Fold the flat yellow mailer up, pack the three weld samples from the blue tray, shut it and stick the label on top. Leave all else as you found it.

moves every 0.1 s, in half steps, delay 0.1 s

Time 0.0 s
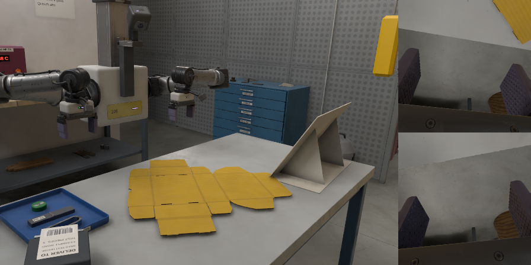C516 R403582519500600500434500424094e324549536 L484584601500600500435500424094e526548671

hold
R500498500 L500498500
R500492500e500492500 L500492500e500492500
R500482500e500482500 L500482500e500482500
R500474500e500472500 L500474500e500474500
R500468500e500466500 L500468500e500466500
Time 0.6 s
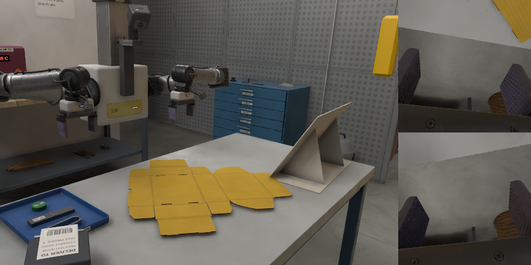C516 R403580519500600500434500424094e324547536 L484582601500600500435500424094e526546671

R500460500e500460500 L500460500e500460500
R500452500e500456500 L500452500e500454500
R500444500e502454500 L500446500e498452500
R500454500e502460500 L500454500e498458500
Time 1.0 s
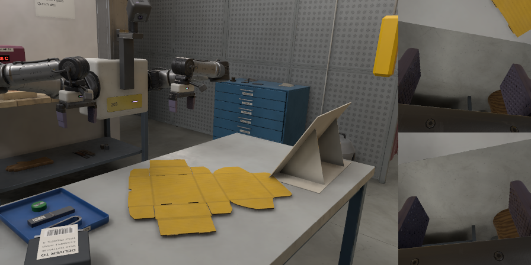C516 R403571519500600500434500424094e324539536 L484573601500600500435500424094e526537671

R500464500e500466500 L500464500e500466500
R500468500e500466500 L500468500e500466500
R500466500e500464500 L500466500e500464500
R500466500e500464500 L500464500e500464500
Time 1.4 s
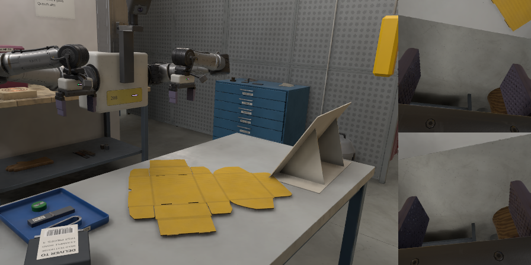C516 R403562519500600500434500424094e324531536 L484564601500600500435500424094e526529671

R500464500e500464500 L500464500e500464500
R500464500e500464500 L500464500e500464500
R500462500e500464500 L500462500e500464500
R500466500e500464500 L500464500e500464500
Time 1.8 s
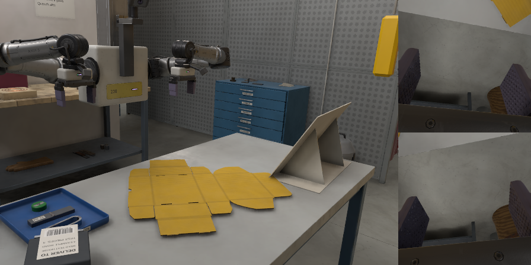C516 R403555519500600500434500424094e324523536 L484557601500600500435500424094e526521671

R500466500e500464500 L500466500e500464500
R500462500e500464500 L500464500e500464500
R500464500e500464500 L500464500e500466500
R500468500e500466500 L500468500e500466500
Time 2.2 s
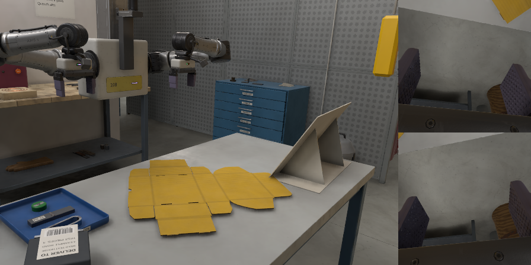C516 R403546519500600500434500424094e324513536 L484548601500600500435500424094e526512671

R500466500e500466500 L500466500e500466500
R500466500e500466500 L500466500e500466500
R500464500e500466500 L500464500e500466500
R500466500e500466500 L500466500e500466500
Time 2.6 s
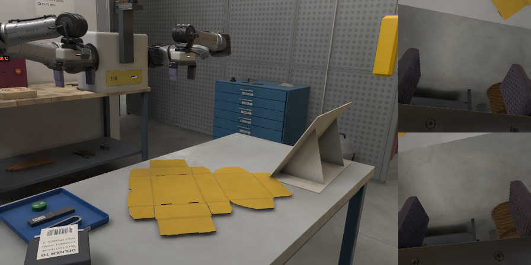C516 R403540519500600500434500424094e324508536 L484541601500600500435500424094e526506671

R500466500e500466500 L500466500e500466500
R500468500e500466500 L500468500e500466500
R500468500e500466500 L500468500e500466500
R500466500e500466500 L500466500e500466500
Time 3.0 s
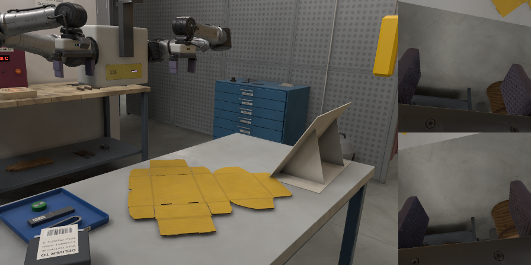C516 R403532519500600500434500424094e324501536 L484534601500600500435500424094e526499671

R500466500e500466500 L500466500e500466500
R500466500e500466500 L500466500e500466500
R500468500e500468500 L500468500e500468500
R500470500e500468500 L500470500e500468500
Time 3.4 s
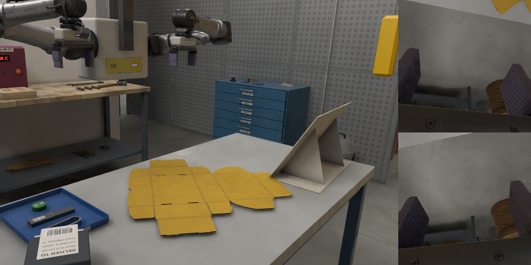C516 R403525519500600500434500424094e324493536 L484527601500600500435500424094e526491671

R500466500e500468500 L500466500e500466500
R500466500e500466500 L500466500e500466500
R500466500e500466500 L500466500e500466500
R500466500e500466500 L500468500e500468500
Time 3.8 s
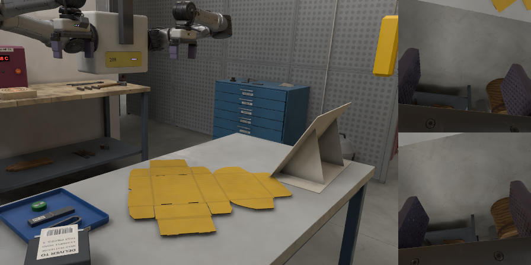C516 R403518519500600500434500424094e324486536 L484520601500600500435500424094e526484671

R500468500e500468500 L500468500e500468500
R500470500e500468500 L500470500e500470500
R500476500e498470500 L500474500e502472500
R500484500e498476500 L500484500e502478500
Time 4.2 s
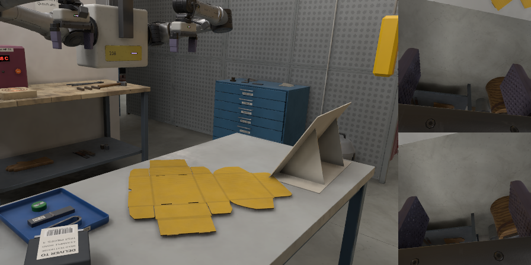C516 R403511519500600500434500424094e324479536 L484513601500600500435500424094e526477671

hold
L500500500
hold
hold
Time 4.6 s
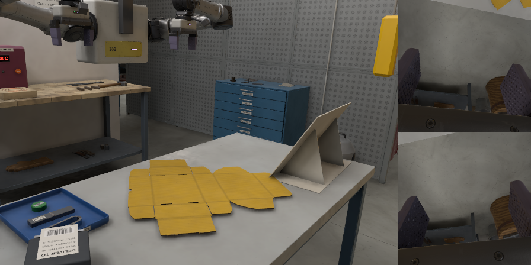C516 R403509519500600500434500424094e324476536 L484511601500600500435500424094e526475671

hold
hold
B506500498
B517500494
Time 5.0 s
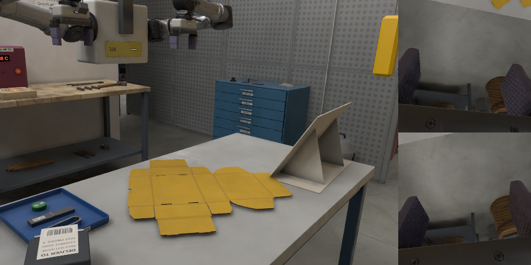C516 R403509519500600500434500424094e324476536 L484511601500600500434500424094e526475671

B531500489
B543500485
B553501481
B560502479
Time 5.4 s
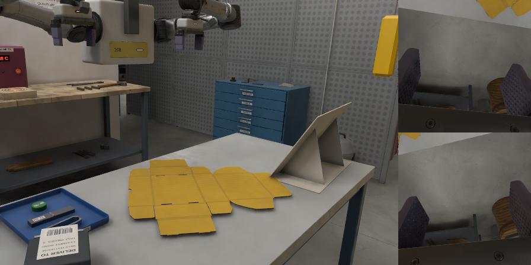C516 R408509509500600500432500427094e329476530 L492511589500600500432500427094e535475659

B564503477
B564504477
B562505478
B557506480
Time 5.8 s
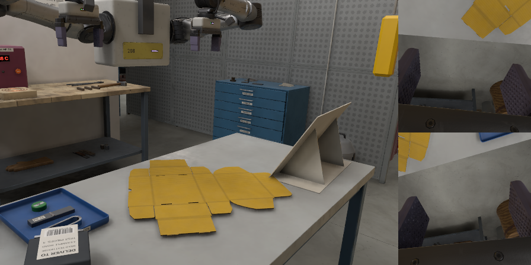C516 R418509491500600500427500432094e340476518 L508511565500600500427500432094e554475633

B549506482
B538505486
B527503490
B514502495
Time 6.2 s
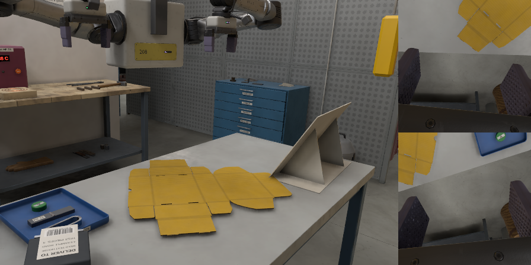C516 R426509479500600500424500435094e350476509 L520511548500600500424500435094e570475612

hold
hold
hold
hold
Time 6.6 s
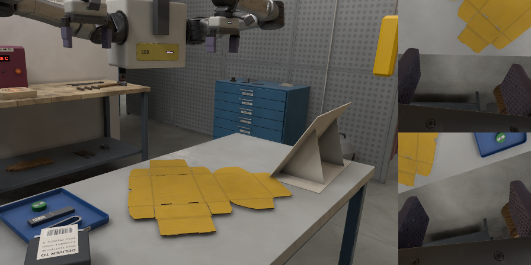C516 R427509478500600500423500436094e352476507 L520511547500600500423500436094e573475609

hold
hold
hold
R506514499500498500460 L498514500500498500460
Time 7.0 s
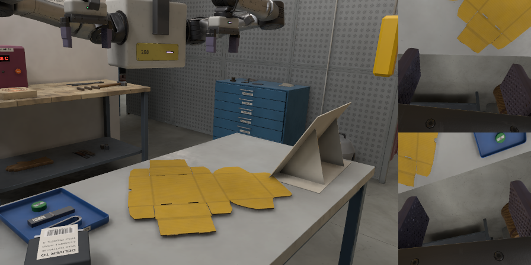C516 R427509478500600500423500436094e352476507 L520511547500600500424500436094e573475609

R512532497500496500460 L494530501500496500460
R523556494500492500460 L488554503500492500460
R531574491500488500500 L486574505500488500460
R541596488500486500460 L481598506500486500460
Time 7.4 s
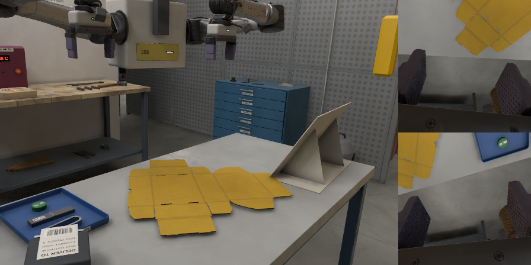C516 R430518477500600500426500432086e353477506 L519519547500600500426500432077e573478608

R547610486500484500460e545504472 L479610506500484500460
R547616486500482500460e551516469 L477614506500482500460
R548616484500482498460e553524469 L477614506500482500460
R549618487500484498460e561530468 L477616506500484500460
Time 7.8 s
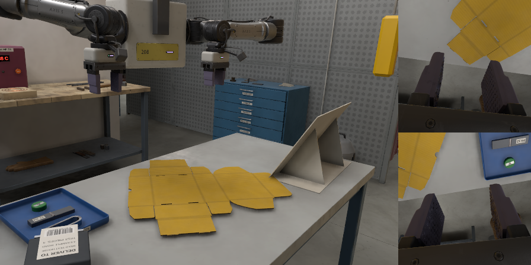C516 R440541474499600500435500424050e363479500 L514543548500600500435500424041e573490606

R549616487498484500460e569530468 L475616506500484500463
R550616485498482500463e573534471 L475614506498482500500
R548616484500482498500e579538473 L477614506498482500500
R549618487500484498500 L477616508500484500500
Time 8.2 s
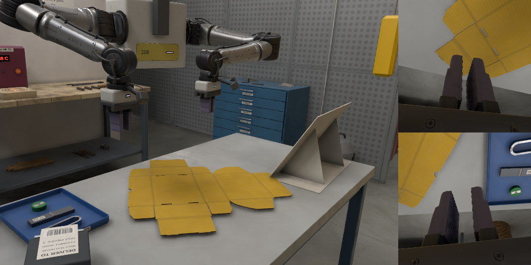C516 R451566471499600500445500416014e377486493 L509568549500600500446500416005e570505603

R549616487498484498500 L477614508500484500500e474570494
R550616485498482500500 L477614506500482500500e472568495
R550616485498482500500 L477614506498482502500e470570499
R548616484500484500500 L479614506498484500500e468572503
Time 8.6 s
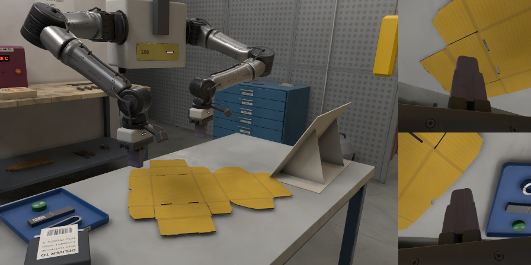C516 R461591468499600500456500410000e395497489 L504593551500600501457501410000e564520602

R545612488500486498500 L481610506500486500500e466570503
R537600489498488498500 L484596504500488500500e468560503
R527588490498490500500 L488584503500490500500e470550503
R517568494 L494564501
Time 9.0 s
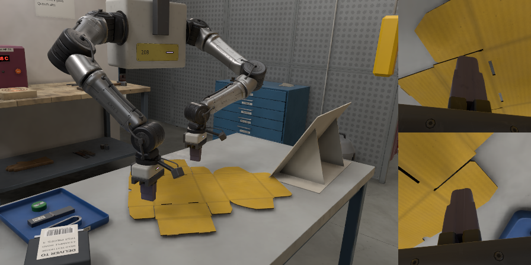C516 R469614466500600500466500406000e411513491 L500615552500600500466500406000e557535602

R511546495 L498544500
R502524496 L498522500
hold
R500500500500498500500
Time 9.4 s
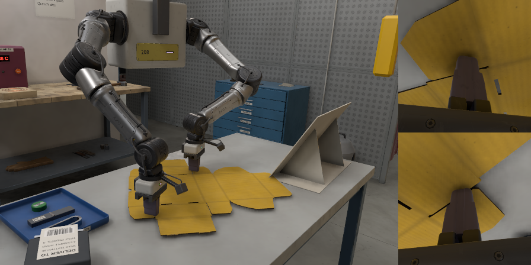C516 R471623465500600500467500406000e418522494 L500623552500600501467501406000e553541602

L502498498
hold
hold
hold
R500504500 L500504500
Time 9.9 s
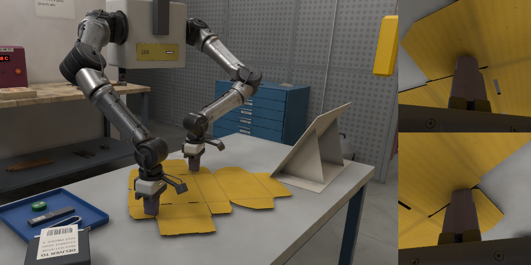C516 R471623465500600500468500405000e418522494 L500623552500600500467500406000e553541602

R500512500 L500510500
R500516500 L500512500
R500512500 L498510502
L498508502
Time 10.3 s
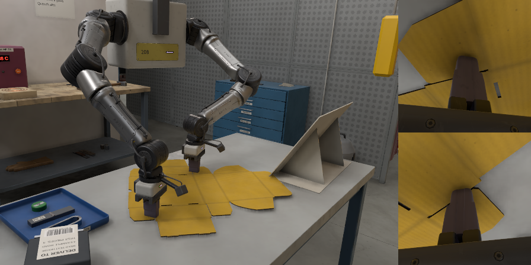C516 R471624465500600500468500405000e418523495 L500624552500600500467500406000e553542603

hold
R496508502500502500500
R489508505500504500500 L500508502500504500500
R473508512500508500500 L502506502500508500500
R454508522500514500500 L504506502500512500500
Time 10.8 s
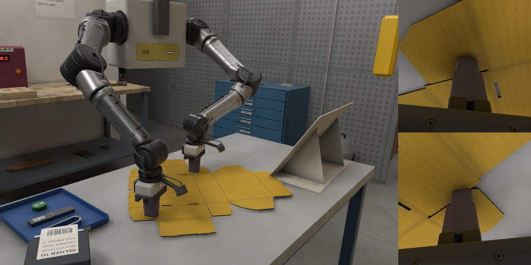C516 R470624465500600500466500406000e416523494 L500624552500600500466500406000e553542603

R441510531500518502500 L506506505500518500500
R436510538502520502500 L510508505500522500500
R436510544502522500500 L514508505500522500500
R437512550502524500500 L518510506500522500500
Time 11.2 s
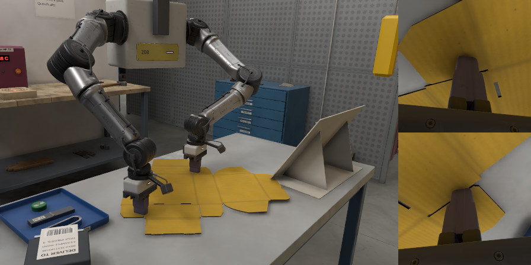C516 R459624471500600500454500411000e405519493 L501624551500600500453500412000e554540603

R441512555502526500500 L524510506500524498500
R444512561502526502500 L529510507500526498500
R449512568502526502500 L534510505502526498500
R455514572502526500500 L538510504502526498500
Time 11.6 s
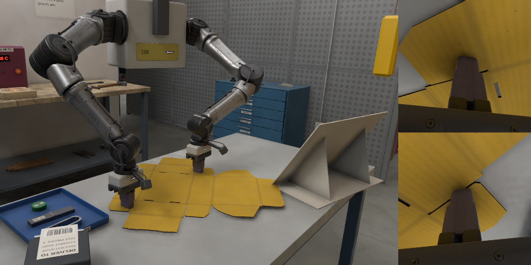C516 R450624479500600499440500420000e397517492 L504624551500600499440499420000e555539603

R463514575502528500500 L542510502500526498500
R468514579502528500500 L544510500500526500500
R476514582502526500500 L550510501500526500500
R484512583502526500500 L552510501500526498500
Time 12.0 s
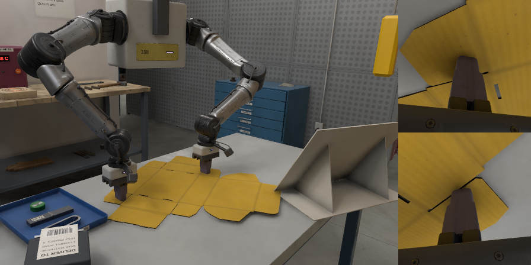C516 R443624491500600499426500433000e388517494 L512624550500600500426500433000e558536604

R492512584502528500500 L554510501500526498500
R500512582502526500500 L553510497500526498500
R509512579502526500500 L557510495500526498500
R517510580502524500500 L559510495500524498500
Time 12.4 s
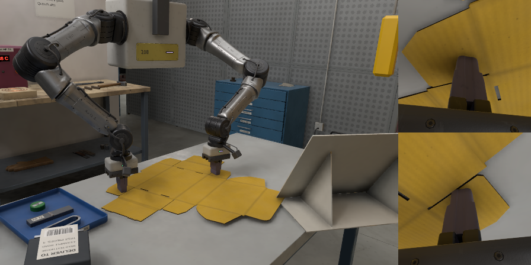C516 R441624506500600500414500448000e385520495 L521624549500600500414500448000e561533605

R523510580500524500500 L558510497500522498500
R523510576502522500500 L555510495500522500500
R523510572502522500500 L551510493500522500500
R529510573502522500500 L553510493500522498500
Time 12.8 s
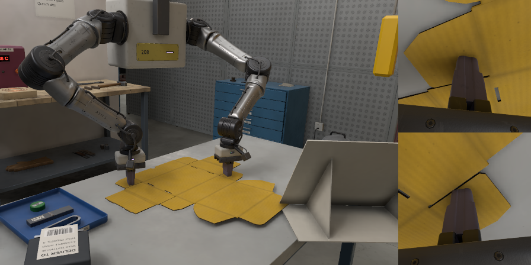C516 R445624521500600500407500464000e387526497 L533624546500600500407500464000e563531606

R534510569500522500500 L553510493500520498500
R530508565500520500500 L545510492500518500500
R500502500500502500510 L495500506500496500500
R496502500500502502505
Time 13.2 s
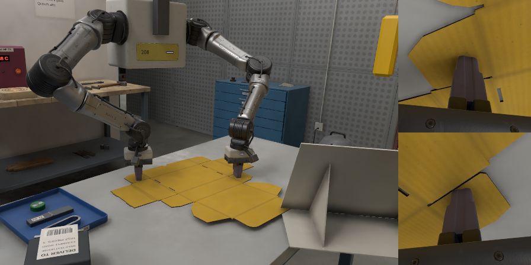C516 R450624530501600500404501473000e391531498 L541624544499600500402499479000e564530607

R498502500500500500500 L487502505
hold
hold
hold
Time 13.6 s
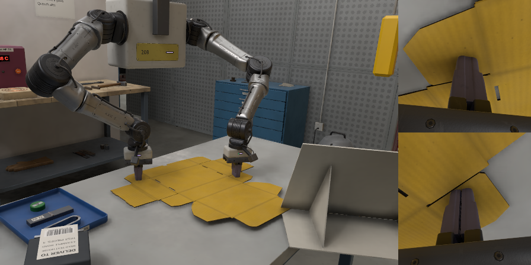C516 R450624530500600500404500474000e391531498 L540624545500600500404500474000e564531607

hold
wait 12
R498504500 L498504500
R498506500 L498508500
R498508500
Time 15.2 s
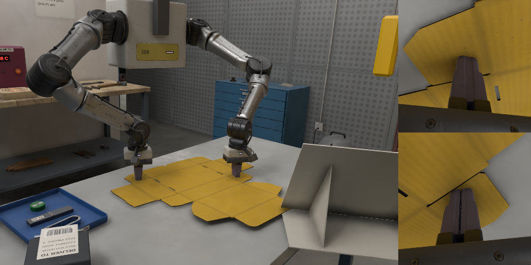C516 R450624530500600500404500474000e391531498 L540624545500600500404500474000e564531607

L498508502
L498510502
R498508500
R498508496500498500500 L496508502
R497508490500496500500 L494508503500498500500
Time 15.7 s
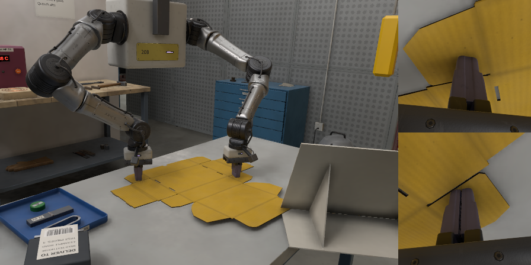C516 R450624530500600500404500474000e391531498 L540624545500600500404500474000e564531607

R496508476500492500500 L489508505500492500500
R495508463500488502500 L485510509500488500500
R493508451498484502500 L479510512500484500500
R493508445500482500500 L475510514502482500500
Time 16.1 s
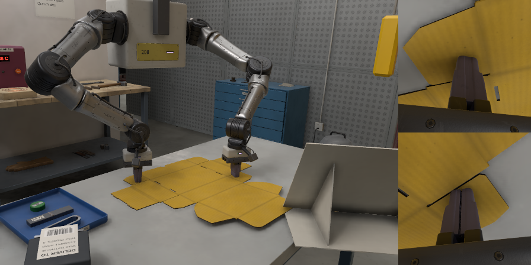C516 R450624525500600500406500467000e390529498 L539624545501600500405500467000e564531607

R491508441500480500500 L470510515502480502500
R494508437500480500500 L466510515502480502500
R496508439500478500500 L466512515502480500500
R498508440500478500500 L464512515500478500500
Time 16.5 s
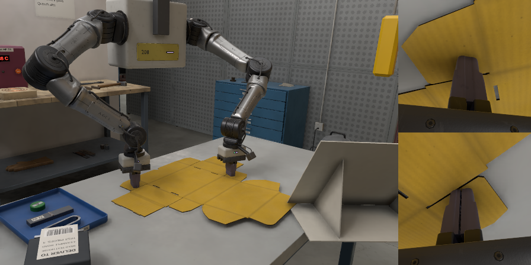C516 R450624513500600500412500453000e390525496 L534624547501600500411500454000e564532608

R499508442500478502500 L462512515500478502500
R501508442500478502500 L460512516502478502500
R503508442500478500500 L458512514502478502500
R503508442500478500500 L457512514502478502500
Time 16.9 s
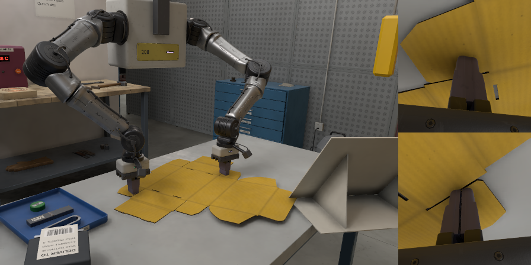C516 R451624501500600500420500440000e391522495 L528624549501600500420500440000e563534608

R505508442500478500500 L455512512502478500500
R507508442500476500500 L453512512502478500500
R509508443500476500500 L451512509500478502500
R513508445500476502500 L451512507500476502500
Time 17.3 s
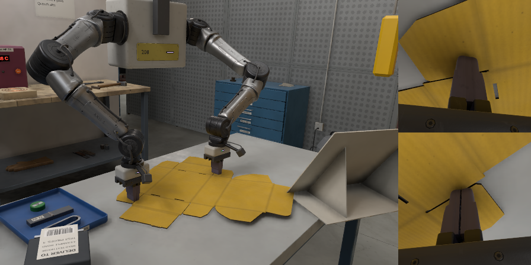C516 R453624489500600500432500427000e394521494 L521624550501600500431501427000e561536608

R515508445500476502500 L449512507502476502500
R517508445500476500500 L447510505502476502500
R517508447500474500500 L445510503500476500500
R519508450500474500500 L444510501500474500500
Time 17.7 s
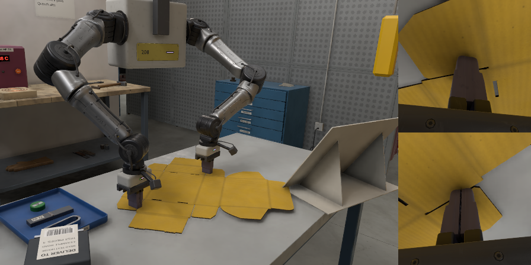C516 R457624477500600500445500416000e399522494 L511624550501600500445500416000e558540607

R523508450500474500500 L442510499500474502500
R525508450500474500500 L438510496500474502500
R524508458500476502500 L444510497500476500500
R519508466500480500500 L450510497500480500500
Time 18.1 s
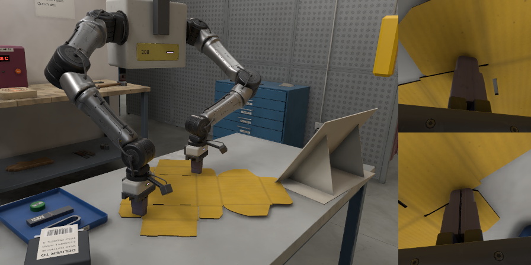C516 R463624465500600500464500407000e408525495 L500624549501600500464500407000e550545604

R512508477500486500500 L462512498500484500500
R507508485500490500500 L472512499500490500500
hold
L490512503500498500500
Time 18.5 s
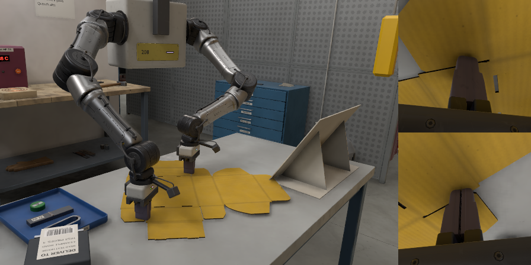C516 R466624461500600501472501404000e412527496 L495624548501600500471500404000e547547602

R498508502
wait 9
L494510503
hold
hold
hold
hold
R498510502
L492510503
R494508503 L487512505
R487508505 L481510506
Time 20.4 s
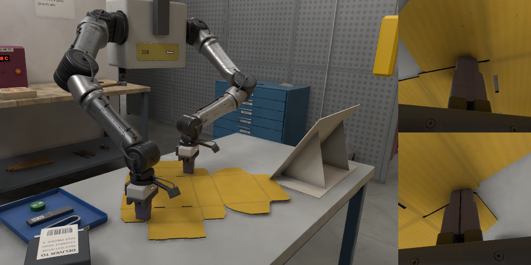C516 R466624461500600501472501404000e412527496 L495624548501600500472500404000e547547602

R479508506500500502500 L473510508
R471508507 L465512509502498502500
R465510507500498500500 L461512510
R463510509 L459510510500498500500
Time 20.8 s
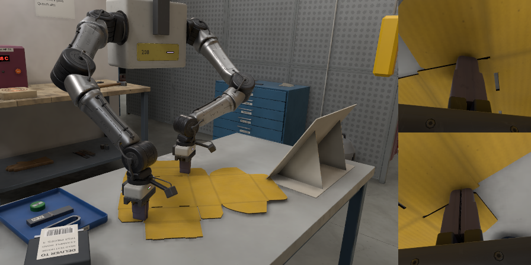C516 R463624461500600500473500404000e410527495 L491624548500600500473500404000e545548602

R465512509 L459510510
R469512509 L467510511
R477510508 L477510510
R481510508 L483512508
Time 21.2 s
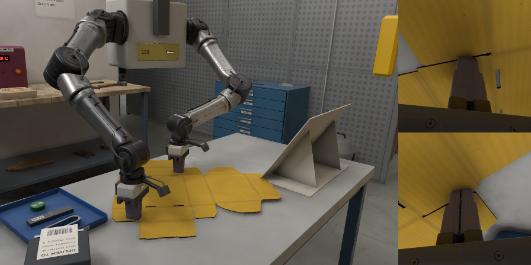C516 R458624462500600500474500404000e404525495 L485624549501600500473500404000e541550600

R485510507500500502500
L491512507500498500500
hold
hold
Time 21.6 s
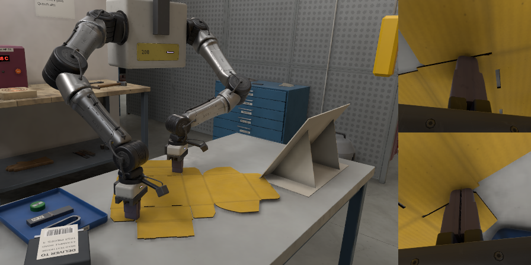C516 R458624462500600500474500403000e404525495 L484624549501600500474500403000e541550600

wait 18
R489504507 L491502507
R489498507 L495494506
R495490510 L510480499500504498500
R505480511 L533468487497506494500
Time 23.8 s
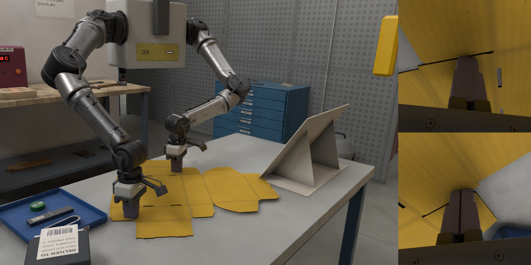C516 R456624463500600500474500404000e403524494 L483623550501600500474500404000e542550600

R518476520 L560468478495512489500
R525478534 L581472473493516487500e540456498
R535488554 L601480469492520483500e546452500
R542496562 L616484463490522481500e544456506
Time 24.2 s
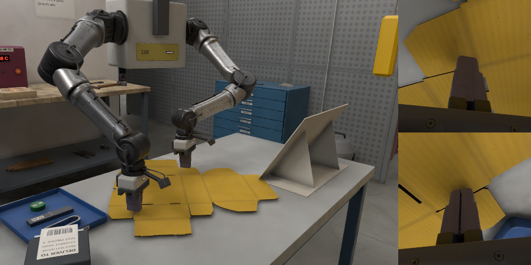C516 R459620467500600500474500404000e402522494 L494617546507600496466499406000e548544600

R546500569 L620488461490524479500e541460510
R546502567 L620488459490524479500e537460510
R539508558 L618488459490524479500e535464511
R530512545 L616488461490522481500e531466513
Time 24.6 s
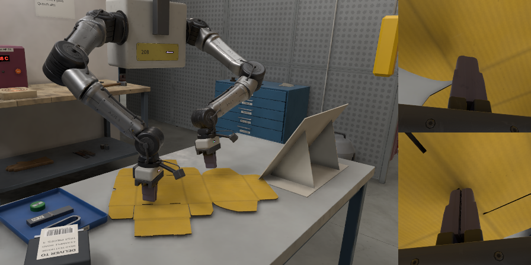C516 R469619481500600500474500404000e406522493 L519614538520597487450498413000e557535602

R519516530 L608494466490520483500e527474515
R510520517 L597500473491516485500e519482512
R503520506 L580510481495512489500
R498520502 L565518488497508494500
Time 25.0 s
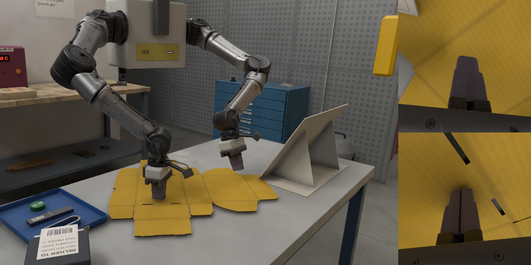C516 R474622488500600500474500404000e411524494 L543613531529593476438500422000e562529604

R496524504 L551526497
R493532509 L542526502
R489544513 L532524503
R486556517 L524520506
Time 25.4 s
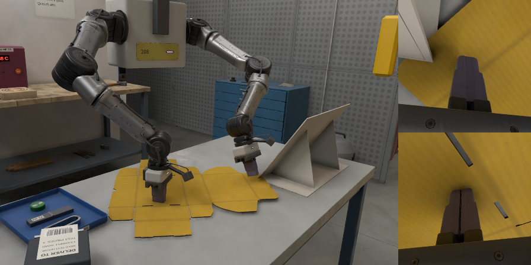C516 R474624488500600500474500404000e411526495 L554617529531591474435500424000e563531606

R486558517 L513512509
R499504508500500500500 L497498508
hold
hold
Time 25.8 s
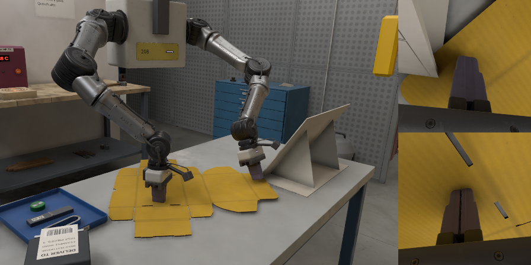C516 R473624488500600500474499404000e411526495 L558620529531591474435500424000e563532607

R500504500 L498498498
hold
hold
hold
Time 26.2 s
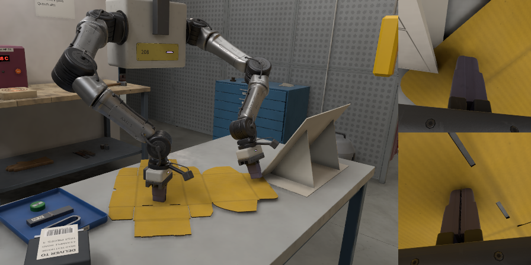C516 R474624489500600500474500404000e411526495 L557619529531591474435500424000e563532607

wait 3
R498508502 L503502506
R498512502 L507502513
R498514504 L509502515
R498516504 L509502513
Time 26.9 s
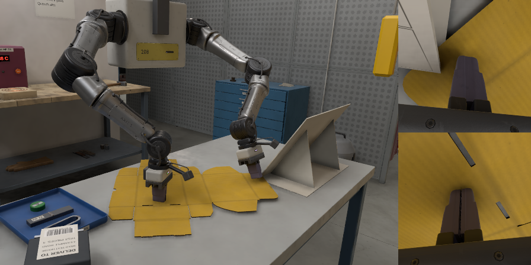C516 R474624489500600500474500404000e411526495 L557619531531591474435500424000e563532608

R496518504 L509500511
R496520504 L509500513
L509500513
L509502513
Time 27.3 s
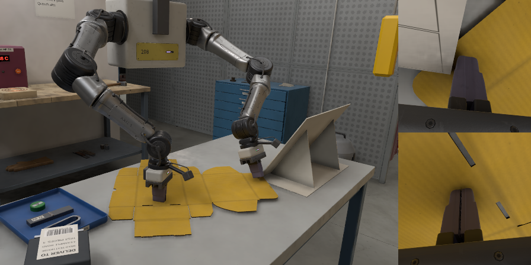C516 R474624489500600500474500404000e411526495 L559619533531591474435500424000e565532610

L509500513
L512500517500498500500
L514502519
L518502520
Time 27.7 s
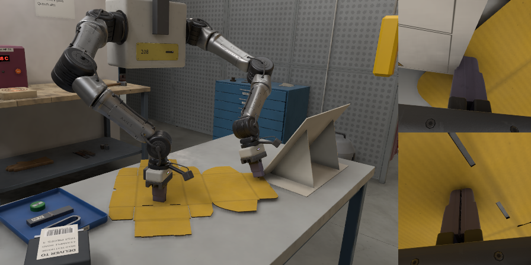C516 R474624489500600500474500403000e411526495 L560619534530591473435499424000e566531612

L520502518
L522502518
L522502518
R492520503
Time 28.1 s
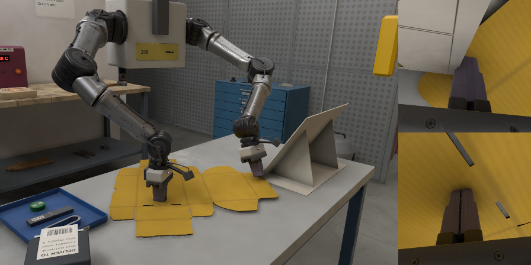C516 R474624489501600500474500404000e412526495 L560619535529591472434498425000e567531613

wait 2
R489524505
R489526505
R487528505 L523502516
R485532507 Le504492502
R484532504 L526502521
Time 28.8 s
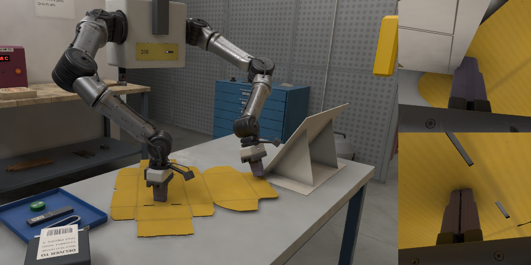C516 R475624489501600500474500404000e412527496 L560619535529591472434498425000e567531613

R482532504 L528502523
R480532502 L530502525
L533502529
R476532500 L535504529
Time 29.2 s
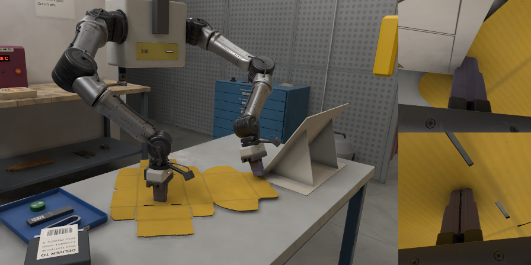C516 R475624489501600500474501404000e411527496 L560619536529592472434497425000e568531614

L537504530
R474532500
L538504528
hold
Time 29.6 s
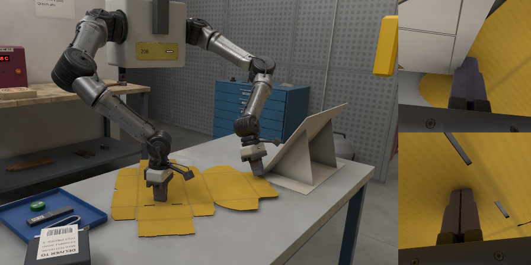C516 R475624489502600501473501404000e411527496 L560619536528591471433497426000e569530615

hold
hold
hold
hold
hold
hold
hold
hold
hold
hold
L538504526
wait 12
R476536502
R476538504
R474540504 L540504528
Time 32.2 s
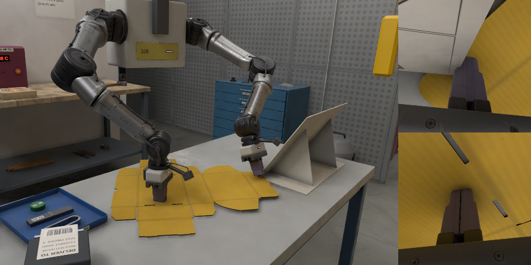C516 R474624489502600501473501404000e411527496 L560619537528592471433497425000e569530615

L541504530
R472540501 L545504532
R470540501 L547506537
R468540499 L551506539
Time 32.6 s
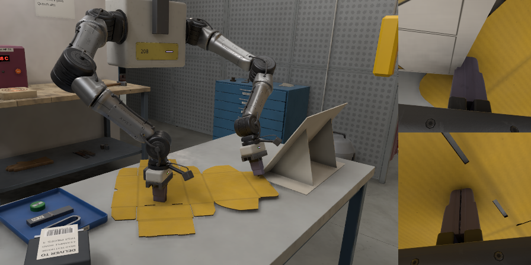C516 R474624489502600501473501404000e411527496 L560619537527592470433496426000e569530616

R466540499 L552506541
L556506541
R466542499 L556506541
hold
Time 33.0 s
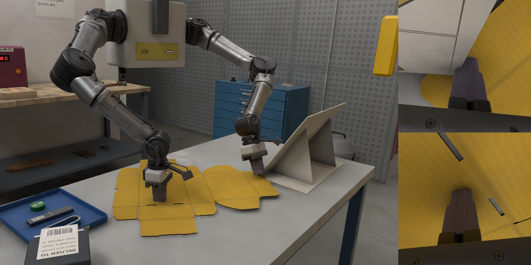C516 R474624489503600501473501404000e410527496 L561619538527591470433495426000e570530617

hold
R468542501 L553506535
hold
hold
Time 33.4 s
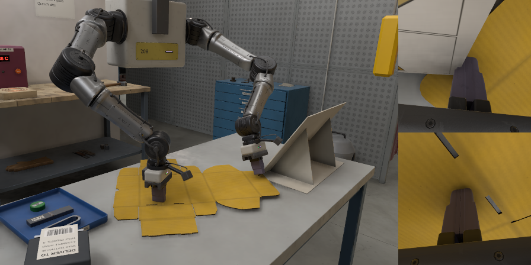C516 R474624488502600501473501404000e410527496 L561619539527591470433495426000e570530618

hold
hold
hold
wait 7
R474538504 L544504546507490493500
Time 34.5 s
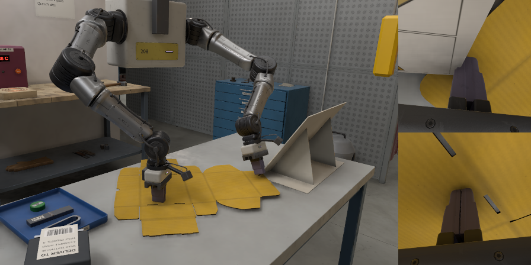C516 R474624488502600501473501404000e410527496 L561619539527592470433496426000e570530618

R478536504 L537504556507488493500
R481534506 L530506541507488493500
R484530504 L523506516e497498490
R487526505 L514504499e490498479
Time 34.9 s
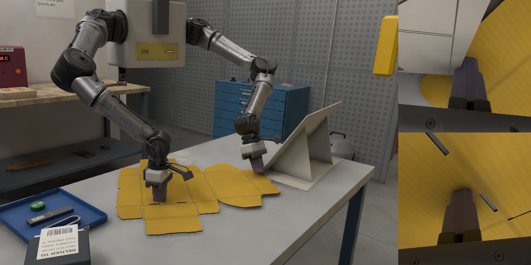C516 R474624489502600500473501404000e411527496 L561619542529591472435497424000e571530620

R491520505 L505502490e488498479
R492514501 L497502488
R494506499 L489500487
R494502497 L489492489
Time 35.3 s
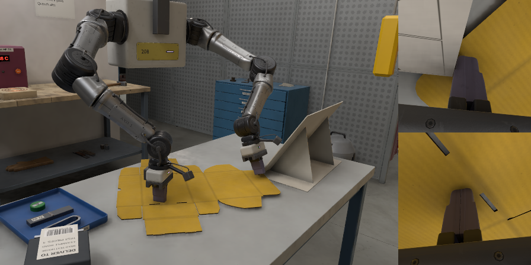C516 R474624489500600500473500404000e411526495 L561619540531591474437500422000e569530616

R494496497 L492484495
R496486498e497484494 L494470497502504500500
R498476500 L492462501504508500540
R500470500 L489456505506518501500
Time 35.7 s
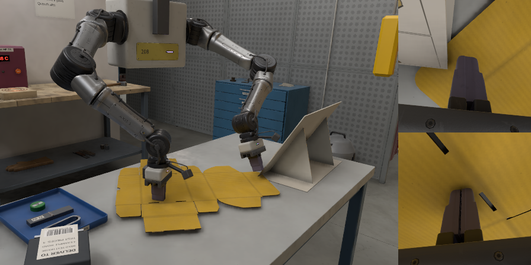C516 R473622488500600500474500404000e410525495 L559615539531592475436500424000e569529614

R500466500 L485460515510528503500
R499468508500502500500 L478470524516540505500e519458508
R498472518500506500500 L473478532519552508500e518458506
R495478532502510500500 L471482533521558508500e516462505
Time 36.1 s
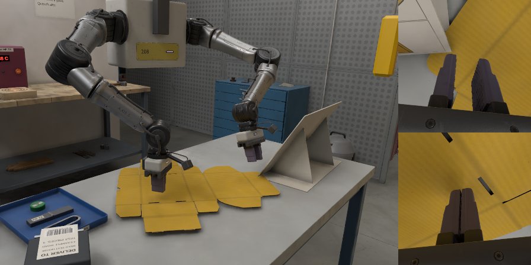C516 R473615489500600499473499404000e408521493 L555607542522595476419504441026e574521616

R492484543502514500500 L470486537523560508500e512466503
R491486551500516500500 L470486539524560506500e510468501
R491490557500518500500 L470486539524562506500e508470501
R490492561500518500500 L470488539523562508500e504474496
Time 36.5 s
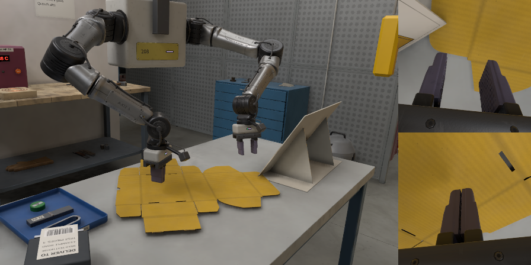C516 R471611499500600500463500407000e405519493 L549603550509599486402506483040e577513617

R490490561500520500500 L472486540522562506500e504474498
R490490561500520500500 L474488540516564503500e504476498
R490492561502518500500 L476492540514564503500
R490492561502518500500 L478494538508564503500
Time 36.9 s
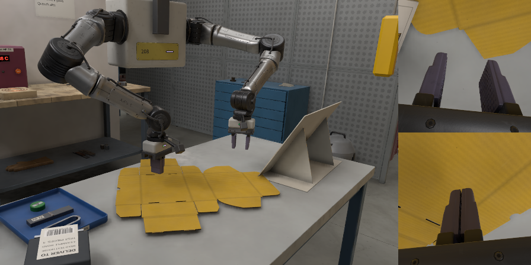C516 R469609512500600499450500414000e403519493 L543600559501600497405502530040e578507617

R488490559500520500500 L481496536504564500500
R488490561500520500500 L483498537502566500500
R490492563502518500500 L483500537500566500500e508502519
R492492562502518500500 L483498537500566500500e508506521
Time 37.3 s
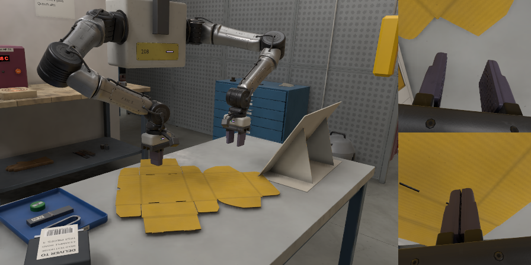C516 R467607525500600500438500422000e401522494 L539599567500600500429500571040e579505619

R490492561500518500500 L483498537500564500500e506502517
R489492557500518500500 L483498533500562500500e508506521
R491492553500518500500 L483500531500558500500e506506517
R494492546500514500500 L485500527500548500500e505504513
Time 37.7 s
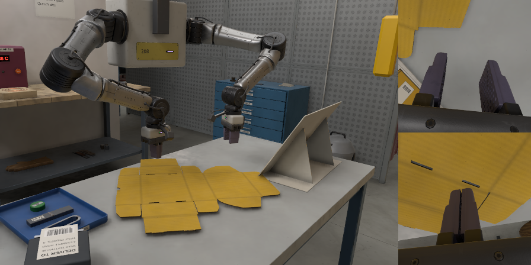C516 R465605538501600500428500431000e402526495 L535599574500600500470500595040e581506623

R495494534500510500500 L490498519500536500500e505504513
R496498518 L495500512500520500500e503506510
Le502502504
hold
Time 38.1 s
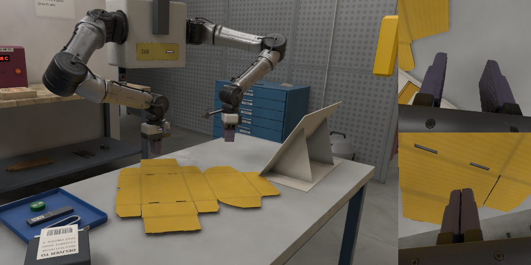C516 R464604544501600500424500436000e403529496 L533599578500600500491500600040e582507626

hold
R500498500 L500498500
R500492500e504488498 L500492500e500494500
R500480500e504474498 L500480500e500482500
R502466498e502464500 L500466498e500468500
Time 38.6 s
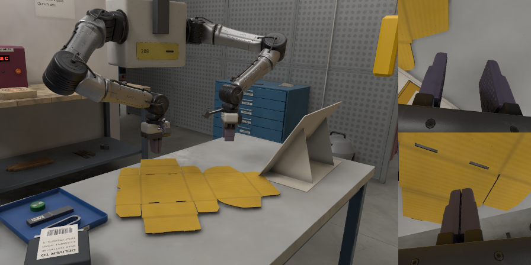C516 R464603544501600500424500435000e404528496 L533597578500600500491500600040e582506626

R500456500e500458500 L500456500e500458500
R500450500e500454498 L500450500e502452502
R500452500e500456498 L500452500e502456502
R500458500e500460500 L500458500e500460500
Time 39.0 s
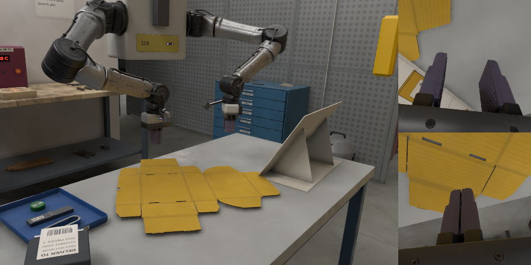C516 R464593544501600500424500435000e404520496 L533588578500600500491500600040e582498626

R500460500e500460500 L500460500e500460500
R500460500e500460500 L500460500e500460500
R500464500e500462500 L502462500e500462500
R500464500e500464502 L502464500e500462500
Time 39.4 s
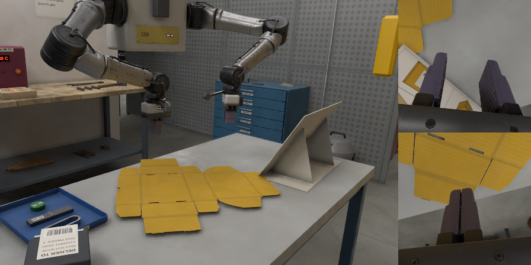C516 R464584544501600500424500435000e404511496 L533579578500600500491500600040e582489626

R500462500e500460500 L500462500e500460498
R500460500e500460500 L500462500e500462498
R500462500e500462500 L500462500e500462500
R500464500e500462502 L500464500e500464500
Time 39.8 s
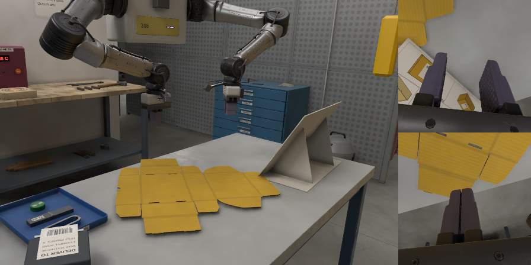C516 R464576544501600500424500435000e404503496 L534571578500600500491500600040e582480626

R500472500e502464502 L500470500e498466498
R500484500e502478502 L500484500
hold
hold
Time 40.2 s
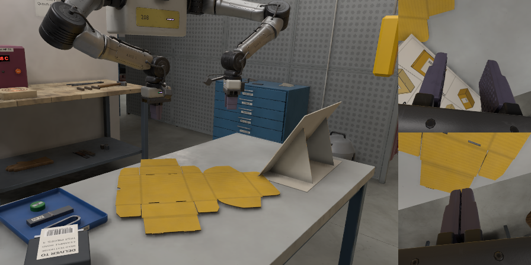C516 R464571544500600500424500435000e404496496 L534566578500600500491500600040e582474626

hold
L500498498
hold
B502500498
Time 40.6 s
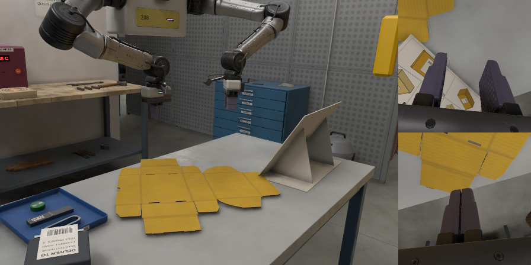C516 R464571544501600500424500435000e404496496 L534566578500600500491500600040e582474626

B509501491
B518503483
B527505474
B535506466
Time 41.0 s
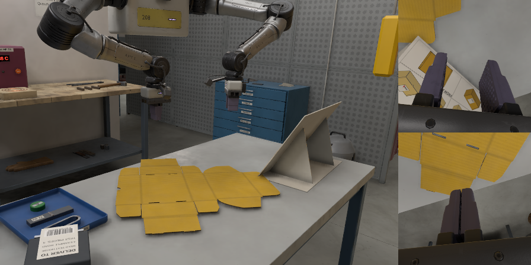C516 R465571540501600500422500438000e403496495 L535566572500600500494500600040e584474620

R500500498 B543509458
B550512452
B556515447
B560519443
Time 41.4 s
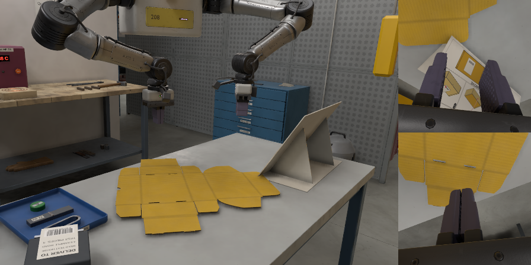C516 R469571526501600500414500449000e402496489 L543566548500600500507500600040e596474592

B562522439
B564526436
B564530436
B562532436
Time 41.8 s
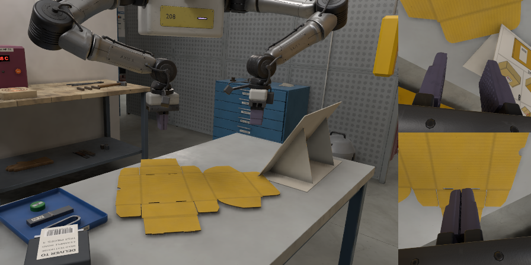C516 R474571507500600500406500465000e402496483 L551566515500600500525500597040e611474550

B559534438
B554535441
B548535445
B542534449
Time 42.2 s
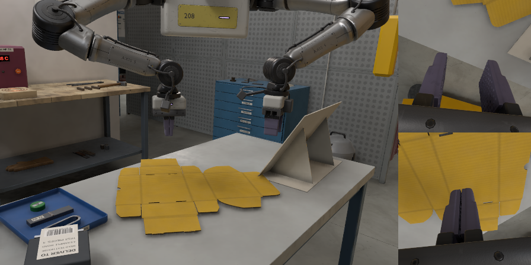C516 R481571491501600500402500483000e404496480 L558566485500600500543500591040e622474507

B536531455
B529526462
B522522470
B516516478
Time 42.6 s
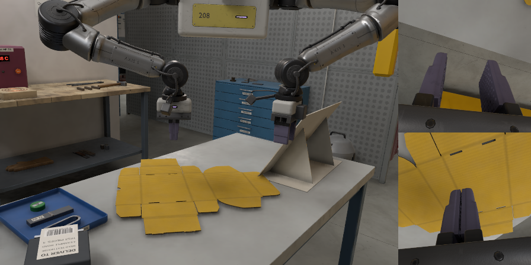C516 R485571482500600499400500495000e408496481 L561566467500600500554500584040e628474478

B510510486
hold
hold
hold
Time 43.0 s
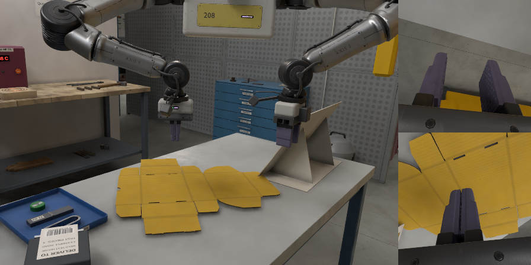C516 R486571480500600500400500499000e409496482 L561566462500600500557500582040e629474468

hold
hold
hold
hold
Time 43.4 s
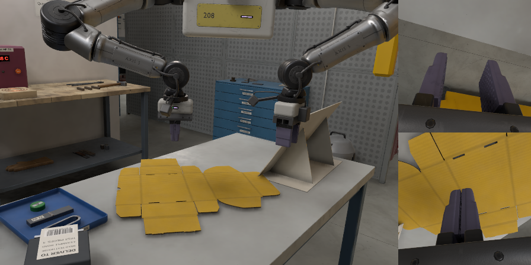C516 R486571481500600500400500499000e409496482 L561566462500600500557500582040e629474469

L509506509502500502500
L520514520504502504500
L537526536507502509500e551530539
R502502500 L550536547509502513500e569538557
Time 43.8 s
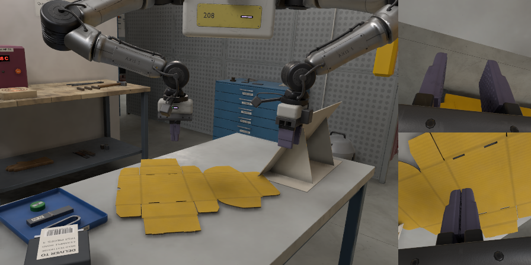C516 R486571481500600500400500499000e409496482 L564568465498600502557500582040e631475470

R514508505500496500500 L567546560511502515500e574534567
R527516511500492500500 L574550567512504517500e579536582
R548530519500486500500 L578552572512504517500e576528585
R568542526500482500500 L579554576512504517500e570526591
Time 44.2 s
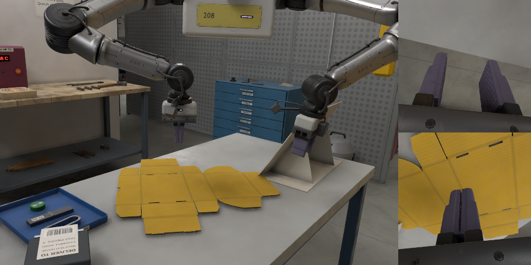C516 R490574482500600499400500495000e412498481 L578578478486598510559500581040e646482484

R587552532500476500500 L577550578512504517500e560520588
R599560535500472500500 L575546581514502517500e551512581
R605564538500470500500 L570542585514502517500e546508583
R605564538500472500500 L568538589512500517500
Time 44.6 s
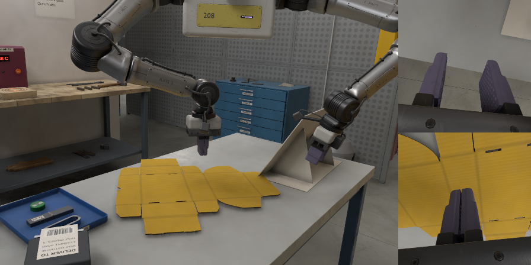C516 R509585489500600500403500476000e430509476 L594588495474594520561500579040e659486503

R601564540500472500500 L564536592512500517500e533502573
R599562537500472500500 L562534592513500515500e526504567
R591560535500474500500 L552536587511500515500
R579556532500480500500 L541538580509500515500
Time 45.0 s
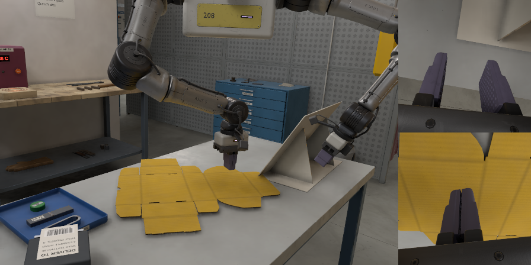C516 R530599497500600500410500457000e455520477 L607596515463588529561500580040e667488519

R558552526500486500500e570528525 L524540565509502511500
R542550520500492500500e554522525 L509540551507502509500
R531546515e542522526 L497536536505500507500
R527544515e534522527 L494530526504500504500
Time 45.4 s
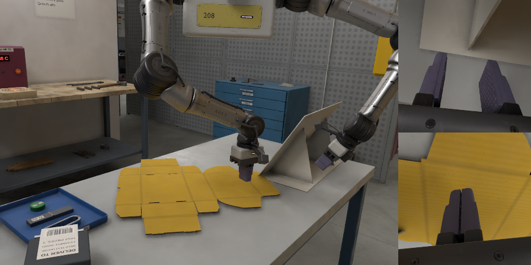C516 R543611502499600500414500449000e471527483 L612604528456583534561500579040e667492524

R523542514e530520527 L497518514
R519538512
R517532510
R513524507
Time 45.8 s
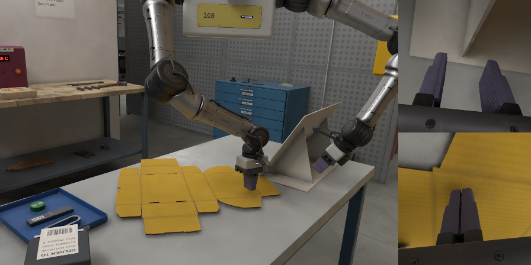C516 R548620505499600500414500449000e479532490 L611608531455582535561500579040e665496524

R508514505
hold
hold
hold
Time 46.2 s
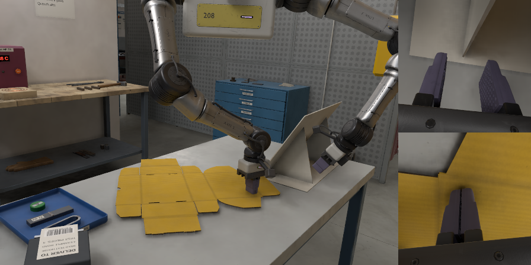C516 R549622506500600500414500449000e481533492 L611608530455582535561500579040e665495524

L498506504500500500490
L493516505
L487528511
L484536517500500502500
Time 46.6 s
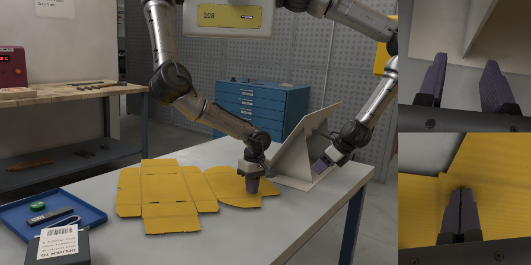C516 R549622506500600500414500449000e481533492 L610610531455582535561500579040e665497524

L482536518500500502488
L482532518
L481526514
L481520512
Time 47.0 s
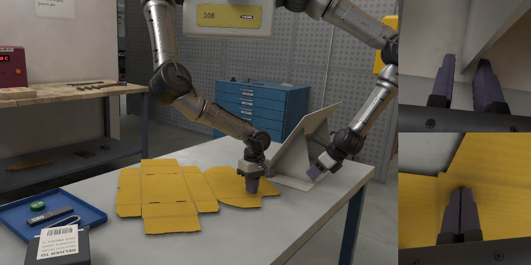C516 R549622506500600500414500449000e481533491 L606618535454582535561500579023e660505523

L487514511
L489510509500500500476
L493506505
hold
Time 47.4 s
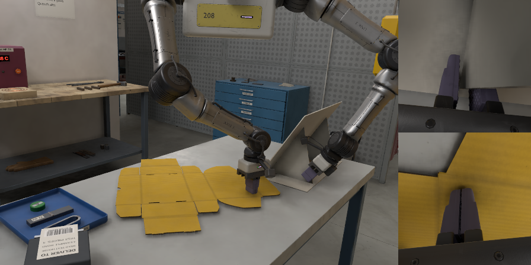C516 R549622506500600500414500449000e481533491 L604620537454582535561500579010e659508523

hold
L500500500
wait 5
R500506500
R500516500
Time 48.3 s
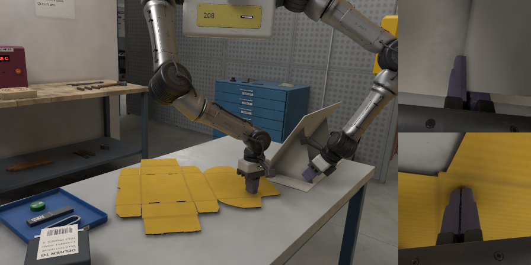C516 R549622506500600500414500449000e481533491 L604620537454582535561500579003e658508523

R500522500
R500520500
R500520500
R500522500
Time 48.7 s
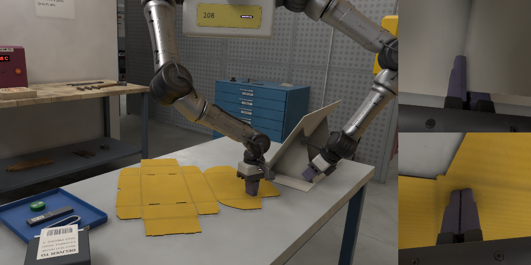C516 R549624506500600500414500449000e481534493 L603620537455582537561498579003e658507522

R500524502
R498526502
hold
hold
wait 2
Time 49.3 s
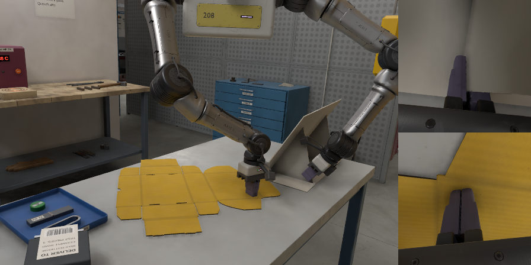C516 R549624506500600500414500449000e482534493 L603620537455581537561498579003e658508522

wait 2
R498528502
hold
R498530502
hold
R498528502
hold
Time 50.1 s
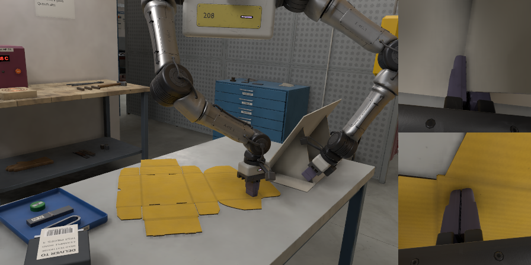C516 R549624506500600500414500449000e482534493 L603620537455581537561498579003e658508522

hold
hold
R498526502
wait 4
L506500505494496501500
R496528502 L509496507494492499500
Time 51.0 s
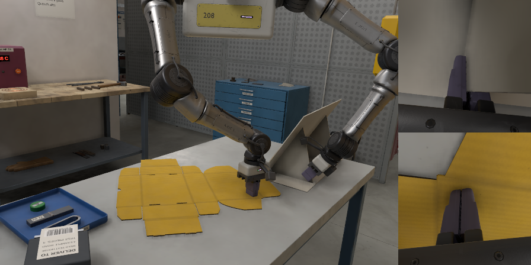C516 R549624506500600500414500449000e482534493 L603620537455581537561498579003e658508522

L515496511494490499500
L519496514496488500500
R494530501 L523496516496486500500
L524496518496484500500
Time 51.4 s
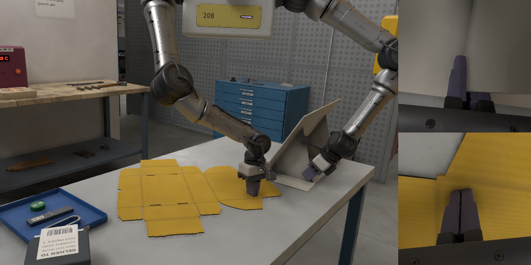C516 R550624506501600500415501448000e482534494 L604620538454581536559498581003e659507523

L526496519498484500500
R482532498 L528496519498484498500
R478534496 L528496521500482498500
R478536496 L532496525500482498500
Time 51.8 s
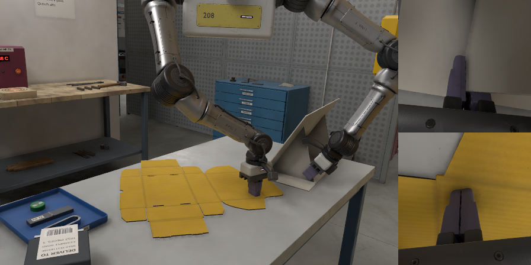C516 R551624506502600501415502448000e483534494 L605620540452581532554499584004e660507527

L535496529502482496500
L538496528502484496500
R471538493 L534496523502486496500
hold
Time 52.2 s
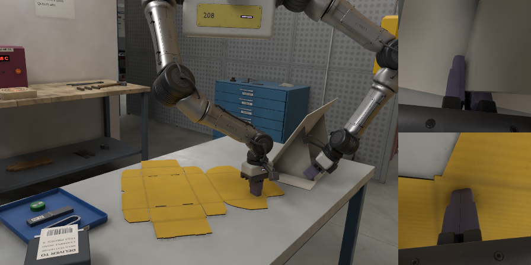C516 R552624507503600502415503448000e483534494 L606620541449581529549500587005e661507530

hold
hold
hold
hold
L530490521507490493500e510484503
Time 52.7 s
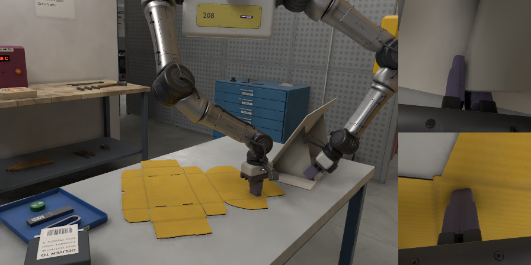C516 R552624507503600502415504448000e483534494 L606620542449581528548500588005e662507531

L530486525511488491500e509482495
L530492527511486493500
L529500529
L529504529504486496500
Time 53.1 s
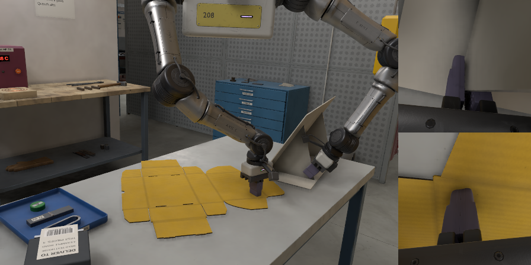C516 R552624507503600502415504448000e483534495 L606619542450581529547498588006e661506529

L529506529500486498500
L530500527496486498500
R469538493 L529494529494486497500
L530490525494486497500
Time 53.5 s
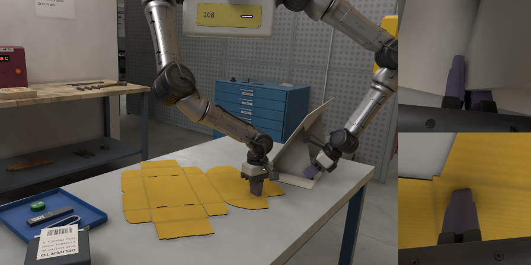C516 R553624507503600502415504448000e484534495 L606620544446581525543501590006e662507535

L530486525496488498500
L530490527502490496500
R465540491 L529496529509490495500
L529500529511488493500
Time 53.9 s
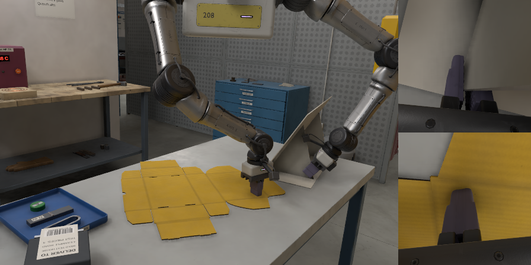C516 R553624507504600502415504448000e483534495 L606620545446581523540501592007e663506535

L529504531515488491500
L529500533515486491500
L529494535511486493500
L529490535504486496500
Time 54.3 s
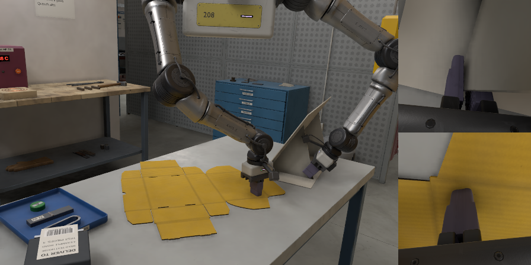C516 R553624507504600502415504448000e483534495 L606620545447581524539498592007e662507535

L529488529500488498500
L530492525498492498500
R465540489 L530498521496492500500
L530502521
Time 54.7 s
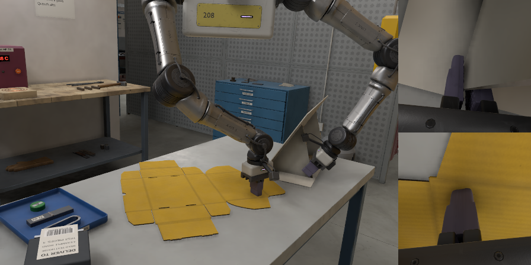C516 R553624507504600502415504448000e483534495 L606619547445581521537501593007e663506538

L530502521
L530500519503494494500
L530496519507494493500
L530494519
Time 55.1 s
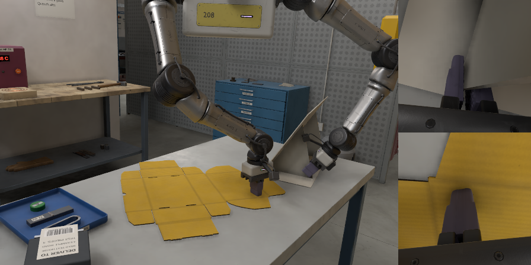C516 R553624507504600502415504448000e483534495 L606620547444580521536501593007e663507540

hold
hold
L532490521509490493500
L532486525513486491500
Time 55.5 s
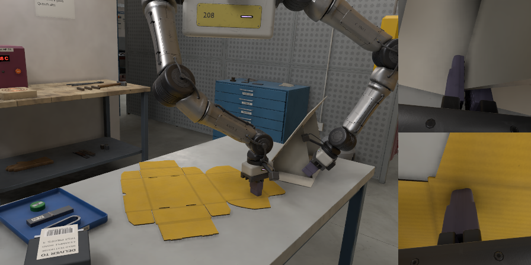C516 R553624507504600502415504448000e483534495 L606620547445581522537500593006e663507539

L534492527513484491500
L535500529511484493500
L533504531504484496500
L535506533500484496500
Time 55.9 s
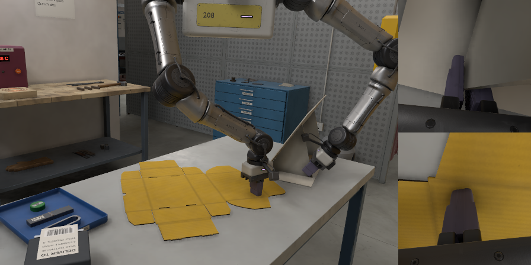C516 R553624507504600502415504448000e483534495 L606619548445581522534498594007e663506539

L535500535496484496500
L537494536497484494500
R465540489495502510500 L537490536497486494500
L537486530501488492500
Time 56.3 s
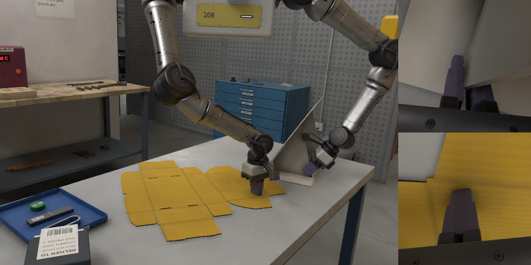C516 R553624508504600502415505448000e484534495 L606620550442580515529502596008e663507546

L539490532505488492500
L539498532511488493500
L539502536515488493500
L541504538517486492500
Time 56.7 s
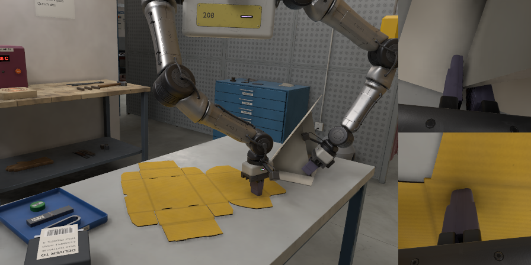C516 R553624508504600502415505448000e483535495 L607620551442580514525501597008e664506548

L540500540515486491500
L540494544513486491500
L538490542507486493500
L538488540503484494500
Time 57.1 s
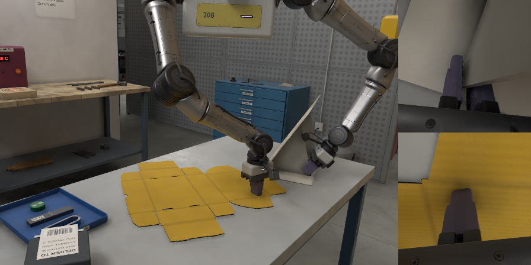C516 R553624508504600502415505448000e484535495 L607620552442580514522499598009e664506549

L539492538499486494500
L541500536499486494500
R461540482 L541504534501488492500e501490548
L539504532e503488534
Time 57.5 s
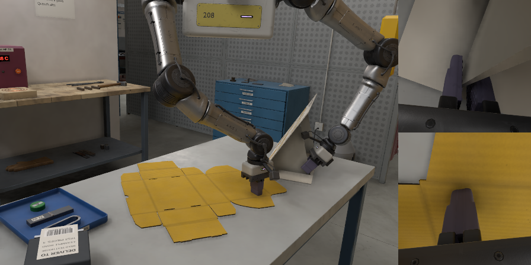C516 R553624508505600502415505448000e483535495 L607620554440580506516504599010e663506558

L539500530509494491500e507486511
L536496527513494491500e511484495
hold
hold
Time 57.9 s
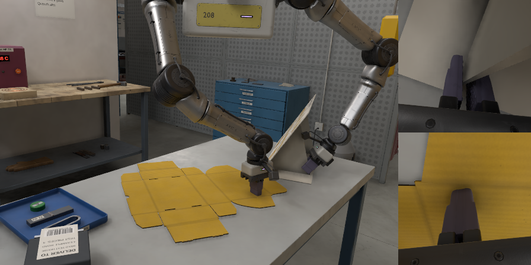C516 R553624508504600502415505448000e483535495 L607620555441580508516502599009e663506558

hold
L536496525
R467538485
hold
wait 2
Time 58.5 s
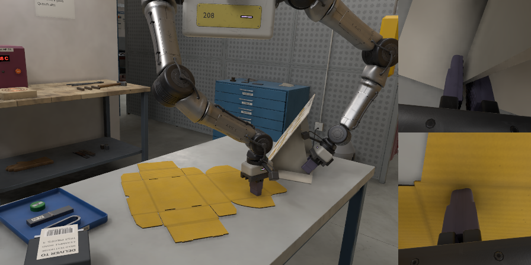C516 R553624508504600502415505448000e483535495 L607620556441580508516502599008e664506558

hold
hold
L534496521509492493500
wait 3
L534496519
hold
hold
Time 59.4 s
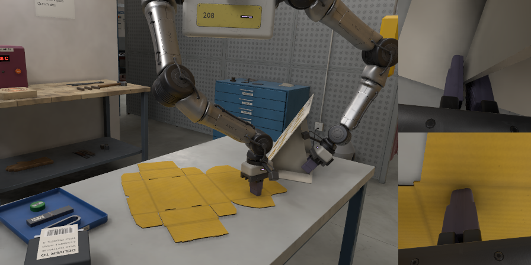C516 R553624508504600502415504448000e483534495 L608620556441580509516501599008e663506558

hold
hold
hold
hold
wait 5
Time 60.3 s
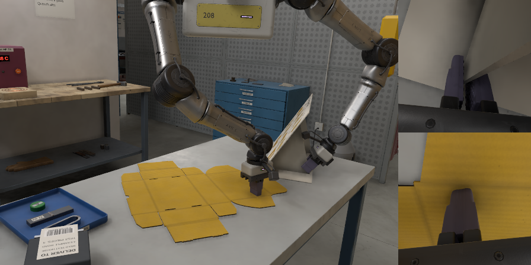C516 R553624508504600502415504448000e483534495 L608619557440580509516501599007e663506558

hold
hold
hold
hold
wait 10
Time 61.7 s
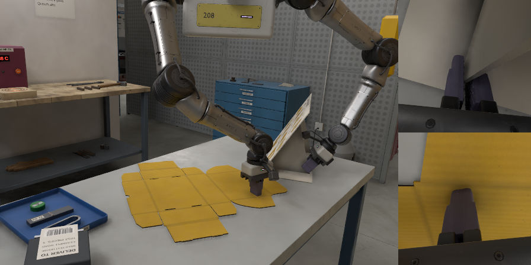C516 R553624508504600502414504448000e483534495 L608619557440579510517500599007e664506558

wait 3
L533498511
L535498511
L537498514
L539496516
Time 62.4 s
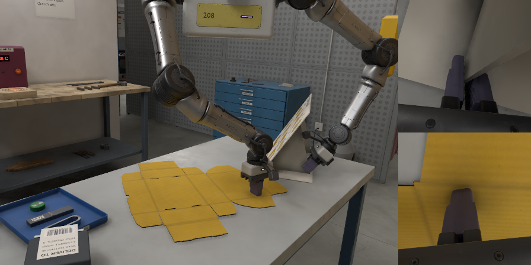C516 R553624508504600502414504449000e483534495 L608619557440579510516501599007e664506559

L539496518e509482513
L538498522e507484515
L538500524
L538500526
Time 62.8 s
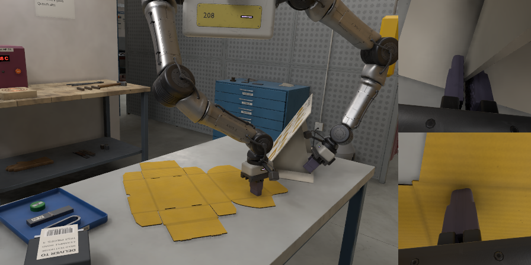C516 R553624508503600502415504448000e483534495 L610619557440579509516501599007e664505561

hold
L534500525509492491500
L532500525
hold
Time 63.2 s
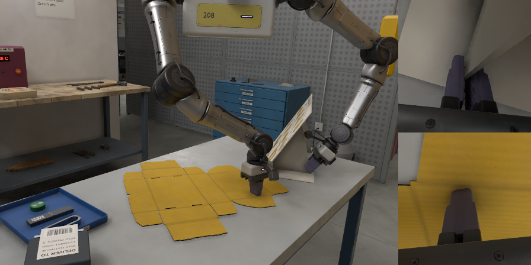C516 R553624507503600502415504448000e483534495 L610619557440580508515502599006e664505562

L530500525
L528500525509492491500
hold
R502500504500500500500 L500500504500500500500
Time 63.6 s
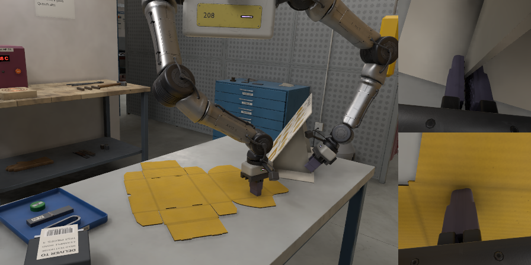C516 R552624507503600502415504448000e483534495 L611619558440580508514501599006e664505562

hold
hold
hold
hold
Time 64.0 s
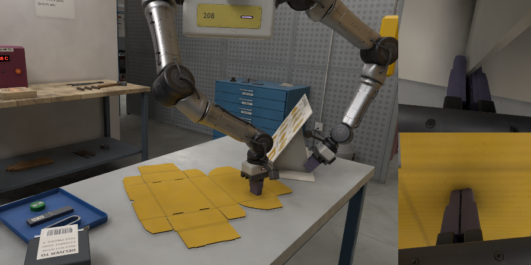C516 R553624508503600502415504448000e483535494 L611619559440580510517501599003e664505562

R498504502
hold
hold
hold
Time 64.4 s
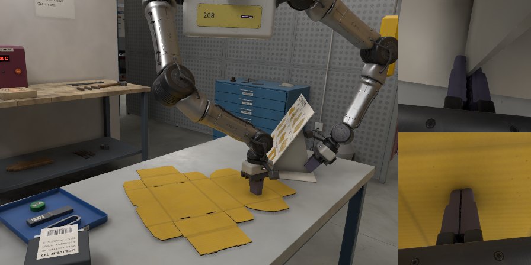C516 R553624508503600502415504448000e483534495 L611619558440580509516500599003e664505561

hold
hold
hold
hold
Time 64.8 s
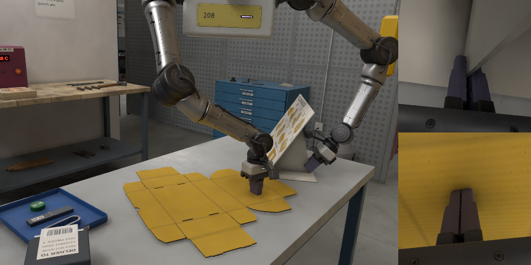C516 R553624508503600502415504448000e483534495 L611619558440580509515500599003e664505562

hold
hold
hold
hold
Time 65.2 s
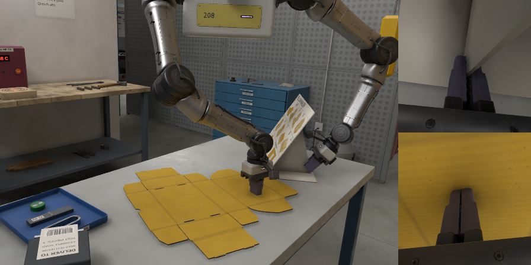C516 R553624508503600502415504448000e483534495 L611619558440580509515500599003e664505562

hold
hold
hold
hold
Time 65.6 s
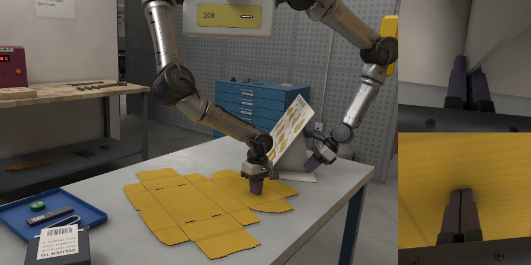C516 R553624508503600502415504448000e483534495 L611619558440580509515500599003e664505562

hold
hold
hold
hold
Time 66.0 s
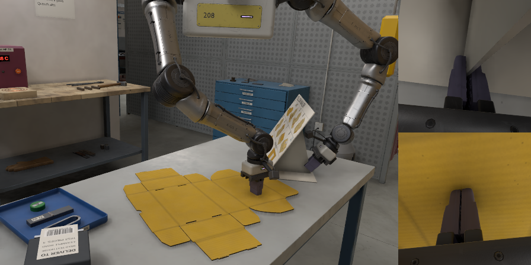C516 R553624508503600502415504448000e483534495 L611619558440579509515500599003e664505562

hold
hold
hold
hold
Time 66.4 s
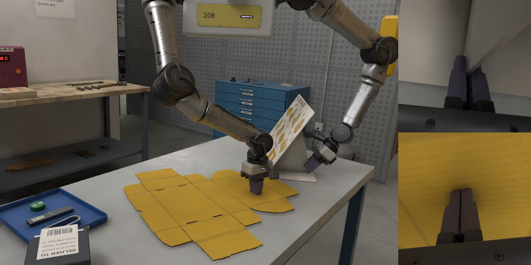C516 R553624508503600502415504448000e483534495 L611619558440580509515500599003e664505562

hold
hold
hold
hold
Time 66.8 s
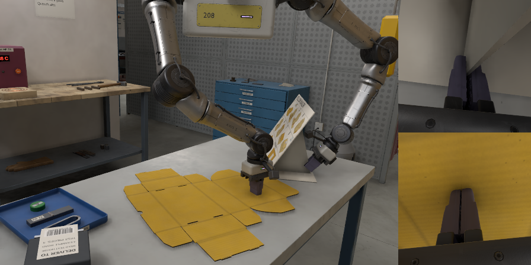C516 R553624508503600502415504448000e483534495 L611619558440580509515500599003e664505562

hold
hold
hold
hold
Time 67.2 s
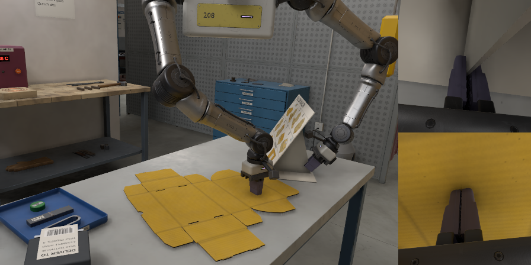C516 R553624508503600502415504448000e483534495 L611619558440579509515500599003e664505562

hold
hold
hold
hold
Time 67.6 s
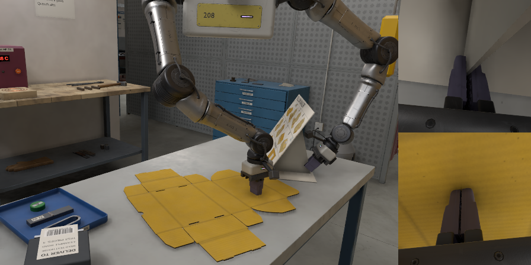C516 R553624508503600502415504448000e483534495 L611619558440580509515500599003e664505562

hold
hold
hold
hold
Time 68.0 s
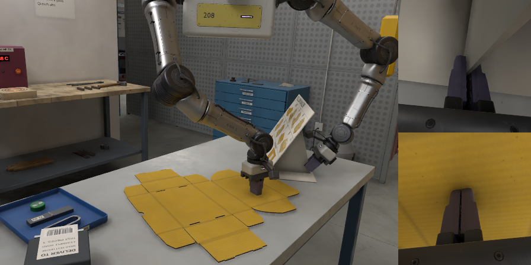C516 R553624508503600502415504448000e483534495 L611619558440579509515500599003e664505562

hold
hold
hold
hold
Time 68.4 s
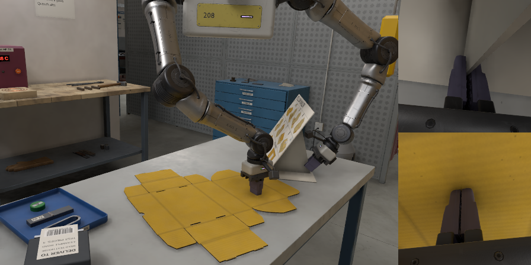C516 R553624508503600502415504448000e483534495 L611619558440579509515500599003e664505562

hold
hold
hold
hold
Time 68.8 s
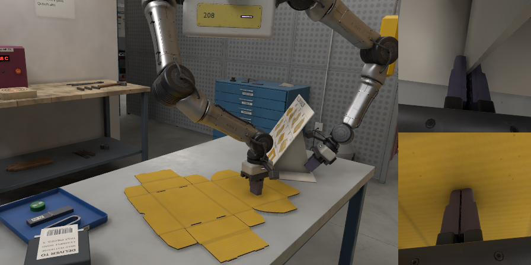C516 R553624508503600502415504448000e483534495 L611619558440579509515500599003e664505562

hold
hold
hold
hold
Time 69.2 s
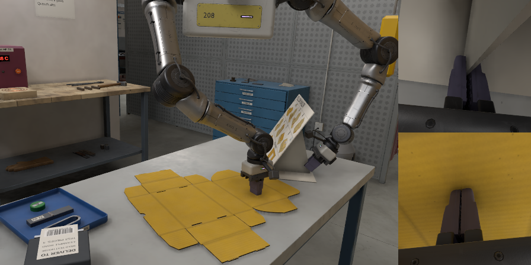C516 R553624508503600502415504448000e483534495 L611619558440579509515500599003e664505562

hold
hold
hold
hold
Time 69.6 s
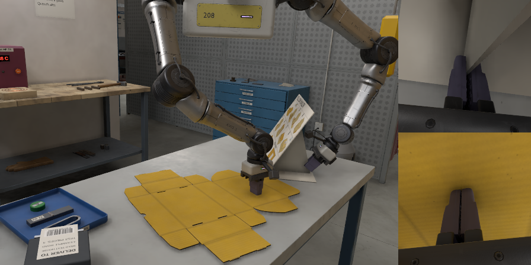C516 R553624508503600502415504448000e483534494 L611619558440579509515500599003e664505562

hold
hold
hold
L500500498496500500500
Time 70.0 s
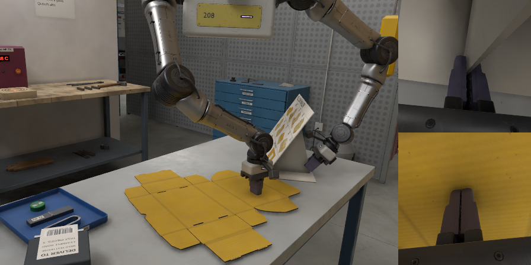C516 R553624508503600502415504448000e483534494 L611619558440579509515500599003e664505562

hold
hold
hold
hold
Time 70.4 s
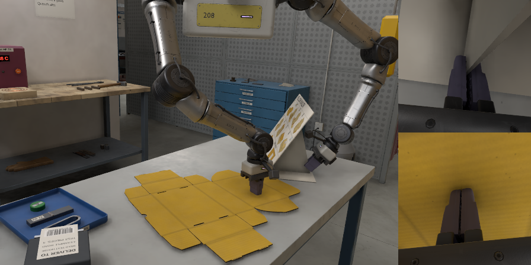C516 R553624508503600502415504448000e483534494 L611619558440579509515500599003e664505562

hold
R500510502
R500516502 L502500500
R500520502
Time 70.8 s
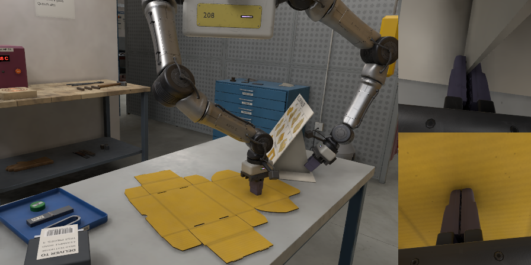C516 R553624508503600502415504448000e483534495 L611619558440579510515499599003e664505561

R500522502
R500524502
hold
R498524502
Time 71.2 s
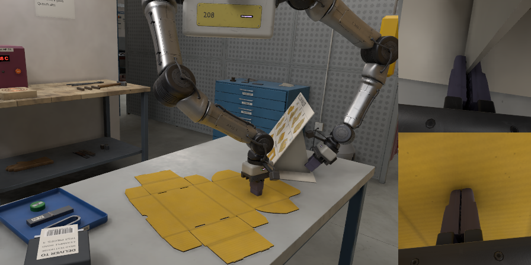C516 R553624508503600502415504448000e484535495 L611618558439579510515499599003e664504561

R502500504 L502500504500500500500
hold
hold
hold
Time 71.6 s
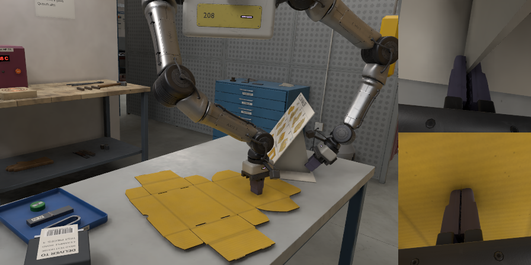C516 R553623508503600502415504448000e483535495 L611618558439579511515498599003e664504561

L500500500
hold
hold
hold
hold
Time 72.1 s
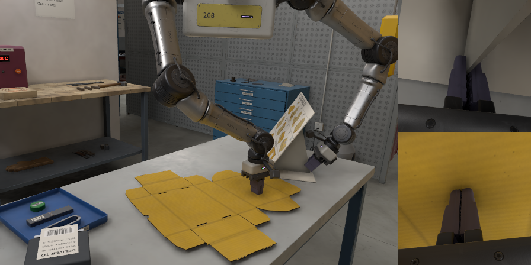C516 R553624508504600502415504448000e483535495 L611618558439578512515497599003e664504561

hold
hold
hold
R498506498
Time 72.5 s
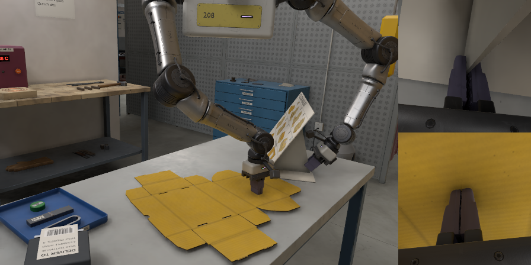C516 R553624509504600502415504448000e483535495 L611618558439578512516497599003e664505560

hold
hold
hold
hold
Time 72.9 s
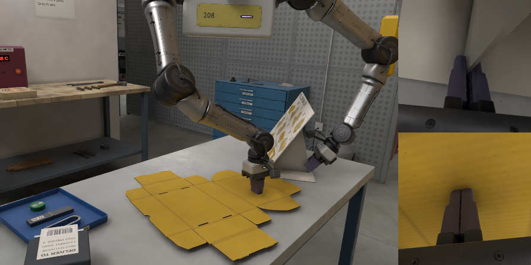C516 R554623509504600502415504448000e483535495 L611618558439578512516497599003e664504560

hold
hold
hold
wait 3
L504500500
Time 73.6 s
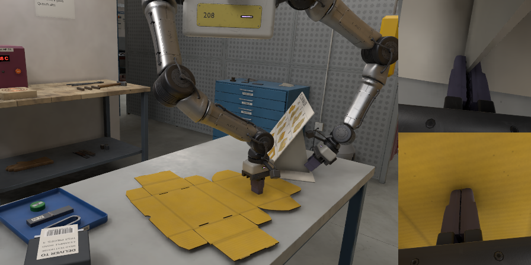C516 R554623509504600502415504448000e483535495 L611618558439578512516497599003e664505560

R494510497 L504500500498498498500
R494512497 L504498500500498498500
R494514497 L504496498500500498500
R494514499 L504496500502500498500
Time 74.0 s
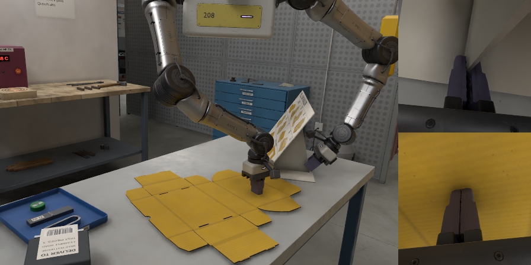C516 R554624509504600502415504448000e483535495 L611618558439578513516495599003e664504560

R492516499 L504496500502500498500
R492516499 L502494500502500498500
R492520501 L502492498504500500500
R492522501 L500492498506500501500
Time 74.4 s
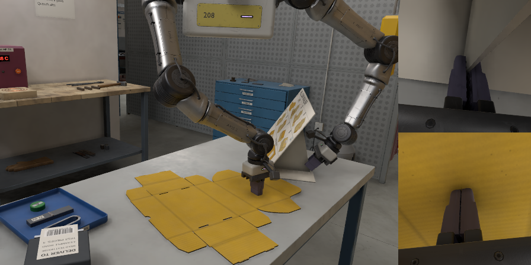C516 R553624508504600502415504448000e483535496 L611617558441578518517491598003e665504557

R490526503 L500494498506500501500
L498492500508500501500
R488530503 L498494502508500499500
hold
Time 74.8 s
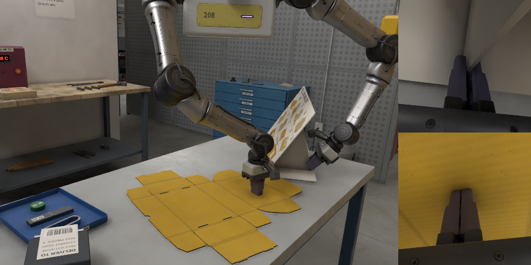C516 R554624508504600502415504448000e483535496 L612616557440578520519489598003e665503555

L496500504508498499500
hold
hold
hold
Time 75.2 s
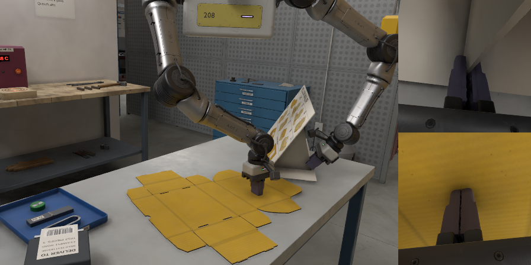C516 R554624508504600502415504448000e483535496 L612616557441578521519488597003e665503555

hold
L497500506
hold
hold
hold
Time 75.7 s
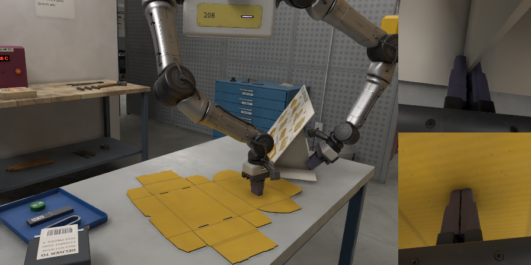C516 R554624508504600502415504448000e483535496 L612616557440577521519488597003e665503554

hold
hold
hold
hold
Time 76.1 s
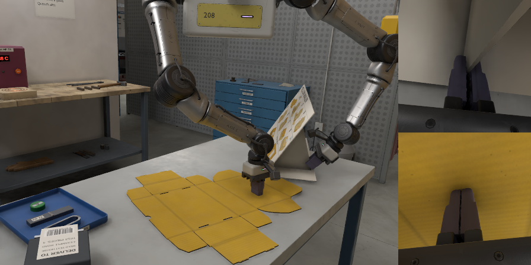C516 R554624508504600502415505448000e483535496 L612616557441578521519488597003e665503554

hold
hold
hold
hold
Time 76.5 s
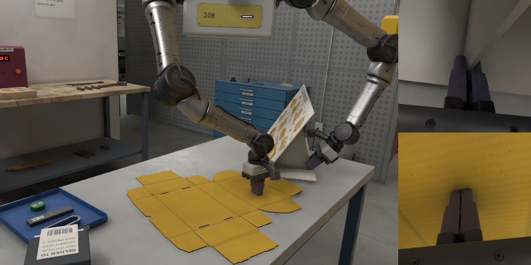C516 R554624508504600502415505447000e483535496 L612615557440577521519488597003e665503554

hold
hold
hold
R486530503
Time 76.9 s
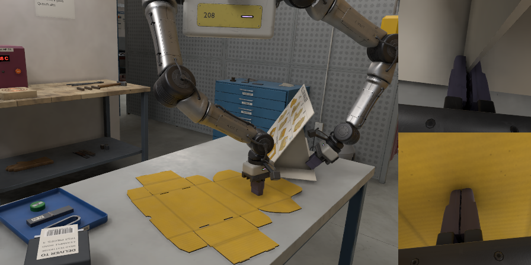C516 R554624508504600502415505447000e483535496 L612616557441578521519488597003e665503554

hold
hold
L501502506
L503502508
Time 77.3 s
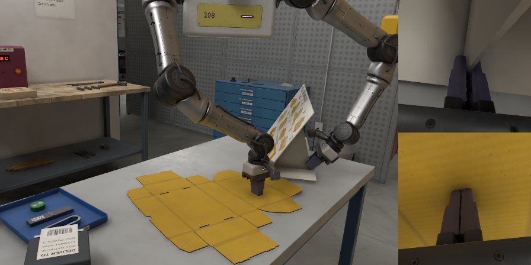C516 R554624508504600502415505447000e483535496 L612615557440577521519488597003e665503554

L507502511
L509500513
L511500515506498499500
L512498517
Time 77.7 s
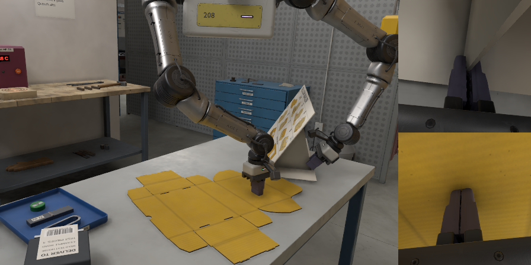C516 R554624509505600502415505448000e483535496 L612616557440578521519489597003e665503555

L514498517
L514498519
L516498522
L516498522
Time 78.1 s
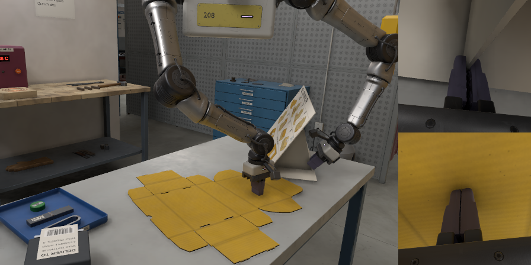C516 R554624509505600503415506448000e483535496 L613616558440577520518489598003e665503556

hold
hold
hold
hold
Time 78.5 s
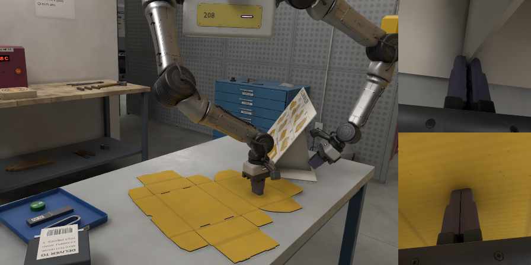C516 R554624509505600503415506447000e483535496 L615616559440577520517488598003e666502557

hold
hold
hold
hold
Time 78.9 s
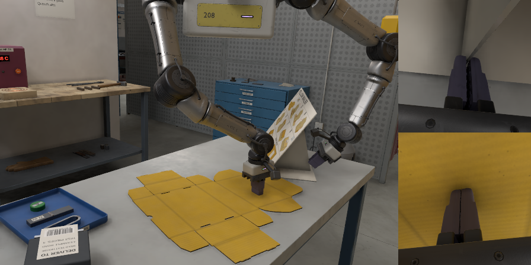C516 R554624509505600503415505447000e483535496 L615615560440577521518486598003e666502556

hold
hold
L501502506500502498525
hold
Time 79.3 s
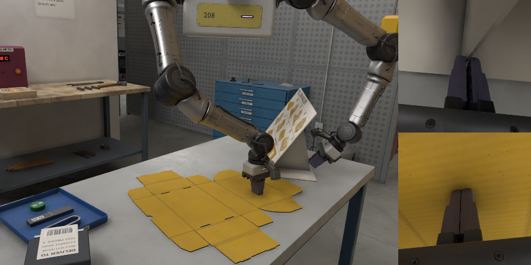C516 R554624509505600503415505447000e483535496 L615615560440577522518486597002e666502556

hold
hold
L500502502
hold
hold
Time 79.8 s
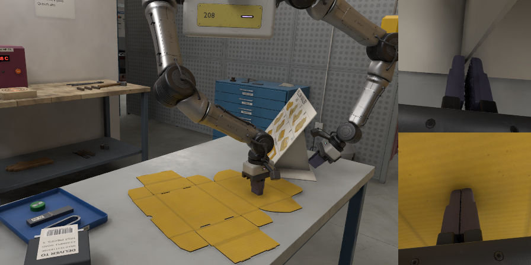C516 R554624509504600502415505447000e483535496 L615616560441577522518486597010e666502556

hold
hold
hold
hold
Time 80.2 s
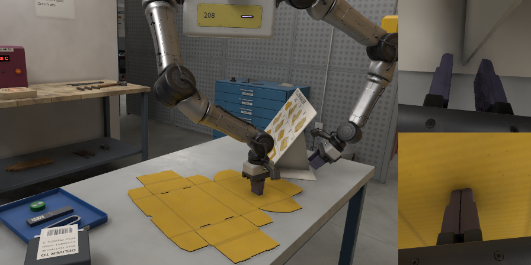C516 R554624509504600502415505447000e483535496 L616616560441577522518486597027e666502556

hold
hold
hold
hold
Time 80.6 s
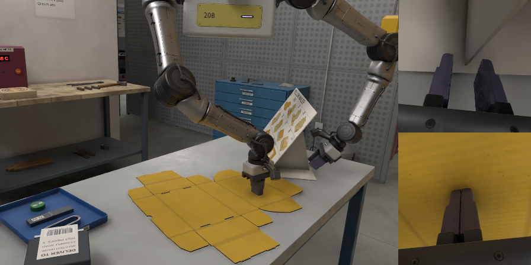C516 R554624509504600503415505447000e483535496 L616616560441577523518486597027e666502556

L494502503
L488504503
L480506504498498500500
L475506506
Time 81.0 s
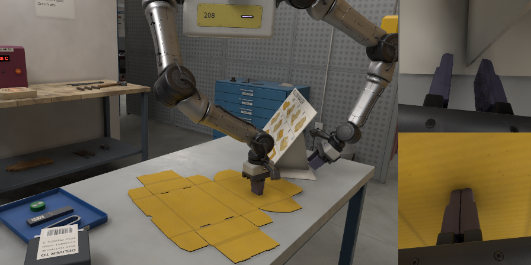C516 R554624509504600503415505447000e483535496 L614616560441578522518486597027e665503556

L469508509498498502500
L467510505496496502500
L469510507496496500500
L471508505496498500500
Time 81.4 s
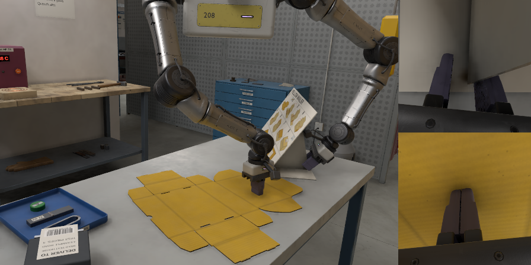C516 R554624509504600502415505448000e483535496 L609618561440578519516489598027e664505557

L475506506
L484506504498500500500
L486504501
L488504501
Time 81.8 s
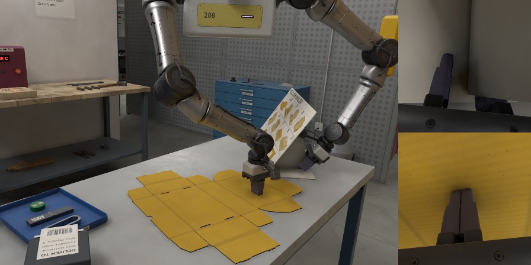C516 R554624509504600502415505447000e483535496 L606618562440578517516491598028e663507558

hold
hold
hold
hold
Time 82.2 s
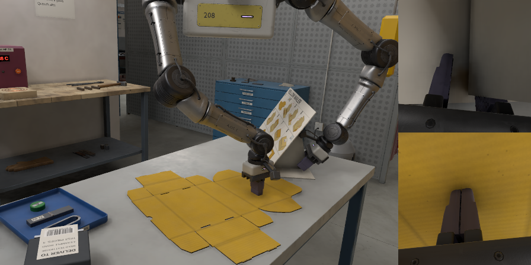C516 R554624509504600502415504447000e483535496 L605619563440578517516490598028e663507558

hold
hold
hold
hold
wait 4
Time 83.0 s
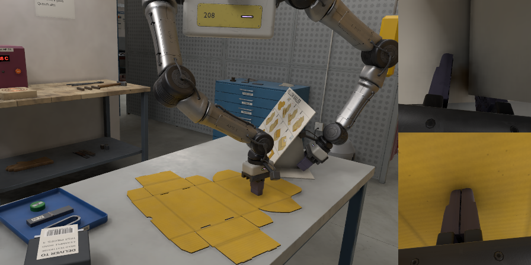C516 R554624509504600502415504447000e483535496 L605619563440578517515490598028e663507558

hold
hold
hold
hold
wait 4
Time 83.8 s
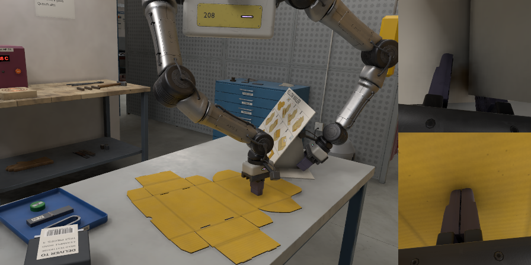C516 R553624508504600502415504447000e483535496 L604619563440578517515490598028e663507558

hold
hold
hold
hold
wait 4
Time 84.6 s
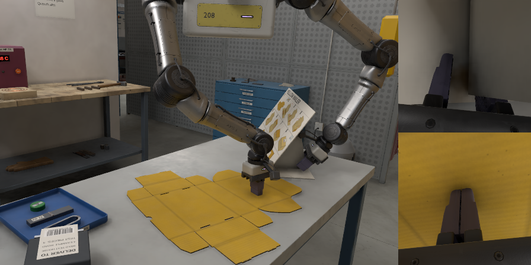C516 R553624508504600502415504447000e483535496 L604619563440578517515490598028e663507558

hold
hold
hold
hold
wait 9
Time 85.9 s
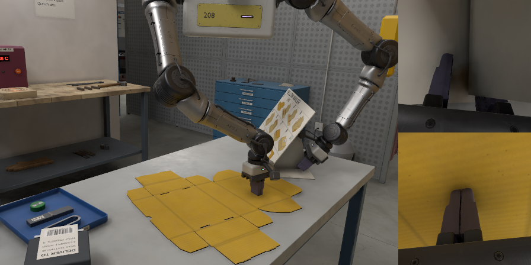C516 R553624508504600502415504448000e483535496 L605619563440578517515490598028e663507558

hold
hold
hold
hold
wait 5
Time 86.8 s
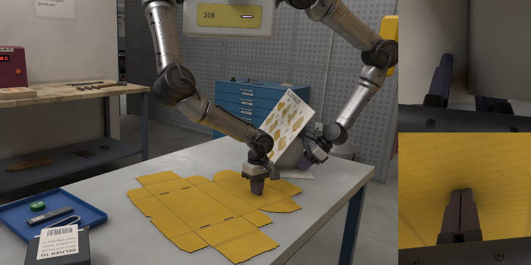C516 R553624508504600502415504448000e483535496 L605619563440578517515490598028e663507558

hold
hold
hold
L494502503500494500472
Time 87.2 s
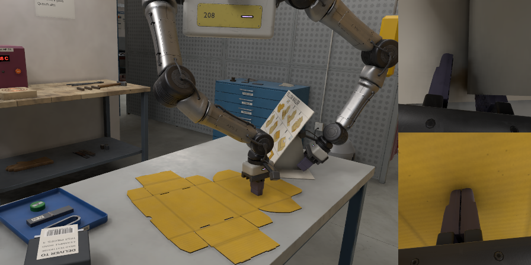C516 R553624508504600502415504448000e483535496 L605619563440578517516491598028e663507558

L493504509498490500500
L490504517496488500500
L490504519496488498500
R492520503 L490504517496488498500
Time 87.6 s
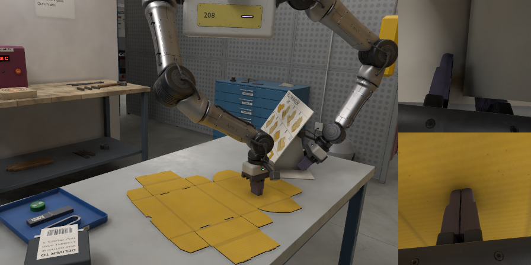C516 R553624508504600502415504447000e483535496 L604619564439578510508493599021e662507564

R494510503 L491506515496490496500
R498500502
R500492504
R500490520
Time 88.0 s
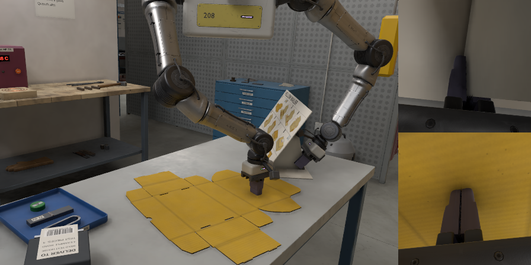C516 R553624509503600502415503448000e483535495 L603619566439579505503496600003e661507569

R496494540e497502506
R488498563
R483498579
R480498585
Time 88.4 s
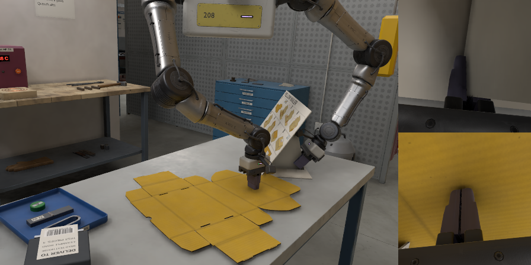C516 R551623518503600502415504448000e482536497 L602619566439579505503496600003e661507569

R485498579e492516525
R486500559
R492502537
R494510520
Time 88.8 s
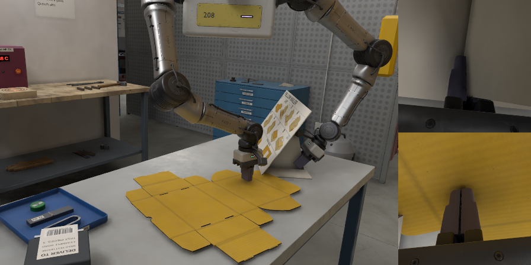C516 R548622533503600502415504448000e479540502 L603619566439579505504496600003e661507569

R499518506
R498520500
R496518500
R492522501
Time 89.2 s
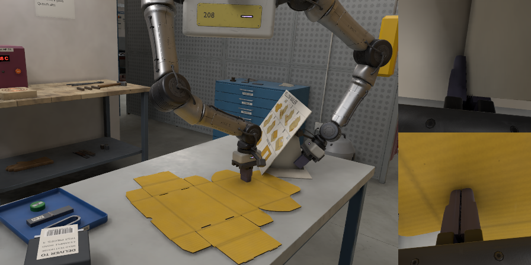C516 R548624535504600502415504448000e479541505 L602619566439579505503495600003e661507569

R492524501
R490528501
R490530501
hold
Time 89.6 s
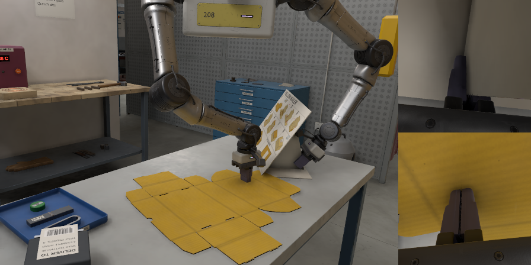C516 R548624535504600502415504448000e479541505 L603619566439579506503495600003e661507568

R488530501
hold
hold
hold
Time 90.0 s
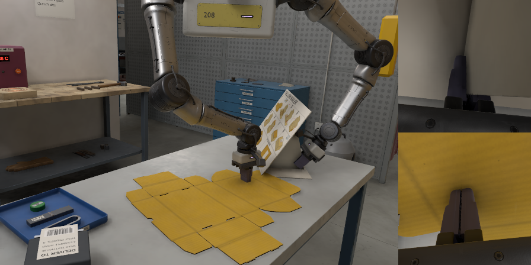C516 R548624535504600502415505448000e479541505 L603619566439579507504495600003e661507568

hold
L500502502500498498500
hold
L500504502
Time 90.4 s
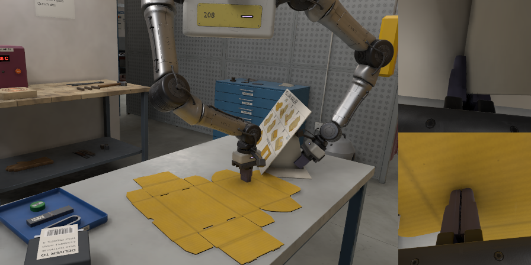C516 R548624535504600502415505448000e479541505 L603619566439579507504494600003e661507567

hold
hold
hold
hold
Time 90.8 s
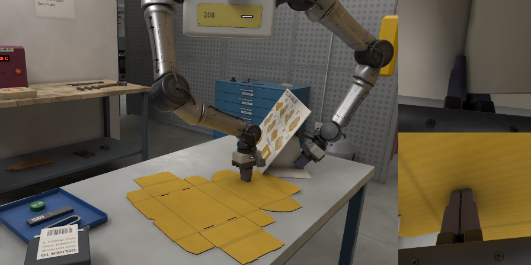C516 R548624535504600502415505448000e479541505 L603619566439579507504494600003e661507567

hold
hold
hold
hold
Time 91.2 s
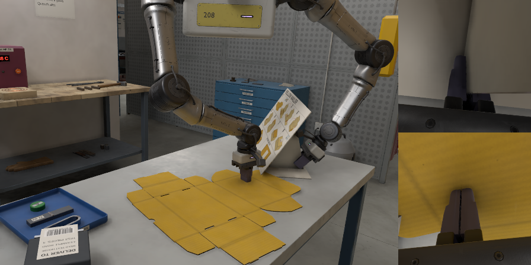C516 R548624535504600502415505448000e479541505 L603619566439579508504494600003e661507567

hold
hold
hold
hold
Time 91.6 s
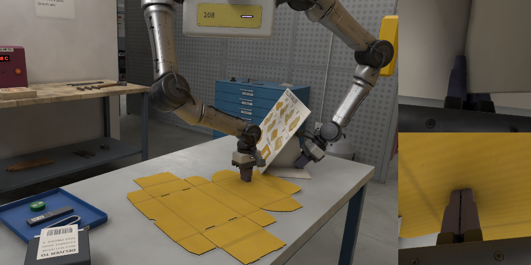C516 R548624535504600502415505448000e479541505 L603619566439579508505494600003e661507567

hold
hold
hold
hold
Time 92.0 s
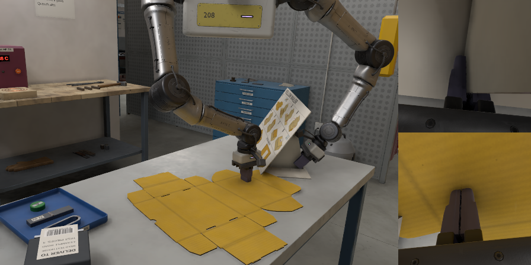C516 R548624535505600502415505448000e479541505 L603619566440579508504493600003e661507567

hold
hold
hold
hold
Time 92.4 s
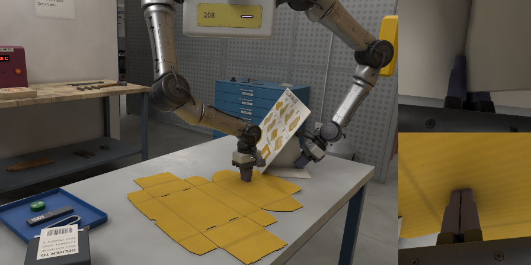C516 R548624535504600502415505448000e479541505 L603620566439579508504493600003e661507567

hold
L498500498
hold
hold
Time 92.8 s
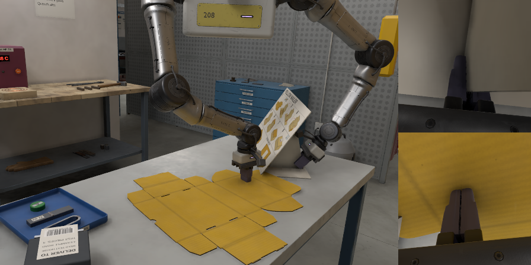C516 R548624535504600502415505448000e479541505 L603620566440580508504493600003e661507567

hold
R488532499
hold
hold
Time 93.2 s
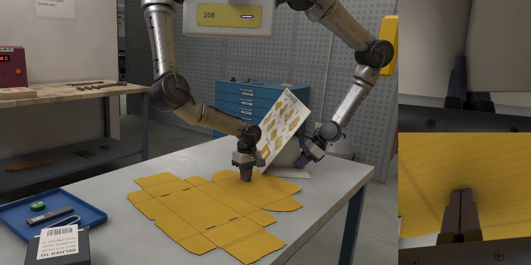C516 R548624535504600502415505448000e479541505 L603620566440580507503493600003e661507567

hold
hold
hold
hold
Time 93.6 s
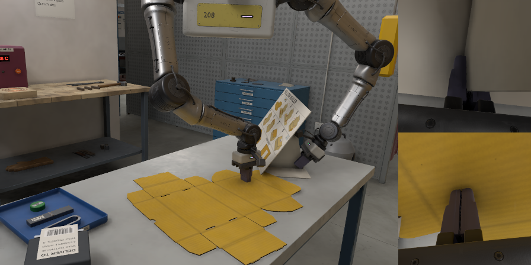C516 R548624535504600502415504448000e479541505 L603620566440580507503494600003e661507567

hold
hold
hold
hold
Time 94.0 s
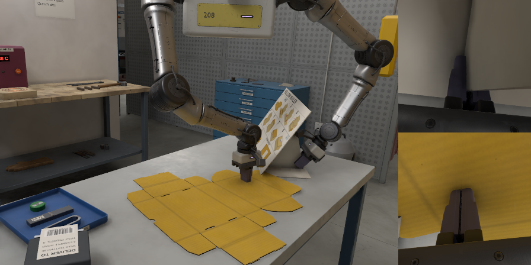C516 R548624535504600502415504448000e479541505 L603620566440579507503493600003e661507567

hold
hold
hold
hold
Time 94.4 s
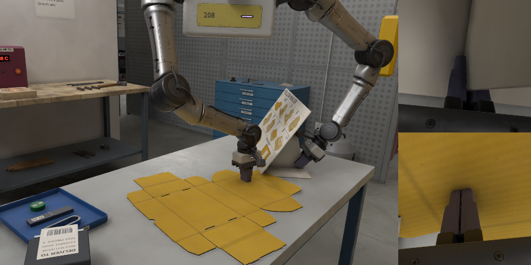C516 R548624535504600502415504448000e479541505 L603619566440579507503493600003e661507567

hold
hold
hold
hold
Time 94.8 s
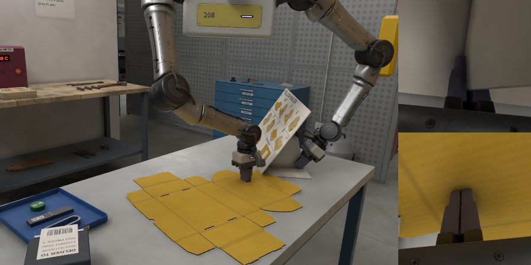C516 R548624535504600502415504448000e479541505 L603620566440580507503493600003e661507567

hold
hold
hold
hold
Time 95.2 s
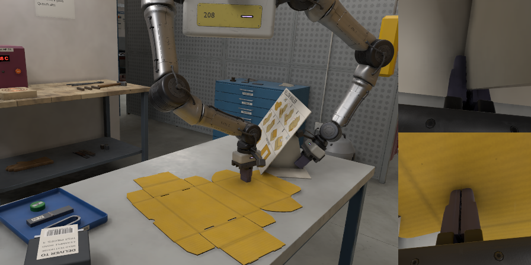C516 R548624535504600502415504448000e479541505 L603620566440580507503494600003e661507567

hold
hold
hold
hold
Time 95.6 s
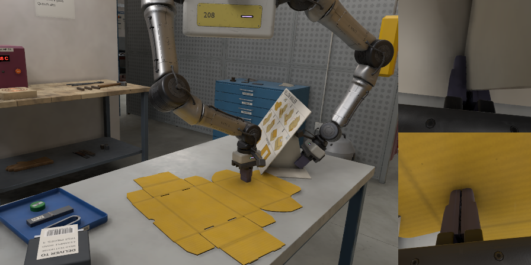C516 R548624535504600502415504448000e479541505 L603620566440580507503493600003e661507567

hold
hold
hold
hold
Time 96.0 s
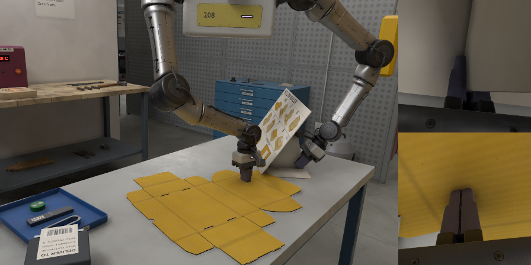C516 R548624535504600502415504448000e479541505 L603620566440580507503494600003e661507567

hold
hold
hold
hold
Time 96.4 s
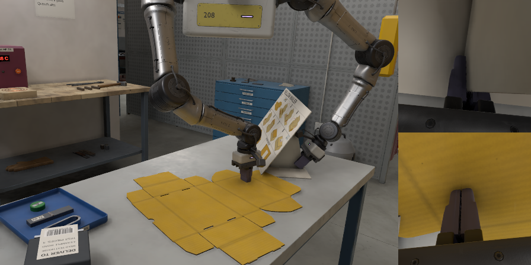C516 R548624535504600502415504448000e479541505 L603620566441580507503494600003e661507567

hold
hold
hold
hold
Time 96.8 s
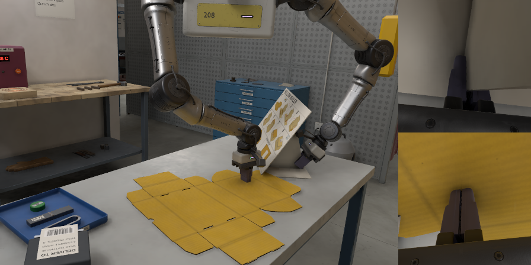C516 R548624535504600502415504448000e479541505 L603620566440580507503493600003e661507567

hold
hold
hold
hold
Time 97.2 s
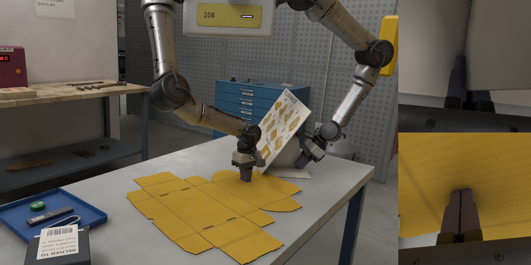C516 R548624535504600502415504448000e479541505 L603620566440580507503493600003e661507567

hold
hold
hold
R498500502500500500500 L498500502500500500500
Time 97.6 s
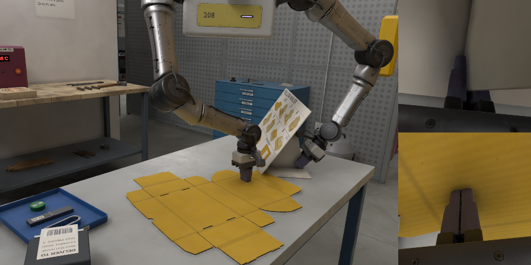C516 R548624535504600502415504448000e479541505 L603619566440579507503494600003e661507568

R500500502
hold
hold
hold
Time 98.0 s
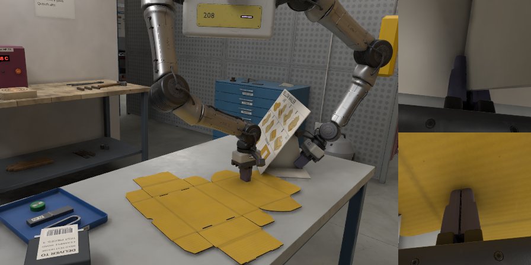C516 R548624535504600501415504448000e479542505 L603619566440580506502495600003e661507568

L502500500
hold
hold
hold
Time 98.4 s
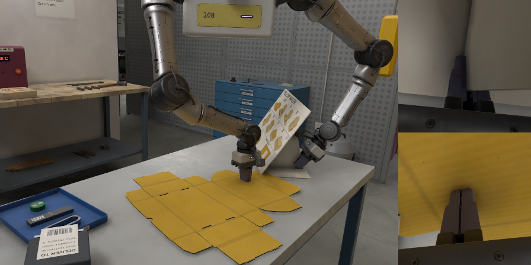C516 R547624535504600502415504448000e479541505 L603619566440580506502495600003e661507568

hold
hold
hold
hold
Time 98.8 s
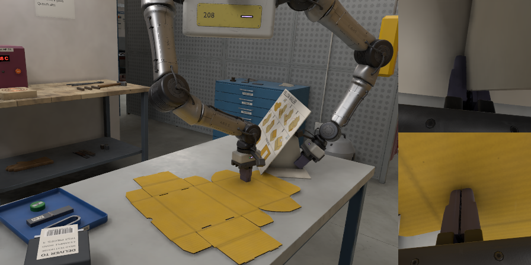C516 R547624535504600502415504448000e479541505 L603619566440580506502495600003e661507568

hold
hold
hold
hold
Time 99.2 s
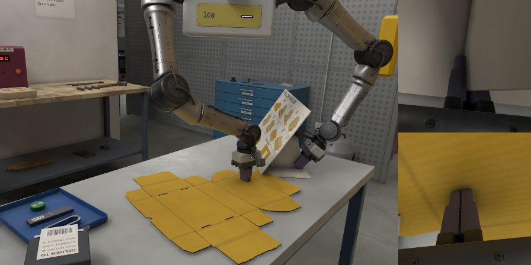C516 R547624535504600502415504448000e479541505 L603619566440580506502495600003e661507568

hold
hold
hold
hold
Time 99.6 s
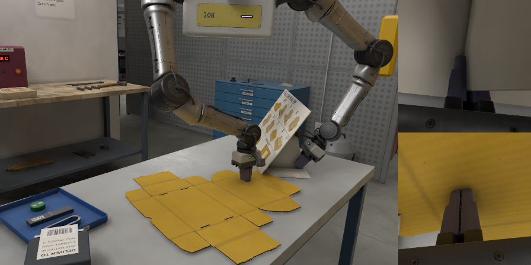C516 R547624535504600502415504448000e479541505 L603619566440580506503495600003e661507568

hold
L504500502
L508500505
L509500507
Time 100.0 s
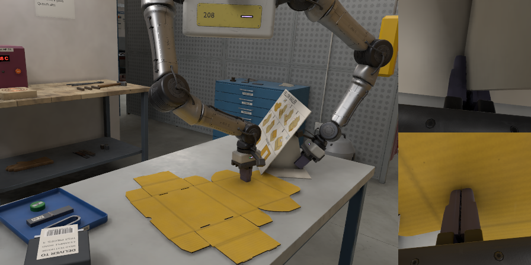C516 R547624535504600502415504448000e479541505 L603619566440580505502495600003e661507568

L509500507
L509502507
L509500507
L510500505
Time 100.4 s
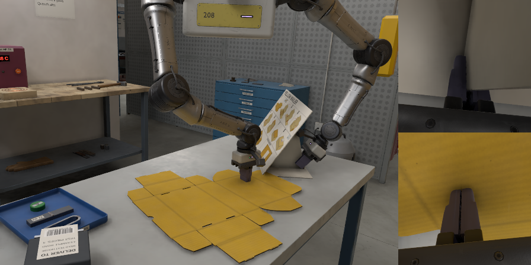C516 R547624535504600502415504448000e479541505 L605619567440580505502495600003e661506570

L510500505
L510500505
L509500507
hold
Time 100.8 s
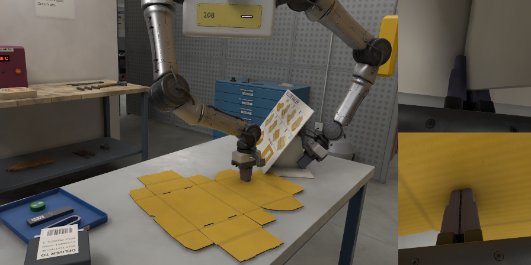C516 R548624535504600501415504448000e479541505 L606619568440580505502495600003e661506571

hold
L502502502
hold
hold
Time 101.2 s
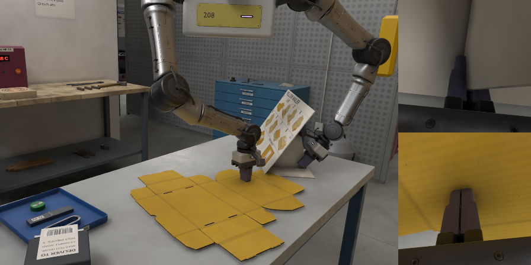C516 R548624535504600501415504448000e479541505 L607620568440580505502495600003e661505572

L504500504
hold
hold
hold
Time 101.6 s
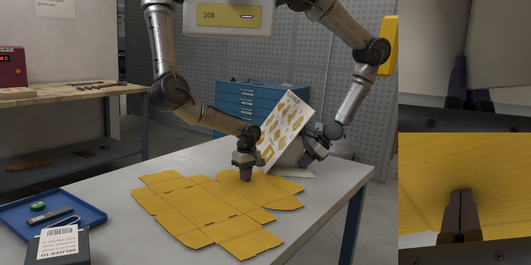C516 R548624535504600501415504448000e479541505 L607619568440580505502495600003e661505572

L502502502
L504502502
hold
hold
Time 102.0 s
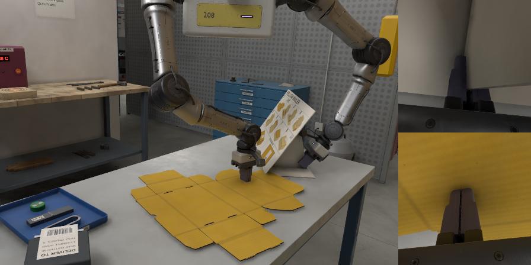C516 R547624535504600501415504448000e479541505 L608620568440580505502495600003e661505572

L502502504
hold
L502500504
hold
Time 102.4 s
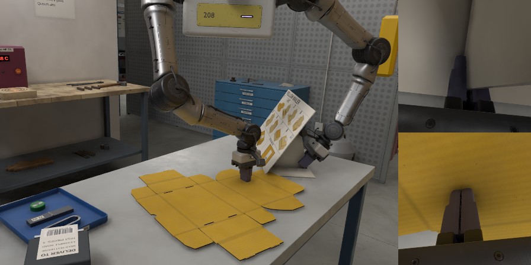C516 R548624535504600501415504448000e479541505 L608620569440580505502495600003e661505572

L504500504
hold
hold
L502502502
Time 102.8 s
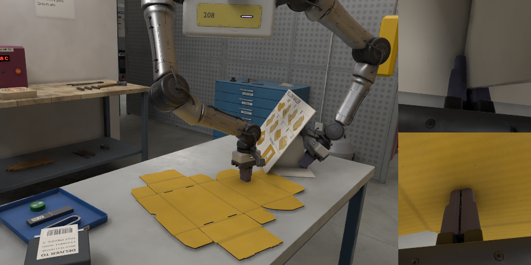C516 R547624535504600501415504448000e479541505 L608619569440580505502495600003e661505572

L502502502
L502502504
hold
L502502504
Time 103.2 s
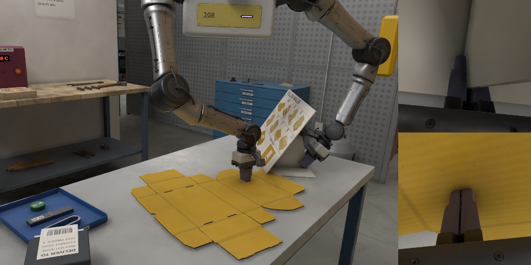C516 R548624535504600501415504448000e479541505 L609620569440580505502496600003e661505572

hold
L504500504
hold
hold
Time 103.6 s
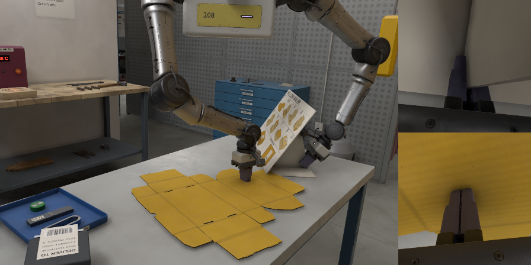C516 R547624535504600501415504448000e479541505 L609620569440579505502495600003e661505573

hold
hold
hold
hold
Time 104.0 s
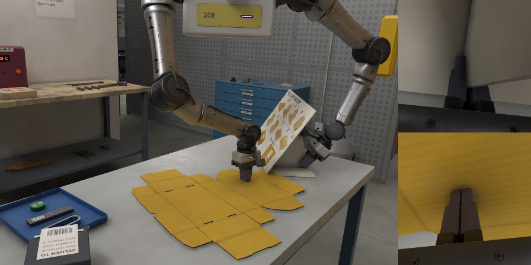C516 R547624535504600501415504448000e479541505 L609620569440580505502495600003e661505573

hold
hold
hold
hold
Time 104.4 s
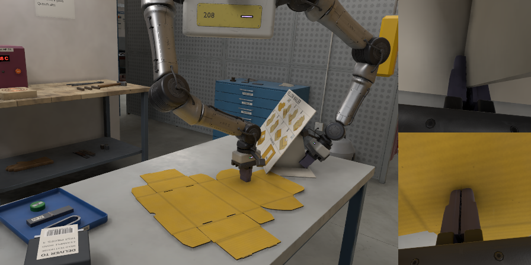C516 R547624535504600501415504448000e479541505 L609620569440580505502495600003e661505573

hold
hold
hold
hold
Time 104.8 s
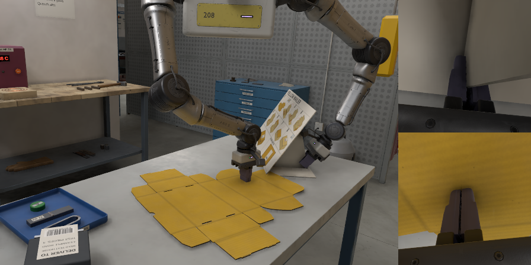C516 R547624535504600501415504448000e479541505 L609620569440580505502495600003e661505573

hold
hold
hold
hold
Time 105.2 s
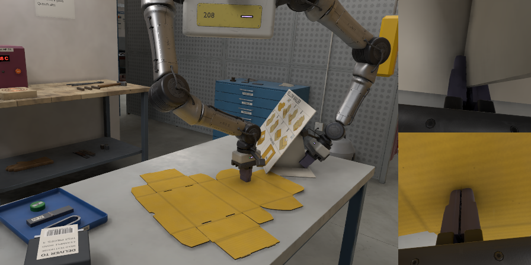C516 R547624535504600502415504448000e479541505 L609620569440580505502495600003e661505573

hold
hold
hold
hold
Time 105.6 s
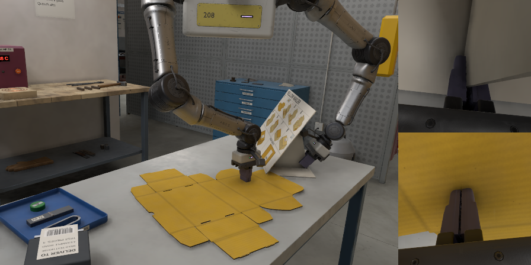C516 R547624535504600501415504448000e479541505 L609620569440580505502495600003e661505573

hold
hold
hold
hold
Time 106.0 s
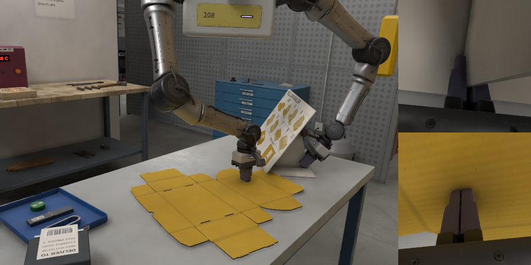C516 R547624535504600502415504448000e479541505 L609620569440580505502495600003e661505573

hold
hold
hold
hold
hold
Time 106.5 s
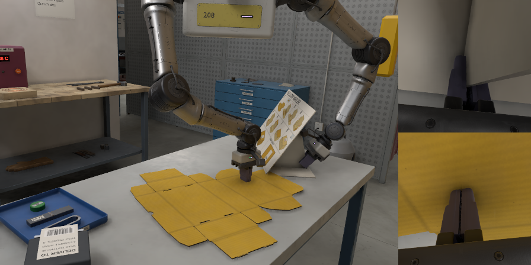C516 R547624535504600501415504448000e479541505 L609620569440580505502495600003e661505573

hold
hold
hold
hold
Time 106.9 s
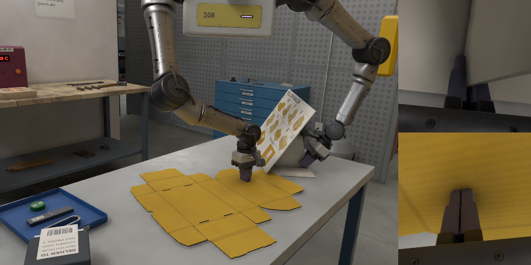C516 R547624535504600502415504448000e479541505 L609620569440580505502495600003e661505573

hold
hold
hold
hold
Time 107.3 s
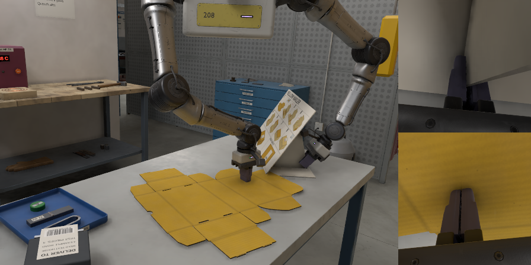C516 R547624535504600502415504448000e479541505 L609620569440580505502495600003e661505573

hold
hold
hold
hold
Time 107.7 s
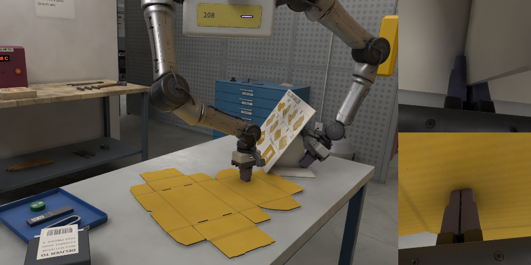C516 R547624535504600502415504448000e479541505 L609620569440579505502495600003e661505573

hold
hold
hold
hold
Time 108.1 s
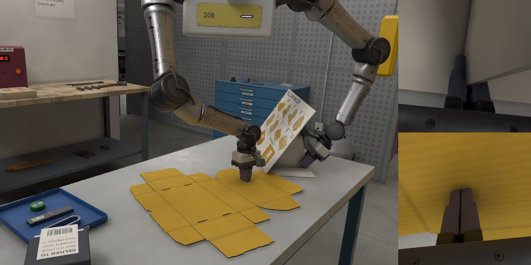C516 R547624535504600502415504448000e479541505 L609620569440580505502495600003e661505573

hold
hold
R498508500
R496512502
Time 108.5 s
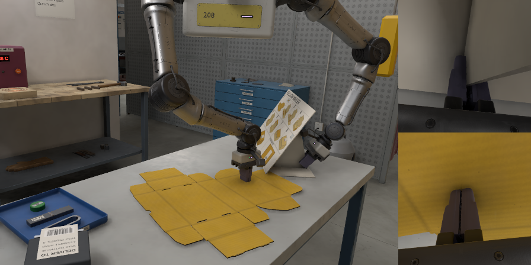C516 R547624535504600502415504448000e479541505 L609620569440580505502495600003e661505573

R494518501
R492522503
R492526501
R490526501
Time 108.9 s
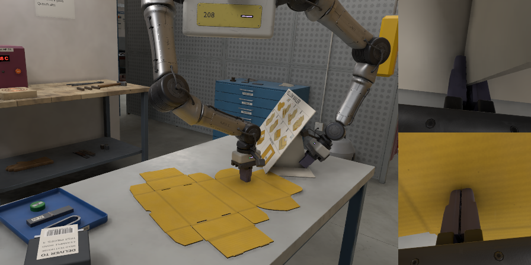C516 R547624535504600502415504448000e478541505 L609620569440580505502495600003e661505573

hold
R500500502 L500500502500500500500
hold
hold
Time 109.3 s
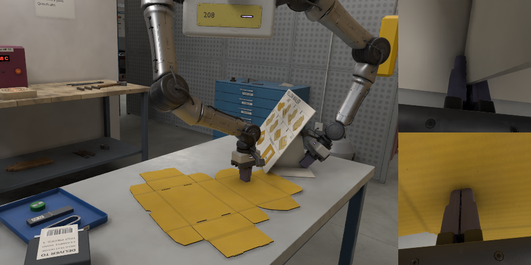C516 R547624535503600501415503448000e478542505 L609620569440580505502496600003e661505573

hold
hold
hold
hold
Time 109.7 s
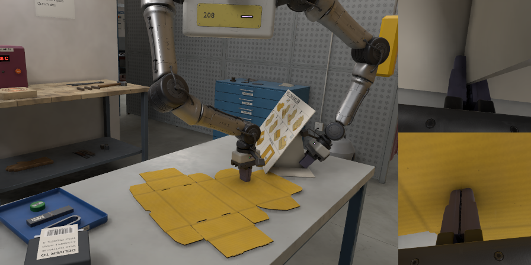C516 R547624535504600501415504448000e478542505 L609620569440580505502496600003e661505573

hold
hold
hold
hold
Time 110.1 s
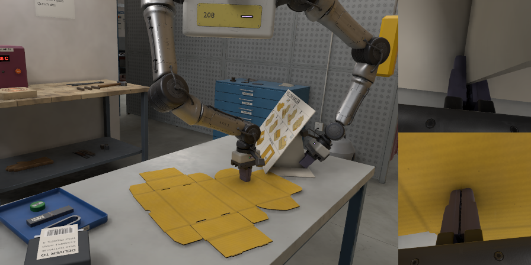C516 R547624535504600502415504448000e478542505 L609620569440580505502496600003e661505573

hold
hold
hold
hold
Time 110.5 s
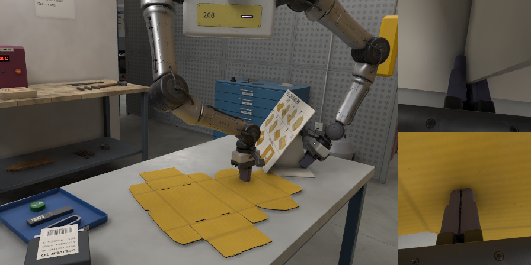C516 R547624535504600502415504448000e478542505 L609620569440580504502496600003e661505573

hold
hold
hold
hold
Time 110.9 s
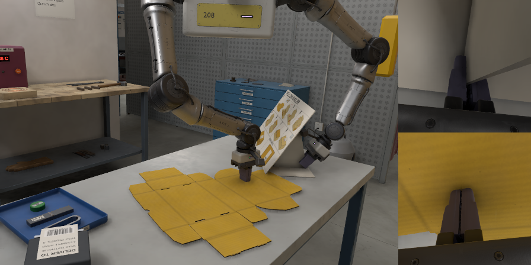C516 R547624535504600502415504448000e478542505 L609620569440580504502496600003e661505574

hold
hold
hold
hold
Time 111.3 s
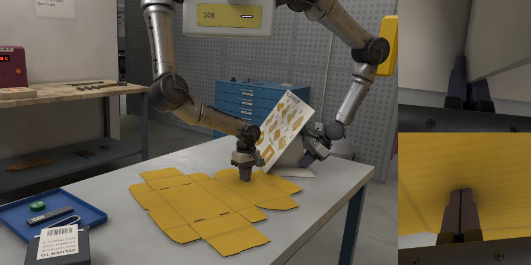C516 R547624535504600502415504448000e478542505 L609620569440580504502496600003e661505574

hold
hold
hold
hold
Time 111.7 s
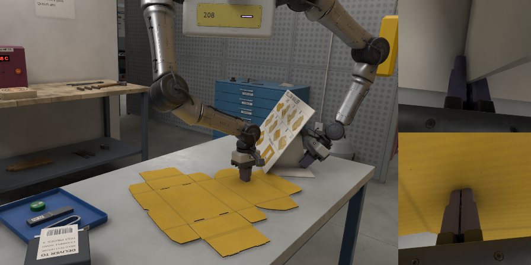C516 R547624535504600502415504448000e478542505 L609620569440580504502496600003e661505574

hold
R498506500
R498510502
R496516502
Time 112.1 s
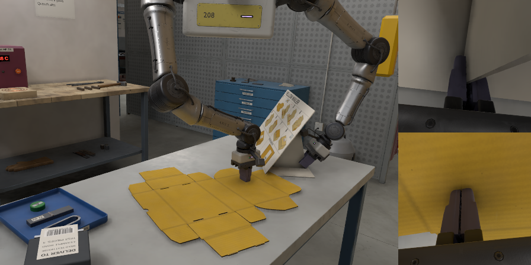C516 R547624535504600502415504448000e478542505 L609620569440580504501495600003e661505573

R494520501
R492522501
R492524501
hold
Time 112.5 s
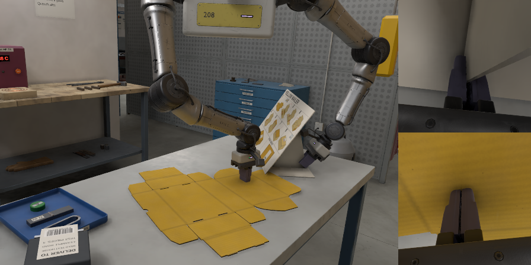C516 R547624535504600502415504448000e478542506 L609620569440580505501495600003e661505573

hold
hold
hold
hold
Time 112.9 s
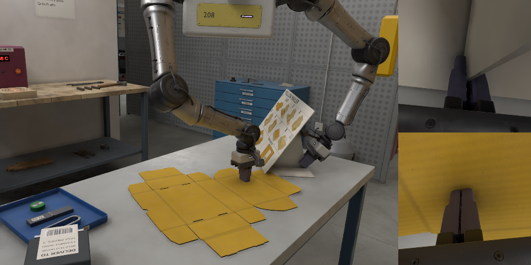C516 R547624535504600502415504448000e478542506 L609620569440580504501495600003e661505573

R494526501
hold
hold
R494528501
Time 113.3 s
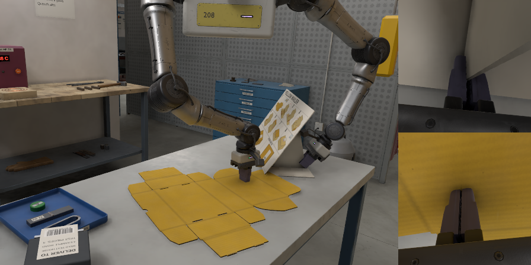C516 R547624535504600502415504448000e478542506 L609620569440580504501495600003e661505573

hold
hold
hold
L502498504
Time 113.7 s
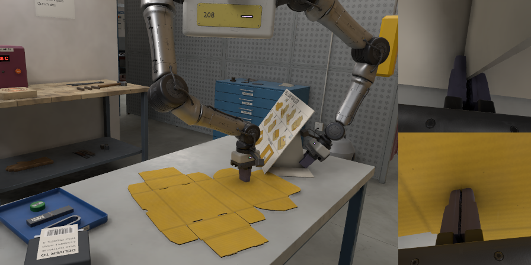C516 R547624535504600502415504448000e478542506 L609620569440580504501495600003e661505573

R494526501 L506498505
R494526501 L507498507e499496508
L511498507e499496510
L513500509e499496506
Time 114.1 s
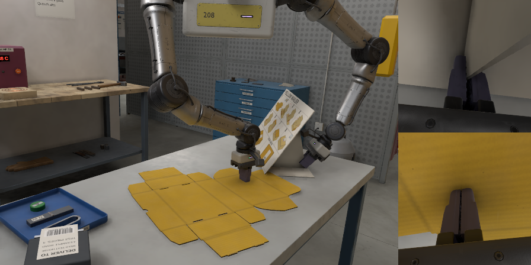C516 R547624535504600502415504448000e478542506 L609619569439579504501495600003e661505575

L513498507e502494502
R492528499 L515498509
L517498510
L517498512
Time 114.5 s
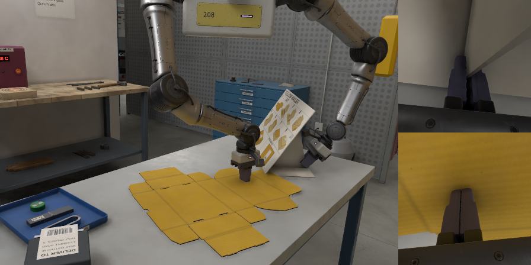C516 R547624535504600502415505448000e478542506 L610620570440580504500495600003e660504576

R492528499 L517496512
hold
hold
L511498507
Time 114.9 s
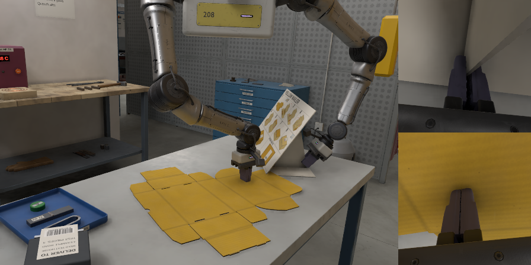C516 R547624536504600502415505448000e478542506 L612619570439579504500495600003e660504577

hold
hold
R490530497 L507498507
hold
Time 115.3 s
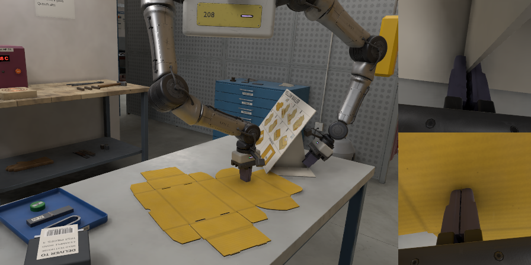C516 R547624536504600502415505448000e478542506 L612619570440580504500495600003e660504577

R490528497 L505500507
L505500507
hold
hold
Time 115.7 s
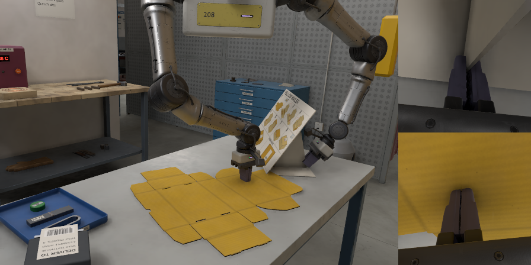C516 R547624536505600502415505448000e478542506 L613619571439579504500495600003e660503577

hold
L506500505
hold
hold
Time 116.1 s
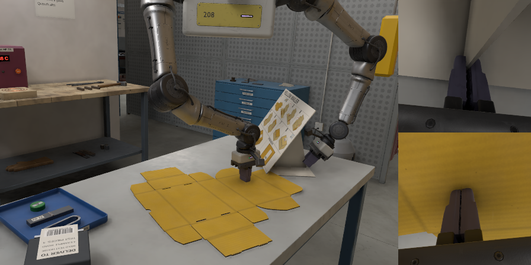C516 R547624536504600502415505448000e478542506 L613619571439579504500495600003e660503577

L504500504
L504500504
hold
L504500504
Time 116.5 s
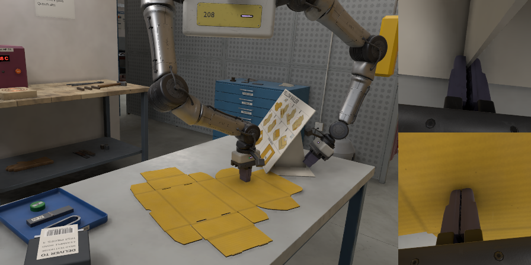C516 R547624535504600502415505448000e478542506 L613619571440580505501495600003e660503577

L504500504
L504500504e499500506
L504500504e497498510
R492526499 L506500505
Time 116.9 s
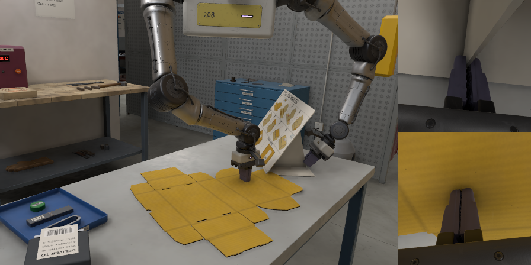C516 R547624535504600502415505448000e478542506 L614619571439579505501495600003e660503578

hold
hold
R494528499
hold
hold
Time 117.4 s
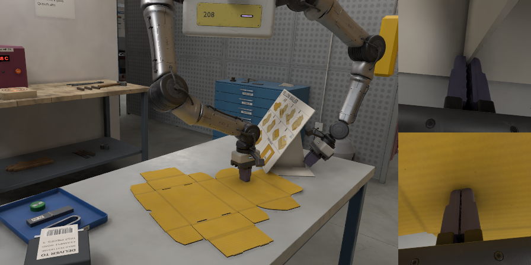C516 R547624535504600502415504448000e478542506 L614619572439579505501495600003e660503579

R492528499
hold
hold
hold
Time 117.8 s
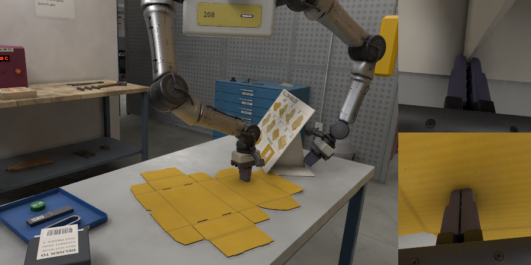C516 R547624535504600502415504448000e478542506 L614619572440579505502495600003e660503579

R492526499
hold
hold
R492528499
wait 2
R492526499
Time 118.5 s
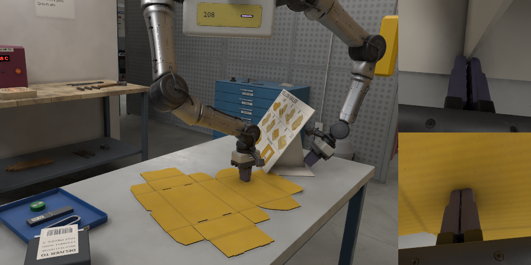C516 R547624535504600502415505448000e478542506 L614619572440579505502495600003e660503579

hold
hold
hold
hold
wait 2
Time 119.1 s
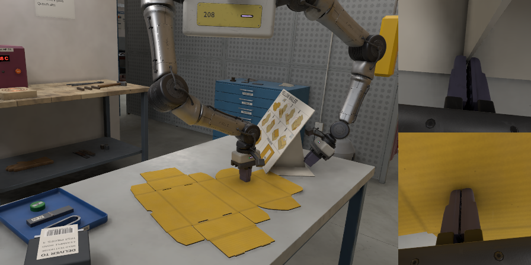C516 R547624535504600502415504448000e478542506 L614619572440580505502495600002e660503579

R492528499
hold
hold
hold
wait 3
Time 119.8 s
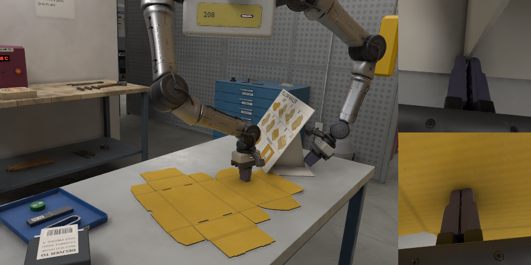C516 R547624535504600502415504448000e478542506 L614619572440580505502495600002e660503579

hold
hold
hold
hold
hold
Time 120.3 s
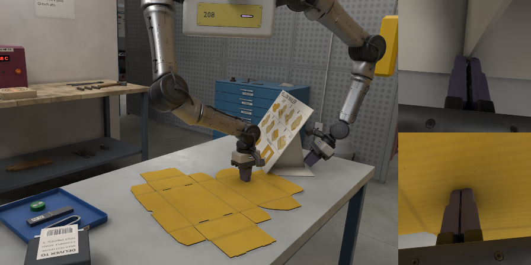C516 R547624536504600502415505447000e478542506 L615619572440580505502495600002e660503579

hold
hold
hold
hold
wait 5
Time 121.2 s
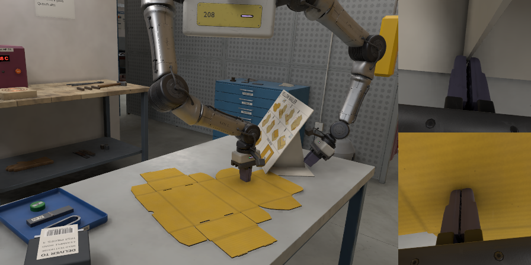C516 R547624536504600502415505447000e478542506 L614619572440580505502495600002e660503579

hold
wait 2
R494502499500502500500
R490502497500502502540
R494500499500504500540
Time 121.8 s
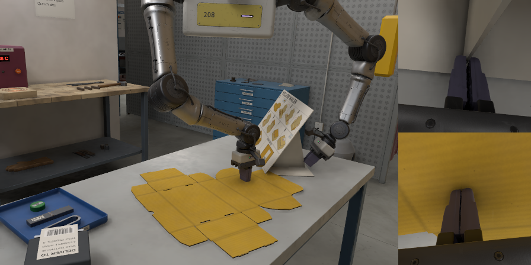C516 R547624536504600502415505447000e477542506 L614619572440580505502495600002e660503579

R500496504500506500540
R507490511500510498540
R514488519502516496532
R521490530503524494500
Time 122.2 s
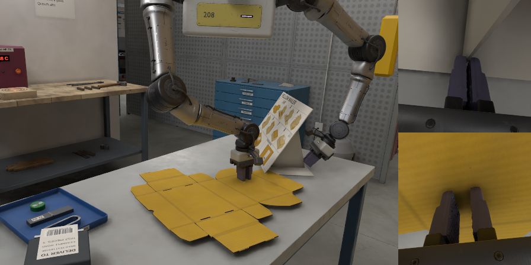C516 R547623536504600501413505451021e476542506 L614619572440580505502495600002e660503579

R527494539503528494500
R530496545503532494500e512516541
R530500545503536492500e512516545
R530502541501536492500
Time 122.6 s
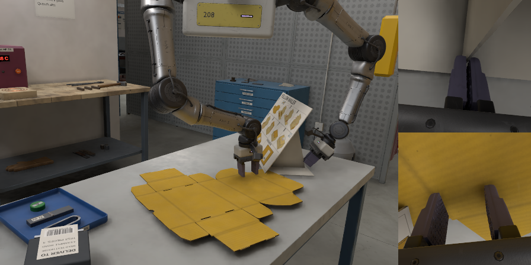C516 R552621544509600502405509469044e477545514 L614619572440580505502495600002e660503579

R529500539503532494500
R523500534503526494500
R516500526500520496500
R509500513500510498500
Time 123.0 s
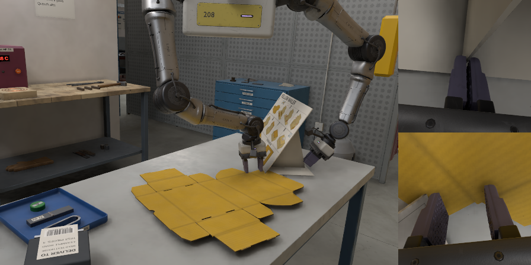C516 R558621552514599501401514493044e479548524 L614619572440580505502495600002e660503579

hold
R500502498
hold
hold
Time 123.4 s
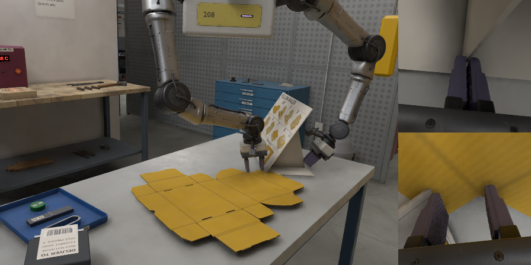C516 R559621554515599501401515497044e480549526 L614619572440580505502495600002e660503579

hold
hold
hold
hold
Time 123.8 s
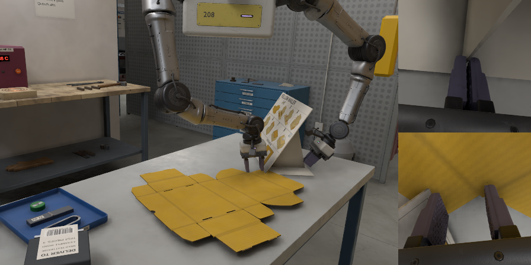C516 R559621554515599501401515497044e480549526 L614619572440580505502495600002e660503579

hold
hold
hold
hold
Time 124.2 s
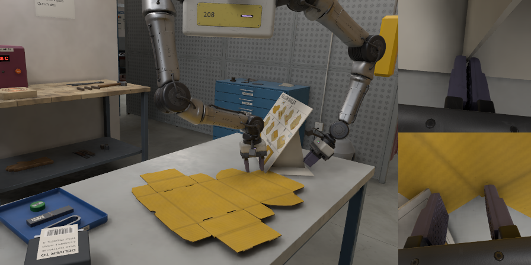C516 R559621554515599501401515497044e480549526 L614619572440580505502495600002e660503579

hold
hold
hold
hold
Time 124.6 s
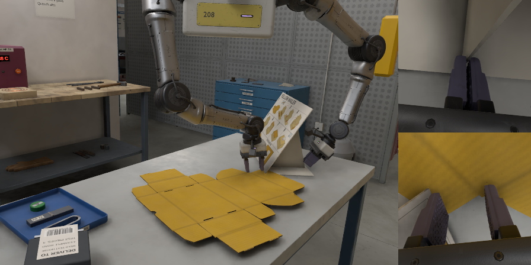C516 R559621554515599501401515497044e480549526 L614619572440580505502495600002e660503579

hold
hold
hold
hold
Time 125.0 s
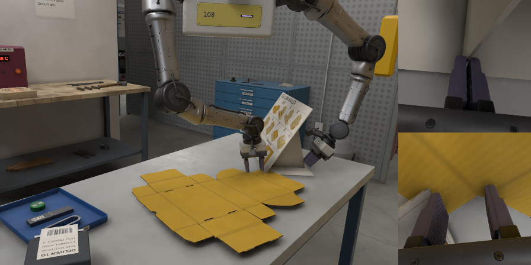C516 R559621554515599501401515497044e480549526 L614619572440580505502495600002e660503579

hold
hold
hold
hold
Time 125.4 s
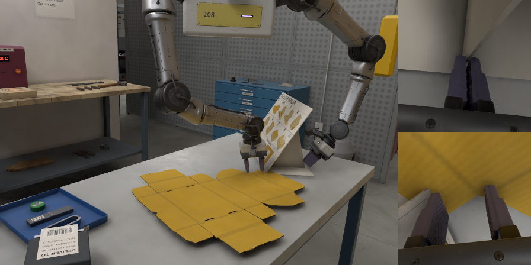C516 R559621554515599501401515497044e480549526 L614619572440580505502495600002e660503579

hold
hold
hold
hold
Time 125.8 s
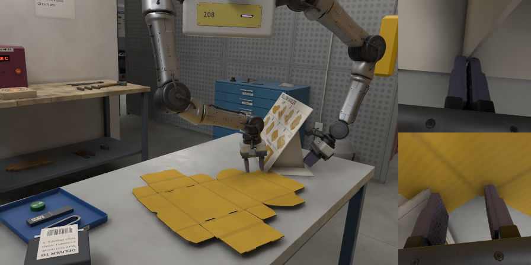C516 R559621554515599501401515497044e480549526 L614619572440580505502495600002e660503579

hold
hold
hold
hold
hold
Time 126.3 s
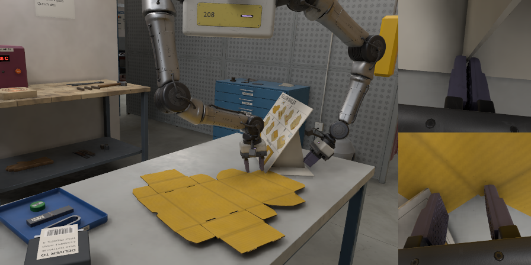C516 R559621554515599501401515497044e480549526 L614619572440580505502495600002e660503579

hold
hold
hold
hold
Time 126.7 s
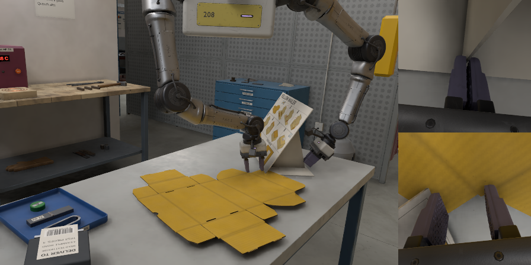C516 R559621554515599501401515497044e480549526 L614619572440580505502495600002e660503579

hold
hold
hold
hold
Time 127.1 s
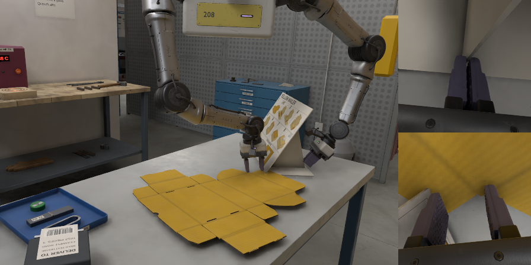C516 R559621554515599501401515497044e480549526 L614619572440580505502495600002e660503579

hold
hold
hold
hold
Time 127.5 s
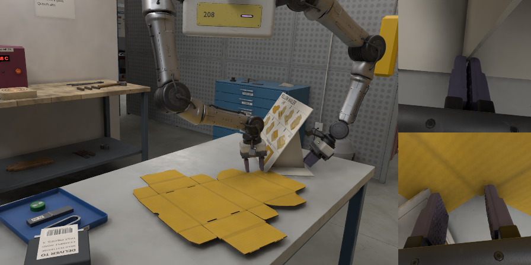C516 R559621554515599501401515497044e480549526 L614619572440580505502495600002e660503579

hold
hold
hold
hold
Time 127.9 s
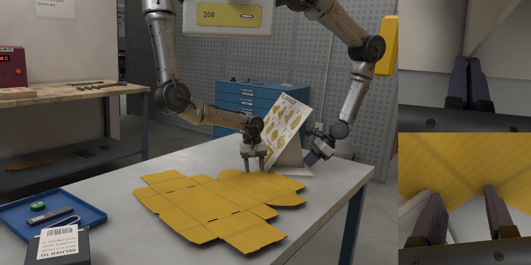C516 R559621554515599501401515497044e480549526 L614619572440580505502495600002e660503579

hold
R504506500500502500500
R506510499
R506510499
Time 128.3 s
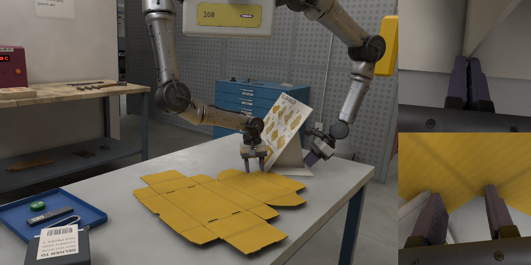C516 R559622554515599501401515498044e480549526 L614619572440580505502495600002e660503579

R504508498 L500498500502500500514
R502510500
R498514500
R496516500500502498500
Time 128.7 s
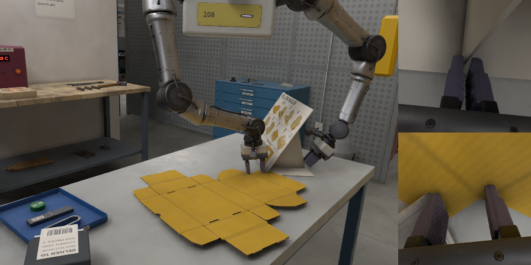C516 R560623554514599500401514498044e481549527 L614619572440580506502494600012e660503578

R496518500500502498503
R496518500500500498500
R498518500
hold
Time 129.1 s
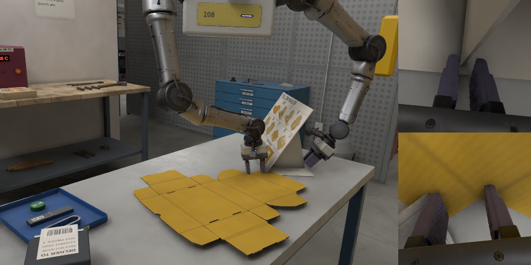C516 R560623554514599499401514498044e481549528 L614619572440580506502494600016e660503578

R498518500502500498506
R496518500e500500496
hold
R496518500
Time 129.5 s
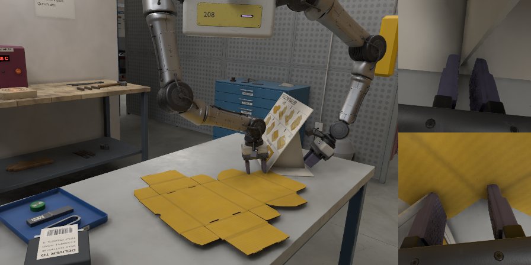C516 R560623554514599500401514498049e482549527 L614619572440580506502494600016e660503578

R496518500500500498504
R498518500
hold
hold
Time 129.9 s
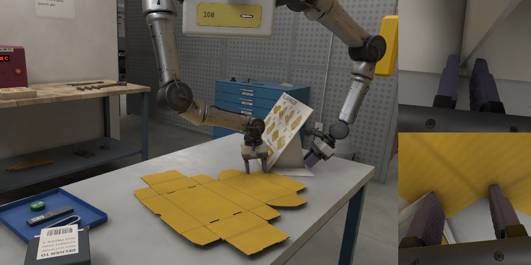C516 R560623554516599500401516498053e481549527 L614619572440580506502494600016e660503578

R498522500502502504504
R498522500
R498522498
hold
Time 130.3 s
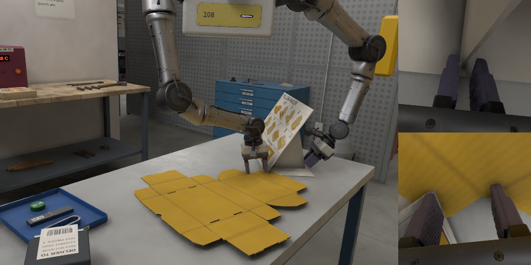C516 R561623554518598500402518499056e481549527 L614619572440580506502494600016e660503578

R498522498499500506504
hold
R500524500
R500524500
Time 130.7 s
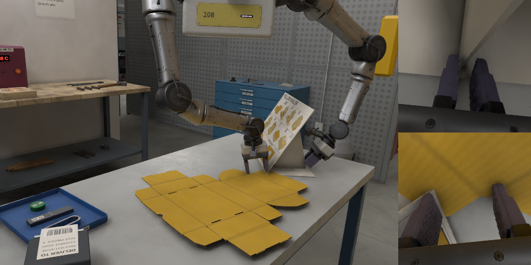C516 R561622554519598500402519498060e481549527 L614619572440580506502494600016e660503578

R500524500501500508503
hold
hold
R500524500
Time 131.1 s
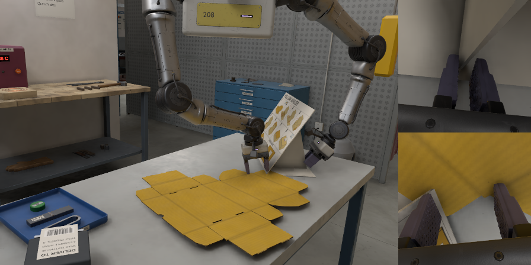C516 R561622554519598500402519499062e481549527 L614619572440580506502494600016e660503578

R498524500499500510504
R498524500
R498524500
R500520500
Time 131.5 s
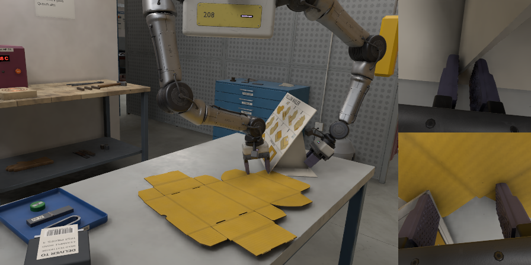C516 R562623554517598499402517499066e482549527 L614619572440580506502494600016e660503578

R500522500502500504503
hold
hold
R498524500501500508500
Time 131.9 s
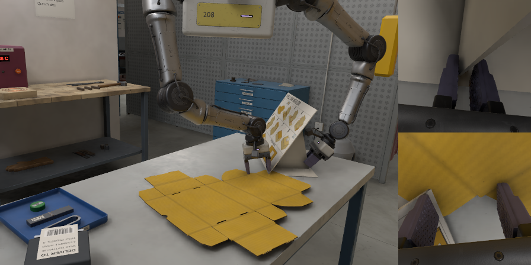C516 R562622554519598500402519499069e482549527 L614619572440580506502494600016e660503578

R498524500501500508504
hold
R498524500
hold
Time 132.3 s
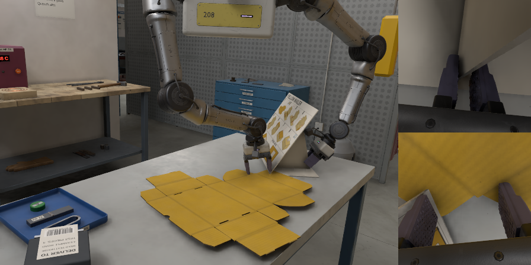C516 R563622554519598500402519499072e482549527 L614619572440580506502494600016e660503578

R496524500
hold
hold
hold
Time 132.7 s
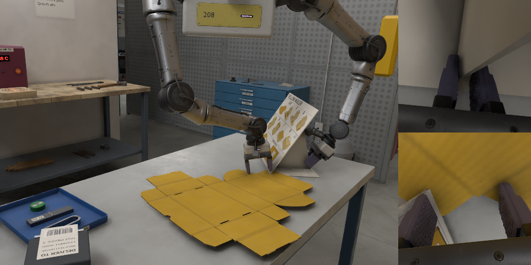C516 R563622554519598499402519499072e483549527 L614619572440580506502494600016e660503578

hold
hold
hold
L502500502
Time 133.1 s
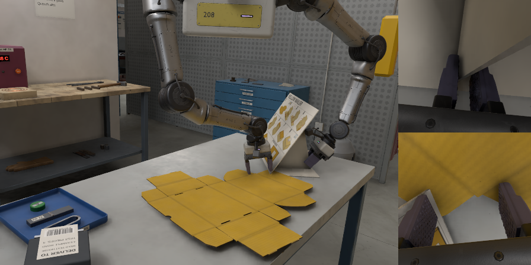C516 R563622554519598499402519499072e483549527 L614619572440580506502494600016e660503578

L502500504
hold
hold
hold
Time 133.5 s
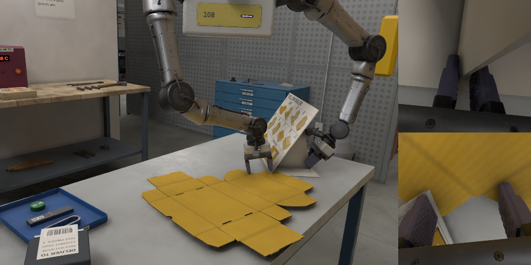C516 R564622554518598499402518499072e483549527 L614619572440580506502494600016e660503579

hold
hold
hold
hold
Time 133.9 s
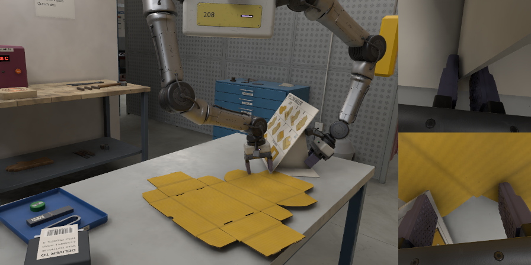C516 R564622554518598499402518499072e483549527 L614619572440580506502494600016e660503579

hold
hold
hold
hold
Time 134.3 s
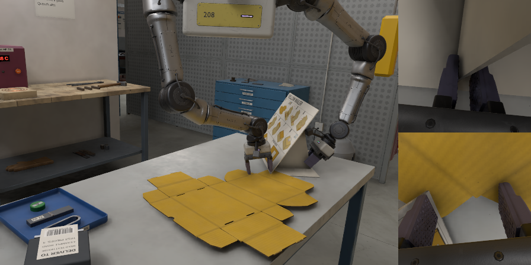C516 R564622554518598499402518499072e483549527 L614619572440580506502494600016e660503579

hold
hold
hold
hold
hold
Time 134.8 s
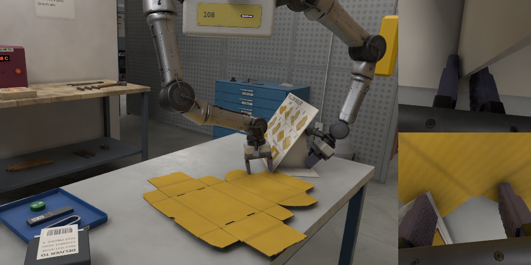C516 R564622554518598499402518499072e483549527 L614619572440580506502494600016e660503579

hold
hold
hold
hold
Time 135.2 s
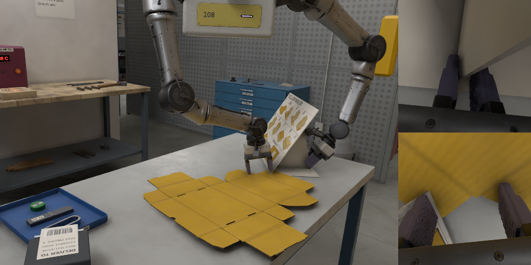C516 R564622554518598499402518499072e483549527 L614619572440580506502494600016e660503578

hold
hold
hold
hold
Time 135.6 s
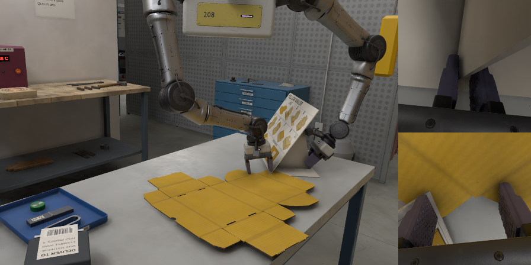C516 R564622554518598499402518499072e483549527 L614619572440580506502494600016e660503579

hold
hold
hold
R492518501
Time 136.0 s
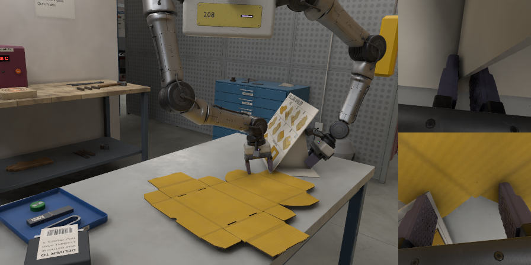C516 R564622554518598499402518499072e483549527 L614619572440580506502494600016e660503579

R490512501
R486502501
R482490500502500504460
R476476500502500502460e480498482
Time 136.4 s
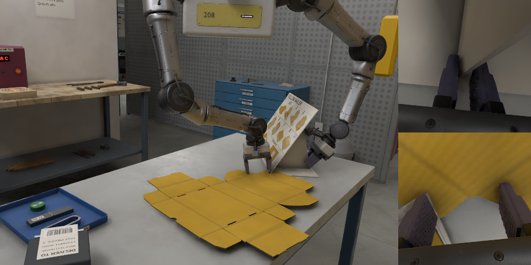C516 R562622554516599500401516499073e482549527 L614619572440580506502494600016e660503578

R468470495500500502460
R458474480
R449482465500500504500
R445492439500500504460e450488451
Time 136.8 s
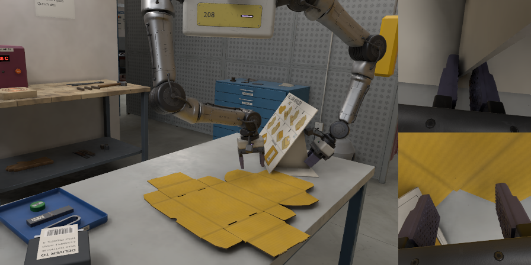C516 R554616551515599500401515499061e476549523 L614619572440580506502494600016e660503578

R447498419500500504460e451482441
R447504399499500506460e453478439
R448508391501500508461e455474440
R448508387501500508500e459470440
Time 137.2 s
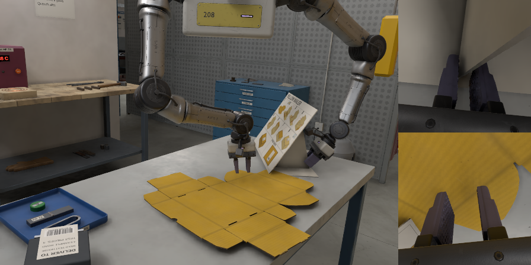C516 R543616533511599500401511499025e465545511 L614619572440580506502494600016e660503579

R451508385499500508500e463468444
R450508387499500508500e467466449
R450508389499500508500e470466451
R452510393499500506500e476468458
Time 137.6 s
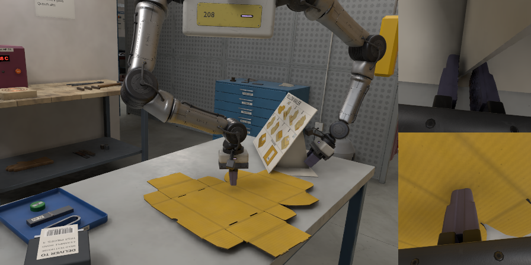C516 R532617509505600500400505499000e457539499 L614619572440580506502494600016e660503579

R455512399499500506500e481472464
R465516420
R475522441500500504500
R485524468
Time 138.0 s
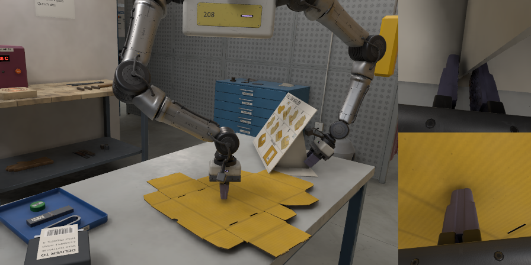C516 R523621488501600500400501499000e453532491 L614619572440580506502494600016e660503579

R493524485
R496522498
R496520502
R496516504
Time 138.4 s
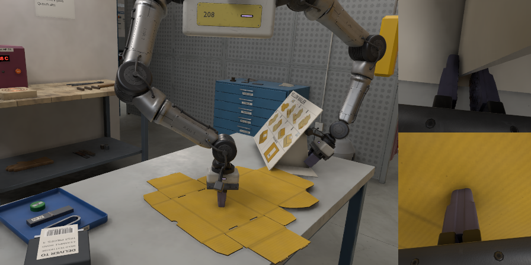C516 R522624486501600500400501499000e454533492 L614619572440580506502494600016e660503579

R496518504
hold
hold
hold
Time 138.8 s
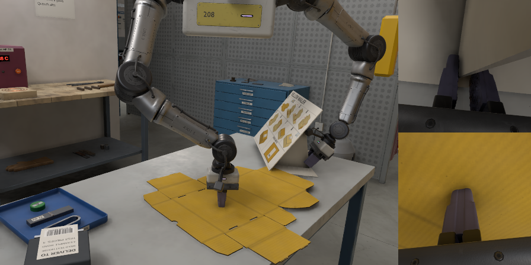C516 R522624486501600500400501499000e454533492 L614619572440580506502494600016e660503579

hold
hold
hold
hold
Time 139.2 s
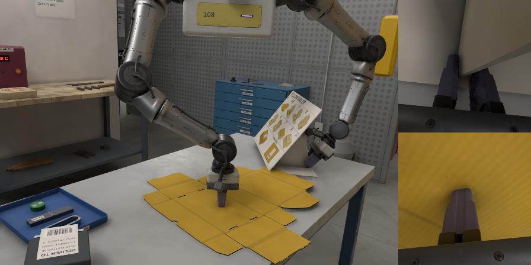C516 R522624486501600500400501499000e454533492 L614619572440580506502494600016e660503579

hold
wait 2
R494520503
hold
hold
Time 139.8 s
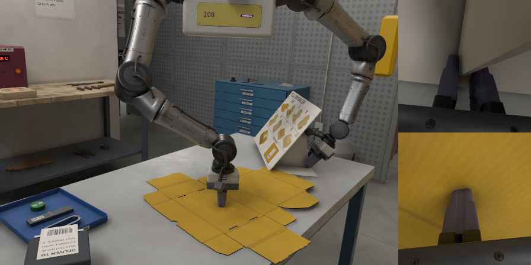C516 R522624486501600500400501499000e454533492 L614619572440580506502494600016e660503579

R494520503500500502500
hold
hold
hold
hold
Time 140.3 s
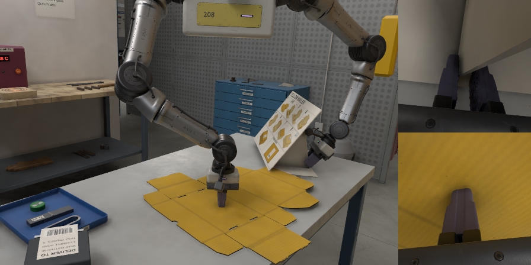C516 R522624486501600500400501498000e454533492 L614619572440580506502494600016e660503579

hold
hold
hold
hold
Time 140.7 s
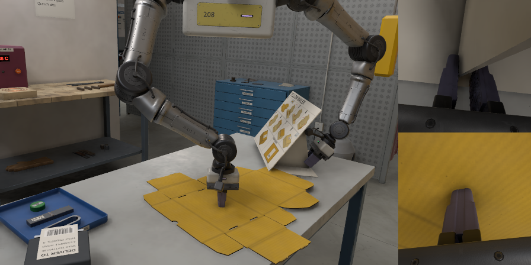C516 R522624486501600500400501498000e454533492 L614619572440580506502494600016e660503579

hold
hold
hold
hold
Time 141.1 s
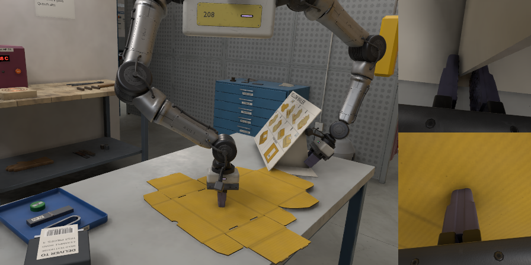C516 R522624486501600500400501498000e454533492 L614619572440580506502494600016e660503579

hold
hold
hold
hold
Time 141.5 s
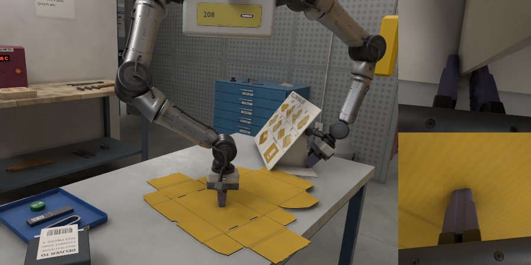C516 R522624486501600500400501498000e454533492 L614619572440580506502494600016e660503579

hold
hold
hold
hold
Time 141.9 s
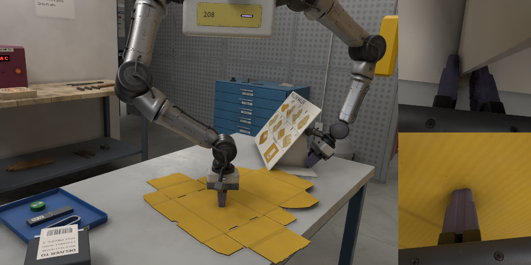C516 R522624486501600500400501498000e454533492 L614619572440580506502494600016e660503579

hold
hold
hold
hold
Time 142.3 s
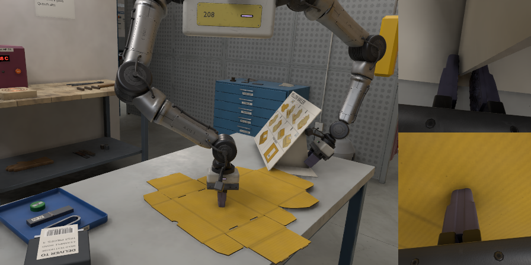C516 R522624486501600500400501498000e454533492 L614619572440580506502494600016e660503579

hold
hold
hold
hold
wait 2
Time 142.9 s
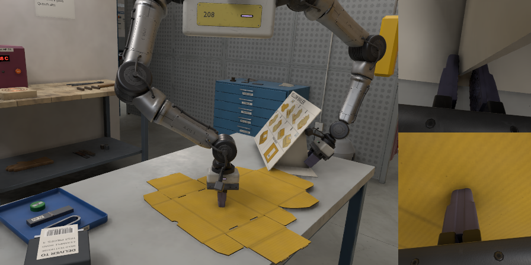C516 R522624486501600500400501498000e454533492 L614619572440580506502494600016e660503579

hold
hold
hold
hold
L494500499500500502500
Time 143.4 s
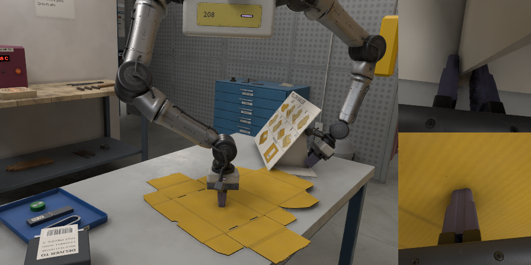C516 R522624486501600500400501498000e454533492 L614619572440580506502494600016e660503579

L488498497498500504483
L482498494498498504500
L482498496498498504500
L486498497498500504500
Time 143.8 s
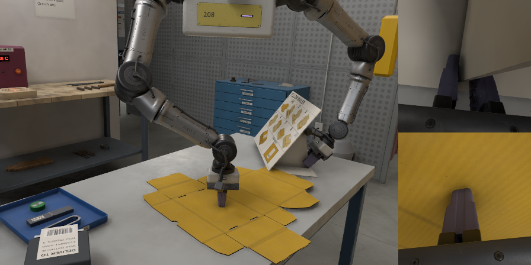C516 R522624486501600500400501498000e454533492 L612619571438579505502495600016e659504579

L492500497
L496500498
hold
L500500500
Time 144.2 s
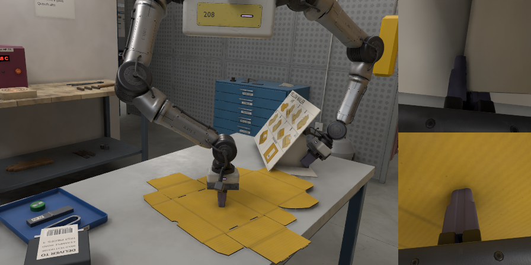C516 R522624486501600500400501498000e454533492 L610619571437578503502497600003e659504580

L500500498502502502500
L501500494502504502500
L503500490502508500500
L503500488502508500500
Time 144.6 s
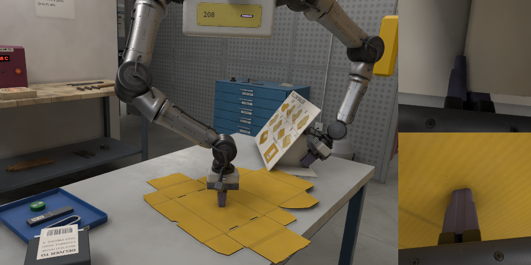C516 R522624486501600500400501498000e454533492 L610619570437578504503497600003e659504579

L503500488502510502500
R495520506 L501500488502512502500
L501500488502512502500
L499502488500514504500
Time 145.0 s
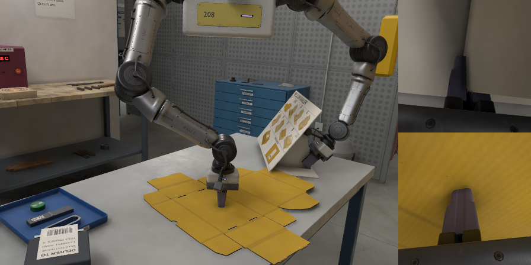C516 R522624486500600500400500499000e454533492 L612619568438578507507496600003e660504576

L497502490500514504500
L497500488502514502500
L497500486502516502500
L497500486500516502500
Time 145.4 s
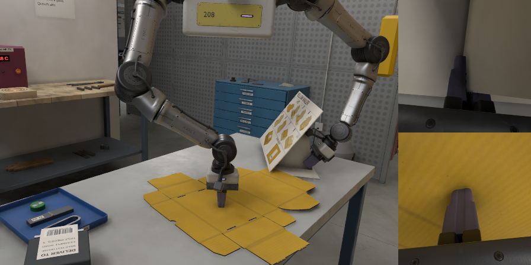C516 R522624485500600500400500499000e454533492 L612619566438578510511496599003e661504574

L495502487500516504500
L495502487500516502500
L493502485500516504500
L493500485500516502500
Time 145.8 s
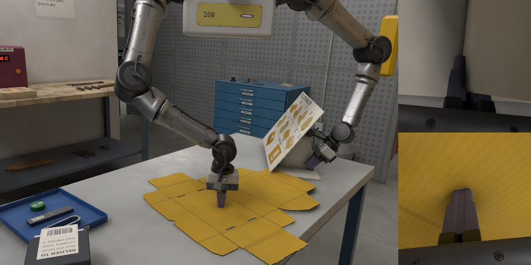C516 R522624485500600500400500499000e454533492 L613619564439578513516496599004e661504572

L493502485500516502500
L491502485500518504500
L491502485500518504500
L489500485500516502500
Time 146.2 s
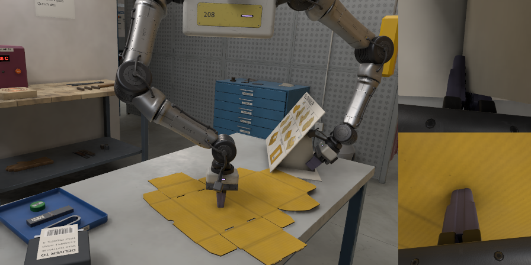C516 R521624485500600500400500499000e454533492 L614619562440578517522496597005e662505568

L490502483500516504500e501510472
L488502483500516504500e500510474
L488502483500516504500
L488502483500516504500
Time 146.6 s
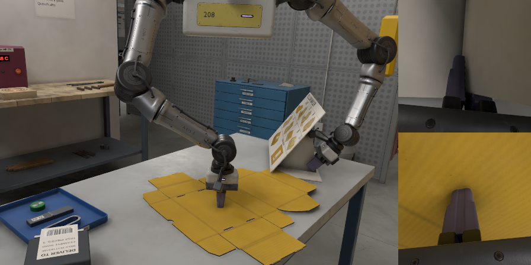C516 R521624485499600500400499499000e453533492 L614619560441578520526496596005e663505566

L486502483500516504500
L485502485500516504500
L485502485
hold
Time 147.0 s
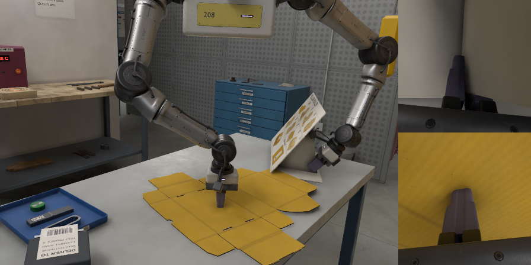C516 R521624485499600500400499499000e453533492 L614619558442578523531495595006e663505563

hold
L482502494500510504500
hold
hold
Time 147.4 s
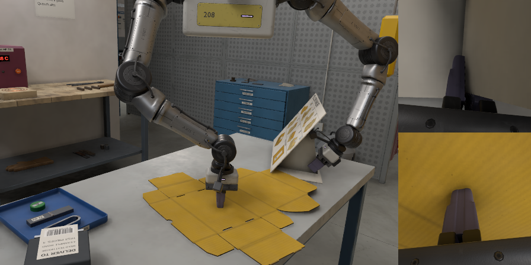C516 R521624485499600500400499499000e453533492 L614619557442578523531496595005e663505563

hold
hold
hold
hold
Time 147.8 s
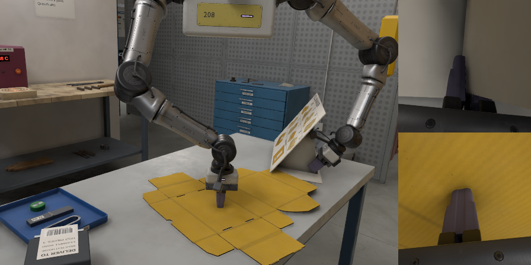C516 R521624485499600500400499499000e453533492 L614619557442578523531496595004e663506563

hold
hold
hold
hold
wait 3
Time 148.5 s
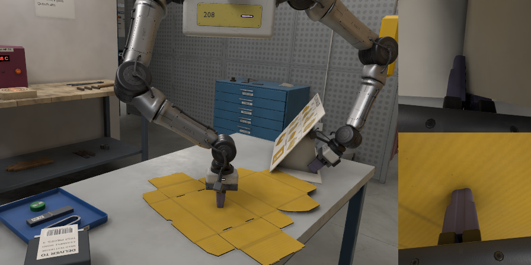C516 R521624485499600500400499498000e453533492 L614619557441578522531496595004e663506563

hold
hold
hold
hold
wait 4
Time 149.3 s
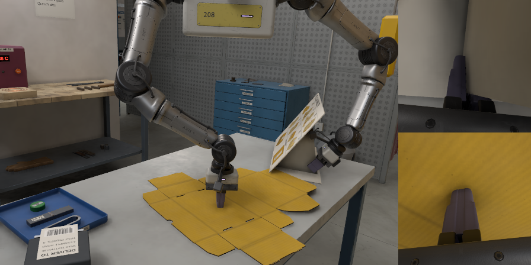C516 R521624485499600500400499498000e453533492 L614619556441578522531496595004e663506563

hold
hold
hold
hold
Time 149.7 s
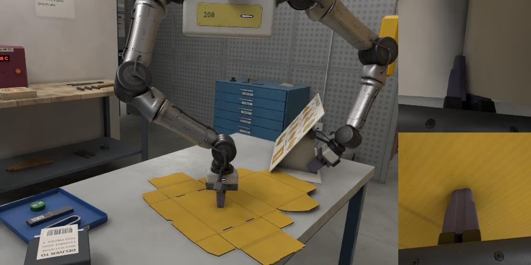C516 R521624485499600500400499498000e453533492 L614619556441578522531496595003e663506563

hold
hold
hold
hold
hold
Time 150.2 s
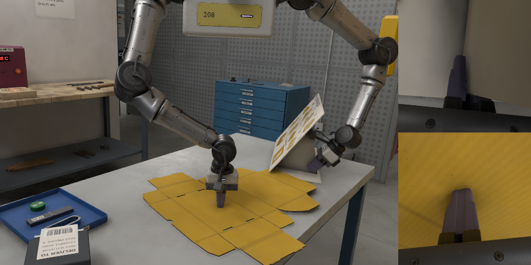C516 R521624485500600500400500498000e454533492 L613619556441578522531496595003e663506563

L491500505
hold
hold
hold
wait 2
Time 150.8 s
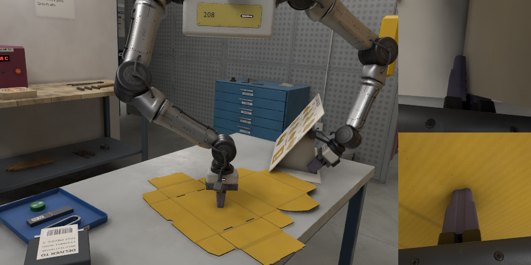C516 R521624485500600500400500498000e454533492 L613619556441578522531496595003e663506563

hold
hold
hold
hold
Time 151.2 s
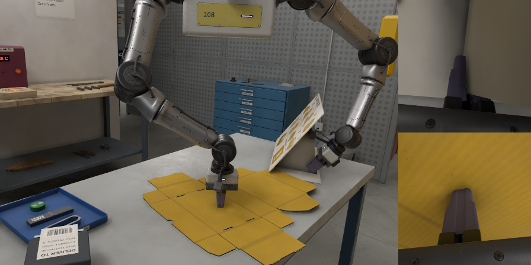C516 R521624485500600500400500498000e454533492 L613619556441578522531496595003e663506563

hold
hold
hold
L494500503
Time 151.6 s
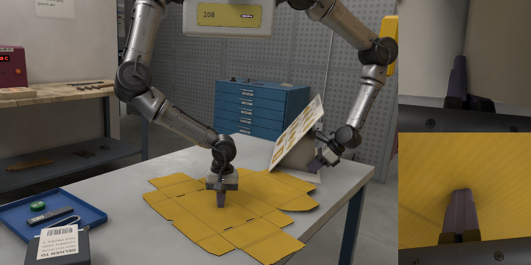C516 R521624485500600500400500498000e454533492 L613619556441578522531496595003e663506563

L494500503500512502500
L492500501500514502500
L492500499500514502500
L492500497500516502500
L492502495500516502500
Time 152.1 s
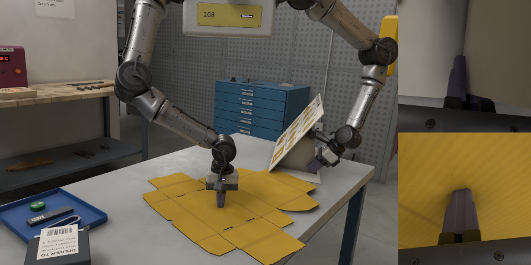C516 R521624485500600500400500498000e454533492 L613619556442578524533496594004e663506562

L493500493
L493500493500514502500
L491500493500516502500
L491502493500516502500
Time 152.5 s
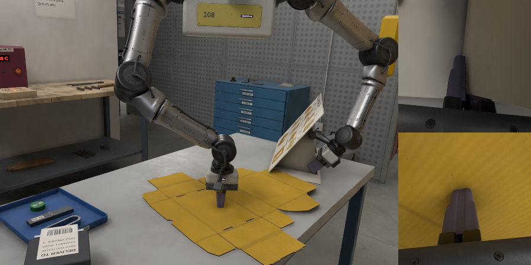C516 R521624485500600500400500498000e454533492 L613619555443578526536496593004e663506561

L491502491
L491502491500514502500
L489502491498516502500
L489502491
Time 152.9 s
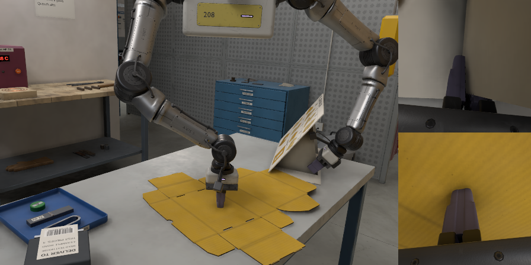C516 R521624485499600499400499498000e453533492 L613619554443578528539495592005e662507560

L489502489498514502500
L487502489498516502500
L487502489
L485502489498514502500
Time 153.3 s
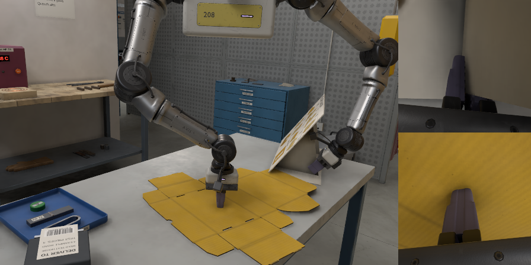C516 R521624485499600500400499499000e453533492 L614619553444578530542495590005e662507559

L485502489498516502500
L485502487
L485502487498514504500
L483502486496514504500
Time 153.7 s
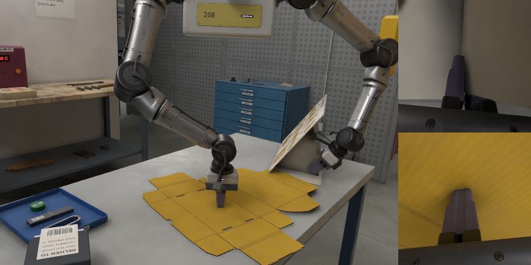C516 R521624485499600499400499499000e453533492 L614619552446577532545494589006e662507558

L483502488498514502500
L483502488498516502500
L481502486
L481502486496514504500
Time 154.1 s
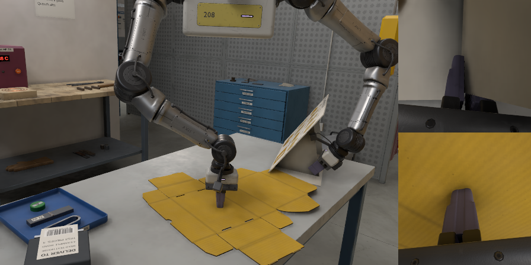C516 R521624485499600499400499499000e453533492 L614619551447577535548494587006e662508557

L481502486496514504500
L479502486496514504500
L479502486496514504500
L479502484496514504500
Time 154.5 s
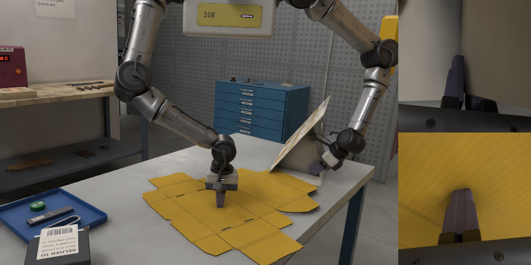C516 R521624485499600499400499499000e453533492 L614619550448577536551494586007e662509556

L479502484496516504500
L477502484
L477502486496514504500
L477502486496514504500
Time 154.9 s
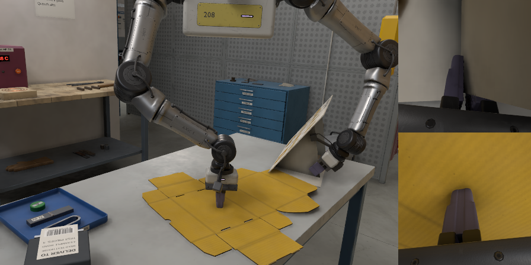C516 R521624485499600500400499499000e453533492 L614619549449577538554494584007e662509555

L475502486496514504500
L475500488499514506500
L475500488499514506500
L475500488499514506500
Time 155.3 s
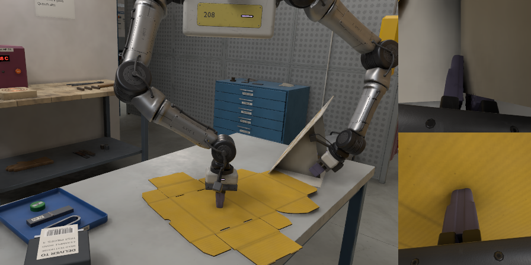C516 R521624485499600500400499498000e453533492 L613619548452578539557494582008e661509554

L473500487
L473500487497514508500
L473500487497514508500
L473500487497514508500
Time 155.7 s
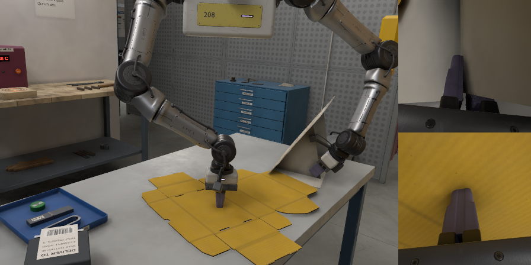C516 R521624485499600500400499498000e453533492 L613619547453578541560494580008e661510553

L473500487
L473500487497512506500
hold
hold
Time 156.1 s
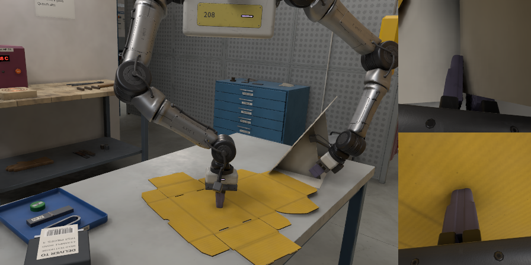C516 R521624485499600500400499498000e453533491 L613619546454578542562494579008e661510553

L474500494497510508500
L474500496
hold
hold
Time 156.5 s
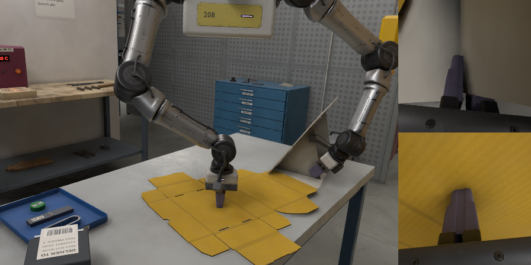C516 R521624485499600500400499498000e453533492 L613619545454578542562494578008e661510552

hold
hold
hold
hold
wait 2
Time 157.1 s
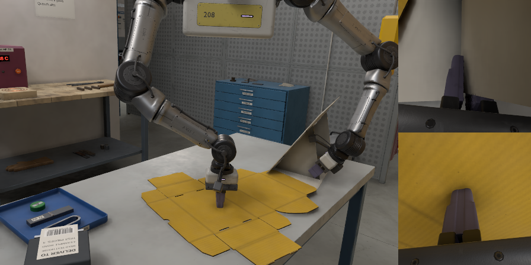C516 R521624485499600500400499498000e453533492 L612619545453578542562495578007e661511553

R505522513 L480500496
L482500496500512504500
L482500494500514504500
L482500494
L480500494498512504500
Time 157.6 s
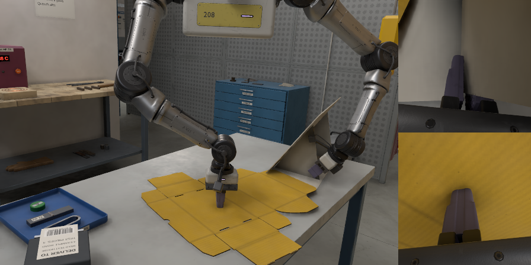C516 R521624485499600500400499498000e453533492 L612619545454578543563495578007e660511552

L480500494498514504500
hold
L481500492
L481500492498512504500
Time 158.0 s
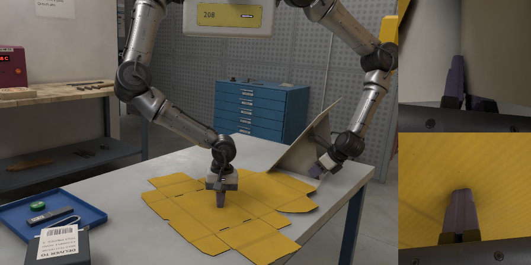C516 R521624485499600500400499498000e453533492 L611619544455578544564495576007e660511552

L481500492498514504500
hold
L480502494498512504500
L480502494498512504500
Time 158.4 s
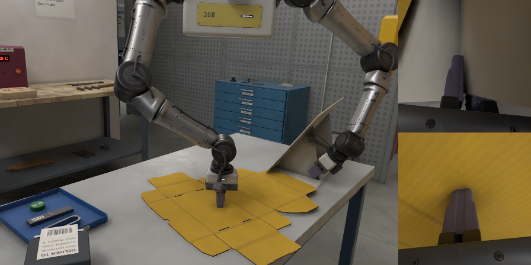C516 R521624485499600499400499498000e453533492 L611619544455578545566495575007e660512551

L481500492498514504500
hold
L481500492498512504500
L480500494498512504500
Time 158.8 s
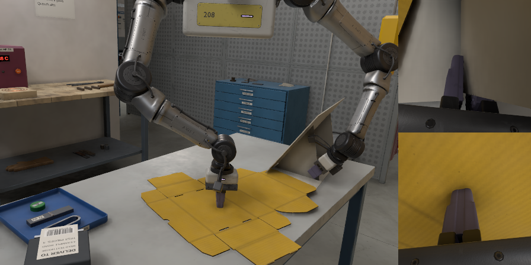C516 R521624485499600499400499498000e453533492 L611619543456577546567495574007e660512551

L481502492498514504500
hold
L481500492498512502500
L481500492498512502500
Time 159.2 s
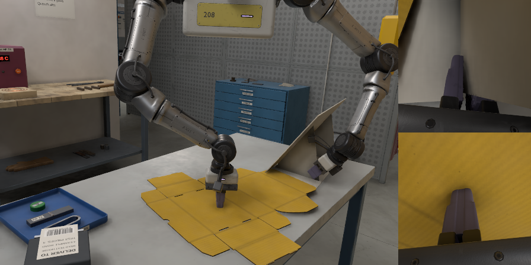C516 R521624485499600499400499498000e453533492 L611619543456577546569495573008e659513550

hold
L481502492498514504500
hold
L481502492
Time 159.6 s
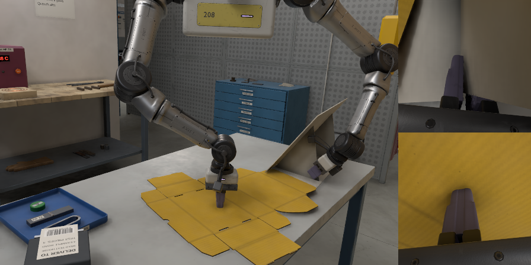C516 R521624485499600499400499498000e453533492 L610619542458577548570495571008e659513549

L480502494498512502500
L478502494498514502500
L479502492
L479502492496512502500
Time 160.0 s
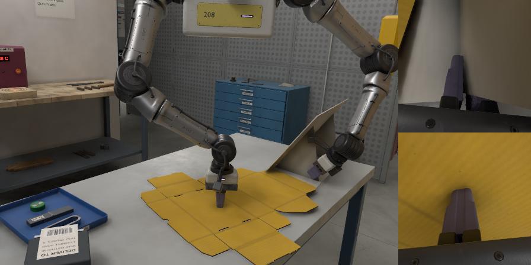C516 R521624485499600499400499498000e453533492 L610619541458577549571494570008e659513549

L479502492496512502500
L479502492498512504500
L479500492498512504500
L479502492498514502500
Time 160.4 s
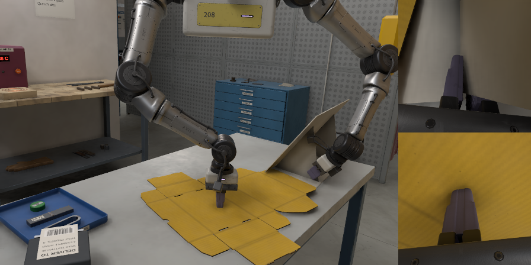C516 R521624485499600499400499498000e453533492 L610619541459577549573495569008e659514548

L479502492
L479502492496512502500
L479502492496512502500
hold
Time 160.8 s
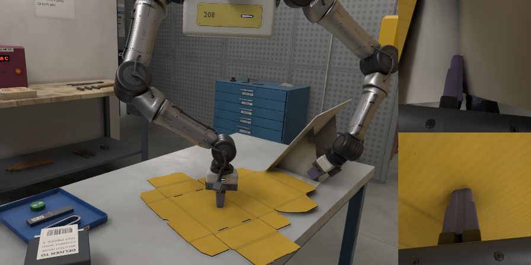C516 R521624485499600499400499498000e453533492 L609619540460577550574495567008e658514548

L479502492496512502500
L479502492496514502500
hold
L479502492496512502500
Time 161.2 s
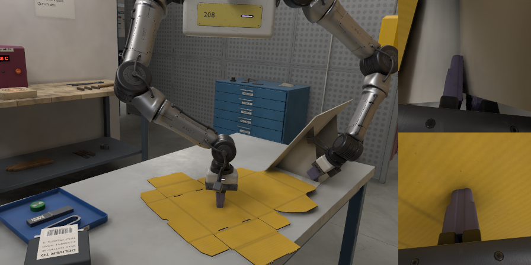C516 R521624485499600499400499498000e453533492 L609619540461577551575495566008e658515547

L479502492496512502500
L479502492496514502500
hold
L479502492496512502500
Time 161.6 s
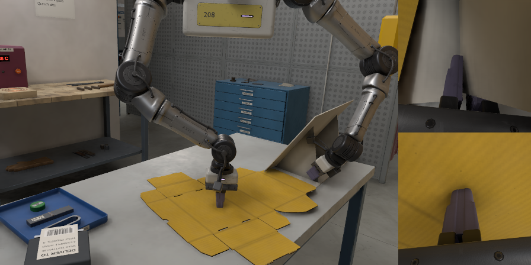C516 R521624485499600499400499498000e453533492 L609619539462577552576495564009e658515547

L479502492496512502500
L479502492496514502500
hold
L480502496
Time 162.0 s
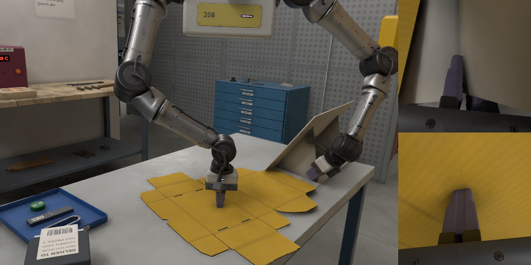C516 R521624485499600499400499498000e453533492 L608619538462576552578495563008e657515546

L482502496496512500500
L482502496496514500500
hold
L482502494496514500500
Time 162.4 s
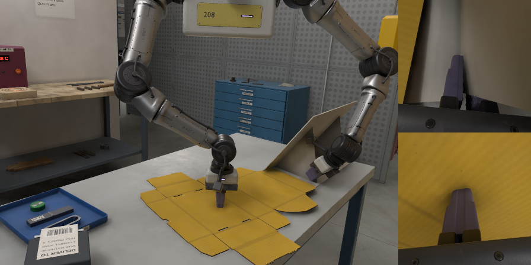C516 R521624485499600500400499498000e453533492 L608619538463576553579495562008e657516546

hold
L482502494496514500500
hold
L484502497496512500500
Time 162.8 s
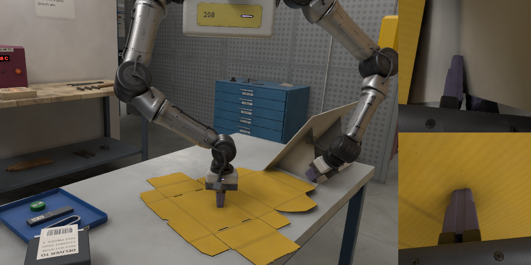C516 R521624485499600500400499498000e453533492 L607619537464576554580495560008e656516545

L484502497496514500500
hold
hold
hold
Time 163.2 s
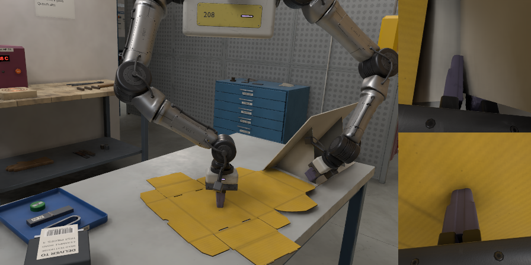C516 R521624485499600500400499498000e453533492 L606619536465576554581496559008e656517545

hold
hold
hold
hold
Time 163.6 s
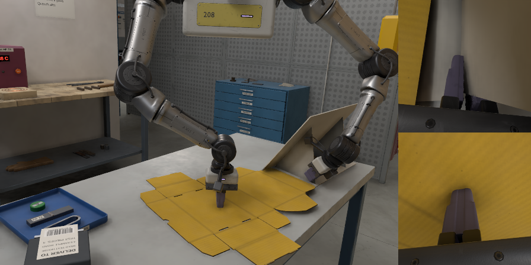C516 R521624485499600500400499498000e453533492 L606619536465576554581496559007e656517545

hold
L494500503
hold
hold
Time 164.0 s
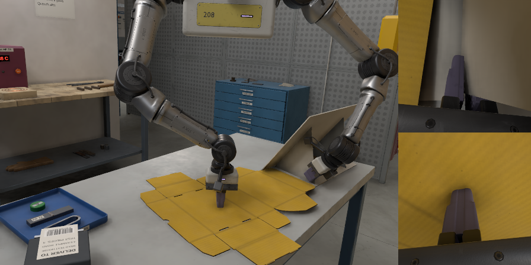C516 R521624485500600500400500498000e454533492 L605619536464576554581496559007e656517545

hold
hold
hold
hold
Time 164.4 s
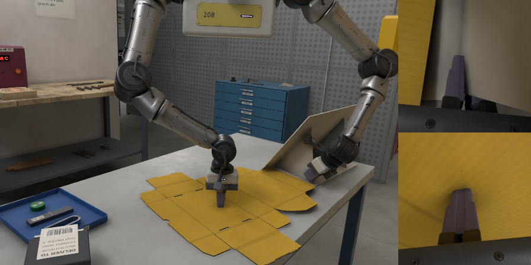C516 R521624485500600500400500498000e454533492 L605619536464576554581496559006e656517545

hold
hold
hold
hold
hold
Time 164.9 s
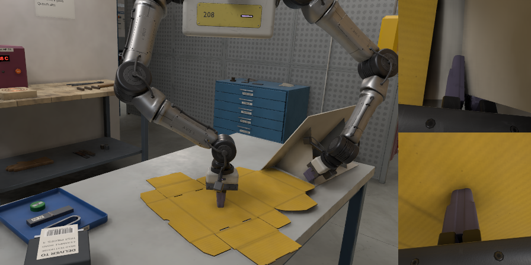C516 R521624485500600500400500498000e454533492 L605619535464577553581497559006e656517545

hold
hold
hold
hold
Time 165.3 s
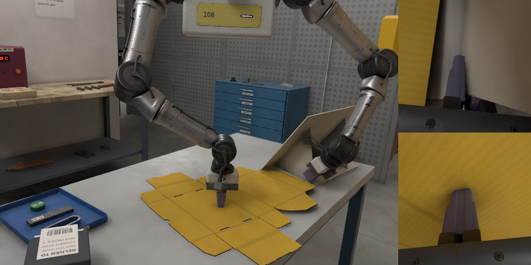C516 R522624485500600500400500498000e454533492 L604619535464577553581497559005e656517545

hold
hold
hold
hold
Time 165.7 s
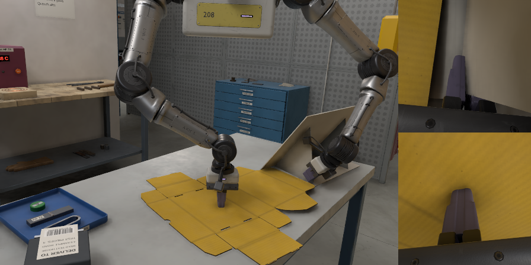C516 R522624486500600500400500498000e454533492 L604619535464577553581498559004e656517545

L505502509
L505502509500514496500
L503502508
L503500506
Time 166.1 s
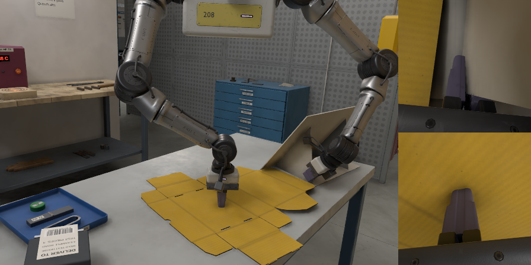C516 R522624486501600500400501498000e454533492 L604619535463576553581498558005e656518544

L503500506498514496500
L501502506498514496500
hold
L501500506498514496500
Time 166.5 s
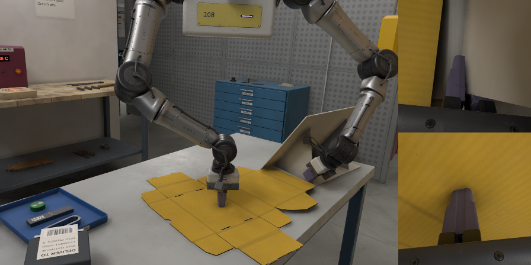C516 R522624486501600500400501498000e454533492 L604619535464576554582498558005e655518544

hold
hold
L500502504
L500502504498514496500
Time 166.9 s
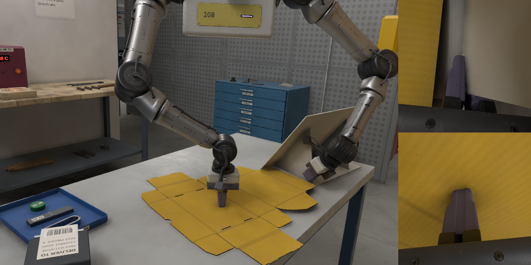C516 R522624486501600500400501498000e454533492 L604619535465576554582497557005e655518544

hold
L498500502
hold
L500500502504502498500
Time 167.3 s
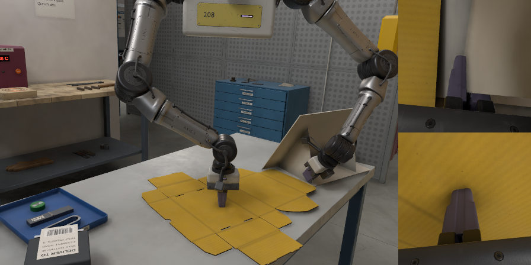C516 R522624486501600500400501498000e454533492 L604619535469578554586498552003e655518543

L500500502
L498498502504502498500
hold
L498500500504502498500
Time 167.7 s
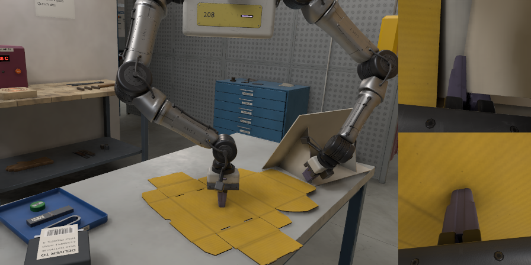C516 R522624486501600500400501498000e454533492 L603619535470578555586498550003e655518543

hold
L500500500504502498500
L498500502
hold
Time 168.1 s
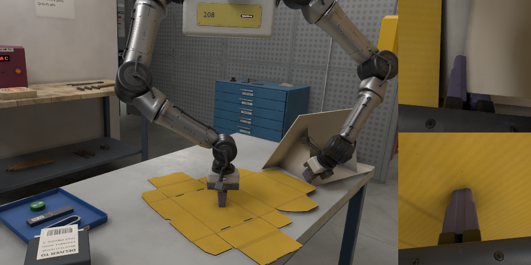C516 R522624486501600500400501498000e454533492 L603619535470578556587498549003e655519543

L498500502504502498500
hold
L498500502
hold
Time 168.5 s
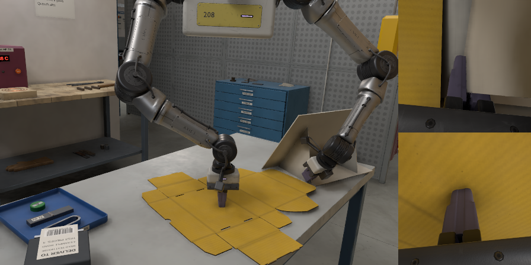C516 R522624486501600500400501498000e454533492 L603619535471578556587498549003e654519542

L498500502504502498500
hold
L498498502
L498498502504502496500
L498500500
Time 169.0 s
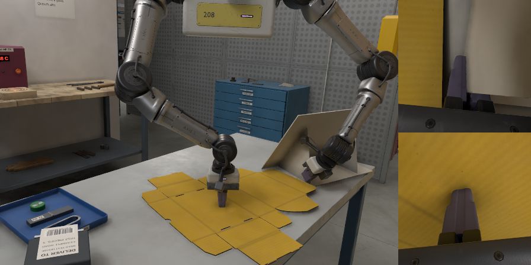C516 R522624486501600500400501498000e454533492 L602619534472578556588497548003e654519542

L498500500502502498500
hold
L498500502504502498500
hold
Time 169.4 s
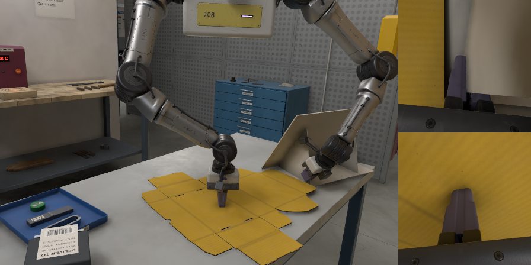C516 R522624486501600500400501498000e454533492 L602619534472578556588497547003e654519542

hold
L500500502
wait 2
R494516503
R496506504
R492504501
R488506497
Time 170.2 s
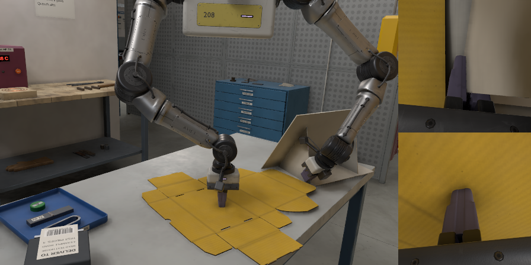C516 R522624486501600500400501498000e454533492 L602619534473578557589498546003e654520542

R481508490
R471508483
R460510478
R454510474
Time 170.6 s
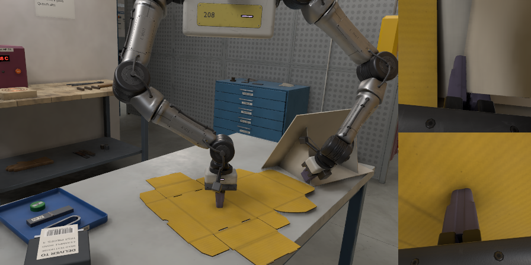C516 R520624484501600500400501498000e452533492 L602619534473578557589497546003e654520542

R448510473
R448508477
R447508487
R450510499
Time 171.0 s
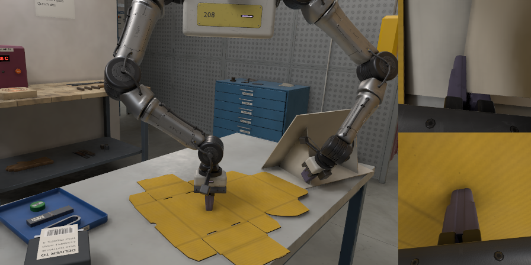C516 R511624479501600500400501498000e445531491 L602619534473578557589498546003e654520542

R451510513
R447510527
R446512537
R450512540
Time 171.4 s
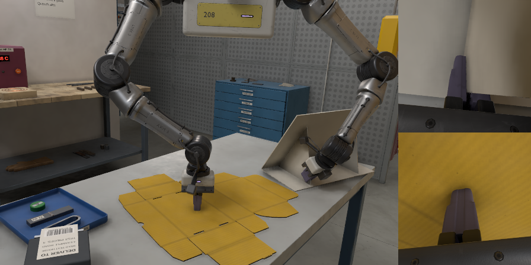C516 R502624480501600500400501499000e437529492 L602619534473578557589497546003e654520542

R452512540
R452510538
R456510536
R465510531
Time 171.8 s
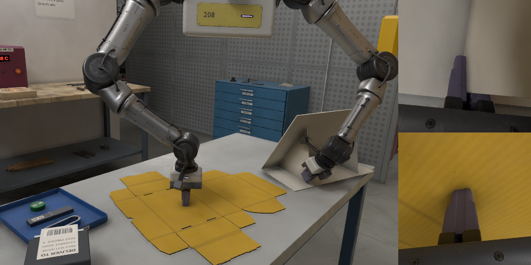C516 R494624486501600500400501499000e429528496 L602619534473578557589498546003e654520542

R476510524
R484510517
hold
hold
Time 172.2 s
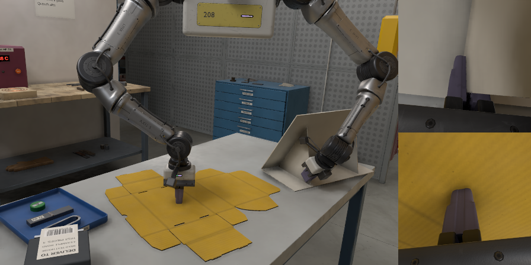C516 R489624489501600500400501499000e425528499 L602619534473578557589498546003e654520542

hold
R495506508 L502500504502500498500
R495502508 L504498504502498498500
R495492508 L508498505502494498500
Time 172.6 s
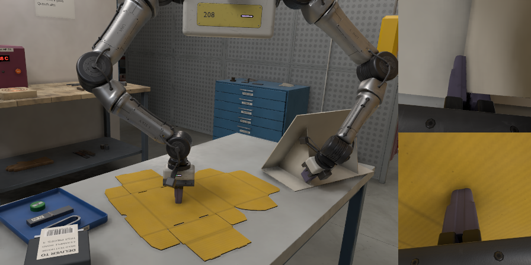C516 R489624490501600500400501499000e425528499 L602619534472578556589498546003e654519542

R499478506 L512498503502490498500
R502466500 L516498501502490498500
R500458498 L518496502500488498500
R500450500e481476488 L518498504500486498500
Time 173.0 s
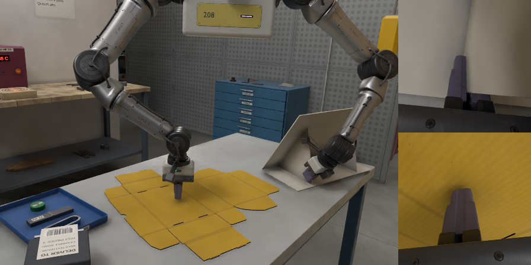C516 R488620490500600500400500498000e422526499 L604619535469578555586498552003e655518543

R500446502e481474486 L518498506502486498500
R500444500 L520498504504484498500
R500444500 L520498504502484498500
R502446500 L522498506502484498500
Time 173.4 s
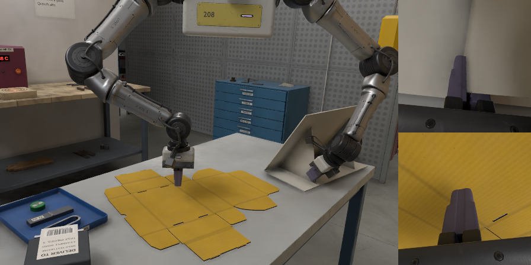C516 R488609490500600500400500499000e418521496 L608618535463578550579498561003e657515546

R500450500 L517498508502484498500
R500458500 L517500508502484498500
R500468500 L515500507502484498500
R502484500 L513500507502486498500
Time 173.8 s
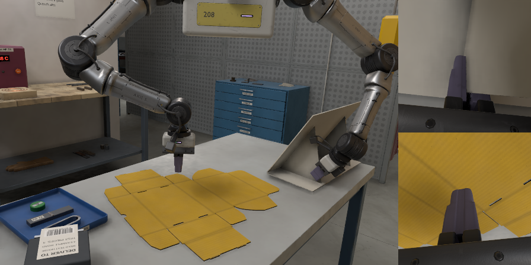C516 R488598490500600500400500499000e414517495 L612618537458579545571497571003e659512548

R500496500 L512500505500488498500
L510500505500490498500
L508500505500490498500
L506500505500494498500
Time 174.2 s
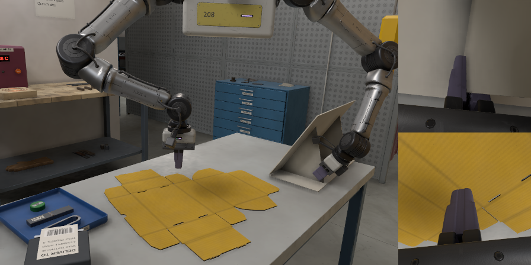C516 R488596490500600500400500499000e413516495 L614619538455580539564498577003e661511551

L504502504500496498500
L502502502500498498500e503498494
hold
L500500498
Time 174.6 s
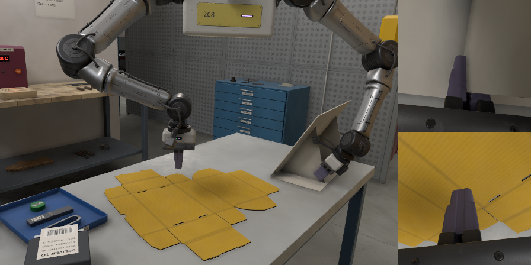C516 R488596490500600500400500499000e413517495 L615619539454581536560499580003e661510551

L500500500
L500500502502500500500
hold
hold
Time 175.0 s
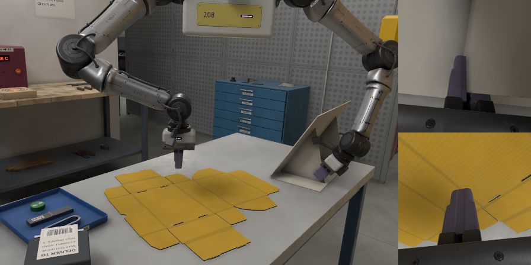C516 R488596490500600500400500499000e413517495 L615620538454581536561499580003e661510551

hold
hold
hold
L500498498
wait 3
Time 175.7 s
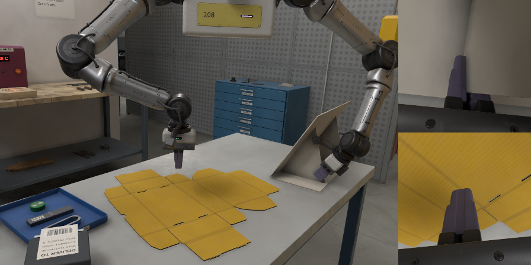C516 R488596490500600500400500499000e413517495 L615620538454582536561499580003e661510551

R500500496500498500500e503494492 L500498500502500500533
R503498488
R504498478500494500500
R505498472500492500500
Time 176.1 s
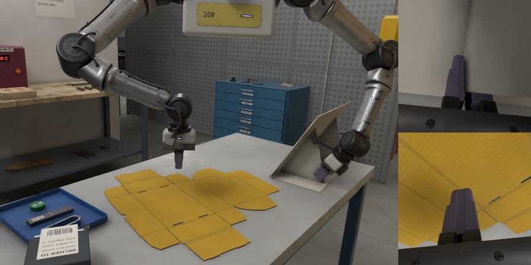C516 R489595489500600500400500497000e414516494 L614619538454581536561499580010e661510551

R505496466500490500500
R506494460500488500500 L502500500
R506496456500488500500 L504494496
R506496456500488500500 L511484493
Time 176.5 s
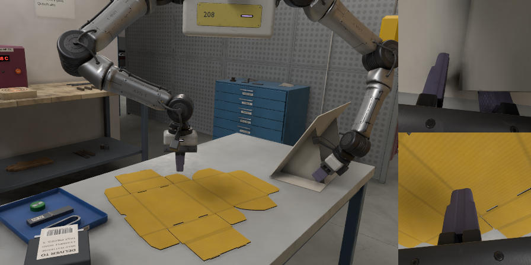C516 R490595481500600500401500489000e416514490 L615619538454581536561499580036e661510551

R508496457500488500500 L517472486
R508494457500488500500e515484473 L526462478498500498500
R508494457500488500500e514484475 L529450467
R506496456500488500500e514486479 L528440456496502496500
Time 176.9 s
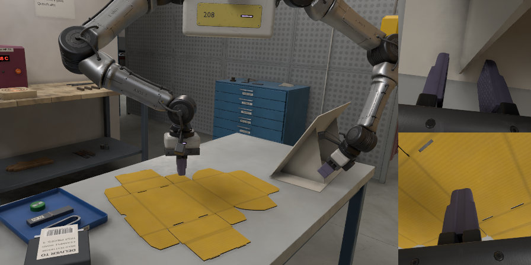C516 R491594472500600500402500480000e419511486 L619613535455582536561499580036e664505550

R506496458500488500500e516488481 L517436445495502493500
R506496458500488500500e516488481 L502438436493500491500
R506496456500488500500 L479446424491500487500
R506496456500488500500 L462454414487500485500
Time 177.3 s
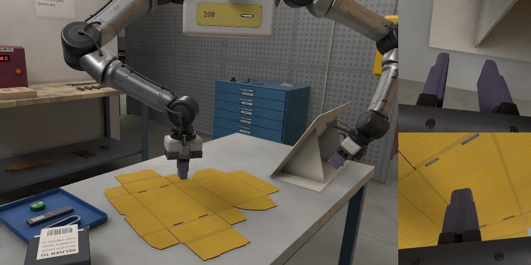C516 R493593463500600500404500472000e422509481 L621599522460586532561499579036e669495547

R506494456500488500500 L446462409487500485500
R506494456500488500500 L436468408487498485464
R506496458498488500500 L428474411488492483500
R506496458498488500500 L423478416488482479500
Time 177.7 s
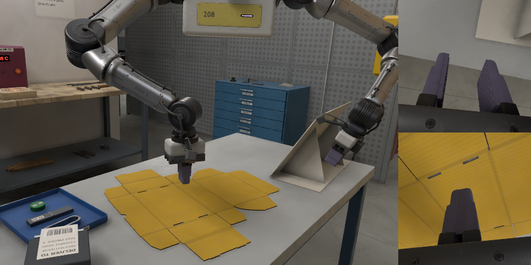C516 R494592452500600500408500462000e427506477 L608591501472593522559499581036e666500539

R506496458500488500500 L417484426490470477500
R506494456500488500500 L412492433490458475500
R506496458500490500500 L407498441490446473500
R506496458500488500500e522488482 L402500449490438473500
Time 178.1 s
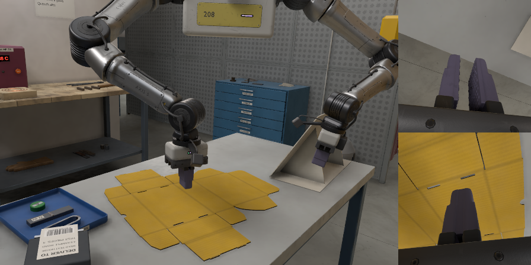C516 R495591444500600500411500455000e430505475 L592588487484598511538496592010e659511533

R506496456500488500500 L406500457492434475500
R506494456500488500500 L415500468494432479500
R508496459500488500500 L423502481497430486500
R508496459500488500500 L429502489499428490500
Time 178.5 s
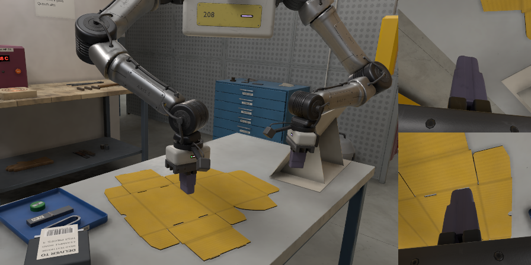C516 R497590435500600500415501447000e435504471 L572588479498600501490498599000e641528526

R506496458500488500500 L436502496499430494500
R506496458498488500500 L440500502500430498500
R508496459498488500500 L441500505500428500500
R506496456500488500500 L441502507500428500500
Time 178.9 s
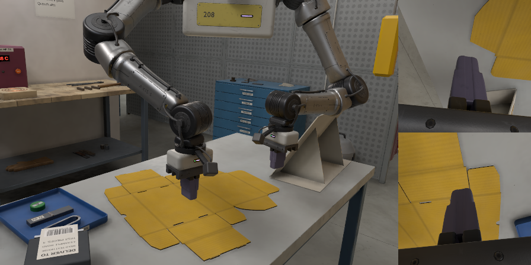C516 R498589426500600500420500440000e440503469 L559588478501600501441499581000e625539527

R506494458500490500500 L443502507498428500500
R506496462500490500500 L445500509498428500500
R505496470500490500500 L446500517500428500500
R504498476 L448500521500428498500
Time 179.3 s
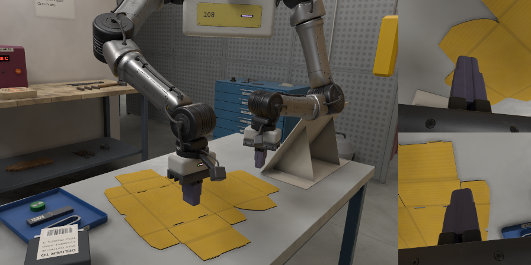C516 R500589418501600501425501434000e447503467 L547589480500600501408500539000e610547533

R501498486 L452500524500430498500
R500500496500498500500 L451500528498430500500
L453500530498428500500
L455500530500428500500
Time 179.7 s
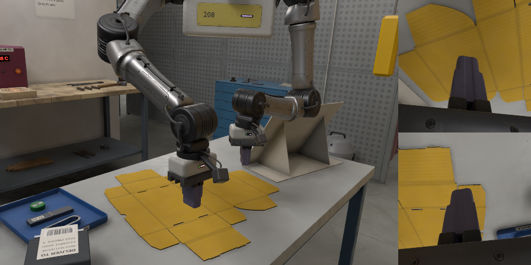C516 R500588415501600501427501432000e450503467 L536589485501600501401501488000e594552542

L457500526500432500500
L460500524500438498500
L466500521500448498500
L474500516498460500500
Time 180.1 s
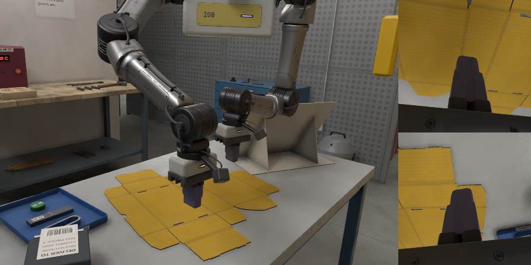C516 R500588415501600501427501432000e450503467 L527589491501600502418501443000e578552553

L487500509498478500500
hold
hold
hold
R500496500e500488496 L500496500
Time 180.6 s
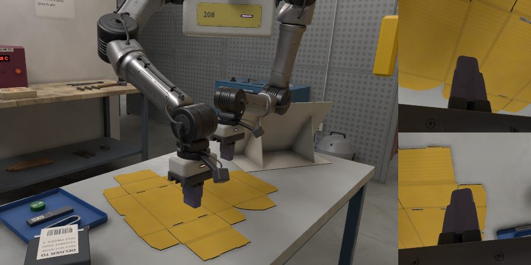C516 R500588415501600500427501432000e450503467 L525589492501600501427501432000e572552558

R500484500e500478496 L500484500e502484496
R500466500e500466498 L498468500e502468496
R500454500e496456500 L500454498e500458498
R498446500e494452497 L500446500e498456500
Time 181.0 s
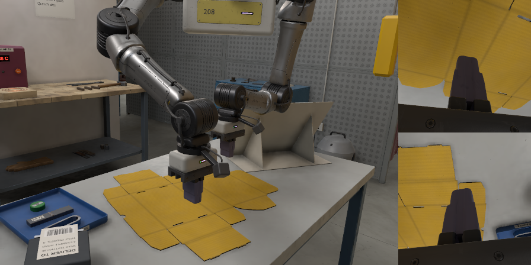C516 R500584415501600500427501432000e450498466 L525585492501600501427501432000e573549557

R498450500e496454500 L500450500e498458500
R500458500e498458500 L500456500e500458500
R502464502e502460500 L500462500e500460500
R500460500e500460500 L500460500e500458500
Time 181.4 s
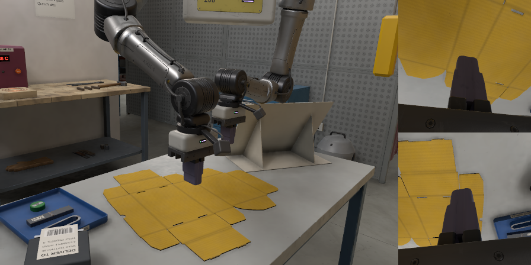C516 R500574415501600500427501432000e449489466 L525574492501600501427501432000e572539557

R498464500e504462502 L500466500e502458500
R500478500e508472503 L500478500e502466500
hold
hold
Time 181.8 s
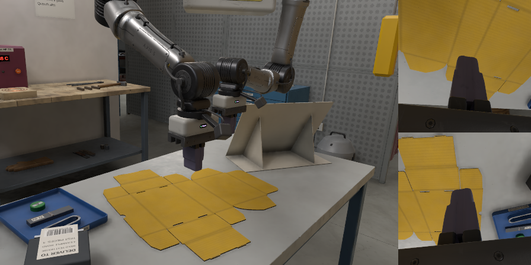C516 R500567415501600500427501432000e450481466 L525567492501600501427501432000e573531557

hold
hold
L500500500
R500500500 B498498503
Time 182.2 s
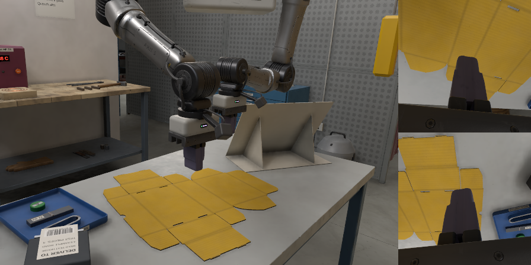C516 R500567415501600500427501432000e450481466 L525567492501600501427501432000e573531557

B493492513
B486484526
B478476540
B470469552
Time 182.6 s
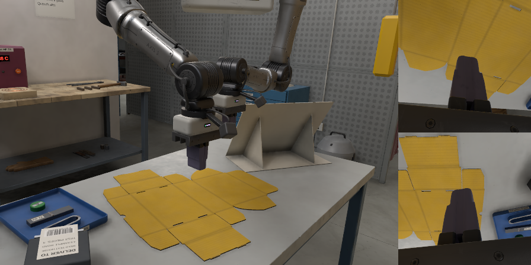C516 R502567417501600500430501429000e450481466 L524567495501600501429501429000e570531562

B463463563
B457460570
B452460574
B449463576
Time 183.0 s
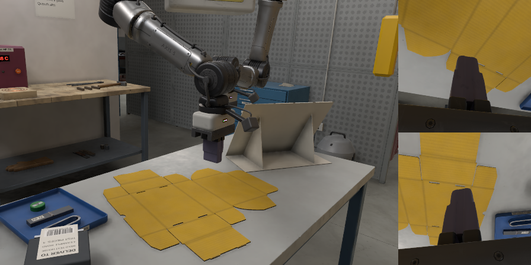C516 R512567430500600501443501418000e452481469 L520567510500600501443501418000e553531584

B448467574
R500500500498500500500 B449471570
R498500500 B453476564
B459481555
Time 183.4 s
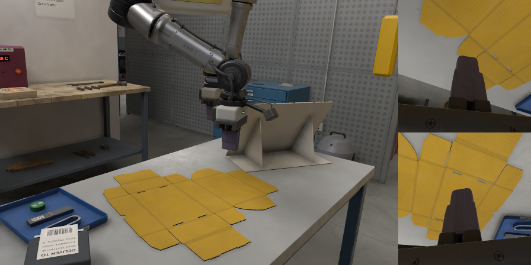C516 R523567453500600500462500407000e457481478 L513567533500600501462501407000e530531612

B467487543
B476493531
B488497517
hold
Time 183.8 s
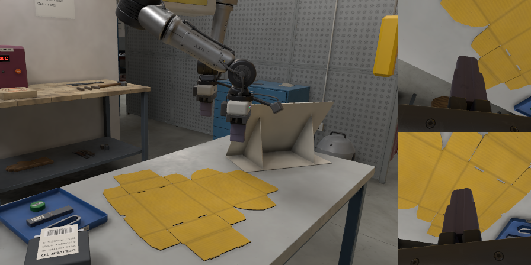C516 R530567471500600500476500403000e461481486 L509568549500600501476501403000e513531630

hold
hold
hold
R500500500
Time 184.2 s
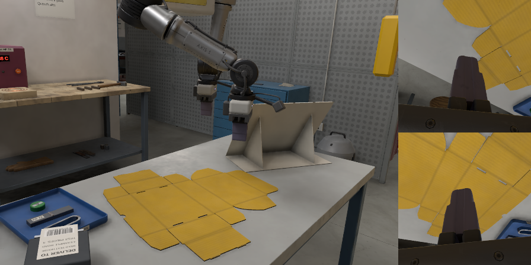C516 R531567471500600500476500403000e461481486 L509567549500600501476501403000e514531629

hold
hold
hold
L501502514498504500540
L501504532498512498540
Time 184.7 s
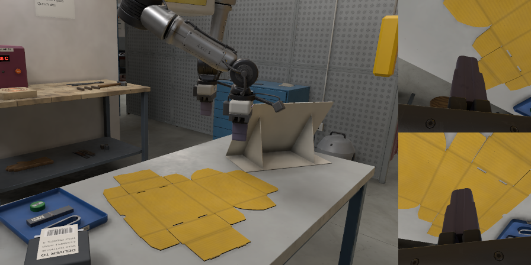C516 R531567471500600500476500403000e461481486 L509567549500600501476501403000e514531629

L502506560496520496540
L505508579495526493540
L513514600495534493540
L524516611493540493540
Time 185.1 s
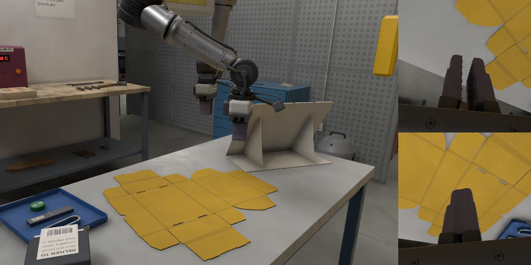C516 R530567471500600500476500403000e461481486 L510569563504600497461499408019e521529648

L538518612493540491540e587464619
L550520611493540491540
L563520604493540493540
L569522599493540493540
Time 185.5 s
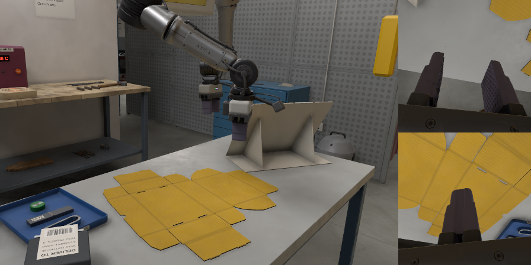C516 R530567471500600500476500403000e461481486 L517572584508599491438498422050e535523667

L578524590493540491534
L585522582493540491500e613416559
L590522571493538491500
L589522559493536493500
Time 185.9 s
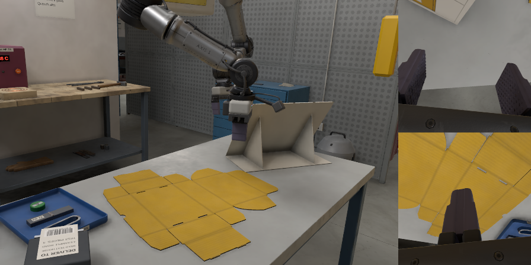C516 R531567471500600500476500403000e461481486 L535578605509598482415498447091e563502685

L576518545494532495500
L559512534494524495500
L533508517
L510504505500504500500
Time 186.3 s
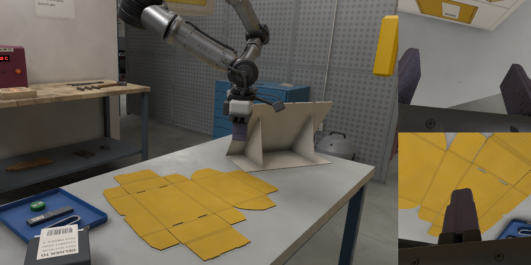C516 R531567471500600500476500403000e461481486 L549581614509597476406500465093e574492688

hold
L500500500
hold
R500508500e500508500 L500506500e500508500
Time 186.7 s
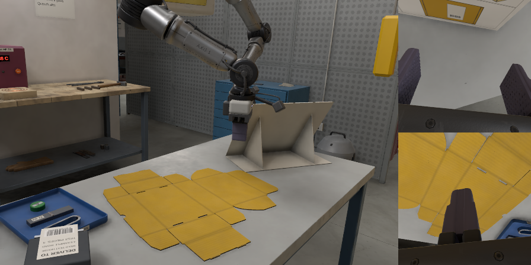C516 R531567471500600500476500403000e461481486 L551581615508597476406499466093e575491688

R500518500e500520500 L500518500e500520500
R500532502e500532500 L500532500e500532500
R500542500e502540502 L498542500e500542498
R500554500e504548504 L500552500e496548498
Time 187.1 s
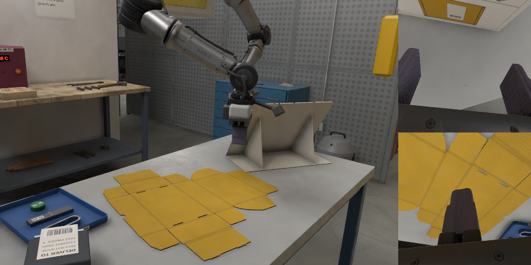C516 R531572471500600500476500403000e461487486 L551586614508597476406500466093e575497687

R500552500e502548504 L500552500e496548500
R500544500e500544500 L500544502e498544500
R500542498e500544500 L500544500e500544500
R500544498e500544500 L500544500e500544498
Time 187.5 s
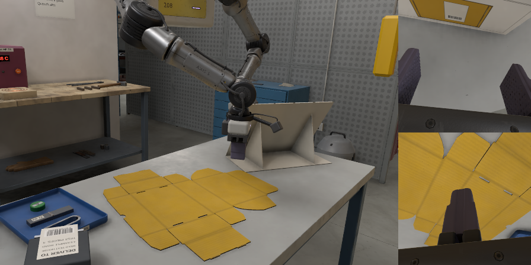C516 R531582471500600500476500403000e461495487 L550596615508597476406500466093e574505687

R500542500e500542500 L498542500e500544498
R500540500e498540498 L500540500e500542500
R500542500e498542500 L500542498e500544500
R500544500e500544500 L500544500e500544500
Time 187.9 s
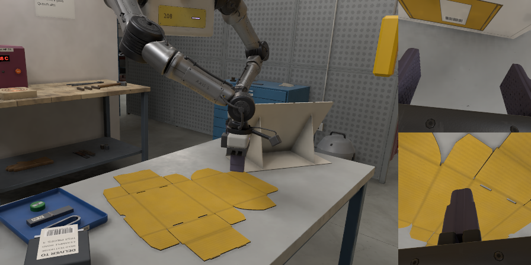C516 R531592471500600500476500403000e461506487 L551606615508597476406500466093e574517687

R500544500e500544500 L500544500e500544500
R500542500e500544500 L500542500e500542500
R500538500e498540498 L500538500e502540500
R500530500e495534493 L500530500e506536503
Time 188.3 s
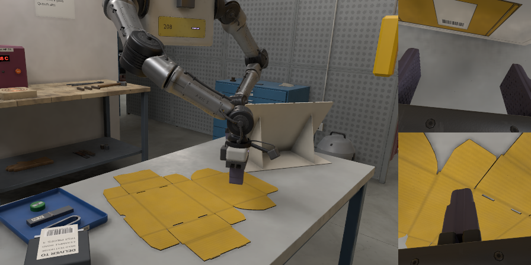C516 R531600471500600500476500403000e461513487 L550615615508597476406500466093e574524687

R500518500e497522494 L500518500e506524503
R500506500 Le502508500
hold
hold
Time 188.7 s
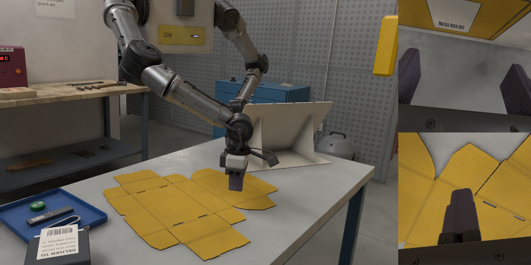C516 R531604471500600500476500403000e461518486 L550619615508597476406500466093e575529688

hold
hold
L502500496
L505500490
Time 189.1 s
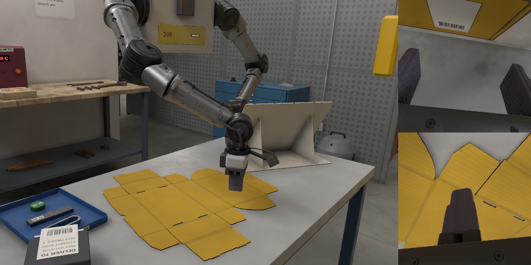C516 R530604471500600500476500403000e461518486 L550619615508597476406499466093e575529688

L508500483500500498500
L508500477500498498500
L511500471500496500500
L515500467500494500500
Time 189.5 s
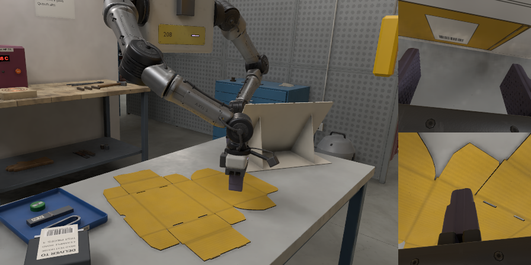C516 R531604471500600500476500403000e461518486 L552619611509597476406500466093e575530686

L517500465498492500500
L519502466498490500500
L519502466500490498500
L519502466502488498500
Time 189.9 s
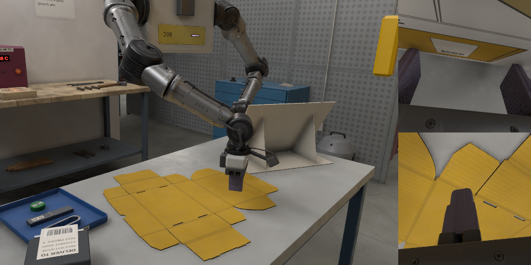C516 R530604471500600500476500403000e461518486 L555618604510596475408499461093e575534683

L519502464500488500500
L521502466500488500500
L523502466500488498500
L519502466500488498500
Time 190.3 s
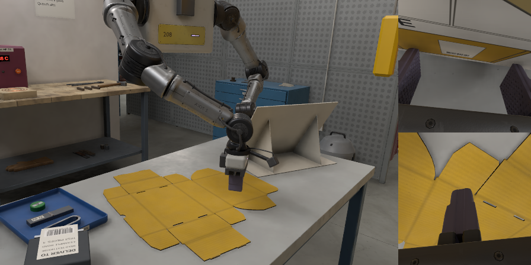C516 R530604471500600500476500403000e461518486 L559619597512596477411500454093e574538678

L519500466500488500500
L521502468502488500500
L523502466502488498500e503518472
L521500466500488498500
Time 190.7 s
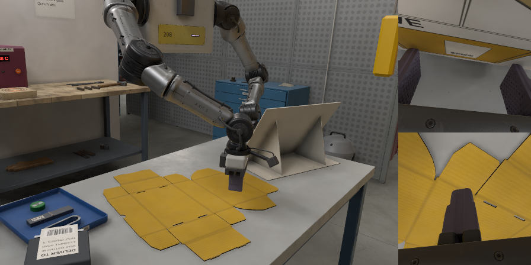C516 R530605471500600500476500403000e461518486 L564619590514597478416500446093e573542674

L521500468500488500500
L521502470500488500500
L521502470500488498500
L519500472500490500500
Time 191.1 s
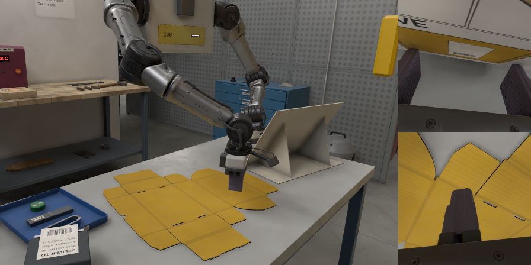C516 R531604471500600500476500403000e461518486 L568619584516597479421500439093e573545668

L516502475500492500500
L514502481500494500500
L507502489
hold
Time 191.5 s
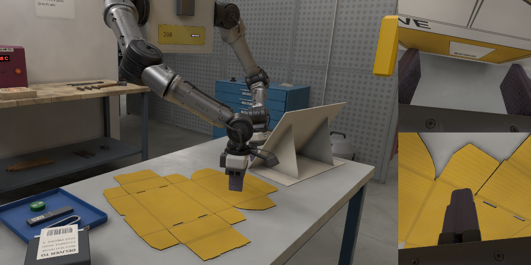C516 R531604471500600500476500403000e461518486 L571619578517596480424499434093e573548664

hold
hold
L502500498500498498500
L507500495
L511500491500496500500
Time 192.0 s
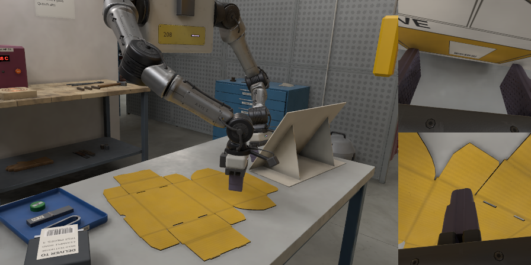C516 R531604471500600500476500403000e461518486 L572618578517596480425500434093e573548664

L515500487502494500500
L520502484502492500500
L522502480500490500500
L522502480500490500500
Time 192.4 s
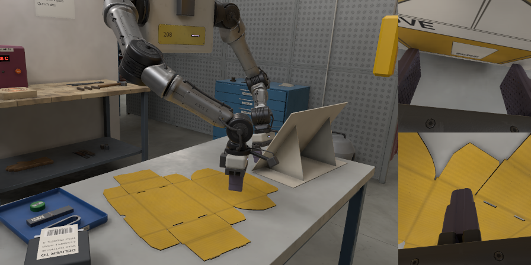C516 R530604471500600500476500403000e461518486 L575618575518597481427500431093e573549662

L524502478502490498500
L524502480502490498500
L522502480500490500500
L524502480500490500500
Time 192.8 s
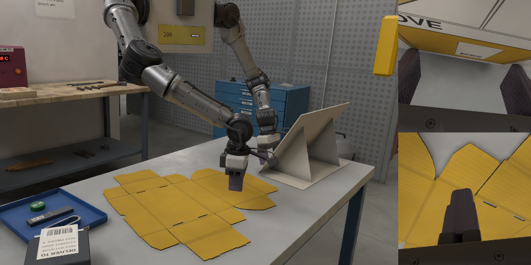C516 R530604471500600500476500403000e461518486 L579618571519596482433500426093e573551657

L522500480500492500500
L522500482500492500500
L522502482500492498500
L517502486500492498500
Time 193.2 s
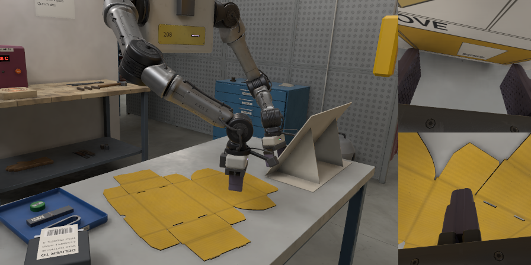C516 R530604471500600500476500403000e461518486 L584618567520597483437499422093e573552653

L513500489
L504498496502498500500
L498494504502498500500
L489490511
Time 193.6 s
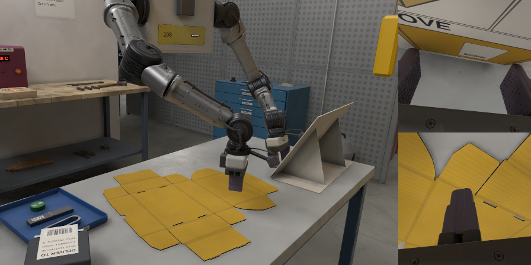C516 R531604471500600500476500403000e461518486 L587618565521596484440500420093e573553651

L482486516
L478482518
L478480518
L482482516e504490518
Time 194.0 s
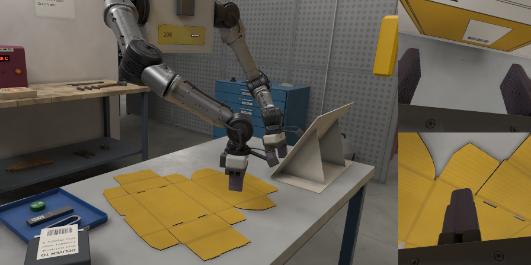C516 R531604471500600500476500403000e461518486 L583615568521596485441500420093e573552654

L487486513e507492513
L493492507
L496498502
hold
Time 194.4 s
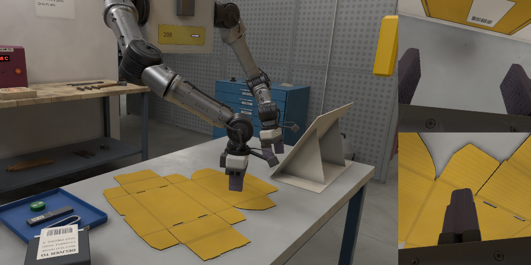C516 R531604471500600500476500403000e461518486 L581612570521596485441500420093e574551657

hold
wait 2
L500502500
hold
hold
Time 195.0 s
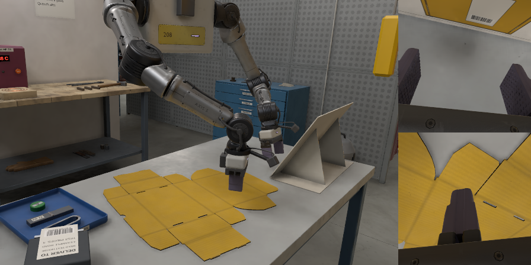C516 R531604471500600500476500403000e461518486 L580612570521596485441500420093e574551657

hold
R496500496 L487494505500500500460
R493500491 L473486510500500500460
R485500487 L455476514500500500460
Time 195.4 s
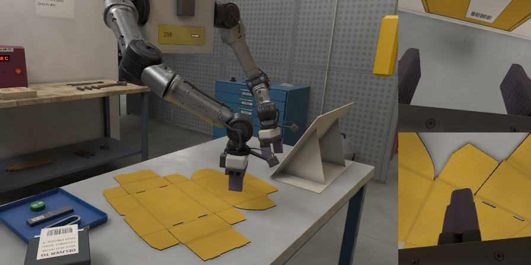C516 R530604470500600500476500403000e461518486 L579612571521597485441500419093e573551658

R480502482 L439470512500498502500
R476502476 L418470500502494504500
R472502473 L405476485503490506460
R471500469 L399486462505484509460
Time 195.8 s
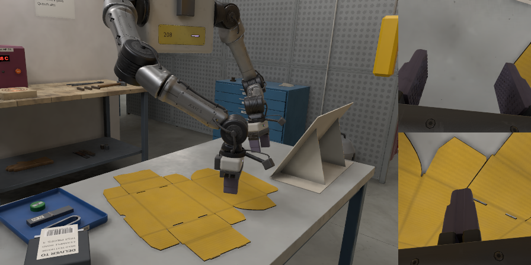C516 R526605466500600500476500403000e458518484 L564605572520597486443500418074e568553660

R469500469 L401494444505480511460
R471500469 L400498432505480513460e427546419
R471500471 L400500430505480514460e428538415
R473500471 L402502433507480515460e422532414
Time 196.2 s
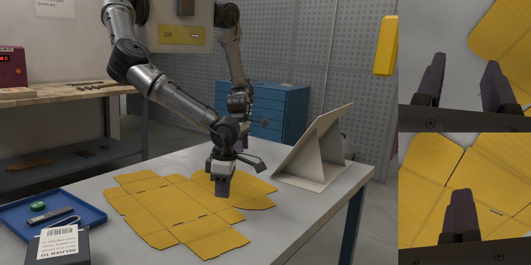C516 R519605460500600500476500403000e453518483 L543604560513599492455499411038e553563647

R473502471 L400504432507478513466e417526416
R473502471 L406502435505480513500
R474500475 L413500440505482513500
R480500480 L428500449505484511500
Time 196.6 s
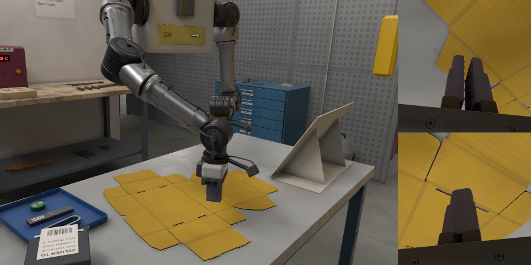C516 R514605454500600500476500403000e449517481 L522605546504600497469499405002e537568629

R483500484 L443500461503488506500
R493500491 L468500479502494504500
hold
hold
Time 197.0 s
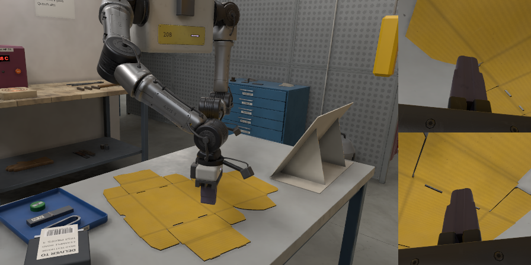C516 R511605451500600500476500403000e447517481 L512605539500600500476500403000e526569619

hold
Le512500499
Le545498492
Le576494483
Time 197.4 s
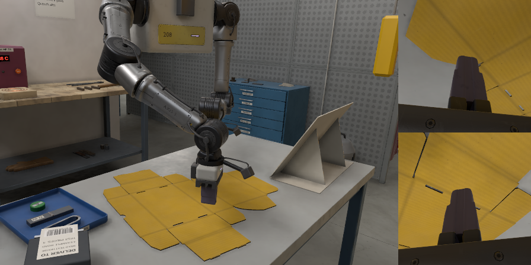C516 R511605451500600500476500403000e447517481 L512605539500600500476500403000e527569619

Le591488474
Le591482468
Le588476464
L500500500e584470460
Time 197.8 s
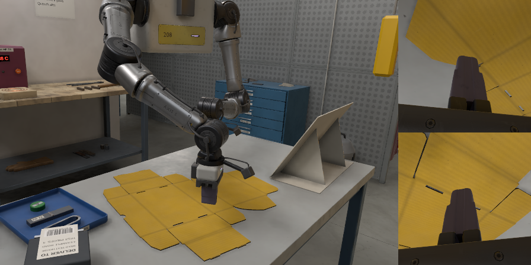C516 R511605451500600500476500403000e447517481 L512605539500600500476500403000e544566614

Le579464455
Le575460453
Le569456448
Le563452446
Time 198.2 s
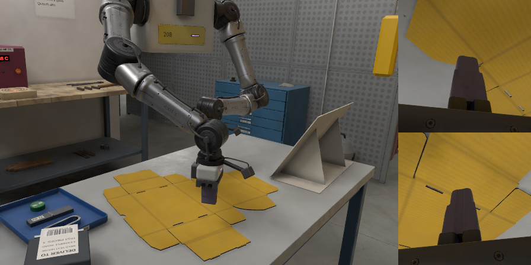C516 R511605451500600500476500403000e447517481 L512605539500600500476500403000e561559605

L500500500e558448443
Le550444440
Le544440438
Le536438435
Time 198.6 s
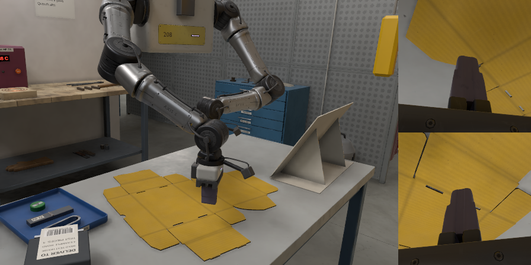C516 R511605451500600500476500403000e447517481 L512605539500600500476500403000e573548593

Le528440438
Le516460461
hold
hold
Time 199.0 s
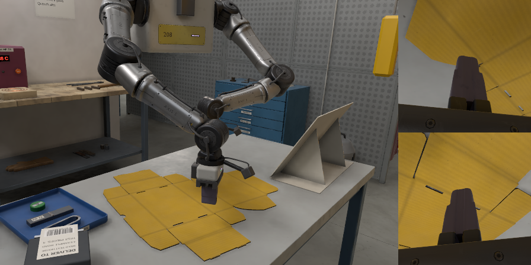C516 R511605451500600500476500403000e447517481 L512605539500600500476500403000e579537581

hold
hold
R500502500 L500504500
R500514500e502510498 L500514500e500514500
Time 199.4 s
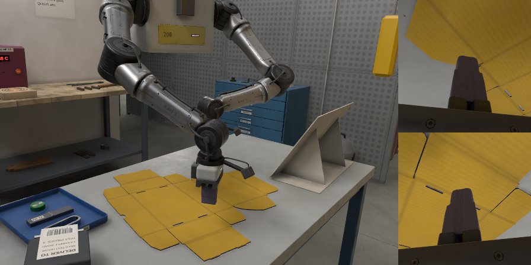C516 R511605451500600500476500403000e447517481 L512605539500600500476500403000e579537581

R500532500e502528498 L500530500e502530498
R500546500e502542500 L500544502e500544500
R500552502e504548502 L500552502e498546502
R500548500e504546502 L500550500e498544502
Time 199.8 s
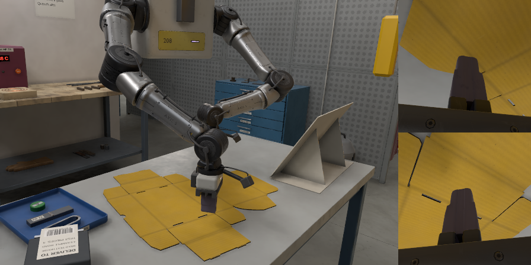C516 R511613451500600500476500403000e448522481 L512612539500600500476500403000e579542581

R500544500e500544502 L500544498e498542500
R498538498e498540498 L500536498e500540500
R498526500e493532493 L500526500e504534498
R500510500
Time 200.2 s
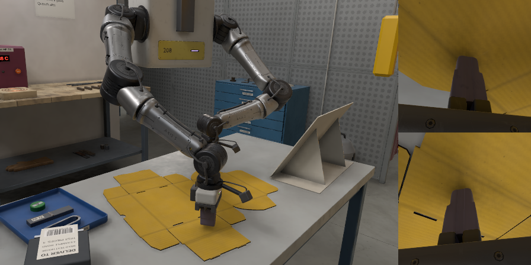C516 R511622451500600500476500403000e448532481 L512622539500600500476500403000e579552581

hold
hold
hold
hold
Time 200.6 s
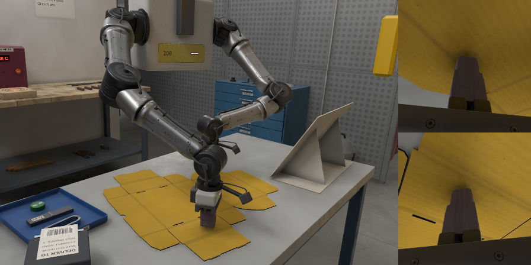C516 R511622451500600500476500403000e447534481 L513622539500600500476500403000e579554581

R500504500 L498504500
R500512500 L500512500
R500518500 L500518500
R500516500 L500516502
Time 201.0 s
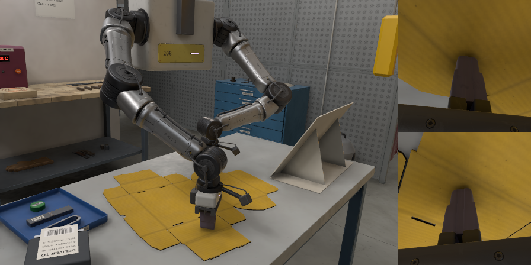C516 R511624451500600500476500403000e448535481 L512624539500600500476500403000e579554581

R500512500
hold
R498510500 L502508498
R492508497500504500500 L508508497500504500500
R485506493500508500500 L517508490500510500500
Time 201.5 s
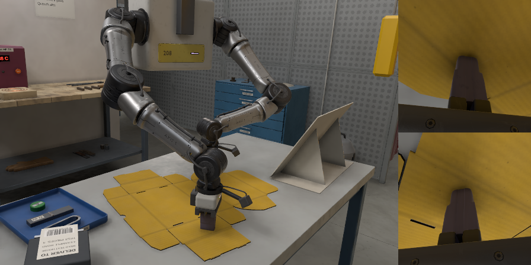C516 R511624451500600500476500403000e449535482 L512624539500600500476500403000e578555581

R471508487500516500500 L534508481500516500500
R461508484500522500500 L547508474498520500500
R455508486500526500500 L555508471498526500500
R451508491500530502500 L559508471500528498500
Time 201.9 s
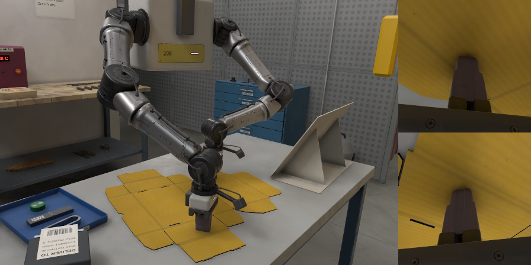C516 R507624448501600500467500406000e445535481 L517624536500600500466499406000e581552581

R448508497500530502500 L559508469500530500500
R447508505500532502500 L561508470500532500500
R448510515500532500500 L561508472500532498500
R450510523500532500500 L559508473500532498500
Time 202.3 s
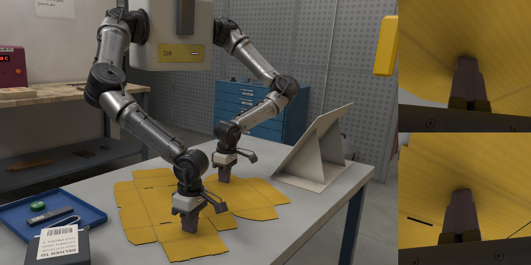C516 R498624447500600500447500415000e436535479 L529624529499600500447499415000e586546580

R451510532500532500500 L557508475500532500500
R452510542502532500500 L554508477500532500500
R455510550502532502500 L552510479500532500500
R459510552500530502500 L546510482500530500500
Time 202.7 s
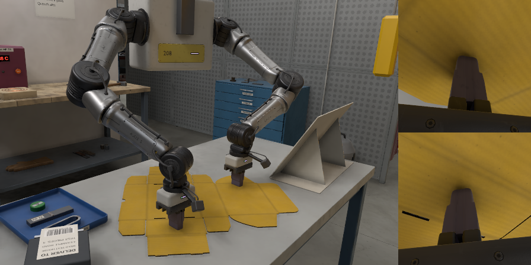C516 R488624453501600500429500430000e424534479 L540624524500600500428500430000e589542579

R465510551500526500500 L540510486500526498500
R471510548500522500500 L533508489500522498500
R478510538502516500500 L523508494500516500500
R485512529502510500500 L516510500500510500500
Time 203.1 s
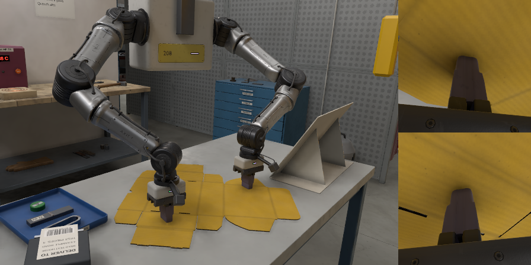C516 R482624461500600499416500445000e415534480 L548624520500600500416500445000e590539578

hold
hold
R495512512
hold
hold
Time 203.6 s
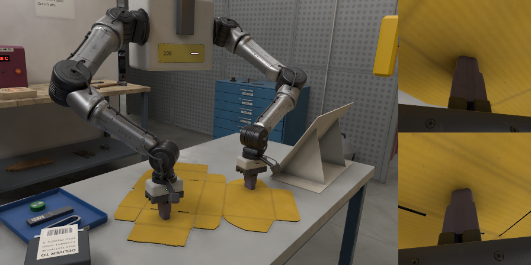C516 R480624464501600500414500449000e413534480 L549624519499600500414499449000e591538578

R495512510
hold
L504508504
hold
L504510504
R495512512500500502500 L506510503
R497512516500504502500 L512510499500504498500
R496512524502508502500 L523510494500508498500
R494512540502516500500 L536510485500516500500
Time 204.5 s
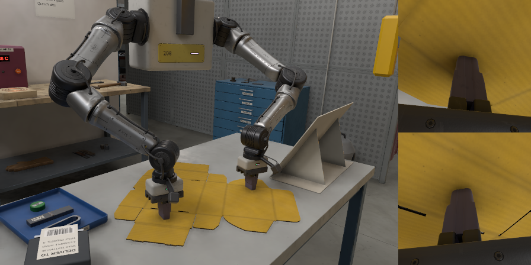C516 R480624465500600499413500451000e413534480 L550624518500600500413500451000e591538578

R493512556500524500500 L544508480500524500500
R488512567500526500500 L540508482500528500500
R483512573500528500500 L532508485500528500500
R479510574500526500500 L521508486500526500500
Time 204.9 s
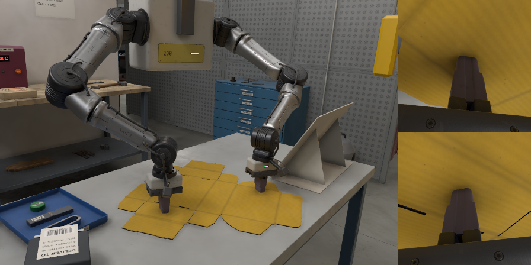C516 R479624475500600500406500466000e410535482 L558624514499600500406499467000e591537577

R477510574500526500500 L513508487500524498500
R477510574500524500500 L507510491500524500500
R479510574500524502500 L501510490500524500500
R479510574502524502500 L499510494500524500500
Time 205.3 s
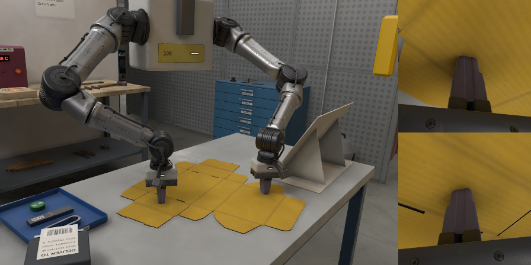C516 R475624489500600499401500484000e404538485 L561624511500600500401500485000e590536575

R479510574502522500500 L495510493500522500500
R479510574500522500500 L491510493500522500500
R481510579500522502500 L487510493500522500500
R483510579500524502500 L484510497500524500500
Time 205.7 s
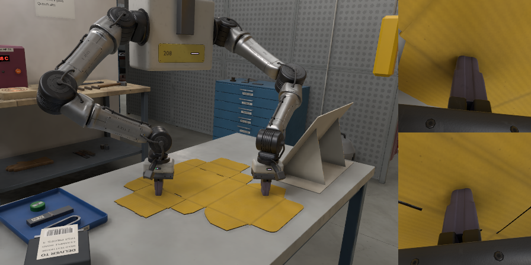C516 R471624503500600500400500501000e400542488 L560624508500600500400500502000e588535573

R483510577502522500500 L482510496500522500500
R485510575502520500500 L480510496500520500500
R488510565500518500500 L480510496500518500500
R492508547500512500500 L482512498500514502500
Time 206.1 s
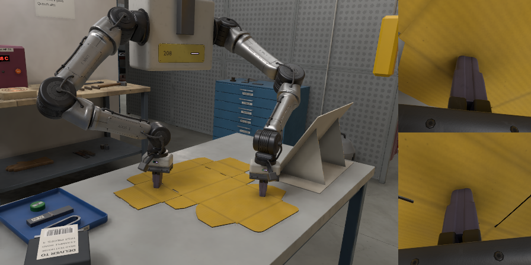C516 R469624517500600500401500517000e397547493 L558624506500600500401500517000e586535571

R495508532502508500500 L486512501500510502500
hold
hold
hold
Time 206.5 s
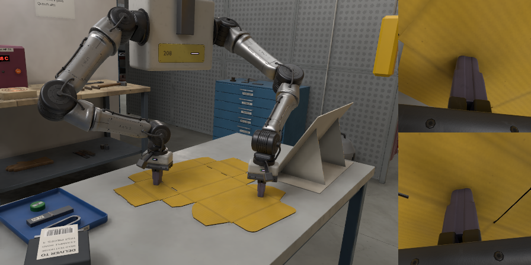C516 R468624521500600500402500522000e396549496 L557624506500600500402500522000e585535569

R497502508 L491504505
R497494508 L491496505
R497480506 L493482505
R500466498 L500466500
R502458496 L502456496
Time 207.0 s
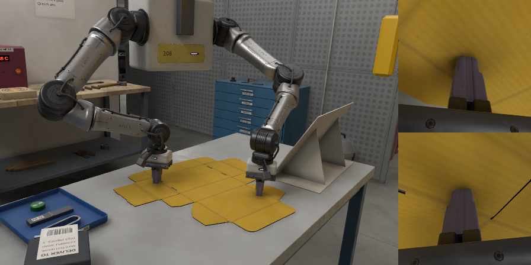C516 R468623523500600500402500522000e396549495 L555623507500600500403500522000e586535570

R502456498 L500456498
R500462502 L498462502
R500472500 L500472500
R500484500 L500484500
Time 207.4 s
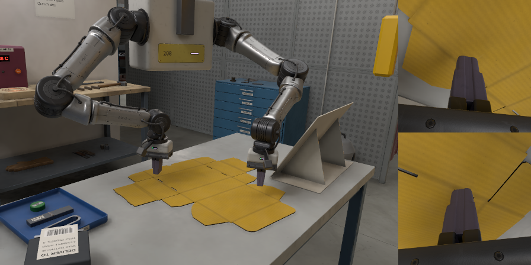C516 R468614523500600500402500522000e395546494 L555614506500600500403500522000e590530571

hold
hold
hold
hold
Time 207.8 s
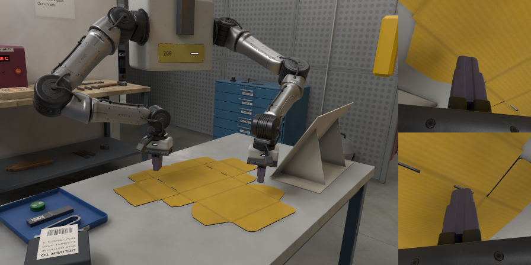C516 R468612522500600500402500522000e394545493 L555612506500600500403500522000e591529571

hold
B497499500
B486496500
B472492500
R491502505500500502500 B458488501
R491502505 B448486501
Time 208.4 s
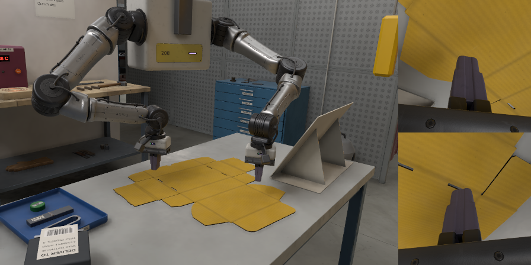C516 R462611527500600500402500522000e386545500 L550612511500600500403500522000e582529578

B444485501
B445485501
B451487501
B462489501
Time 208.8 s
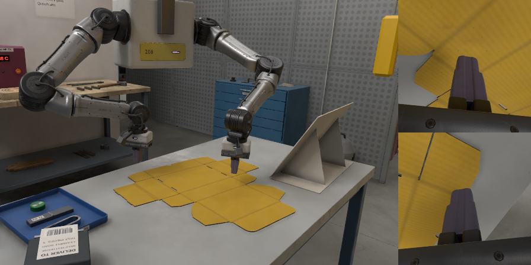C516 R446612542499600500402499522000e373545512 L533612526500600500402500522000e568529590

B475493501
B490498500
hold
hold
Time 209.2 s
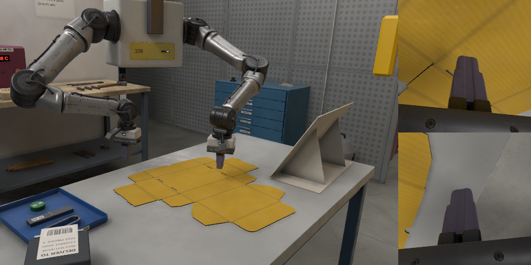C516 R436612550499600500402499522000e363545520 L524612535500600500402500522000e559529598

hold
hold
hold
hold
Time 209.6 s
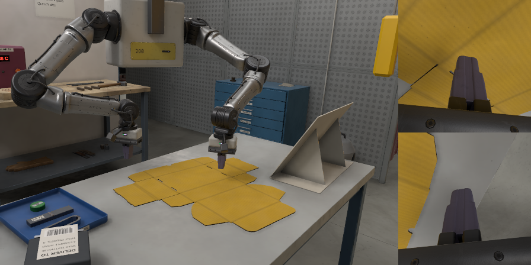C516 R437612549499600500402499522000e364545520 L525612534500600500402500522000e560529598

hold
hold
R513500493500496500500 L508500505500494500500
R528498483500490498500 L515500509500488500500
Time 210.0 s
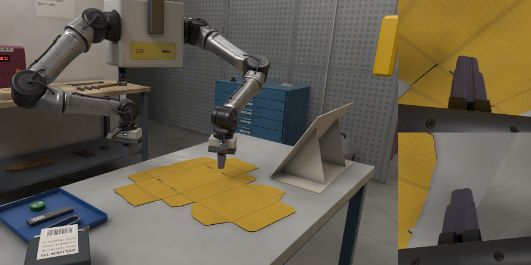C516 R437612549499600500402499522000e364545520 L525612534500600500402500522000e560529598

R551498469500480496500 L531498517500480500500
R570498458501472494500 L540498524500470500500
R591498446503466492500 L551500531500462500500
R602496439503462492500e579490469 L557500535500456500500
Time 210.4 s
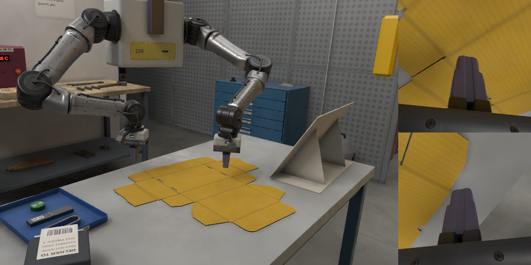C516 R447611544502600500400502508000e371546517 L530612537500600500400500507000e563529603

R604496435503460492500e583486470 L559500536500454500500
R606496436501458490500e584486478 L561498536500454500500
R606496436501458490500 L561498536502454500500
R606496438503458492500 L559500536502454500500
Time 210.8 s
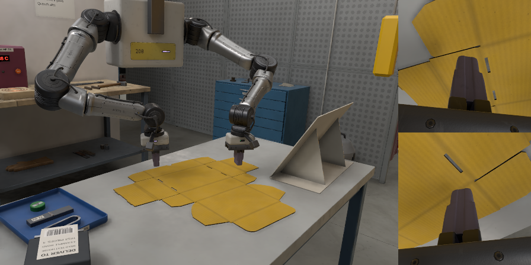C516 R469611530507600504403508479000e388544512 L542611545500600500403500474000e570528613

R604496435503458492500 L555504533500456500500
R602496437501460490500 L552508529500460500500e519494534
R592506444501464492500 L542516520500470500500
R577518453501470494500 L531524509500478498500
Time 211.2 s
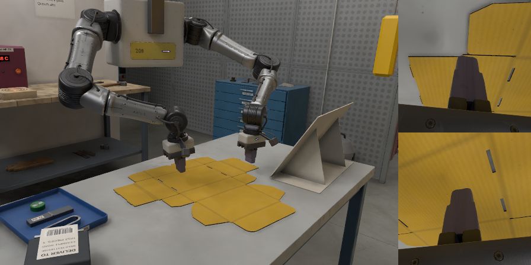C516 R491610517511599509414514451000e408541510 L554612552500600500417500445000e575528621

R558530463501480494500 L518534502500488500500
R538540475500488496500 L509538495500496500500
R521542486 L503536494
R511538493498498500500 L501528492
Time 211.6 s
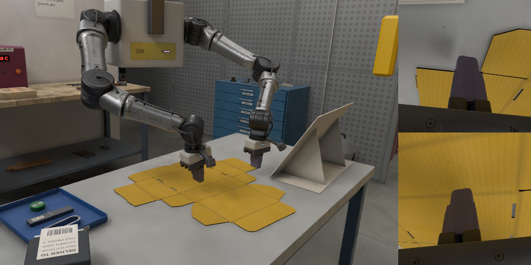C516 R505616509513598512424518438000e423543514 L559619553500600500423500436000e573531622

R504524498 L502514496
hold
L500500500
hold
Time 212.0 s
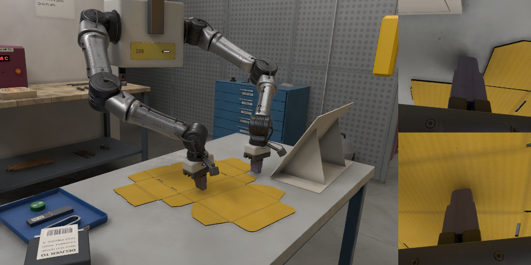C516 R507621508513598511424517437000e426545517 L560622552500600500423500436000e572533620

R498500498
L500500500
R500506500 L500506498
R500516500e508500505 L496514496
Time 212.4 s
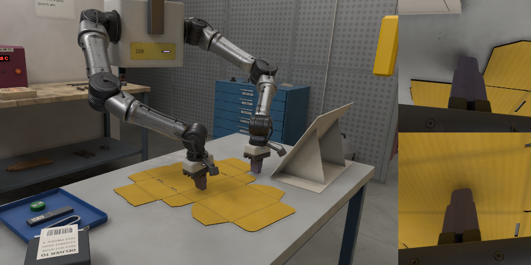C516 R506621508513598511424517437000e426545517 L559622552500600500423500436000e571533620

R498526502e509504507 L491516491
R494528503 L485510487
R493522505 L483504484
R493520505 L481502486
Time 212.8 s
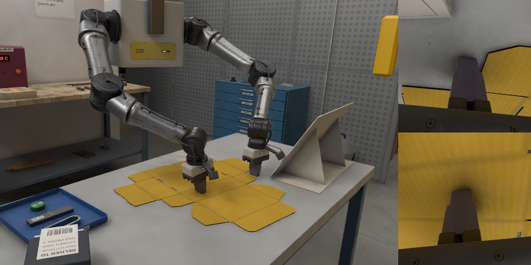C516 R506624508514598511424518437000e427545518 L558625550500600500423500436000e569535618

R495520508 L485502493
hold
R497520510 L486498495
L488494495
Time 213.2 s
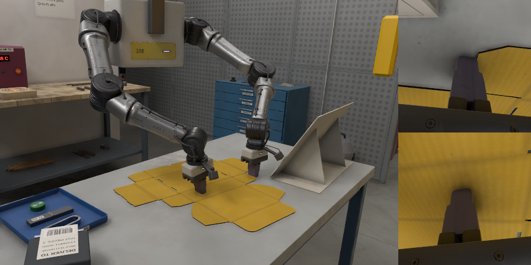C516 R506624508513599511424517437000e427545518 L557625549501600501423501436000e568535616

L488488495495500506500
L487482493493500509500
L487478493489500515500
L487474493484500521500
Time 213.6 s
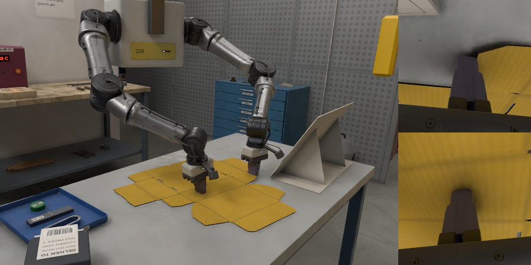C516 R506624508513599511424517437000e427545518 L556623548499600499423499436000e569535618

L485470491480500522500
L481468488480500524500e517492530
L475468484482500522500e512492521
L470472479484500519500
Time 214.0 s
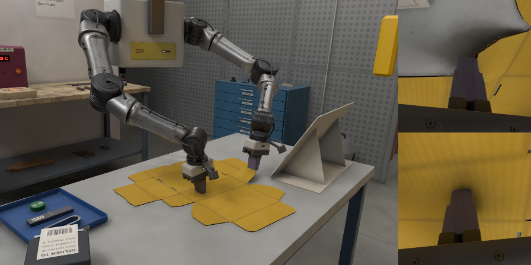C516 R506624508513599511424517437000e427545518 L555617547485598487425480437000e573533624

R495518508 L464478475487500515500
R495516506 L460482474
L458482472500500500500
L451484463504500496500
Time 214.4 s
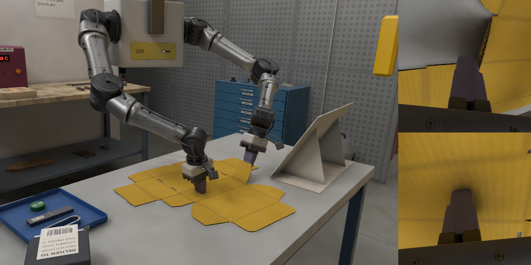C516 R506624508513599511424517437000e427545518 L549612542475594479427467440000e573533625

L450496459507500495500
L450510459507500493500
L453524463505500492500e463510446
L459536470e462516454
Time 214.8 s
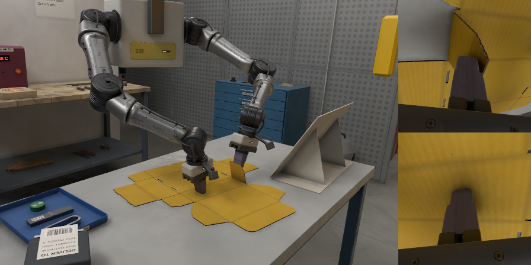C516 R506624508514598511424517437000e427545518 L538611533479596483426473438000e568534614

R490506499500500502500 L470544477e463522468
R483490488498500504500 L479544486
R459480466495500506500 L487536493
R430480437491500509500 L490524495
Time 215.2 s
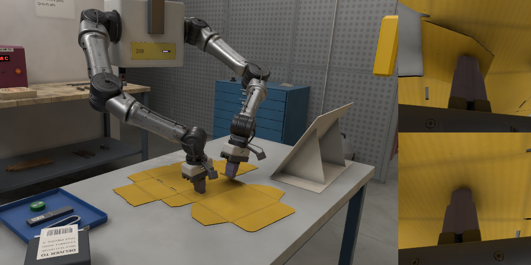C516 R504623506512599510424515437000e424544516 L531620528480597484426474438000e559539606

R407488419489500513500 L496516498
R396496414489500515500e439476470 L498516502
R401504420491500513500e444480477 L497518506
R416510432e455488484 L497520508
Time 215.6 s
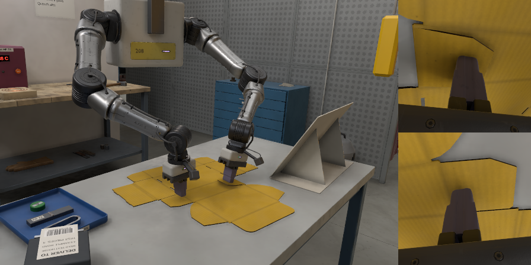C516 R487621491504600503423505436000e414540511 L530622527480597483426474438000e558540605

R444510457498500504500 L497522510
R474506481
hold
hold
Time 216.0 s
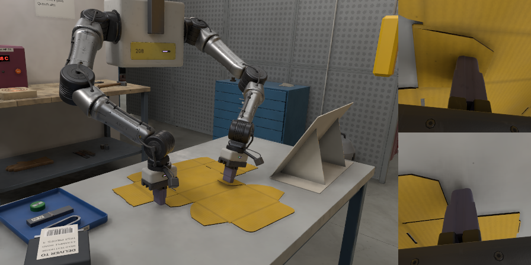C516 R475622481500600500423500436000e407539509 L530623527480597483426474438000e558541606

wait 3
R498500504
hold
R496502504
hold
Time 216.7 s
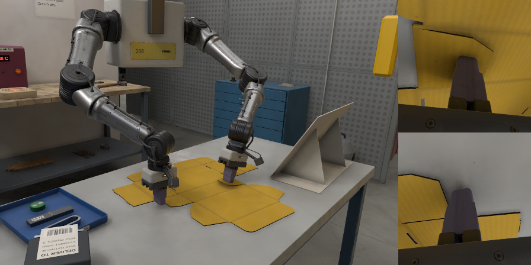C516 R475622481500600500423500436000e407539509 L530623527480596483426474438000e558541606

hold
R498512504 L497524510
R497520508
R505516514
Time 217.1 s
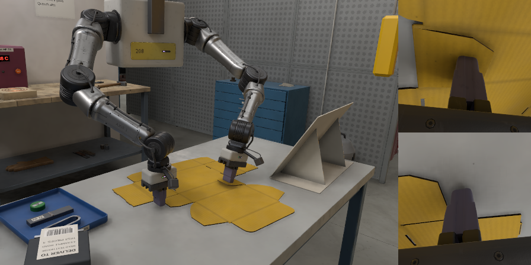C516 R475624481500600500423500436000e407539509 L530623527480596483426474438000e558541606

R513508515
R516504518 L495524510
R514502517
hold
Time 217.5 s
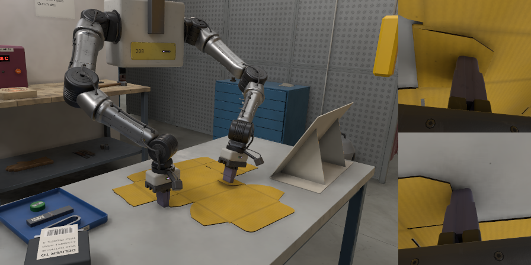C516 R477625484500600500423500436000e409541510 L530623527480597483426474438000e558541606

R507500511502500500500 L493524507
R507496511
R507492511
R507486513505500494500
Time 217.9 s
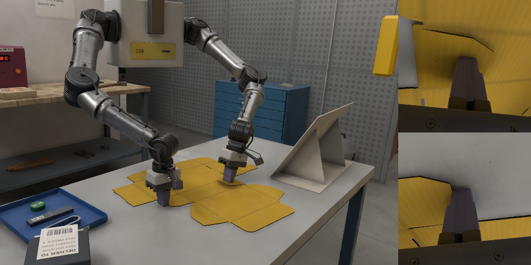C516 R477624484499600499423499437000e410541510 L530623527480597483426474438000e558541606

R509482513509500489500
R511478513516498481500
R511476513518500478500
R514472517520500476500
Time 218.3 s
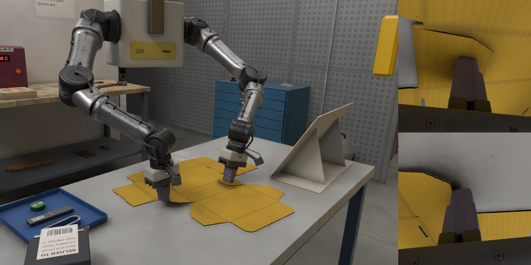C516 R478620484507600506423509437000e406540509 L530623527480597483426474438000e558541606

R518470520520500476500
R524472524518500480500
R529476529514500483500
R537480536509500489500 L495522508
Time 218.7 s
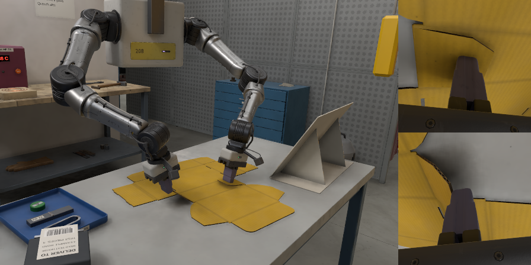C516 R482613488523595519426530439000e401540509 L530623527480597483426474438000e558541606

R539482538504500496500e518494498 L497520508
R541484538498500502500
R546490541495500506500
R550504545495500508500
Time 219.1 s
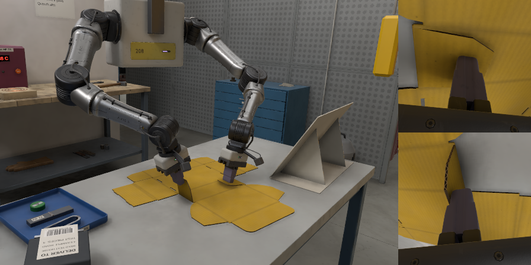C516 R490610494524595519427531439000e404539508 L530623527480597483426474438000e558541606

R548518543495500508500
R543534538 L497518508
R533544531
R522544524
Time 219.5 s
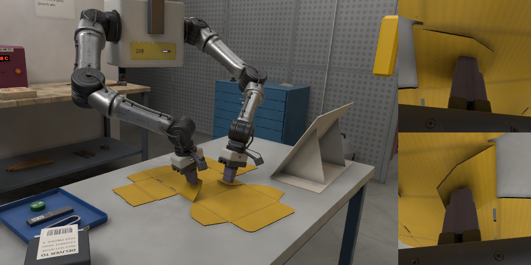C516 R500615502520597517425526439000e415541511 L530623527480597483426474438000e558541606

R513540515
R507530509 L500510504
R501518506 L500500502
R498500502 L500488500
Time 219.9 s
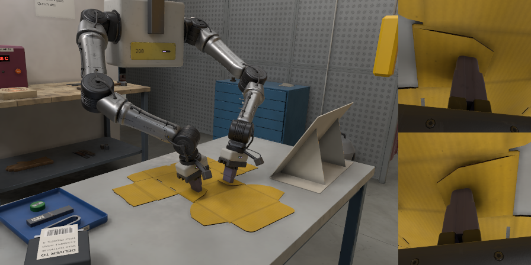C516 R503622505520597517425526439000e420545516 L530622527480597483426474438000e558541605

R494480497 L500476502
R485458487498500504500e478472476 L511458509502500498500
R474446477495500506500e471462467 L524446518505500494500
R468454473493500507500 L532454525505500492500
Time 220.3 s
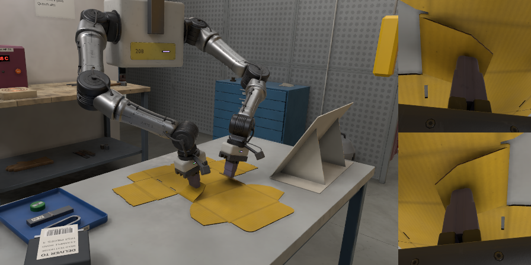C516 R501616504518597515425524438000e418543513 L532616529481597485425476438000e561538607

R462472476493500507500 L533472533507500493500e532468523
R445482487495500508500 L533484557509500491500
R428482501495500508500 L531484581511500489500
R424492535498500504500 L512498604511500489500
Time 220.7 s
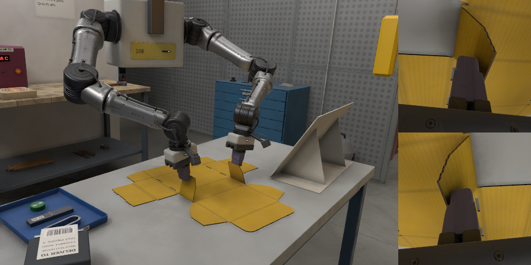C516 R491609500513599511424517437000e410537508 L539609538488599490424484437000e568531612

R431506572 L491510614509500489500
R446520601502500498500 L473520620509500491500e526500563
R461524617 L464524623509500493500e520504560
R474526622 L463526619507500495500e514510562
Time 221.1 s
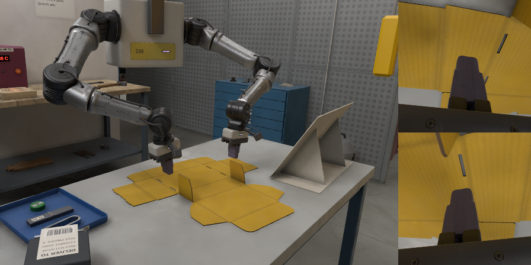C516 R477611516513599510424517437000e395538508 L536611563496600496423494436000e576529626

R481528621 L461526617505500494500e508516561
R481530615 L458530607504500496500e503520553
R478530604 L459534593504500498500e496524542
R481526579 L466534565502500498500
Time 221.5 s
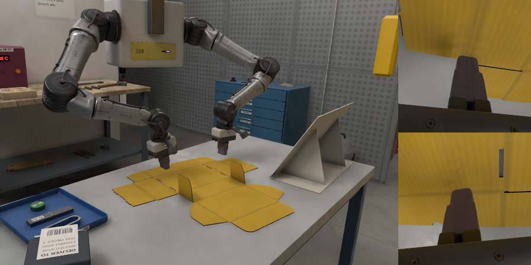C516 R473617541513599511424517437000e392546513 L528617587499600499423499436000e578533639

R485522553 L474528540
R492514525 L486518519
R497506508
hold
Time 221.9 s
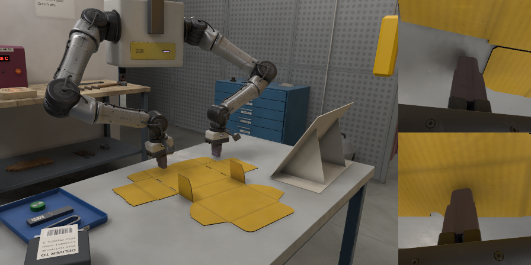C516 R470621551513599511424517437000e391551517 L523622595500600500423500436000e576537643

L500500498
hold
hold
R500500498
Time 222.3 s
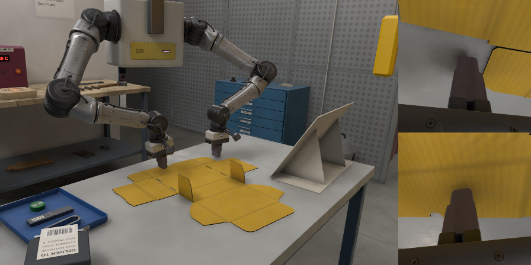C516 R470621551513599511424517437000e391551517 L523622594500600500423500436000e576537643

R502500496
hold
hold
hold
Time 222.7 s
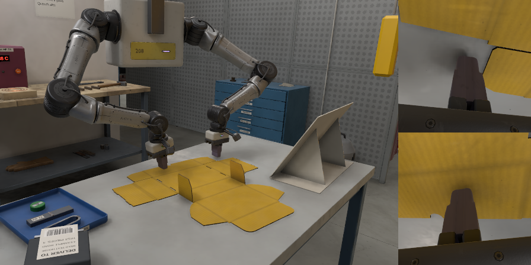C516 R470621550513599511424517437000e391551517 L523622594500600500423500436000e576537643

R498512502 L496510500
R497524506 L492518497500502500500
R493528507 L487516493
R491526505 L483506488
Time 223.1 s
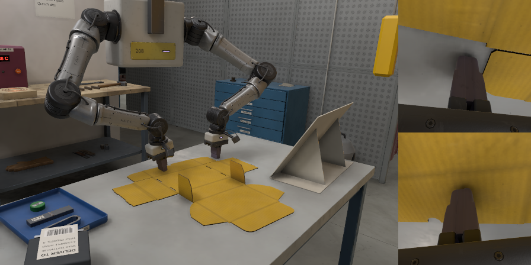C516 R470624551513599511424517437000e391552518 L522625594500600500423500436000e575538642

R492520503502500500500 L481502484
L483502488
R493520505 L489500493
R495518506
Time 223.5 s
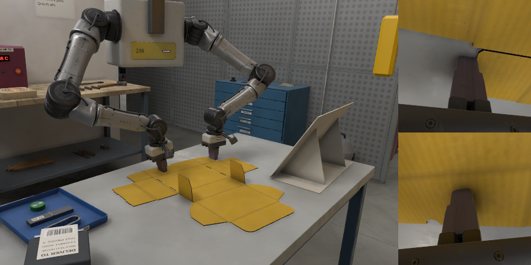C516 R470624551514598511424518437000e391552518 L520625592501600501423501436000e573540639

L488496495
L488490495
L489484493493500505500
L487480493489500511500
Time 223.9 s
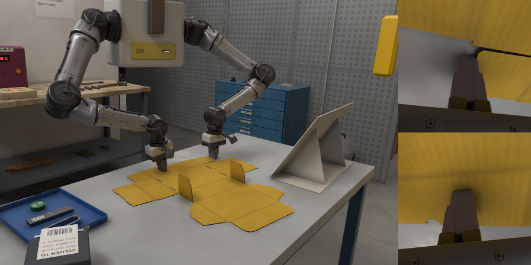C516 R470624551514598511424517437000e391553518 L520624592500600500423500436000e574540640

L487476491484502519500e516480522
L485472491482502522500
L481468488480500524500
L477466484480500524500
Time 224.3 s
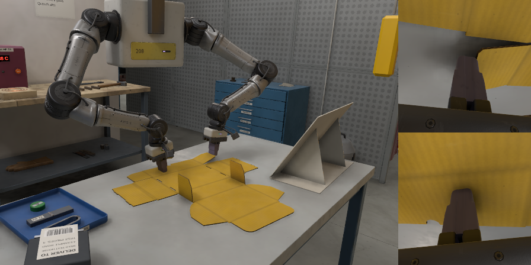C516 R470624551513598511424517437000e391553518 L519619591489599491424486437000e576537644

L472470479482500522500
L468476477486500519500
R494516503 L461478470491500511500
L459480470
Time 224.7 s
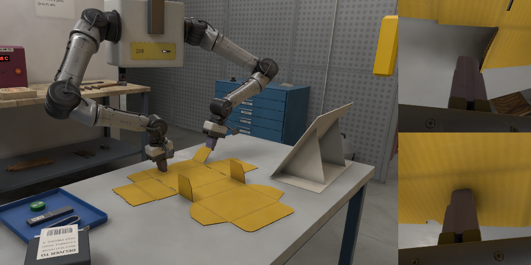C516 R470624551514598511424518437000e391553518 L514613587476595480427469439000e578534649

L455484468502500498500
L449490463505500494500e478520434
Re502500500 L448502459505500492500e471524427
L449518461505500494500e464528432
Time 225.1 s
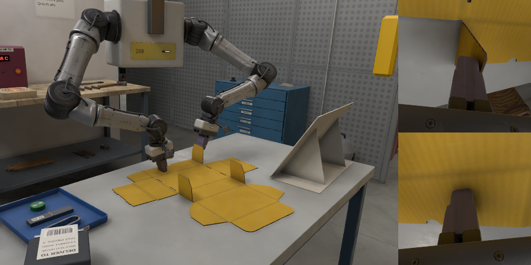C516 R470624551514598511424518437000e391553518 L504610579478596481426471439000e575538639

L455532466504500496500
R492512501 L462542472
R485498493498500502500 L474544481
R472484477497500506500 L483540490
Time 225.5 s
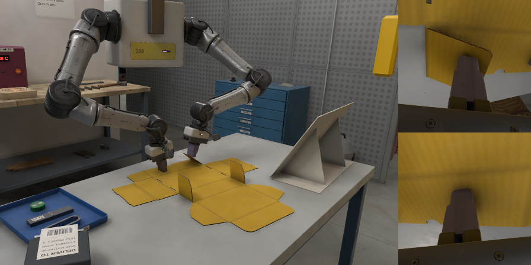C516 R470624551514598511424518437000e391552518 L496617572480597484425475438000e567545627

R442480450493500509500 L489528493
R419482426489500513500 L494518495
R399492416489500515500e426448479 L498516500
R395500416491500513500e427448485 L499518506
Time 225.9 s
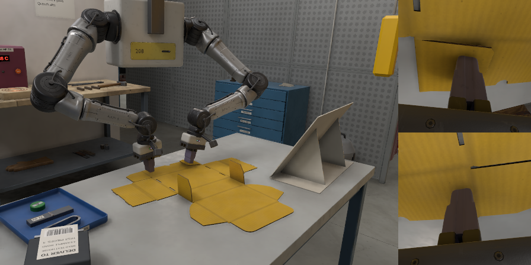C516 R456621539507600505423508437000e382546514 L494622570480597484426474438000e563549625

R409508425493500509500e434456492 L499518508
R427512443495500506500 L501522510
R459510468498500504500 L501524510
hold
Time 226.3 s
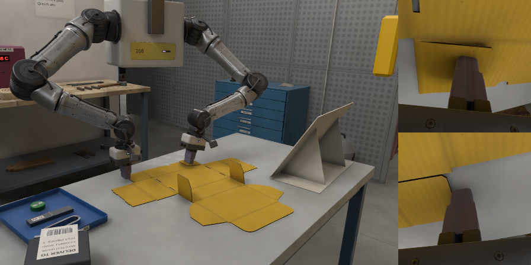C516 R438622525501600501423501437000e368537512 L494623570480596483426473439000e563549626

hold
hold
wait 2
R500500504
R499500506
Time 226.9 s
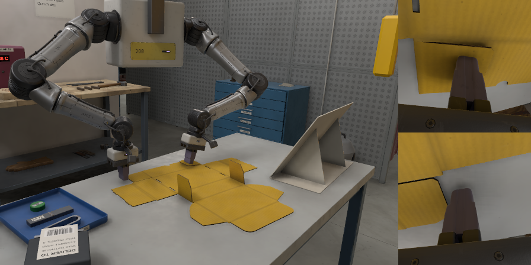C516 R438622524500600501423500436000e367536512 L494623570479596483426473439000e563549626

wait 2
R498500504
hold
R498506502
R498516502498498500500
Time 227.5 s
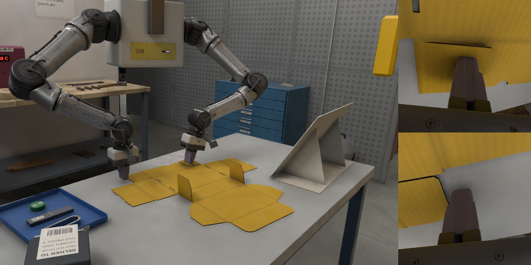C516 R438622525500600501423500436000e367536512 L494623570479596483426473439000e563549626

R503518506
R511510513
R516504518 L499524510
R516502518
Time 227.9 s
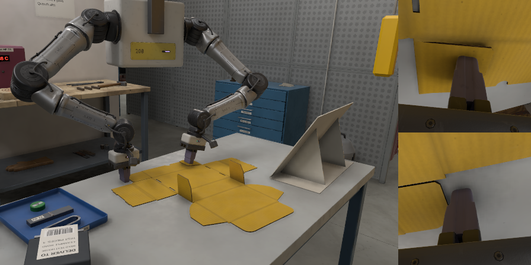C516 R439625526500600500423500436000e369538513 L494623570479596483426473439000e563549626

R511500513 L497524510
R509500511
R509498511
R509494511
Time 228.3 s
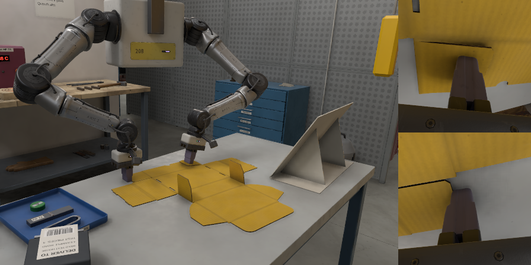C516 R440625527499600499423499436000e371540513 L494623570480596483426474439000e563549626

R509488511505500494500
R509484511507500491500
R511478513511500485500
R511474513516500479500
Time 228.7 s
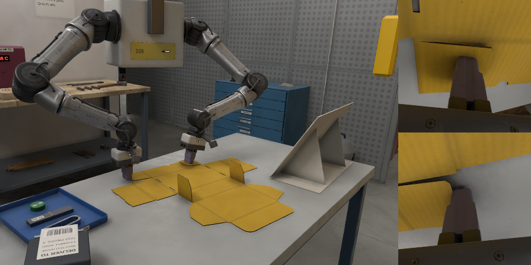C516 R441623527501600500423501436000e369539513 L494623570480596483426474439000e563549626

R513472515520498476500
R516470518520498476500
R522470522518500478500
R528474527516500479500
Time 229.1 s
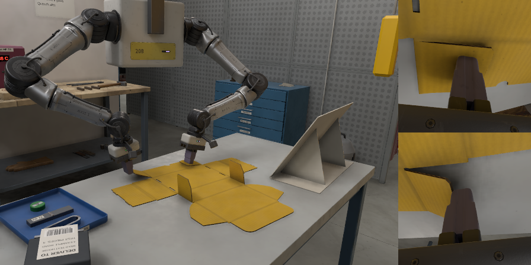C516 R442617528515598513425520437000e363534513 L494623570480596483426474439000e563549626

R533478531511500485500
R539482538e521506494 L499520508
R544488542
R546486543498500504500
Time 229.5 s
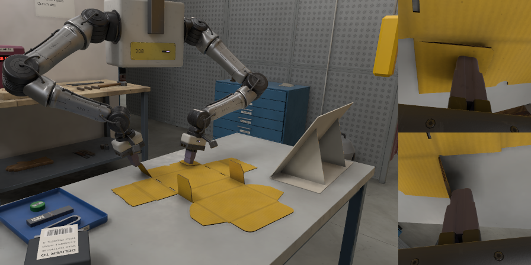C516 R448611533525595520427532439000e363534513 L494623570480596483426474439000e563549626

R548496543495500506500
R550510543495500508500
R544524540495500506500
R539538536
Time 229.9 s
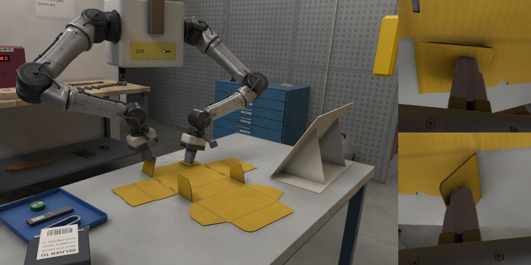C516 R459611542521596517426527438000e374540512 L494623570480596483426474439000e563549626

R527544529
R518544520
R511536513e521516508 L499514506
R505524507 L500504504
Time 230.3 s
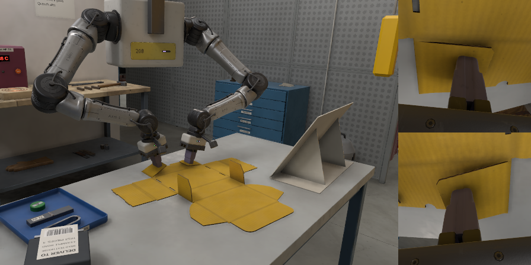C516 R466619548520597516426526438000e383548515 L494623570480596483426473439000e563549626

R500506502 L500494502
R496490500 L498484502
R489470491498500502500 L505468507500500498500
R480450482495500506500 L517450514502500496500e526468502
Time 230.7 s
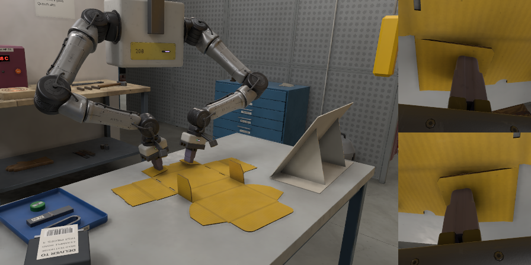C516 R466621549520597516426526438000e384548515 L493621571480597484426474438000e563549625

R472446475495500508540 L528446521507500493540
R472458473495498508540 L532458521507502493540
R470466473493490507540 L535462515509510489540
R469464471489476509540 L542454506512524483540
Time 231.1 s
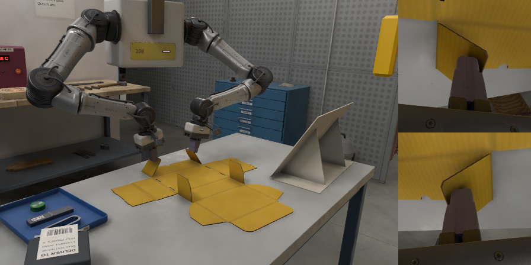C516 R461611544516598513425520437000e380542512 L498611574484598487424479438000e569542627

R472464473485456511540 L540450480512544479540
R483472484483436510540 L527460450510564479540
R490482495485424509540e528468479 L511478425508578483540e479448406
R496488502487418505540e532470479 L501498406505584490540e465456402
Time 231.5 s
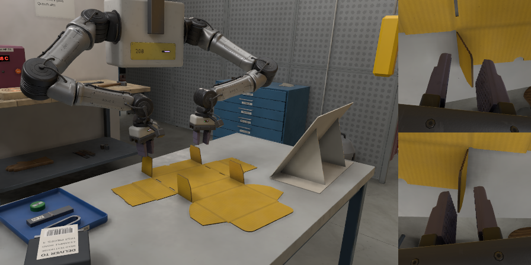C516 R455603539506600506447509416028e379534508 L506601571496600497407495463036e571531618

R498492504490416501540e526474484 L494512391502586496540
R499496506494416495540e515476487 L491518387498586500534
R501500508499416492533 L487524384496584502500
R503504508503416490500 L481534384492580503500
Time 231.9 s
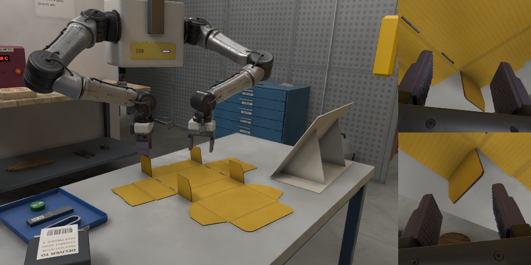C516 R455601540503600501506501400064e384528504 L505603549500600500403500524072e562524598

R503506506503424490500 L479544386489570507500
R502504504503438490500 L477556397487558509500
R502502504503458492500 L481562424489540509500
R500502504502480496500 L486560457491524505500
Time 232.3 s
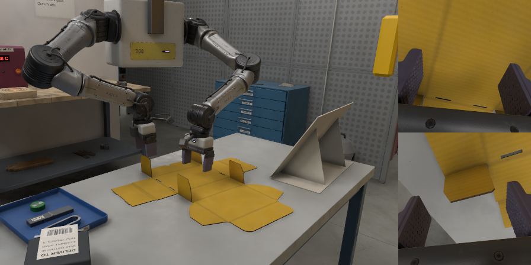C516 R455602541509599506557500418088e385525502 L501612525494600495428499569088e547528586

L494544481
L500522496498504500500
hold
L502502500
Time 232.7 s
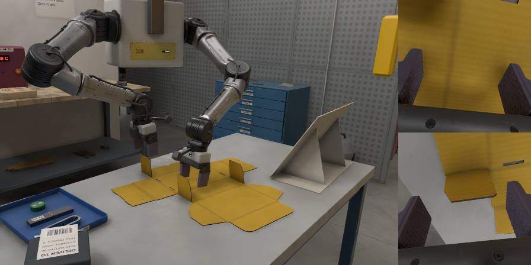C516 R455602542510599508565500424088e385524502 L499620519491599493436500577088e539535584

hold
R500500500
hold
R502500498
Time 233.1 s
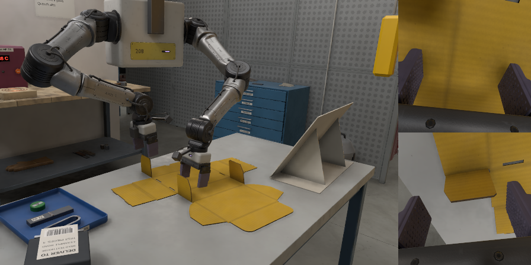C516 R455602542510599508564500423088e385524502 L500621519491599492436500577088e539535584

hold
R500500498
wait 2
R500512500 L500510502
R500528500 L500520504500498502500
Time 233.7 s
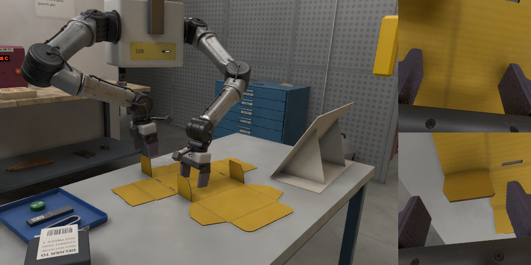C516 R456602541510599508564500423088e385524502 L500621519491599492436500577088e539535584

R500544502 L497524506
R502554504500502500500 L499522508
R502552502e515522507 L499518508
R500544500e516516505 L497520510
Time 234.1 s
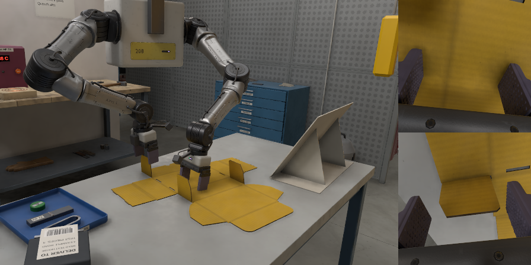C516 R456611541510599508564500423088e386529504 L500624519490599492436500577088e538537585

R507526493e514510503
R511510487e510502499
R511494485e506494497 L497520510
R511482487
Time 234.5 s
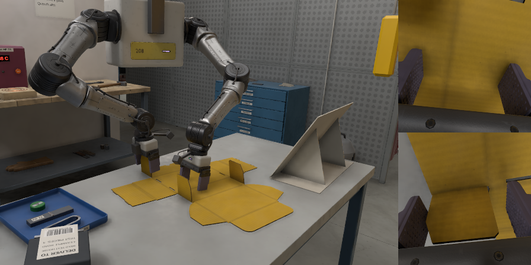C516 R457617539510599508563500423088e389531504 L500624519491599492436500577088e538537585

R518472480500500498500
R523464474500500496500
R527464464501500494500
R532468459
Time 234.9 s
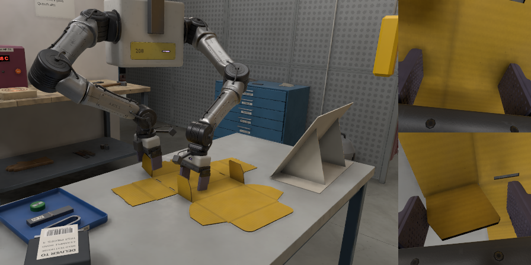C516 R460612537509599510564502423089e390528503 L500624519491599492436500577088e538537585

R536476455499500494500
R539482453
R536494455495500489500
R532504459491500487500
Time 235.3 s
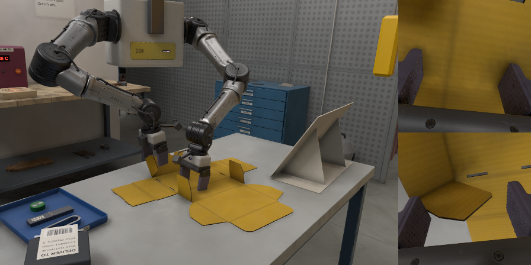C516 R466606529512599512564502423089e392523501 L500624519491599492436500577088e538537585

R527512466491500489500
R523516472495500493500
R516520479498500496500
R511520485
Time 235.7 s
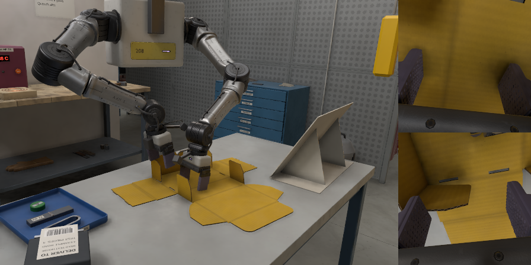C516 R473605521517598509564496423088e394523501 L500624519491599492436500577088e538537585

hold
R500516500 L499516510500502502460
R500516500494500495500 L503494512500502502460e516488501
Re500502500 L508466519500500502460
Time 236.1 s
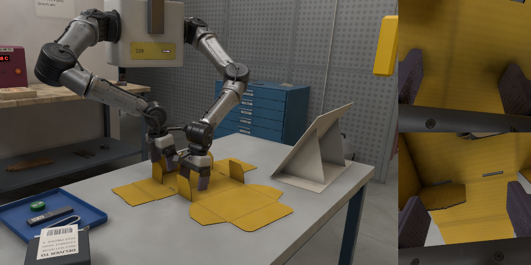C516 R474606519517598511564498423089e395523501 L500624519491599492436500577088e538537585

L513436531498500500500
L514422547500500498460
L498426568502500498460
L478434580504500498468
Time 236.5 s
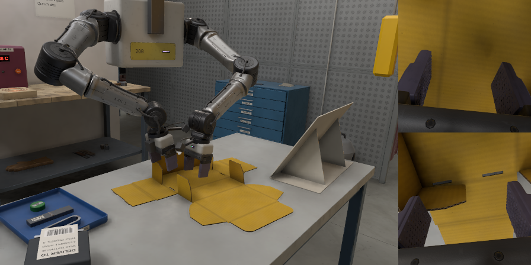C516 R474606519517598511564498423088e396522501 L502613526491599492436501577066e549529588

L454450584507500495500
L436466580509500493500e499480490
L425484567509502491500
L427502551509502491500
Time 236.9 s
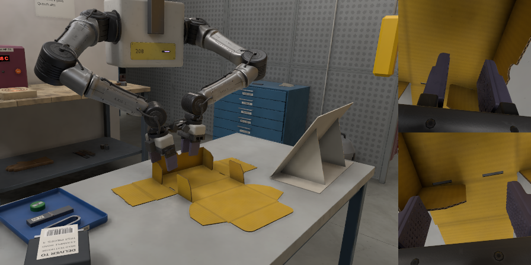C516 R474606519517598511564498423088e396522501 L493602542494600495436500576034e555523590

L439528530507500493500
L457546512504500496474
L474552500
L487544493500500500466
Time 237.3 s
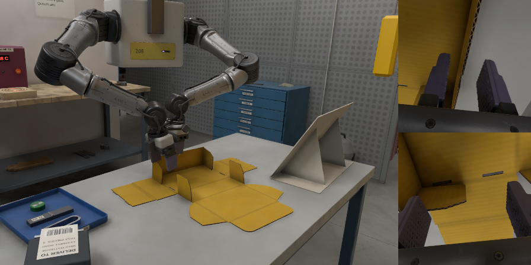C516 R474606519517598511564498423088e396522501 L480606549499600499436500577034e547527585

L496526496
hold
hold
L498500504
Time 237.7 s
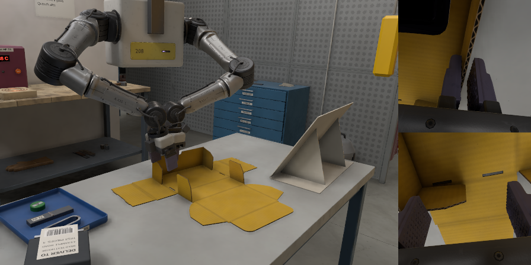C516 R475606519517598511564498423088e396522501 L479612548500600499436500577007e543531585

hold
hold
hold
R505504490496500498500 L495506508500500500500
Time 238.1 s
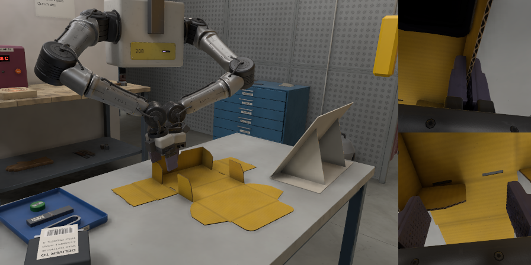C516 R475606519517598511564498423088e396522501 L479612548499600500435500576002e543531585

R512492479498498500500 L495510510
R528480456498498502500 L495514510
R541474444500498504500 L497516508502500500500
R557480431497500506500 L499516508
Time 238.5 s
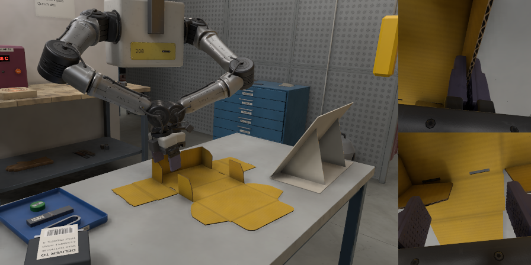C516 R479603513515598512565499424088e398521500 L479612548500600499435501576002e543532585

R565494428495500506500
R562502438493500507500
R547506452493500507500
R525504474
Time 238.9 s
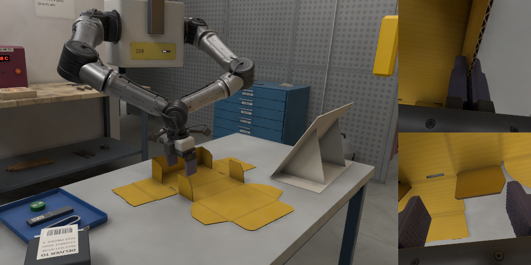C516 R492602499510599509565500424088e412521501 L478612548500600499435501576002e543532585

hold
R498502502
hold
R500504504
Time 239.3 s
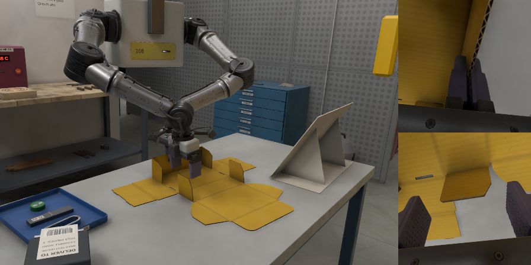C516 R494602496509599508565500424088e416521502 L478612548500600499435501576002e543532585

R500514504e508500501
R500528504
R500544502
R498556504500498500500
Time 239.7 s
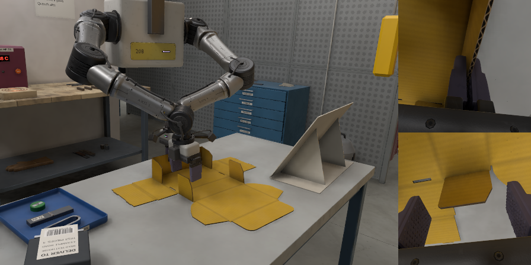C516 R494606497509599508565500424088e417522503 L478612548500600499435501576002e543532585

R500554504498498500500
R499546506
R491530513
R482512520
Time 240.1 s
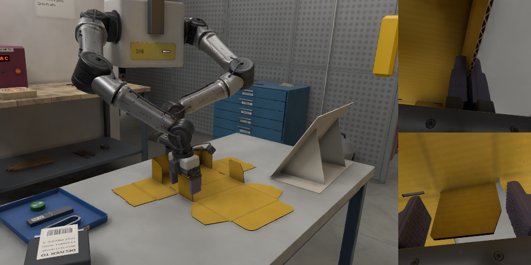C516 R494617497509599507566500424088e420529506 L478612548500600499435501576002e543532585

R480496520
R482486520502500500500
R482478524504500498500
R475472530e471476485
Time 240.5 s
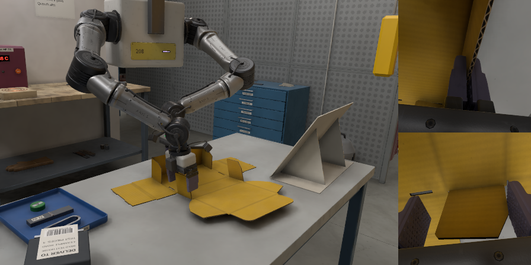C516 R491614501511599507565498424089e415527504 L478612549499600500436500577002e543532585

R471472533504500500500
R466478541506500501500
R461486547508500501500
R459492548508500501500
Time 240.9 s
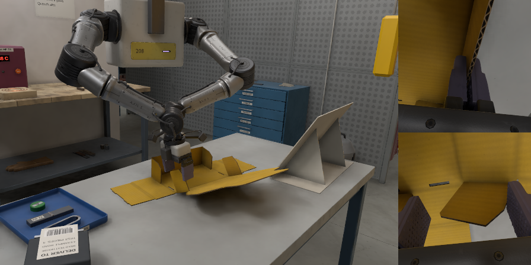C516 R487607505513599508565497424089e410523502 L478612549499600500436499577002e543532585

R459498548508500501500
R459506548
R459514546512500505500
R462520543517500510500
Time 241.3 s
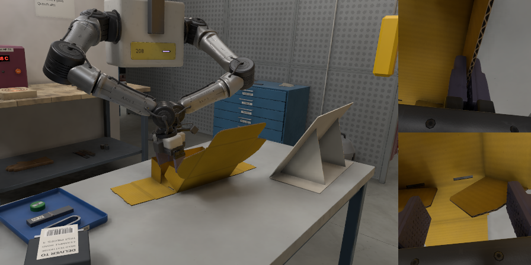C516 R481604513516598509565496424089e402521501 L478612549499600500436499577002e543532585

R466526539515500509500e494510503
R471532535511500507500e494512503
R477532528508500505500e496514504
R482530520506500505500
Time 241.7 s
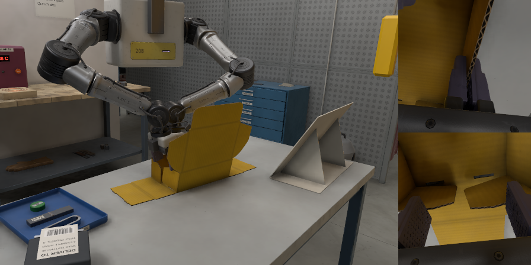C516 R476605518515598513565500424087e398521500 L478612549499600500436500577002e543532585

R489530513506500505500
R491530509
hold
R493528505
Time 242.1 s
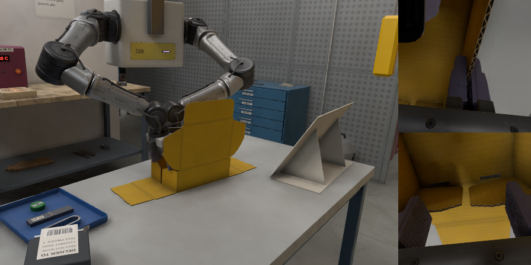C516 R475606520516598513565499424086e397522501 L478612549499600500436500577002e543532585

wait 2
L500508504500498500540
L498500504500500500540
L500488504500500500540
L505472509500500500540e512476497
L521460516500494500540
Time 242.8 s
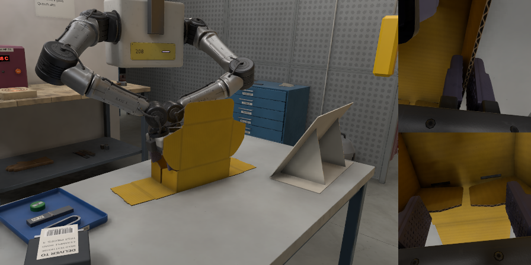C516 R475606520516598513565499424087e397522501 L478611549499600500436500577014e544531585

L536454525500486500500
L557458539502476500500
L574464551502466500500
L589480561500458500500
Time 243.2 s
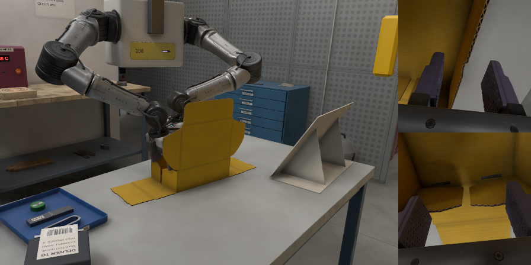C516 R475606520516598513566499424087e397522501 L485602554499600499429500571050e553525589

L598492565500454500500e580488588
L604500568502450500500e577484596
L602502566502448500500
L599510559500448500500
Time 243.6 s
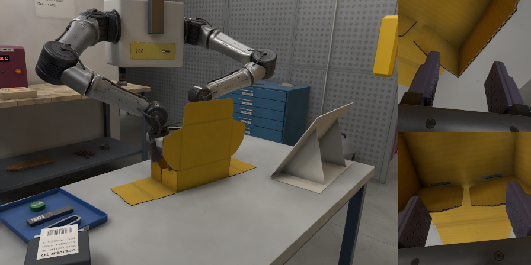C516 R475606520516598513566499424087e397522501 L505599567499600500410500543054e570522608

L597518555500444500500
L598526549502442500500
L598532543502438500500e528498591
L599534541500438498500e520496582
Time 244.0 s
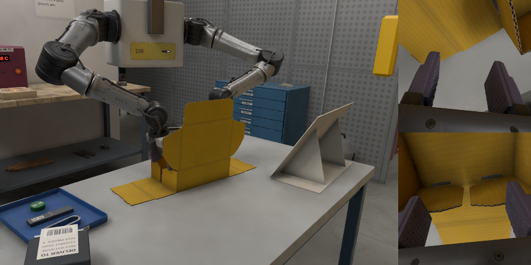C516 R475606520516598513566499424087e397522501 L526603579499600500400499503054e580522630

L595536541500438498500e515498576
L593538539500440500500e510500569
L587540534500446500500
L576542529500456500500
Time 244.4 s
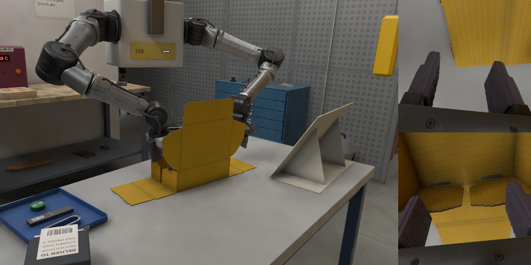C516 R475606520516598513566499424087e397522501 L549611588499600499411499454054e584521650

L560546522500468500500
L543544514500482500500
L527538509500492500500
L514522505
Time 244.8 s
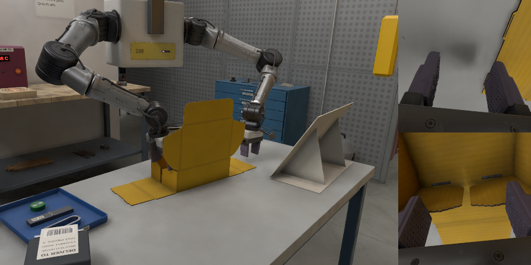C516 R475606520516598513566499424087e397522501 L560620592499600500422499437054e583524653

L504508502
hold
hold
hold
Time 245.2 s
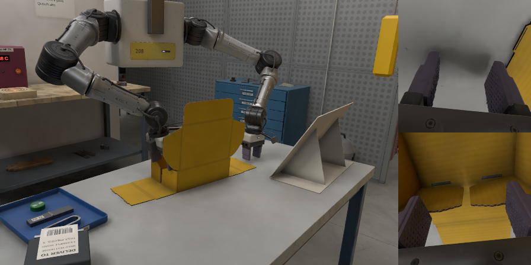C516 R475606520516598513566499424087e397522501 L561623592499600499423499436054e582525653

hold
L502500504
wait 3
L502508500502500498500
L500516498
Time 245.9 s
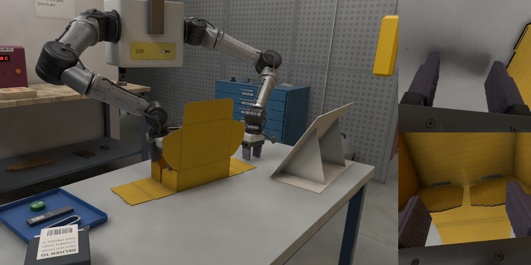C516 R475606520516598513566499424087e397522501 L561622592499600499423499436054e583525653

L493514493
L485506491
R497528506 L483502486
L485500489500502500500
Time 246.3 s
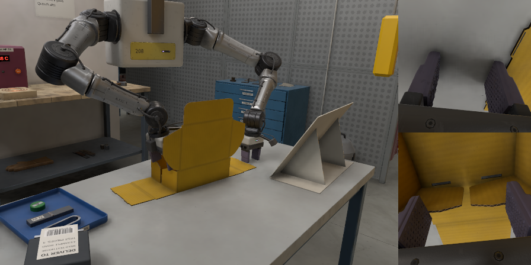C516 R475606520516598513565499424087e397522501 L559625590500600500423500436053e581527649

L491500493
R497528506 L491498493
L491494493e503494492
L493490493498500502500
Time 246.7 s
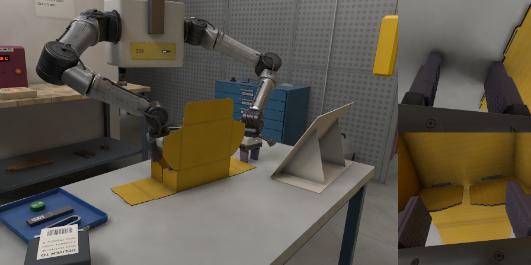C516 R475606520516598513565499424087e397522501 L558625590501600501423502437052e581527649

L493484491495500506500
L491482491493500509500
L489480491489500513500
L487478489484500519500
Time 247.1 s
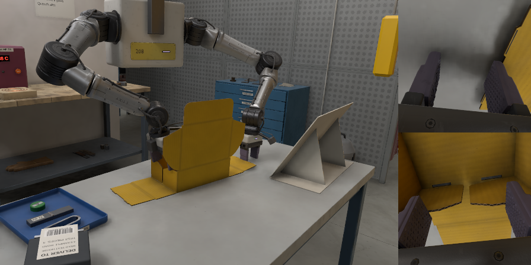C516 R475606520516598513565500424087e397522501 L558622590499600500423499437052e582526650

L485474487480500522500
L480474482480500522500
L472478475480502524500
L465482471479502526500
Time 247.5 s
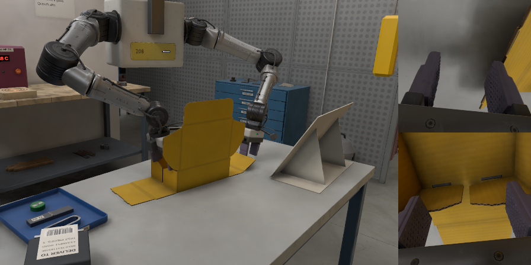C516 R475606520516598513565500424087e397522501 L557617588485598488424481437052e583523656

R492528501 L457488464484500517500
L455496464
L459500468498500502500e495510465
R492528501 L462498472
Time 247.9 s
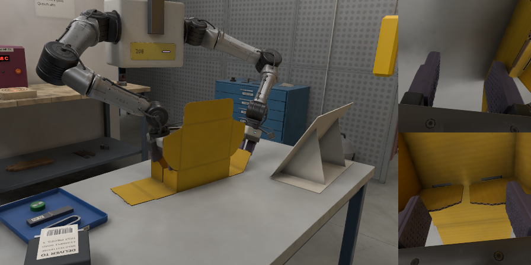C516 R475606520516598513565500424087e397522501 L549614582474594479427467440053e583524655

L462478472
L459460470
L455452466
L451458461
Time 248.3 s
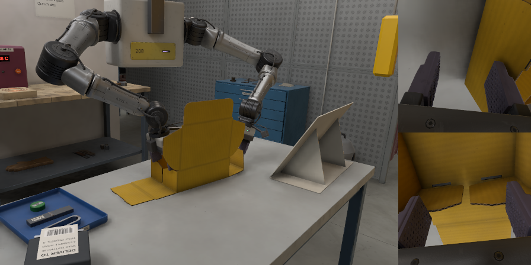C516 R475606520516598513566500425087e397522501 L540608575474594478427466440053e583524648

L446468457
L444480457
L444492457e484514440
L444502457e480516438
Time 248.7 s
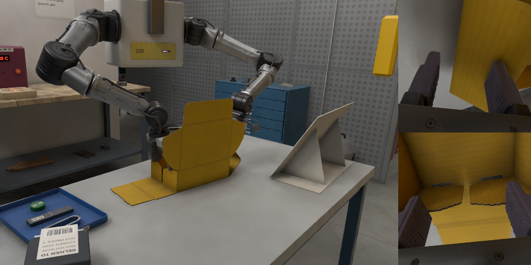C516 R475606520516598513566500425087e397522501 L531603567474594478427466440053e581526641

L447512461e477520444
L455518466
L464520475
L474520481502500498500
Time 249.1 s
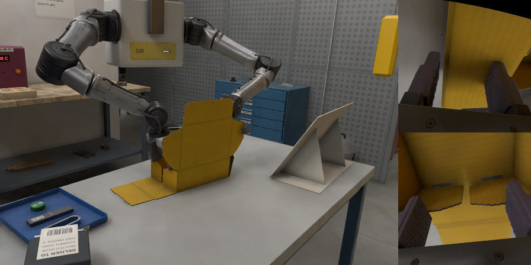C516 R475606520516598513566500425087e397522501 L520604558474594478427466441054e577530629

L485524491511500489500
L494530499520500476500
L498532500525500468500
L498532500525500468460
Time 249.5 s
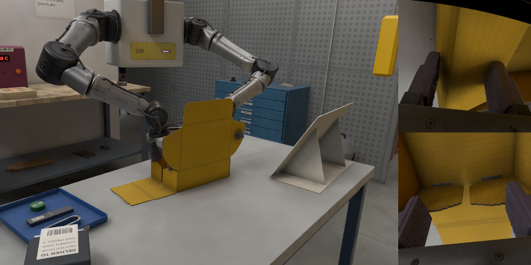C516 R475606520516598513566500425087e397522501 L516609555482597485425477438054e572533620

L502530502518500476460
L502524504511500485460
L503520506507500493500e490502483
L502518504502502498461
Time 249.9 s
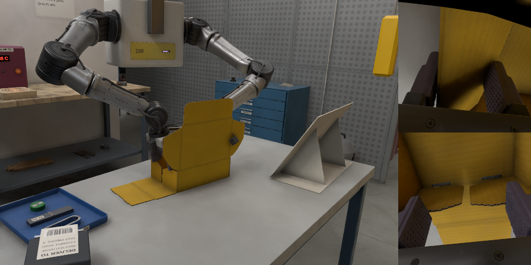C516 R475606520516598513566500425087e397522501 L516615555500600499423500436047e566534611

R494528503 L500516502
L498514502
L499510506
L501510508
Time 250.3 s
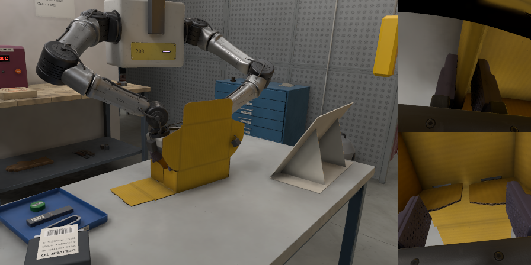C516 R475606520516598513565500424087e397522501 L519617556501600500423501436016e566534612

L501508510
L505506513
L505504513
L505502513
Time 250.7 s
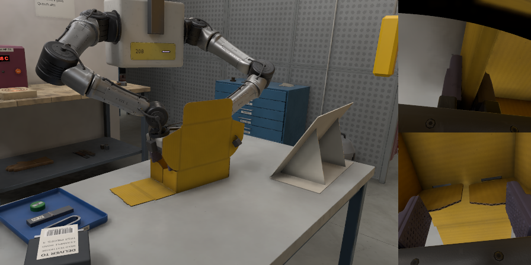C516 R475606520516598513565499424087e397522501 L519617557500600499423500436010e567534613

L505506509
L505510507
L505518509
L505526513502502500500
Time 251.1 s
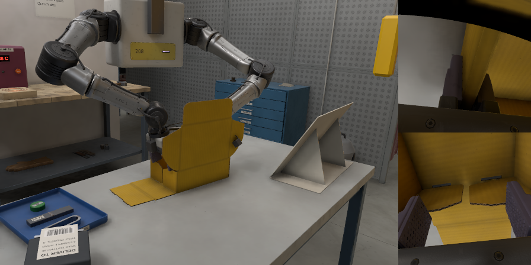C516 R475606519516598513566499424087e397522501 L520617557500600499423500436009e567534613

L504530516
L502532518
L502532520
L502532522
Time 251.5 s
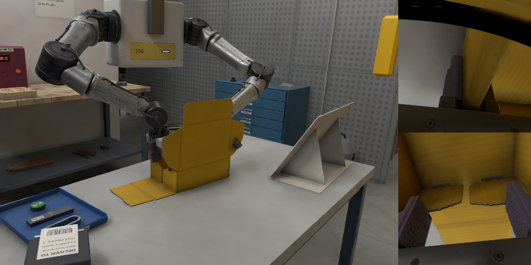C516 R475606519516598513566499425087e397522501 L520619557500600499423500436009e566536613

L502532524
L502536524
hold
L502534524
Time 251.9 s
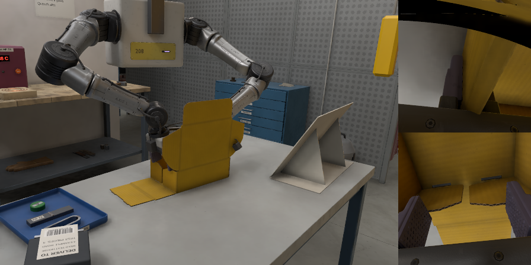C516 R475606519516598513566499425087e397522501 L520620557500600500423500436009e566537613

hold
hold
R489516507506502505500 L498526522
R486504505504504504467 L496522518
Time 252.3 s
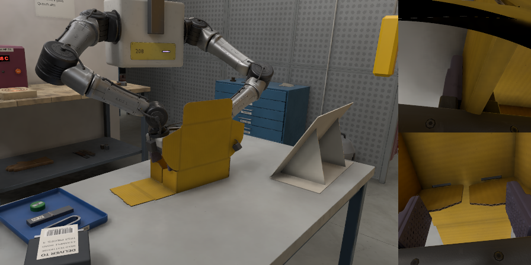C516 R475606519516598513566499425087e397522501 L520621557500600500423500436009e566537614

R478488500503512506500 L497520516500500500500
R469476491501522506500
R458472476501536506500
R449482469499546508500 L497520514
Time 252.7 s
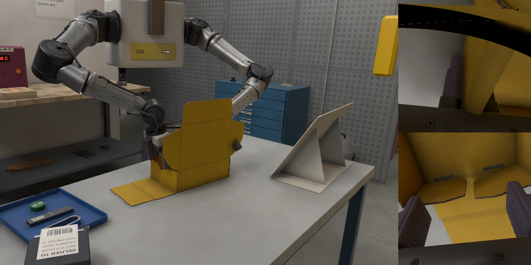C516 R471603518515598512559502419087e393520500 L520621557500600500424500435009e566537614

R445496465501554510500
R443506463501560512500e457490504
R441514460501562512500
R442520458501562510500
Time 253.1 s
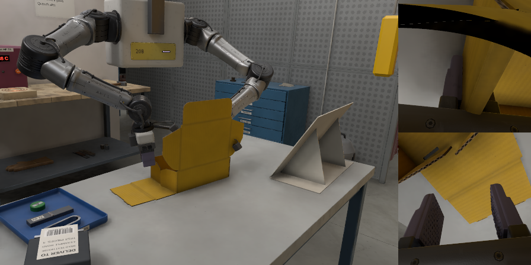C516 R460601510511599507523505403054e382518501 L520621557500600500424500435009e566537614

R442526456501562510500
R442528454499562510500
R442530452499562508500
R442534452499560508500
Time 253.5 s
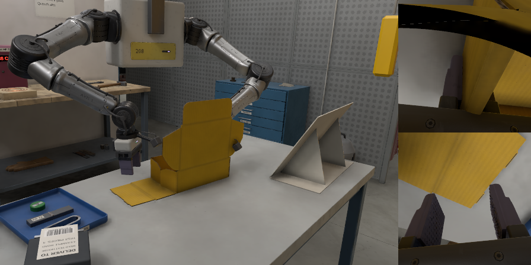C516 R448605499507600503477505403054e374519503 L520621557500600500424500435009e566537614

R446536455497558508500e483504506
R450538459497556506500
R457542466498548504500
R464546477500536504500
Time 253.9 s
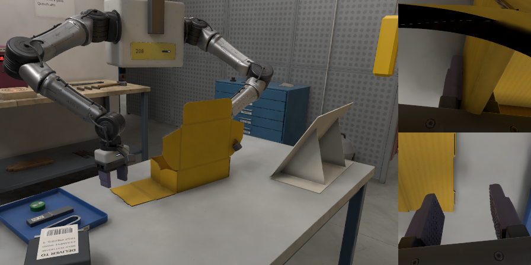C516 R437612489502600500437502422054e370520504 L520621557500600500424500435009e566537614

R479544486500522504500
R488540495500512502500
R496524502
hold
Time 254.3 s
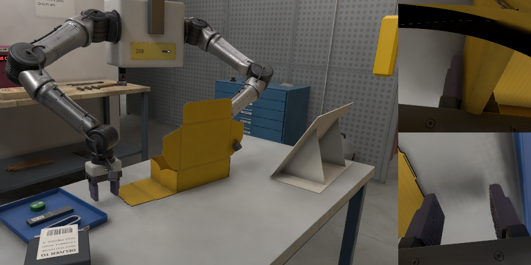C516 R432622484500600500423500436054e371525506 L520621557500600500424500435009e566537614

R498502504
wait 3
R495502506
R495504510
hold
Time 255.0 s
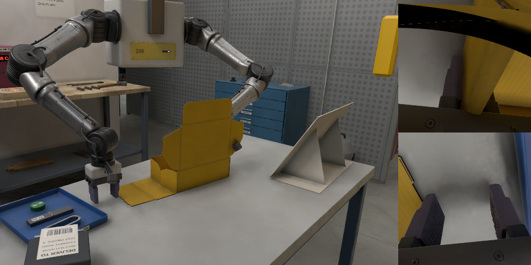C516 R432622484500600499423500436054e371525506 L520621558500600500424500435009e566537614

hold
hold
R500512502
R504520502502498502500
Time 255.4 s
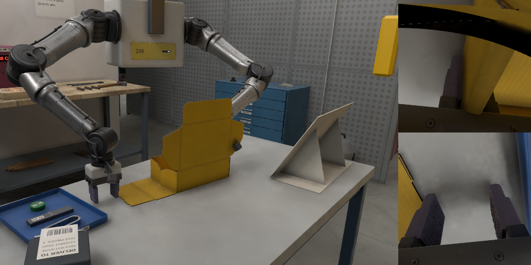C516 R432622485500600499423500436054e371526506 L520621558500600500424500435009e566537614

R509518511
R512508517
R514504519 L495520512
R514502519 L493520511
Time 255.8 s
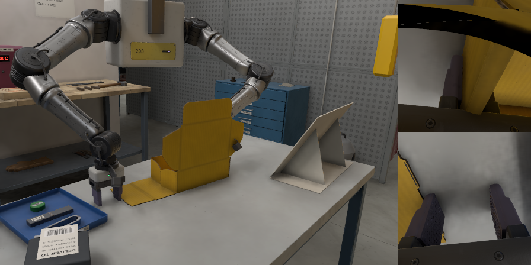C516 R435625486499600500424500435054e374528506 L520621558500600500424500435009e566537614

hold
R507500513 L493520511500502500500
R507496513
R507492513502500496500
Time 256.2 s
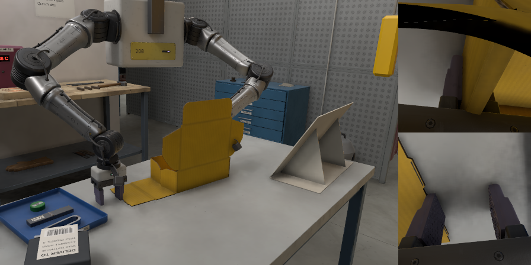C516 R435625487498600499424498435053e374528506 L519621557500600500424501435009e566537613

R507488513505500494500
R509486513507500491500
R511484513511500485500
R511480513516500481500
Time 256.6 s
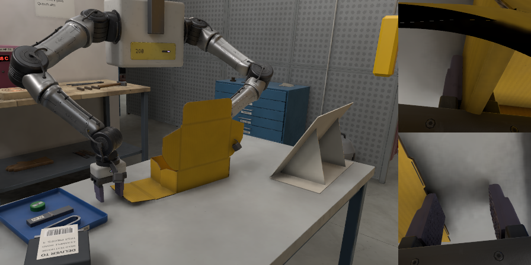C516 R435622487502600502424503435053e373527506 L519621557500600500424501435009e566537613

R514476517518500478500e482488500
R520478522520500476500
R525480528520500476500
R533484535520500476500
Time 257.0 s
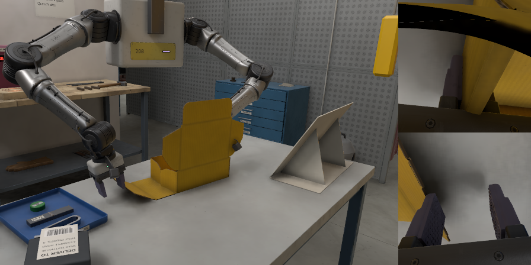C516 R438616489517598514425522437053e368524506 L520621558500600500424501435009e566537613

R540492540514500483500 L495520512
R540500540507500493500 L497520514
R537502536
R533500535
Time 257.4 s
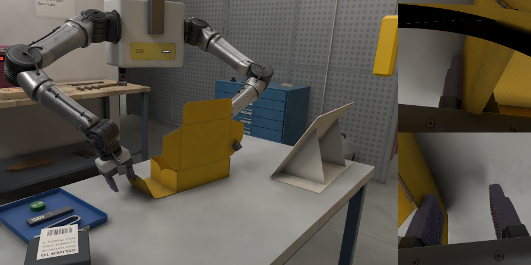C516 R446614495526594522428534439054e368526507 L520621558500600500424500435009e566537614

R535480535
R537462538
R540454540e517480488
R544458544
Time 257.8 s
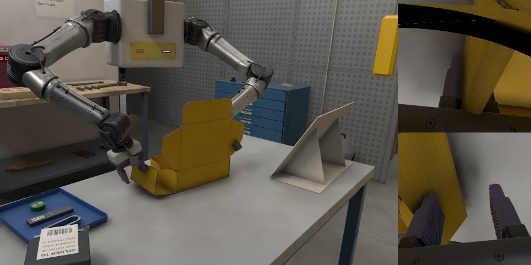C516 R453609502526594522428534439054e371525506 L520621558500600500424500435009e566537614

R550468549
R553480551
R555494551
R554504549
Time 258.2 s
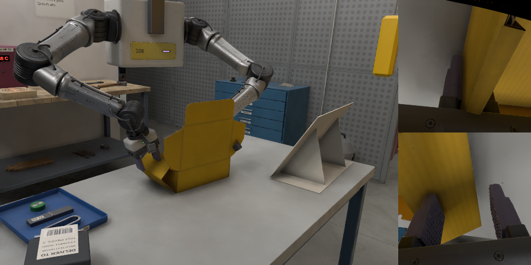C516 R466602513526594522428534439054e379525503 L520621558500600500424500435009e566537614

R548514547
R540518540e546518500
R531520533e540514500
R524522526498500502500
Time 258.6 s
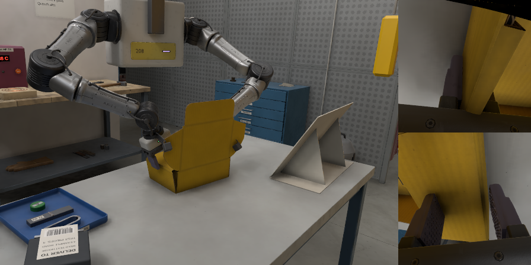C516 R476605521526594522428534439054e389529503 L520621558500600500424500436009e566537614

R510526517491500513500
R501530510482500524500
R499532506475498530500
R499534506475498532460
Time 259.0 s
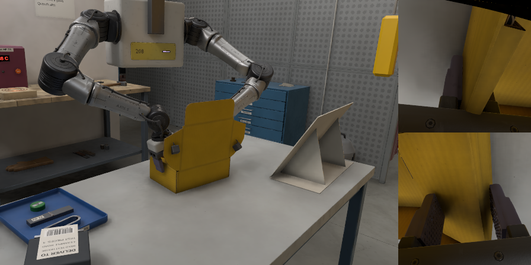C516 R477611522513599511425516436054e399531504 L520621558500600500424500436009e566537614

R498532504480500524460
R496526504487500515460
R492522501493500507500
R495520506500500502490
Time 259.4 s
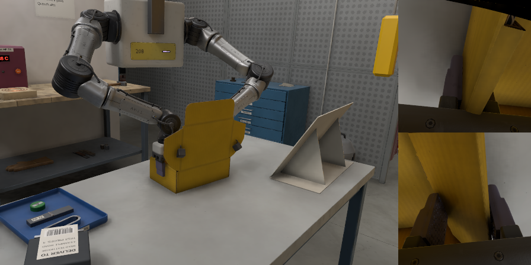C516 R477615522499600499424499435042e406532505 L520621558500600500424500436009e566537614

R497518508502500498470
R492514503
R488510499502500500500
R484506495
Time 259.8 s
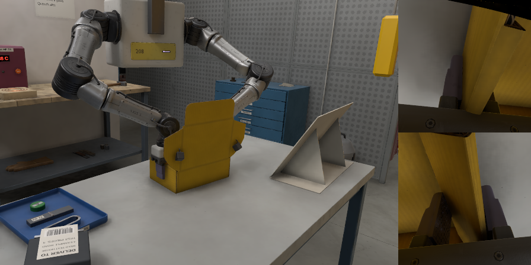C516 R476618521500600500424500435035e405533505 L520621558500600500424500436009e566537614

R485500493
R484498495
R490498497
R494498499
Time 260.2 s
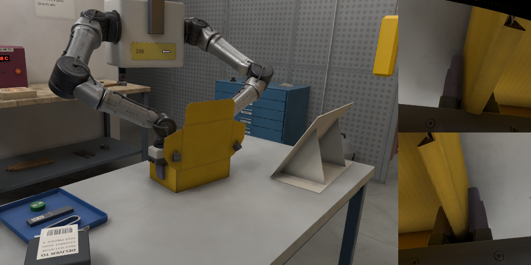C516 R474618519500600500424500435011e403533505 L520621558500600500424500436009e566537614

R496502498e504494498
R498508496e506496499
R496514498
R494520501
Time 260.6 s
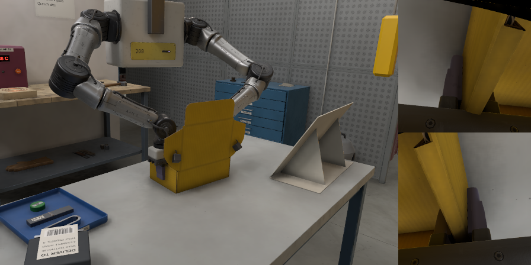C516 R474618519500600501424500435010e403532505 L520621558500600500424500435009e566537614

R491526505
R489530507
R487530509
R495502506500500500500 L495502506500500500500
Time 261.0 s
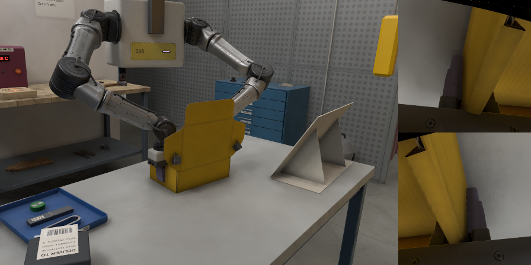C516 R474620519500600500424500435009e403533505 L520621558500600500424500435009e566537614

hold
hold
hold
hold
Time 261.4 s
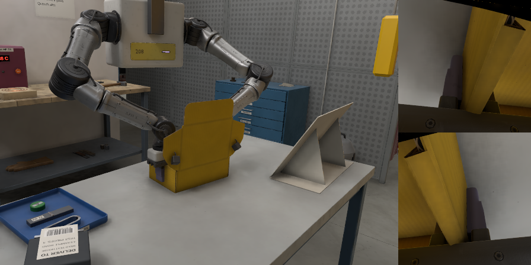C516 R473620520500600500424500435009e403534505 L519621558500600500424500435009e566537614

R498512500 L502512502
R496524502 L502520504500502500500
R496530504 L502522504
R494532503
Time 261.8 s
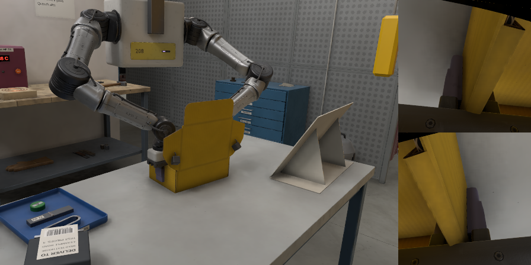C516 R473620520500600500424500435009e403534506 L519621558500600500424500435009e566537614

R493532505
hold
R493530505
hold
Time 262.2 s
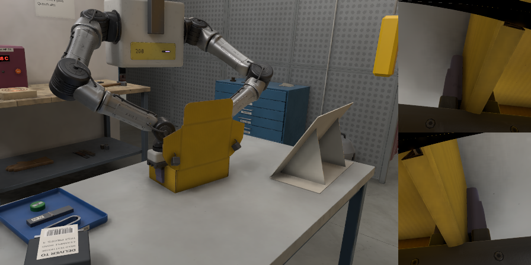C516 R473621520500600500424500435009e403534506 L519621558500600500424500435009e566537614

hold
R493528505 L502522504500502500540
R493524505 L499530510500502500540
R493518507 L497536516500500502540
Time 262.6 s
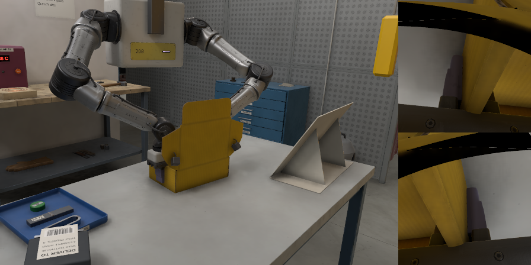C516 R473621520500600500424500435009e403534506 L519621558500600500424500435009e566537614

L496538518500500502540
L496540518500500500540
L496538518502500500540
L496534518502502500540
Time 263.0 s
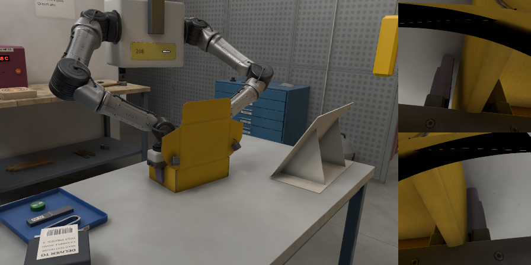C516 R473621520500600500424500435009e403535506 L519621558500600499424499435031e566538614

L499506512502504500540
L501470506502508500540
L506440503500512500535e522458498
L514422501498518502500
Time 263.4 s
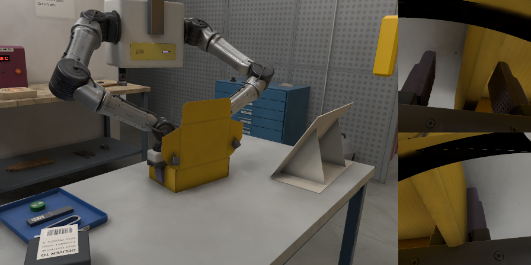C516 R473621520500600500424500435009e403535506 L519617559500600500422500438067e567537614

L527422513496526504500
L542428522494534503500
L567442530491540505500
L583460532491544509500
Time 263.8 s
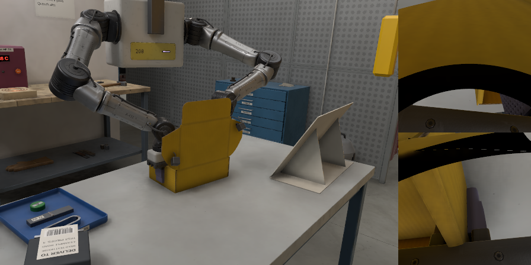C516 R473621520500600500424500435009e403534506 L526600561498600497410496456088e575525619

L594474525489548509500e541448576
L599478511487552509500
L597482491487552507500
L585486474491548507500
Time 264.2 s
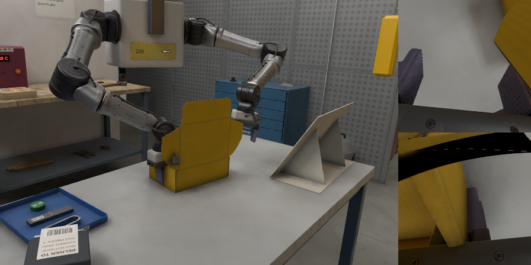C516 R473621520500600500424500435009e403534506 L550593564488599490401487496088e584513637

L562492456497542506500
L543496448503534506500
L519500444511526507500
L503504448515518507500
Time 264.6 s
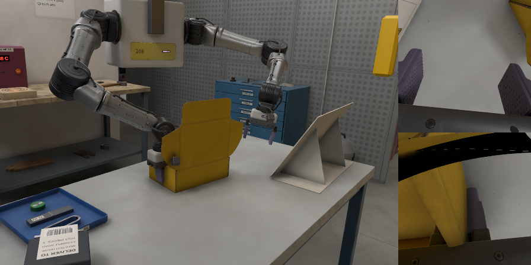C516 R473621520500600500424500435009e403534506 L560592555481598494403482519088e583512632

L492506455515512507500
L491506471514508505500
L486504497
L478502520e505492509
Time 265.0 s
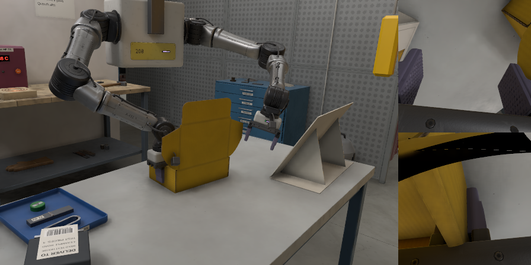C516 R473621520500600500424500435009e403534506 L559592546476597506406475525088e578515619

L473502534e510490517
L467502535
L459502534500494500500
L451502532500488500500
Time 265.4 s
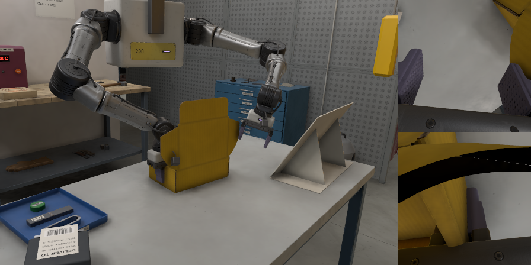C516 R473621520500600500424500435009e403534506 L553592552477597506406476524088e579513621

R493518507500498500500 L450500523494482495500
L450500515489478491500
L451498505483474488500
L450498499481472488500
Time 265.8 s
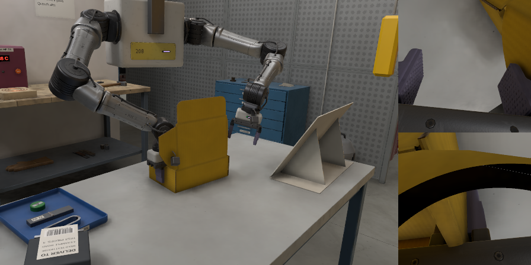C516 R473621520501600500424501435009e403534506 L543592556481598498403482513088e581513625

R493518507500496502500 L453498490479470488500
L457498482477470488500e493506485
L466496473477472486500e490510479
R493518507500496500500 L475496468477474484500
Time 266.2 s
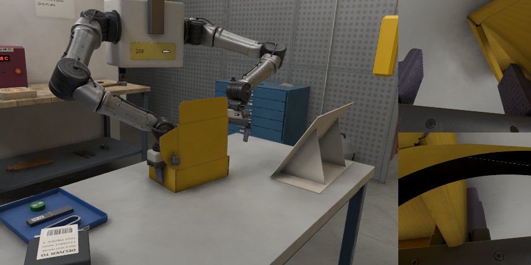C516 R473621520500600500424500435009e403534506 L534591553493598479401492494088e581514625

R493518507500494500500 L485500466479474484500
L495500465479472486500
L501502468479470488500
L506502476483468490500
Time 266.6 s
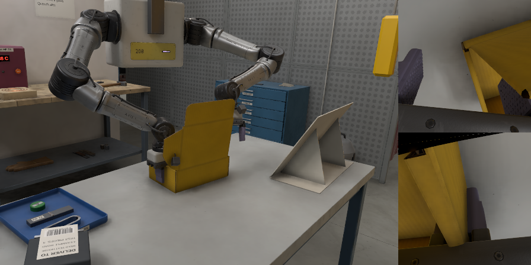C516 R473621520501600501425501434009e403534506 L532591545510593464403500475088e578518620

L508502483487468493500
L507504491492472495500
L495504508496484498500
L481504526500494500460e500506504
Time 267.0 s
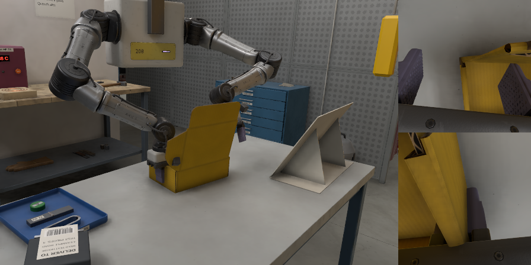C516 R473621520500600500425500434009e403534506 L533591542522589460411502455088e575524618

R493518507500500500500 L463508553508494505460e499508506
R493518507500502500500 L447514569515490509460e495516506
R493518507500502500500 L434530580521484514460e488530503
L430546580526480519460e482540500
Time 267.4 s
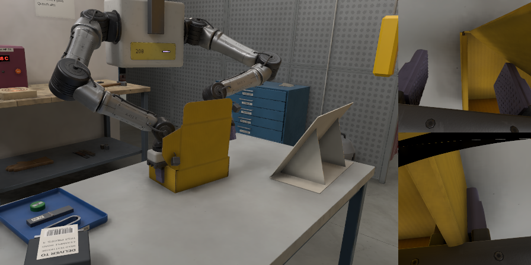C516 R473621520500600500424500435009e403534506 L525593553520592467414501450073e575526619

L440562567526480519460
L457574546523482516460
L477580526517486514460
L491578513509490509466
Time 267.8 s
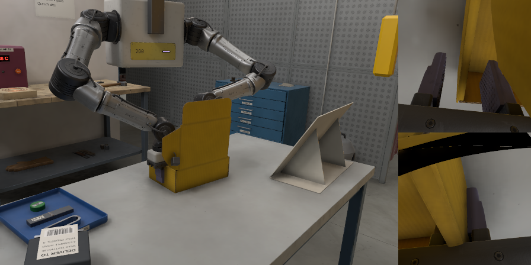C516 R473621520500600500424500435009e403534506 L513607565511598486421500438037e570536620

L497564506e484524499
L498548504e486518497
L499534506502500500500e490514501
L497532512e493514505
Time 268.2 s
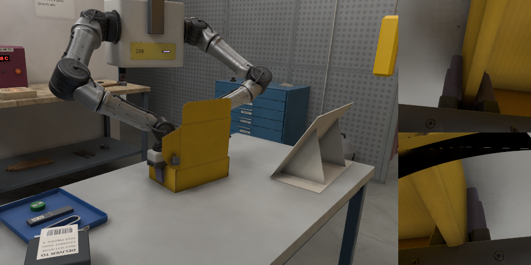C516 R473621520500600500424500435009e403534506 L513618565509599489424500435009e566542620

L497532512
hold
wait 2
R491524507500500500540
R491530507500500500540
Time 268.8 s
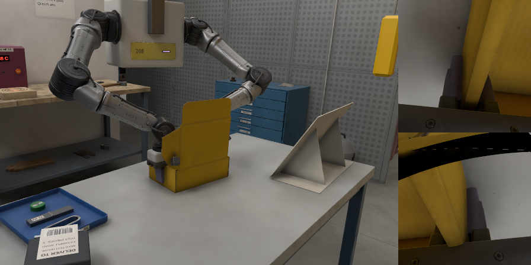C516 R473621520500600500424500435009e403534506 L513619565509599489424500435009e566543620

R489532507500500500540
R489534507500500500540
R489534507500500502540
R489528507500500502540
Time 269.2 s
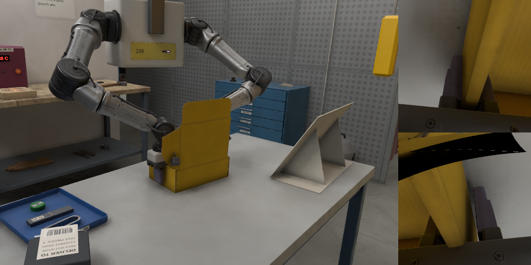C516 R473621520501600500424501435032e403535506 L513619565509599489424500435009e566543620

R494502501500498502540
R496468496500494502540e499474488
R499438494500488500537e492456479
R495420487500482498500e480448478
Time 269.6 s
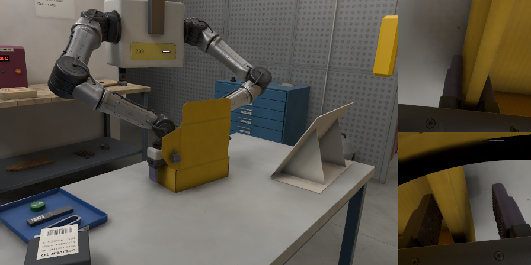C516 R473614518500600500427500432068e402530504 L513619565509599489424500435009e566543620

R482424478502474496500e466448479
R471428463505468494500e452446481
R461444442505462492500e439450486
R457460426507456489500e436456492
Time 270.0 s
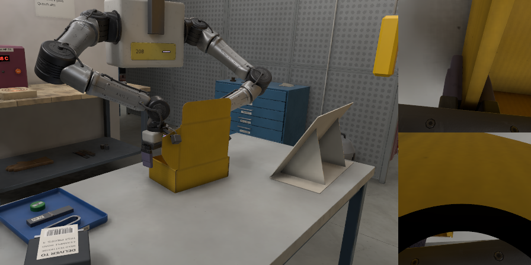C516 R469600512503600502441504419087e395522500 L513619565509599489424500435009e566543620

R460472414507452487500
R471478407505450486500
R491482407505448486500
R510486415505450488500
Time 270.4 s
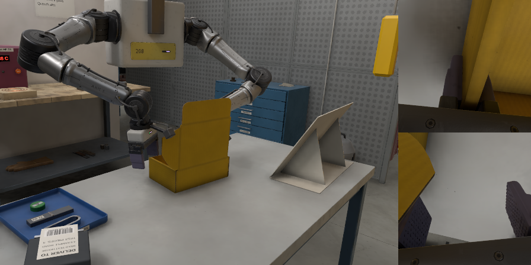C516 R463593490512599510478513403087e384514499 L513619565509599489424500435009e566543620

R531492431507458495500
R543498450508466503500
R551502473509474511500
R551504491509480515500
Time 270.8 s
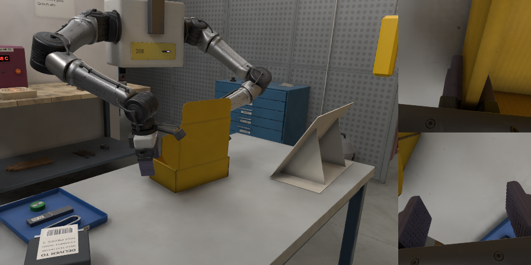C516 R470592478509598518502518402087e393515499 L513619565509599489424500435009e566543620

R544504502509486515500
R529504507507492513500
R506504517503496506500e518494502
R483504527
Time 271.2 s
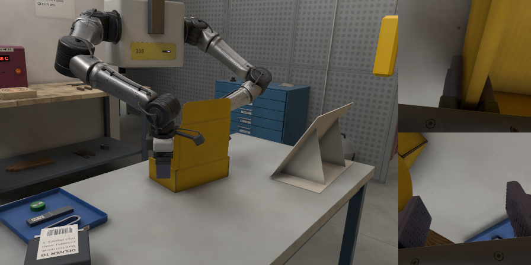C516 R478592478498597524509525403087e410517500 L513619565509599489424500435009e566543620

R471502533
R474500540
R477502548500506500500 L497522512500502500500
R479502554500512500500
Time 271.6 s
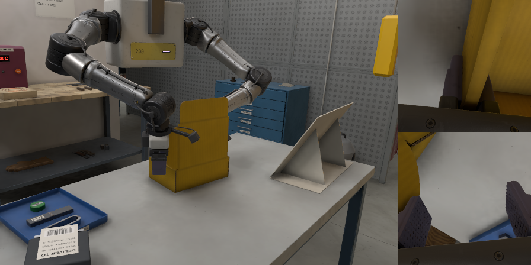C516 R473592486498597524508524403087e402515499 L513619565509599489424499435009e566543620

R485502557496518496500
R493500554491522489500
R501498550485526485500e462490498 L497522512502504498500
R507498549485528485500
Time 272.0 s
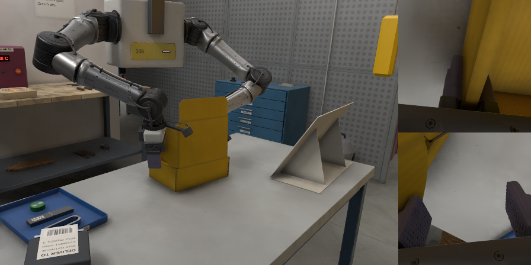C516 R471592496506598518497519402087e395515498 L513619565508599489424499435009e566543621

R518498546486530483500
R525498538484530480500 L497522510502504498500
R531498529482528480500 L497520510502506498500
R534500519482526480500
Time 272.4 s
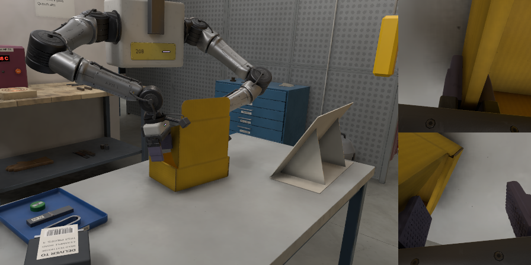C516 R476591504522598503478508403087e390514499 L513620565508599489423499436009e566543621

R537500510482526480500 L497520510500506498500
R534500501482528482500
R531502495483532484500
R523504490487534485500
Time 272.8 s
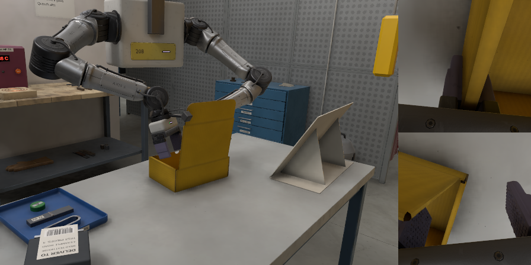C516 R483590505533593484459499409087e392518499 L513620565508599489423499436009e566543621

R515502489491530487500
R509502495495526491500
R495502506498516496500
R480502520500508500500e490500501 L499520510500506500540
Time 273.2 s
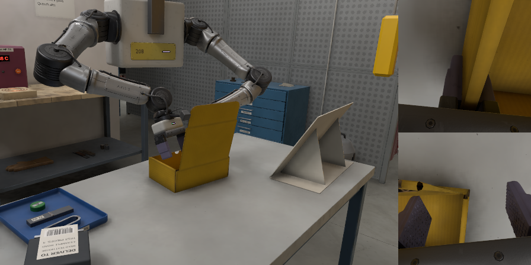C516 R487591503536589472441499419087e393523501 L513620565508599489423500436009e566543620

R463502533504510502500e480496500 L499510506500502500540
R452500544510516505500 L500500502500498498540
R445496551515526507500 L500496500
R443492555521536510500 L498490498500502500540
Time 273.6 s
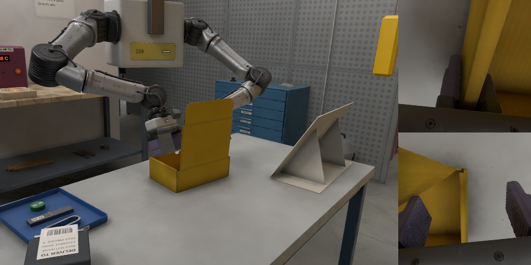C516 R478590510532591473434501425087e389524501 L513619566509599490424500435017e566543620

R445490551525544512500 L500480498500502500540
R448490543529548515500 L502468498498502500539
R445492525529552513500e476494502 L504450500500502500500
R442494503525556512500e464492503 L506434505502506500500
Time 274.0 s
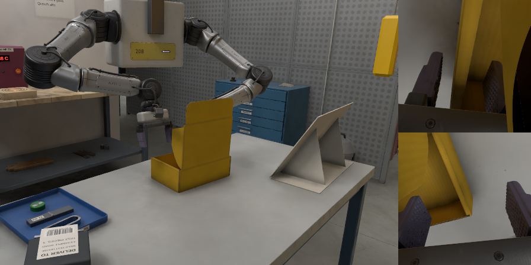C516 R467588520516597483413506451087e384525503 L513614565509599489423500436053e567541620

R436494474519558508500e447488507 L509424509502516500500
R430498453516558505500 L515424515504528500500
R424500433514560505500 L524436524506540503500e537438515
R423502422512560505500 L529448529508550503500
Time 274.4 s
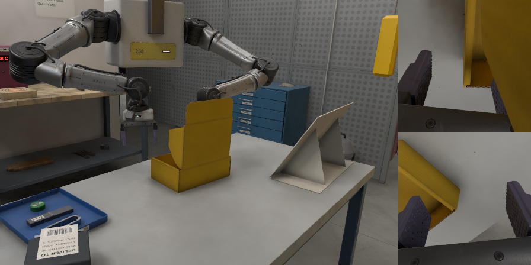C516 R452587514505600492400505493087e373523504 L515598568507599490415501448069e573532621

R427500421510556503500 L535456533510556503500
R432500427510552503500 L535458535512558503500
R443502438508544503500 L533462533510556503500
R458502452504534502500 L533464529508552501500
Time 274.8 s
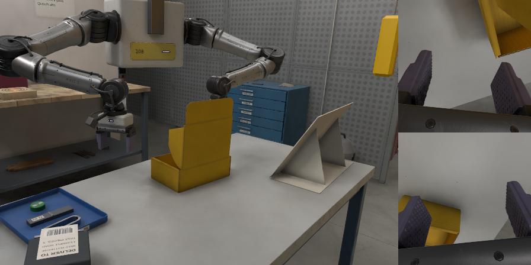C516 R437587498501600499406501534087e360518507 L522588575501600495401501487069e580519628

R476500474502518500500 L528470527508544501500
L520478520506534501500
L511488511504518500500
L504496504502506500500
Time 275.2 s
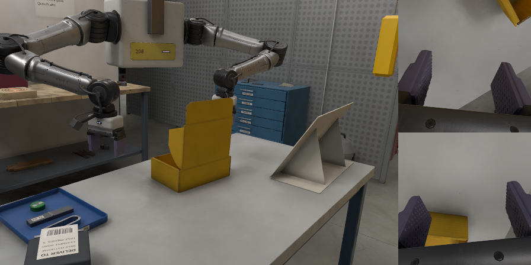C516 R433587493501600500410500544087e356517509 L528582580500600500401500517069e584511634

hold
hold
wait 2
R502500496 L500502498
hold
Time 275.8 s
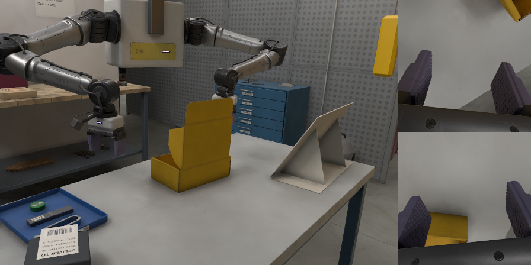C516 R433587493500600500410500544087e356517509 L528582580500600500401500517069e584511634

hold
hold
R497506490500502500472
R494512475500504500500
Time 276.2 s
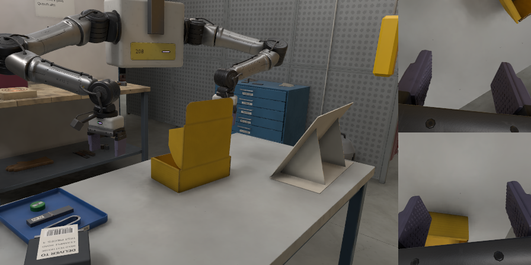C516 R433587492500600500410500544087e357517509 L528582580500600500401500517069e584511634

R488522459500506500500e508500497
R483532444500506500500
R479540428500508500500
R478546418500508500500
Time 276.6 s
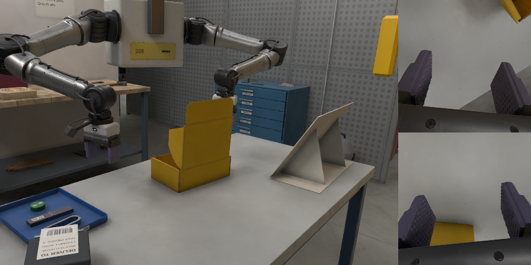C516 R430593482500600501412500548068e359518508 L528582580500600500401500517069e584511634

R476548413498508502500
R474548413498510502500
R476546415498510500500
R477542422498508500500
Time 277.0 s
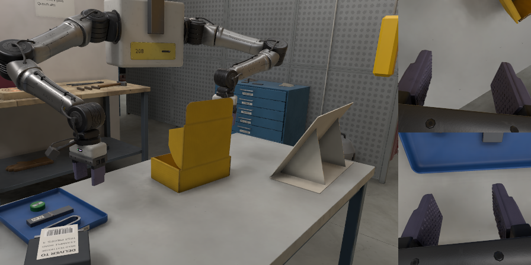C516 R426602466499600500415499553059e364522507 L528582580500600500401500517069e584511634

R482536436498506500500
R487528451500506500500
R492514473
R499504490
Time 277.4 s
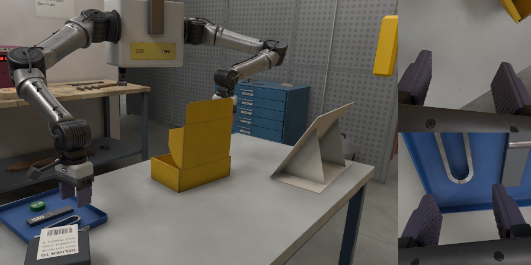C516 R422609452500600501418499558059e372527506 L528582580500600500401500517069e584511634

hold
hold
R497506494
R489514487
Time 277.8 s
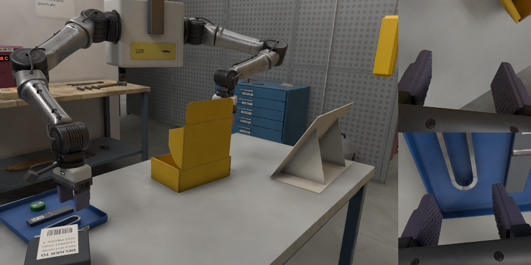C516 R422610451500600500419500558059e374528506 L528582580500600500401500517069e584511634

R484526478498500500500
R481534472
R482540474
R488540481500500500470
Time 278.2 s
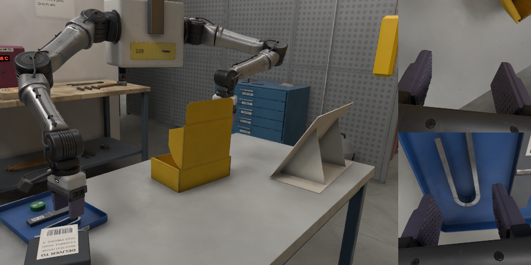C516 R419615447500600500419500558059e377530506 L528582580500600500401500517069e584511634

R495534491
R498528498498500500460
R498516500498500500460
R498504500500500500460
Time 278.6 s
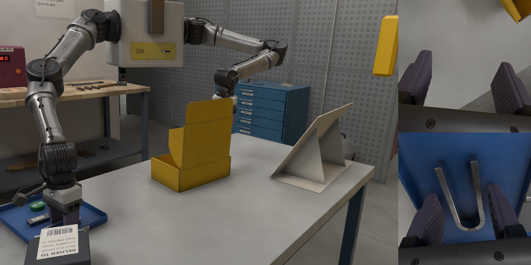C516 R417622444500600499419500558047e384535507 L528582580500600500401500517069e584511634

R500498498500500500462
hold
hold
hold
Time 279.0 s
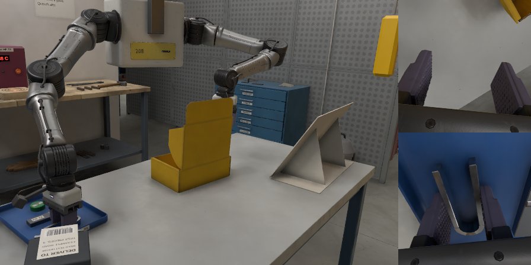C516 R417623444500600499419500558035e385536507 L528582580500600500401500517069e584511634

hold
hold
hold
R500498498
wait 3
R500486502e489486493
R502474504e475476492
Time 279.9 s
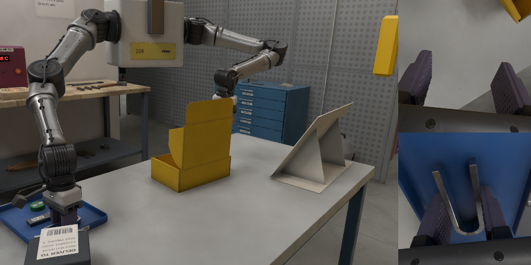C516 R417623444500600499419500558035e385536507 L528582580500600500401500517069e584511634

R506460517500496500500
R515454538500490500500
R526452565502484500500
R534458586502478500500
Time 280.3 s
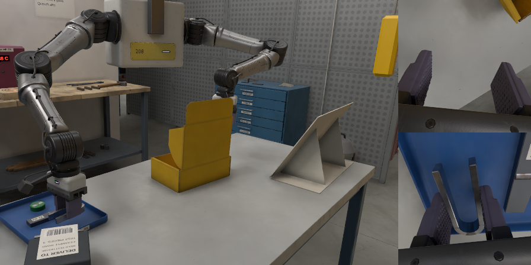C516 R419614450500600499416501554035e376530506 L528582580500600500401500517069e584511634

R545464603500472500500
R549472615500470500500
R553476623502468500500e478486504
R551476623502468500500e488490501
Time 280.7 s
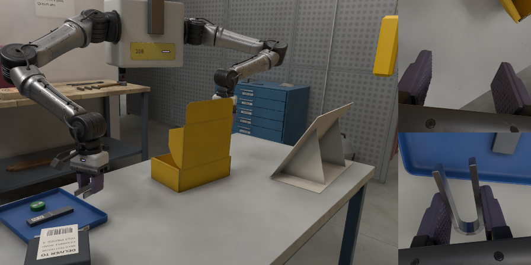C516 R428607472500600499407500536035e365525508 L528582580500600500401500517069e584511634

R553474621502468500500e498498500
R551476621502468500500e508506499
R553476619502468500500e520510496
R555478618500466500500e533514493
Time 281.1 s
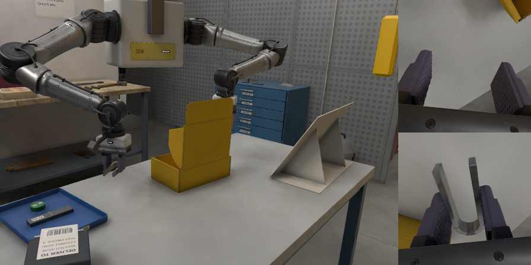C516 R439602498500600499401500513035e364524508 L528582580500600500401500517069e584511634

R564482612500464500500e553522491
R574486605502460500500e571526489
R587490597502456500500e591530488
R594492587500454500500e607530492
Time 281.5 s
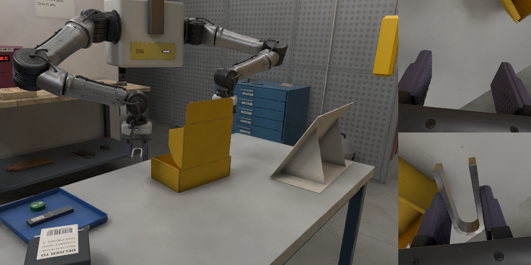C516 R453598521500600499401500485035e374528506 L528582580500600500401500517069e584511634

R601496582500452500500e619526497
R605498578500450500500e626522504
R606500572500452500500e625520514
R605500562500458500500e621514521
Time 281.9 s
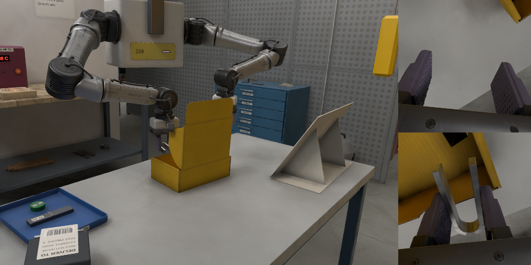C516 R478598541500600499415499447035e406535506 L528582580500600500401500517069e584511634

R604502546502470500500e612506525
R600508529500480500500
R585524514500488500500
R570540505
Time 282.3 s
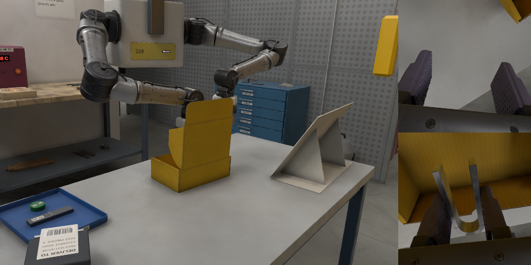C516 R497599548499600499425499434035e424536511 L528582580500600500401500517069e584511634

R546560498500500498500
R526572496
R510578497
R502574498e506528525
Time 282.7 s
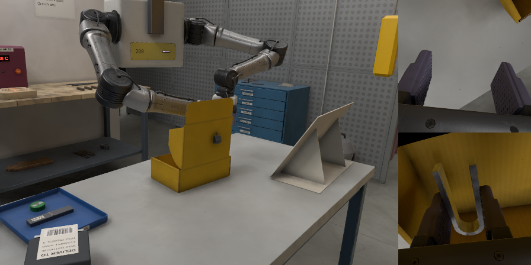C516 R506612548500600500426500433035e433542518 L528582580500600500401500517069e584511634

R498556498
R498538496500500500510
R498520498500500500500
hold
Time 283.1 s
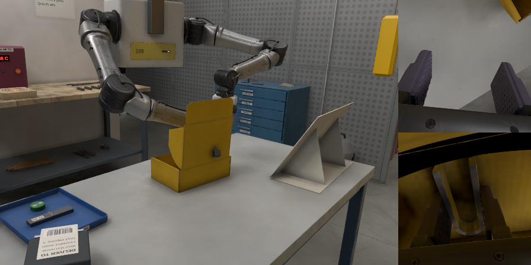C516 R506623548500600500426500433035e434547523 L528582580500600500401500517069e584511634

hold
hold
hold
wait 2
R500486500
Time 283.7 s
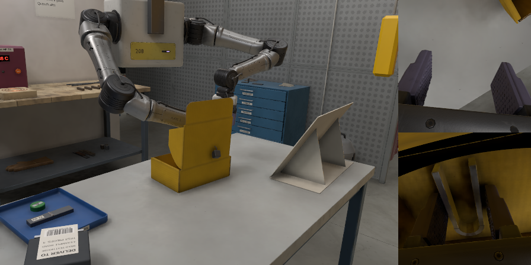C516 R506624548500600500426500433045e434547523 L528582580500600500401500517069e584511634

R500470500
R498448500
R494432499
R478424500e481464464
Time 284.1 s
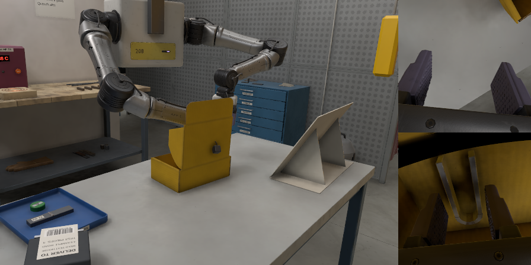C516 R506617548500600499426500433045e434545521 L528582580500600500401500517069e584511634

R460424502e466462459
R432438496500506500500e442470458
R411456488500512500507
R394476470500522502500
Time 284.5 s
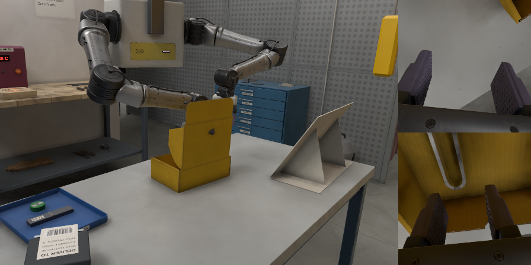C516 R498602548501600499425500434045e426537512 L528582580500600500401500517069e584511634

R386488455502534502500
R387494439502544500500e372484476
R390498425500552500500e371478484
R393500418500556500500e372474494
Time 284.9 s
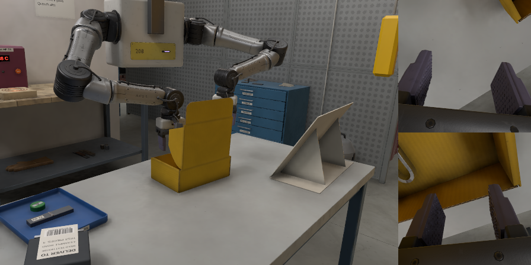C516 R475598539500600500412500453052e402535506 L528583580500600500401500517069e584511634

R395502418500556500500e377472503
R400504414500552500500e387470509
R404508409500550500500e400470515
R411514401500548500500e416470516
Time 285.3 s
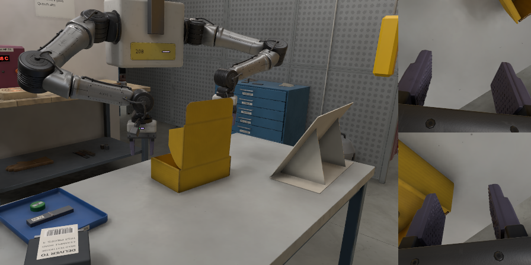C516 R452598521500600499400500492052e375529506 L528583580500600500401500517069e584511634

R417520398500544500500
R424522394500542500500
R424522394500540500500
R424522392500540500500
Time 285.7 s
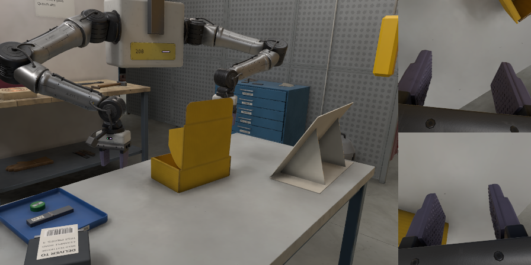C516 R432603496500600500404500529052e358523510 L528582580500600500401500517069e584511634

R426522393500540500500
R429524399500540502500e494494501
R434522407498536502500e502498498
R445516423498530500500e504502498
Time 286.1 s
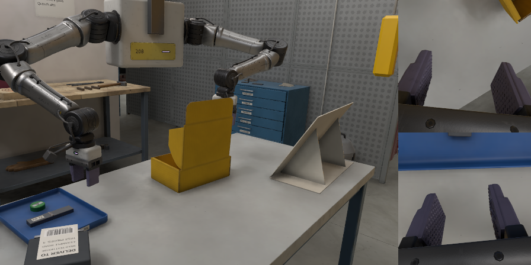C516 R418607476500600500415500553052e355522511 L528582580500600500401500517069e584511634

R457512440498524500500e506504499
R477508468
R495504489500504500500
hold
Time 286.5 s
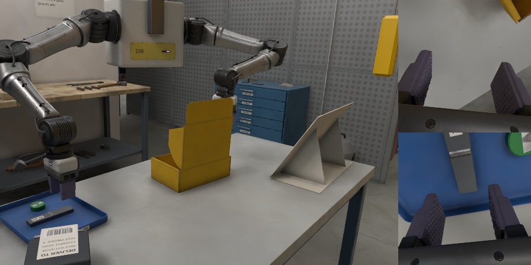C516 R409610463500600499426501567052e356522511 L528582580500600500401500517069e584511634

hold
hold
hold
R500500502
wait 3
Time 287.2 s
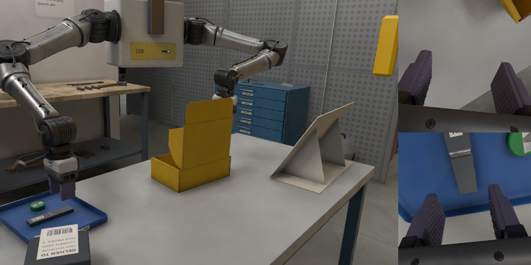C516 R409610463500600500426500567052e356522511 L528582580500600500401500517069e584511634

R494508495
R487516487500498500500
R480526478
R476534474
R478540476
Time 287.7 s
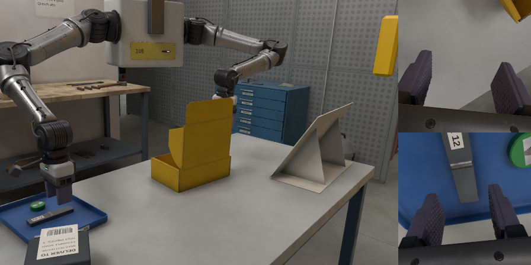C516 R407613461500600500425500567052e358524511 L528582580500600500401500517069e584511634

R484542482500500500470
R491534489
R496526498500498500460
R500516500500500500460
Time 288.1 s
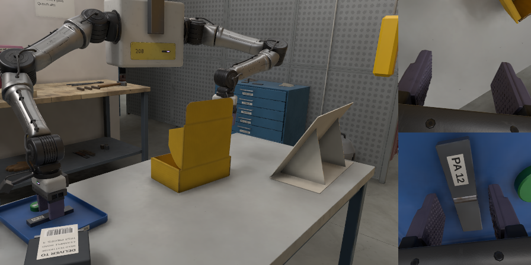C516 R403621457500600500425500567052e362529511 L528582580500600500401500517069e584511634

R500506500500500500460
R500500500500500500460
R500498500500500502466
hold
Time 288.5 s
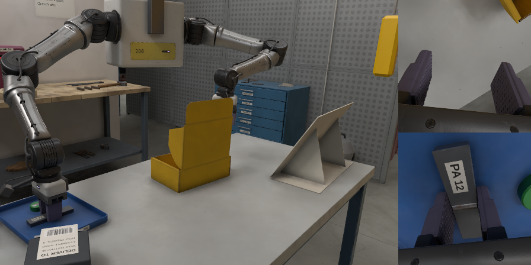C516 R403623457500600500425500566028e363530511 L528582580500600500401500517069e584511634

R500500500
hold
hold
R500488500
R504474502498498500500
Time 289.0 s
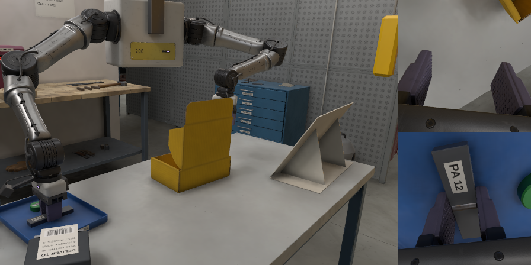C516 R403623457500600500425500566027e363530511 L528582580500600500401500517069e584511634

R513458513498494500500
R521450530500490500500
R537450554502482500500
R553454573502476500500e478468498
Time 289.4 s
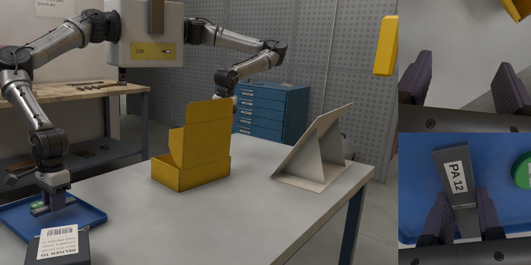C516 R405616460500600499423500563027e358526511 L528582580500600500401500517069e584511634

R568462589500470500500
R573468597500466500500
R575472603502464500500
R576474606502464500500
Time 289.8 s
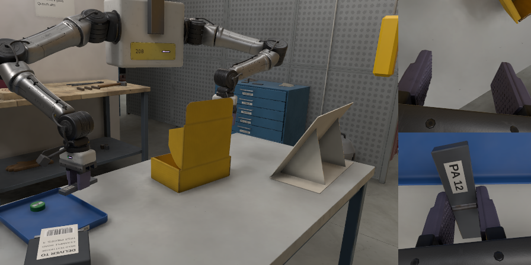C516 R418608478499600499411500546027e355521511 L528582580500600500401500517069e584511634

R577474604500464500500
R577474604500464498500e535512487
R577474602502464500500e548514484
R579476600502462500500e562520484
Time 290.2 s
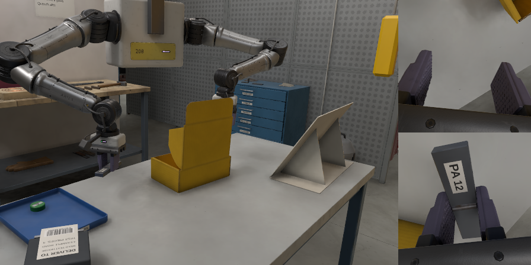C516 R436602504500600499401500517027e363524508 L528583580500600500401500517069e584511634

R585480596502456500500e576526483
R590484591500450500500e590530484
R597488583500442500500e606528486
R603494580500438500500e617524491
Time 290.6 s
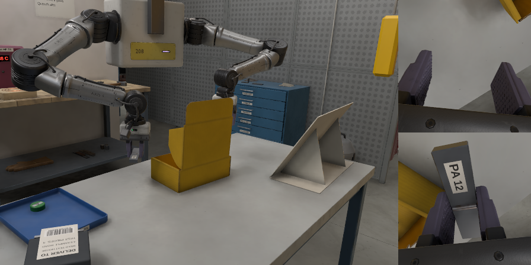C516 R452598522500600500401499488027e376529506 L528583580500600500401500517069e584511634

R606498572502438500500e623520497
R605498562502444500500e618514503
R600502546500454498500e614510511
R596508527500468498500
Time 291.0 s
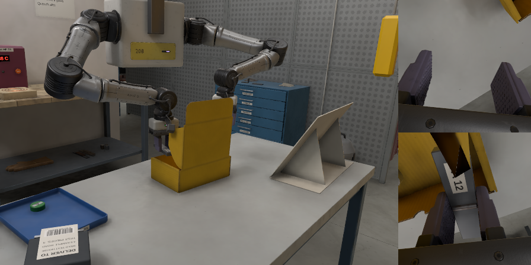C516 R477598539499600500418500443027e407534506 L528583580500600500401500517069e584511634

R584522508500482500500
R567538494500492500500
R543558492
R523574494
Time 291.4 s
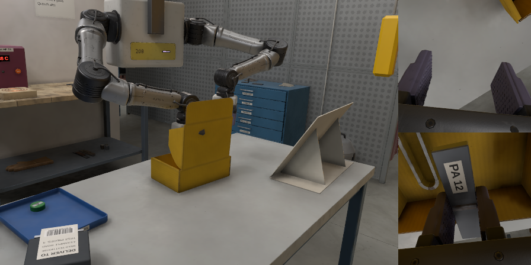C516 R494604540499600500426500433027e421538511 L528582580500600500401500517069e584511634

R508576497
R500570498e508528521
R498554498e506520517
R498538496500500500510e503514510
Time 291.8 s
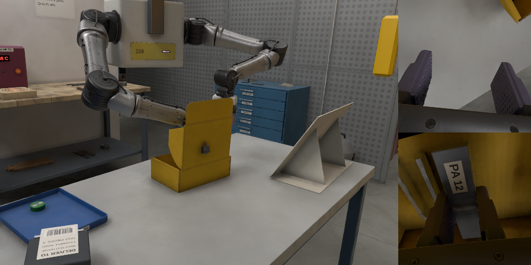C516 R496620540499600500426500433027e424545516 L528582580500600500401500517069e584511634

R498520498
hold
hold
hold
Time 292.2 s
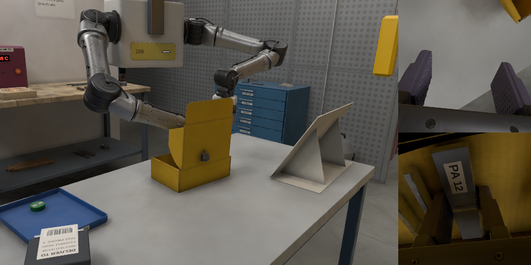C516 R496624539499600500426500433037e424546517 L528582580500600500401500517069e584511634

R500500500
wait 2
R500488500
R500472500
R500450500
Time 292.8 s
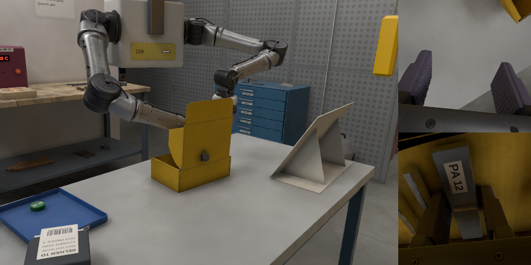C516 R496622540500600500426500433037e424545516 L528582580500600500401500517069e584511634

R496436502
R484424502
R469424505500502500500e471462469
R445436503500506500500
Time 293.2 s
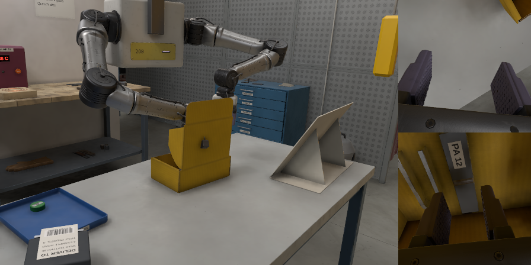C516 R494608540500600500426500433037e419538511 L528582580500600500401500517069e584511634

R424454499500512500525
R405472485500524500500
R397486468500536500500
R394494448500548502500e383480487
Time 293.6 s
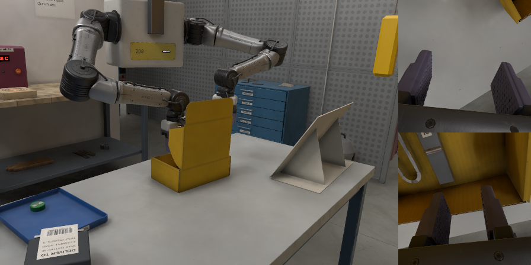C516 R480599539500600500420500440037e407535506 L528582580500600500401500517069e584511634

R398496434500554502500e384476495
R400500426500556500500e383474503
R398504426502556500500e386474511
R401508424500554500500e394470516
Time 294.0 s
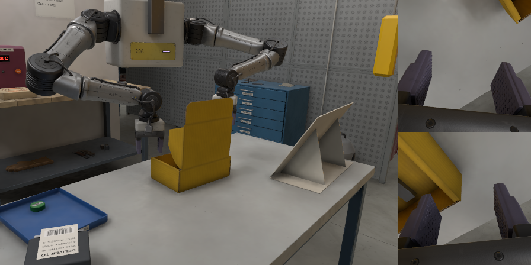C516 R458598526500600499403500474062e381530505 L528582580500600500401500517069e584511634

R403512425500548500500e406470519
R403516423500542500500e416470522
R403520423500538500500e426470523
R405522423500536500500
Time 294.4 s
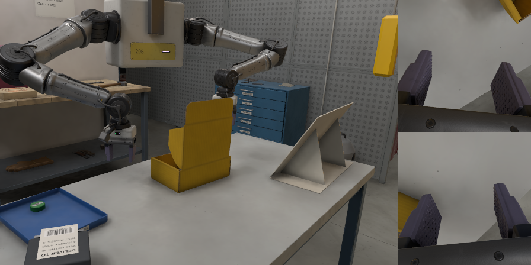C516 R436601510500600500401500511062e360524509 L528583580500600500401500517069e584511634

R405522423500536500500
R405522423500536500500
R405522425498536502500
R408520427498534502500
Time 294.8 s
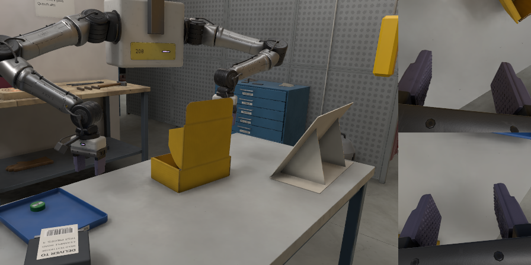C516 R413606491500600500408500540062e346518515 L528582580500600500401500517069e584511634

R416518434500530500500
R429516443500526500500
R448512457500520500500
R472506477498512500500
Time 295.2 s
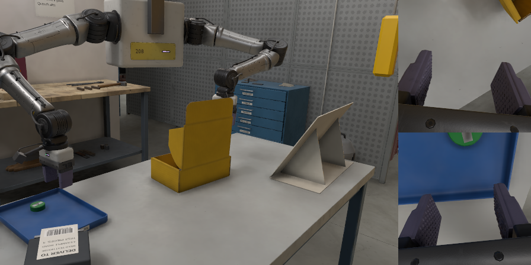C516 R398609479500600500418500557062e343517517 L528582580500600500401500517069e584511634

R491502493
hold
hold
R497506494
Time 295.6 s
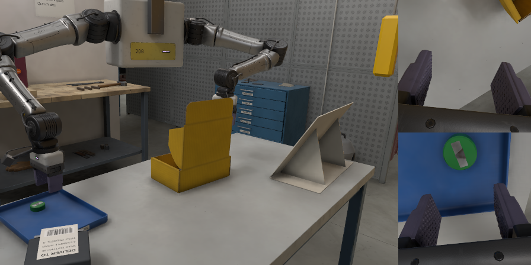C516 R394610476500600499421500561062e342517518 L528582580500600500401500517069e584511634

R489514485
R482524476502500500500e515508491
R477534472
R480538474
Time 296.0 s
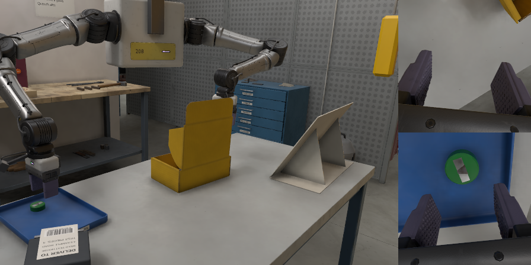C516 R391615471500600500421500561062e345519516 L528582580500600500401500517069e584511634

R486540483500500500470
R493536491
R496528496500500500460
R500514498500500500460
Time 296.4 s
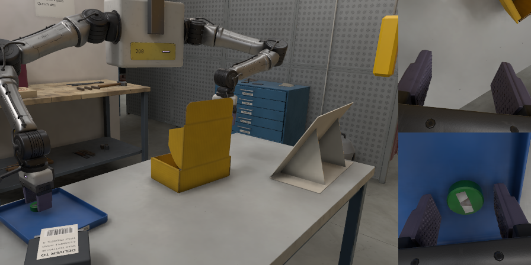C516 R389622469500600501421500561062e348522516 L528582580500600500401500517069e584511634

R500504500500500500460
R500500500498500500460
R500500500500500500460
R500500500500500500490
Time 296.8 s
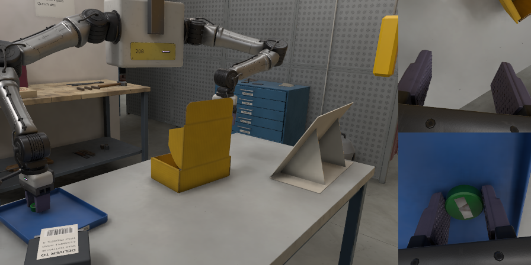C516 R389623469500600500421500561039e348523516 L528582580500600500401500517069e584511634

R500500500500500500490
R500500502500500500490
hold
R500500500
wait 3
R500488500
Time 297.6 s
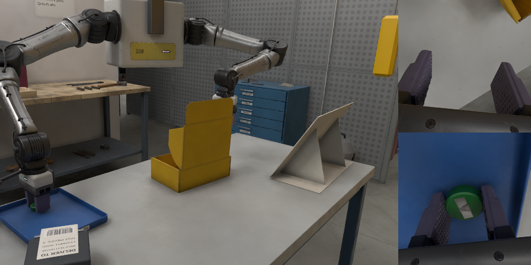C516 R389623469500600501421500561038e348524516 L528582580500600500401500517069e584511634

R504474502
R515462511
R530456525500502500500
R552452543
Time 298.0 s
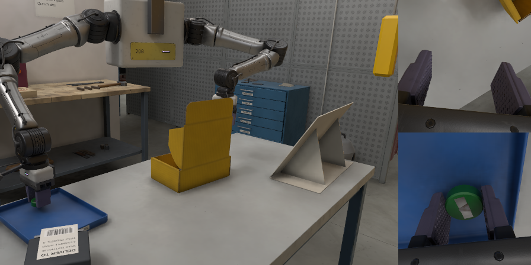C516 R390618470500600500421500561038e346521516 L528582580500600500401500517069e584511634

R569456559500502500500
R586464572500504500500e509492491
R595472579502504500500
R601474582502504500500
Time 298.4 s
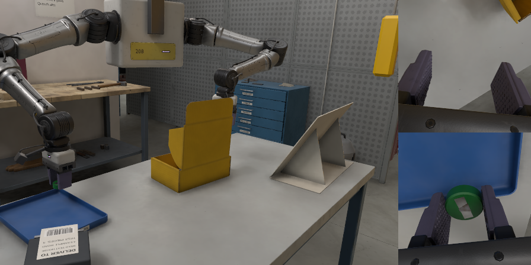C516 R404609482500600500423500563038e345517516 L528583580500600500401500517069e584511634

R599476582500504500500
R599476584500504500500
R599474584502504500500
R601474582502504500500e566530478
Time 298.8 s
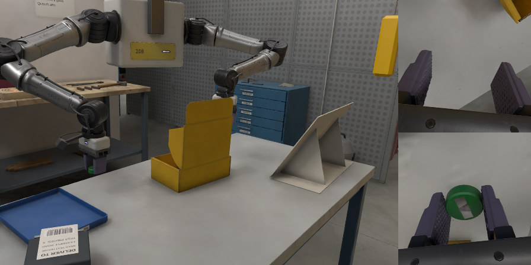C516 R425604499500600500424500565038e353522513 L528582580500600500401500517069e584511634

R599478582500506500500e576530477
R597482583500506500500e584536482
R596486585500506500500e589544488
R598490588500506498500e599546495
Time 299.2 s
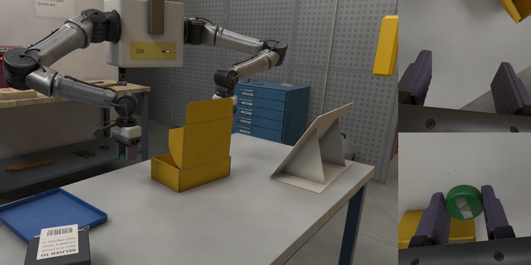C516 R446599517499600500427499568038e368529508 L528583580500600500401500517069e584511634

R598494588500508498500e604546502
R595498575500508500500e606542506
R591502559500506500500e603536512
R588504528500504500500e591524513
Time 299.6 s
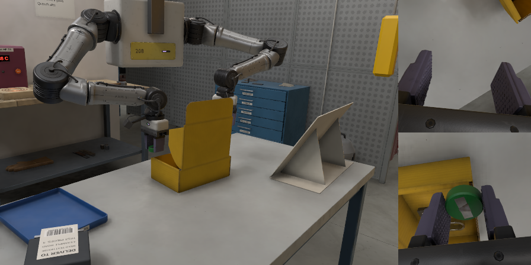C516 R467597535500600500431500572038e390539508 L528583580500600500401500517069e584511634

R582508502500504500500e577514511
R568524478e557510511
R551540469e539512512
R531560473e525518514
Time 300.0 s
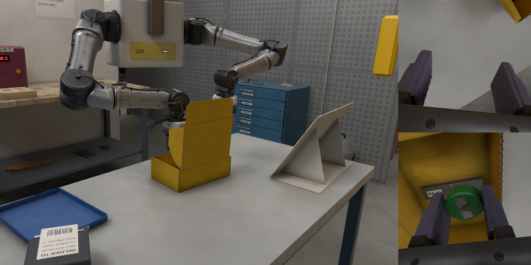C516 R484600537499600500433499574038e408543511 L528582580500600500401500517069e584511634

R518576482e516526520
R507578491500500498500e510528523
R502572496e506526523
R498556500e504522516
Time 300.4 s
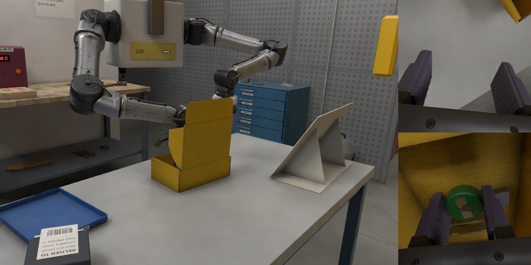C516 R489614533500600500433499574038e412547515 L528582580500600500401500517069e584511634

R498538500500500500510
R498518500500500500509
R500506500
hold
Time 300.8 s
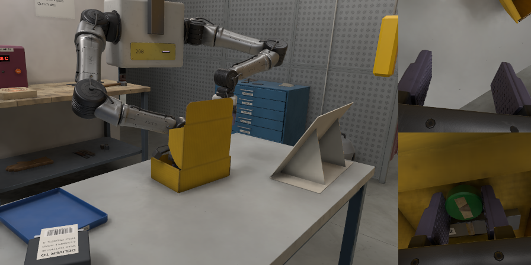C516 R489623533500600500433500574039e413551518 L528582580500600500401500517069e584511634

R500500500
hold
hold
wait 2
R500488500
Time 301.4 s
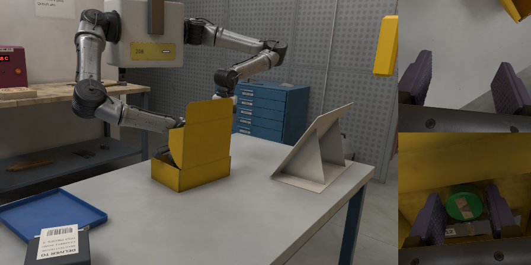C516 R489623533500600500433500574047e413551518 L528582580500600500401500517069e584511634

R500472500
R500450500
R498434502
R489426509e486470477
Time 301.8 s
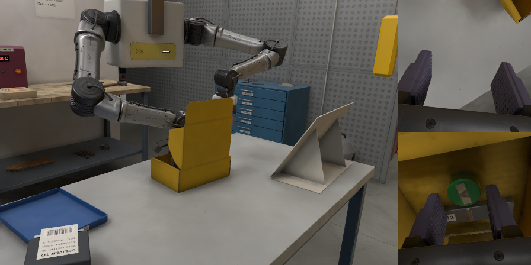C516 R489614533500600500433500574047e411548515 L528582580500600500401500517069e584511634

R476426520e478470476 L500498500500500500490
R455436528e464478481 L498490498500502500500
R437452528500500500493e449484485 L498480496500506500500
R422470513e431484486 L497462492500512500500
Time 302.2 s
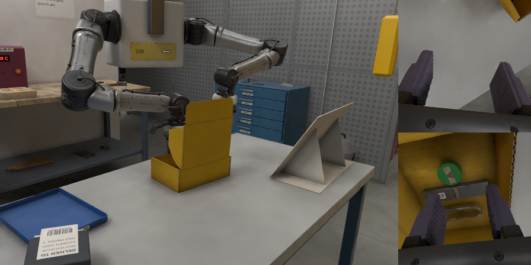C516 R482601537500600500433500574047e407544511 L528581580500600500402500518062e584511634

R413484490e417480486 L497448486500516500500e503462488
R408492457 L498432482500520500500
R408494431 L496422480500524500500
R409496417 L496420478500526500500
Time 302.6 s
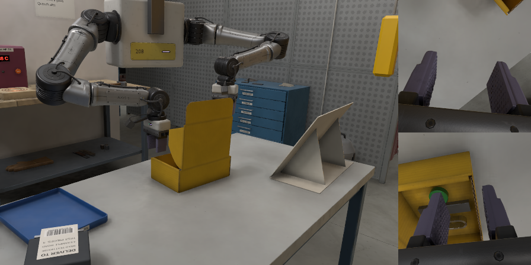C516 R464598533500600500433500574040e389539508 L527569577500600500405500531059e585504632

R412496413500500500520e406450499 L494426473500526500500
R422498408496504498500e417452502 L495434463500524500500
R435498400490506495500e431458506 L495444451500522500500
R454498389483510492500 L496458439500522500500
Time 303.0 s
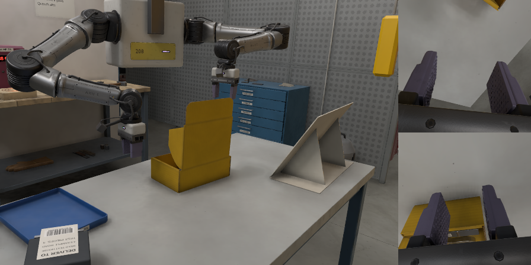C516 R444597511502600497435504576040e365527509 L526552569500600500413500549059e584493626

R471498381477512488500 L495466429500522500500
R486500374473516483500 L495472421500522500500
R494500371471518483500 L493474421500522500500
R498498367469518483500e500496498 L493476421500522500500e469482443
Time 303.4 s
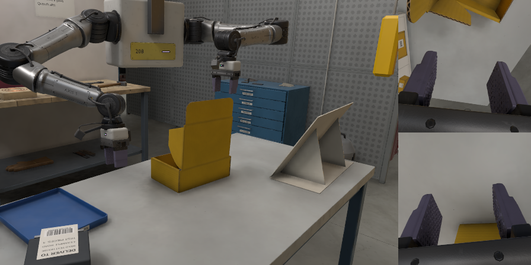C516 R440597488510598481443521579060e360524510 L525546555500600500421500561059e580490617

R500498367468518481500e506500497 L493478421498522500500
R498496367468518481500e512506497 L489484427498518500500
R498496371468518481500e518512498 L484492434500512500500
R497498377469518483500e524516496 L481502444500508500500
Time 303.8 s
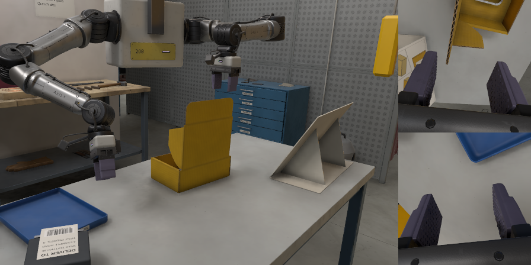C516 R440596459518589458458546578060e361524509 L523542539500600500431500572059e574487605

R499498385471516483500e531520495 L480508452
R501498404475514486500e530520497 L481510464
R501498428481510488500e528516497 L485508472
R502500462 L491506485
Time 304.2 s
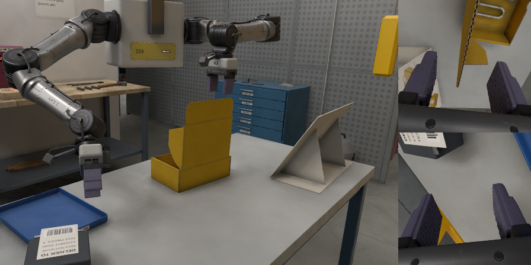C516 R439595436522577440472564572060e367528508 L519544529499600500433499574059e567488596

R503500488496502498500
R504500500
hold
L500502500500502500500
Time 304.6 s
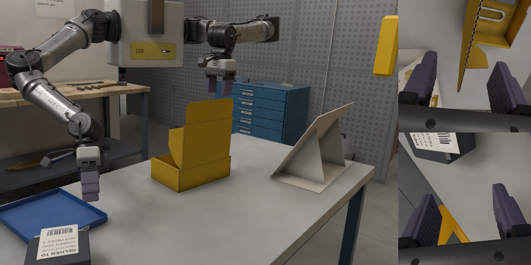C516 R439595433523575437475567570060e369529508 L518544528500600500433500574059e566489594

L500512500
L500528502
L498548504
L498560504500500498470
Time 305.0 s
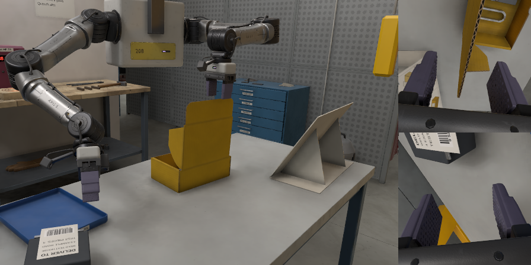C516 R439595433523575437475567570060e369529508 L518548528500600500433500575059e566490594

L498558502
L498548500498500500460
L500528500498500500460
L502508502500500500460
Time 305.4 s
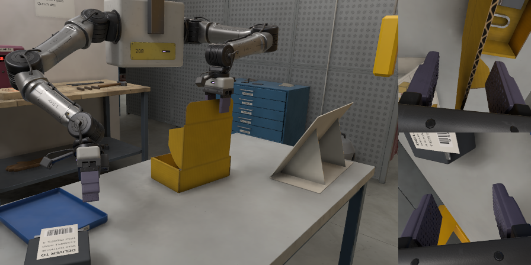C516 R439595433522575437475567570060e369529508 L518560529500600500433501575046e565498593

L500500500500500500460
L500500500500500500463
hold
hold
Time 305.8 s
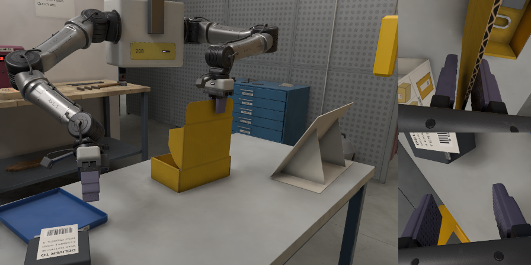C516 R439595433523575437475567570060e369529508 L518560529500600500433500575015e565498593

hold
hold
hold
L500498500498500498500
L496500504489500489500
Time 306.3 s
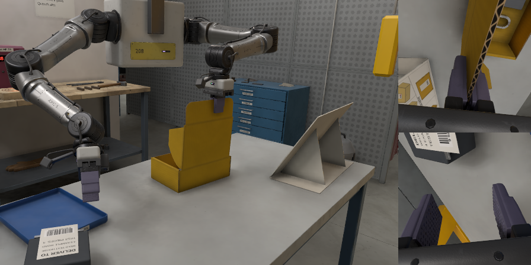C516 R439595433523575437475567570060e369529508 L518560529500600500433500575002e565498593

L493500507476500478500
L489502513463502466500
L487504515452502455500e493478491
L486508517445502449500
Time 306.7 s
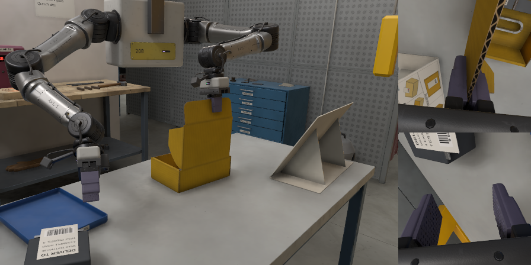C516 R439595433523575437475567570060e369529508 L516560530514598484435521573002e566496594

L487510515441500446500
L487512513441500446500
L487512511441500446500
L489514509443500446500e437540448
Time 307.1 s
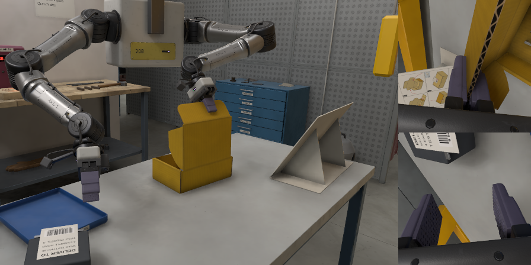C516 R439595433523575437475567570060e369529508 L513562534547571447453571553002e560497588

L491514509445500449500e430542449
L493512507456500460500e436534458
L494510503469500471500e415486444
L496508500474500475520e369434421
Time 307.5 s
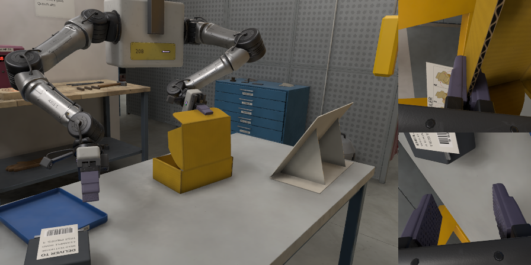C516 R439595433522575437475567570060e369529508 L511565536564526428482596520002e547505579

L500502496482500482500e383438439
hold
hold
hold
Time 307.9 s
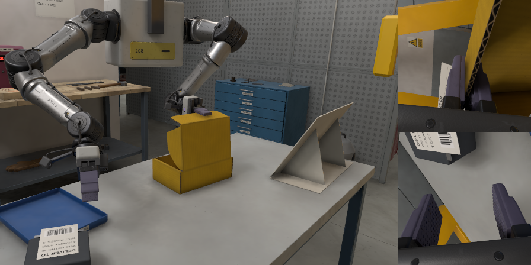C516 R439595433522575437475567570060e369529508 L511565536566508425494600506014e528495568

hold
L498502502502500500540
L493498507506500505540e516500505
L489492515511500511539e533500513
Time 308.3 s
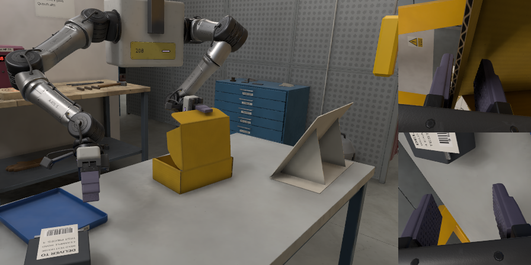C516 R439595433523575437475567570060e369529508 L511566536566509425494600507031e528495568

L482482522522500520500
L475472530533500529500
L473460530541500536500
L478452524545500538500
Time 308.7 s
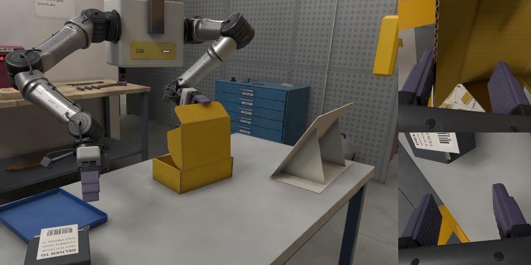C516 R439595433523575437475567570060e369529508 L507562541563530429480595522063e536491571

L491450511546500541500
L504454498546500541500e571436559
L518460482546500541500e570444565
L527464468546500541500
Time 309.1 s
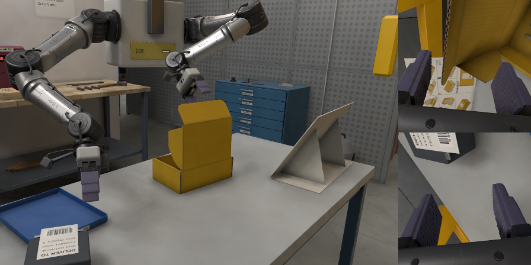C516 R439595433523575437475567570060e369529508 L505551544546572448453569554070e554475584

L536472459544500540500
L538484457543500538500
L534498461537500534500
L527508468530500527500
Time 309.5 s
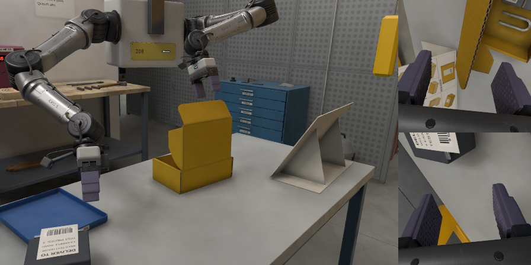C516 R439595433523575437475567570060e369529508 L512546535522595476437533571070e563474593

L518510482518500518500
hold
hold
hold
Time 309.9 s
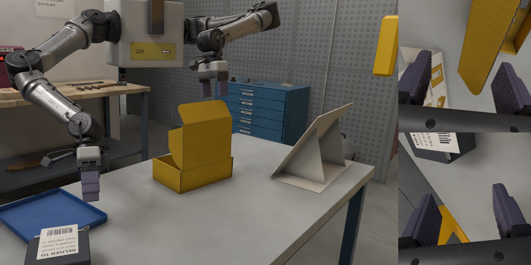C516 R439595433523575437475567570060e369529508 L515547532511598487435517574070e564477594

R491506493490500497480 L521512472504500500500
R481512484481500492500 L535522451508502505500
R468522475467500487500e480558538 L517530473513502509500
R459526468455500484500e482590561 L487532513515500513500
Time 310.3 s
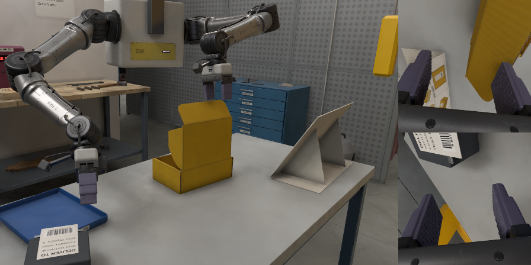C516 R437597432524570432476572565055e368531509 L519550526510599490435514574070e563480592

R456530472457500486500e498600568 L475536530513500511500
R465524469461500486500e518596564 L479538526509500509500
R473516463465502487500e542592562 L484538517505500507500e498518496
R482514460473502491500e570582551 L489544515507500507500
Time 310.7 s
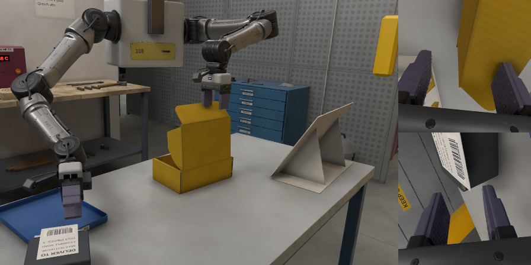C516 R430602425531544416485590541040e367550522 L516557530502600499434502575070e563486592

R490512459478502494500e595564537 L491552513511500507500
R498506460484500495500e600544521 L495558508517500514500
R503508472490500497460 L498558504524500520500
R503508486 L497558506528500523500
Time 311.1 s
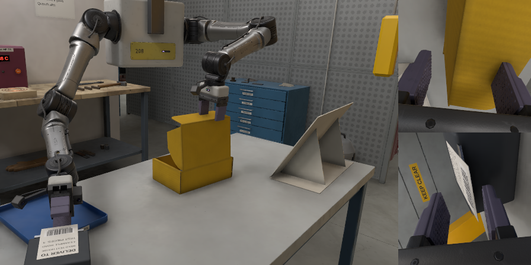C516 R427604416533528410491596526040e384563530 L513567533494600507435490575070e562492590

L491558511526500523500
L477562528520500518500
L466566543511500509500
L466556543495500493500
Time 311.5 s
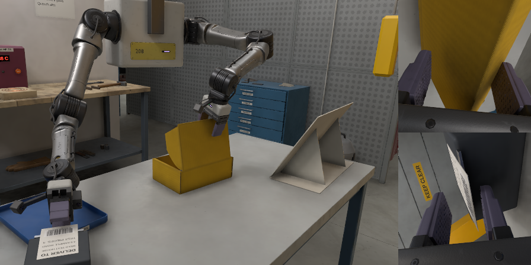C516 R427605414533526409491597524031e391565530 L511578535478594526438466571070e560505589

L473542534480500480500e504492502
L477540530474500475500e500482496
L477540528472500475500
L479542526474502477500
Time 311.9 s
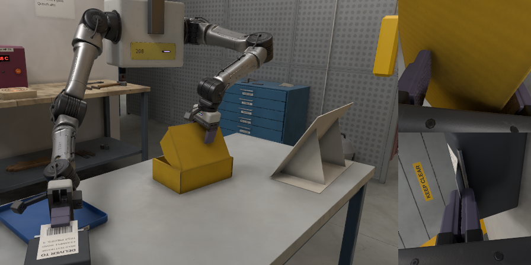C516 R428605414533526409491597524000e391565530 L505588542488598515435481574071e560506589

L484540523478502480509
L484534521483500484500
L482530522489500489500
R498494502 L479526526
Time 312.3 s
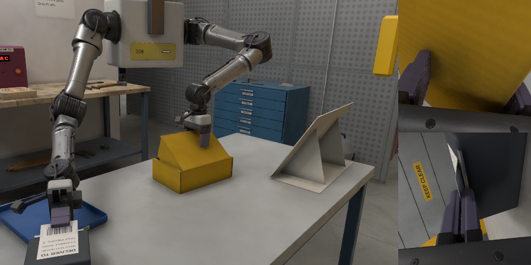C516 R428605414533526409491597524000e391565530 L501595546503600497434504575071e558507587

R498486502502500500500 L477524526502500502500
R498478502504500500500 L482524520507500507500
R499470506506500501500 L486526519509502507500
R503458508508500503500e430460475 L489528513508502505500
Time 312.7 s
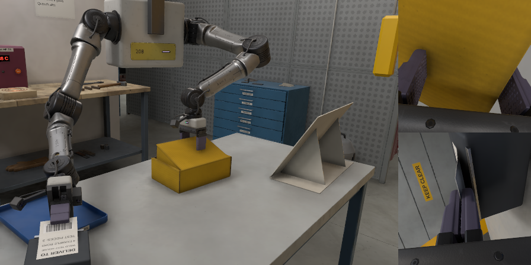C516 R427602414532527409491596525000e385563529 L498600551504600496434505575080e556511587

R505450513512500505500e432454476 L491526511506500505500
R504448516514500505500e440454478 L495520506
R506450519516500505500e451460483 L500516504
R508458517514498503500e465470489 L500510502
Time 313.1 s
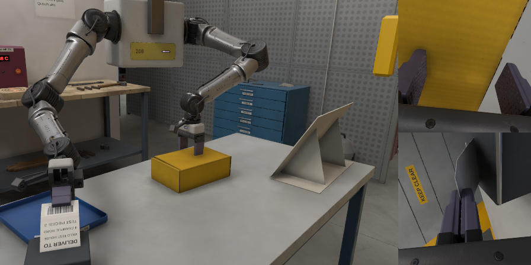C516 R428592417531534411488594532000e371554524 L496605553500600500434501575080e556514587

R509464513510498503500
R503480508506500503500 L500498502
L504486500502500500468
L514470497
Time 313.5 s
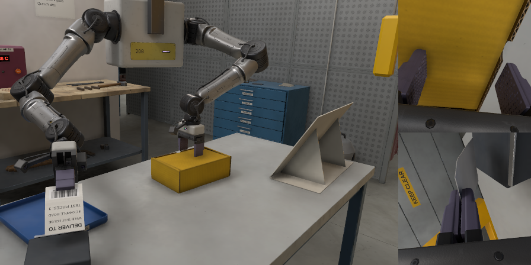C516 R430584420530542414486591539000e365549522 L496605553501600500434501575080e555515587

L531458493e521460508
L551452487
L568450482
L580454481
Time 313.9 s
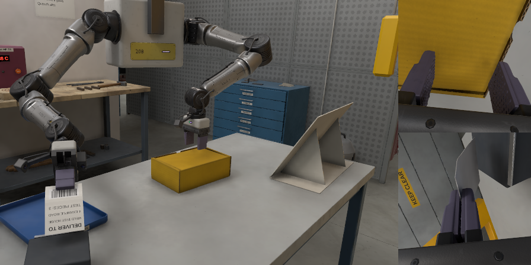C516 R429585420530542415486591540000e365549522 L502597551501600500434500575059e560508589

L584460480
L574468483
L558476485
L531488493
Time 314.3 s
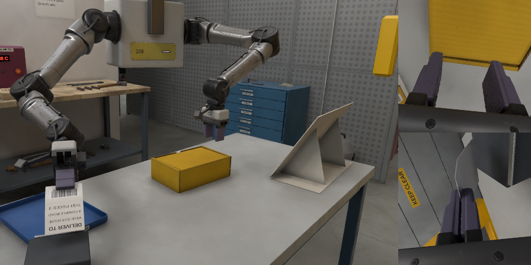C516 R430585420530542415486591540000e365549522 L519589547500600500434500575048e568500597

hold
hold
hold
R507500513500498500500
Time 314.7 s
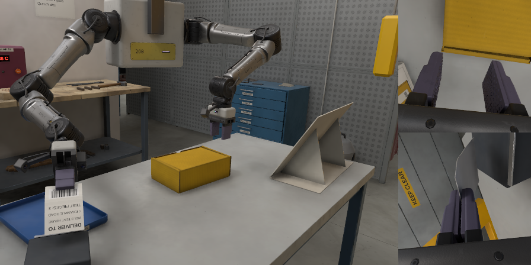C516 R429585420530542415486591540000e365549522 L523587547500600500434500575048e569499599

R513498529500496500500
R519498554500494500500
R527496573500492500500
R537496594500488500500 L500500502
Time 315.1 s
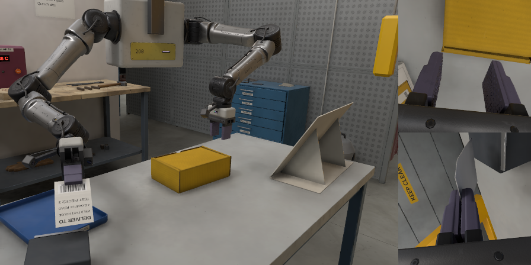C516 R434584430534542416484591539000e361551526 L523587547501600500434500575048e569499599

R544494607500488498500e473530548 L500500504
R546494613500488498500 L498500504
R547494615500486500500
R546494613500486500500 L498500502
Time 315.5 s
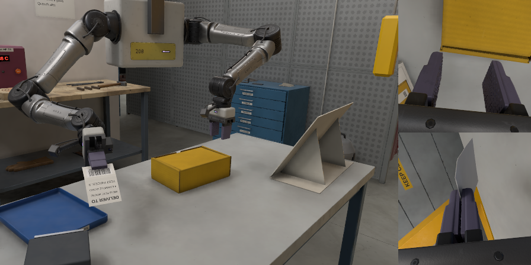C516 R442583451541542419481591538000e357556534 L523587547501600500434500575048e570499599

R546494613500486500500e487518535
R546494613500486500500e491518531 L500500502
R546494613500486500500e497522534 L500500502
R546496613500486500500e503526536 L498500502498498500500
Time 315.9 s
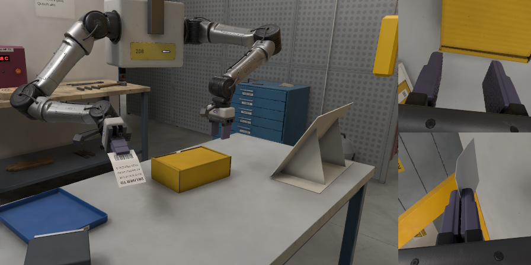C516 R451581475549542423478591536000e354560542 L522587547501600500434500575048e570499599

R547494615500486500500e509526537 L498500502
R546494613500486500500e513528537
R546494611500486500500e519530538 L498500502
R550496605500488500500e529536539
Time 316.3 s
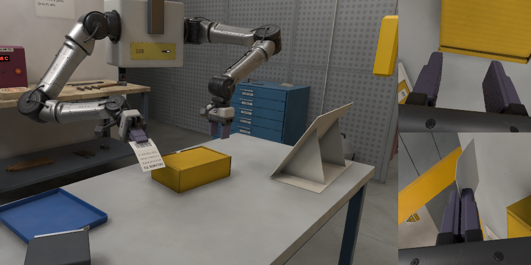C516 R461580500556542429474591533000e355566550 L522587548501600499433501575048e570499599

R555498602500490498500e540540540 L500500502
R562502592e552542541 L500500502
R567504581500496500500
R574504571 L500500502
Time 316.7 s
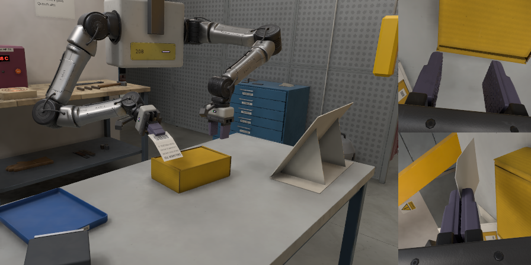C516 R473580520560542432473591532000e363574558 L522587548501600500433501575048e570499599

R576506565e580536544 L500500502
R574508563e578530542 L498500504
R569508559e571524539
R558506550
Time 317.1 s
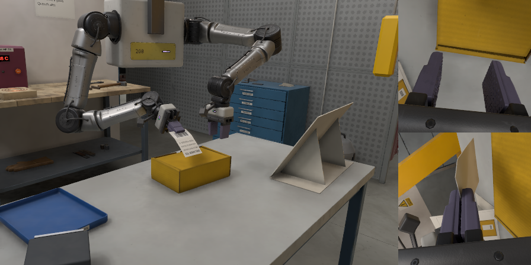C516 R489581534561542432472591531000e380582568 L521587549501600500433501575048e570499599

R543504536
R522502518
R507502507
L498500500
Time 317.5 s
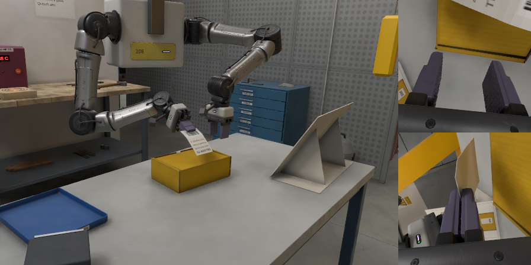C516 R496582541561542432472591531000e390585574 L521587549501600500433501575048e570499599

hold
R500502500
R500510500500498500500
R500522500
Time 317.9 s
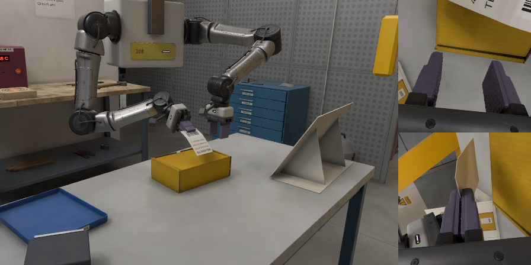C516 R496582541561542433472591531000e390585574 L521587549501600499433501575048e570499599

R498528502
R495528506502500500500e488498501
R489528511
R485528515 L498500498
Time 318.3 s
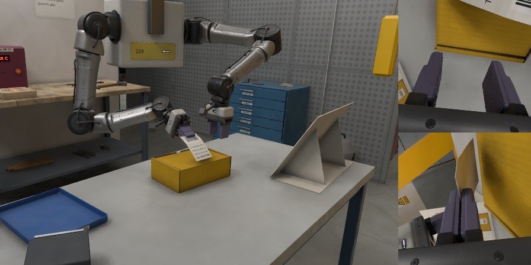C516 R496588542561543433472590532000e388585575 L521587549501600500433501575048e570499599

R482528518 L491504491500498502500
R484530519 L482508482
R489530513 L469512467e469508463
R491532509 L458516456
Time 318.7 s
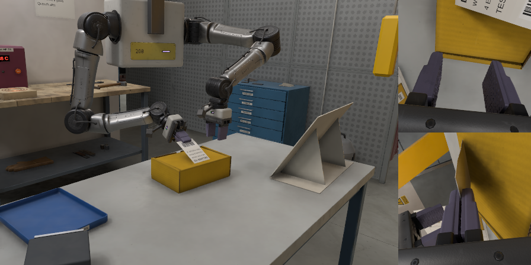C516 R492594546561543433472590532000e383584579 L519588546500600500433500574048e568500598

R493530505 L447522447
R493528505e492498501 L443528448502500500500
R496524504 L447532463
R500518500 L458536478
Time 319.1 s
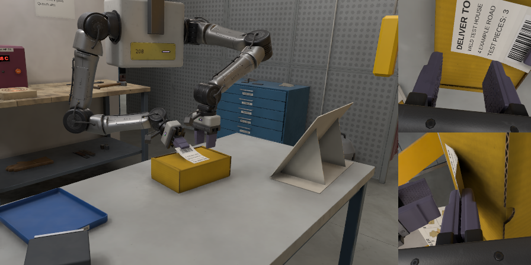C516 R491600547561543433472590532000e381585581 L507593536500600501433499574048e558505587

R502510500 L474540496
R502504500 L483540506
R500502500 L489532509
L493524505
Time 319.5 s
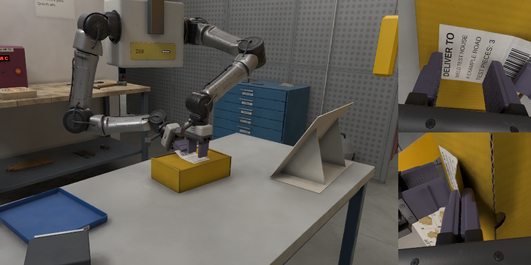C516 R491603547561543433472590532000e381584581 L502602535500600501433499574048e552512583

L497520506
L499516506
L502512504
R500498500500500500513 L502512504e498502500
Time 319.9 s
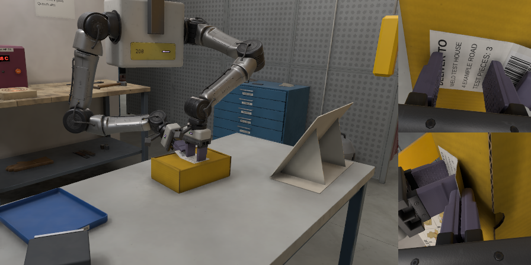C516 R491603547561543433471590532000e381584581 L501605536500600500433500574048e551515584

L501514506e498502500
hold
L501512506502498502500
hold
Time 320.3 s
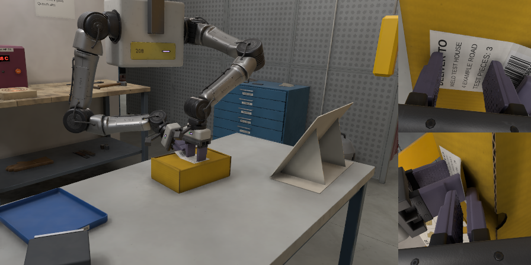C516 R491602546561543433472591532012e381584581 L501605536501600499433501574048e551514583

hold
hold
L501512506
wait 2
R491502509
R485502515
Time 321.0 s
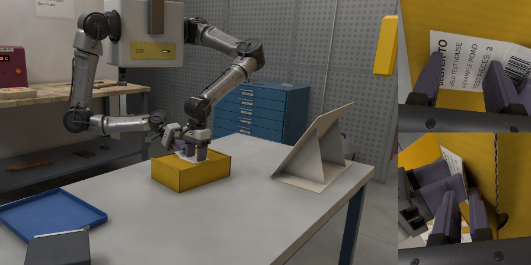C516 R491602546561542433472591531013e381584581 L501605536500600499433501574048e551514583

R472500519
R462496519 L501510506
R446490497e447488491 L500496504
R435486470e435480470 L495480506
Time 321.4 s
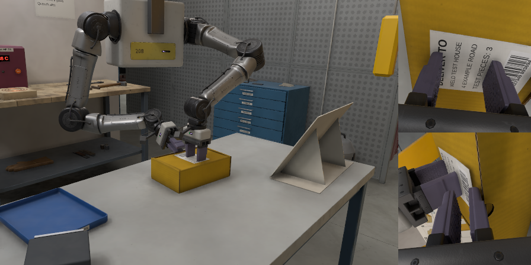C516 R485601550561543433471590532013e376583583 L501605536500600499433501574048e551514583

R423482441e424470453 L485470511
R419478424500500500540e419460442 L478476518
R419474418500500500540e424458459 L475494526
R421472416500500500540e429456465 L477508526
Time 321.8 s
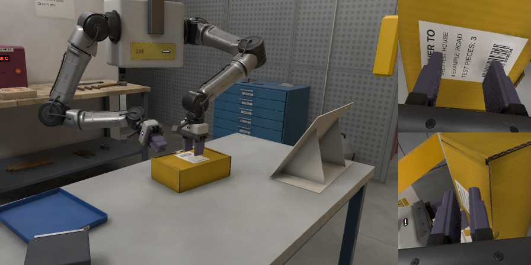C516 R468597537561543434471590532013e361577574 L498600539500600500432500574048e552511583

R427470417500500500540e435454468 L484518521
R432470415498500500540e443454469 L491522509
R443472426498500500540e451456467 L497520506
R457480446500502500535e464466477 L499520506
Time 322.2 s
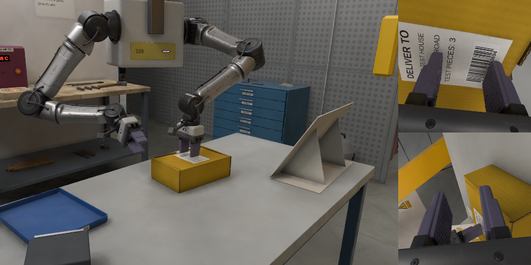C516 R452590517561542434471591531043e344565565 L495604543499600500432500574048e551514583

R477490470e483484492 L501516506
L501514506
R500500500
L501510506
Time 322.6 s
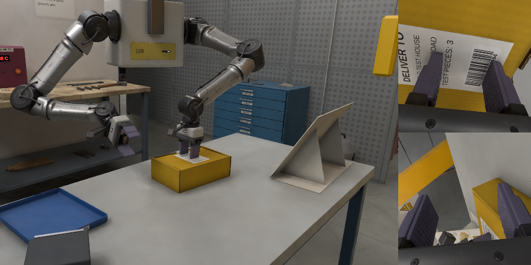C516 R449589513561543433472590532069e341563564 L495605543500600499432501573048e551514583

L500494502
L502472500502500502522
L508456505502498502500
L516452518502494500500
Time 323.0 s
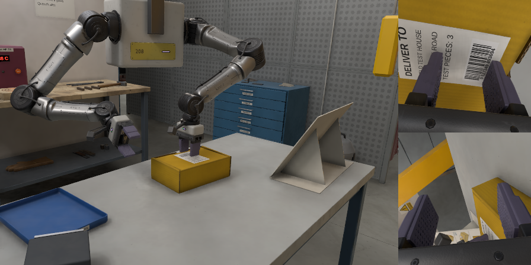C516 R449589513561543433472590532069e341563564 L495602543500600500432500573048e551513583

L529454537500488500500e544460528
L541454554500482500500e554458541
L556456568500478500500e563460556
L563462576502474500500
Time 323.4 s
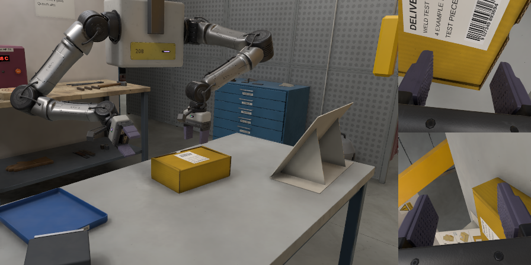C516 R449589513561543433472590532069e341563564 L502591552500600500425500566070e560505589

L563466578502474500500
L558468572500476500500
L547472559500480500500
L536480544502484500500
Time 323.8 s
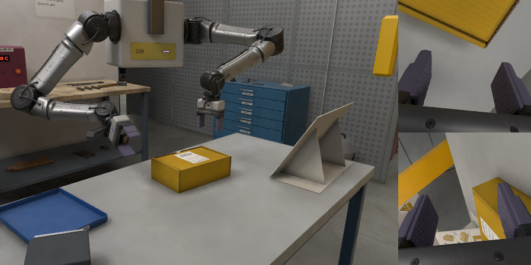C516 R449589513561543433472590532069e341563564 L515584568499600500414500551070e574499605

L520490524e517484528
L507496509
L500500500500500500500
hold
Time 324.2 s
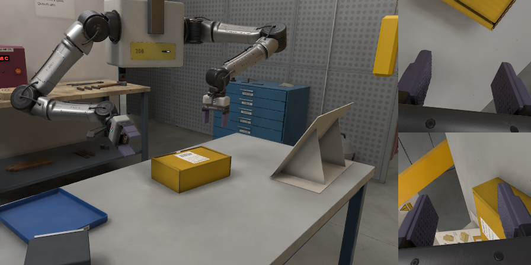C516 R449589513561543433472590532069e341563564 L519582572499600500412499547070e578496612

L498502498500500500478
L489504489500504500500
L476510478500508500500
L458518460500514498500
L441524444500522498500
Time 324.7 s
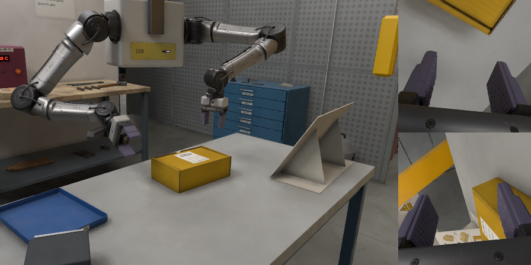C516 R449589513561543433472590532069e342563564 L516583570499600500413499549055e576497609

L424532431500528500500e432526411
L417538426498530500500e420532410
L422542430498528500500e423536424
L437546444500524500500e433538443
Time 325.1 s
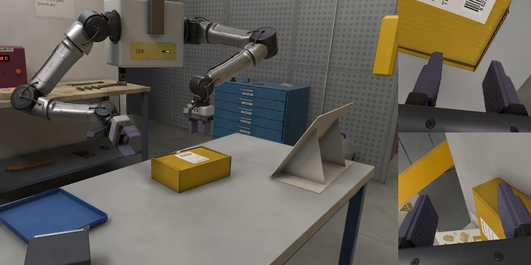C516 R449589513561543433472590532069e342563564 L501590556500600500423500564048e563503591

L457550462500516500500e447540463
L474550477498510500500e466538481
L489544489e477530490
L498534498
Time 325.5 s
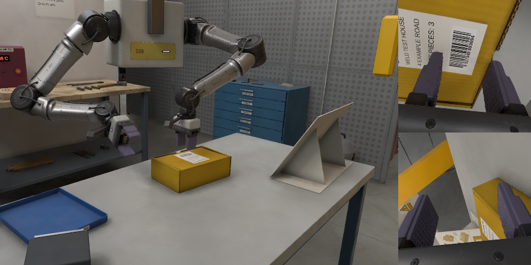C516 R449589513561543433472590532069e342563564 L491600547500600500433500574048e551511582

R500500500 L502524502
L502518504
L502512504
L501510506
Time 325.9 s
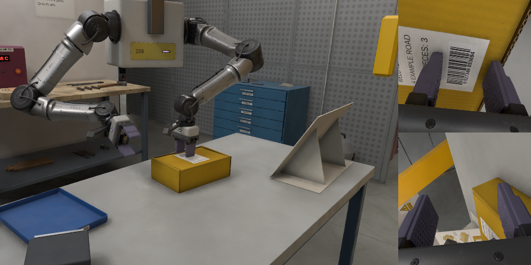C516 R449589513561543433472590532069e341563564 L491605547500600500433501574048e549515582

hold
L502508504
L500494502
L502476500504500502522
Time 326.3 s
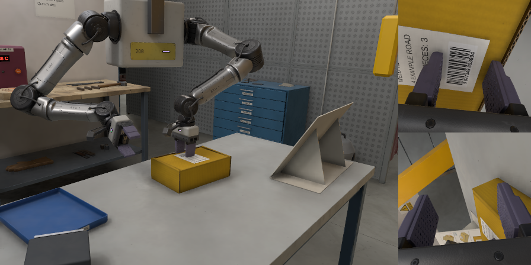C516 R449589513561543433472590532069e341563564 L491605547501600499433502574048e549515582

L510458505502496502500
L521452514500492500500
L535452529500488500500
L548452545500482500500
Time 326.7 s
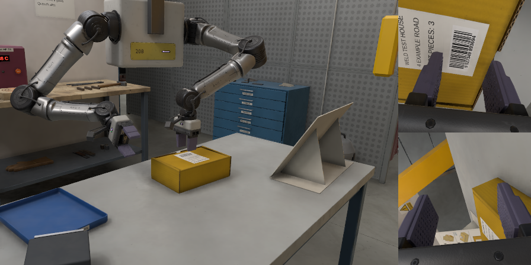C516 R449589513561543433472590532069e341563564 L493598548500600500431501572048e553510584

L563456558500478500500e567456557
L572460565502474500500
L572464565502474500500
L567468560500476500500
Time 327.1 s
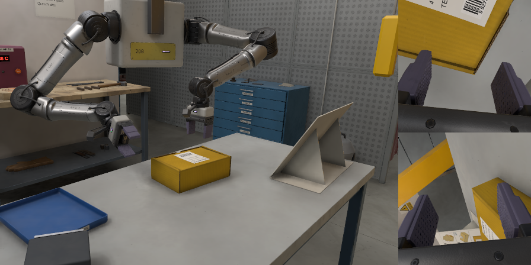C516 R449589513561543433472590532069e341563564 L505589560500600500421500561070e566502596

L555474551500480500500
L544480540502484500500
L524488522e515486528
L507496507500496500500e502490504
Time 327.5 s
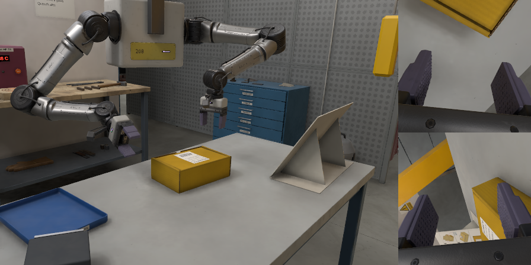C516 R449589513561543433472590532069e341563564 L518583571500600500412500548070e577497611

Le496498496
hold
hold
hold
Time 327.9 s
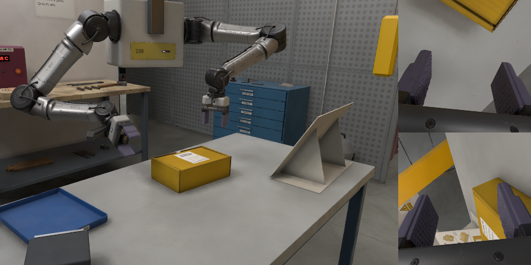C516 R449589513561543433472590532069e341563564 L519582572500600500411500546070e578496612

hold
hold
hold
hold
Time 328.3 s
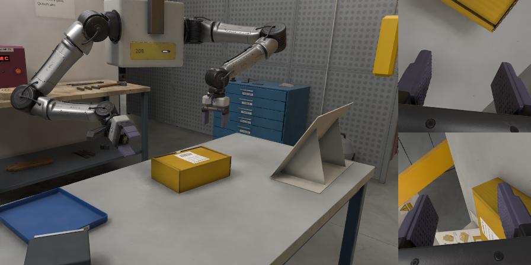C516 R449589513561543433472590532069e341563564 L519582572500600500411500546070e578496612

hold
hold
hold
hold
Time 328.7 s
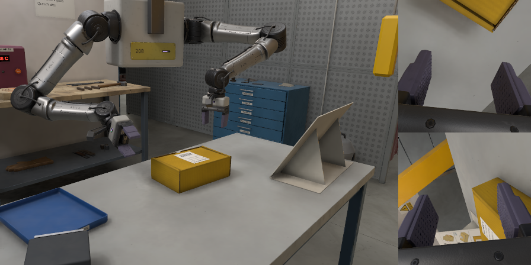C516 R449589513561543433472590532069e341563564 L519582572500600500411500546070e578496612

done
